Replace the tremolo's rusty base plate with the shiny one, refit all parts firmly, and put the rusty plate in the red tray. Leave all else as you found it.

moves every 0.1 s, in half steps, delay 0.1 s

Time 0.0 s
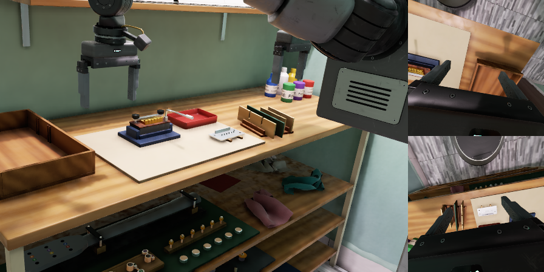C520 R559556523500600500432500427110e591469571 L450565464500600500432500427110e459475407

hold
B505500506
B516500520
L497502500 B529501538
L492506500 B540502553
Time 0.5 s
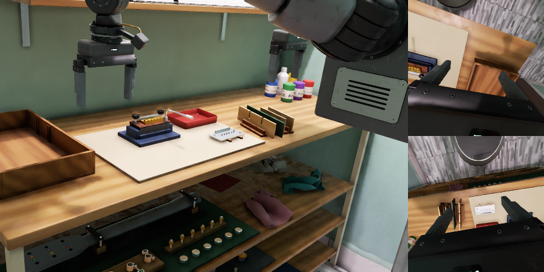C520 R550555524499600500436500423110e578469575 L446564459499600500436500423110e457475403

B544502557
R494500497 B542502553
R503498497 B533501542
B519501525
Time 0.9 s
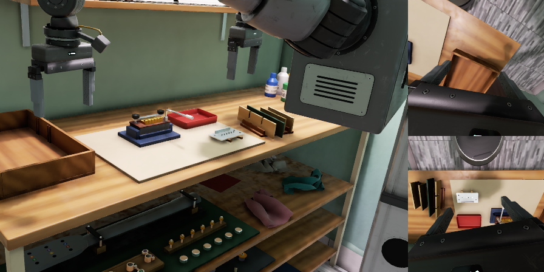C520 R522556525501600500449500414110e544469579 L429566445501600500448500414110e451475391

hold
L509494502
R507498501
hold
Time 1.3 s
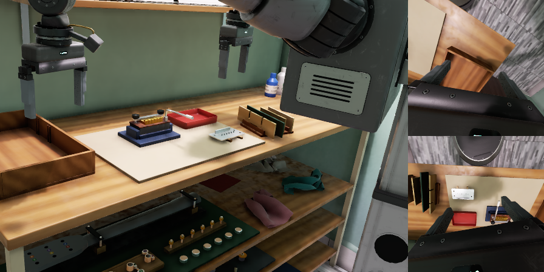C520 R521555525500600500450500413110e541469579 L429565443500600500450500414110e450475390

hold
hold
hold
hold
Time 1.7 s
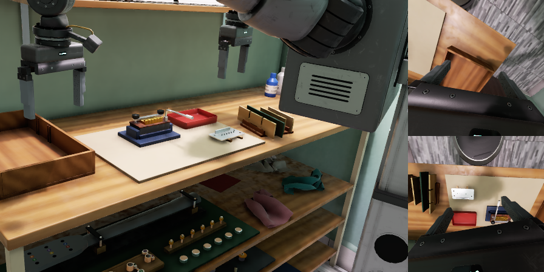C520 R521556525500600500450500414110e541469580 L428565443500600500450500414110e450475390

hold
L500500500
R499500501500506500460 L500500503500502500460
R503500505500540500460e511476497 L505500512500516500460
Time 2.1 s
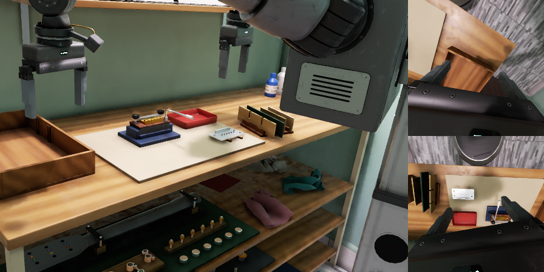C520 R521556525500600500449500414104e541469580 L428565443500600500449500414109e450475390

R506500511500580500460 L514500529500534500460
R508498515500604500460e517486508 L526498555500564500460
R508500518500612500460e516496512 L534498579500590500460
R507500519500612500470e515498513 L538500593500604500460
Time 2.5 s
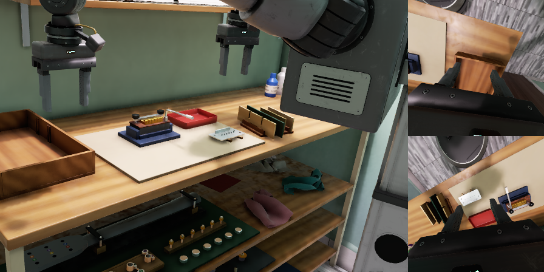C520 R522556527500600500406500466047e545465581 L433565454500600500417500444054e450473399

R507500517500614500500e514500515 L541500595500610500472
R508500515500614500500e515500513 L541500595500614500500
R508500515500614500500e515500513 L541500595500614500500
R507500517500616500500e515498513 L542498597500614500500
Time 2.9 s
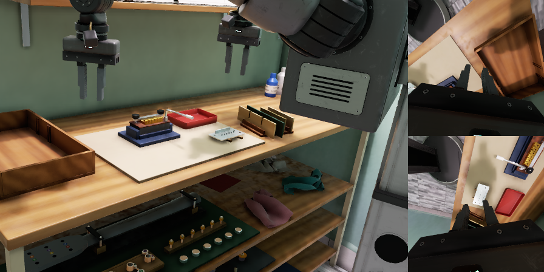C520 R523556531500600500412500547032e548465583 L441565474500600500402500522026e452469419

R507500517500616500500e515498513 L542498597500614500500
R507500517500614500500e516500512 L542500597500614500500
R507498517500614500500e518496510 L542500594500612500500
R508498515500614500500 L542498594501614499500e536502586
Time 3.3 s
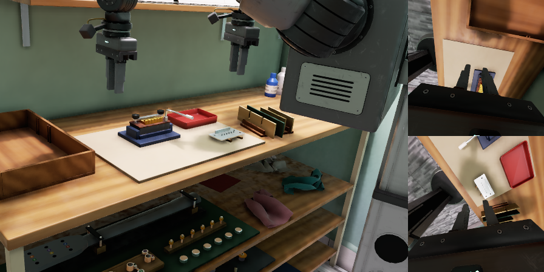C520 R525556535500600500476501597032e551465586 L450565495500600499451501587026e459466440

R508500515500614500500 L542498594501612499500
R507502517500616500500 L541502595503614500500
R507502517501614499500 L539500594501612501500e553506582
R507504517501614499500 L536500586501600501500e548514572
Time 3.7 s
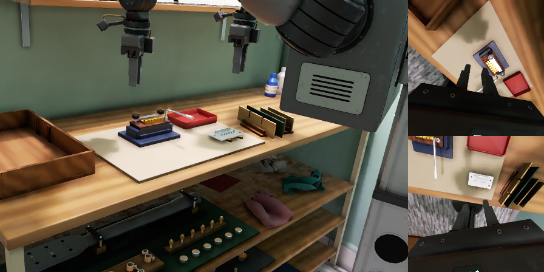C520 R526556538500600500556500583032e554465589 L459565515500600500531500595026e469468458

R508504515500614500500 L532500572500584500500e539522559
R506506514500614500500 L521506546500558500500e523522540
R506508514500614500500 L511514523500532500500e508522521
R505512515500614500500 L502514510
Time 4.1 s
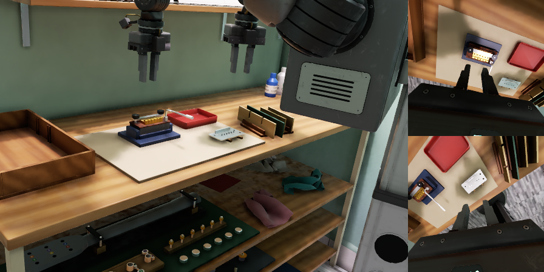C520 R528557542500600500599500513032e557466591 L464566526500600499570501572026e475472468

R505516515500614500500e509510511 L500510503503504500500
R507524517500614500500e505514510
R508530515500608500500e500520508 L500502500500500500500
R505534510500578500500e495524509
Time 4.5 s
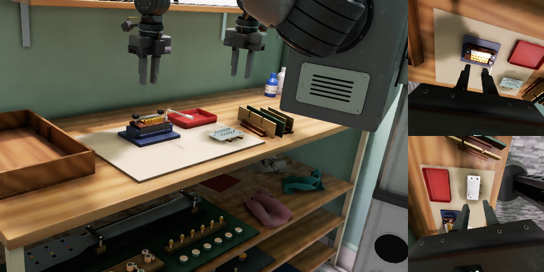C520 R529562545500600500577500437032e558469593 L463568527500600500571500571026e474473468

R503534505500542500500
R500520503500516500500
R500506500
R500500497500500500500
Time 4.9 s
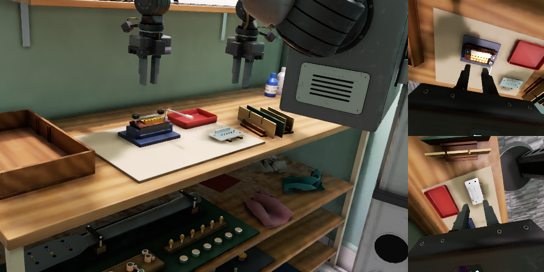C520 R529567546500600500564500423032e557473594 L463568527500600500571500571026e474473468

hold
L503500500
L509504505
L522510512
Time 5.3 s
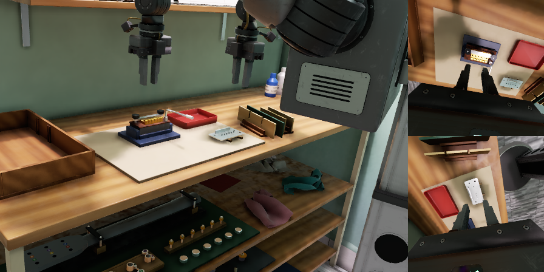C520 R529567546500600500564500423032e557473594 L464568527500600500571500571026e475474469

L544520523
L559530534
L554552532e513550530
L539570522e503568527
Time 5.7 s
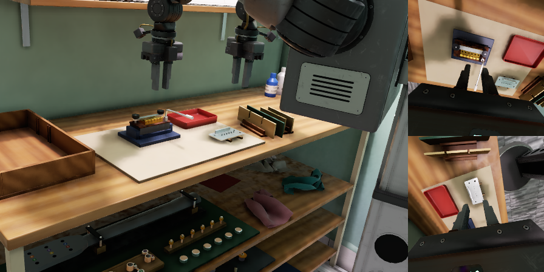C520 R529567546500600500564500423032e557473594 L474575533500600500571500571026e478480475

L519576509500502500500
L506568503
L500550500e492548503
L500532500
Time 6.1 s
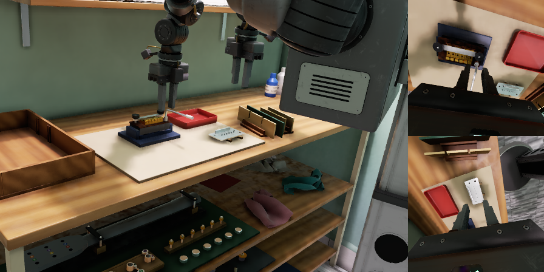C520 R529567546500600500564500423032e556473594 L477589534500600500571500570026e478492478

L500516500
L500506500
hold
L501500499500500500474
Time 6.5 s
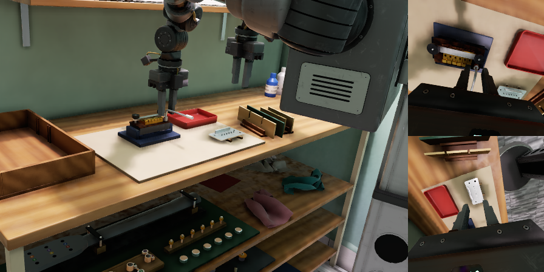C520 R529567546500600500564500423032e557473594 L477591534500600500571500570026e478494478

hold
hold
hold
hold
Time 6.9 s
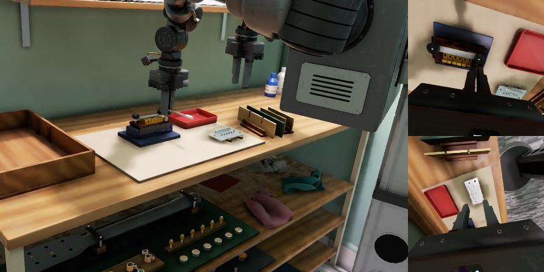C520 R529567546500600500564500423032e557473594 L477591534500600500571500570005e478494478

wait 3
L499494499
L499488499
L499480499
L500474500
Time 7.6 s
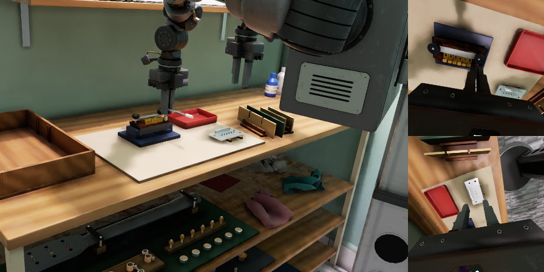C520 R529567546500600500564500423032e557473594 L477589534500600500571500570005e477493478

L500476500
L500480500
L500488500
hold
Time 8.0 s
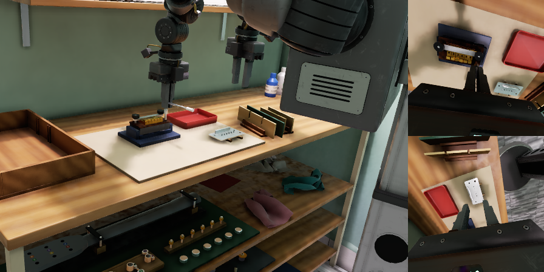C520 R529567546500600500564500423032e557473594 L477585534500600500571500570005e477490477

hold
hold
L500484500
L500466500
L498444496
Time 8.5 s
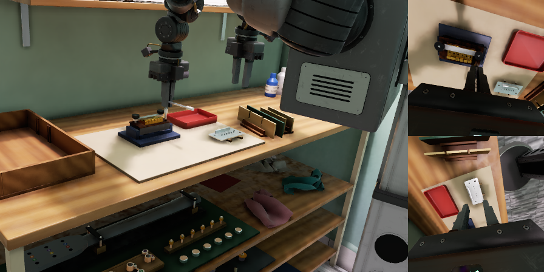C520 R529567546500600500564500423032e557473594 L477583534500600500571500570005e478488477

L494432489
L476444467
R497500500 L459470441
R486502498500506500500 L442490424
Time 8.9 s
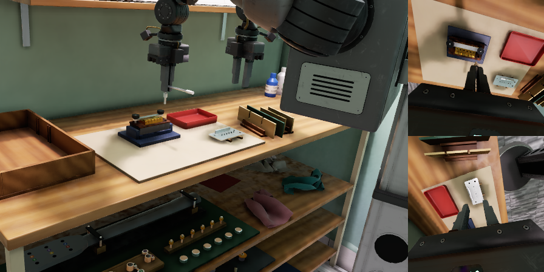C520 R530567546500600500564500423032e557473594 L474572530499600500571500570005e473480469

R470506495500514500500 L433498413
R444510493500528500500 L430500408
R422514492500540500500 L433500407
R406520488500548500500 L433498407
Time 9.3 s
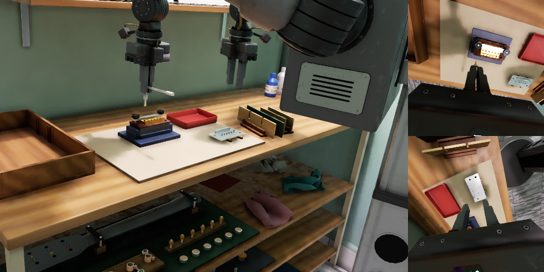C520 R521568545500600500552500415032e550475591 L460571512500600500571500570005e460477452

R399522487500552500500 L431500409e463488416
R396522487500554500500 L431500409e469488418
R395520489500554500500 L433500410e471492418
R396520490501554501500 L433498410e476494419
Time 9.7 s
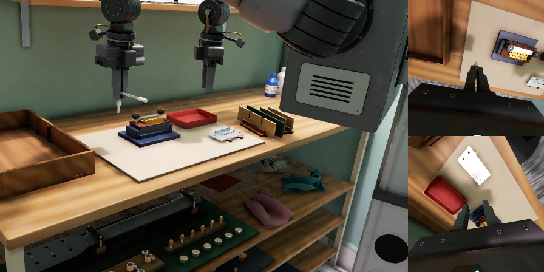C520 R497573542501600499512499401032e537481581 L444571490500600500571500570005e453475434

R397522489501552501500 L433500407e480496420
R403526488501550501500 L436500413e484500424
R412532491500544503500 L442498421e483514429
R440542495500530503500 L456498439e487516445
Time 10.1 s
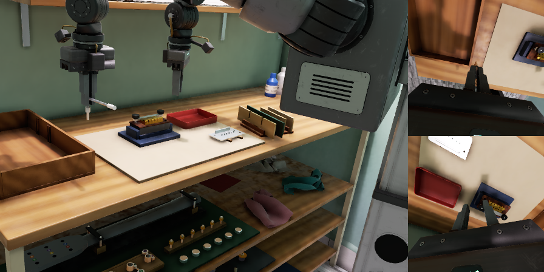C520 R478578540501600500480500402032e525488569 L432571473500600500571500570005e449476418

R467548498500516503500 L472500462
R489542501 L488500484
R500528503
R501516501
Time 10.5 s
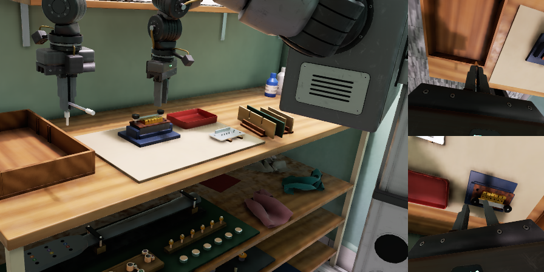C520 R472587539500600500469500405032e522494566 L426571466500600500571500570005e448477413

R500510500
R499504499
R501502499
hold
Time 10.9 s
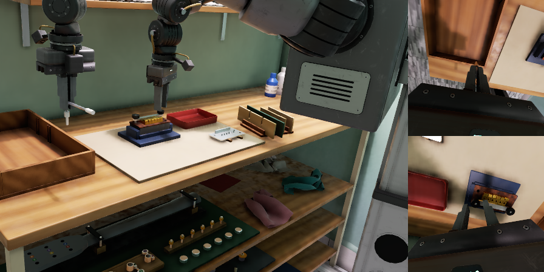C520 R472589539500600500469500405032e522495566 L426571466500600500571500570005e448477413

hold
R500500500
hold
R500502500500502500495
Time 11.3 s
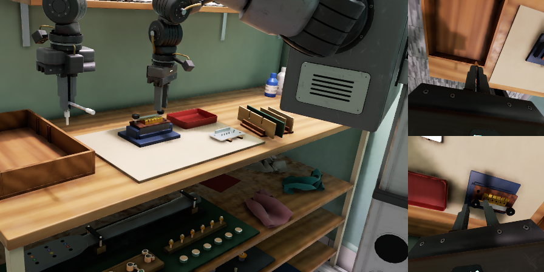C520 R472589539500600500469500405032e522496566 L426571466500600500571500570005e448477413

R500508500500510500500
R501514501500514500500
R501514501501510499500
R500510500500504500473
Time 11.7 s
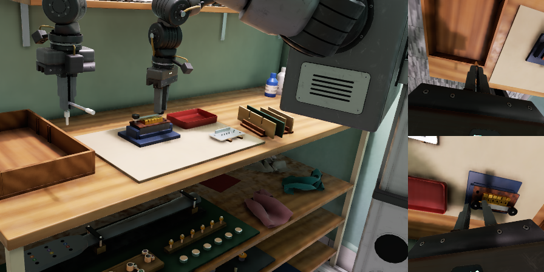C520 R472591539500600500463500407027e522498566 L426571466500600500571500570005e448477413

R499506499500502500500
hold
hold
R500504500500492500500
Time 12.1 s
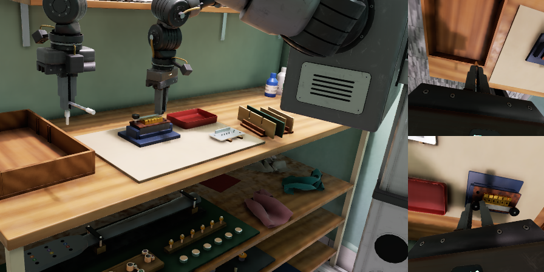C520 R472592539500600500462500408018e522498565 L427571466500600500571500570005e448477414

R500504500500450500500e498482493
R500504500500404500500
R500504500500380500500
R500504500500378500500
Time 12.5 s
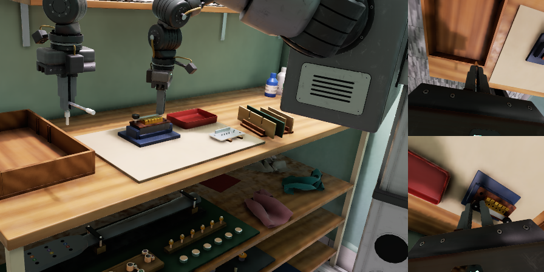C520 R472592539500600500517500402018e521494564 L427571466500600500571500570005e448477413

R500504500500378500500e496468483
R500504500500376500500e496478486
R500504500500376500500e498492493
R499504501500378500500e498498496
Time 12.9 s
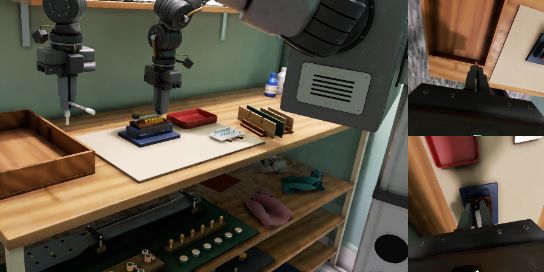C520 R472592539500600500588500452018e521489561 L427571466500600500571500570005e448477413

R499504501500378500500e500500500
R499504501500376500500e500506503
R499504501500376500500
R499504501500378500500e500500500
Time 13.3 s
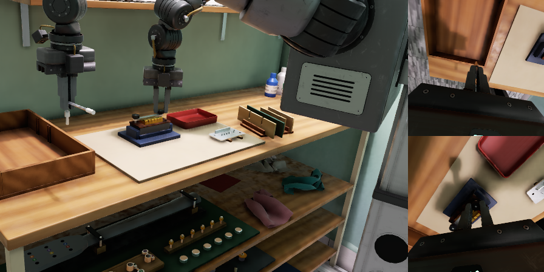C520 R473591539500600500593500538018e521489561 L427571466500600500571500570005e448477413

R497504500501378501500e500506503
R497504500499378501500e502510507
R497504500499378501500e500500500
R497504500500378500500e500500500
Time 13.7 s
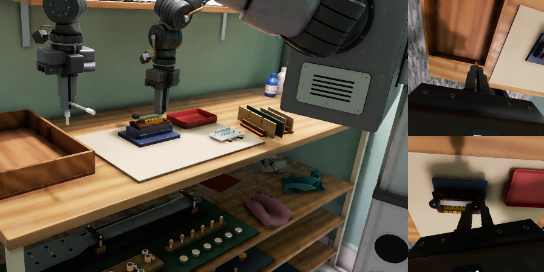C520 R473591539500600500529500596018e521489561 L427571466500600500571500570005e448477413

R497504500500378500500e502504504
R497504500499378501500e500500500
R497504500499378501500e500500500
R496504499500376500500e500504500
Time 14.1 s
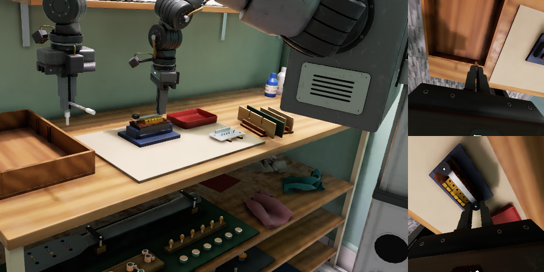C520 R473591539500600500444500583018e521489561 L427571466500600500571500570005e448477414

R497504497500376500500e500502500
R497504497499378501500e500504503
R497504497499376501500e500504503
R499504499500376500500
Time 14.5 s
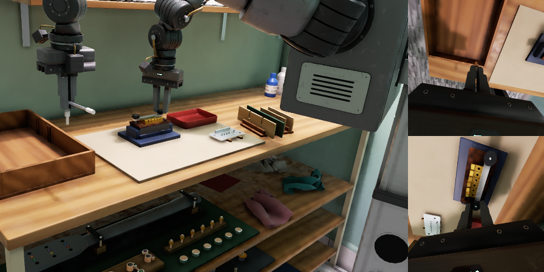C520 R472591539500600500400500508018e521489561 L427571466500600500571500570005e448477414

R499504499500376500500
R499504499500394500510
R499504499500476500509
R499504499499566499500
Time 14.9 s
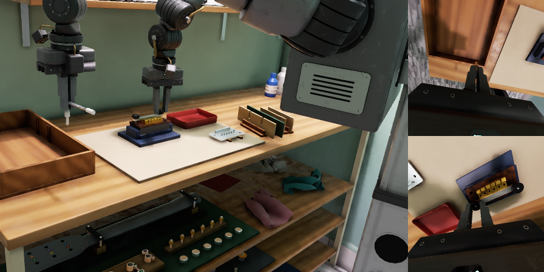C520 R472592539500600500414500450024e520485559 L427571466500600500571500570005e448477413

R500502500500612500500
R500500500500620500500
R501498499500622500500
R501500501500622500500
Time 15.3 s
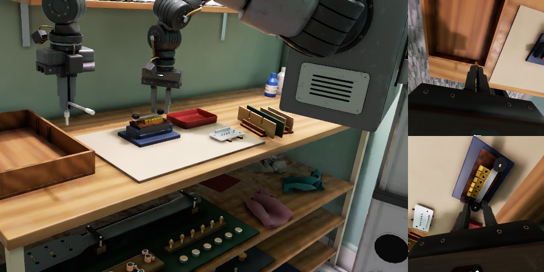C520 R472592539500600500405500532027e521492563 L426571466500600500571500570005e448477413

R500500500500622500500
R500500500500622500500
R500500500500622500500
R500500500500622500500e503518508
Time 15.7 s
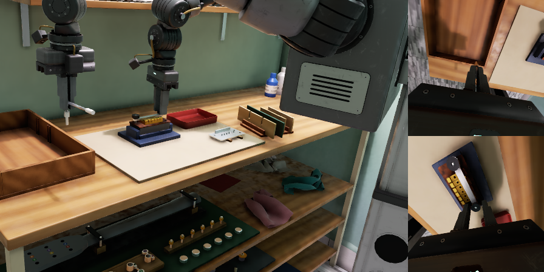C520 R472592539500600499465501594027e522498566 L426571466500600500571500570005e448477413

R500500500500622500500e500506500
R501500499501622499500e499498499
R501500499500622500500e500500500
R501500501500622500500e500502500
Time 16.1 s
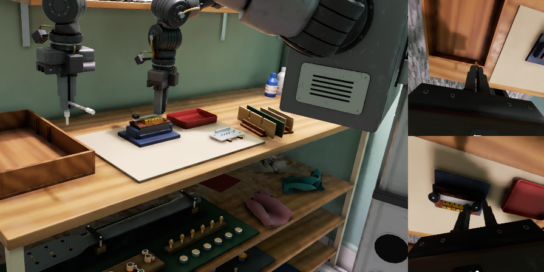C520 R472592539500600500551500586027e522499566 L426571466500600500571500570005e448477413

R501500501500622500500e500502500
R500500500500620500500e500500500
R500500500500622500500e498498496
R500498500500622500500e500502500
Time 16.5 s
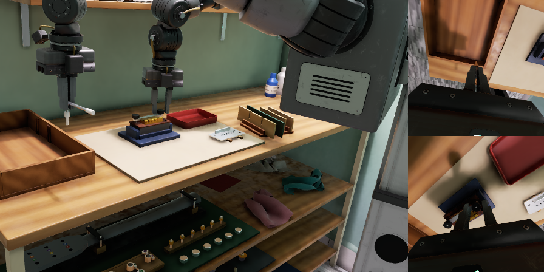C520 R472592539500600500599500514027e522499566 L426571466500600500571500570005e448478413

R501500499500622500500e500500500
R500502500500622500500e498494496
R500500500500622500500
R500498500499620499500e500502503
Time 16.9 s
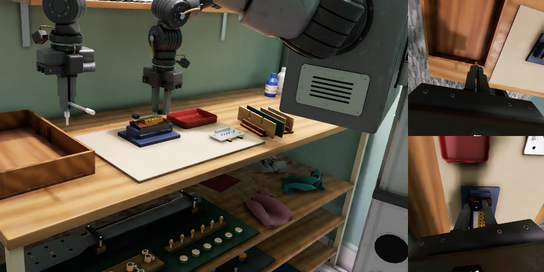C520 R472592539500600501574501432027e522500566 L426571466500600500571500570005e448478413

R500500500499622499500e499496499
R500498500500622500500e500498500
R501500499500622500500e502504504
R500500500500614500500e502502504
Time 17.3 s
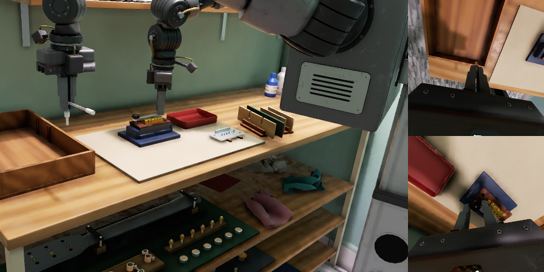C520 R472592539500600500494500400027e522500566 L426571466500600500571500570005e448477413

R500500500500572500500
R501500499500528500500
hold
R501500501
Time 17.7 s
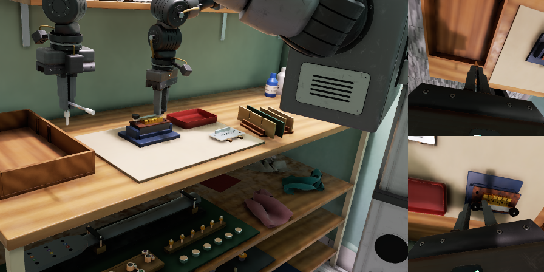C520 R472592539500600500461500408027e522500566 L426571466500600500571500570005e448477413

R501500501500490500473
R500500500500450500500
R500498500500406500500
R499498499500382500500e497470489
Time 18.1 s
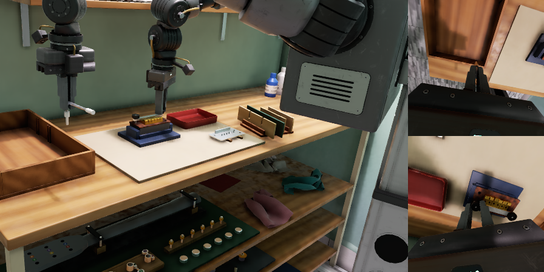C520 R472592539500600500495500400019e522498566 L426571466500600500571500570005e448477413

R500498500500376500500
R500498500500378500500
R500498500500378500500e495468482
R500498500500378500500
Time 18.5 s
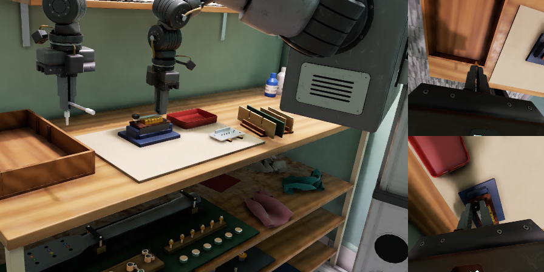C520 R472592539500600500575500434018e521492563 L426571466500600500571500570005e448477413

R500498500500380500500e500480492
R499498501500380500500e500492497
R499498501500378500500
R499498501500376500500e500500500
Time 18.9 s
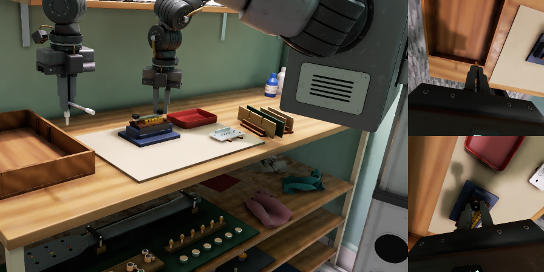C520 R472592539500600500599500517018e521489561 L427571466500600500571500570005e448477413

R497498500500378500500e502504504
R497498500500380500500
R497498500499380501500e500494497
R497498500499378501500e502504504
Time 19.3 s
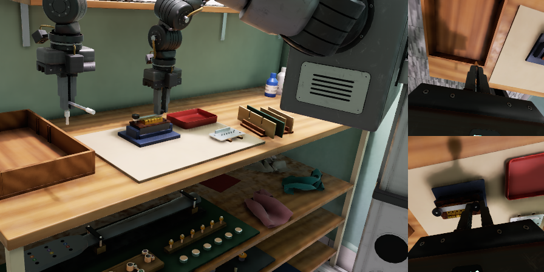C520 R473592539500600500550500587018e521488561 L427571466500600500571500570005e448477414

R497498500500376500500e503508508
R497498500499376501500
R497498500499378501500e500498500
R497498500500378503500e502502504
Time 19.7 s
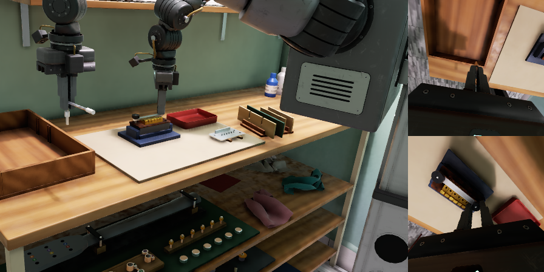C520 R473592539501600500463500593018e521489561 L427571466500600500571500570005e448477413

R497498500499378501500e502502504
R499498499499378501500e498496496
R499498499499378501500e500500500
R499498499500378500500e500500500
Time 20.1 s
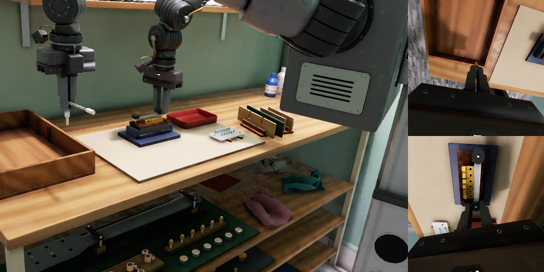C520 R472592539500600500404500529018e521489561 L426571466500600500571500570005e448477413

R499498499500378500500e498496496
R499498499499376501500
R499498499500396500510
R499498499500476500509
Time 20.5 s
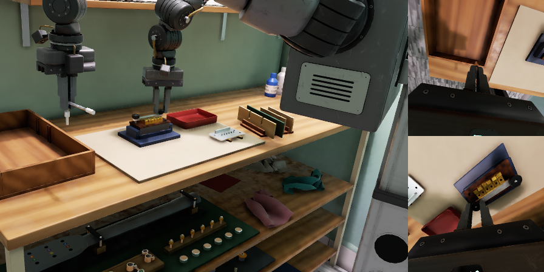C520 R472592539500600500415500448018e520486559 L427571466500600500571500570005e448477414

R499498499500566500500
R500500500500614500500
R501502501500622500500
R501500501500622500500
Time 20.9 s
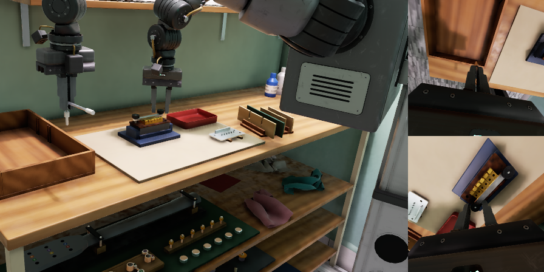C520 R472592539500600500401500510027e521491562 L426571466500600500571500570005e448477413

R501500501500622500500
R501500499500622500500
R500500500500622500500
R500500500500622500500
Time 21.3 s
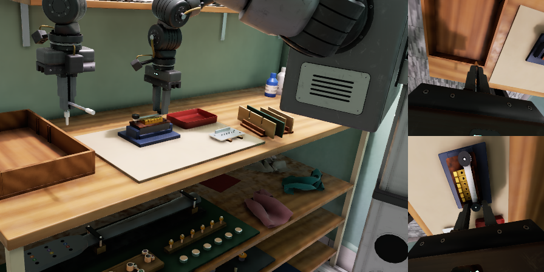C520 R472591539500600500445500584027e522497566 L426571466500600500571500570005e448477413

R500502500500622500500e502510504
R500500500500622500500e500498500
R501498499500622500500e500500500
R501498499500622500500e500500500
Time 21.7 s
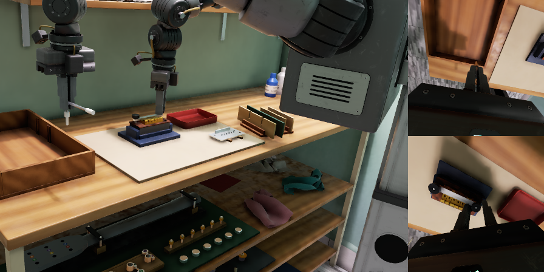C520 R472591539500600500531500595027e522499566 L426571466500600500571500570005e448477413

R501502501500622500500e500504500
R501500501500620500500e500502500
R500500500500620500500e498494496
R500500500500622500500
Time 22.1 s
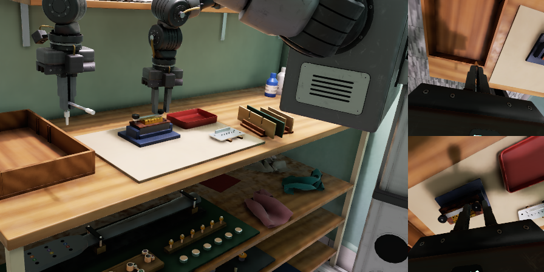C520 R472592539499600500593500536027e522499566 L426571466500600500571500570005e448477413

R501498499500622500500e500498500
R500498500499622499500e500494500
R500500500500622500500e499500499
R501502499500622500500e499504499
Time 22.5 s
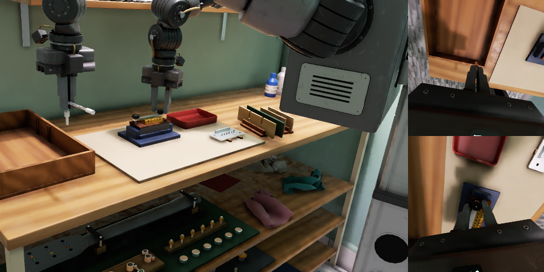C520 R472592539500600500587500450027e522499566 L426571466500600500571500570005e448477413

R500500500500622500500e500496500
R500500500500622500500e500498500
R500498500500622500500e500498500
R500498500499622499500e500500500
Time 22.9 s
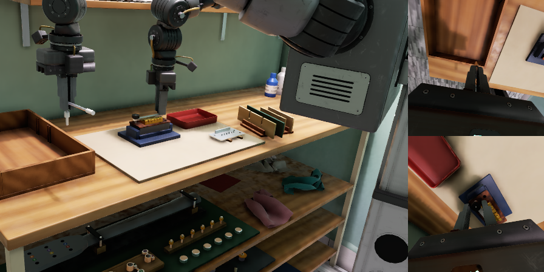C520 R472592539500600501515501401027e522499566 L426571466500600500571500570005e448477413

R501500501499606499473
R500500500500524500500
R500500500500432500500
R500498500500386500500
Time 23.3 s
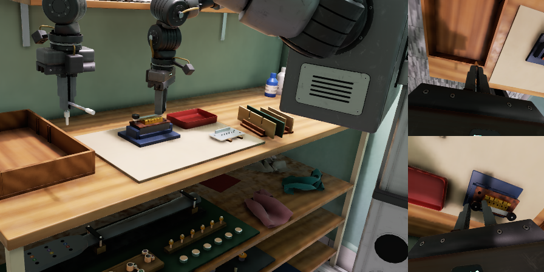C520 R472592539500600500496500400019e522499566 L426571466500600500571500570005e448477413

R501500499500380500500e497470489
R501500501500378500500
R501500501500376500500e498466487
R501500501500378500500
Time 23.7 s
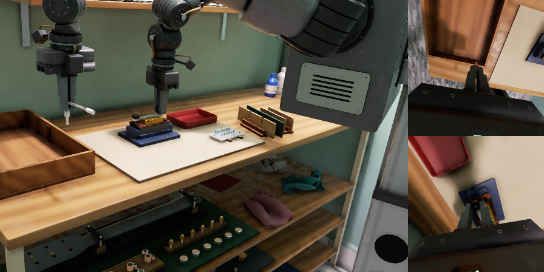C520 R472592539500600500575500434018e521493563 L426571466500600500571500570005e448477413

R500500503500378500500
R500500503501378501500e498482490
R499498501501378501500e500494497
R499498501500378500500e501498501
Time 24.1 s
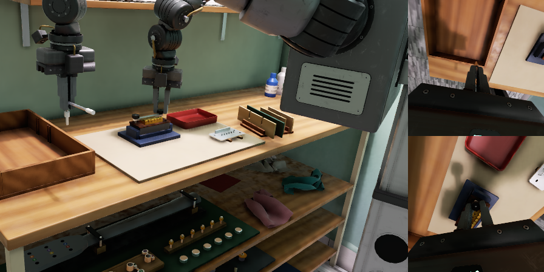C520 R473592539500600500598500517018e521489561 L426571466500600500571500570005e448477413

R497498503499380501500e500496500
R497498503500378500500e500498500
R496498502501378501500e501498501
R496498502500380503500e502502504
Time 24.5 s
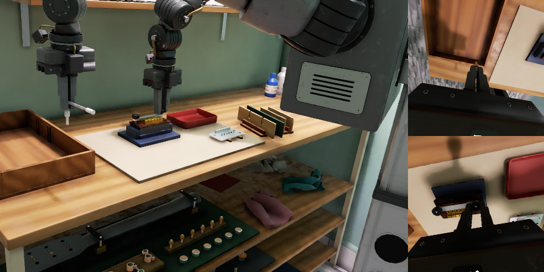C520 R473592539501600500549500587018e521489561 L427571466500600500571500570005e448477414

R496498502499378501500e500500500
R494498500499378501500e500500500
R496500499499376501500e502504504
R496498499499378501500
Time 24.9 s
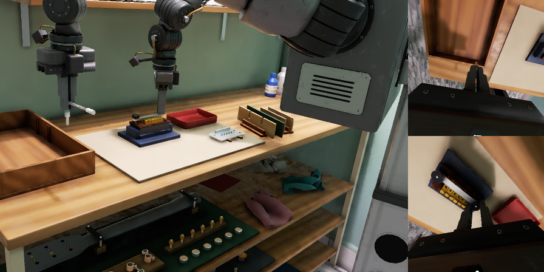C520 R473592539501600500463500593018e521489561 L427571466500600500571500570005e448477413

R496498499499378501500e500498500
R497498497499378501500e502502504
R497498497499378501500e502502504
R497498497499378501500e500500500
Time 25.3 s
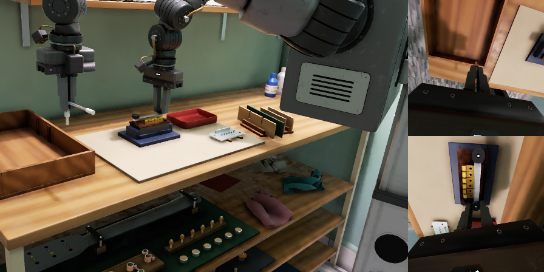C520 R473592539500600500404500529018e521489561 L426571466500600500571500570005e448477414

R497498497499380501500
R498498496500378500500
R498498496500386500500
R500498497499428499500
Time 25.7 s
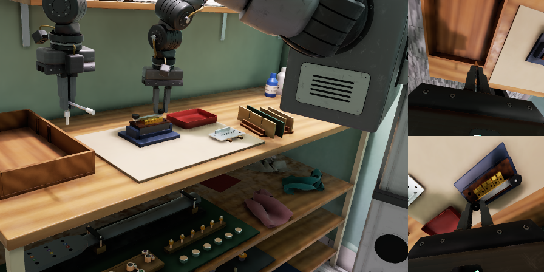C520 R472592539500600500416500446018e520485558 L426571466500600500571500570005e448477413

R500498497499472499500
hold
hold
R500500497500550500510
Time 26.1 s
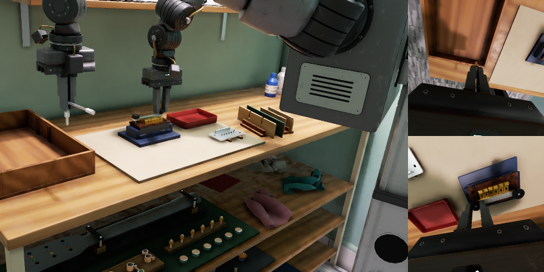C520 R472592539500600500423500436018e520484557 L426571466500600500571500570005e448477413

R500500497500598500509
R500500497499622501500
R501500501500624500500
R501500501500622500500
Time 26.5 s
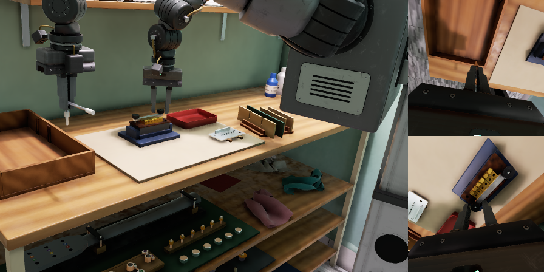C520 R472591539500600500400500509028e521490562 L426571466500600500571500570005e448477413

R500500500500622500500
R500500500500622500500
R500500500500622500500
R501500501500622500500
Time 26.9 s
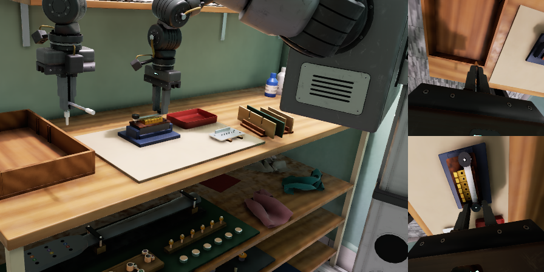C520 R472591539500600500455500589027e522496565 L426571466500600500571500570005e448477413

R501500501500622500500e503520508
R500500500500620500500e502506504
R500498500500620500500e500498500
R501498499500622500500e500500500
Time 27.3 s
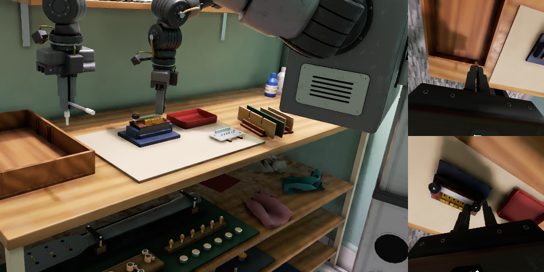C520 R472591539500600500530500595027e522499566 L426571466500600500571500570005e448477413

R501500499500624500500e500498500
R500502500500622500500e500496500
R500500500500622500500e500498500
R501500499500622500500e500500500
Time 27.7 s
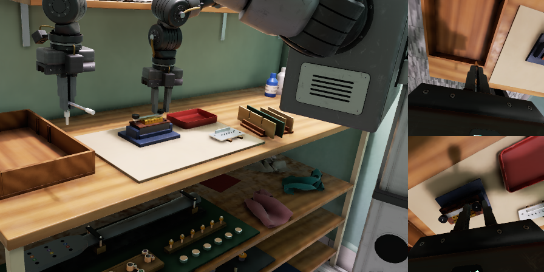C520 R472592539499600500593500536027e522499566 L426571466500600500571500570005e448477413

R500498500500622500500e500500500
R500498500500620500500e500498500
R500500500499620499500e499500499
R500500500499622499500e499504499
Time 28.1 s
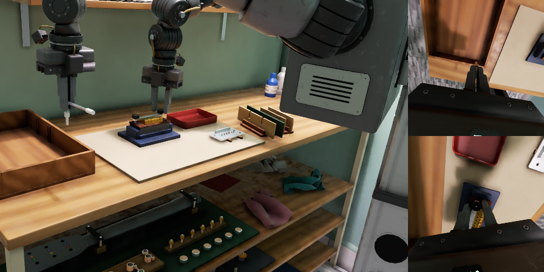C520 R472591539500600500587500450027e522499566 L426571466500600500571500570005e448477413

R500500500500622500500e500500500
R503502500500622500500e501498501
R500498500500622500500e500500500
R500498500500624500500
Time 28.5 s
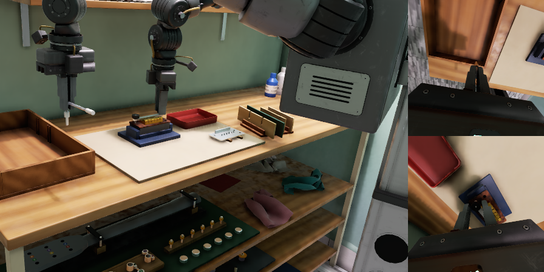C520 R472591539500600500515500401027e522499566 L426571466500600500571500570005e448477413

R501500499500604500473e500506503
R501502501500524500500
R500498500500434500500e497468489
R500500500500388500500
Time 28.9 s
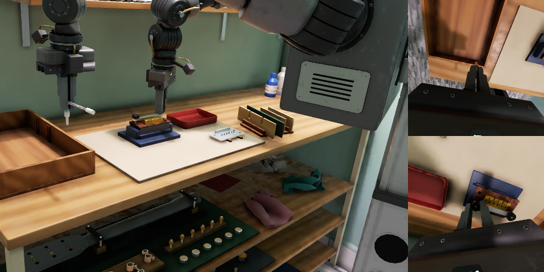C520 R472592539500600500495500400019e522498565 L427571466500600500571500570005e448477414

R500500500500376500500
R500500500500378500500
R500500500500378500500e496466483
R500500500500376500500
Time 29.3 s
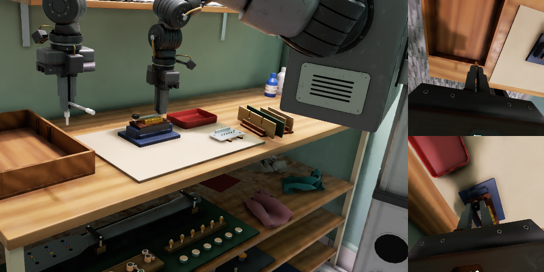C520 R472591539500600500575500434018e521491563 L427571466500600500571500570005e448477413

R500500500500378500500e498482490
R499500501500378500500e498498496
R499500501500380500500e500500500
R499500501501378501500e498496496
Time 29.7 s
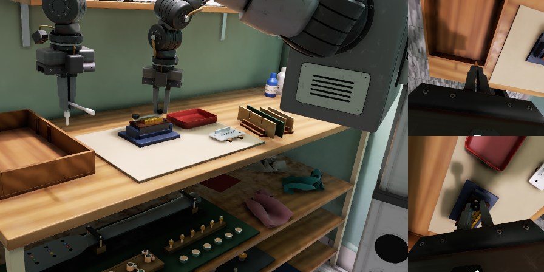C520 R472591539500600500599500517018e521489561 L427571466500600500571500570005e448477413

R499500501501378501500e500500500
R499500501500380500500e500502500
R497500500500378500500e501498501
R497500500501378501500e500500500
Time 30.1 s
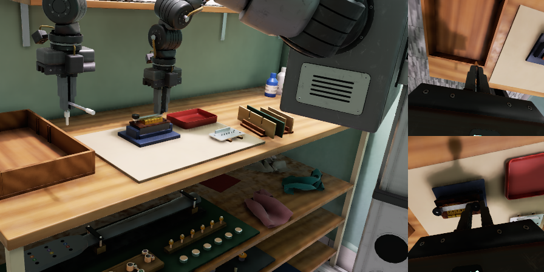C520 R473591539500600500549500587018e521489561 L427571466500600500571500570005e448477413

R497500500501378501500e500506503
R497500500500378500500e502504504
R497500500499378501500
R497500500499378501500e501496501
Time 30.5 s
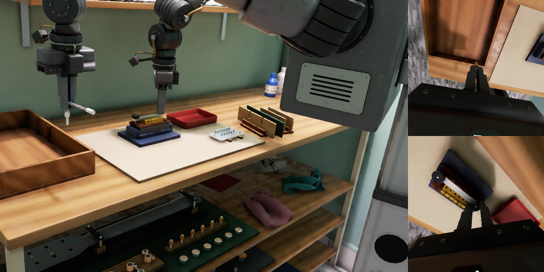C520 R473591539500600500463500593018e521488561 L427571466500600500571500570005e448477414

R499500499500378500500e502504504
R499500499500378500500e500502500
R499500499499378501500e498496496
R499500499499376501500e500500500
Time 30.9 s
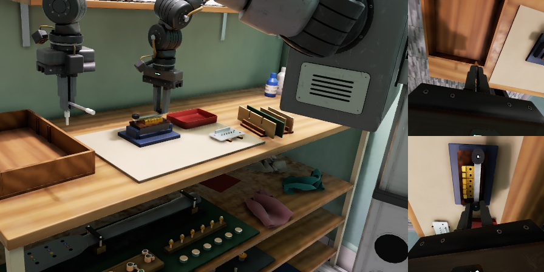C520 R472591539500600500405500530018e521488561 L427571466500600500571500570005e448477414

R499500499500378500500
R499500499500380500500
R499500499500394500510
R499500499500476500509
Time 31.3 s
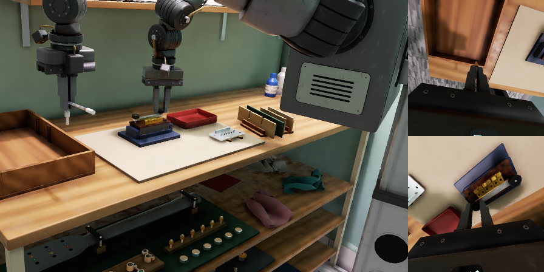C520 R472591539500600500414500448018e520485558 L427571466500600500571500570005e448477413

R499500499500566500500
R499500499499614501500
R501500501500622500500
R503500500500622500500
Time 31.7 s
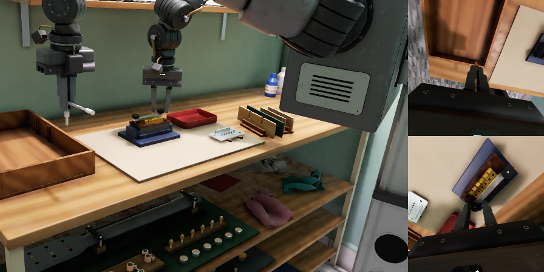C520 R472591539500600500400500510027e521490562 L426571466500600500571500570005e448477413

R500500500500620500500
R500500500500620500500
R500500500500622500500
R501500501500622500500
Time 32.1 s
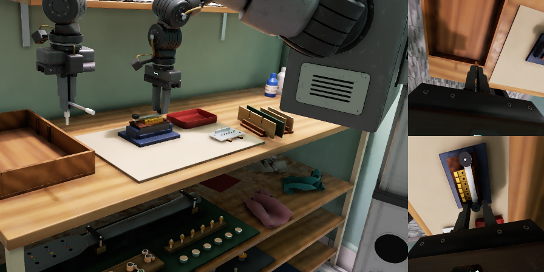C520 R472591539500600500444500583027e522496565 L426571466500600500571500570005e448477413

R501500501500622500500e502520507
R500500500500620500500e500506500
R500498500500622500500e500502500
R501500499500622500500e500502500
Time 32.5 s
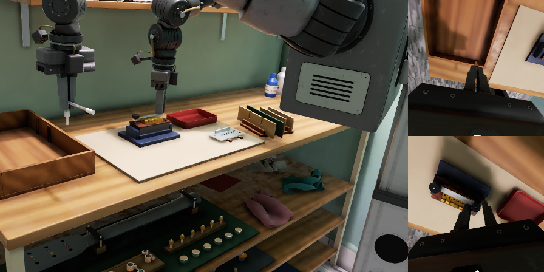C520 R472591539500600500529500596027e522499566 L426571466500600500571500570005e448478413

R500498500500622500500e500498500
R503502500500620500500e498498496
R500500500500622500500e500498500
R500498500500622500500e500498500
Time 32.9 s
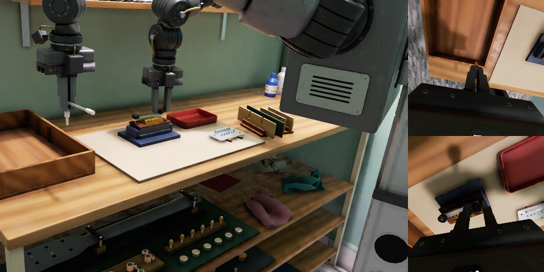C520 R472591539500600500593500537027e522499566 L426571466500600500571500570005e448477413

R500500500499622499500e500498500
R501500499499622499500e499502499
R500500500500620500500e500498500
R500500500500622500500e500500500
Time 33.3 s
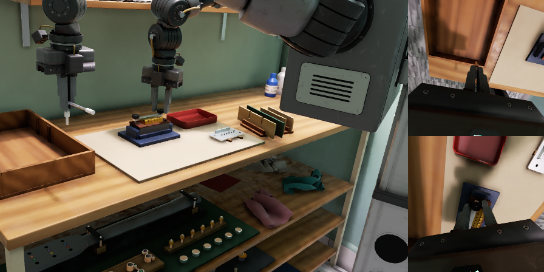C520 R472591539500600500587500451027e522498566 L426571466500600500571500570005e448477414

R501500499500614500500e500502500
R500498500500572500500
hold
R500500500500504500500
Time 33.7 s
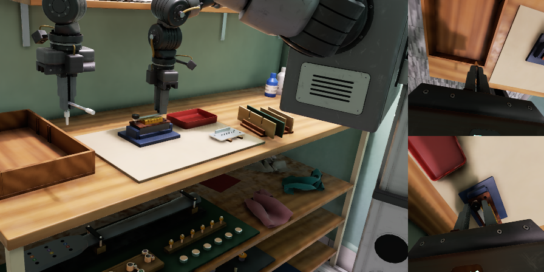C520 R472591539500600500550500413027e522499566 L426571466500600500571500570005e448477413

hold
hold
R500500500500450500473
R501500501500402500500
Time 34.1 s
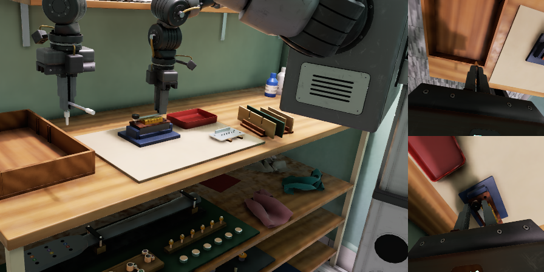C520 R472591539500600500560500420027e522499566 L426571466500600500571500570005e448477413

R501498501500380500500e498468490
R500498500500378500500
R499498501500378500500
R499498501500380500500e496468483
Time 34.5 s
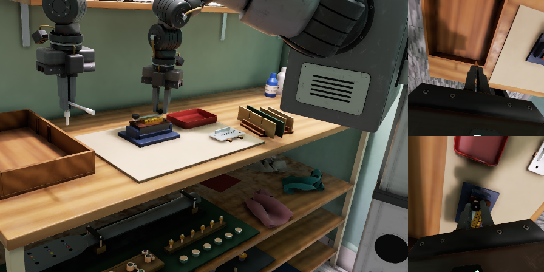C520 R472592539500600500600500496020e521493563 L427571466500600500571500570005e448477413

R499496501501378501500
R499496501501378501500e498482490
R499496501501378501500e501496501
R497496500501378501500e501498501
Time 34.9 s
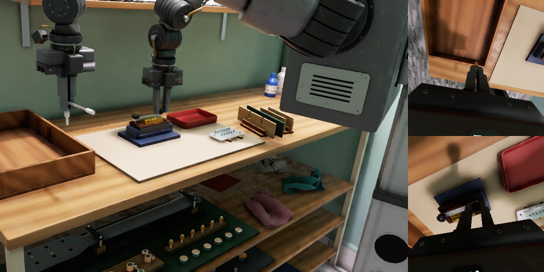C520 R473591539500600500566500575020e521489561 L426571466500600500571500570005e448477413

R497496500500380500500e500494497
R497494500499380501500e500498500
R497494500500380503500e503498505
R497494500499378501500e501496501
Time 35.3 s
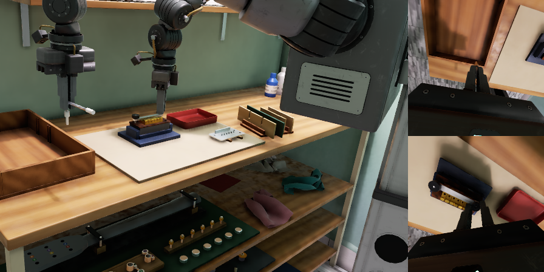C520 R473591539500600500484500599020e521489561 L426571466500600500571500570005e448477413

R497494500499378501500e500492497
R499494499499378501500e501496501
R499492499499378501500e500498500
R499494499499378501500e501496501
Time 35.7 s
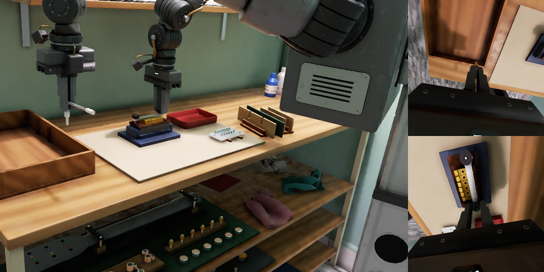C520 R472591539500600500413500550020e521488561 L426571466500600500571500570005e448477413

R499498499500378500500e500500500
R499498499500378500500
R500498500500380500500
R500498500500386500500
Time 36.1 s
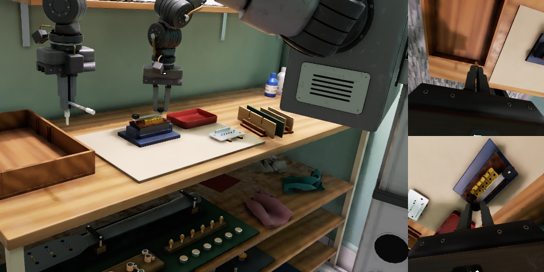C520 R472590539500600500407500464020e521486559 L426571466500600500571500570005e448477414

R501498499500428500500
R500498500500474500500
R500500500
hold
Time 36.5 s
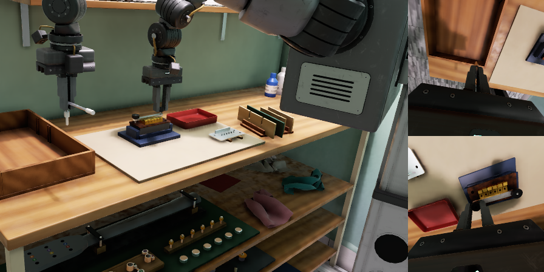C520 R472590539500600500423500436020e520483557 L426571466500600500571500570005e448477413

R500498500500506500500
R501488499500534500500
R501478499500566500500
R507470495500590500500
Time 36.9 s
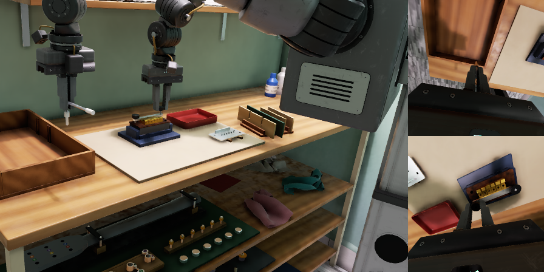C520 R472588539500600500410500457020e521483559 L426571466500600500571500570005e448477413

R514470491500600500500
R524484482500606500500
R533500478500612500500
R537510474500614500500
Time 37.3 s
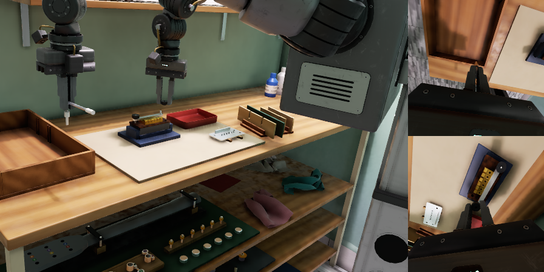C520 R477585536500600500405500531020e523485565 L426571466500600500571500570005e448477413

R538512472500614500500
R538512472500614500500
R538514472500614500500
R538520472499614499500e500536508
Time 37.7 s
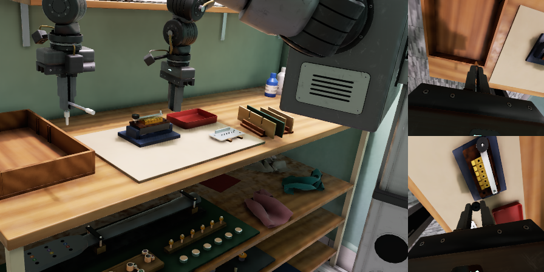C520 R485587530499600500460500592020e525493569 L426571466500600500571500570005e448477413

R538530472499612499500e500536508
R535552473500606500500e494538497
R531570477501592499500e490546491
R519570488500558500500e491550495
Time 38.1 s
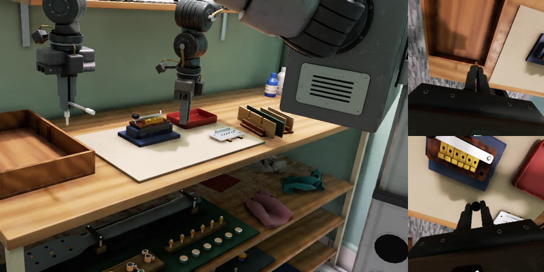C520 R492598524500600500534500594020e523501569 L426571466500600500571500570005e448477413

R507560495500522500500
R503542500
R501524499
R500510500
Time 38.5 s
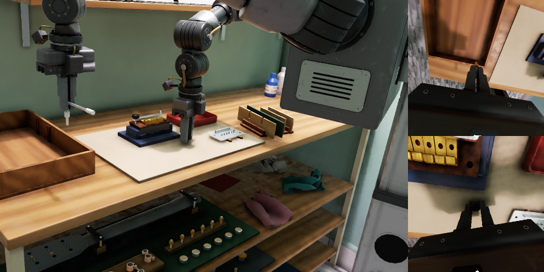C520 R493607524500600500543500590020e523509568 L426571466500600500571500570005e448477414

hold
R500500500
hold
R500500500500502500512
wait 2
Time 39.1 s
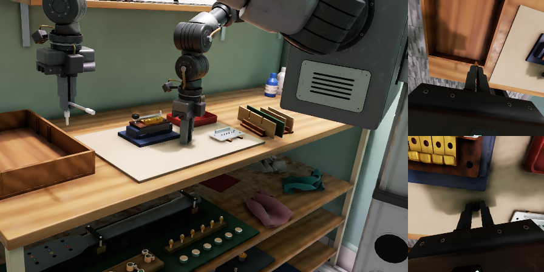C520 R493607524500600500543500590020e523509568 L426571466500600500571500570005e448477414

hold
R500498500500506500500
R500490500500534500500
R500480500500566500500
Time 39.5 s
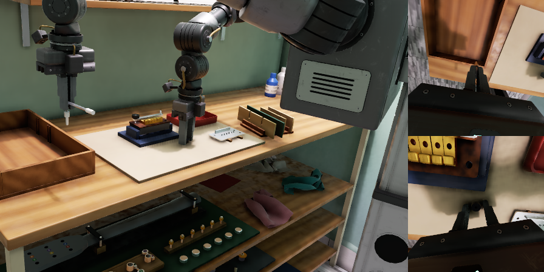C520 R493607524500600500547500588032e523509568 L426571466500600500571500570005e448477414

R500470500500574500500
R497462500500572500500e502472504 Le500500500
R489448501500580500500e497446495 Le500500500
R476436500500592500500e494434486
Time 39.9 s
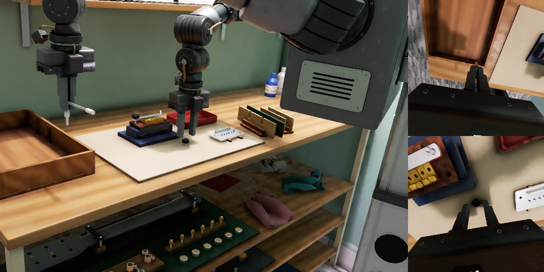C520 R492600524500600500586500552032e523504569 L426571466500600500571500570005e448477414

R463442499500604500500e492444482
R453458498500608500500e487460472
R448472499500610500500e484484470
R443480500500610500500e483488466
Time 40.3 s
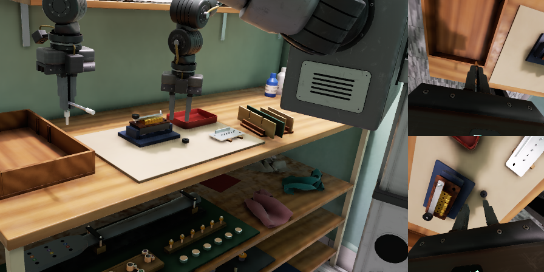C520 R483589524500600500595500469032e521495564 L426571466500600500571500570005e448477414

R442486499500610500500e483496466
R439486499500610500500e481492459
R442488499500610500500e482498460
R441486500500610500500e480500453
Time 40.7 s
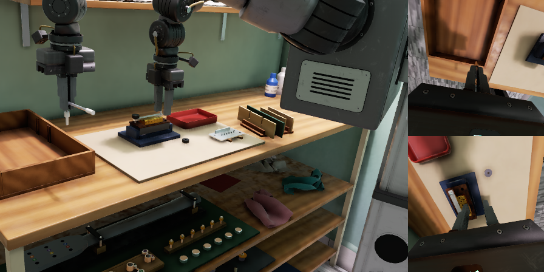C520 R472586523500600500552500414032e517494555 L426571466500600500571500570005e448477414

R442488499500610500500e480506450
R442488499501606501500
R453500498501588501500
R466512499500566500500
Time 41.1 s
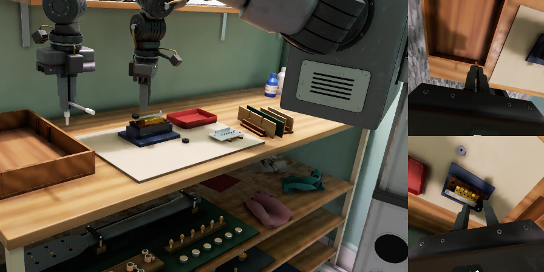C520 R460584523501600500477500403032e513497544 L426571466500600500571500570005e448477414

R483520501500536500500
R494522500
R499516501
R500510500
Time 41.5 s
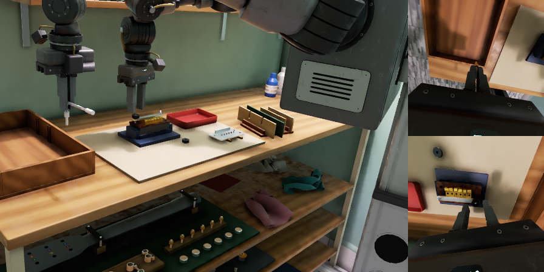C520 R456588523501600500455500411032e512502541 L426571466500600500571500570005e448477414

hold
R500502500
hold
hold
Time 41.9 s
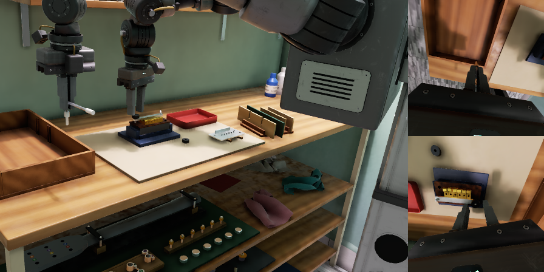C520 R456589523501600500456500410032e512502540 L426571466500600500571500570005e448477414

hold
R501508499500512503495
R501516499500520503500
R501516501500516500500
R500510503500506500473
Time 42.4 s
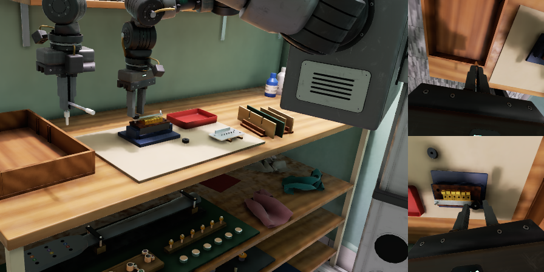C520 R456591523500600500448500415027e512504541 L426571466500600500571500570005e448477414

hold
hold
hold
R501504499500492500500
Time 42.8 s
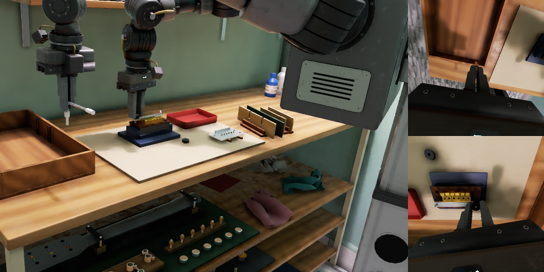C520 R456592523500600500447500415019e512505541 L426571466500600500571500570005e448477414

R501504499500450500500
R500504500500406500500e500478497
R500502500500382500500
R500502500500376500500
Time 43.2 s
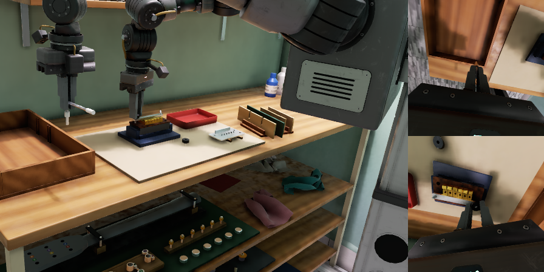C520 R456592523499600500500500400018e512501541 L427571466500600500571500570005e448477414

R500502500501376499500
R500502500501376499500e498488490
R500502500500376500500e500494494
R500502500500380500500e499498501
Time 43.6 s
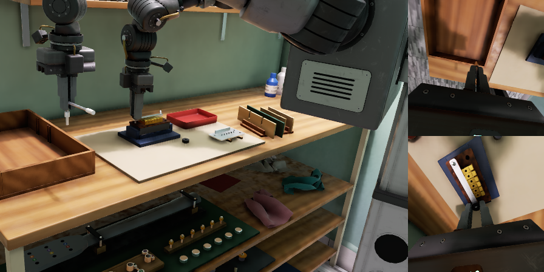C520 R456592523500600500571500429018e512498540 L427571466500600500571500570005e448477414

R500502500501378501500e500500500
R500502500501380501500e500502500
R500502500500378500500e500502497
R500502500500378500500e500500497
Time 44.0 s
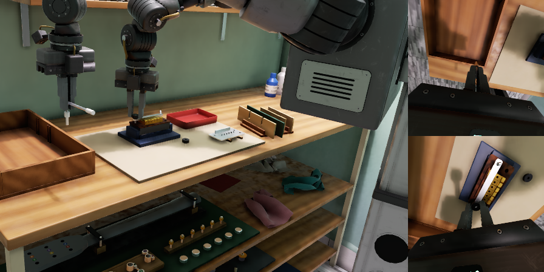C520 R456592523500600500599500510018e512497540 L426571466500600500571500570005e448477414

R500502500500376500500e500502497
R500502500500378500500e499502504
R500502500500378500500e499502504
R500502500500378500500e500500500
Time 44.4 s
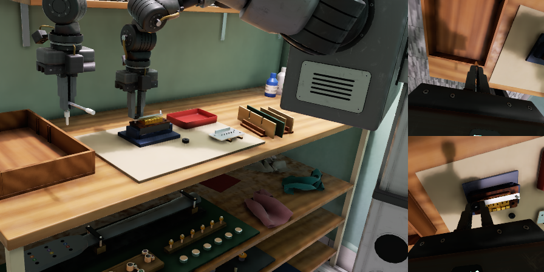C520 R456592523500600500554500584018e512497540 L426571466500600500571500570005e448477414

R500502500500378500500e500502500
R500502500500376500500e500500500
R500502500500378500500e500502500
R500502500500380500500e500504500
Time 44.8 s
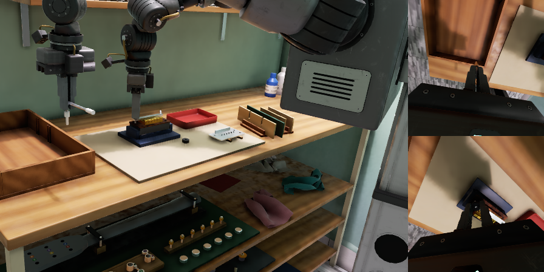C520 R456592523500600500468500595018e512497540 L426571466500600500571500570005e448477414

R500502500500380500500e500502503
R500502500500378500500e500500503
R500502500500378500500e500500503
R500502500500380500500
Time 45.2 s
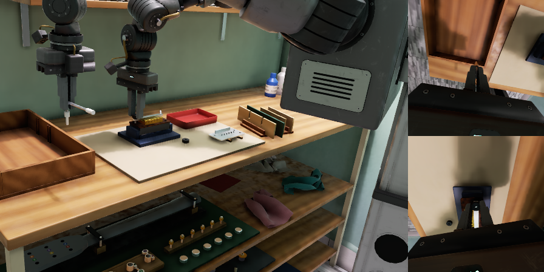C520 R456591523500600500406500535018e512497540 L426571466500600500571500570005e448477414

R500502500500378500500
R500502500500394500510
R500502500500478500509
R500502500500566500500
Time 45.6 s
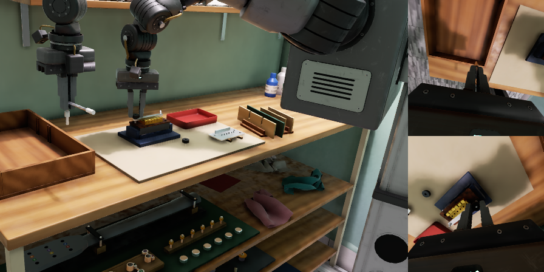C520 R456592523500600500408500460028e512494538 L427571466500600500571500570005e448477414

R499500501500612500500
R500500500500622500500
R501500501500622500500
R501500501500622500500
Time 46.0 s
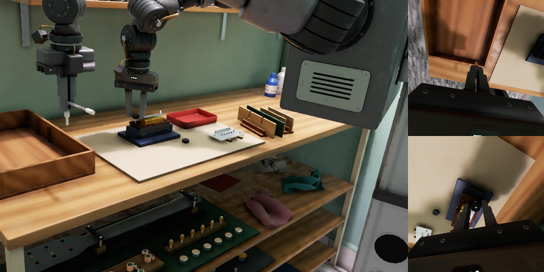C520 R456592523500600500407500537027e512500540 L426571466500600500571500570005e448477414

R500500500500622500500
R501500499500622500500e500518503
R500500500500622500500e500508500
R500498500500620500500e500502500
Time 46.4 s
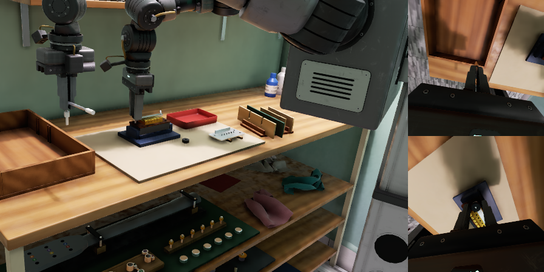C520 R456592523500600500471500596027e512503541 L426571466500600500571500570005e448477414

R500498500500620500500e501498499
R500500500500622500500e501500499
R500500500500622500500e501502499
R500500500500622500500e497502500
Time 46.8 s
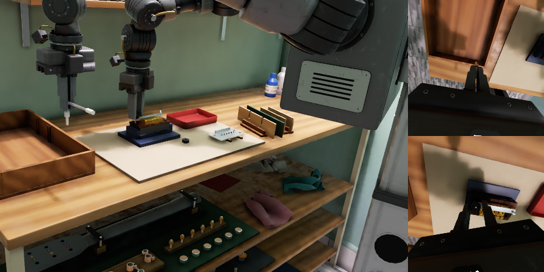C520 R456592523500600500556500583027e512504541 L426571466500600500571500570005e448477414

R500500500500622500500e497500500
R501500499500622500500e500500500
R501500499500622500500e497498500
R501498501500620500500e499500501
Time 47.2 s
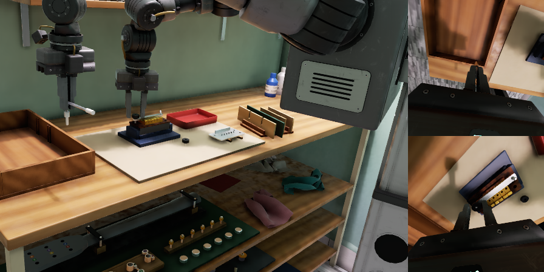C520 R456592523500600500600500508027e512504541 L426571466500600500571500570005e448477414

R501498501499620499500e500498500
R500500500499622499500e499500499
R500500500500622500500e501498499
R500500500500622500500e499502501
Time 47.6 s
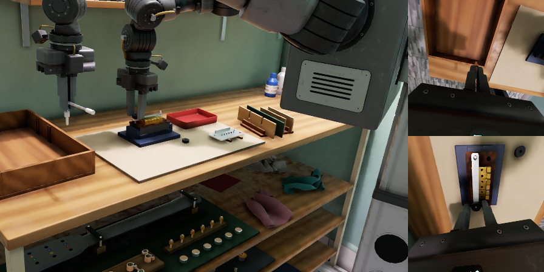C520 R456592523500600500569500428027e512504541 L426571466500600500571500570005e448477413

R500498500500620500500e497500500
R503502500500622500500e501506501
R500500500500622500500
R500500500500614500500e501512499
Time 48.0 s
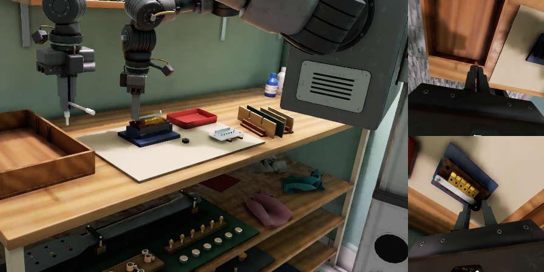C520 R456592523500600500488500401027e512505541 L426571466500600500571500570005e448477414

R503500500500572500500
R500498500500528500500
hold
hold
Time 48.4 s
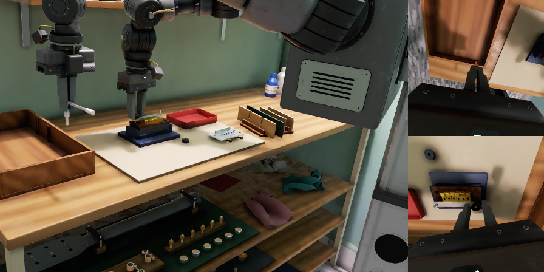C520 R456592523500600500446500416027e512506541 L426571466500600500571500570005e448477414

R500500500500450500473
R500500500500400500500
R501498499500378500500
R501498499500378500500
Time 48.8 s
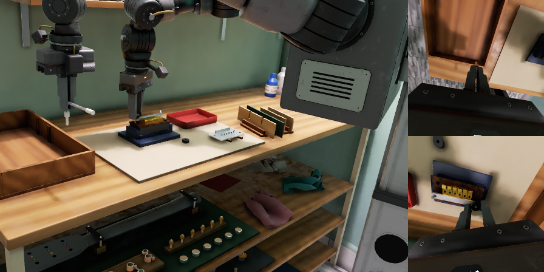C520 R456592523500600500490500401019e512503541 L426571466500600500571500570005e448477414

R501498499500378500500e499468499
R501498501500378500500
R501498501500378500500
R501498501500380500500e500490500
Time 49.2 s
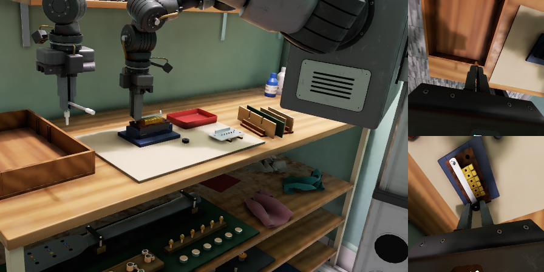C520 R456592523500600500571500430019e512497540 L426571466500600500571500570005e448477414

R501498501500380500500e500502503
R501498501500378500500e500504503
R501498501500378500500e500500500
R499498501501378501500e500498497
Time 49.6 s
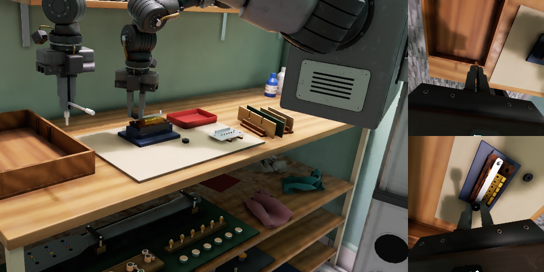C520 R456592523500600500599500511019e512498540 L426571466500600500571500570005e448477414

R499498501501378501500e500500497
R499498501500378500500e499502501
R499498501500380500500e500500497
R499498501500378500500e499498501
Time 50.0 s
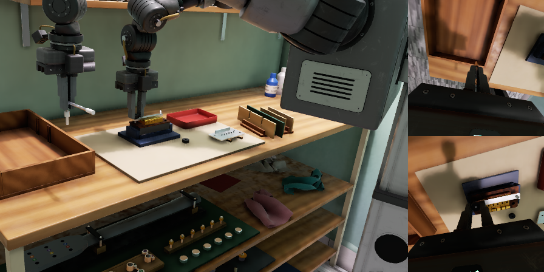C520 R457592523501600500554500584019e512498539 L426571466500600500571500570005e448477414

R499498501499376501500e501498501
R497498500499378501500e500496503
R499498499499378501500e500496503
R499498499499378501500e501498499
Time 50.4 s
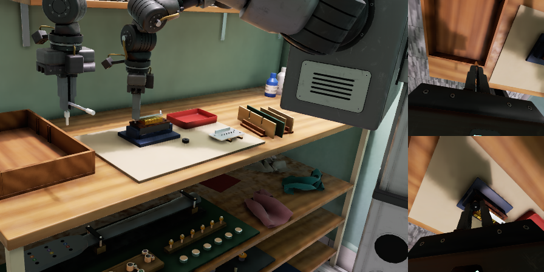C520 R457592523501600500469500595019e512497540 L426571466500600500571500570005e448477414

R499498499499378501500e501498499
R499498499500378500500e499502504
R499498499500378500500e499500504
R499498499499378501500e501494501
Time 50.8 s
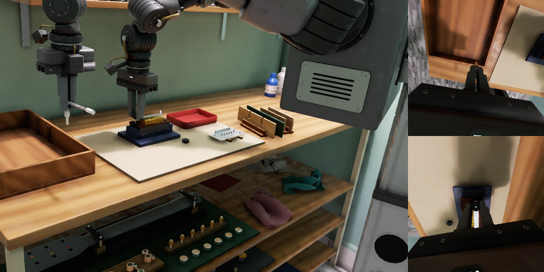C520 R456592524500600500406500535019e512497540 L426571466500600500571500570005e448477414

R499498499499378501500
R500498497500394500510
R500498497500478500508
R501498499500566500500
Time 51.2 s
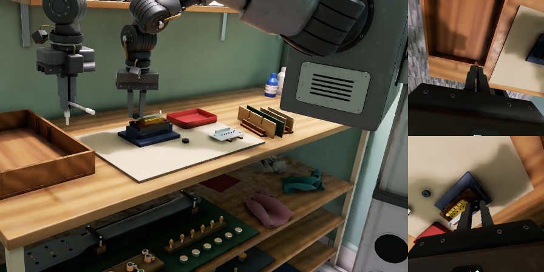C520 R456592523500600500408500460028e512494538 L426571466500600500571500570005e448477414

R501502501500612500500
R500502503500622500500
R500500503500622500500
R500500500500622500500
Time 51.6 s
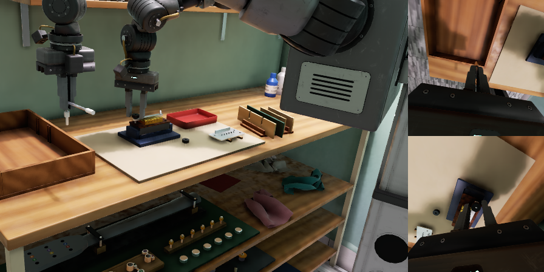C520 R456592523500600500412500548027e512500541 L426571466500600500571500570005e448477413

R501500499500622500500
R501500499500622500500e501514501
R501500501500622500500e501504501
R500500500500620500500e501498499
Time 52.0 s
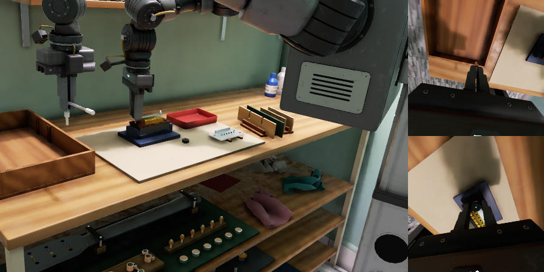C520 R456592523500600500481500598027e512503541 L426571466500600500571500570005e448477414

R500500500500622500500e501500499
R500498500500622500500e500498500
R500500500500622500500e500498500
R501500501500622500500e500498500
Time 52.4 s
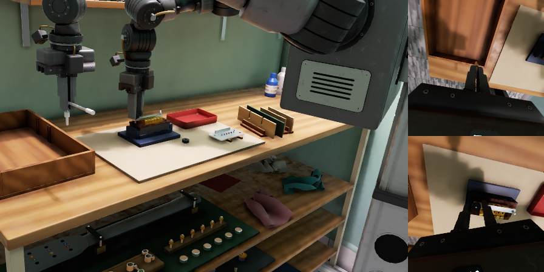C520 R456591523500600500556500583027e512503541 L426571466500600500571500570005e448477414

R501500499500622500500e500500500
R500498500500622500500e499502501
R501502499499622499500e501508499
R500496500500622500500e500498500
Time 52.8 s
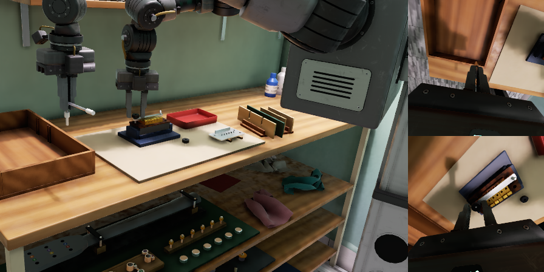C520 R456592523500600500600500497027e512504541 L426571466500600500571500570005e448477414

R501500501500620500500e500498500
R503500500500622500500e499498501
R500500500499622499500e500500497
R500502500499622499500e500498497
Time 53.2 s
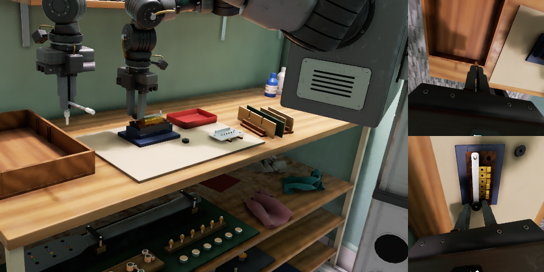C520 R456592523500600500569500428027e512504541 L427571466500600500571500570005e448477414

R500498500500622500500e499496501
R500498500500622500500
R500500500500620500500e501518499
R501500501500606500473
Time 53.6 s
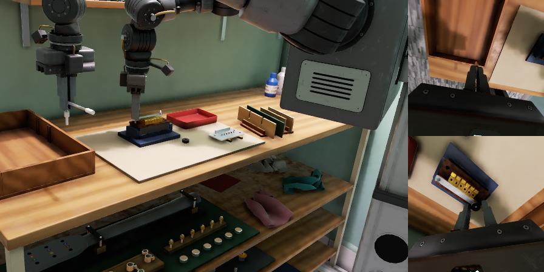C520 R456592523500600500488500401027e512505541 L426571466500600500571500570005e448477414

R500500500500524500500e500494500
R500500500500434500500
R501500499500386500500
R501500499500378500500
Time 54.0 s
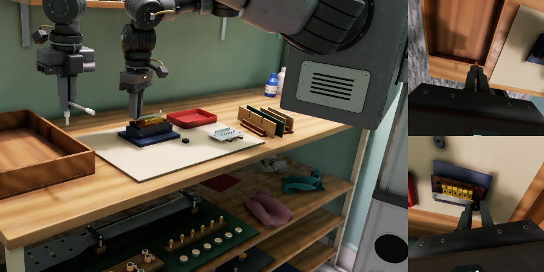C520 R456592523500600500489500401018e512503541 L427571466500600500571500570005e448477414

R501500499500378500500e500470494
R501500501500378500500
R501500501500378500500e500480494
R501500501501378501500e501498496
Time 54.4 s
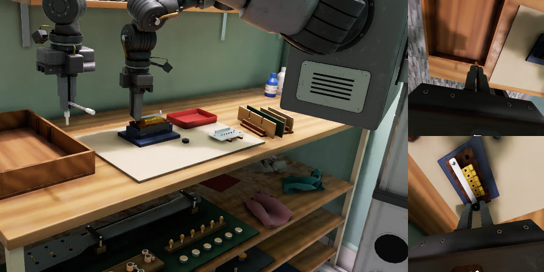C520 R456592523500600499571500430018e512497540 L426571466500600500571500570005e448477414

R501500501501378501500e500502503
R501500501500378500500e500500497
R501500501500380500500e500498497
R499500501501378501500e500500500
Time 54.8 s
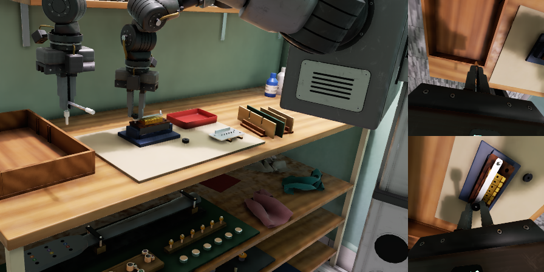C520 R456592523500600500599500511018e512497540 L426571466500600500571500570005e448477414

R499500501500378500500e499500501
R499500501500380500500e499500501
R499500501500378500500e499500504
R499500501500376500500e500500500
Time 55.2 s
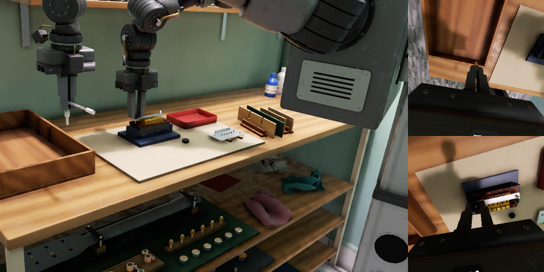C520 R456592523501600500554500584018e512497540 L427571466500600500571500570005e448477414

R499500501500378500500e500496500
R497500500499378501500e500496506
R499500499499378501500e500500506
R499500499500378500500e500502497
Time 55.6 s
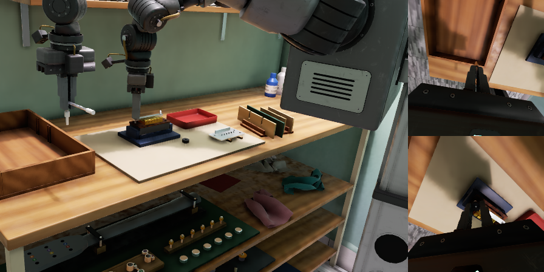C520 R457592523500600500469500595018e512497540 L427571466500600500571500570005e448477414

R499500499500378500500e500500500
R499500499499380501500e501502501
R499500499500380500500e499502504
R499500499500378500500
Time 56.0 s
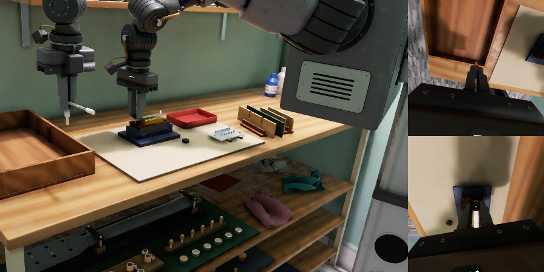C520 R456592524500600500407500536018e512497540 L426571466500600500571500570005e448477414

R499500499500378500500
R500500497500386500500
R500500497500426500500
hold
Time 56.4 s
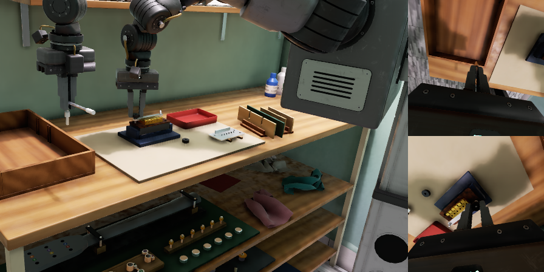C520 R456591524500600501411500455018e512493538 L427571466500600500571500570005e448477414

R501500499
hold
R501500499499508499510
R501500499499550499509
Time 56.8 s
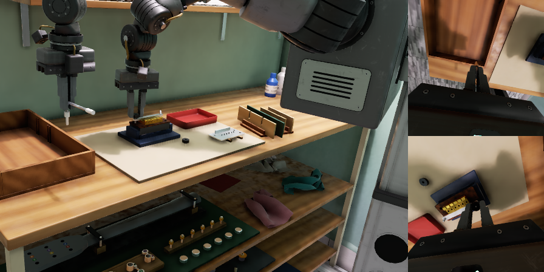C520 R456591524500600500413500450018e512492538 L426571466500600500571500570005e448477414

R501500499500596500500
R500500500500618500500
R500500500500622500500
R501500501500622500500
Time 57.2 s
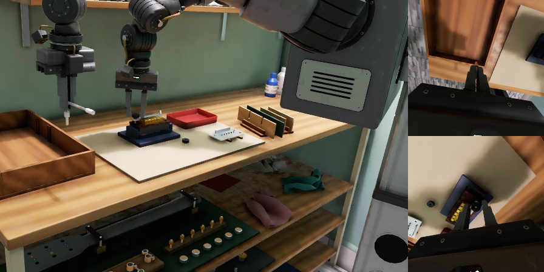C520 R456592523500600500401500516027e512498540 L426571466500600500571500570005e448477414

R501500501500622500500
R500500500500622500500
R500500500500622500500
R500500500500622500500e503508500
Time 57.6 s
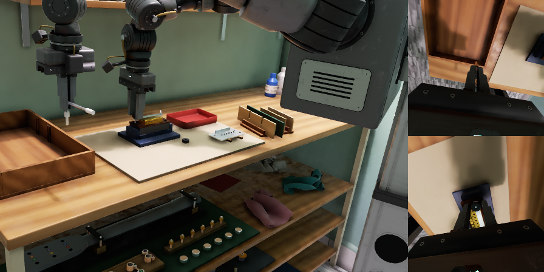C520 R456592523500600500450500587027e512504541 L426571466500600500571500570005e448477414

R500500500500622500500e500494500
R501498499500622500500e499496501
R500498500500622500500e500500500
R501500501500622500500e499502501
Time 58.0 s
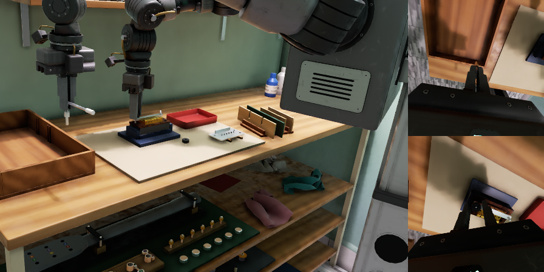C520 R456591523500600500537500593027e512503541 L426571466500600500571500570005e448477414

R500500500500620500500e500502500
R500500500500622500500e501500499
R501500499500622500500e501498499
R500498500500622500500e501498499
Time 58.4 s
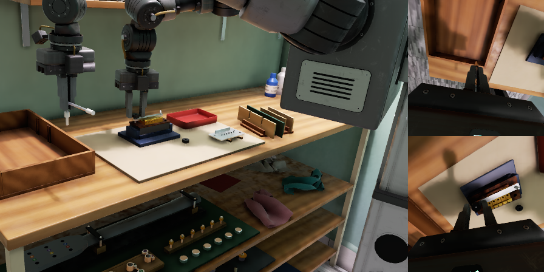C520 R456592523500600500595500531027e512503541 L426571466500600500571500570005e448477414

R501500501500622500500e500498500
R501500501500622500500e500498500
R500498500500622500500e499504499
R500500500499622499500e500504497
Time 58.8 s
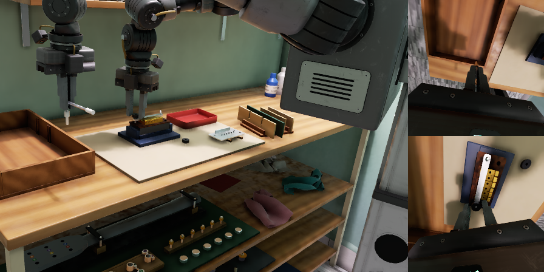C520 R456591523500600500583500445027e512503541 L426571466500600500571500570005e448477414

R501500499499622499500e500500497
R500498500500622500500e500500500
R500500500500622500500e500498500
R501502501500622500500
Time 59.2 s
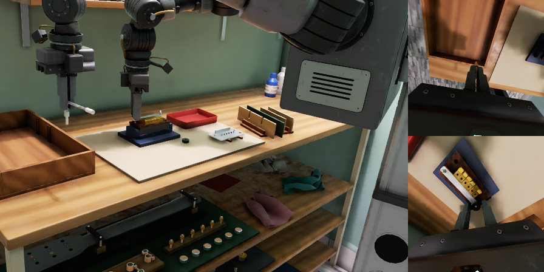C520 R456591523500600500509500400027e512504541 L426571466500600500571500570005e448477414

R500498500500604500473e499510501
R500498500500522500500
R501500499500432500500
R501502499500388500500
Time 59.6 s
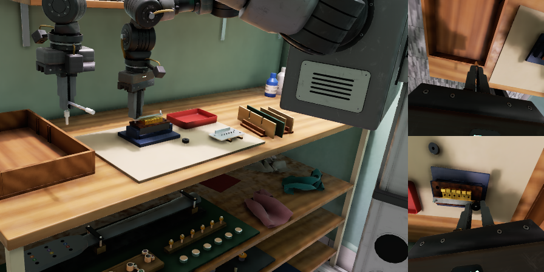C520 R456591523500600500469500405019e512503541 L426571466500600500571500570005e448477414

R501502499500378500500
R503502500500378500500e500466497
R503502500500376500500
R501502501500376500500e500486500
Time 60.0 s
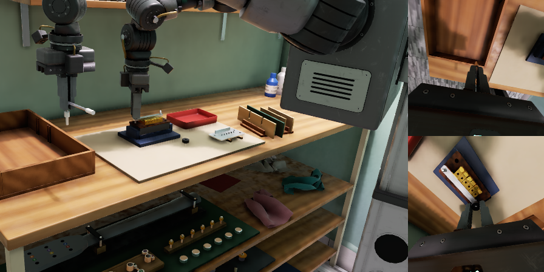C520 R456591523500600500553500415018e512497540 L426571466500600500571500570005e448477414

R501502501500378500500e500500503
R501502501500378500500e500500500
R501502501500380500500e500498497
R500502503500378500500e500502497
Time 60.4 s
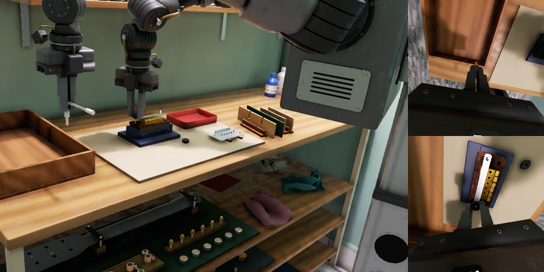C520 R456591523500600500600500499018e512497540 L427571466500600500571500570005e448477414

R500502503500378500500e500500500
R499502501500378500500e499504501
R499502501501378501500e500504500
R499502501500378500500e499502501
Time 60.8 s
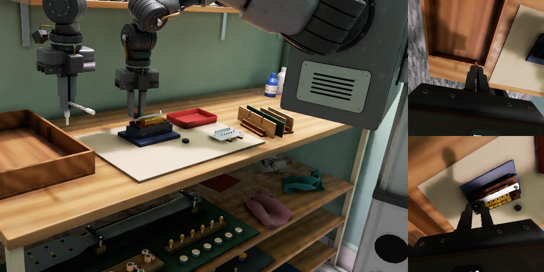C520 R457591523500600500571500570018e512497540 L427571466500600500571500570005e448477414

R499502501500378500500e500502497
R499502501500378500500e500500500
R497502500500378500500e499502501
R497502500500378500500e499502501
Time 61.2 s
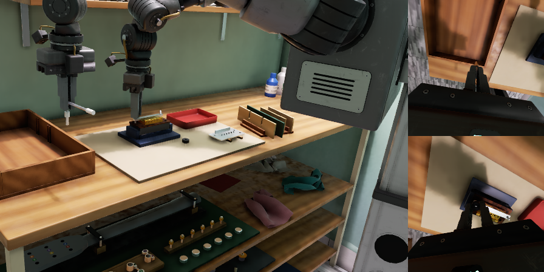C520 R457591523501600500490500600018e512497540 L427571466500600500571500570005e448477414

R499502499499380501500e500500506
R499502499499378501500e502500504
R499502499500376500500e500502497
R499502499500378500500e499502501
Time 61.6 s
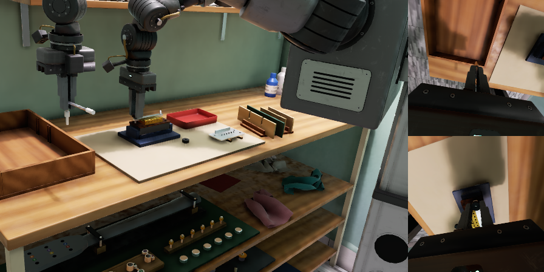C520 R456591524500600500416500555018e512497540 L427571466500600500571500570005e448477414

R499502499500378500500
R500502497500378500500e500484492
R500502497500396500510
R500502497500478500509
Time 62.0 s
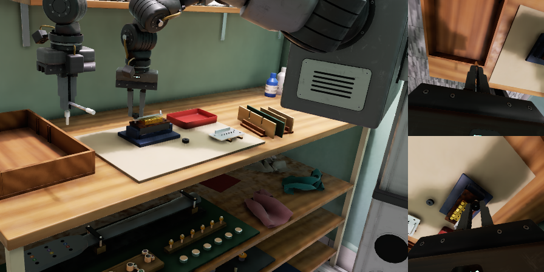C520 R456591524500600500404500471018e512494539 L427571466500600500571500570005e448477414

R501500499500566500500
R501498501500612500500
R500500503500622500500
R500500503500622500500
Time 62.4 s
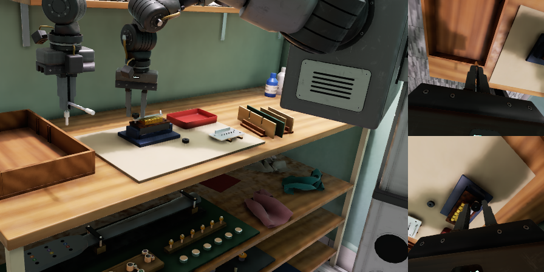C520 R456591523500600500401500516027e512498540 L426571466500600500571500570005e448477414

R500500500500620500500
R501500499500620500500
R500500500500620500500e497514503
R500500500500622500500e501506499
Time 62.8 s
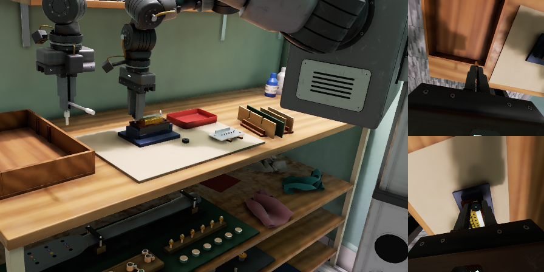C520 R456591523500600500450500587027e512503541 L426571466500600500571500570005e448477414

R500498500500620500500e499502501
R501498499500622500500e499496501
R500500500500620500500e500498500
R500500500500620500500e500498500
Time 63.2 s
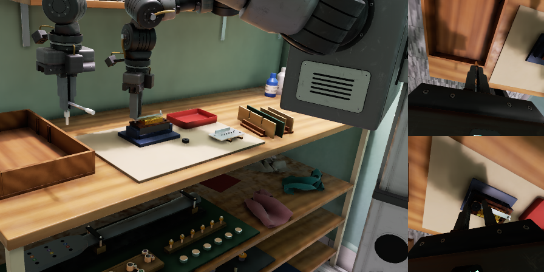C520 R456591523500600500545500589027e512503541 L426571466500600500571500570005e448477414

R500500500500622500500e500500500
R500498500500622500500e499498501
R501500501500622500500e501500501
R501500501500622500500e501500501
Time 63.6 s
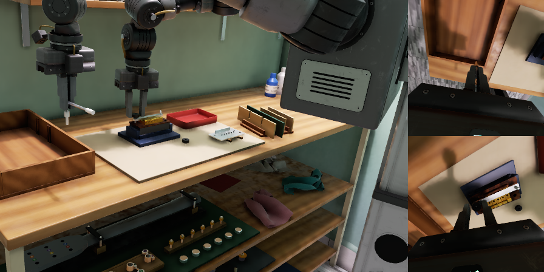C520 R456591523500600500595500531027e512503541 L426571466500600500571500570005e448477414

R500500500500620500500e501502499
R500500500500622500500e499498499
R500500500500622500500e499500499
R500498500500620500500e499502499
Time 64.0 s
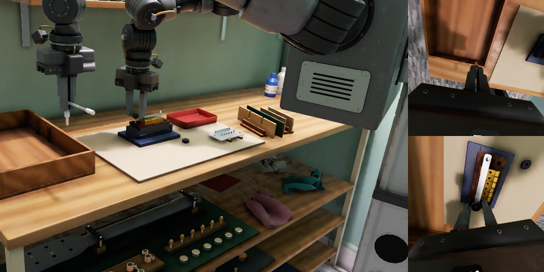C520 R456591523500600500584500446027e512503541 L426571466500600500571500570005e448477414

R501500499499612499500e500504497
R500500500499572499500
R501500501500528500500
hold
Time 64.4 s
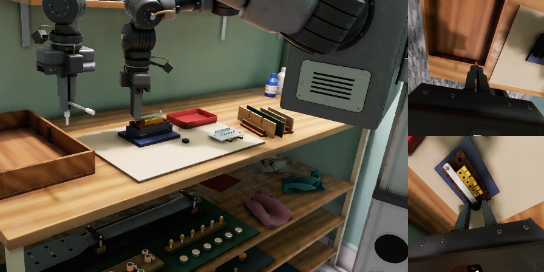C520 R456591523500600500534500406027e512504541 L426571466500600500571500570005e448477414

R501500499500500500500
hold
hold
R500500500500450500473
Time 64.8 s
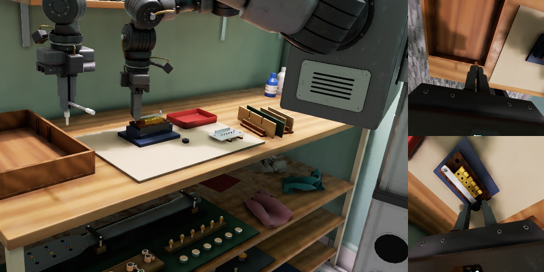C520 R456591523500600500534500406027e512504541 L426571466500600500571500570005e448477414

R500500500500400500500
R500498500500380500500e498468496
R501498501500378500500
R501498501500380500500
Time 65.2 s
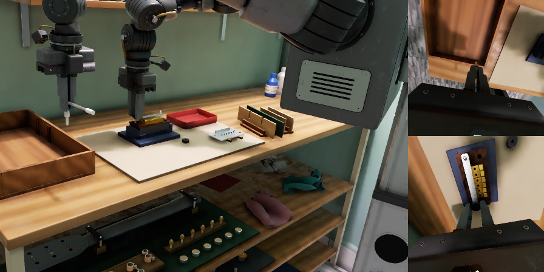C520 R456591523500600500585500448020e512499540 L426571466500600500571500570005e448477414

R501498501500378500500e500486500
R501498501500380500500e500500503
R499496501500380500500e499504504
R499496501500378500500
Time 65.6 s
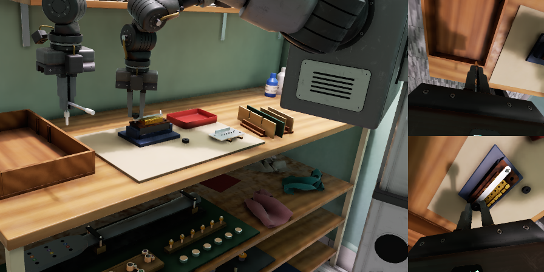C520 R456591523500600500594500534020e512497540 L426571466500600500571500570005e448477414

R499496501500378500500e500490500
R499496501500378503500e502500507
R499496501499380501500e502498504
R499494501500380500500e500496500
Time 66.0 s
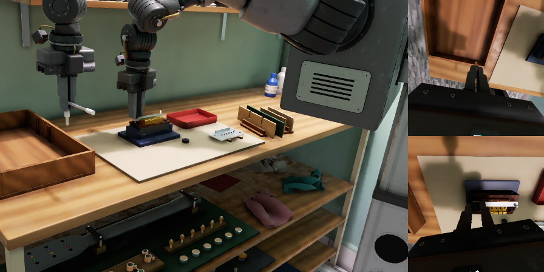C520 R457591523501600500533500594020e512497540 L426571466500600500571500570005e448477414

R497494500500378503500e501498501
R497494500499378501500e500498506
R499494499499378501500e500496503
R499494499499378501500e501492501
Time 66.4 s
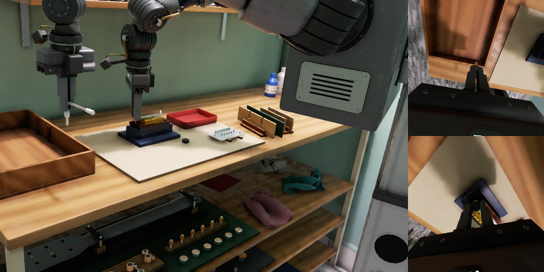C520 R457591523501600500448500585020e512497540 L426571466500600500571500570005e448476414

R499492499499378501500e501494501
R499496499500378500500e500498503
R500498500500380500500
R501502499500378500500
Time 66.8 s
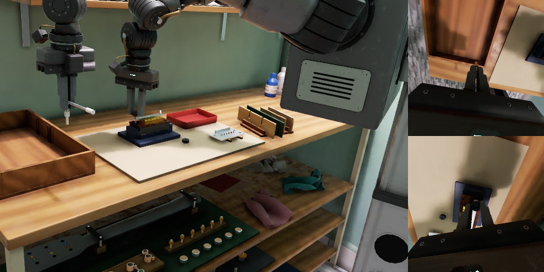C520 R456590523500600500401500514020e512495540 L427571466500600500571500570005e448477414

R501498499500386500500
R501498499500428500500
R501500499500472500500
hold
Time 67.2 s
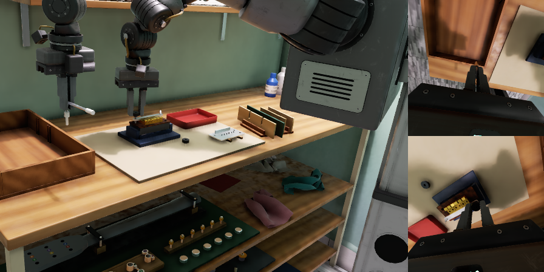C520 R456590523500600500413500451020e512491538 L426571466500600500571500570005e448477414

hold
R500488500500532500500
R501476499500566500500
R508468497500586500500
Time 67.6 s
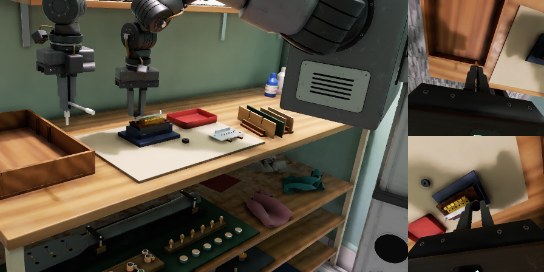C520 R456588523500600500404500471020e512491539 L426571466500600500571500570005e448477414

R521470495500594500500
R534484492500602500500
R545500489499606499500
R552510484499610499500
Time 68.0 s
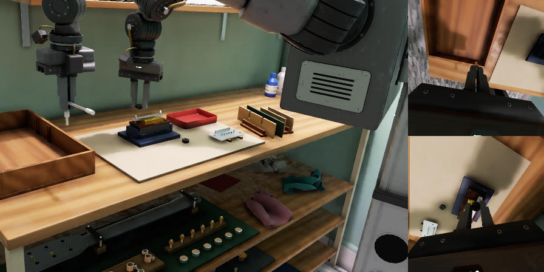C520 R461584522500600500406500533020e514491547 L426571466500600500571500570005e448477414

R552512484500610500500
R554512484500610500500e512518538
R553514486500610500500e512500529
R552520484499610499500e508504521
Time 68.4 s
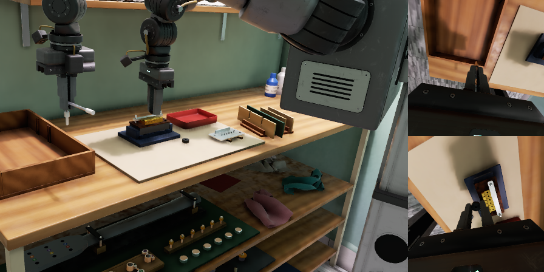C520 R472587519499600500458499591020e517495555 L426571466500600500571500570005e448477414

R553532483499608499500e507518519
R547554486499596499500e505548518
R539572489500578500500e502566513
R522570493501546499500e499560499
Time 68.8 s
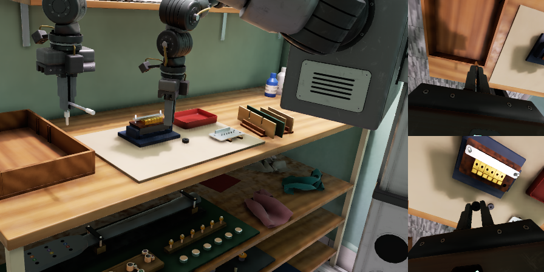C520 R482596516500600500530500596020e518503559 L427571466500600500571500570005e448477414

R508558500500518500500e498542496
R501538499500504500500
R500522500
hold
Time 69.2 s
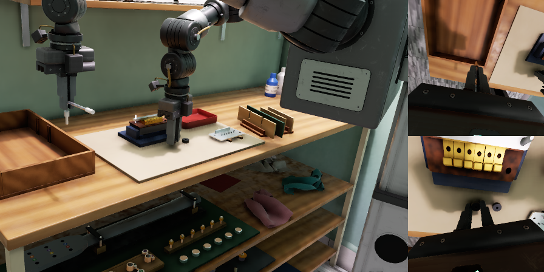C520 R484607515500600500543500590020e518510558 L426571466500600500571500570005e448477414

R499502501
hold
hold
R500500500500500500512
hold
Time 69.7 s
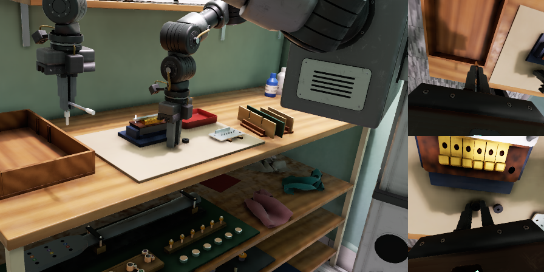C520 R484607515500600500543500590020e518510558 L427571466500600500571500570005e448477414

hold
hold
R500492500
R500478500
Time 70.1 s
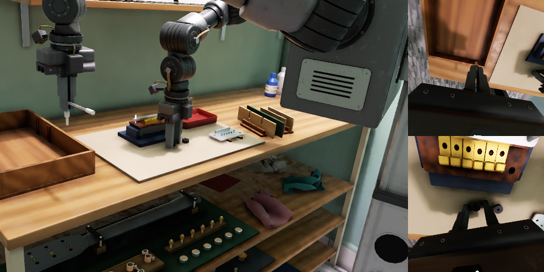C520 R484607515500600500543500590032e518510558 L426571466500600500571500570005e448477414

R496454502500502500500
R492426506500504500500
R476414521500512500500e505422507
R454420539500524500500e504424498
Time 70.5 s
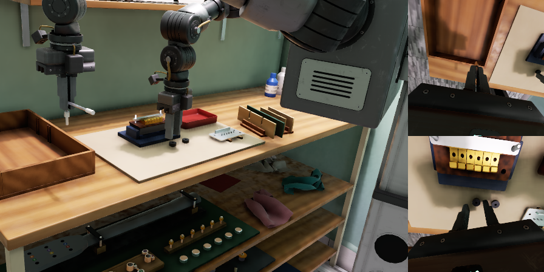C520 R483596516500600500545500589032e518499559 L426571466500600500571500570005e448477414

R436440553500532500540
R425458559500538500540
R434480553500534500540
R453502538500524500540
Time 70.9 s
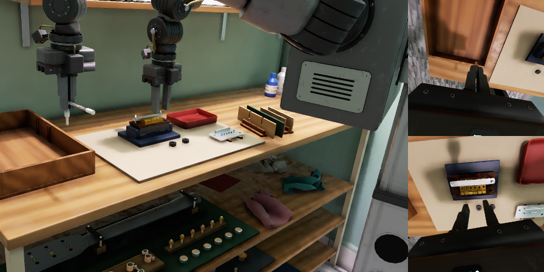C520 R469584527500600500565500576043e518493557 L426571466500600500571500570005e448477414

R476518521500512500540
R491522508501504501540
R499522501501502501531
R500516500
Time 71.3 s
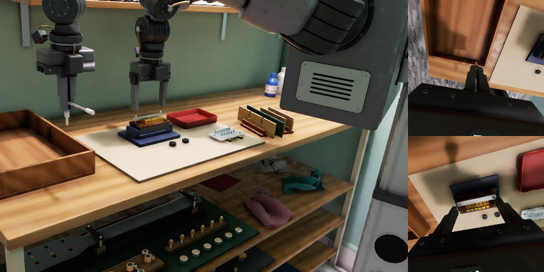C520 R464587531500600500571500570100e516497555 L426571466500600500571500570005e448477414

R500508500500500500500
R500504500
hold
hold
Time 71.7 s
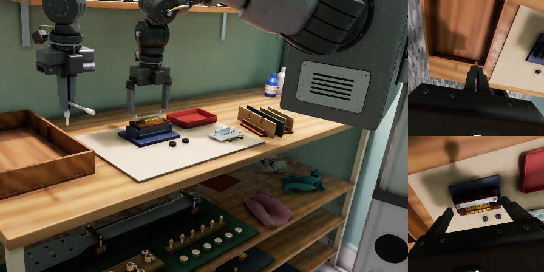C520 R464589531500600500571500570110e516498555 L426571466500600500571500570005e448477414

hold
R500508500
R500516500
R501520501
R501520501
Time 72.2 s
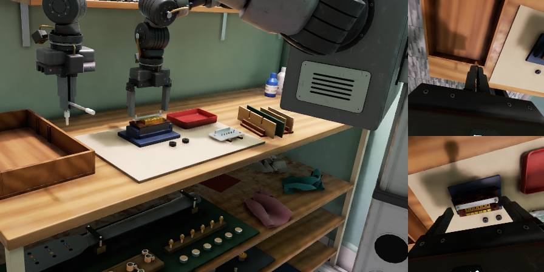C520 R464592531500600500571500570110e516500554 L426571466500600500571500570005e448477414

R500512500
hold
hold
R501500499500500500460
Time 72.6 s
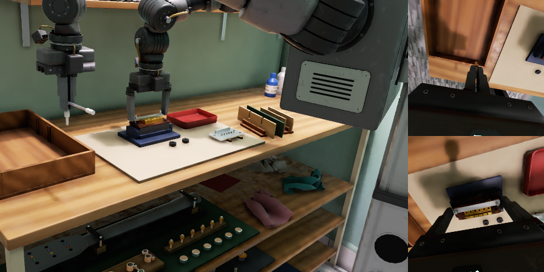C520 R464594531500600500571500570110e516501554 L426571466500600500571500570005e448477414

R500500500500500500460
R500500500500500500460
R500498500500500500490
R501498501500500500490
R501500501500500500490
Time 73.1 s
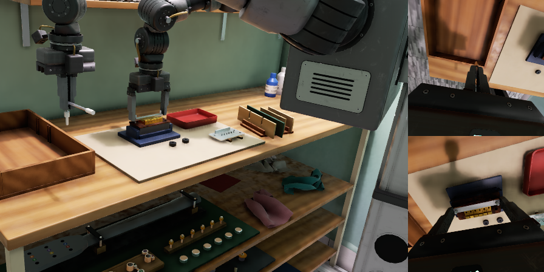C520 R464594531500600500571500570103e516501554 L426571466500600500571500570005e448477414

R500500500
hold
hold
hold
hold
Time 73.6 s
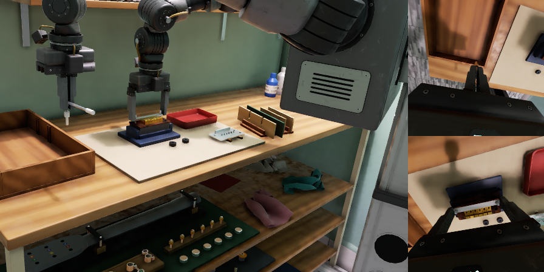C520 R464594531500600500571500570103e516501554 L426571466500600500571500570005e448477414

R501488501
R503474500
R504460498
R508454494
R526468483
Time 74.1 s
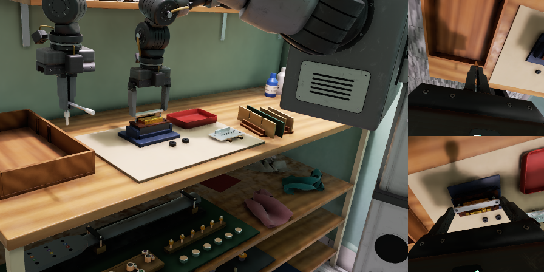C520 R465588531500600500571500570103e517496555 L426571466500600500571500570005e448477414

R547486472e514480526
R569508462e514482526
R581518454e513492525
R585530450e508512521
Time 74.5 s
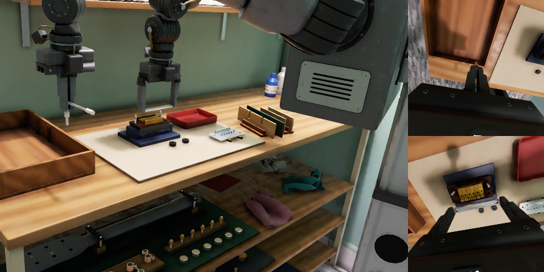C520 R476586525500600500571500570103e520493561 L426571466500600500571500570005e448477414

R581540452e502528510
R563560463e497544503
R545576473e494558497
R523570486e496554496 Le500500500
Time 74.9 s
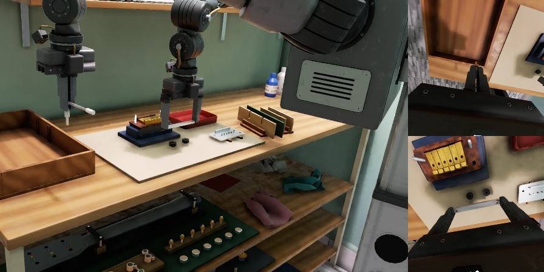C520 R491597516500600500571500570103e519502561 L427571466500600500571500570005e448477414

R508554497e497550497
R501536501
R500520500
R500508500
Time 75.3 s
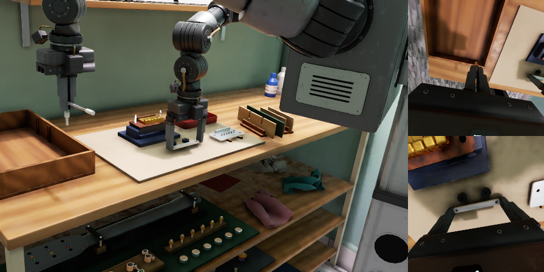C520 R493607515500600500571500570103e519509561 L426571466500600500571500570005e448477413

hold
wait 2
R500502500500500500510
hold
hold
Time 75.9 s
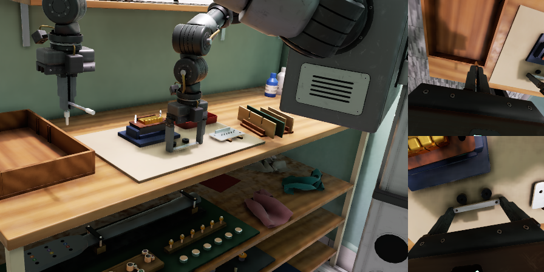C520 R493608515500600500571500570107e519510561 L427571466500600500571500570005e448477413

hold
R500492500
R500478500
R497452503500506500500
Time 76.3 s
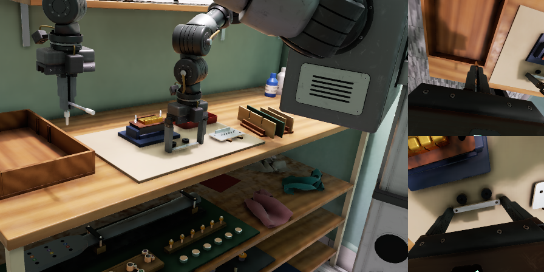C520 R493607515500600500571500570110e519508561 L426571466500600500571500570005e448477413

R492426506500518500500
R480416514500544500500e508428509
R465426525500578500500e507432504
R452446535500602500460e506452500
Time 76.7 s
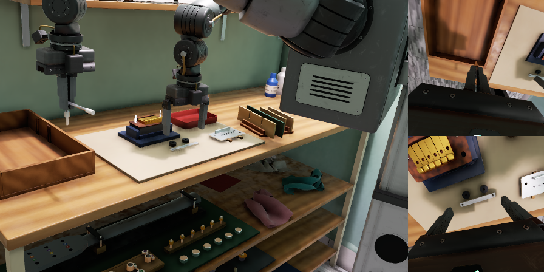C520 R490592517500600500585500552110e520496563 L426571466500600500571500570005e448478413

R447464538500612500460e501476496
R447476538500612500460e500490497
R448480537500612500460e497486489
R454490534500602500460e495498490
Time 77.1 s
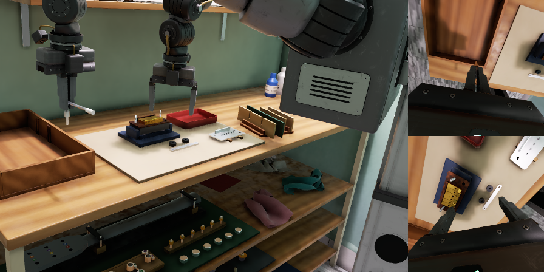C520 R479585525500600500596500474086e521492562 L426571466500600500571500570005e448477413

R460504526500582500460e494512492
R477520517500552500460
R489526509500524500466
R497522503
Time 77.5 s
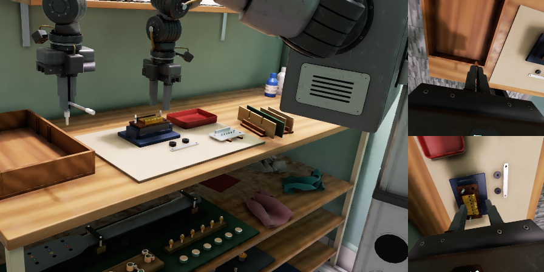C520 R472586530501600500571500429028e519495560 L426571466500600500571500570005e448477413

R500514500
R501508499
hold
R500502500
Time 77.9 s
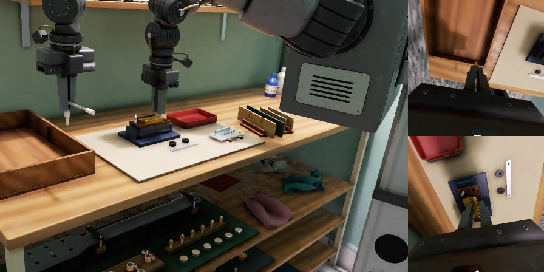C520 R471589530500600500570499429016e519497560 L426571466500600500571500570005e448477413

hold
hold
hold
R501508499
R501516499
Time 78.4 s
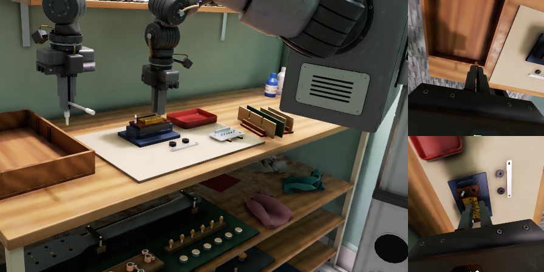C520 R471590530500600500570500429016e519498560 L426571466500600500571500570005e448477413

R501520501
R499516501
R500510500
hold
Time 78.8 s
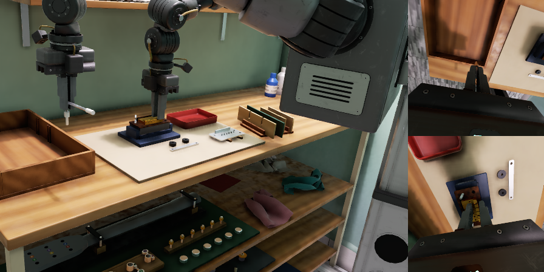C520 R471593530501600500570500429016e519500560 L426571466500600500571500570005e448477413

hold
R500500500501500501484
hold
hold
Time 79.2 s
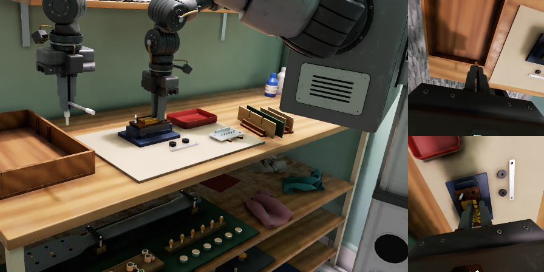C520 R471594530500600500570500429015e519500560 L426571466500600500571500570005e448477413

hold
hold
hold
R500486500
R503472500
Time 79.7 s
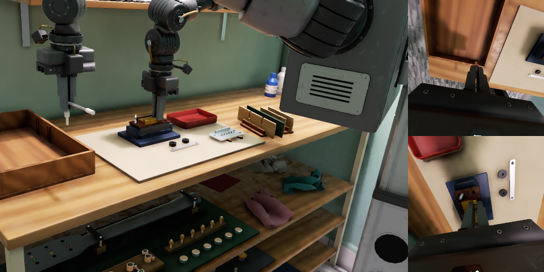C520 R471594530500600500570500429007e519500560 L426571466500600500571500570005e448477413

R509456502
R522448506
R550458513e529450539
R580478518e540456554
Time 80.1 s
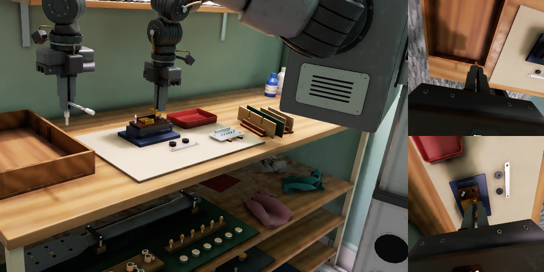C520 R474584530499600501570501429007e522492565 L426571466500600500571500570005e448477413

R600498523499500499500e548478567
R611508526
R611512526
R613512526
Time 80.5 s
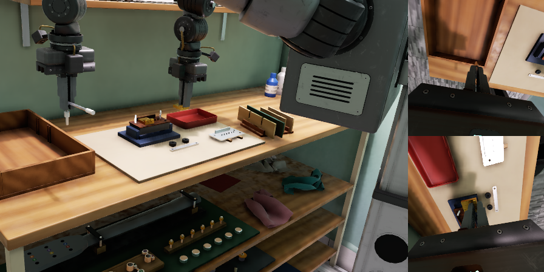C520 R496584535499600500570501429007e533489579 L426571466500600500571500570005e448477413

R612512525
R611514526
R603520525e551512548
R590528522e542518537
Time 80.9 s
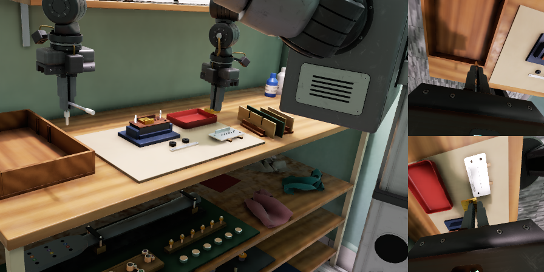C520 R519587541499600500570501429007e544492591 L426571466500600500571500570005e448477413

R560544514e523536523
R530556505e505550510
R510546501
R503524500
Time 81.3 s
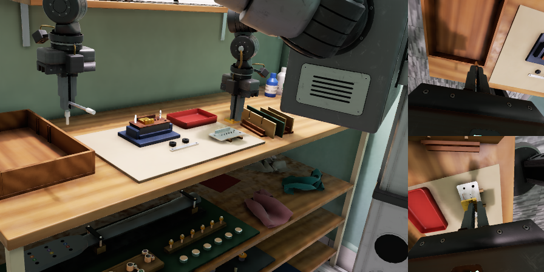C520 R530597544500600500570500429007e547500594 L427571466500600500571500570005e448477413

R500508500
hold
R500500500
hold
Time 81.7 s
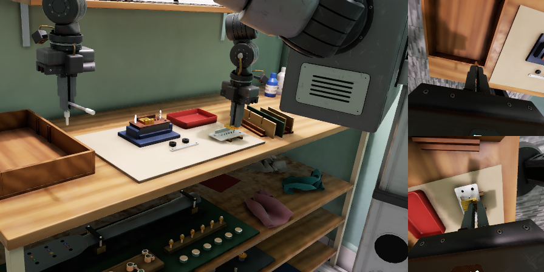C520 R530598544500600500570500429007e547501594 L427571466500600500571500570005e448477413

hold
hold
hold
R503502503
R503508503
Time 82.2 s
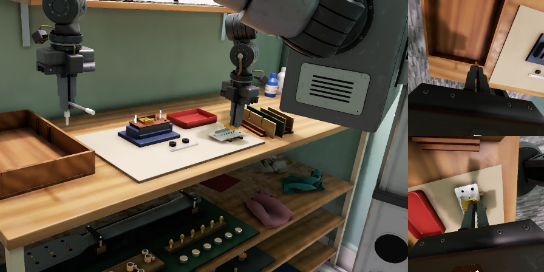C520 R530599544500600500570500429007e547501595 L426571466500600500571500570005e448477413

R503514503
R500514503
R499512501
R499508501
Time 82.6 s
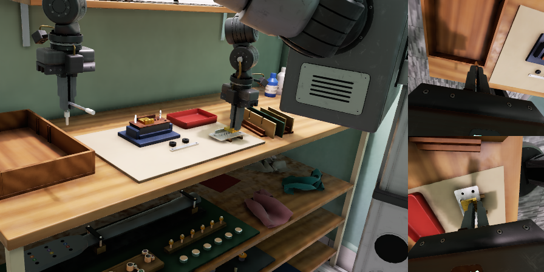C520 R530602545500600500570500429007e547504595 L426571466500600500571500570005e448477413

R500508500
R500510500
hold
R500502500
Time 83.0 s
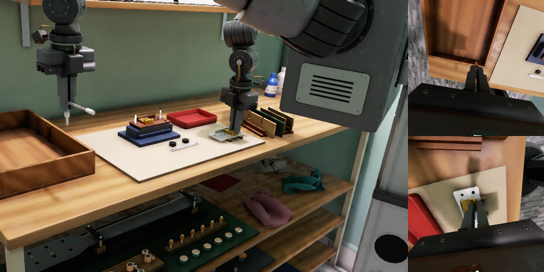C520 R530603545500600500570500429007e547505595 L426571466500600500571500570005e448477413

hold
hold
R500502500500500500510
R500502500500500500509
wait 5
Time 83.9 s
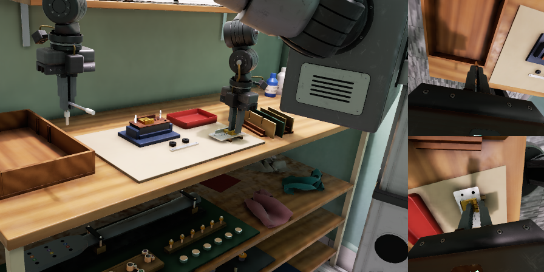C520 R530604545500600500570500429016e547505595 L426571466500600500571500570005e448477413

hold
R501492499
R500478500
R491456498
R477434493
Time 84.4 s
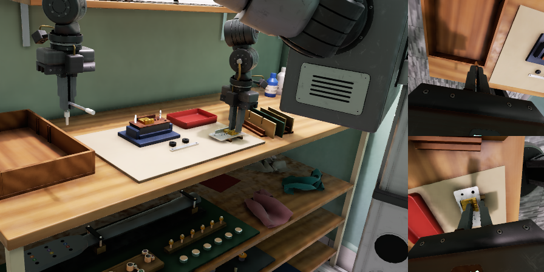C520 R530600545500600500570500429016e547502595 L426571466500600500571500570005e448477413

R452432484
R424450474e461452462
R402472469e446470449
R393484466e442482442
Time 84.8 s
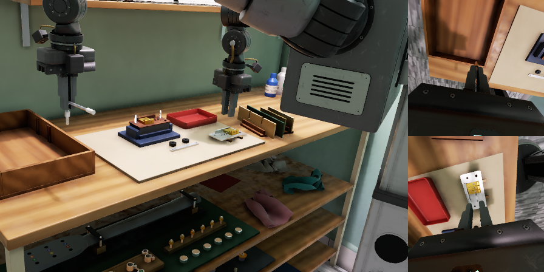C520 R518589541500600500570500429016e540492588 L427571466500600500571500570005e448477413

R392488465
R393488466
R393486466
R393488466
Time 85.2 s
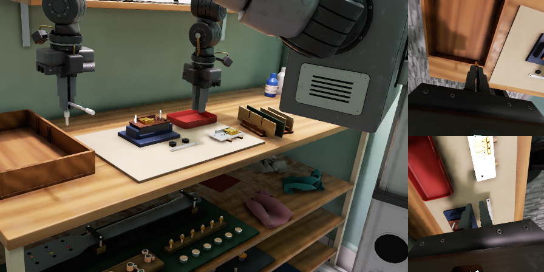C520 R495586533501600500570500429016e528491574 L426571466500600500571500570005e448477413

R393488466
R396488469
R412496472
R437510481
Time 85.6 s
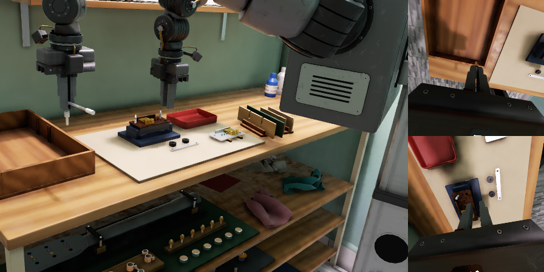C520 R473583526501600500570499429016e518492557 L426571466500600500571500570005e448477413

R461522489
R486526498
R499524501
R501516501
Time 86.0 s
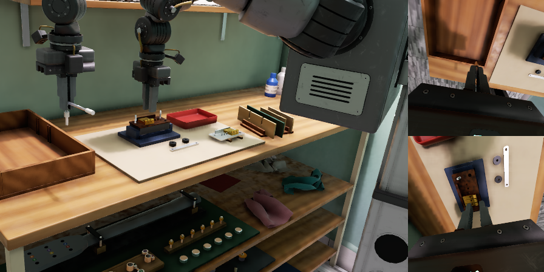C520 R466588524501600500570500429016e515496552 L426571466500600500571500570005e448477413

R500510500
hold
R500502500
hold
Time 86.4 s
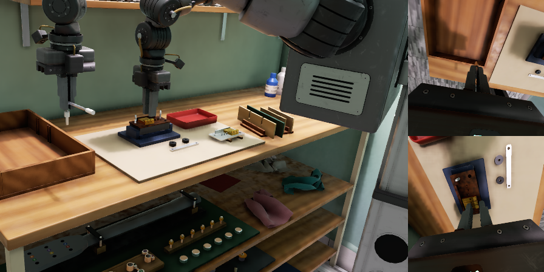C520 R466590524500600500570500429016e515497552 L426571466500600500571500570005e448477413

hold
hold
R500508500
R500516500
R500520500e499506499
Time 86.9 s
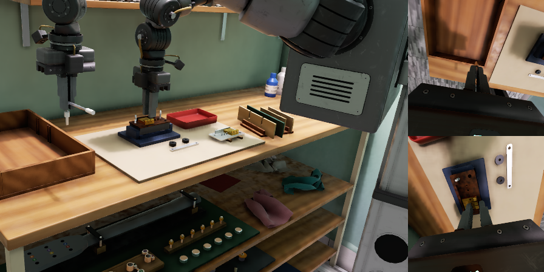C520 R466591524500600500570500429016e515498551 L426571466500600500571500570005e448477413

R500518500
R501510501
hold
hold
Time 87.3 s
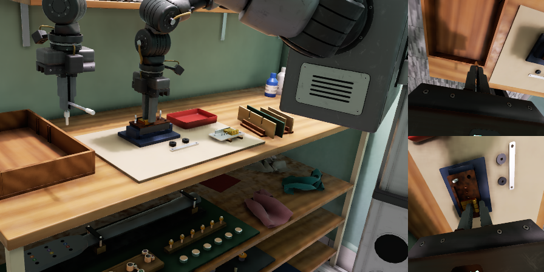C520 R466594524500600500570500429016e515499551 L426571466500600500571500570005e448477413

R500500500500500500484
hold
hold
hold
hold
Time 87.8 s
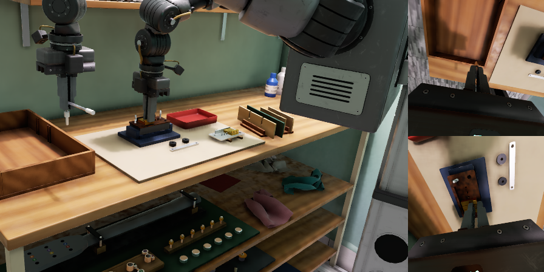C520 R466594524500600500570500429007e515499551 L426571466500600500571500570005e448477413

hold
R500486500
R503472500
R509454502
R523446504
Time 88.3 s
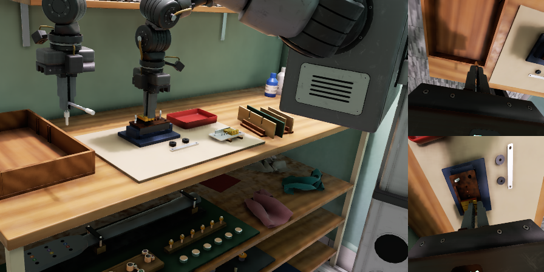C520 R466589524500600500570500429007e516495552 L426571466500600500571500570005e448477413

R550458513
R579480520
R601498526e546488581
R611508526e548492578
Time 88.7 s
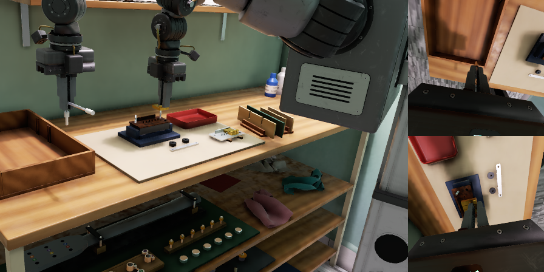C520 R481583528499600500570501429007e523490566 L426571466500600500571500570005e448478413

R613512526
R613512526
R613514526
R612514528
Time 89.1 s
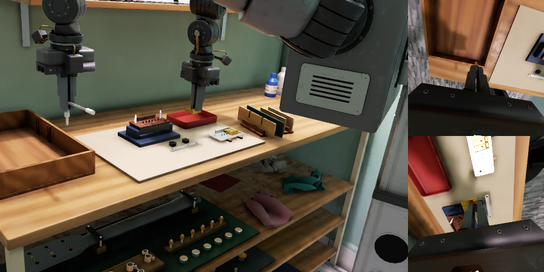C520 R505586534499600500570501429007e534491581 L426571466500600500571500570005e448477413

R603520525
R592528523
R562544515e521534524
R532554507e505540510
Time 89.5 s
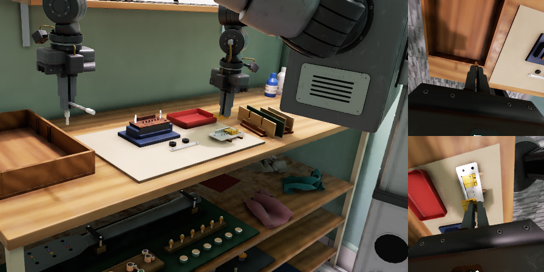C520 R523592538500600500570500429007e542496590 L427571466500600500571500570005e448478413

R510546501
R501526499
R500510500
hold
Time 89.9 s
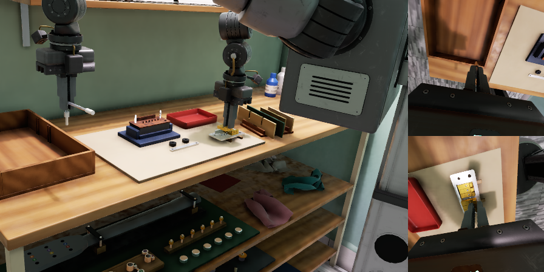C520 R524599539500600500570500429007e541501590 L426571466500600500571500570005e448478413

hold
hold
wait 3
R501502499
R499508499
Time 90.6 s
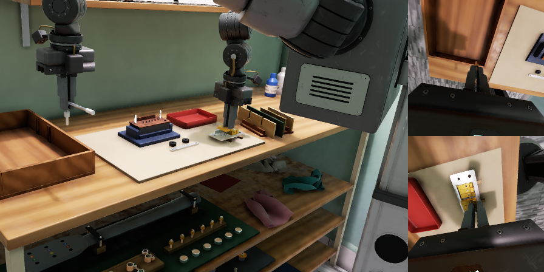C520 R524599539500600500570500429007e541502590 L426571466500600500571500570005e448478413

R499514499
R500514500
R501512501
R500510503
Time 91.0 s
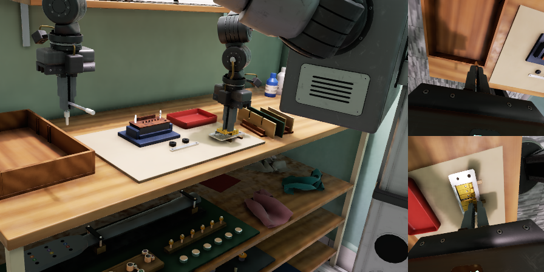C520 R524601539500600500570500429007e541504590 L426571466500600500571500570005e448478413

R500510503
R500510500
hold
hold
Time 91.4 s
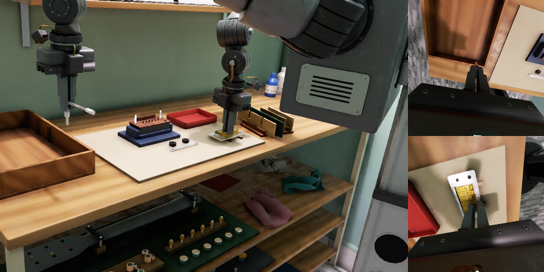C520 R524603539500600500570500429007e541506590 L426571466500600500571500570005e448478413

hold
R500502500500500500510
R500502500500500500509
hold
hold
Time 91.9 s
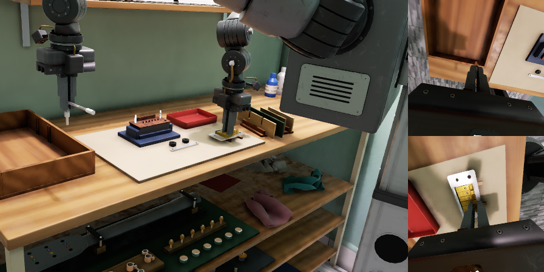C520 R524604539500600500570500429016e541506590 L426571466500600500571500570005e448478413

hold
hold
R501492499
R500480500
R494460500
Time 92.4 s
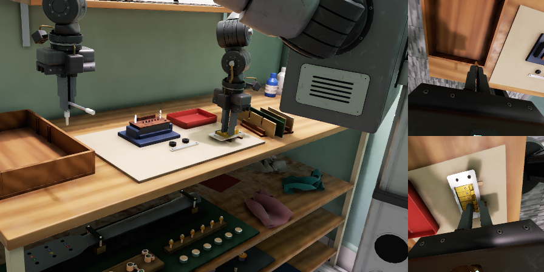C520 R524602539500600500570500429016e541504590 L426571466500600500571500570005e448478413

R483438498
R461434492500500500540
R431448487500500500540e477452474
R409468485500500500540e464468460
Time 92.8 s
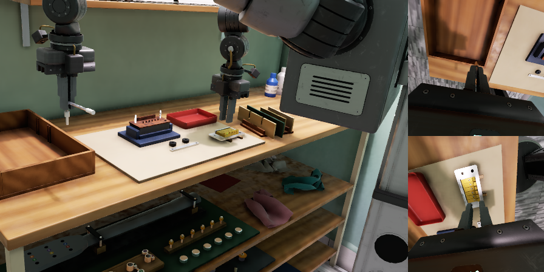C520 R518591538500600500570500429025e539494587 L427571466500600500571500570005e448477413

R397480483500500500536
R394486483
R396488485
R399488484
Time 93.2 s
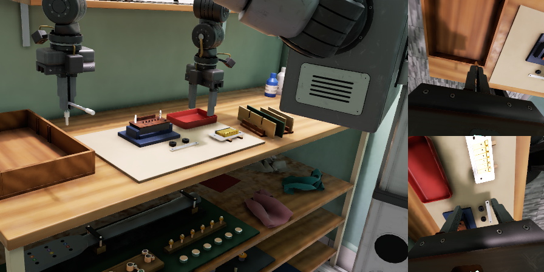C520 R494586534500600500570500429068e530492576 L426571466500600500571500570005e448477413

R397488483
R399488484
R406492485
R424504489
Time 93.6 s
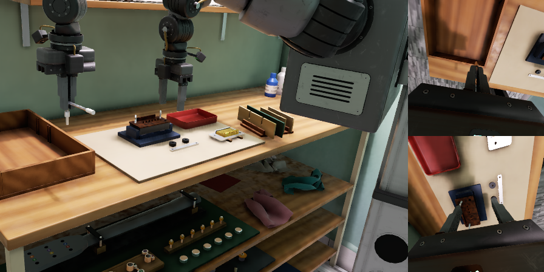C520 R475584531501600500570499429068e520492562 L426571466500600500571500570005e448477413

R452522494e476514455
R476532497
R493528499
R499520501
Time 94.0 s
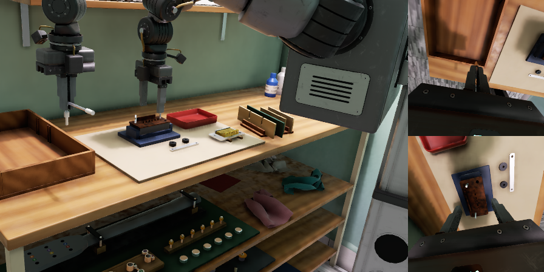C520 R466588529500600500570500429068e517496555 L426571466500600500571500570005e448477413

R501512501
R501508501
R500504500
R500502500
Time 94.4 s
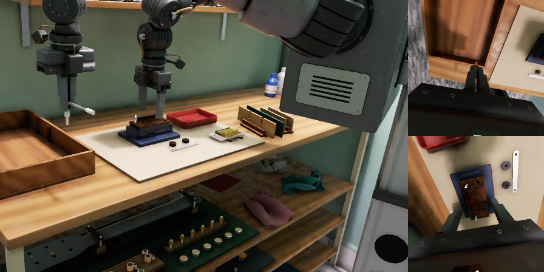C520 R466591530500600500570500429068e517497555 L426571466500600500571500570005e448477413

hold
hold
hold
R500512500
R500522500
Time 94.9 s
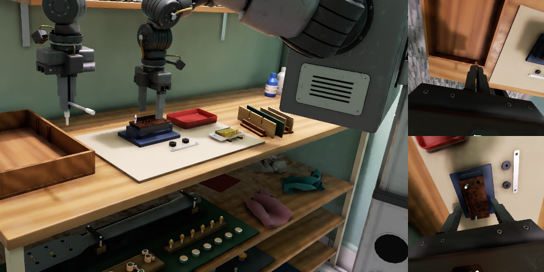C520 R466591529500600500570500429068e517498555 L426571466500600500571500570005e448477413

R501528499
R500526500
R500516500
hold
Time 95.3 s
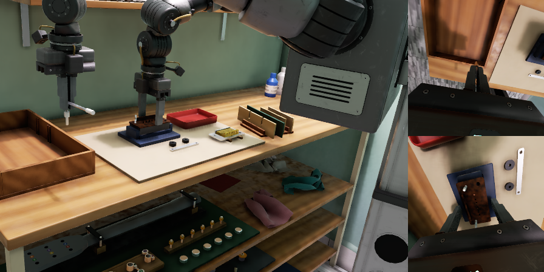C520 R466597529500600500570500429068e516502554 L426571466500600500571500570005e448477413

hold
R501500501500500500460
R501500501500500500460
R500500500500500500460
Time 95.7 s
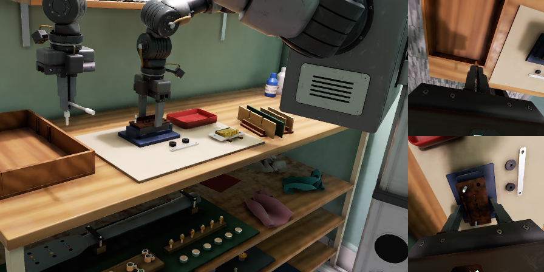C520 R466597529500600500570500429056e516502554 L426571466500600500571500570005e448477413

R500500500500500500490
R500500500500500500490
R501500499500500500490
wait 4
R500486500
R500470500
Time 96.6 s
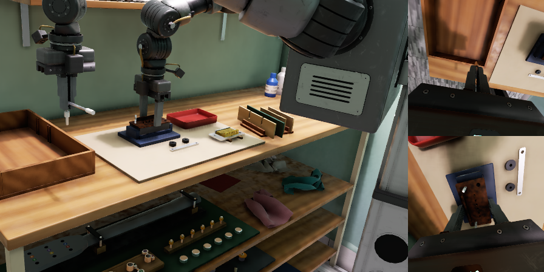C520 R466596529500600500570500429055e516501555 L426571466500600500571500570005e448478413

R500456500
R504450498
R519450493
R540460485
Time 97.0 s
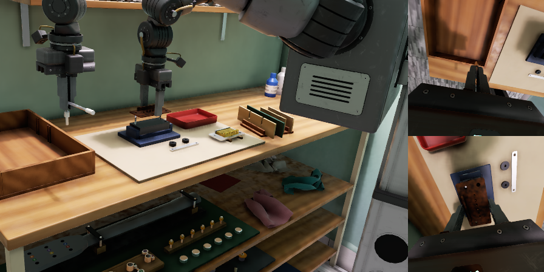C520 R468587529500600500570500429056e518495557 L426571466500600500571500570005e448477413

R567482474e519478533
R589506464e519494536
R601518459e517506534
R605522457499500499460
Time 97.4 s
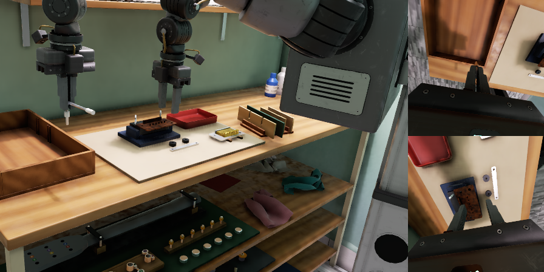C520 R485586522499600500570501429045e522493564 L426571466500600500571500570005e448478413

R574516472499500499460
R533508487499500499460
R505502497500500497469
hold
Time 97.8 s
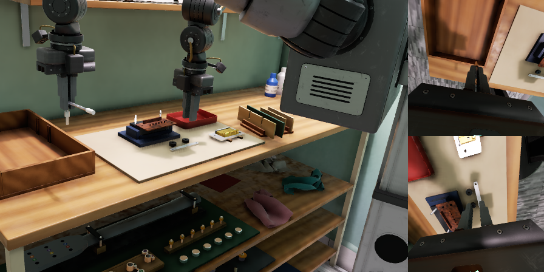C520 R494588518500600500570500429002e523494566 L427571466500600500571500570005e448477413

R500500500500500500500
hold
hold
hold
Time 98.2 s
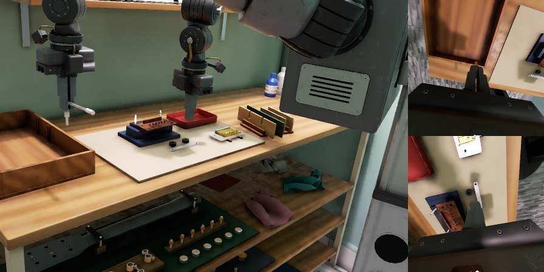C520 R494588518500600500570500429000e523494566 L426571466500600500571500570005e448478413

R488500505500500500540
R469500510500498500540
R441500517500496500540
R421498526500496500540
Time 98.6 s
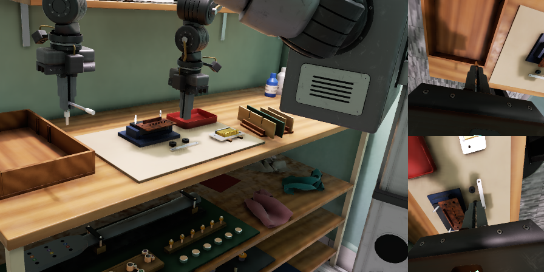C520 R488588520500600500571500430019e522495565 L427571466500600500571500570005e448477413

R417498527500496500540
R426502525500496500534
R451508515501496501500
R474514509
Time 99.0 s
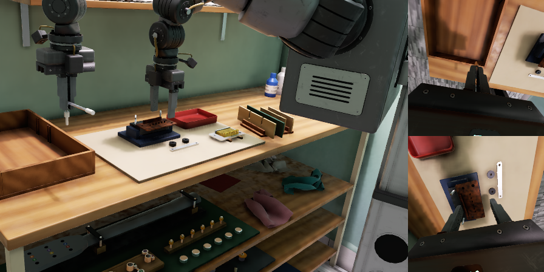C520 R473589525500600500573499432068e518496558 L426571466500600500571500570005e448477413

R492514503
R499510501
R500506500500500500500
hold
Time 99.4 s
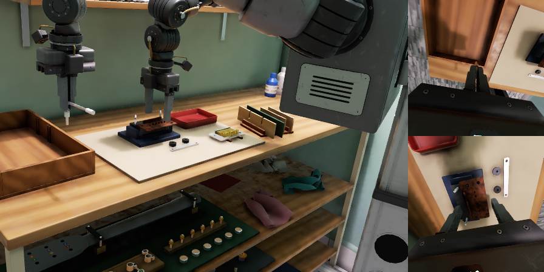C520 R471591526500600500573500432068e518498557 L426571466500600500571500570005e448477413

hold
hold
R500510500
R499520499
R499528499
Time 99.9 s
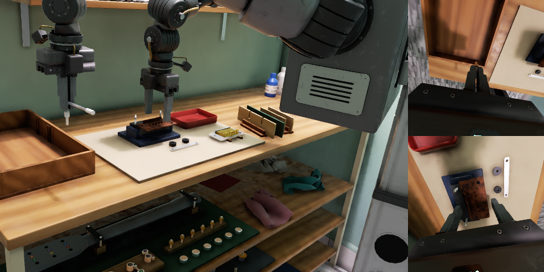C520 R471592526500600500573500432068e517499557 L426571466500600500571500570005e448478413

R500526500e497510495
R501516501
hold
hold
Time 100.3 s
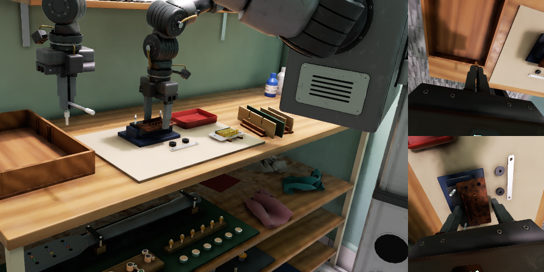C520 R471597525500600500574500432068e517501556 L426571466500600500571500570005e448477413

R501500501500500500460
R500500500500500500460
R500500500500500500460
R500500500500500500460
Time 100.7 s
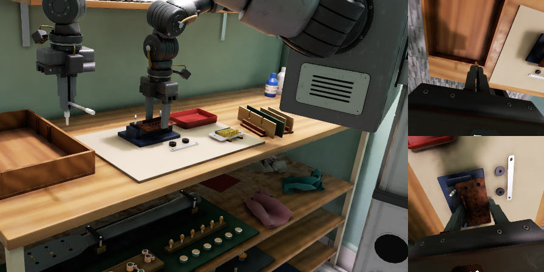C520 R471597525500600500574500432055e517501556 L426571466500600500571500570005e448477413

R500500500500500500490
R500500500500500500490
R500500500500500500490
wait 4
R501488499
R504474498
R518466495
R536468487500502500500
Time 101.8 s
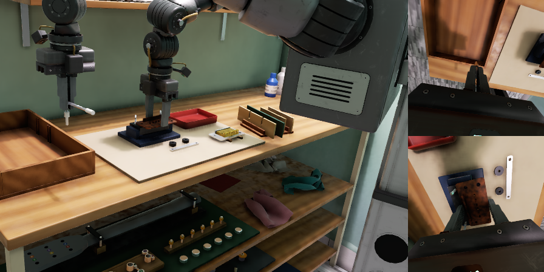C520 R472594525500600500573500432055e518498558 L426571466500600500571500570005e448477413

R560480478
R579496472500502500500
R593504468500502500500
R597506466499504499500e513504522
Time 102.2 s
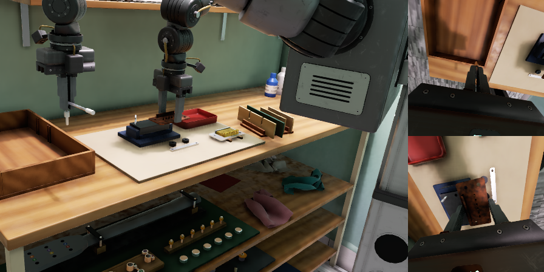C520 R485591520499600501572501431055e521497564 L426571466500600500571500570005e448477413

R596512465e508510515
R590522465499502499500e502518507
R572542473500502500500
R551562482
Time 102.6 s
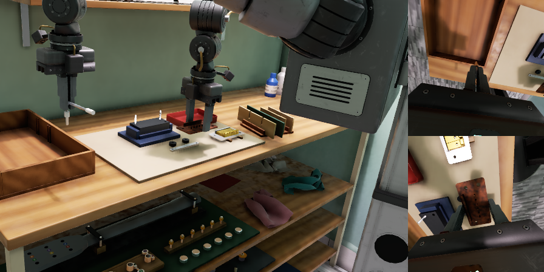C520 R506596513499600500571501429055e522501566 L427571466500600500571500570005e448477413

R528562490
R511550497
R503532500
R501520499
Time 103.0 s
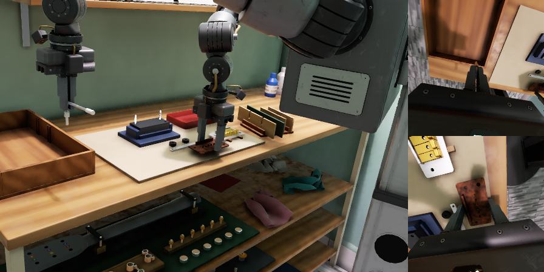C520 R510606512500600500571500429055e521511565 L426571466500600500571500570005e448477413

R500508500500500500500
hold
hold
R500502500500500500510
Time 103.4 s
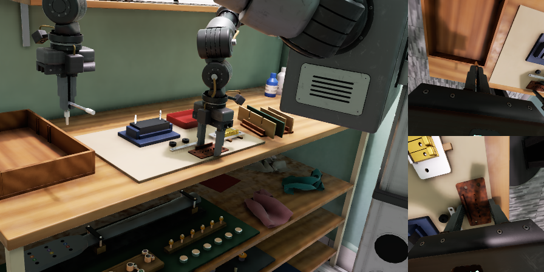C520 R510608512500600500571500429055e521512565 L426571466500600500571500570005e448477413

R500502500500500500508
hold
hold
R500494500
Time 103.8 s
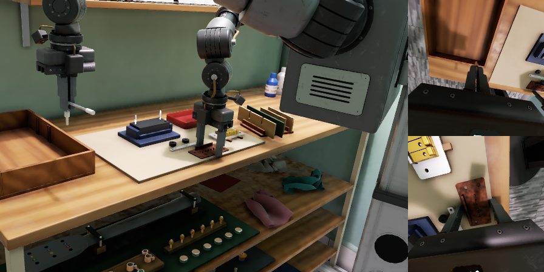C520 R510608512500600500571500429063e521512565 L426571466500600500571500570005e448478413

R500480500
R503460505
R508440515
R516438536500500500507e521442530
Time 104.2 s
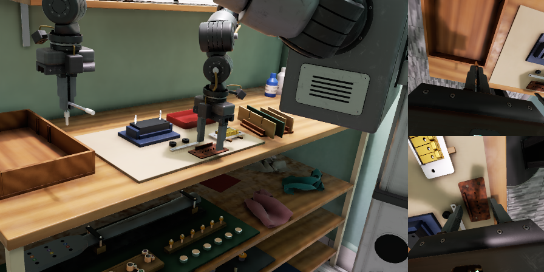C520 R511600513500600500571500429063e522506567 L426571466500600500571500570005e448477413

R528454562
R537472582
R542486591
R541492593
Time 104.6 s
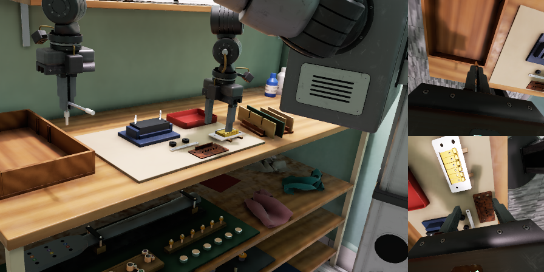C520 R517593529499600500571500429070e533499582 L426571466500600500571500570005e448477413

R540494587
R532504566
R521520543
R510530522
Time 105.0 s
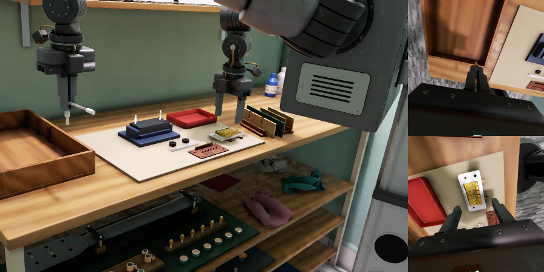C520 R524594543500600499571500429070e546500594 L427571466500600500571500570005e448477413

R502528510
R501520501e494506495
R501510499e494502495
R499504499
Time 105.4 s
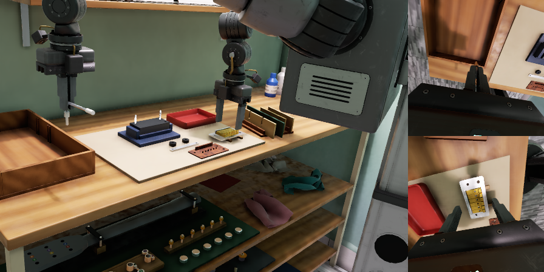C520 R524599544500600500571500429070e546502594 L426571466500600500571500570005e448478413

R500504500
hold
hold
hold
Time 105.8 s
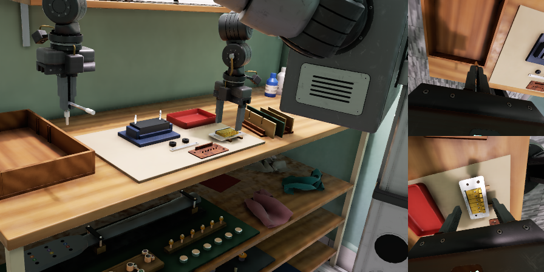C520 R524600544500600500571500429070e546503594 L426571466500600500571500570005e448477413

R500506500
R500516500
R501524501
R501528501
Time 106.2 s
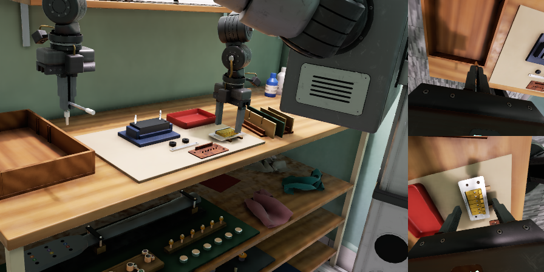C520 R524602544500600500571500429070e546506594 L426571466500600500571500570005e448477413

R500524500
R501518499
R500510500
R500504500
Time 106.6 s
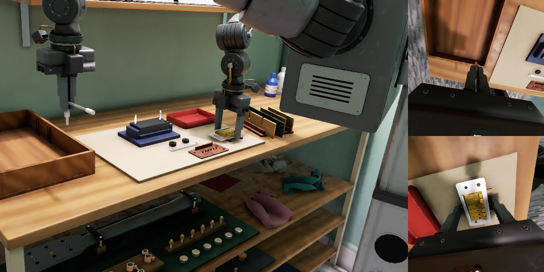C520 R524607544500600500571500429070e546509594 L426571466500600500571500570005e448477413

hold
R500500500500502500460
R500500500500502500460
R501500499500500500460
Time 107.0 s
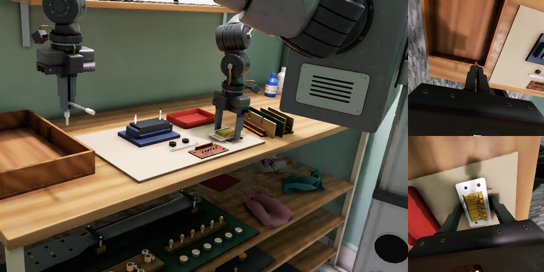C520 R524607544500600500570500429062e546509594 L426571466500600500571500570005e448477413

R501498499500500500460
R500498500500500500490
R500498500500500500490
R500498500501500501490
hold
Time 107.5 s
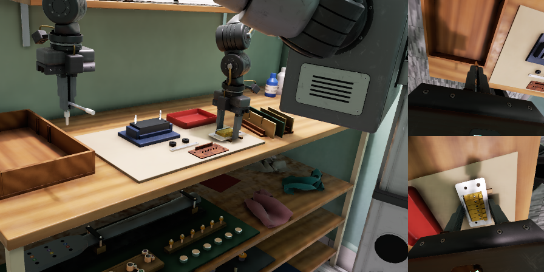C520 R524607544500600500570500429055e546509594 L426571466500600500571500570005e448477413

hold
hold
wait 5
R500484500
R500466500
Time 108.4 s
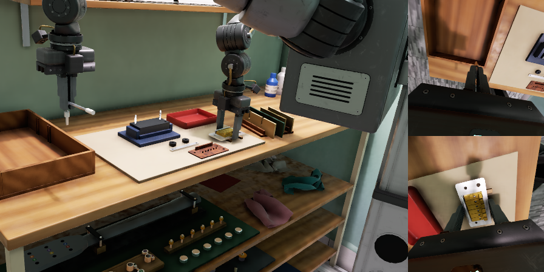C520 R524606544499600500570501429055e546508594 L426571466500600500571500570005e448477413

R494438497
R484416494
R457418488e482428478
R431436481e467442465
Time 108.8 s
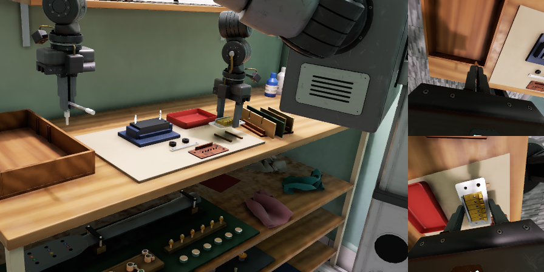C520 R522593544499600500570501429055e545496592 L427571466500600500571500570005e448477413

R407458475e453468453
R397476475e449484449
R394484475500500500500e444490439
R395486473e446494438
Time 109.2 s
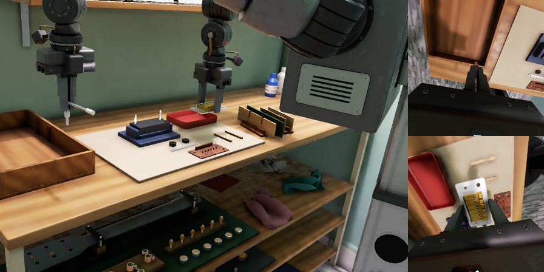C520 R502585539500600500570500429055e534491581 L426571466500600500571500570005e448478413

R394486472e447496434
R395486473e448496426
R397486475e450498423
R404490476e455502422
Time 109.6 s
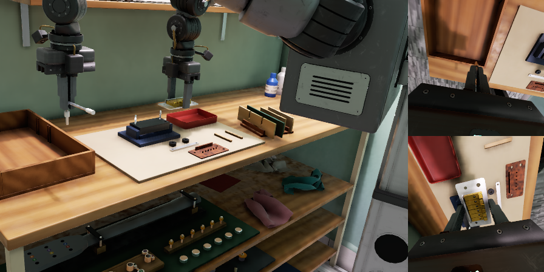C520 R480583533501600500570500429055e523491566 L426571466500600500571500570005e448478413

R428504481e464512435
R456518490e476520457
R479524497e487518478
R494524500e495514493
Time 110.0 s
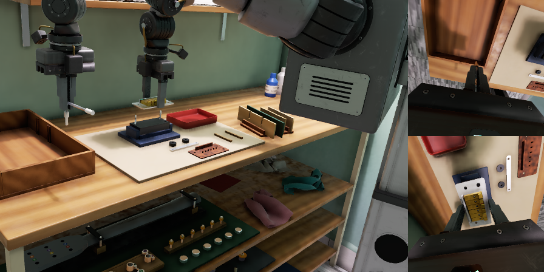C520 R466585529500600500570500429055e517494555 L426571466500600500571500570005e448478413

R501518501
R503510500
hold
R500500500
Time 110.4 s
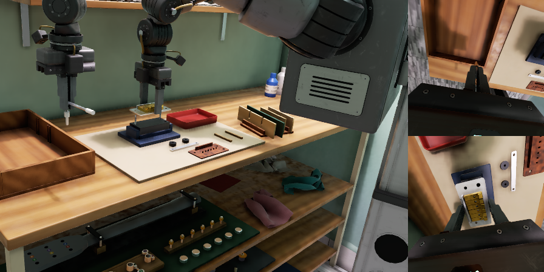C520 R466588529500600500570500429055e517496555 L426571466500600500571500570005e448478413

hold
hold
hold
R503502500
R503504500
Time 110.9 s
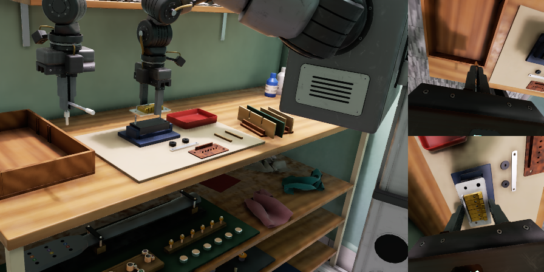C520 R466589529500600500570500429055e517496555 L426571466500600500571500570005e448478413

R503506500
R500508500
R500508500
R500506500
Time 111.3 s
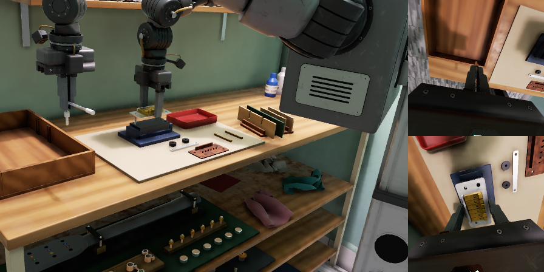C520 R466591529500600500570500429055e517498555 L426571466500600500571500570005e448478413

R501502499
R501500499
hold
hold
R501504501
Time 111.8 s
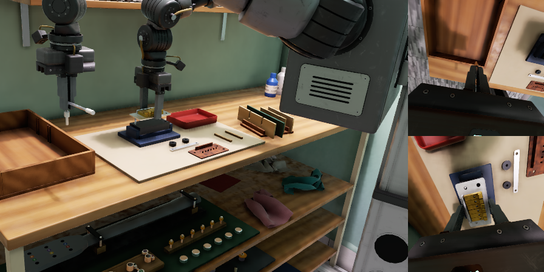C520 R466591529500600500570500429055e517498555 L426571466500600500571500570005e448478413

R501510501
R500516500
R500520500
R501520499
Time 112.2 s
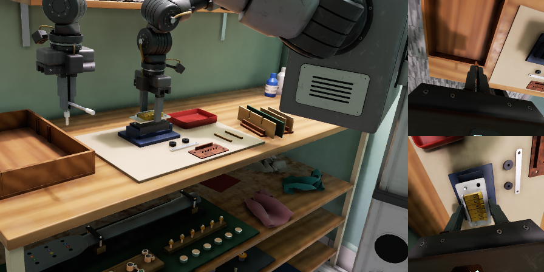C520 R466595529500600500570500429055e516501555 L426571466500600500571500570005e448478413

R501514499
R500506500
hold
hold
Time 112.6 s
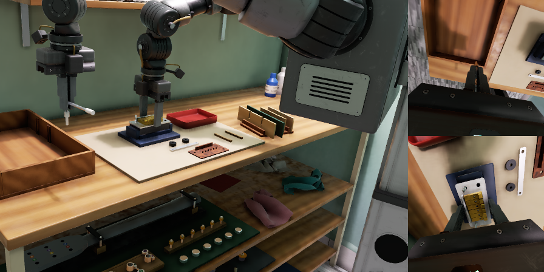C520 R466597529500600500570500429055e516503555 L426571466500600500571500570005e448478413

R500500500500500500511
hold
hold
hold
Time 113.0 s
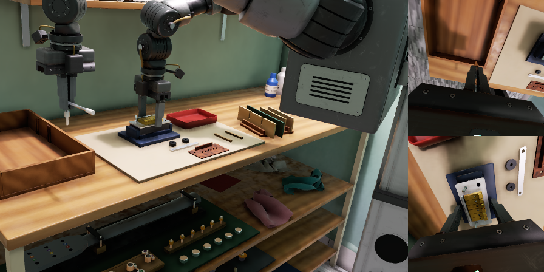C520 R466597529500600500570500429066e516503555 L426571466500600500571500570005e448478413

R503492500
R501480501
R503460500500498500500
R504440498500494500500
R516440491500474500500
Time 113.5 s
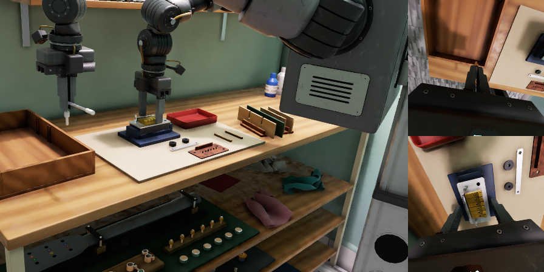C520 R466591529500600500571500429066e517497556 L426571466500600500571500570005e448478413

R533460481500444500500e510452509
R549484472500418500540e512456511
R559504467500402500540e509470508
R563514465500394497540
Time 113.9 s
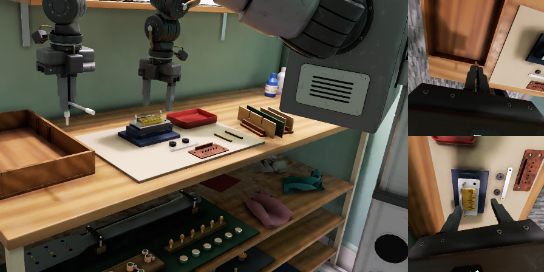C520 R474585525499600500595501468067e520489558 L426571466500600500571500570005e448478413

R563518465500392497537
R560524465500394500500
R562538467500398500500
R548548473500420500500
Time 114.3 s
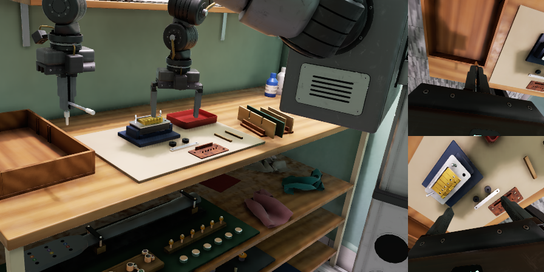C520 R487589518499600500590500544110e520487558 L426571466500600500571500570005e448477413

R530556484499452499500e489528488
R512550492499478499500
R504536498
R500520500
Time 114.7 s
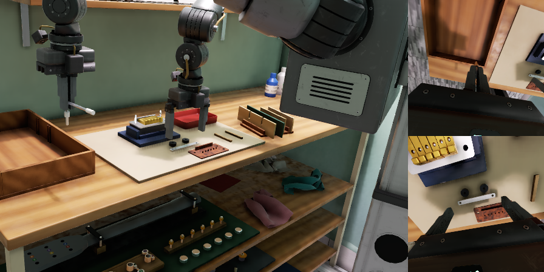C520 R493600515500600500571500570110e518493556 L426571466500600500571500570005e448478413

R500512500
R500506500
hold
R500502500
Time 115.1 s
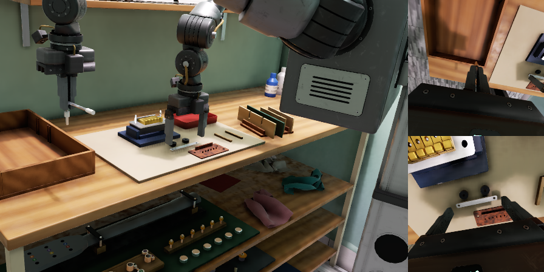C520 R493602515500600500571500570110e518495556 L426571466500600500571500570005e448478413

hold
hold
hold
R500508500
R500518500500498500500
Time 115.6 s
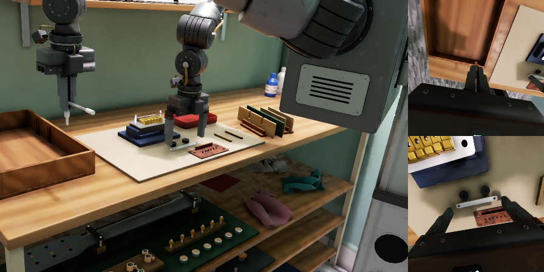C520 R493603515500600500571500570110e517495556 L426571466500600500571500570005e448478413

R501524501
R501522501
R500514500
hold
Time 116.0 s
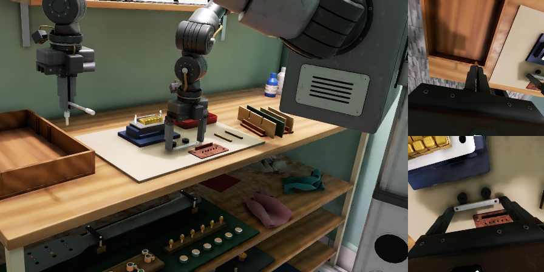C520 R493607515500600500571500571110e517499556 L426571466500600500571500570005e448478413

hold
R500500500500500500460
R500500500500500500460
R500500500500500500460
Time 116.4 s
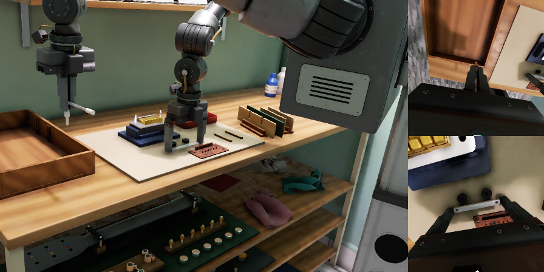C520 R493608515500600500571500571103e517499556 L426571466500600500571500570005e448478413

R500498500500500500490
R501498499500500500490
R501500499500500500490
R500500500
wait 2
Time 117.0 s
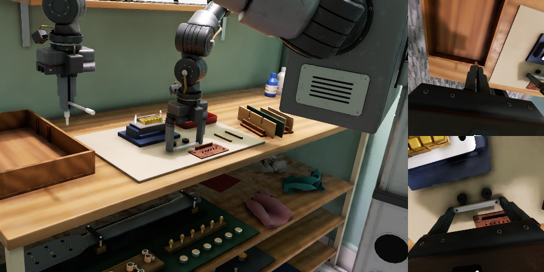C520 R493608515500600500571500571103e517499556 L426571466500600500571500570005e448478413

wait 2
R500486500
R500468500
R499442501
R491422508
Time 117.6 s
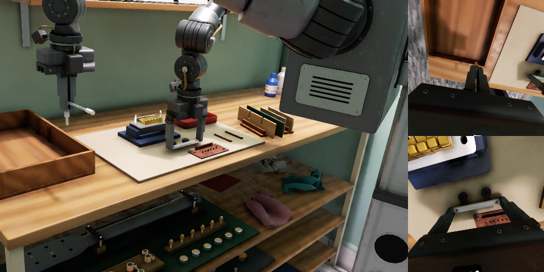C520 R492601515500600500571500570103e518494557 L426571466500600500571500570005e448478413

R470418519500500500500e514434505
R446426530e513444501
R426446544e507464495
R415466550e496486483
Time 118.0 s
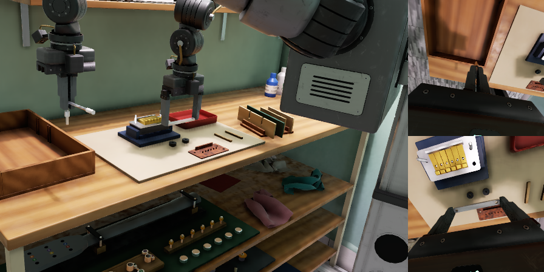C520 R485587519500600500571500571103e520483557 L427571466500600500571500570005e448478413

R415476550
R420482547
R442498534
R466514520
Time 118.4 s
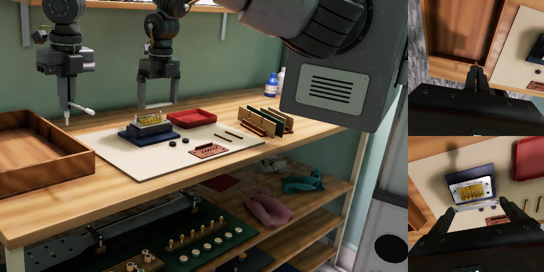C520 R467582529501600500571500570103e518484552 L426571466500600500571500570005e448478413

R485522511
R495522503
R500518500
R501512499
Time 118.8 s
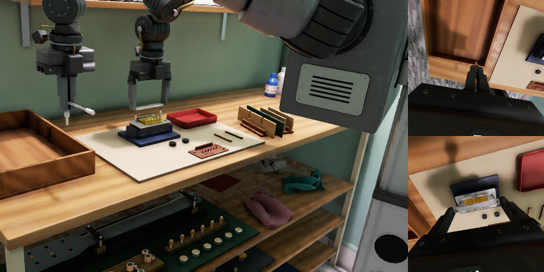C520 R464587531500600500571500571103e517488551 L426571466500600500571500570005e448478413

hold
hold
hold
R501506501
R501510501
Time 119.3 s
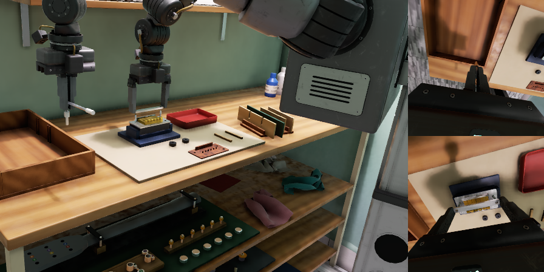C520 R464588531500600500571500570103e516489551 L426571466500600500571500570005e448478413

R500512500e499516504
R500512500e499520507
hold
hold
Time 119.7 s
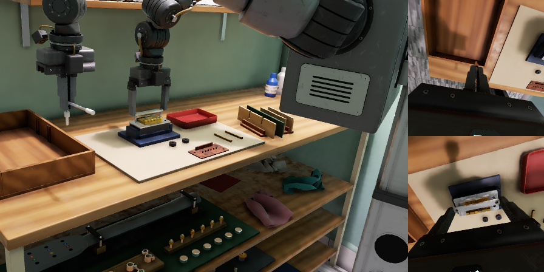C520 R464591531500600500571500570103e516492552 L426571466500600500571500570005e448477413

hold
R500506500
R500512500
R500516500
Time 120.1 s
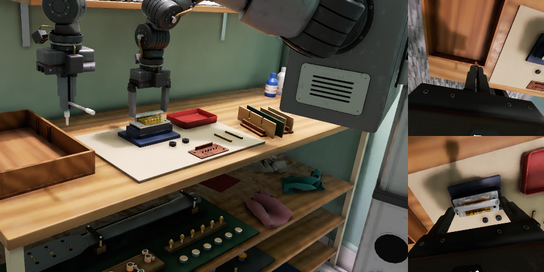C520 R464592531500600500571500570103e516493552 L426571466500600500571500570005e448477413

R500514500
hold
hold
hold
hold
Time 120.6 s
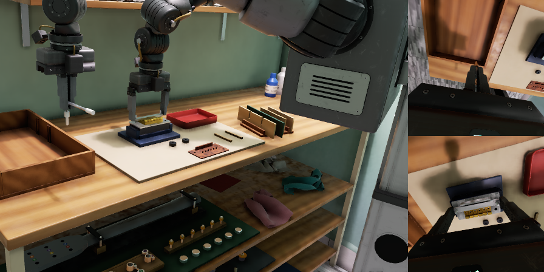C520 R464594531500600500571500570103e516494551 L426571466500600500571500570005e448477413

R501502501
hold
hold
R501502501500500500510
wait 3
R500492500
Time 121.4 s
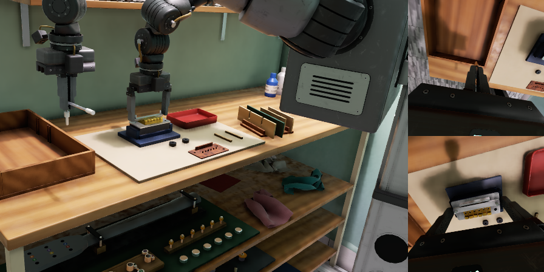C520 R464594531500600500571500570110e516494552 L426571466500600500571500570005e448477413

R501478499
R505462497500492500500
R514452496500480500500
R532460491500456500460
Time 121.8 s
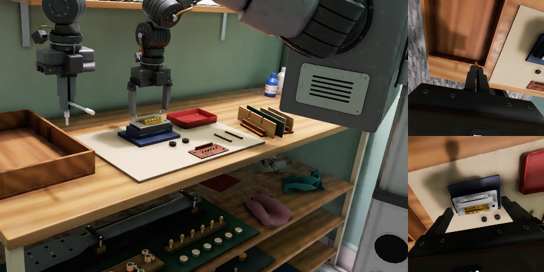C520 R466586531500600500563500578110e517489553 L426571466500600500571500570005e448477413

R556484486500426500460
R571506480500402500460
R580516480500392500460
R580522480499390499460e516488525
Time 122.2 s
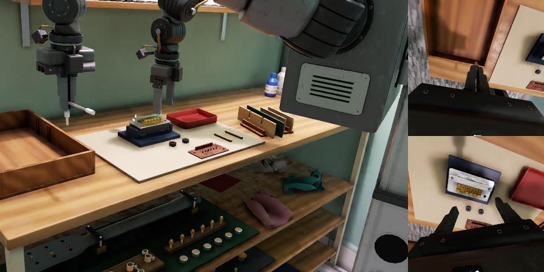C520 R481587527500600500497500600070e521481557 L426571466500600500571500570005e448477413

R577530480499392499464
R564544482499410499500
R542556489500442500500e495538512
R519554493500472500500e492554512
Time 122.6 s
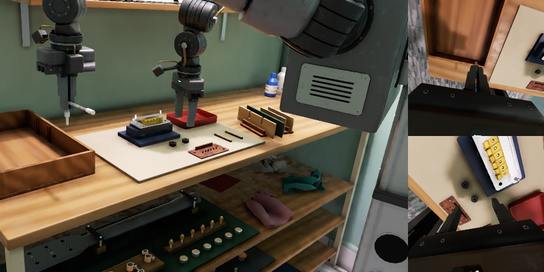C520 R493597524500600500444500583070e521484560 L427571466500600500571500570005e448477413

R507540498e495542509
R501524501
R501512501
R501506499
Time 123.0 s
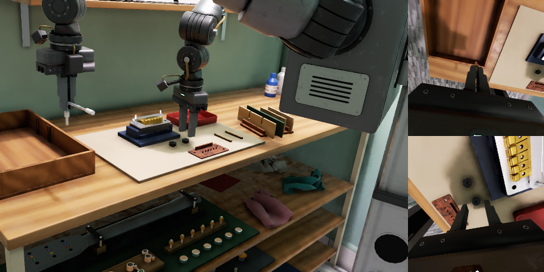C520 R493602524500600500443500582034e521490561 L426571466500600500571500570005e448478413

R500504500
hold
hold
hold
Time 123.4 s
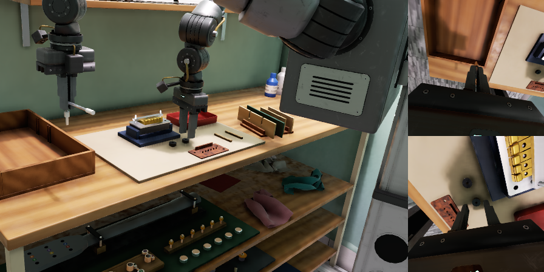C520 R493602524500600500443500582034e520491561 L426571466500600500571500570005e448478413

hold
R499508499
R499520499
R500526500
R500522500e497530503
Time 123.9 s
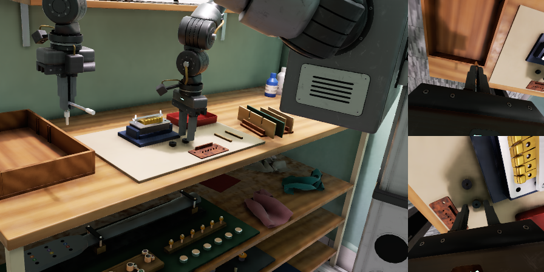C520 R493606524500600500443500582034e520494561 L426571466500600500571500570005e448478413

R500514500
hold
R501500501
R500498500500500500466
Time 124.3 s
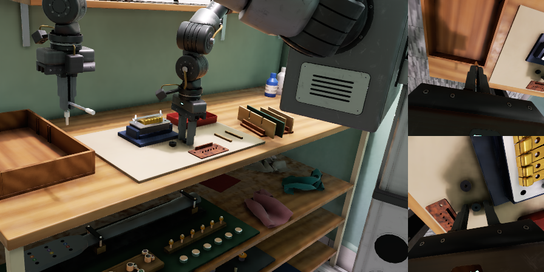C520 R493607524500600500443500582034e520497562 L426571466500600500571500570005e448477413

hold
R500500500
hold
hold
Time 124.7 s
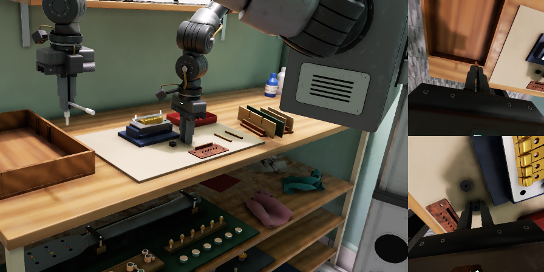C520 R493607524500600500443500582019e520497562 L426571466500600500571500570005e448477413

hold
R500492500500468500500e501494501
R500480500500438500500e505492507
R500458500500442500500
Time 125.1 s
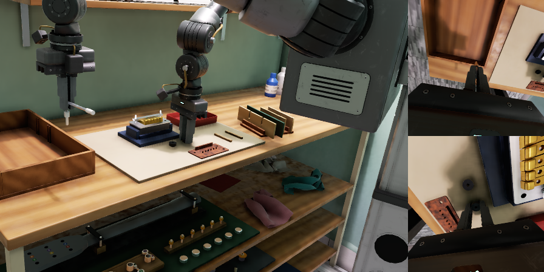C520 R493605524500600500427500568019e520496562 L426571466500600500571500570005e448477413

R497440503500456500500
R481422515500444500500
R462416530500418500500
R444434541500400500500
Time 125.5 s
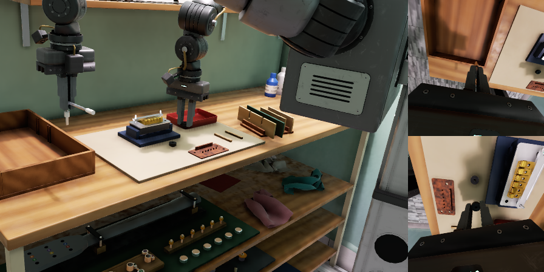C520 R489590527500600500404500529019e523482562 L426571466500600500571500570005e448477413

R432456549500390500500
R432472549500394500500e496484480
R440480546500406500500e492494479
R459502531501434501500e489506482
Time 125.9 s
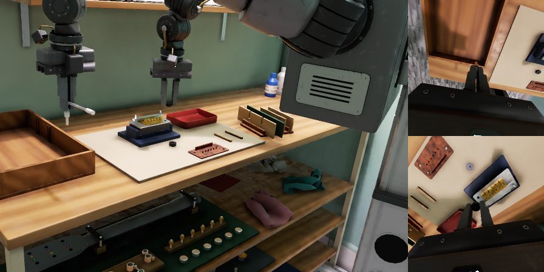C520 R475583537501600499410500456019e523477559 L426571466500600500571500570005e448478413

R477522517501464501500
R493528505501486501500
R499520501
R501510501
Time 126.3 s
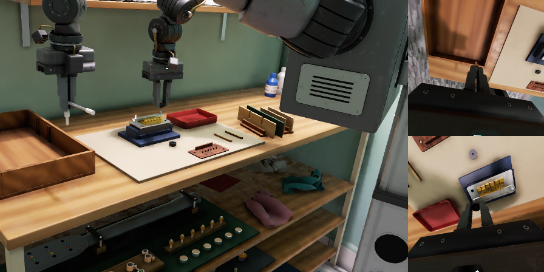C520 R472588539500600500419500442019e521480557 L426571466500600500571500570005e448477413

hold
hold
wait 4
R500504500499498499500
R500508500
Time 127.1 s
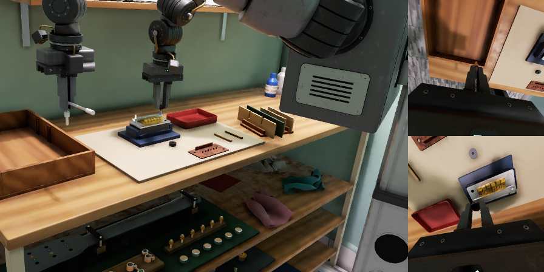C520 R472588539500600500419500442019e521481557 L426571466500600500571500570005e448477413

R500512500500498500500
R500512500
R500510500
R501508499
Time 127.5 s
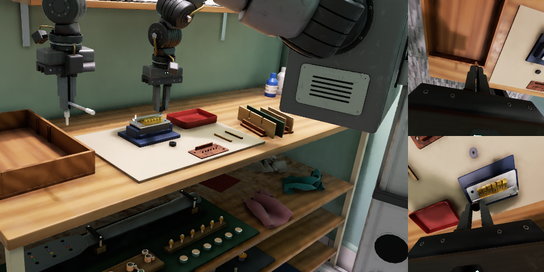C520 R472591539500600500420500441019e520483557 L426571466500600500571500570005e448478413

R500506500
hold
hold
R500502500500550500500
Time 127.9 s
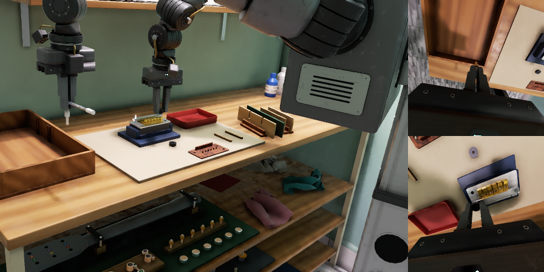C520 R472591539500600500420500441019e520483557 L427571466500600500571500570005e448477413

R500502500500598500500e504536528
R500502500500622500500
R500502500499624501500
R500502500499624501500
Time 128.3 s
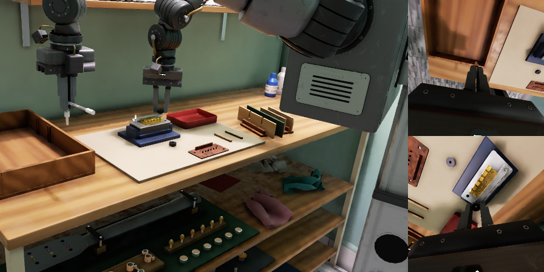C520 R472591539500600500401500515019e521490562 L426571466500600500571500570005e448477413

R500502500500622500500
R500502500500624500500
R500502500499624501500
R500502500499622501500e505522512
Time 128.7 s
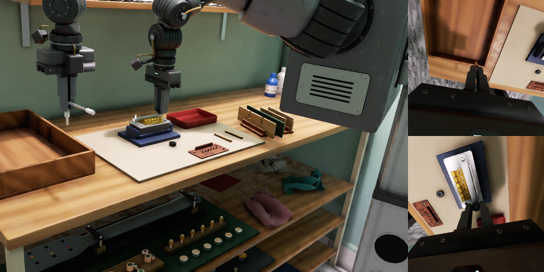C520 R472591539500600500450500586018e522497565 L426571466500600500571500570005e448477413

R500502500500622500500
R500502500500624500500e500516503
R500502500500624500500e502504504
R500502500500622500500e500496500
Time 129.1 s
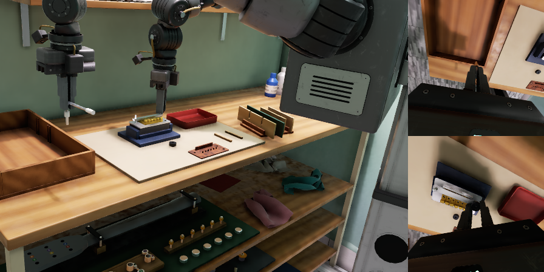C520 R472591539500600500536500593018e522499566 L426571466500600500571500570005e448477413

R499502501500620500500e500500500
R499502501500622500500e500500500
R499502501500624500500e502504504
R499502501500622500500e502502504
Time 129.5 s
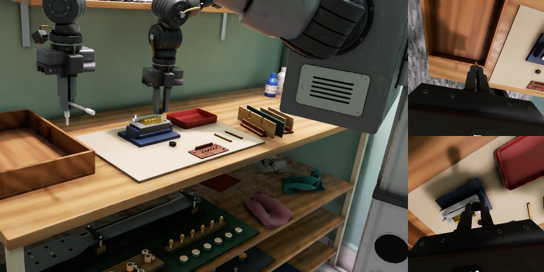C520 R472591539500600500598500520018e522499566 L427571466500600500571500570005e448478413

R499502501500622500500e500496500
R500502500500622500500e500500500
R500502500500622500500e500502500
R501502501500622500500e500498500
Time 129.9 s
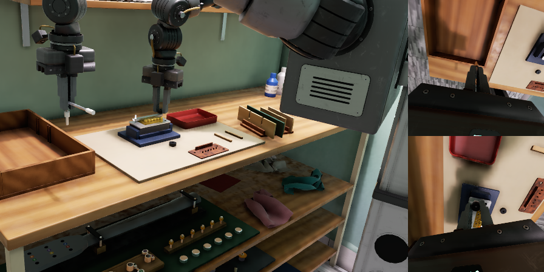C520 R472591539500600500584500445018e522499566 L426571466500600500571500570005e448478413

R501502501500620500500e500500500
R501502501500620500500e500502500
R501502501500622500500e502506504
R501502501500624500500e500502500
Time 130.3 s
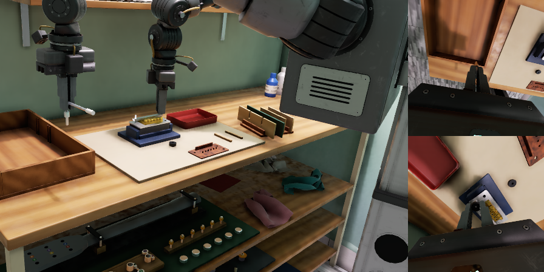C520 R472591539500600500511500401018e522499566 L426571466500600500571500570005e448478413

R501502501500606500510
R500502500500524500508
R500502500500434500500
R500498500500386500500e497468489
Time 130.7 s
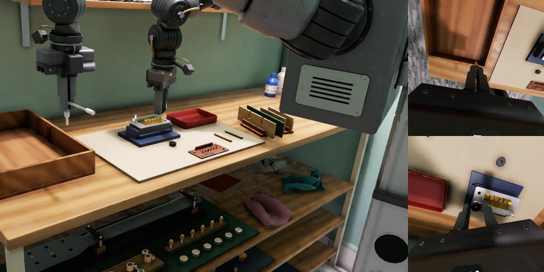C520 R472592539500600500490500400026e522499566 L426571466500600500571500570005e448478413

R501498499500378500500
R501498499500378500500
R500500500500378500500
R500500503500378500500e498466485
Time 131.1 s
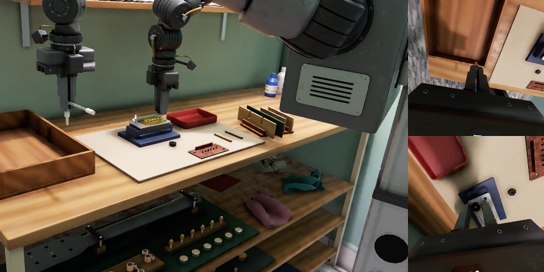C520 R472592539500600500571500430026e521493563 L426571466500600500571500570005e448478413

R500498500500378500500
R501498499500378500500e500480492
R501500499500380500500e502502504
R501500501500378500500e502508507
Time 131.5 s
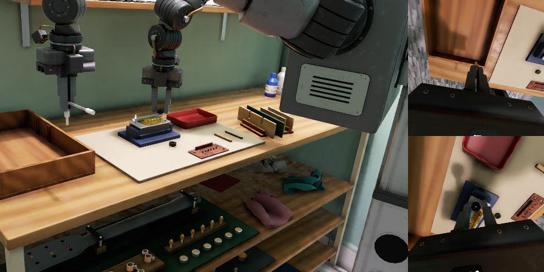C520 R472592539500600500599500511026e521489561 L426571466500600500571500570005e448477413

R500500503500378500500e502504504
R499500501500378500500e501498501
R500500500500378500500e501498501
R500500497500378500500e501498501
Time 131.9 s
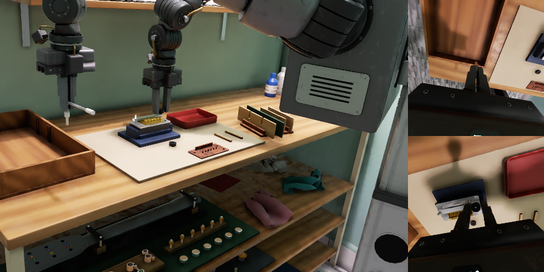C520 R472592539500600500554500584026e521489561 L426571466500600500571500570005e448477413

R500500500500378500500e501498501
R500500500500376500500e501498501
R500500500500380500500e501498501
R500500500500378500500e501498501
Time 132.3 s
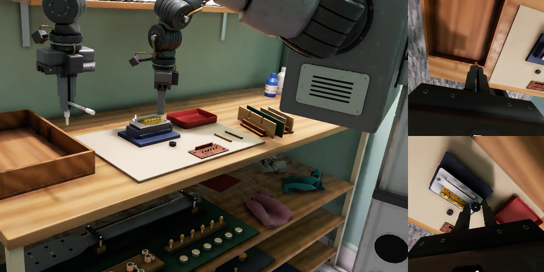C520 R472592539500600500468500595026e521489561 L426571466500600500571500570005e448477413

R500498500500378500500e501498501
R500498500500378500500e501498501
R500500500500380500500e500500500
R500500500500380500500e500500500
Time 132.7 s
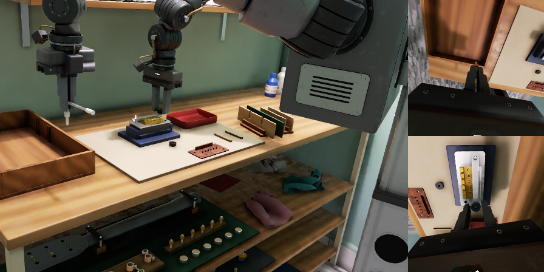C520 R472592539500600500406500535026e521489561 L426571466500600500571500570005e448477413

R500500500500378500500e500500500
R500500500500378500500
R503500500500394500474
R501498499500478500500
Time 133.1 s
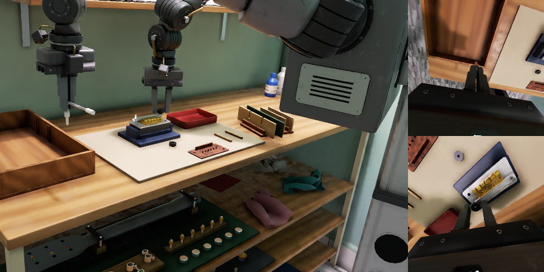C520 R472592539500600500412500453026e521487560 L426571466500600500571500570005e448477413

R501500499500566500500
R500500500500612500500
R499502501500620500500
R499502501500622500500
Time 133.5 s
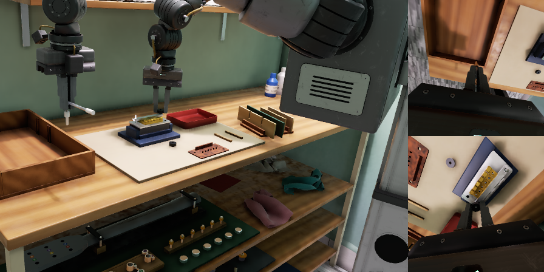C520 R472591539500600500401500514018e521491562 L426571466500600500571500570005e448477413

R501502501500624500500
R501502501499624501500
R501502501499624501500
R501502501500624500500e502522507
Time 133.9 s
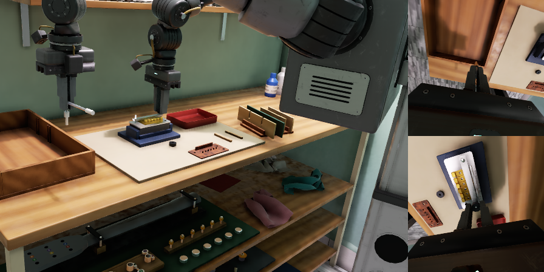C520 R472591539500600500450500586018e522498566 L426571466500600500571500570005e448477413

R501502501500622500500e502510504
R501502501500622500500e500502500
R501502501500622500500e500500500
R500502500500622500500e499502499
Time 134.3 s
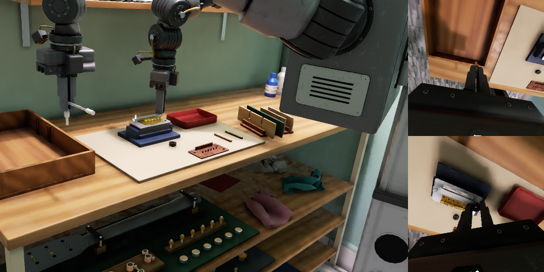C520 R472592539500600500536500593018e522499566 L426571466500600500571500570005e448477413

R500502500500622500500e500500500
R501502499500622500500
R501502499500620500500e502502504
R501502499500622500500e500492500
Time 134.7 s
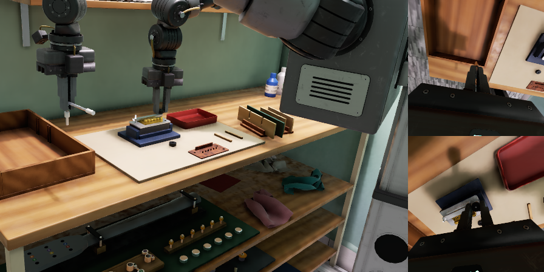C520 R472592539500600501595500531018e522500566 L426571466500600500571500570005e448478413

R500502500499622501500e500498500
R500502500499622501500e500500500
R500502500500622500500e500500500
R500502500500620500500e500502500
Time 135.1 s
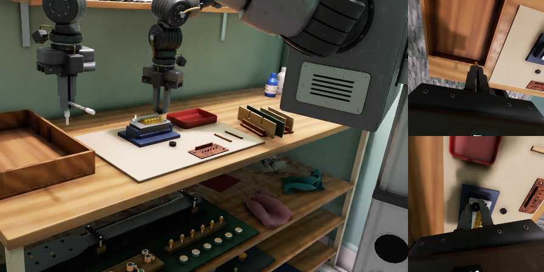C520 R472592539500600501584500446018e522499566 L427571466500600500571500570005e448477414

R500502500500624500500e500502500
R500502500500624500500e502504504
R500502500500622500500e502502504
R500502500500622500500
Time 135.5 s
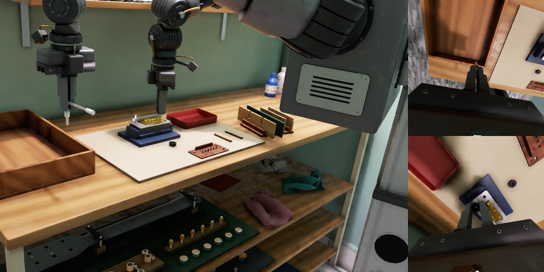C520 R473592539500600500510500400018e522499566 L426571466500600500571500570005e448478413

R500502500500612500500e502516507
R499502501500572500500
R499502501500528500500
R499502501500506500500
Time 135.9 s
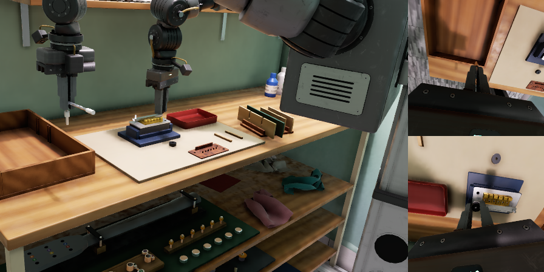C520 R473592539501600500457500410018e522502566 L427571466500600500571500570005e448477413

hold
hold
R499502501500450500510
R499502501500400500509
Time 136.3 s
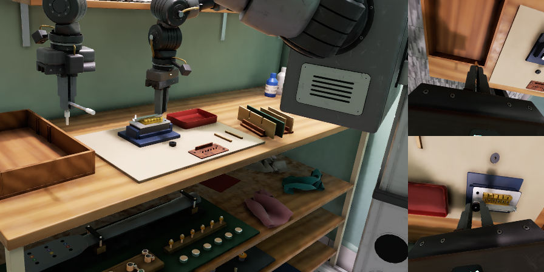C520 R473592539501600500468500405018e522501566 L427571466500600500571500570005e448477413

R499502501501378501500e498472493
R500498500500376500500
R501498499500378500500e496464486
R501498499500380500500
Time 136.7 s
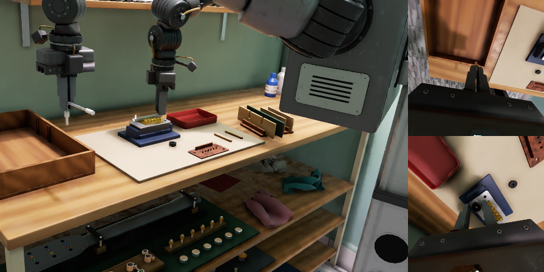C520 R472592539500600500554500416027e521495564 L426571466500600500571500570005e448477413

R500498500500378500500
R500500500500378500500
R500500500500378500500
R500498500500378500500e500494497
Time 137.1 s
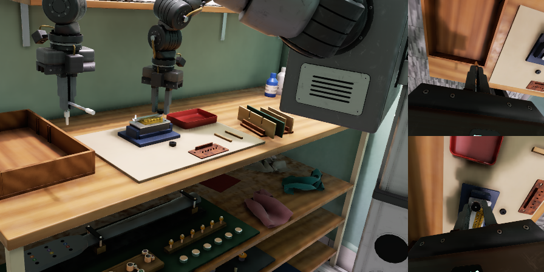C520 R472592539500600500599500490027e521489561 L426571466500600500571500570005e448477413

R500498500499380501500
R501500501499378501500e502500504
R500500503500378500500e502502504
R500500500500378500500e500502500
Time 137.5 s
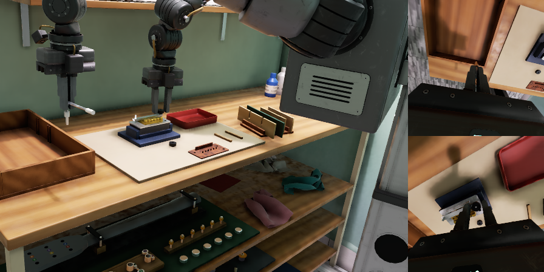C520 R472592539500600500571500570027e521489562 L426571466500600500571500570005e448477413

R500500500500378500500e498498496
R500500500501378501500e500500500
R500500500501378501500e501498501
R501500499500378500500e501498501
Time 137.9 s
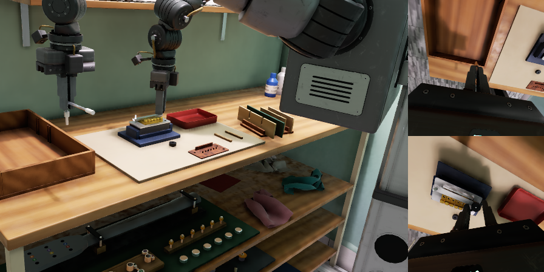C520 R472592539500600500490500599027e521489561 L426571466500600500571500570005e448478413

R500498500500378500500e500500500
R500500500500378500500e499502499
R500500500500378500500e500504503
R500500500500378500500e500500500
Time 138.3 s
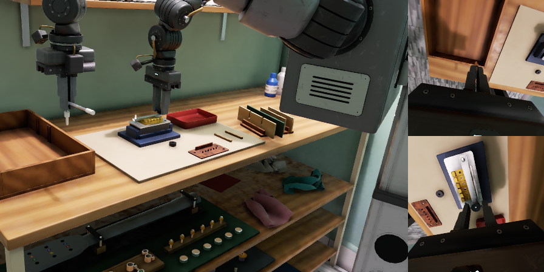C520 R472592539500600500416500555027e521489561 L426571466500600500571500570005e448477413

R501500501500378500500e500500500
R503500500500378500500
R500498500500378500500
R500500500500392500473
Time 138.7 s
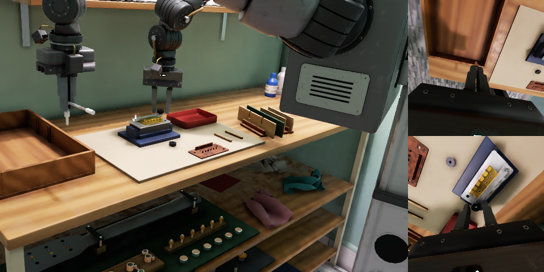C520 R472592539500600500405500469027e521487560 L426571466500600500571500570005e448477413

R501500499500478500500
R500498500500568500500
R499500501500614500500
R499500501500622500500
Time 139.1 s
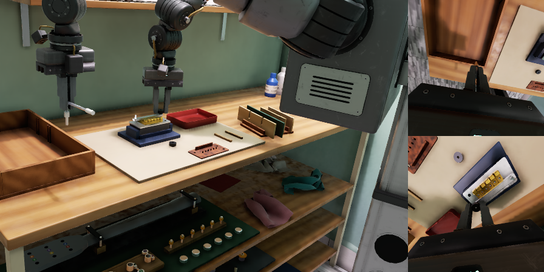C520 R472592539500600500400500492019e521489561 L426571466500600500571500570005e448478413

R500500503500624500500
R500500503500622500500
R501500501500622500500
R501500501500622500500
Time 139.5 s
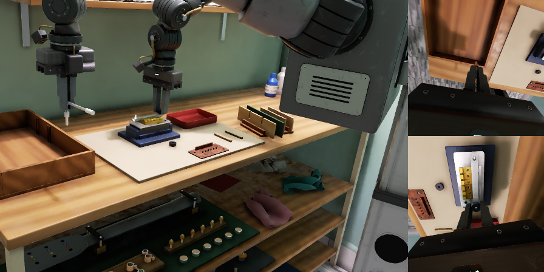C520 R472592539500600500432500573019e522495565 L426571466500600500571500570005e448477413

R501500501500622500500
R501500501500622500500e503516508
R501500501500620500500
R501500501500620500500e502502504
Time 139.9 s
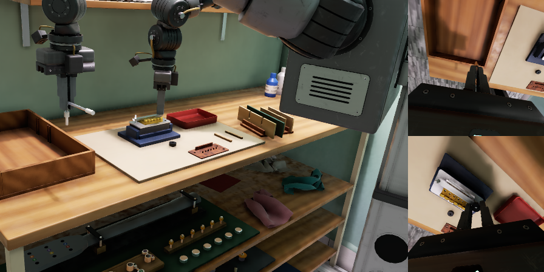C520 R472592539500600500514500599019e522500566 L426571466500600500571500570005e448478413

R503500500500622500500e500494500
R501500499500622500500e500494500
R501500499500622500500e500498500
R501500499500622500500e500502500
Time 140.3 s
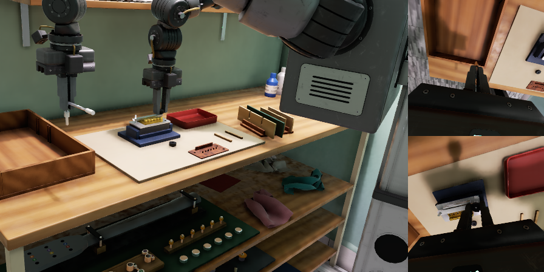C520 R472592539500600500586500551019e522499566 L426571466500600500571500570005e448478413

R501500499500620500500e500498500
R501500499500622500500e500496500
R501500499500622500500e500500500
R500500500500622500500e500500500
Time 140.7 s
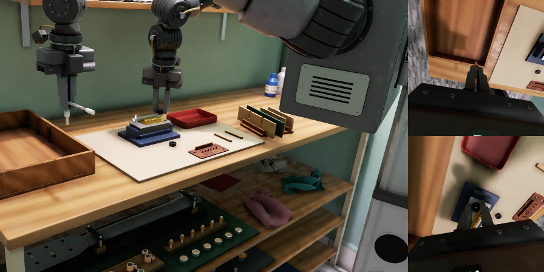C520 R472592539500600500594500465019e522499566 L426571466500600500571500570005e448478413

R500500500500622500500e500498500
R499500499500624500500e499502499
R499500499500622500500e499504499
R499500499500622500500e500506503
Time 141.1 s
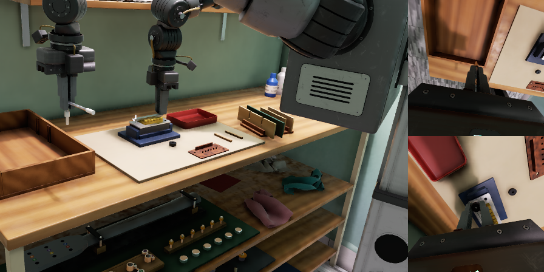C520 R473592539501600500532500405019e522500566 L427571466500600500571500570005e448477413

R499500499500622500500e500502500
R499500501501606501510
R499500501501524501508e501492501
R499500501500434500500
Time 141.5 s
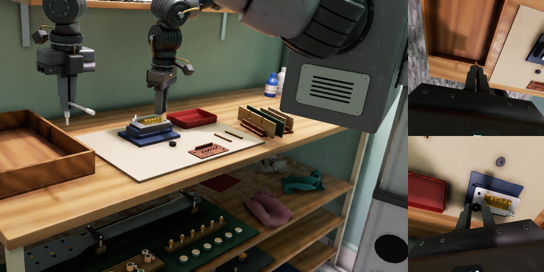C520 R472592539500600500472500404029e522500566 L426571466500600500571500570005e448478413

R500498500500386500500
R501498499500378500500e498468490
R501500499500378500500
R500500500500378500500
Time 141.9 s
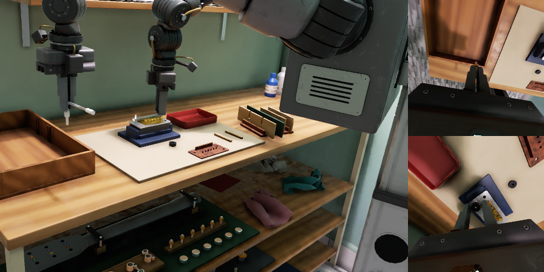C520 R472592539500600500554500416027e521494564 L426571466500600500571500570005e448477413

R500500500500378500500e496470483
R500498500500378500500
R500498500500378500500e501490499
R501500501500380500500e502502504
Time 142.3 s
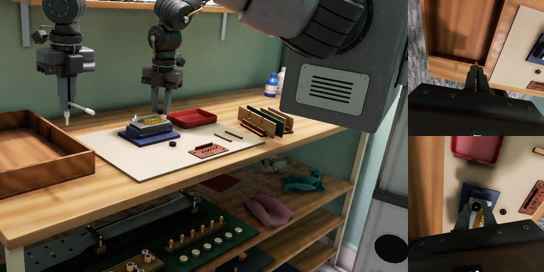C520 R472592539500600500599500490027e521489561 L426571466500600500571500570005e448477413

R501500501500380500500e502502504
R500500500500378500500e502504504
R500500500500378500500
R500500500500378500500e501498501
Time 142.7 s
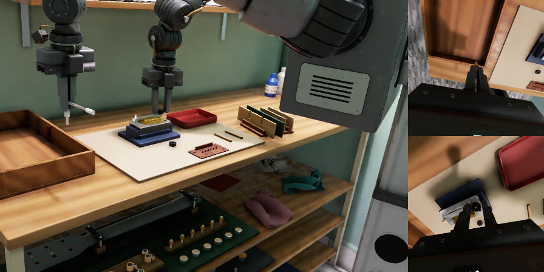C520 R472592539500600500571500570027e521489561 L426571466500600500571500570005e448478413

R500498500500378500500e502504504
R500500500500378500500
R500500500500378500500e500494497
R500500500500376500500e502502504
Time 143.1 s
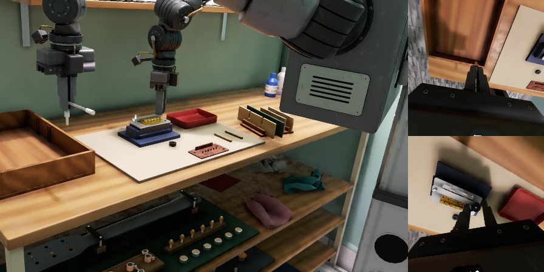C520 R472592539500600500490500599027e521489561 L426571466500600500571500570005e448477413

R500500500500378500500e502504504
R501500501500378500500e501498501
R500500500500378500500e501498501
R500500500500378500500e502504504
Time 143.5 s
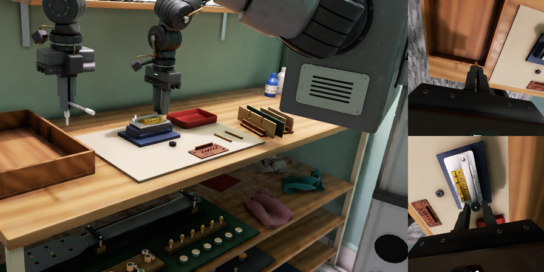C520 R472592539500600500416500554027e521489561 L426571466500600500571500570005e448477413

R501500499500378500500e500500500
R500500500500380500500e500494497
R500498500500378500500
R500498500500386500500
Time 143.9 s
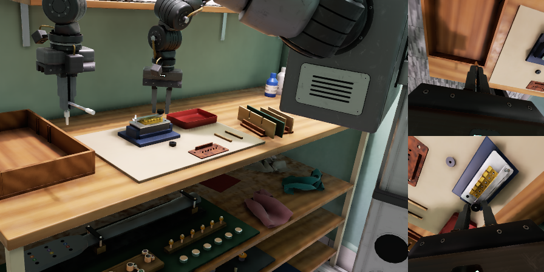C520 R472592539500600500405500469027e521488560 L426571466500600500571500570005e448477413

R501498499500428500500
R501500499500472500500
hold
hold
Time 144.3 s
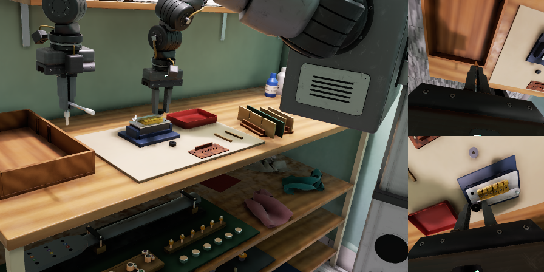C520 R472592539500600500420500440027e520486559 L426571466500600500571500570005e448477413

R500500500500550500473
R500500500500600500500
R501500501500622500500
R500500500500622500500
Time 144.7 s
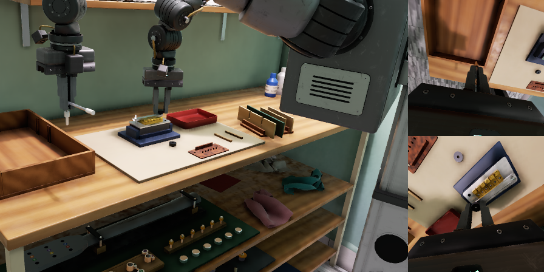C520 R472592539500600500400500493019e521490561 L426571466500600500571500570005e448477413

R500500500500622500500
R500500500500624500500
R500500500499622501500
R500500500499622501500
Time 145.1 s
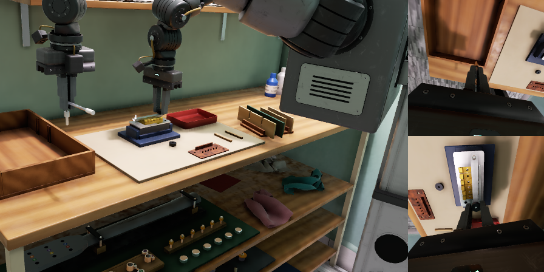C520 R472592539500600500432500573019e522496565 L426571466500600500571500570005e448477413

R500500500500622500500
R500500500500622500500e502508504
R500500500500622500500e500500500
R500500500500622500500e500502500
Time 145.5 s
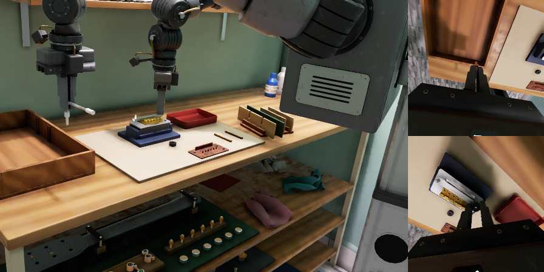C520 R472592539500600500514500599019e522499566 L426571466500600500571500570005e448478413

R500500500500622500500e500498500
R500500500500622500500e500496500
R500500500500622500500e500498500
R500500500500622500500e500498500
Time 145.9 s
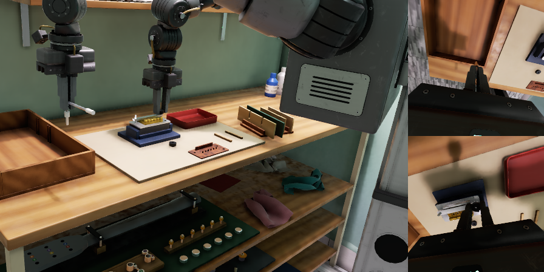C520 R472592539500600500586500551019e522499566 L426571466500600500571500570005e448478413

R500500500500622500500e500500500
R500500500500622500500e500498500
R500500500500620500500e500500500
R500500500500622500500e502504504
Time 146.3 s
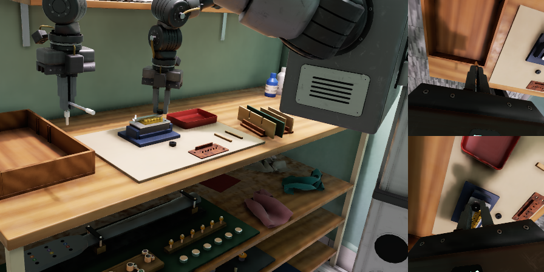C520 R472592539500600500594500465019e522499566 L426571466500600500571500570005e448478413

R500500500500622500500e500498500
R500500500500622500500e500498500
R500500500500622500500e500502500
R500500500500622500500e502502504
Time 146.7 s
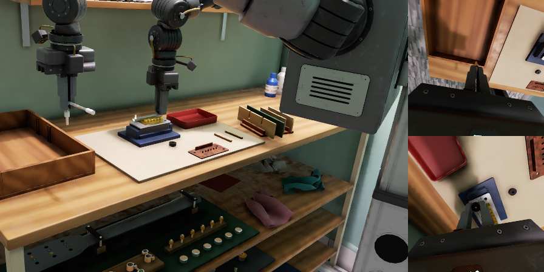C520 R472592539500600500521500402019e522500566 L426571466500600500571500570005e448478413

R500500500500622500500e502502504
R500500500500614500500
R500500500500572500500
R500500500500526500500
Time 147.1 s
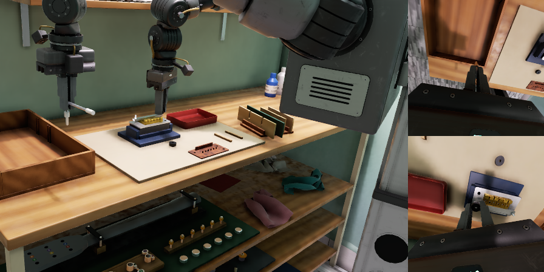C520 R472592539500600500458500409019e522502567 L426571466500600500571500570005e448478413

hold
hold
R500500500500500500513
hold
hold
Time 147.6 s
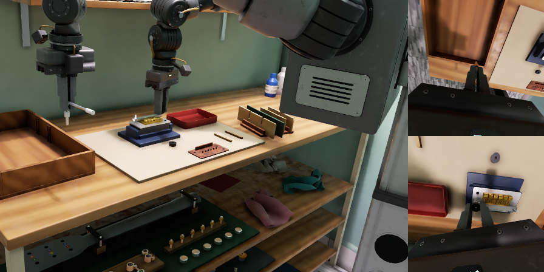C520 R472592539500600500457500410022e522502567 L426571466500600500571500570005e448478413

hold
R500498500500494500500
R500490500500464500500
R500480500500430500500
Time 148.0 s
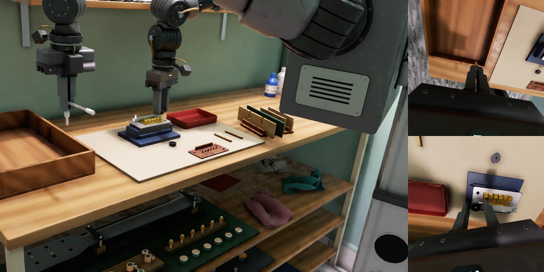C520 R472591539501600500467500406032e522501566 L426571466500600500571500570005e448478413

R503470497500410500500e503454497
R505466491500404500500e503450494
R509472484500398500500e501454490
R513484477500390500503e499460486
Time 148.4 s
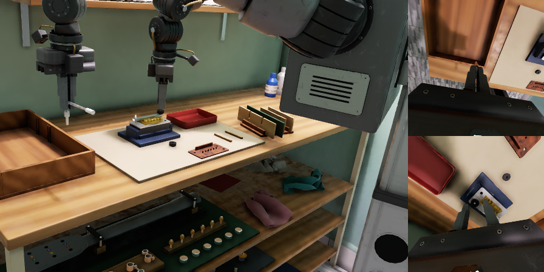C520 R473585537500600500535500406032e522492565 L426571466500600500571500570005e448477413

R514494469500388500500
R517502467500386500500
R518508465500386500500
R517510467500386500500e493476475
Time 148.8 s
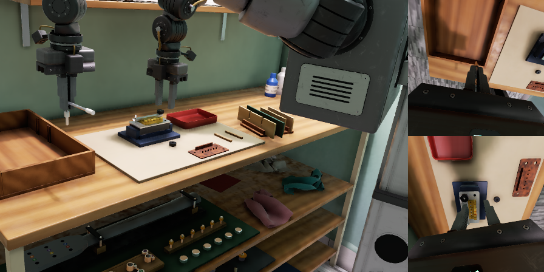C520 R477585531500600500593500463035e522486561 L426571466500600500571500570005e448477413

R518510465500386500500
R518508465500388500500
R518510465500388500500
R518512468500386500500
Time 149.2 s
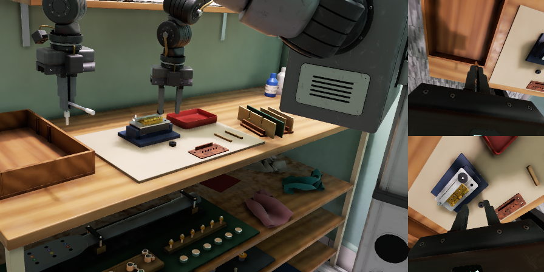C520 R480588523500600500590500544035e520482556 L426571466500600500571500570005e448477413

R518518465500386500500e492498479
R518526465500390500500e489518485
R514542472500408500500e487536491
R510554480500432500500
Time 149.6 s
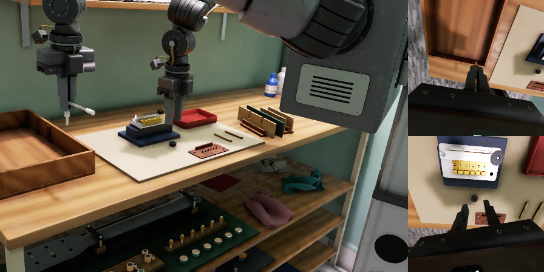C520 R484593517500600500533500594035e518485552 L426571466500600500571500570005e448478413

R507550490499464499500
R503534497500488500500e495534503
R500518500e499526510
R500510500e501522511
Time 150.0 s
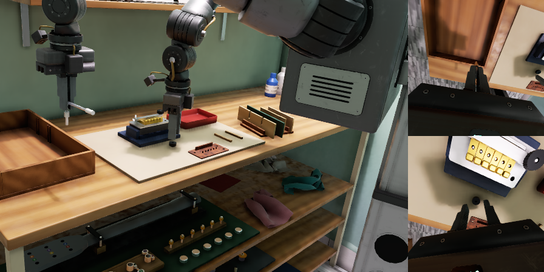C520 R485601515500600500517500598035e516492551 L426571466500600500571500570005e448477413

R500504500e500512506
R501504501
R500502500
hold
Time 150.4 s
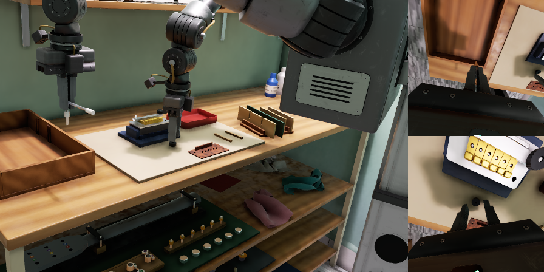C520 R485602515500600500518500598035e516494552 L426571466500600500571500570005e448477413

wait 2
R500510500
R500520500
R500524500
R500522500
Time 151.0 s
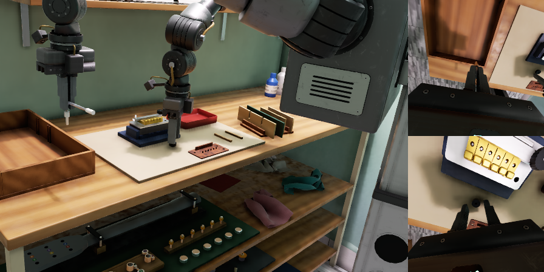C520 R484605515500600500518500598035e515496551 L426571466500600500571500570005e448477413

hold
R501504501
hold
R500500500500500500465
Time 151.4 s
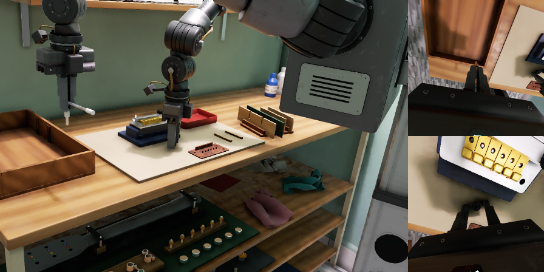C520 R485607515500600500518500598035e515498551 L426571466500600500571500570005e448477413

hold
hold
hold
hold
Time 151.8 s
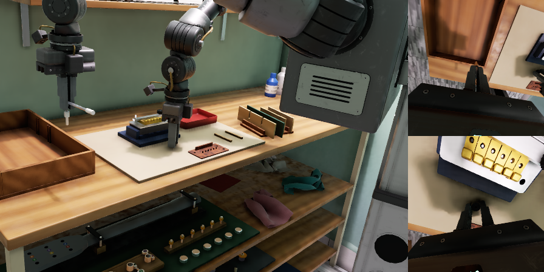C520 R484607515500600500518500598019e515498551 L426571466500600500571500570005e448477413

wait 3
R500494500500460500500e502498504
R500488500500426500500
R500478500500430500500
R500466500500448500500
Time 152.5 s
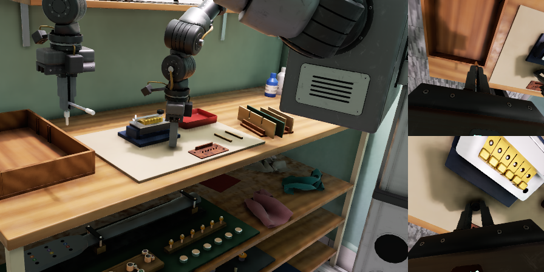C520 R484606515500600500485500599019e515495551 L426571466500600500571500570005e448477413

R495442503499446499500
R483424507499432499500e513446506
R468428509500414500500e511450499
R454444512500398500500e503464484
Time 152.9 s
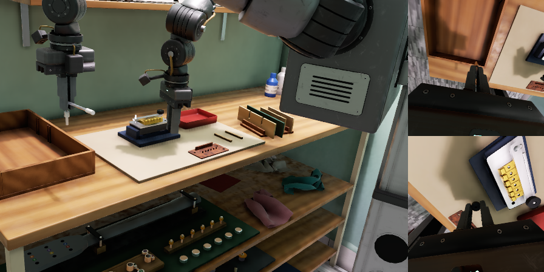C520 R482593516500600500443500582019e517484551 L426571466500600500571500570005e448478413

R443462516500392500500e496486480
R439474518500392500500e492508485
R437482519500390500500e487518478
R437484519500390500500e487512467
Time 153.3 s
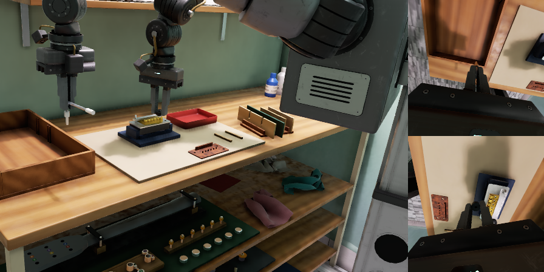C520 R470585519501600500402501518019e516484547 L426571466500600500571500570005e448477413

R441486517500396500500
R446490516500406503500
R462508509500434503500
R482524505501466501500
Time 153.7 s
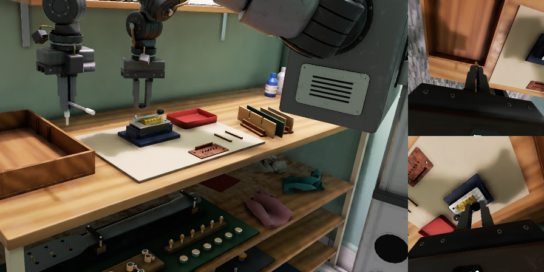C520 R458583523500600500414500450019e513485538 L426571466500600500571500570005e448477413

R495526503500488500500
R499518501500496500500
R499508501
hold
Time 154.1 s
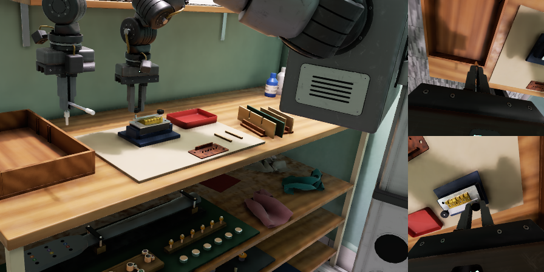C520 R456588523501600500419500441019e512488537 L426571466500600500571500570005e448477413

hold
hold
hold
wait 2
R501504501500502500500
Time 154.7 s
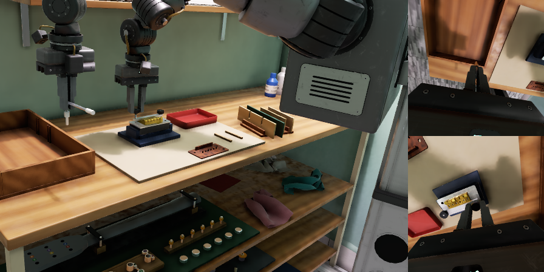C520 R456588523501600500419500441019e512488537 L426571466500600500571500570005e448477413

R501508501
R500512500500502500500
R500512500
R500512500
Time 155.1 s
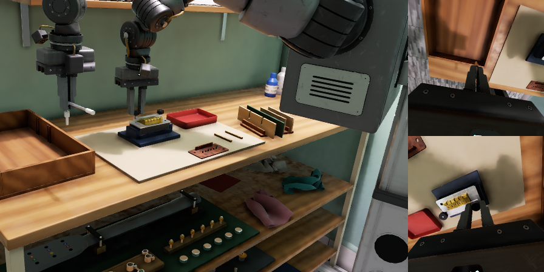C520 R456590523501600500418501442019e512490537 L426571466500600500571500570005e448478413

R500510500
hold
hold
R501502499500550500500
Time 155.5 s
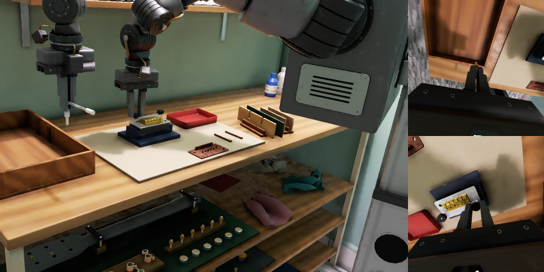C520 R456591524501600500418500442019e512491536 L426571466500600500571500570005e448477413

R501502499499600501500e500534521
R501502499499620501500
R501502499500622500500
R501502499500624500500
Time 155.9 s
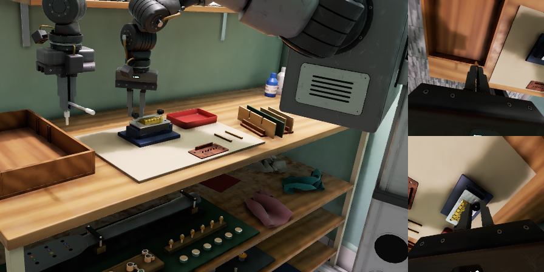C520 R456591524500600500401500517019e512497540 L426571466500600500571500570005e448477413

R501502499499624501500
R501502499499622501500
R500502497500624500500
R501502499500624500500e499510501
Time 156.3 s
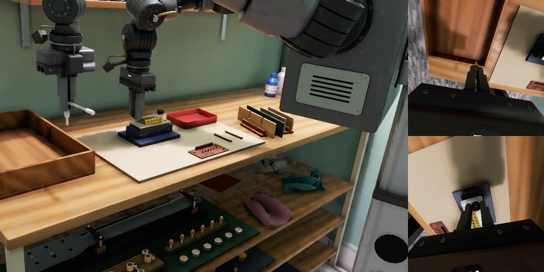C520 R456591523500600500451500587019e512503541 L426571466500600500571500570005e448477413

R500502500500624500500e500500500
R500502500500622500500
R500502500500622500500e499504501
R500502500500622500500e497498500
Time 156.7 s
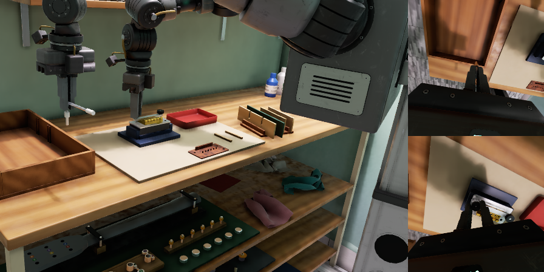C520 R456591523500600500538500593019e512504542 L426571466500600500571500570005e448477413

R500502500500622500500e499498501
R500502500500622500500e500502500
R500502500500624500500e500502500
R500502500500624500500e499502499
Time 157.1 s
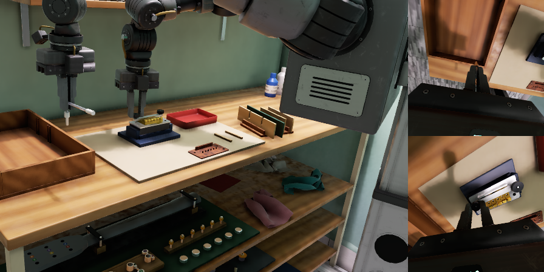C520 R456591523500600500596500528019e512503541 L426571466500600500571500570005e448478413

R501502501500622500500e500500500
R501502501500622500500e499498501
R501502501500620500500e499500501
R501502501500622500500e500502500
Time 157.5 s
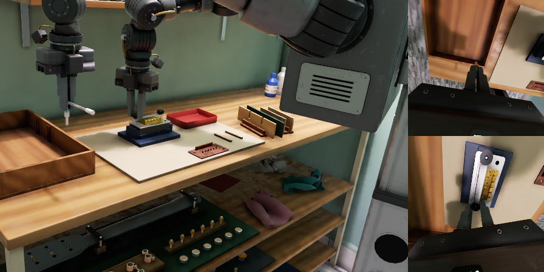C520 R456591523500600500583500444019e512503541 L426571466500600500571500570005e448477413

R501502501500624500500e499504501
R503502500500624500500e499500501
R503502500500622500500e499500501
R503502500500620500500e499502501
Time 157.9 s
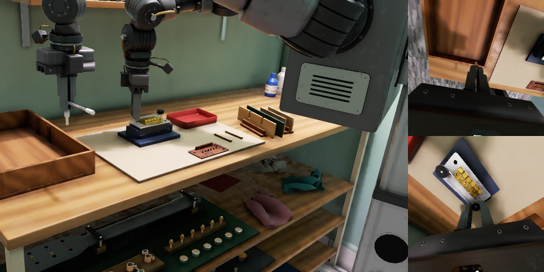C520 R456591523500600500508500400019e512503541 L426571466500600500571500570005e448477414

R503502500500606500510
R503502500500524500508
R503502500499434499500
R501500499500386500500
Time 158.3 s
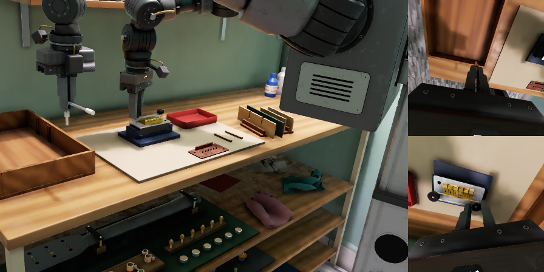C520 R456592523500600500487500401027e512504541 L426571466500600500571500570005e448477414

R500496500500378500500e500466497
R500498500500378500500
R500498500500378500500
R500500500500378500500e500490497
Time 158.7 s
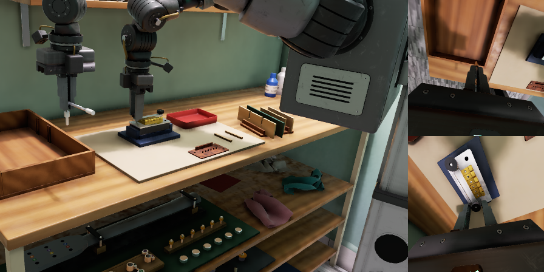C520 R456592523500600500570500428027e512497540 L426571466500600500571500570005e448477413

R501500501500380500500e500500500
R500500500500380500500e500500503
R500498500500378500500e500500500
R500500500500378500500e500498500
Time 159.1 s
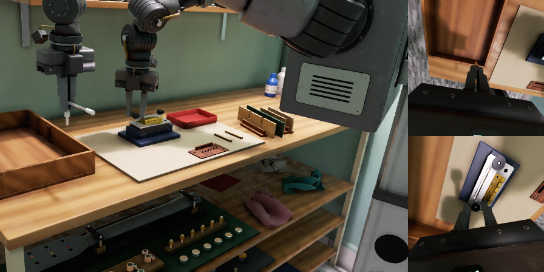C520 R456592523500600500600500509027e512497540 L426571466500600500571500570005e448478413

R500500500500378500500e500496500
R500500500500378500500e500496503
R500498500500378500500e500500503
R500500500500378500500e500500503
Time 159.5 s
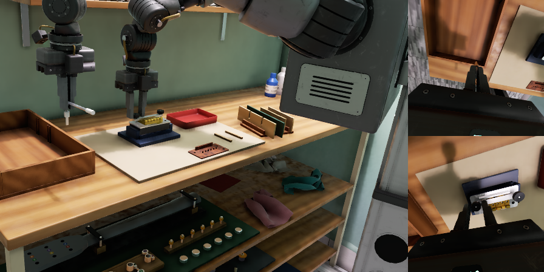C520 R456591523500600500555500583027e512497540 L426571466500600500571500570005e448477413

R500500500500378500500e500500503
R500500500500378500500e500500503
R501500501500378500500e500502503
R501500501500378500500e500502503
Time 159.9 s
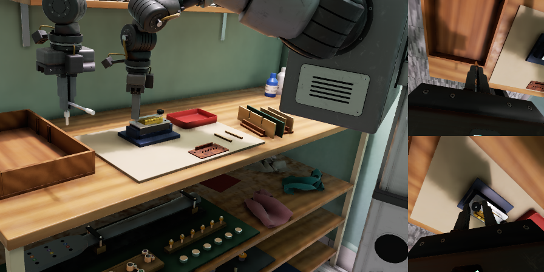C520 R456592523500600500470500596027e512497540 L426571466500600500571500570005e448478413

R500500500500378500500e500498503
R500500500500378500500e500498500
R501498499500378500500e500500500
R501498499500378500500e500502500
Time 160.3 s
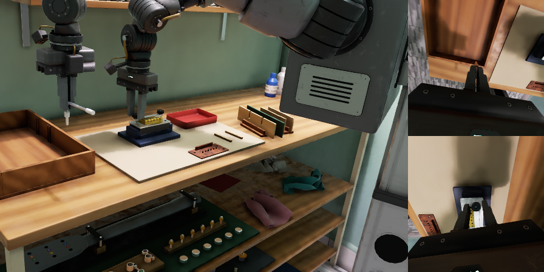C520 R456592523500600500407500537027e512497540 L426571466500600500571500570005e448478413

R500500500500378500500
R500500500500378500500
R500500500500394500473
R500500500500478500500
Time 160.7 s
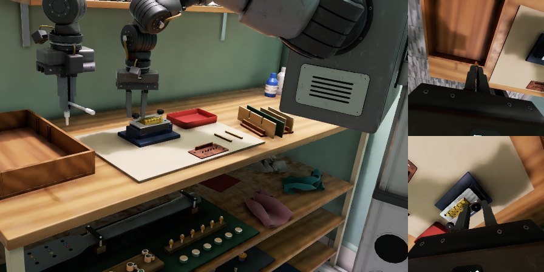C520 R456592523500600500411500454027e512493538 L426571466500600500571500570005e448478413

R500500500500568500500
R500500500500614500500
R500500500499622501500
R500500500499622501500
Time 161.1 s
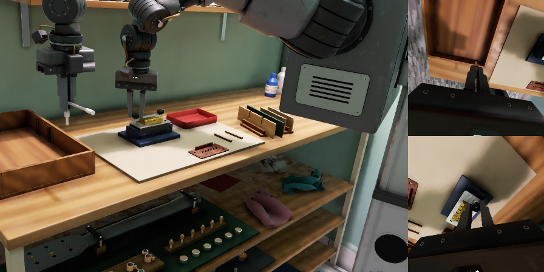C520 R456592523500600500402500517019e512498540 L426571466500600500571500570005e448478413

R501500501500622500500
R501500501500622500500
R503500500500622500500
R503500500500622500500e497510503
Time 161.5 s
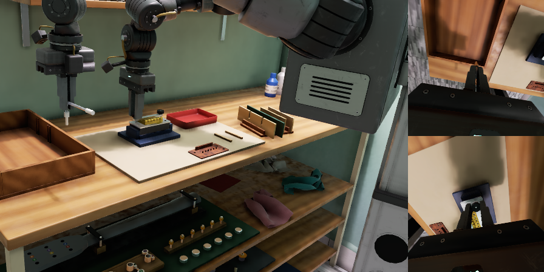C520 R456592523500600500452500588019e512504541 L426571466500600500571500570005e448478413

R503500500500622500500e500500500
R503500500500620500500e500498500
R503500500500620500500e499494501
R503500500500622500500
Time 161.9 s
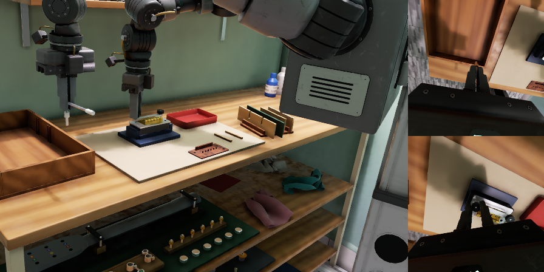C520 R456592523500600500548500587019e512503541 L426571466500600500571500570005e448477413

R503500500500620500500e500504500
R501500499499620501500e502500504
R501500499499620501500e502498504
R501500499499622501500e500498503
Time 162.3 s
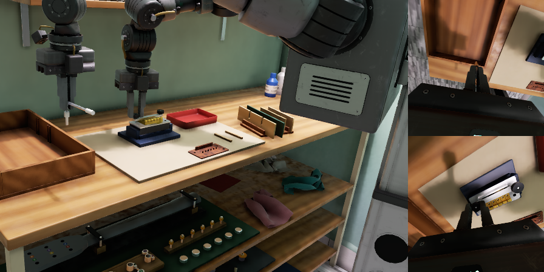C520 R456592524500600500596500528019e512504541 L426571466500600500571500570005e448477413

R501500499500622500500e500496500
R501500499500622500500e497498500
R501500499500622500500e499502501
R501500499500622500500e497500500
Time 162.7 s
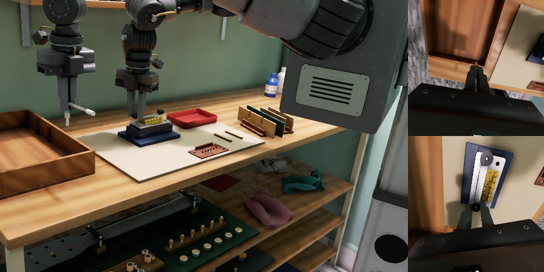C520 R456592523500600501583500444019e512504541 L426571466500600500571500570005e448478413

R501500499499624501500e500500503
R501500499499622501500e501500501 Le500498500
R500500500500622500500e499502499
R500500500499620499500e501510499
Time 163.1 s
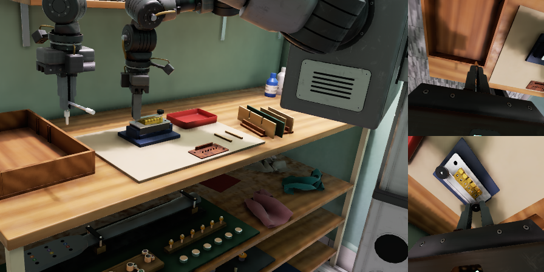C520 R456592523500600501507501400019e512504541 L427571466500600500571500570005e448478413

R500500500500612500500
R500500500500572500500
R500500500500528500500
hold
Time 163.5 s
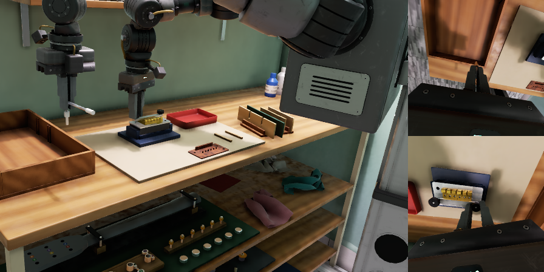C520 R456592523500600500455500411019e512506541 L426571466500600500571500570005e448477413

hold
R500500500500450500510
R500500500500402500508e499474501
R500500500500380500500
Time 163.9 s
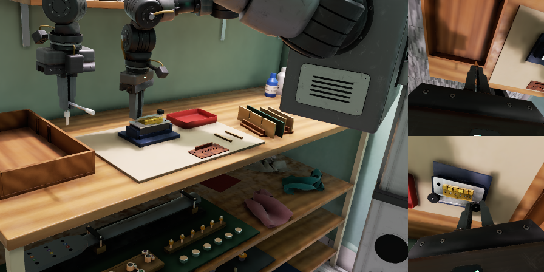C520 R456592523500600500487500401029e512504541 L426571466500600500571500570005e448478413

R500498500500378500500
R499498499499378501500
R501500499500378500500
R501498501500380500500e500484497
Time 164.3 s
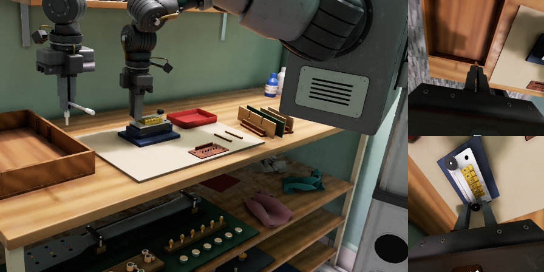C520 R456592523500600500570500428027e512499540 L426571466500600500571500570005e449478413

R500498500500378500500e500490500
R500500503500378500500e500496503
R500502500500378500500e500498500
R500500500500378500500e500498503
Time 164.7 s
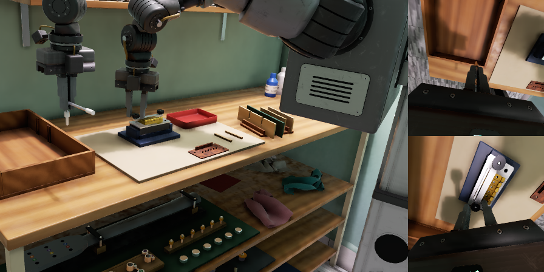C520 R456592523500600500600500509027e512497540 L426571466500600500571500570005e448478413

R501498499500378500500e500502503
R500498500500380500500e500500503
R500500500500380500500e500498500
R500500500500378500500e500496500
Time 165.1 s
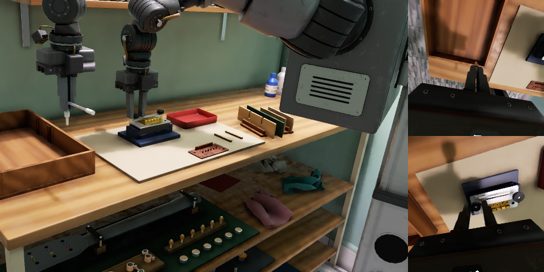C520 R456592523500600500556500583027e512497540 L426571466500600500571500570005e448478413

R500500500500378500500e500500503
R500500500500380500500e500500503
R501500501500378500500e500502503
R500500500500376500500e499504504
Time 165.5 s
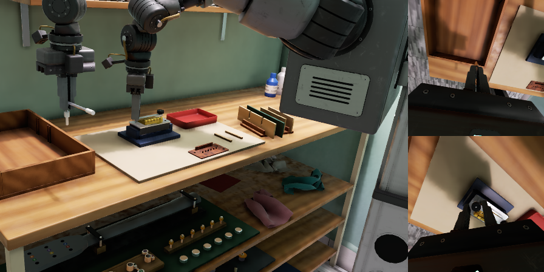C520 R456592523500600500470500595027e512497540 L426571466500600500571500570005e448478413

R500500500500380500500e500500503
R500500500500380500500e500498500
R500500500500378500500e500498500
R500498500500378500500e500494500
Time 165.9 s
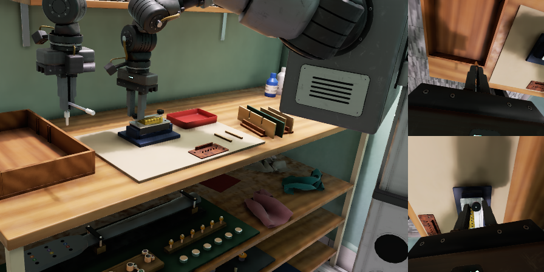C520 R456592523500600500407500537027e512497540 L426571466500600500571500570005e448477413

R501500499500378500500
R500500500500378500500
R500498500500394500473
R500498500500476500500
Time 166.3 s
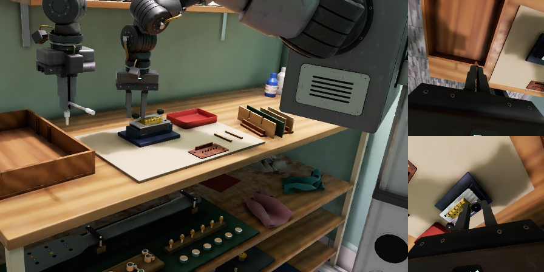C520 R456592523500600500412500452022e512493538 L426571466500600500571500570005e448477413

R501500501500566500500
R500500500500614500500
R500500500500622500500
R500500500499622501500
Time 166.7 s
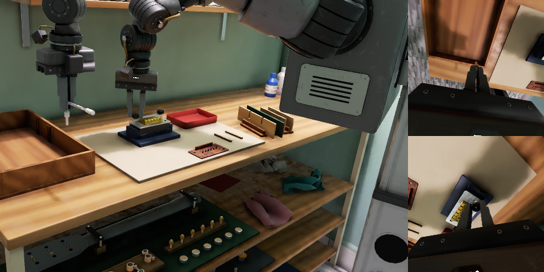C520 R456592523500600500402500518019e512497539 L426571466500600500571500570005e448478413

R500500500499622501500
R500500500500622500500
R503500500500622500500
R503500500500622500500e500516506
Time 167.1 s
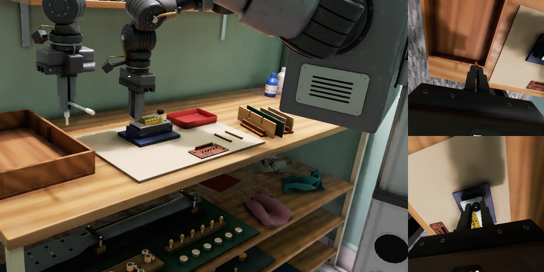C520 R456592523500600500452500588019e512503541 L426571466500600500571500570005e448477413

R503500500500620500500e500506503
R503500500500622500500e499500501
R503500500500622500500e499496501
R501500499500622500500e499500499
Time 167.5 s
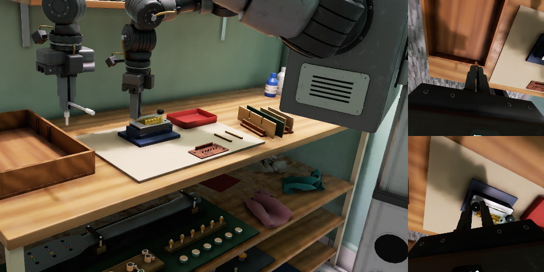C520 R456592523500600500538500593019e512504542 L426571466500600500571500570005e448477413

R501500499500622500500e497500500
R501500499500620500500e497498500
R501500499500622500500e499498501
R501500499499622501500e500500506
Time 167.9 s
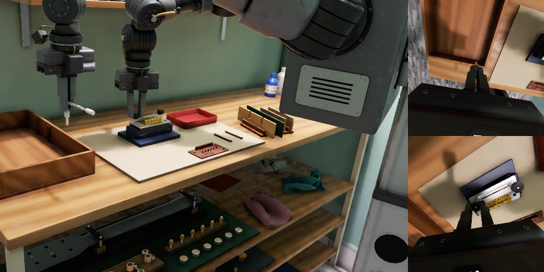C520 R456592523500600501596500529019e512503541 L426571466500600500571500570005e449478413

R501500499499622501500e500502506
R501500499500620500500e497502500
R501500499500622500500e500504497
R501500499500622500500e501502499
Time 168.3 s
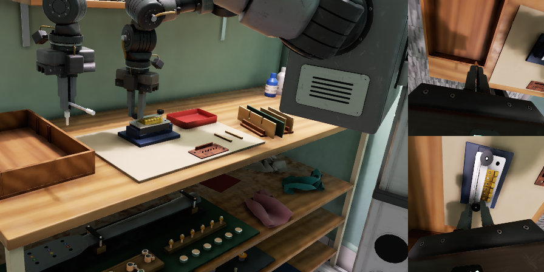C520 R456592523500600500583500444019e512504541 L427571466500600500571500570005e448478413

R501500499500622500500e499496499
R501500499500622500500e499502499
R500500500500622500500e499502501
R500500500500624500500e500502500
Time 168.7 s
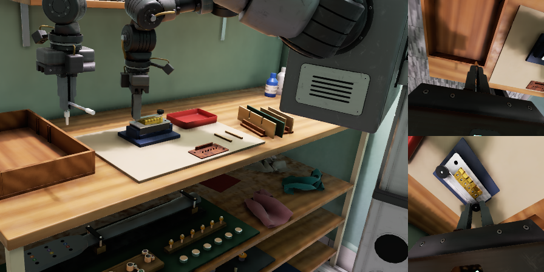C520 R456592523500600500508500400019e512504541 L426571466500600500571500570005e448478413

R500500500500606500510
R500500500500524500508e497494500
R500500500500434500500
R500500500500386500500
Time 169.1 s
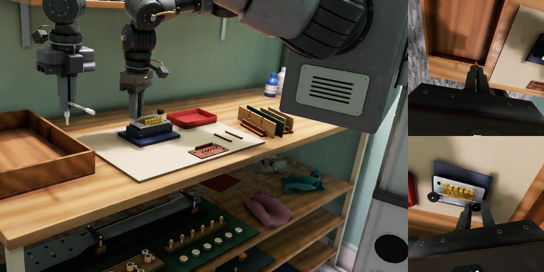C520 R456592523500600500487500401027e512503541 L426571466500600500571500570005e448477413

R501500499500376500500
R500498500500378500500
R501500501500378500500
R500498500499378501500e502488504
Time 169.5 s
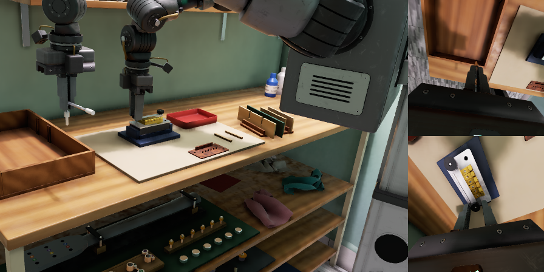C520 R457592523500600500577500436027e512498540 L426571466500600500571500570005e448477413

R500498500500378500500e500498506
R499500501500378500500e500498500
R500500500500378500500e500498500
R500500500500378500500e500498503
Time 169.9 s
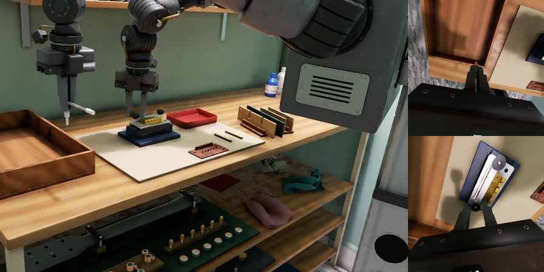C520 R456592523500600500600500509027e512498540 L426571466500600500571500570005e448478413

R501500501500378500500e500502503
R500500500500378500500e499504504
R500500500500380500500e500498503
R500500500500380500500e500496500
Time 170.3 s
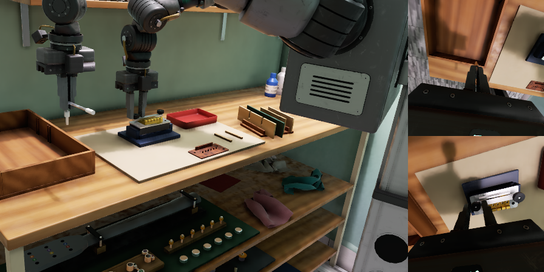C520 R456592523500600500546500589027e512498540 L426571466500600500571500570005e448477413

R500500500500378500500e500498503
R500498500500378500500e500498503
R500500500500378500500e499502504
R500500500500378500500e500496500
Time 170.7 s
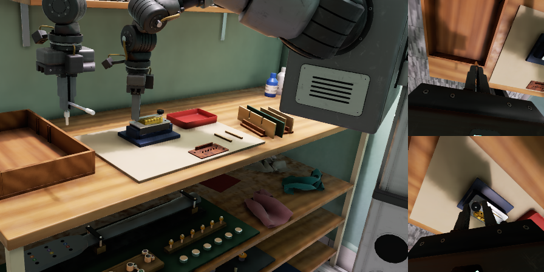C520 R456592523500600500470500596027e512498540 L426571466500600500571500570005e448477413

R500500500500378500500e500496503
R501500499500380500500e500502503
R500498500500378500500e500500503
R501500501500378500500e500498500
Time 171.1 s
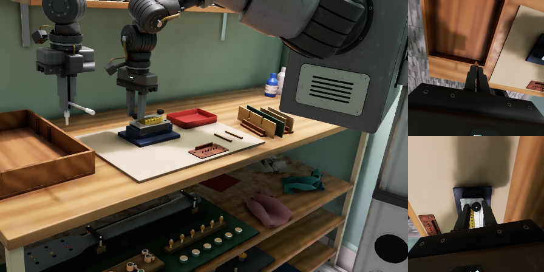C520 R456592523500600500407500537027e512497540 L426571466500600500571500570005e448478413

R500498500500378500500
R500500500500378500500
R500500500500386500500
R501498499500428500500
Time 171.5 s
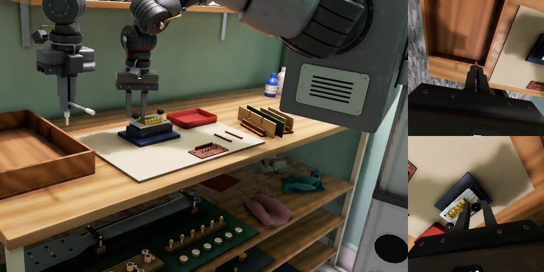C520 R456592523500600500412500453027e512493538 L426571466500600500571500570005e448477413

R501498499500472500500
R501500501
hold
R500500500500510500473
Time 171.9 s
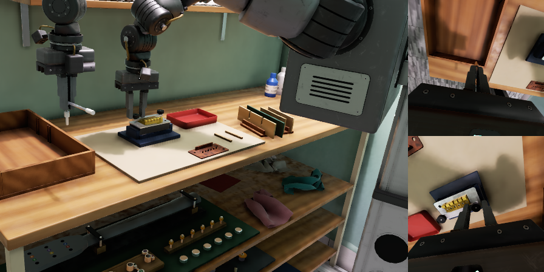C520 R456592523500600500418500442027e512492537 L426571466500600500571500570005e448477413

R500500500500550500500
R500500500500594500500
R500500500500618500500
R500500500500622500500
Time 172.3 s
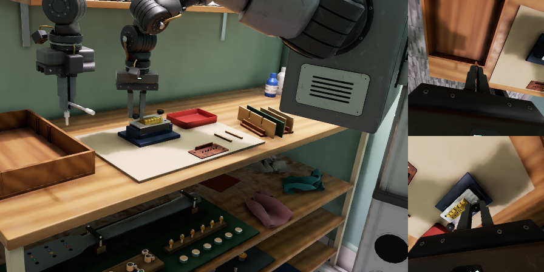C520 R456592523500600500400500496019e512496539 L426571466500600500571500570005e448477413

R501500501500622500500
R501500501500622500500
R501500501499622501500
R501500501500620500500
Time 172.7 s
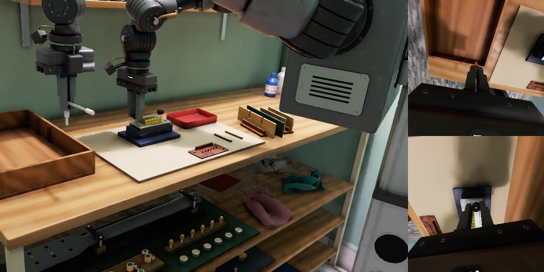C520 R456592523500600500434500575019e512502541 L426571466500600500571500570005e448477413

R503500500500620500500e500514503
R503500500500622500500e501506501
R503500500500622500500e499498501
R503500500500622500500e500502500
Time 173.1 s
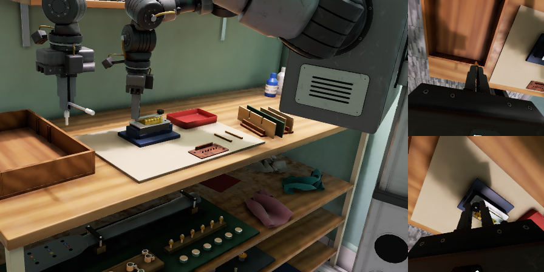C520 R456592523500600500517500599019e512504542 L426571466500600500571500570005e448477413

R503500500500622500500e500502500
R503500500499622499500e497498500
R501500499499620499500e497494500
R501500499500622500500e499500499
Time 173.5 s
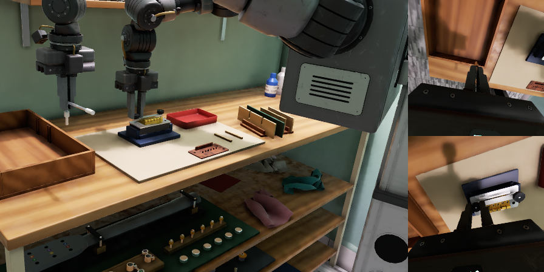C520 R456592524500600500587500549019e512504542 L426571466500600500571500570005e448478413

R501500499500622500500e501502499
R501500499500620500500e497498500
R501500499500622500500e499502499
R501500499500622500500e501504499
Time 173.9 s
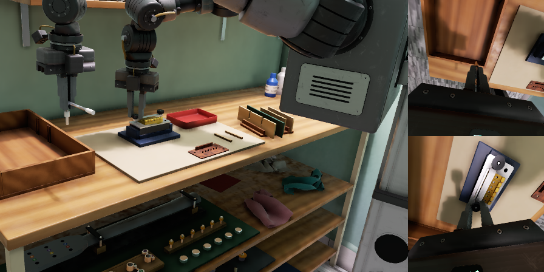C520 R456592524500600500593500463019e512504541 L426571466500600500571500570005e448477414

R501500499500622500500e500502500
R501500499500622500500e501500499
R501500499500622500500e501500499
R500500500500622500500e497498500
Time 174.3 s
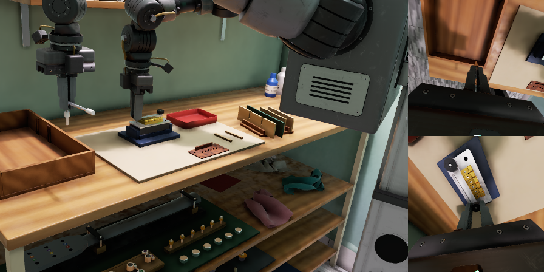C520 R457592523500600500529500404019e512504541 L426571466500600500571500570005e448477413

R500500500500622500500e497500500
R500500500500606500510
R500500500500524500508
R500500500500434500500
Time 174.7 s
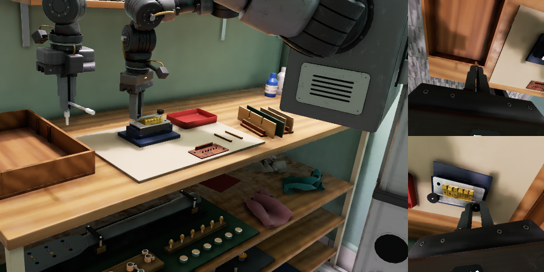C520 R456592523500600500470500405024e512505541 L426571466500600500571500570005e448477413

R500500500500386500500e499472499
R500498500500378500500
R501498499500378500500
R500500500500380500500
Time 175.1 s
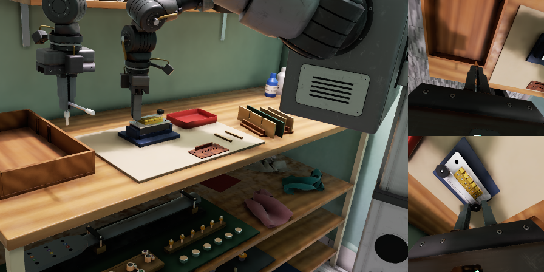C520 R456592523500600500552500414027e512499540 L426571466500600500571500570005e448478413

R500500500500378500500e500488497
R500500500500378500500e500496503
R500498500500378500500e500502503
R501498501500380500500e500502506
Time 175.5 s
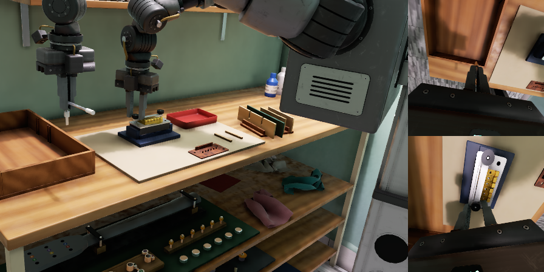C520 R456592523500600500599500487027e512498540 L426571466500600500571500570005e448477413

R500500500500378500500e500498503
R500502500500378500500e500496500
R500500500500378500500e500500500
R500498500500378500500e500500503
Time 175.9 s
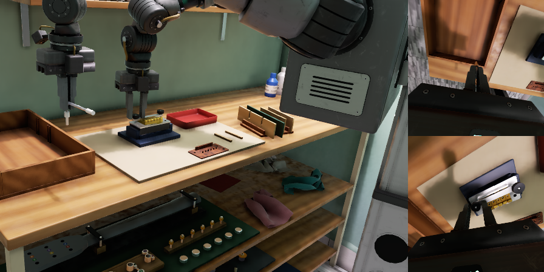C520 R456592523500600500573500569027e512498540 L426571466500600500571500570005e448477413

R500500500500378500500e500498503
R500500500500378500500e500496500
R500498500500378500500e500498503
R500500500500378500500e500500503
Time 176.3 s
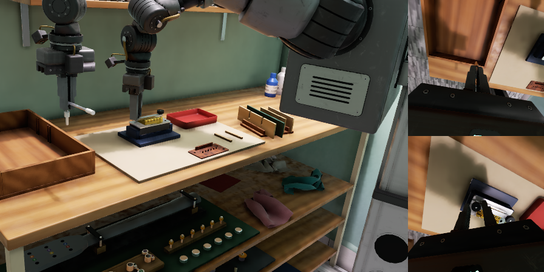C520 R456592523500600500492500600027e512497540 L426571466500600500571500570005e448478413

R501500501500378500500e500502503
R500500500500378500500e500498500
R500500500500378500500e500498500
R501500499500378500500e500500500
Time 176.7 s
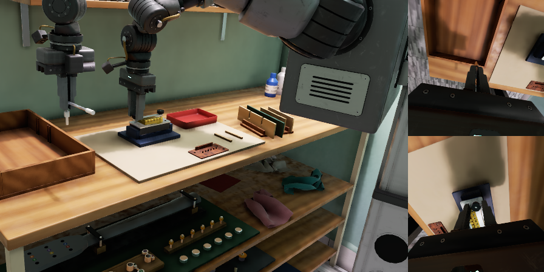C520 R456592523500600500417500556027e512497540 L426571466500600500571500570005e448478413

R500498500500380500500e500500503
R501500501500380500500
R501500501500378500500
R500498500500384500500
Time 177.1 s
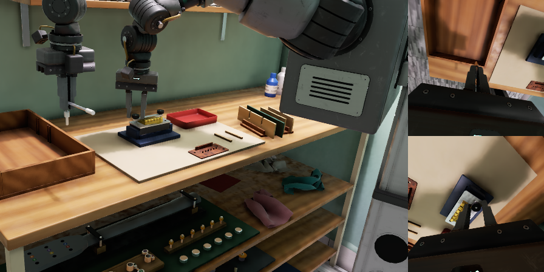C520 R456592523500600500404500472027e512495539 L426571466500600500571500570005e448478413

R501498499500428500500
R501500499500472500500
hold
hold
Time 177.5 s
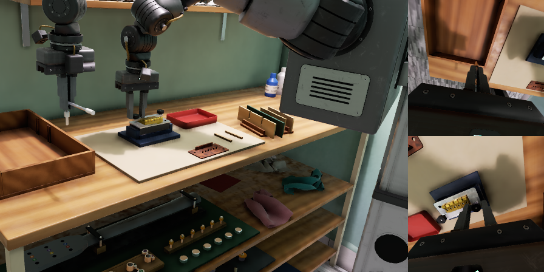C520 R456592523500600500419500442027e512493538 L426571466500600500571500570005e448478413

R500500500500548500473e499518510
R500500500500594500500
R500500500500612500500
R500500500500612500500
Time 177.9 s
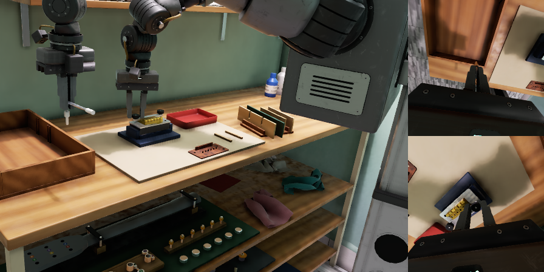C520 R456592523500600500400500491020e512497540 L426571466500600500571500570005e448477413

R500500500500614500500
R501500501500612500500
R501500501500612500500
R501500501500612500500
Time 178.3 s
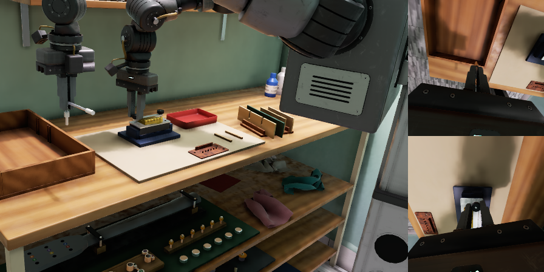C520 R456592523500600500426500568019e512503541 L426571466500600500571500570005e448477413

R503500500500612500500e500514503
R503500500500612500500e497502503
R503500500500614500500e497498503
R503500500500614500500e497498503
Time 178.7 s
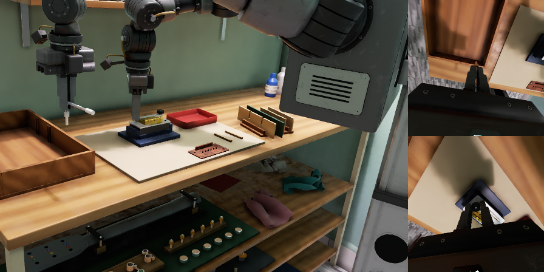C520 R456592523500600500500500600019e512504541 L426571466500600500571500570005e448477413

R503500500500612500500e499496501
R501500499500610500500e499498501
R501500499500612500500e497500503
R501500499500614500500e497500503
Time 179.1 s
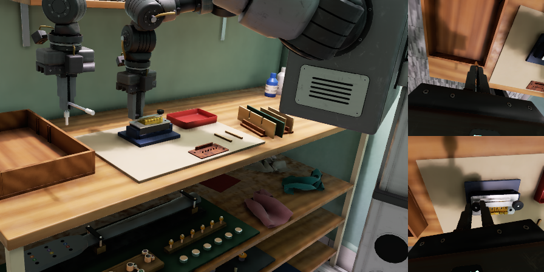C520 R456592523500600500573500568019e512504541 L426571466500600500571500570005e449478413

R501500499500614500500e497500503
R501500499500614500500e500502497
R501500499500612500500e499500499
R501500499500612500500e497500500
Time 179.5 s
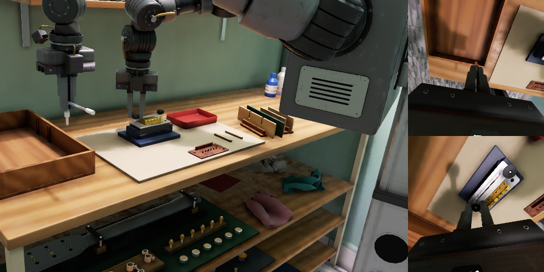C520 R456592523500600500600500492019e512504541 L426571466500600500571500570005e448477414

R501500499500612500500e500500500
R501500499500614500500e499500501
R501500499500612500500e499502501
R501500499500608500500e500500500
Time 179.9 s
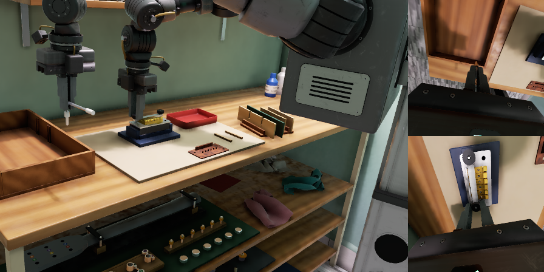C520 R456592523500600500563500422019e512504541 L426571466500600500571500570005e448477413

R500500500500570500500
R500500500500528500500
hold
hold
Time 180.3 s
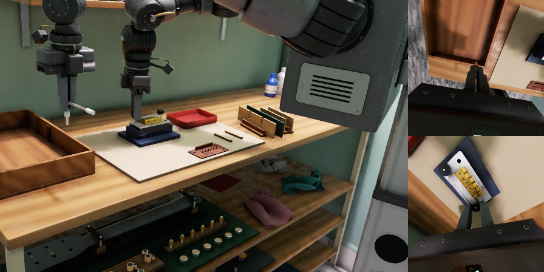C520 R456592523500600500537500407019e512504541 L426571466500600500571500570005e448477413

R500500500500502500513
hold
hold
hold
R500498500500494500500
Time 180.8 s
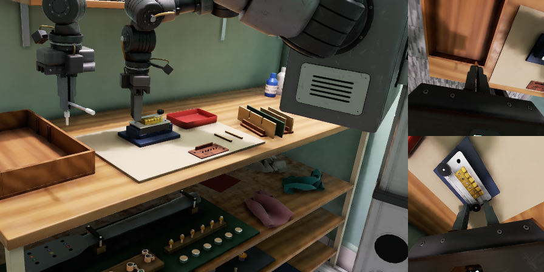C520 R456592523500600500536500407032e512504541 L426571466500600500571500570005e448477413

R500492500500460500500
R500486500500422500500
R501480499500400500500
R503478500500392500500
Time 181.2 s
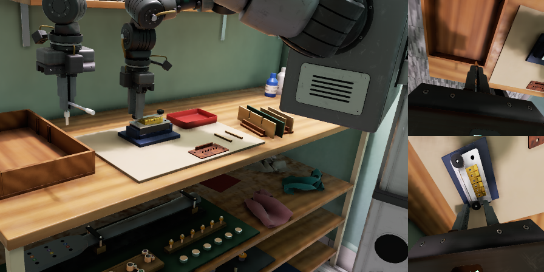C520 R456590523500600500575500434032e512500541 L426571466500600500571500570005e448477413

R504478504499390501500e506452505
R509480508499388501500e508454509
R513484512500386500500e508466512
R515490513500386500500e508480518
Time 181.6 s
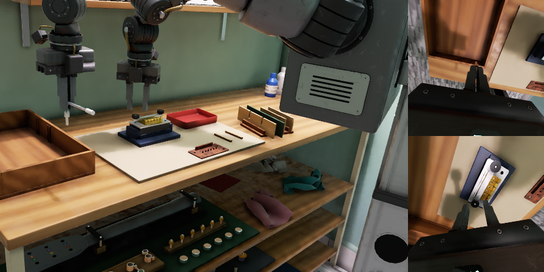C520 R458586525500600500599500510032e513491542 L426571466500600500571500570005e448477413

R514494515500386500500e510484522
R515496516500384500500e510486522
R515496516500384500500e510488522
R518496516500384500500e510486522
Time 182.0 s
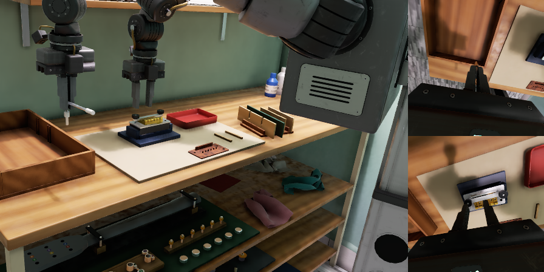C520 R461585528500600500558500581032e515488547 L426571466500600500571500570005e448478413

R516496515500384500500e510484519
R517498517500386500500e510488519
R517498517500384500500e510494522
R516498515500384500500e510490519
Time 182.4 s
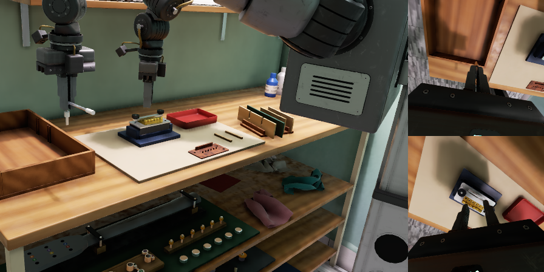C520 R465584531500600500478500598032e517486551 L426571466500600500571500570005e448478413

R516496515500384500500e511486518
R516496515500384500500e509488516
R518496516500384500500e510492519
R517498517500384500500e511494521
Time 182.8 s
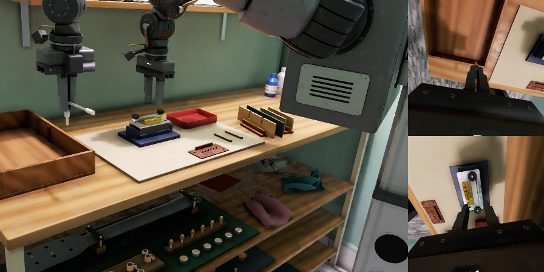C520 R468584535500600500412500548032e519483555 L426571466500600500571500570005e448477413

R517498517500384500500e511496521
R515498516500386500500e509490514
R516504515500388500500
R515512513500398500500
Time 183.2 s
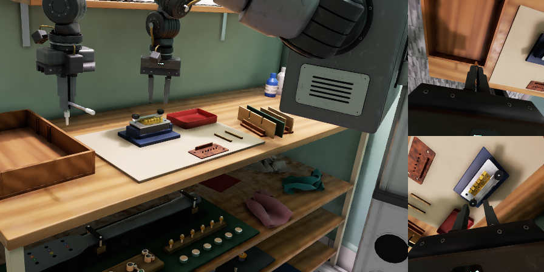C520 R471584538500600500406500467032e522481558 L426571466500600500571500570005e448477413

R509520508500436500500
R504524504501476499500
R501520501
R500512500500500500500
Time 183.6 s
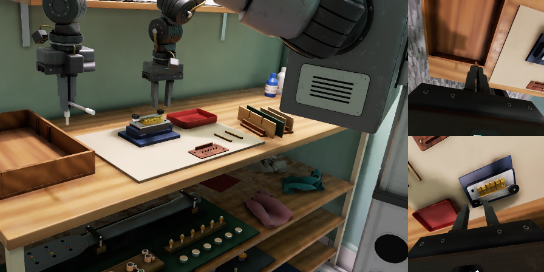C520 R472588539500600500419500441032e521482558 L426571466500600500571500570005e448478413

R501506499
hold
hold
hold
R499508499500502500494
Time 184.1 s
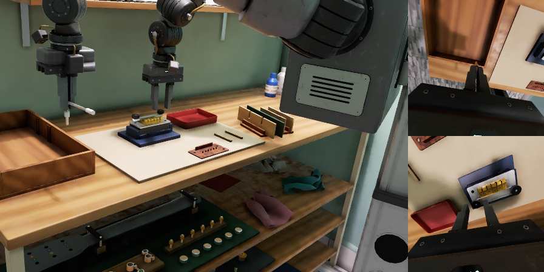C520 R473589539500600500419500441032e521482558 L426571466500600500571500570005e448478413

R500516500
R500516500500502500500
R500510500500502500474
hold
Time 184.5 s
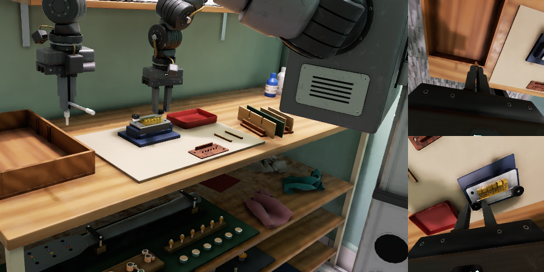C520 R472592539500600500418500443020e520485558 L426571466500600500571500570005e448477413

R500504500
hold
R500504500500506500500
R500504500500544500500
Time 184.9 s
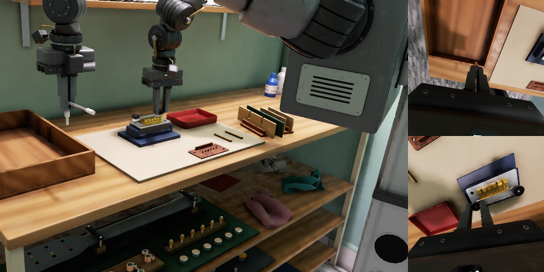C520 R472592539500600500415500447019e520485558 L427571466500600500571500570005e448478413

R501504499500588500500
R501504499499610499500
R500504500497614500500
R500504500499614501500
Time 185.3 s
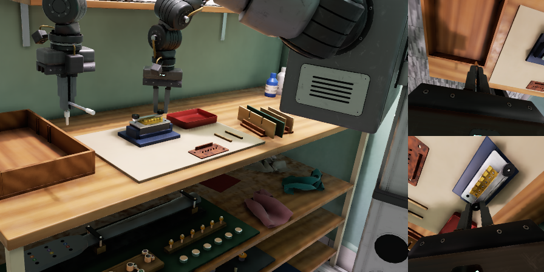C520 R472592539500600500401500511019e521490562 L426571466500600500571500570005e448478413

R500504500500616500500
R500504500500614500500
R500504500500614500500
R500504500500616500500
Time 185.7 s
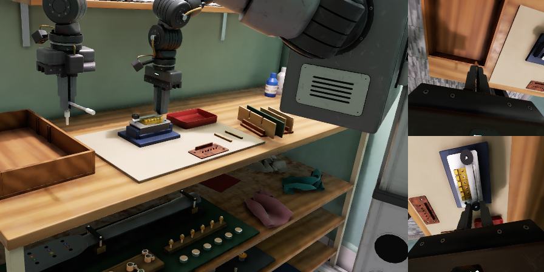C520 R472592539500600500440500580018e522496565 L427571466500600500571500570005e448478413

R500504500500616500500
R500504500500616500500e500516503
R500504500499616501500e502504504
R500504500500616500500e500500500
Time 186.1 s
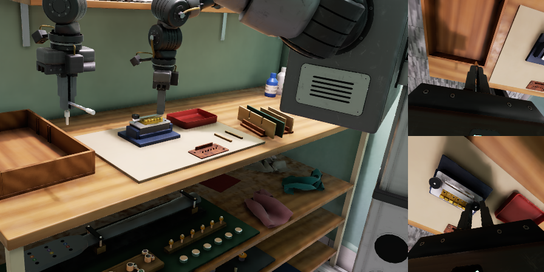C520 R472592539500600500530500596018e522499566 L427571466500600500571500570005e448477413

R500504500500614500500e500504500
R500504500500614500500e500504500
R500504500500616500500e500506503
R500504500500616500500e500504503
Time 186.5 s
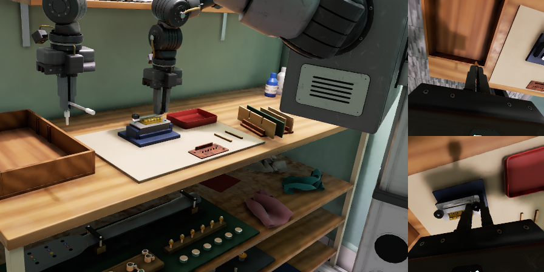C520 R472592539500600500585500553018e522500566 L427571466500600500571500570005e448477413

R500504500500616500500e500498500
R500504500500614500500e500502500
R500504500500616500500e500500500
R500504500499616499500e500504503
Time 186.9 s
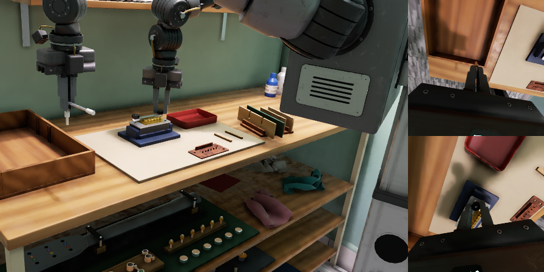C520 R472592539500600501596500474018e522499566 L426571466500600500571500570005e448478413

R501504501499616499500e500502500
R501504501500616500500e500500500
R501504501500610500500e500502500
R501504501500572500500
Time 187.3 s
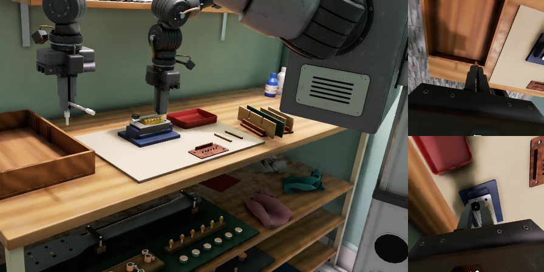C520 R472592539500600500548500412020e522499566 L426571466500600500571500570005e448477413

hold
R500502500500508500500
hold
hold
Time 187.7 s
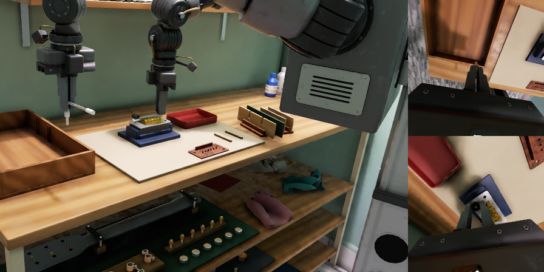C520 R472592539500600500537500407020e522499566 L426571466500600500571500570005e448477413

R500502500500502500512
hold
hold
hold
R501498501
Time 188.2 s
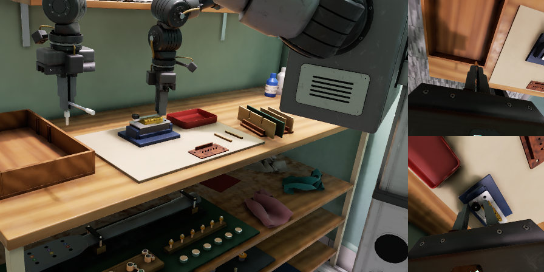C520 R472592539500600500536500407032e522500566 L426571466500600500571500570005e448477413

R501486501
R503472500
R511462491500496500500e507458504
R526458480500492500540e509448502
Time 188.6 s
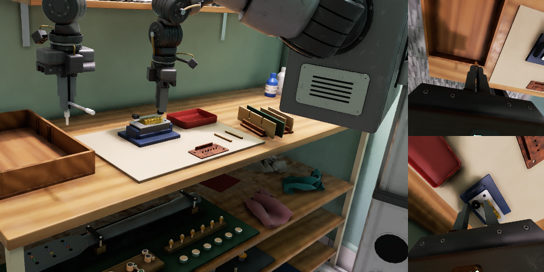C520 R473587538500600500537500407032e523495566 L426571466500600500571500570005e448477413

R549474463500484500500e512466511
R571496448499478499500e512488516
R583510440499474499500
R586512440499474499500
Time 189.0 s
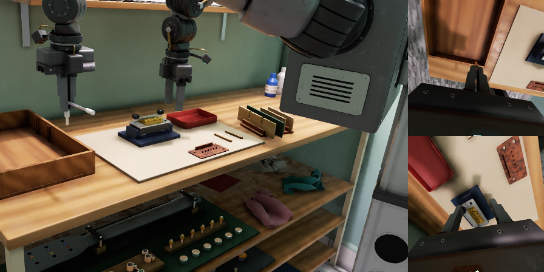C520 R486585529500600500550500414072e525491569 L426571466500600500571500570005e448477413

R586512437500474500500
R584514436500474500500
R576526442501476499500e483514477
R564542453500478497500e482528478
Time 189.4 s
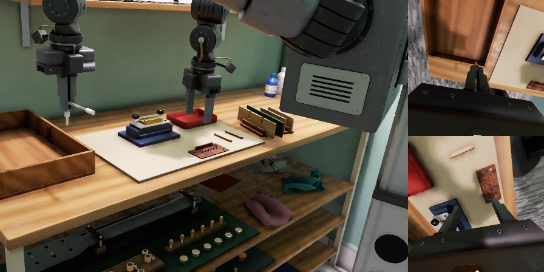C520 R504589516499600501565501424072e523493567 L426571466500600500571500570005e448477413

R542554471499486499500e485542481
R522558485499494499500
R508546494
R503530500
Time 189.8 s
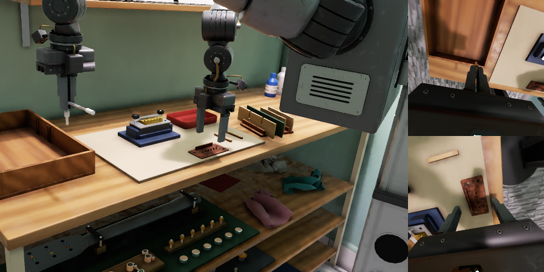C520 R510600512500600500570500429072e521502564 L426571466500600500571500570005e448477413

R500516500
R500510500
hold
R500502500
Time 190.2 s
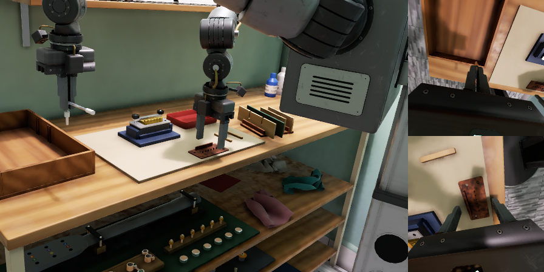C520 R510602512500600500570500429072e521504564 L426571466500600500571500570005e448477413

hold
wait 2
R501510501500498500500
R501522501
R501528501
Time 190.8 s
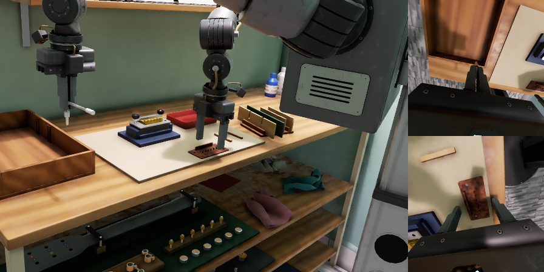C520 R510604512500600500571500429072e521506564 L426571466500600500571500570005e448477413

R500524500
R500514500
hold
hold
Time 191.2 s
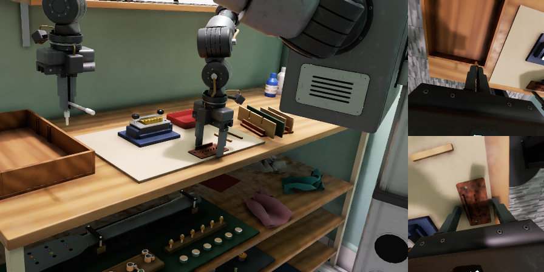C520 R510608512500600500571500429072e520509564 L426571466500600500571500570005e448477413

R500500500500500500460
R500500500500500500460
R500500500500500500460
R500500500500500500460
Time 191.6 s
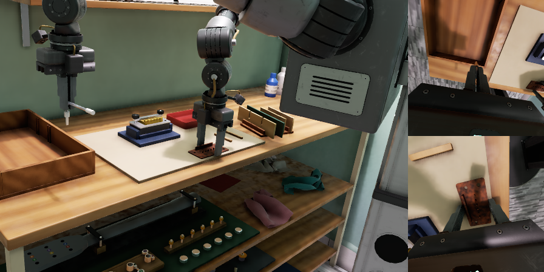C520 R510608512500600500571500429055e520509564 L426571466500600500571500570005e448477413

R500500500500500500490
R500500500500500500490
R500500500500500500490
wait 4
R500488500 L511500512
R501474501 L521500527
R502448504 L540502552
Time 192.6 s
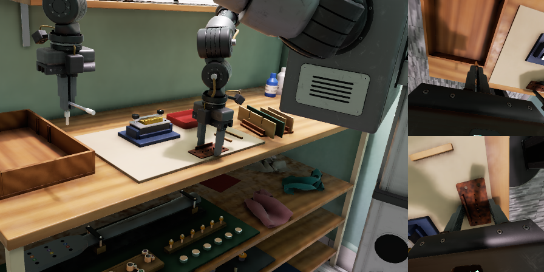C520 R510606512500600500571500429055e521507564 L428571468500600500571500570005e449478415

R503428511 L557502575
R512428532e523436531 L567502587
R520440556e538442550 L569502591
R527460575e552460568 L570502592
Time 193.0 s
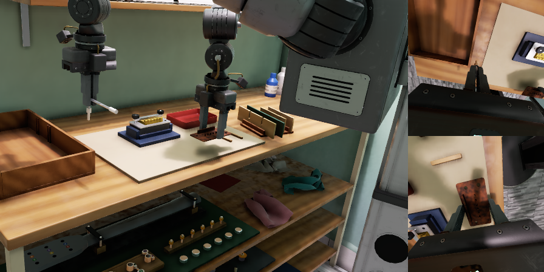C520 R511593516500600500571500429055e525495571 L439572483500600500571500570005e451478430

R532476587500500500500e564476579 L570502592
R532486593e571484580 L572502594
R532488593e573486571 L572504591
R530488586 L570504590
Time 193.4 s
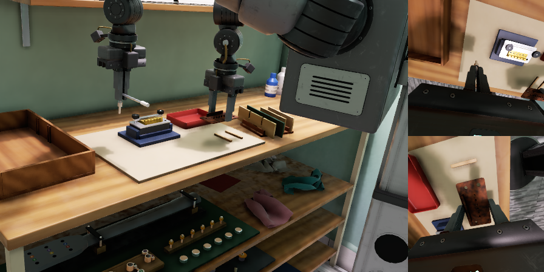C520 R517588535500600500571500429055e540491587 L454572503500600500571500570005e458480448

R528488576 L570504590
R519490554 L569502591
R512494535 L569504588
R505498515 L561512579
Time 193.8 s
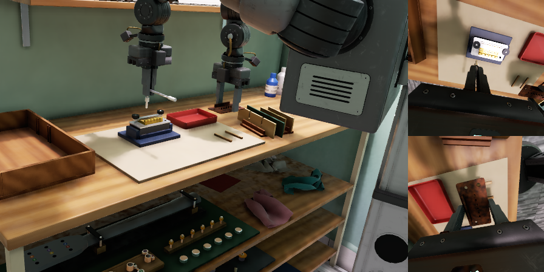C520 R522586549500600500571500429055e551490596 L469573522500600499571500570005e469483467

R502498504 L549522562
L528540538
L511552515
L503544503
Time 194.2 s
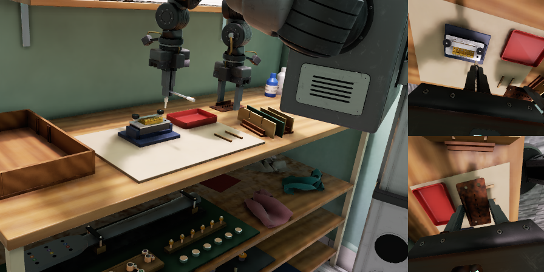C520 R523586551500600500571500429055e552490596 L477580534500600499571500570005e476490476

L500526500
L500510500
hold
L501498499500498500500
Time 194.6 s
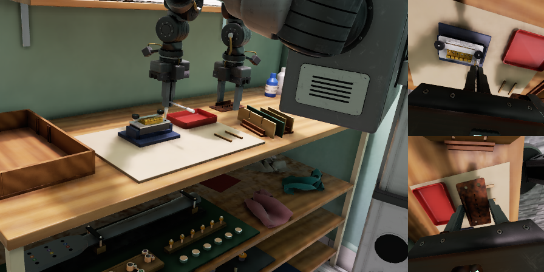C520 R523586550500600500571500429055e552490596 L477585534500600500571500570005e476493477

hold
hold
hold
hold
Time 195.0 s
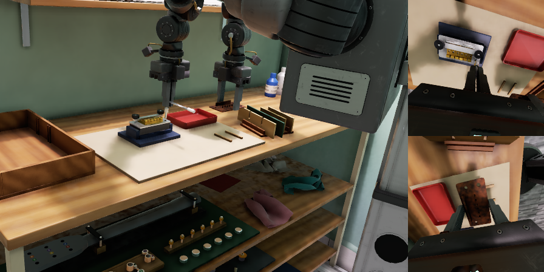C520 R523586551500600500571500429055e552490596 L477585534500600500571500571005e476493477

L500502497
L500506497
L500510497
L500510497
L501510499
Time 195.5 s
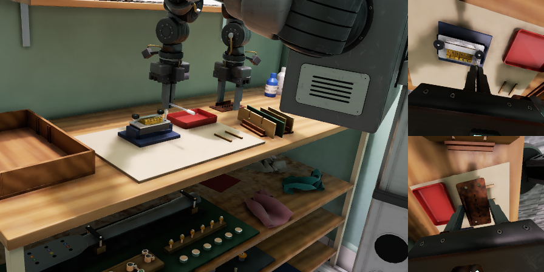C520 R523586550500600500571500429055e552490596 L477586534500600500571500571005e476494476

L500510500
L500506500
hold
hold
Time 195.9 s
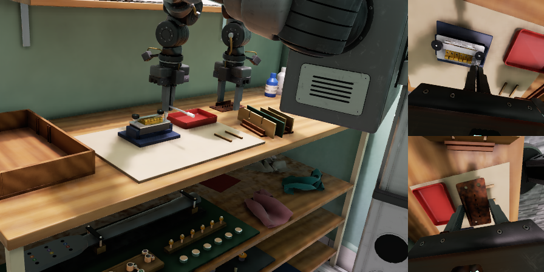C520 R523586551500600500571500429055e552490596 L477588534500600500571500571005e476495477

L497508500
L497516503
L496520502
L496518502
L496518502
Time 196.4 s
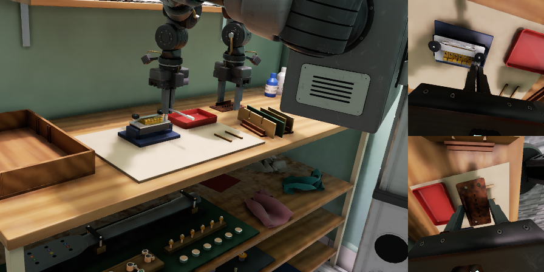C520 R523586550500600500571500429055e552490596 L477591534501600499571500571005e476497477

L496518502
L496520502
hold
hold
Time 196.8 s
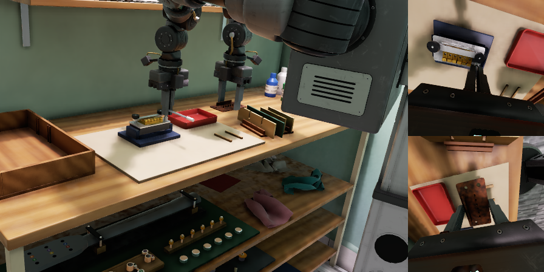C520 R523586550500600500571500429055e552490596 L477591534501600500571500571005e477498478

hold
L499512499
L499506499
L499500499
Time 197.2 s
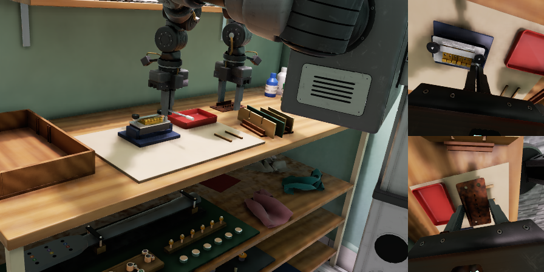C520 R523586550500600500571500429055e552490596 L477591534500600500571500571005e476498478

L499496499
L499494499e501486499
Le501486499
hold
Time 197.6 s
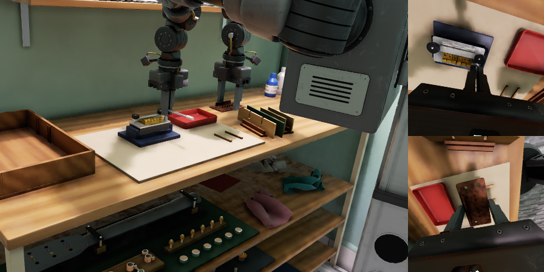C520 R523586551500600500571500429055e552490596 L477591534501600500571500571005e477496477

hold
L499496499
L499500499501502501526
hold
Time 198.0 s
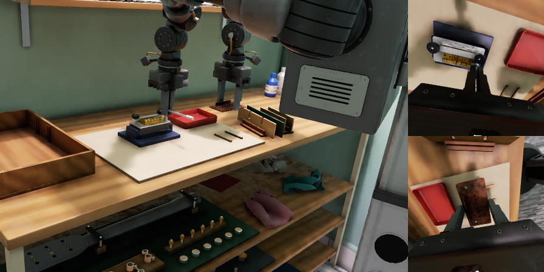C520 R523586551500600500571500429055e552490596 L477591534501600500571500570005e477496477

hold
L500500500
hold
hold
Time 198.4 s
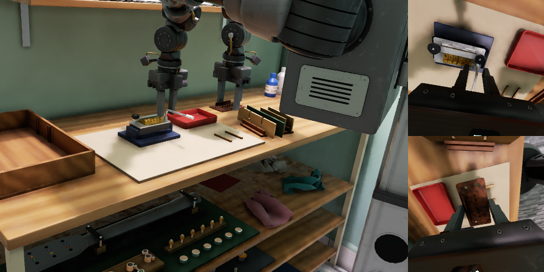C520 R523586550500600500571500429055e552490596 L477591534500600500571500570031e476496477

R499500501 L501498501
R491500508 L500486500
R478500515 L500468497
R459502531 L498440496
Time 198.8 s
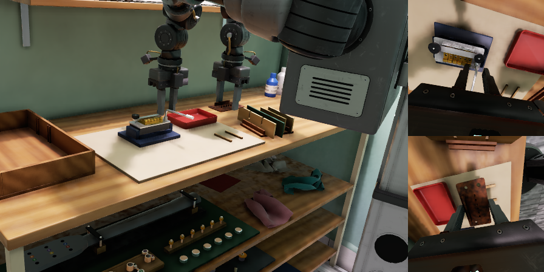C520 R521586552500600500571500429055e552490597 L477588534500600500571500570031e476494477

R443504546e499502501 L495418490
R431506556e491500495 L484418470
R423506560501502501500e485504492 L470432446500498500540
R423510560e479508487 L456456423499498499540
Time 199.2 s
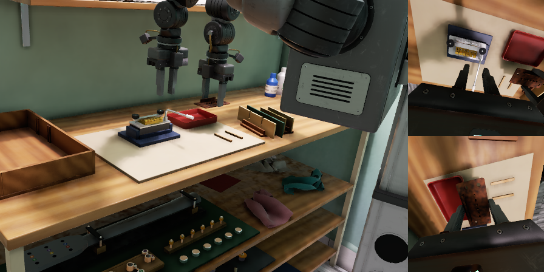C520 R505588565500600500570499429055e550491596 L473571526500600501571500571043e472482469

R429516552e475510483 L448474408499500499540
R451528537 L446486401499500499540
R473536521 L449486404500500500540
R489532509 L451486408500500500531
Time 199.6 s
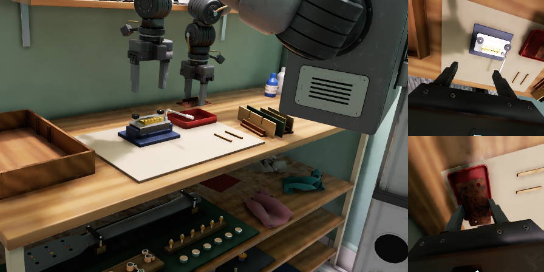C520 R496594572500600500570500429055e546495593 L462567506500600501571500571101e460477450

R499522501 L457490416
R501512499 L468492437
R500506500 L479494460
R500502500 L490498481
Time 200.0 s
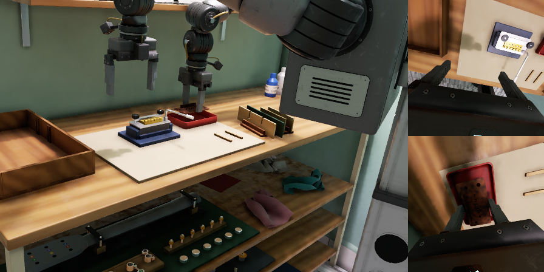C520 R495597572500600500570500429055e545498593 L456566495500600501571500571110e454475437

R501502501 L497500495
hold
hold
hold
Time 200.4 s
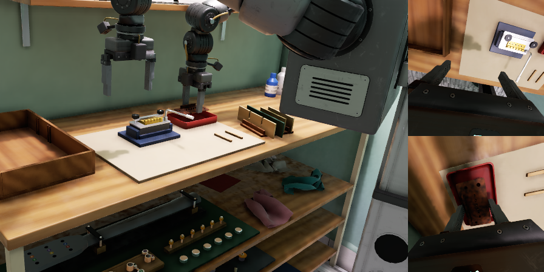C520 R496597572500600500570500429055e545498593 L455566494500600500571500571110e454475436

hold
hold
R503512500
R507526501
R506538503
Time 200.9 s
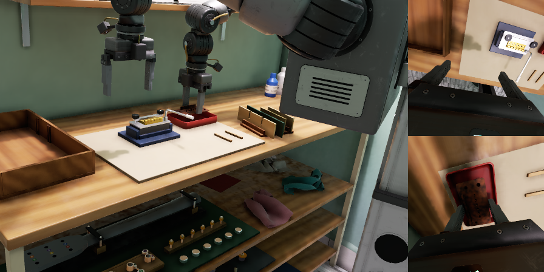C520 R496600572500600501570500429055e545500593 L455566494500600500571500571110e454475436

R503540500
R500532500499498501500
R500520500
R500506500500500500500
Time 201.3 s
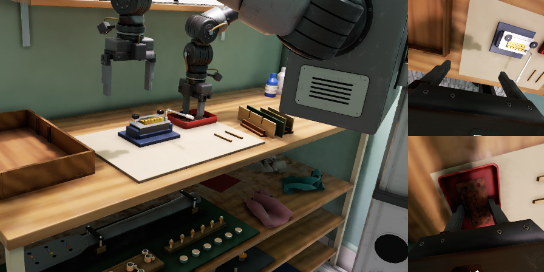C520 R496607572500600500571500429055e545505593 L455566494500600500571500571110e454475436

R500502497
hold
hold
R501502499500500500510
R501502499500500500508
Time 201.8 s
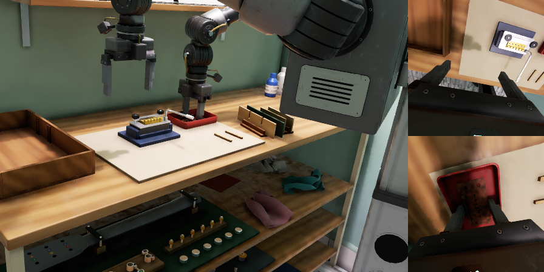C520 R496607572500600500571500429055e544505593 L455566494500600500571500571110e454475436

R500502500
hold
R500498500
R500486500
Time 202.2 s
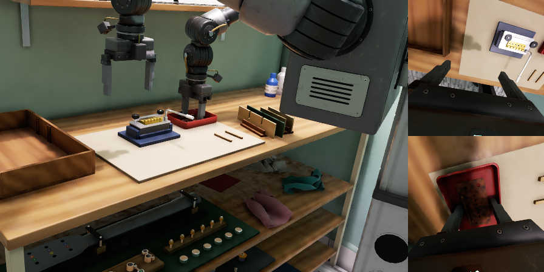C520 R496607572500600500571500429063e544505593 L455566494500600500571500571110e454475436

R500466500
R501436499e509452505
R504410498e513432504
R514396491
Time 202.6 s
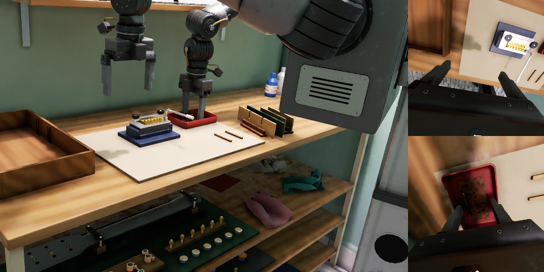C520 R496597572500600500571500429063e546496593 L455566494500600500571500571110e454475436

R530398484501500499540
R549408472500500500540
R570426461499500499540
R581444452499500499540
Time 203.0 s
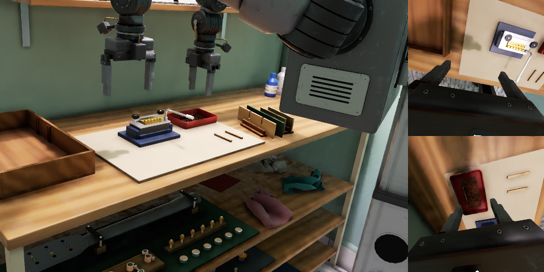C520 R504577568499600500571501429077e555484597 L455566494500600500571500571110e454475436

R580456453e536460508
R562472464e524460500
R540482477e514464494
R521492489e505478494
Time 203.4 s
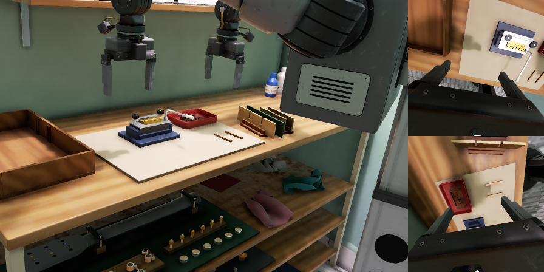C520 R519569559499600500571501429110e560476597 L455566494500600500571500571110e454475436

R507498495
hold
R500500500
hold
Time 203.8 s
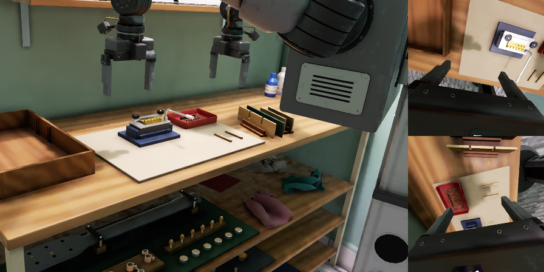C520 R520569558500600500571500429110e561475597 L455566494500600500571500571110e454475436

hold
hold
R499500499
hold
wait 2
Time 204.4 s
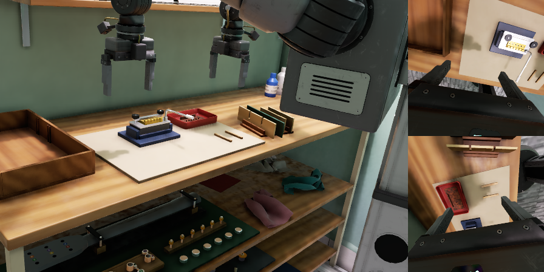C520 R520569558500600500571500429110e561475597 L455566494500600500571500571110e454475436

hold
hold
hold
hold
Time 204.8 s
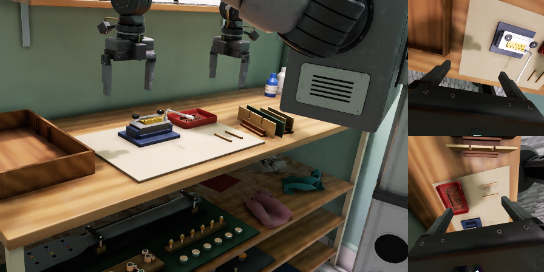C520 R520569558500600500571500429110e561475597 L455566494500600500571500571110e454475436

hold
hold
hold
hold
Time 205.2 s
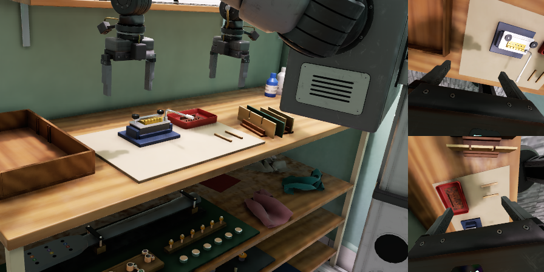C520 R520569558500600500571500429110e561475597 L455566494500600500571500571110e454475436

done
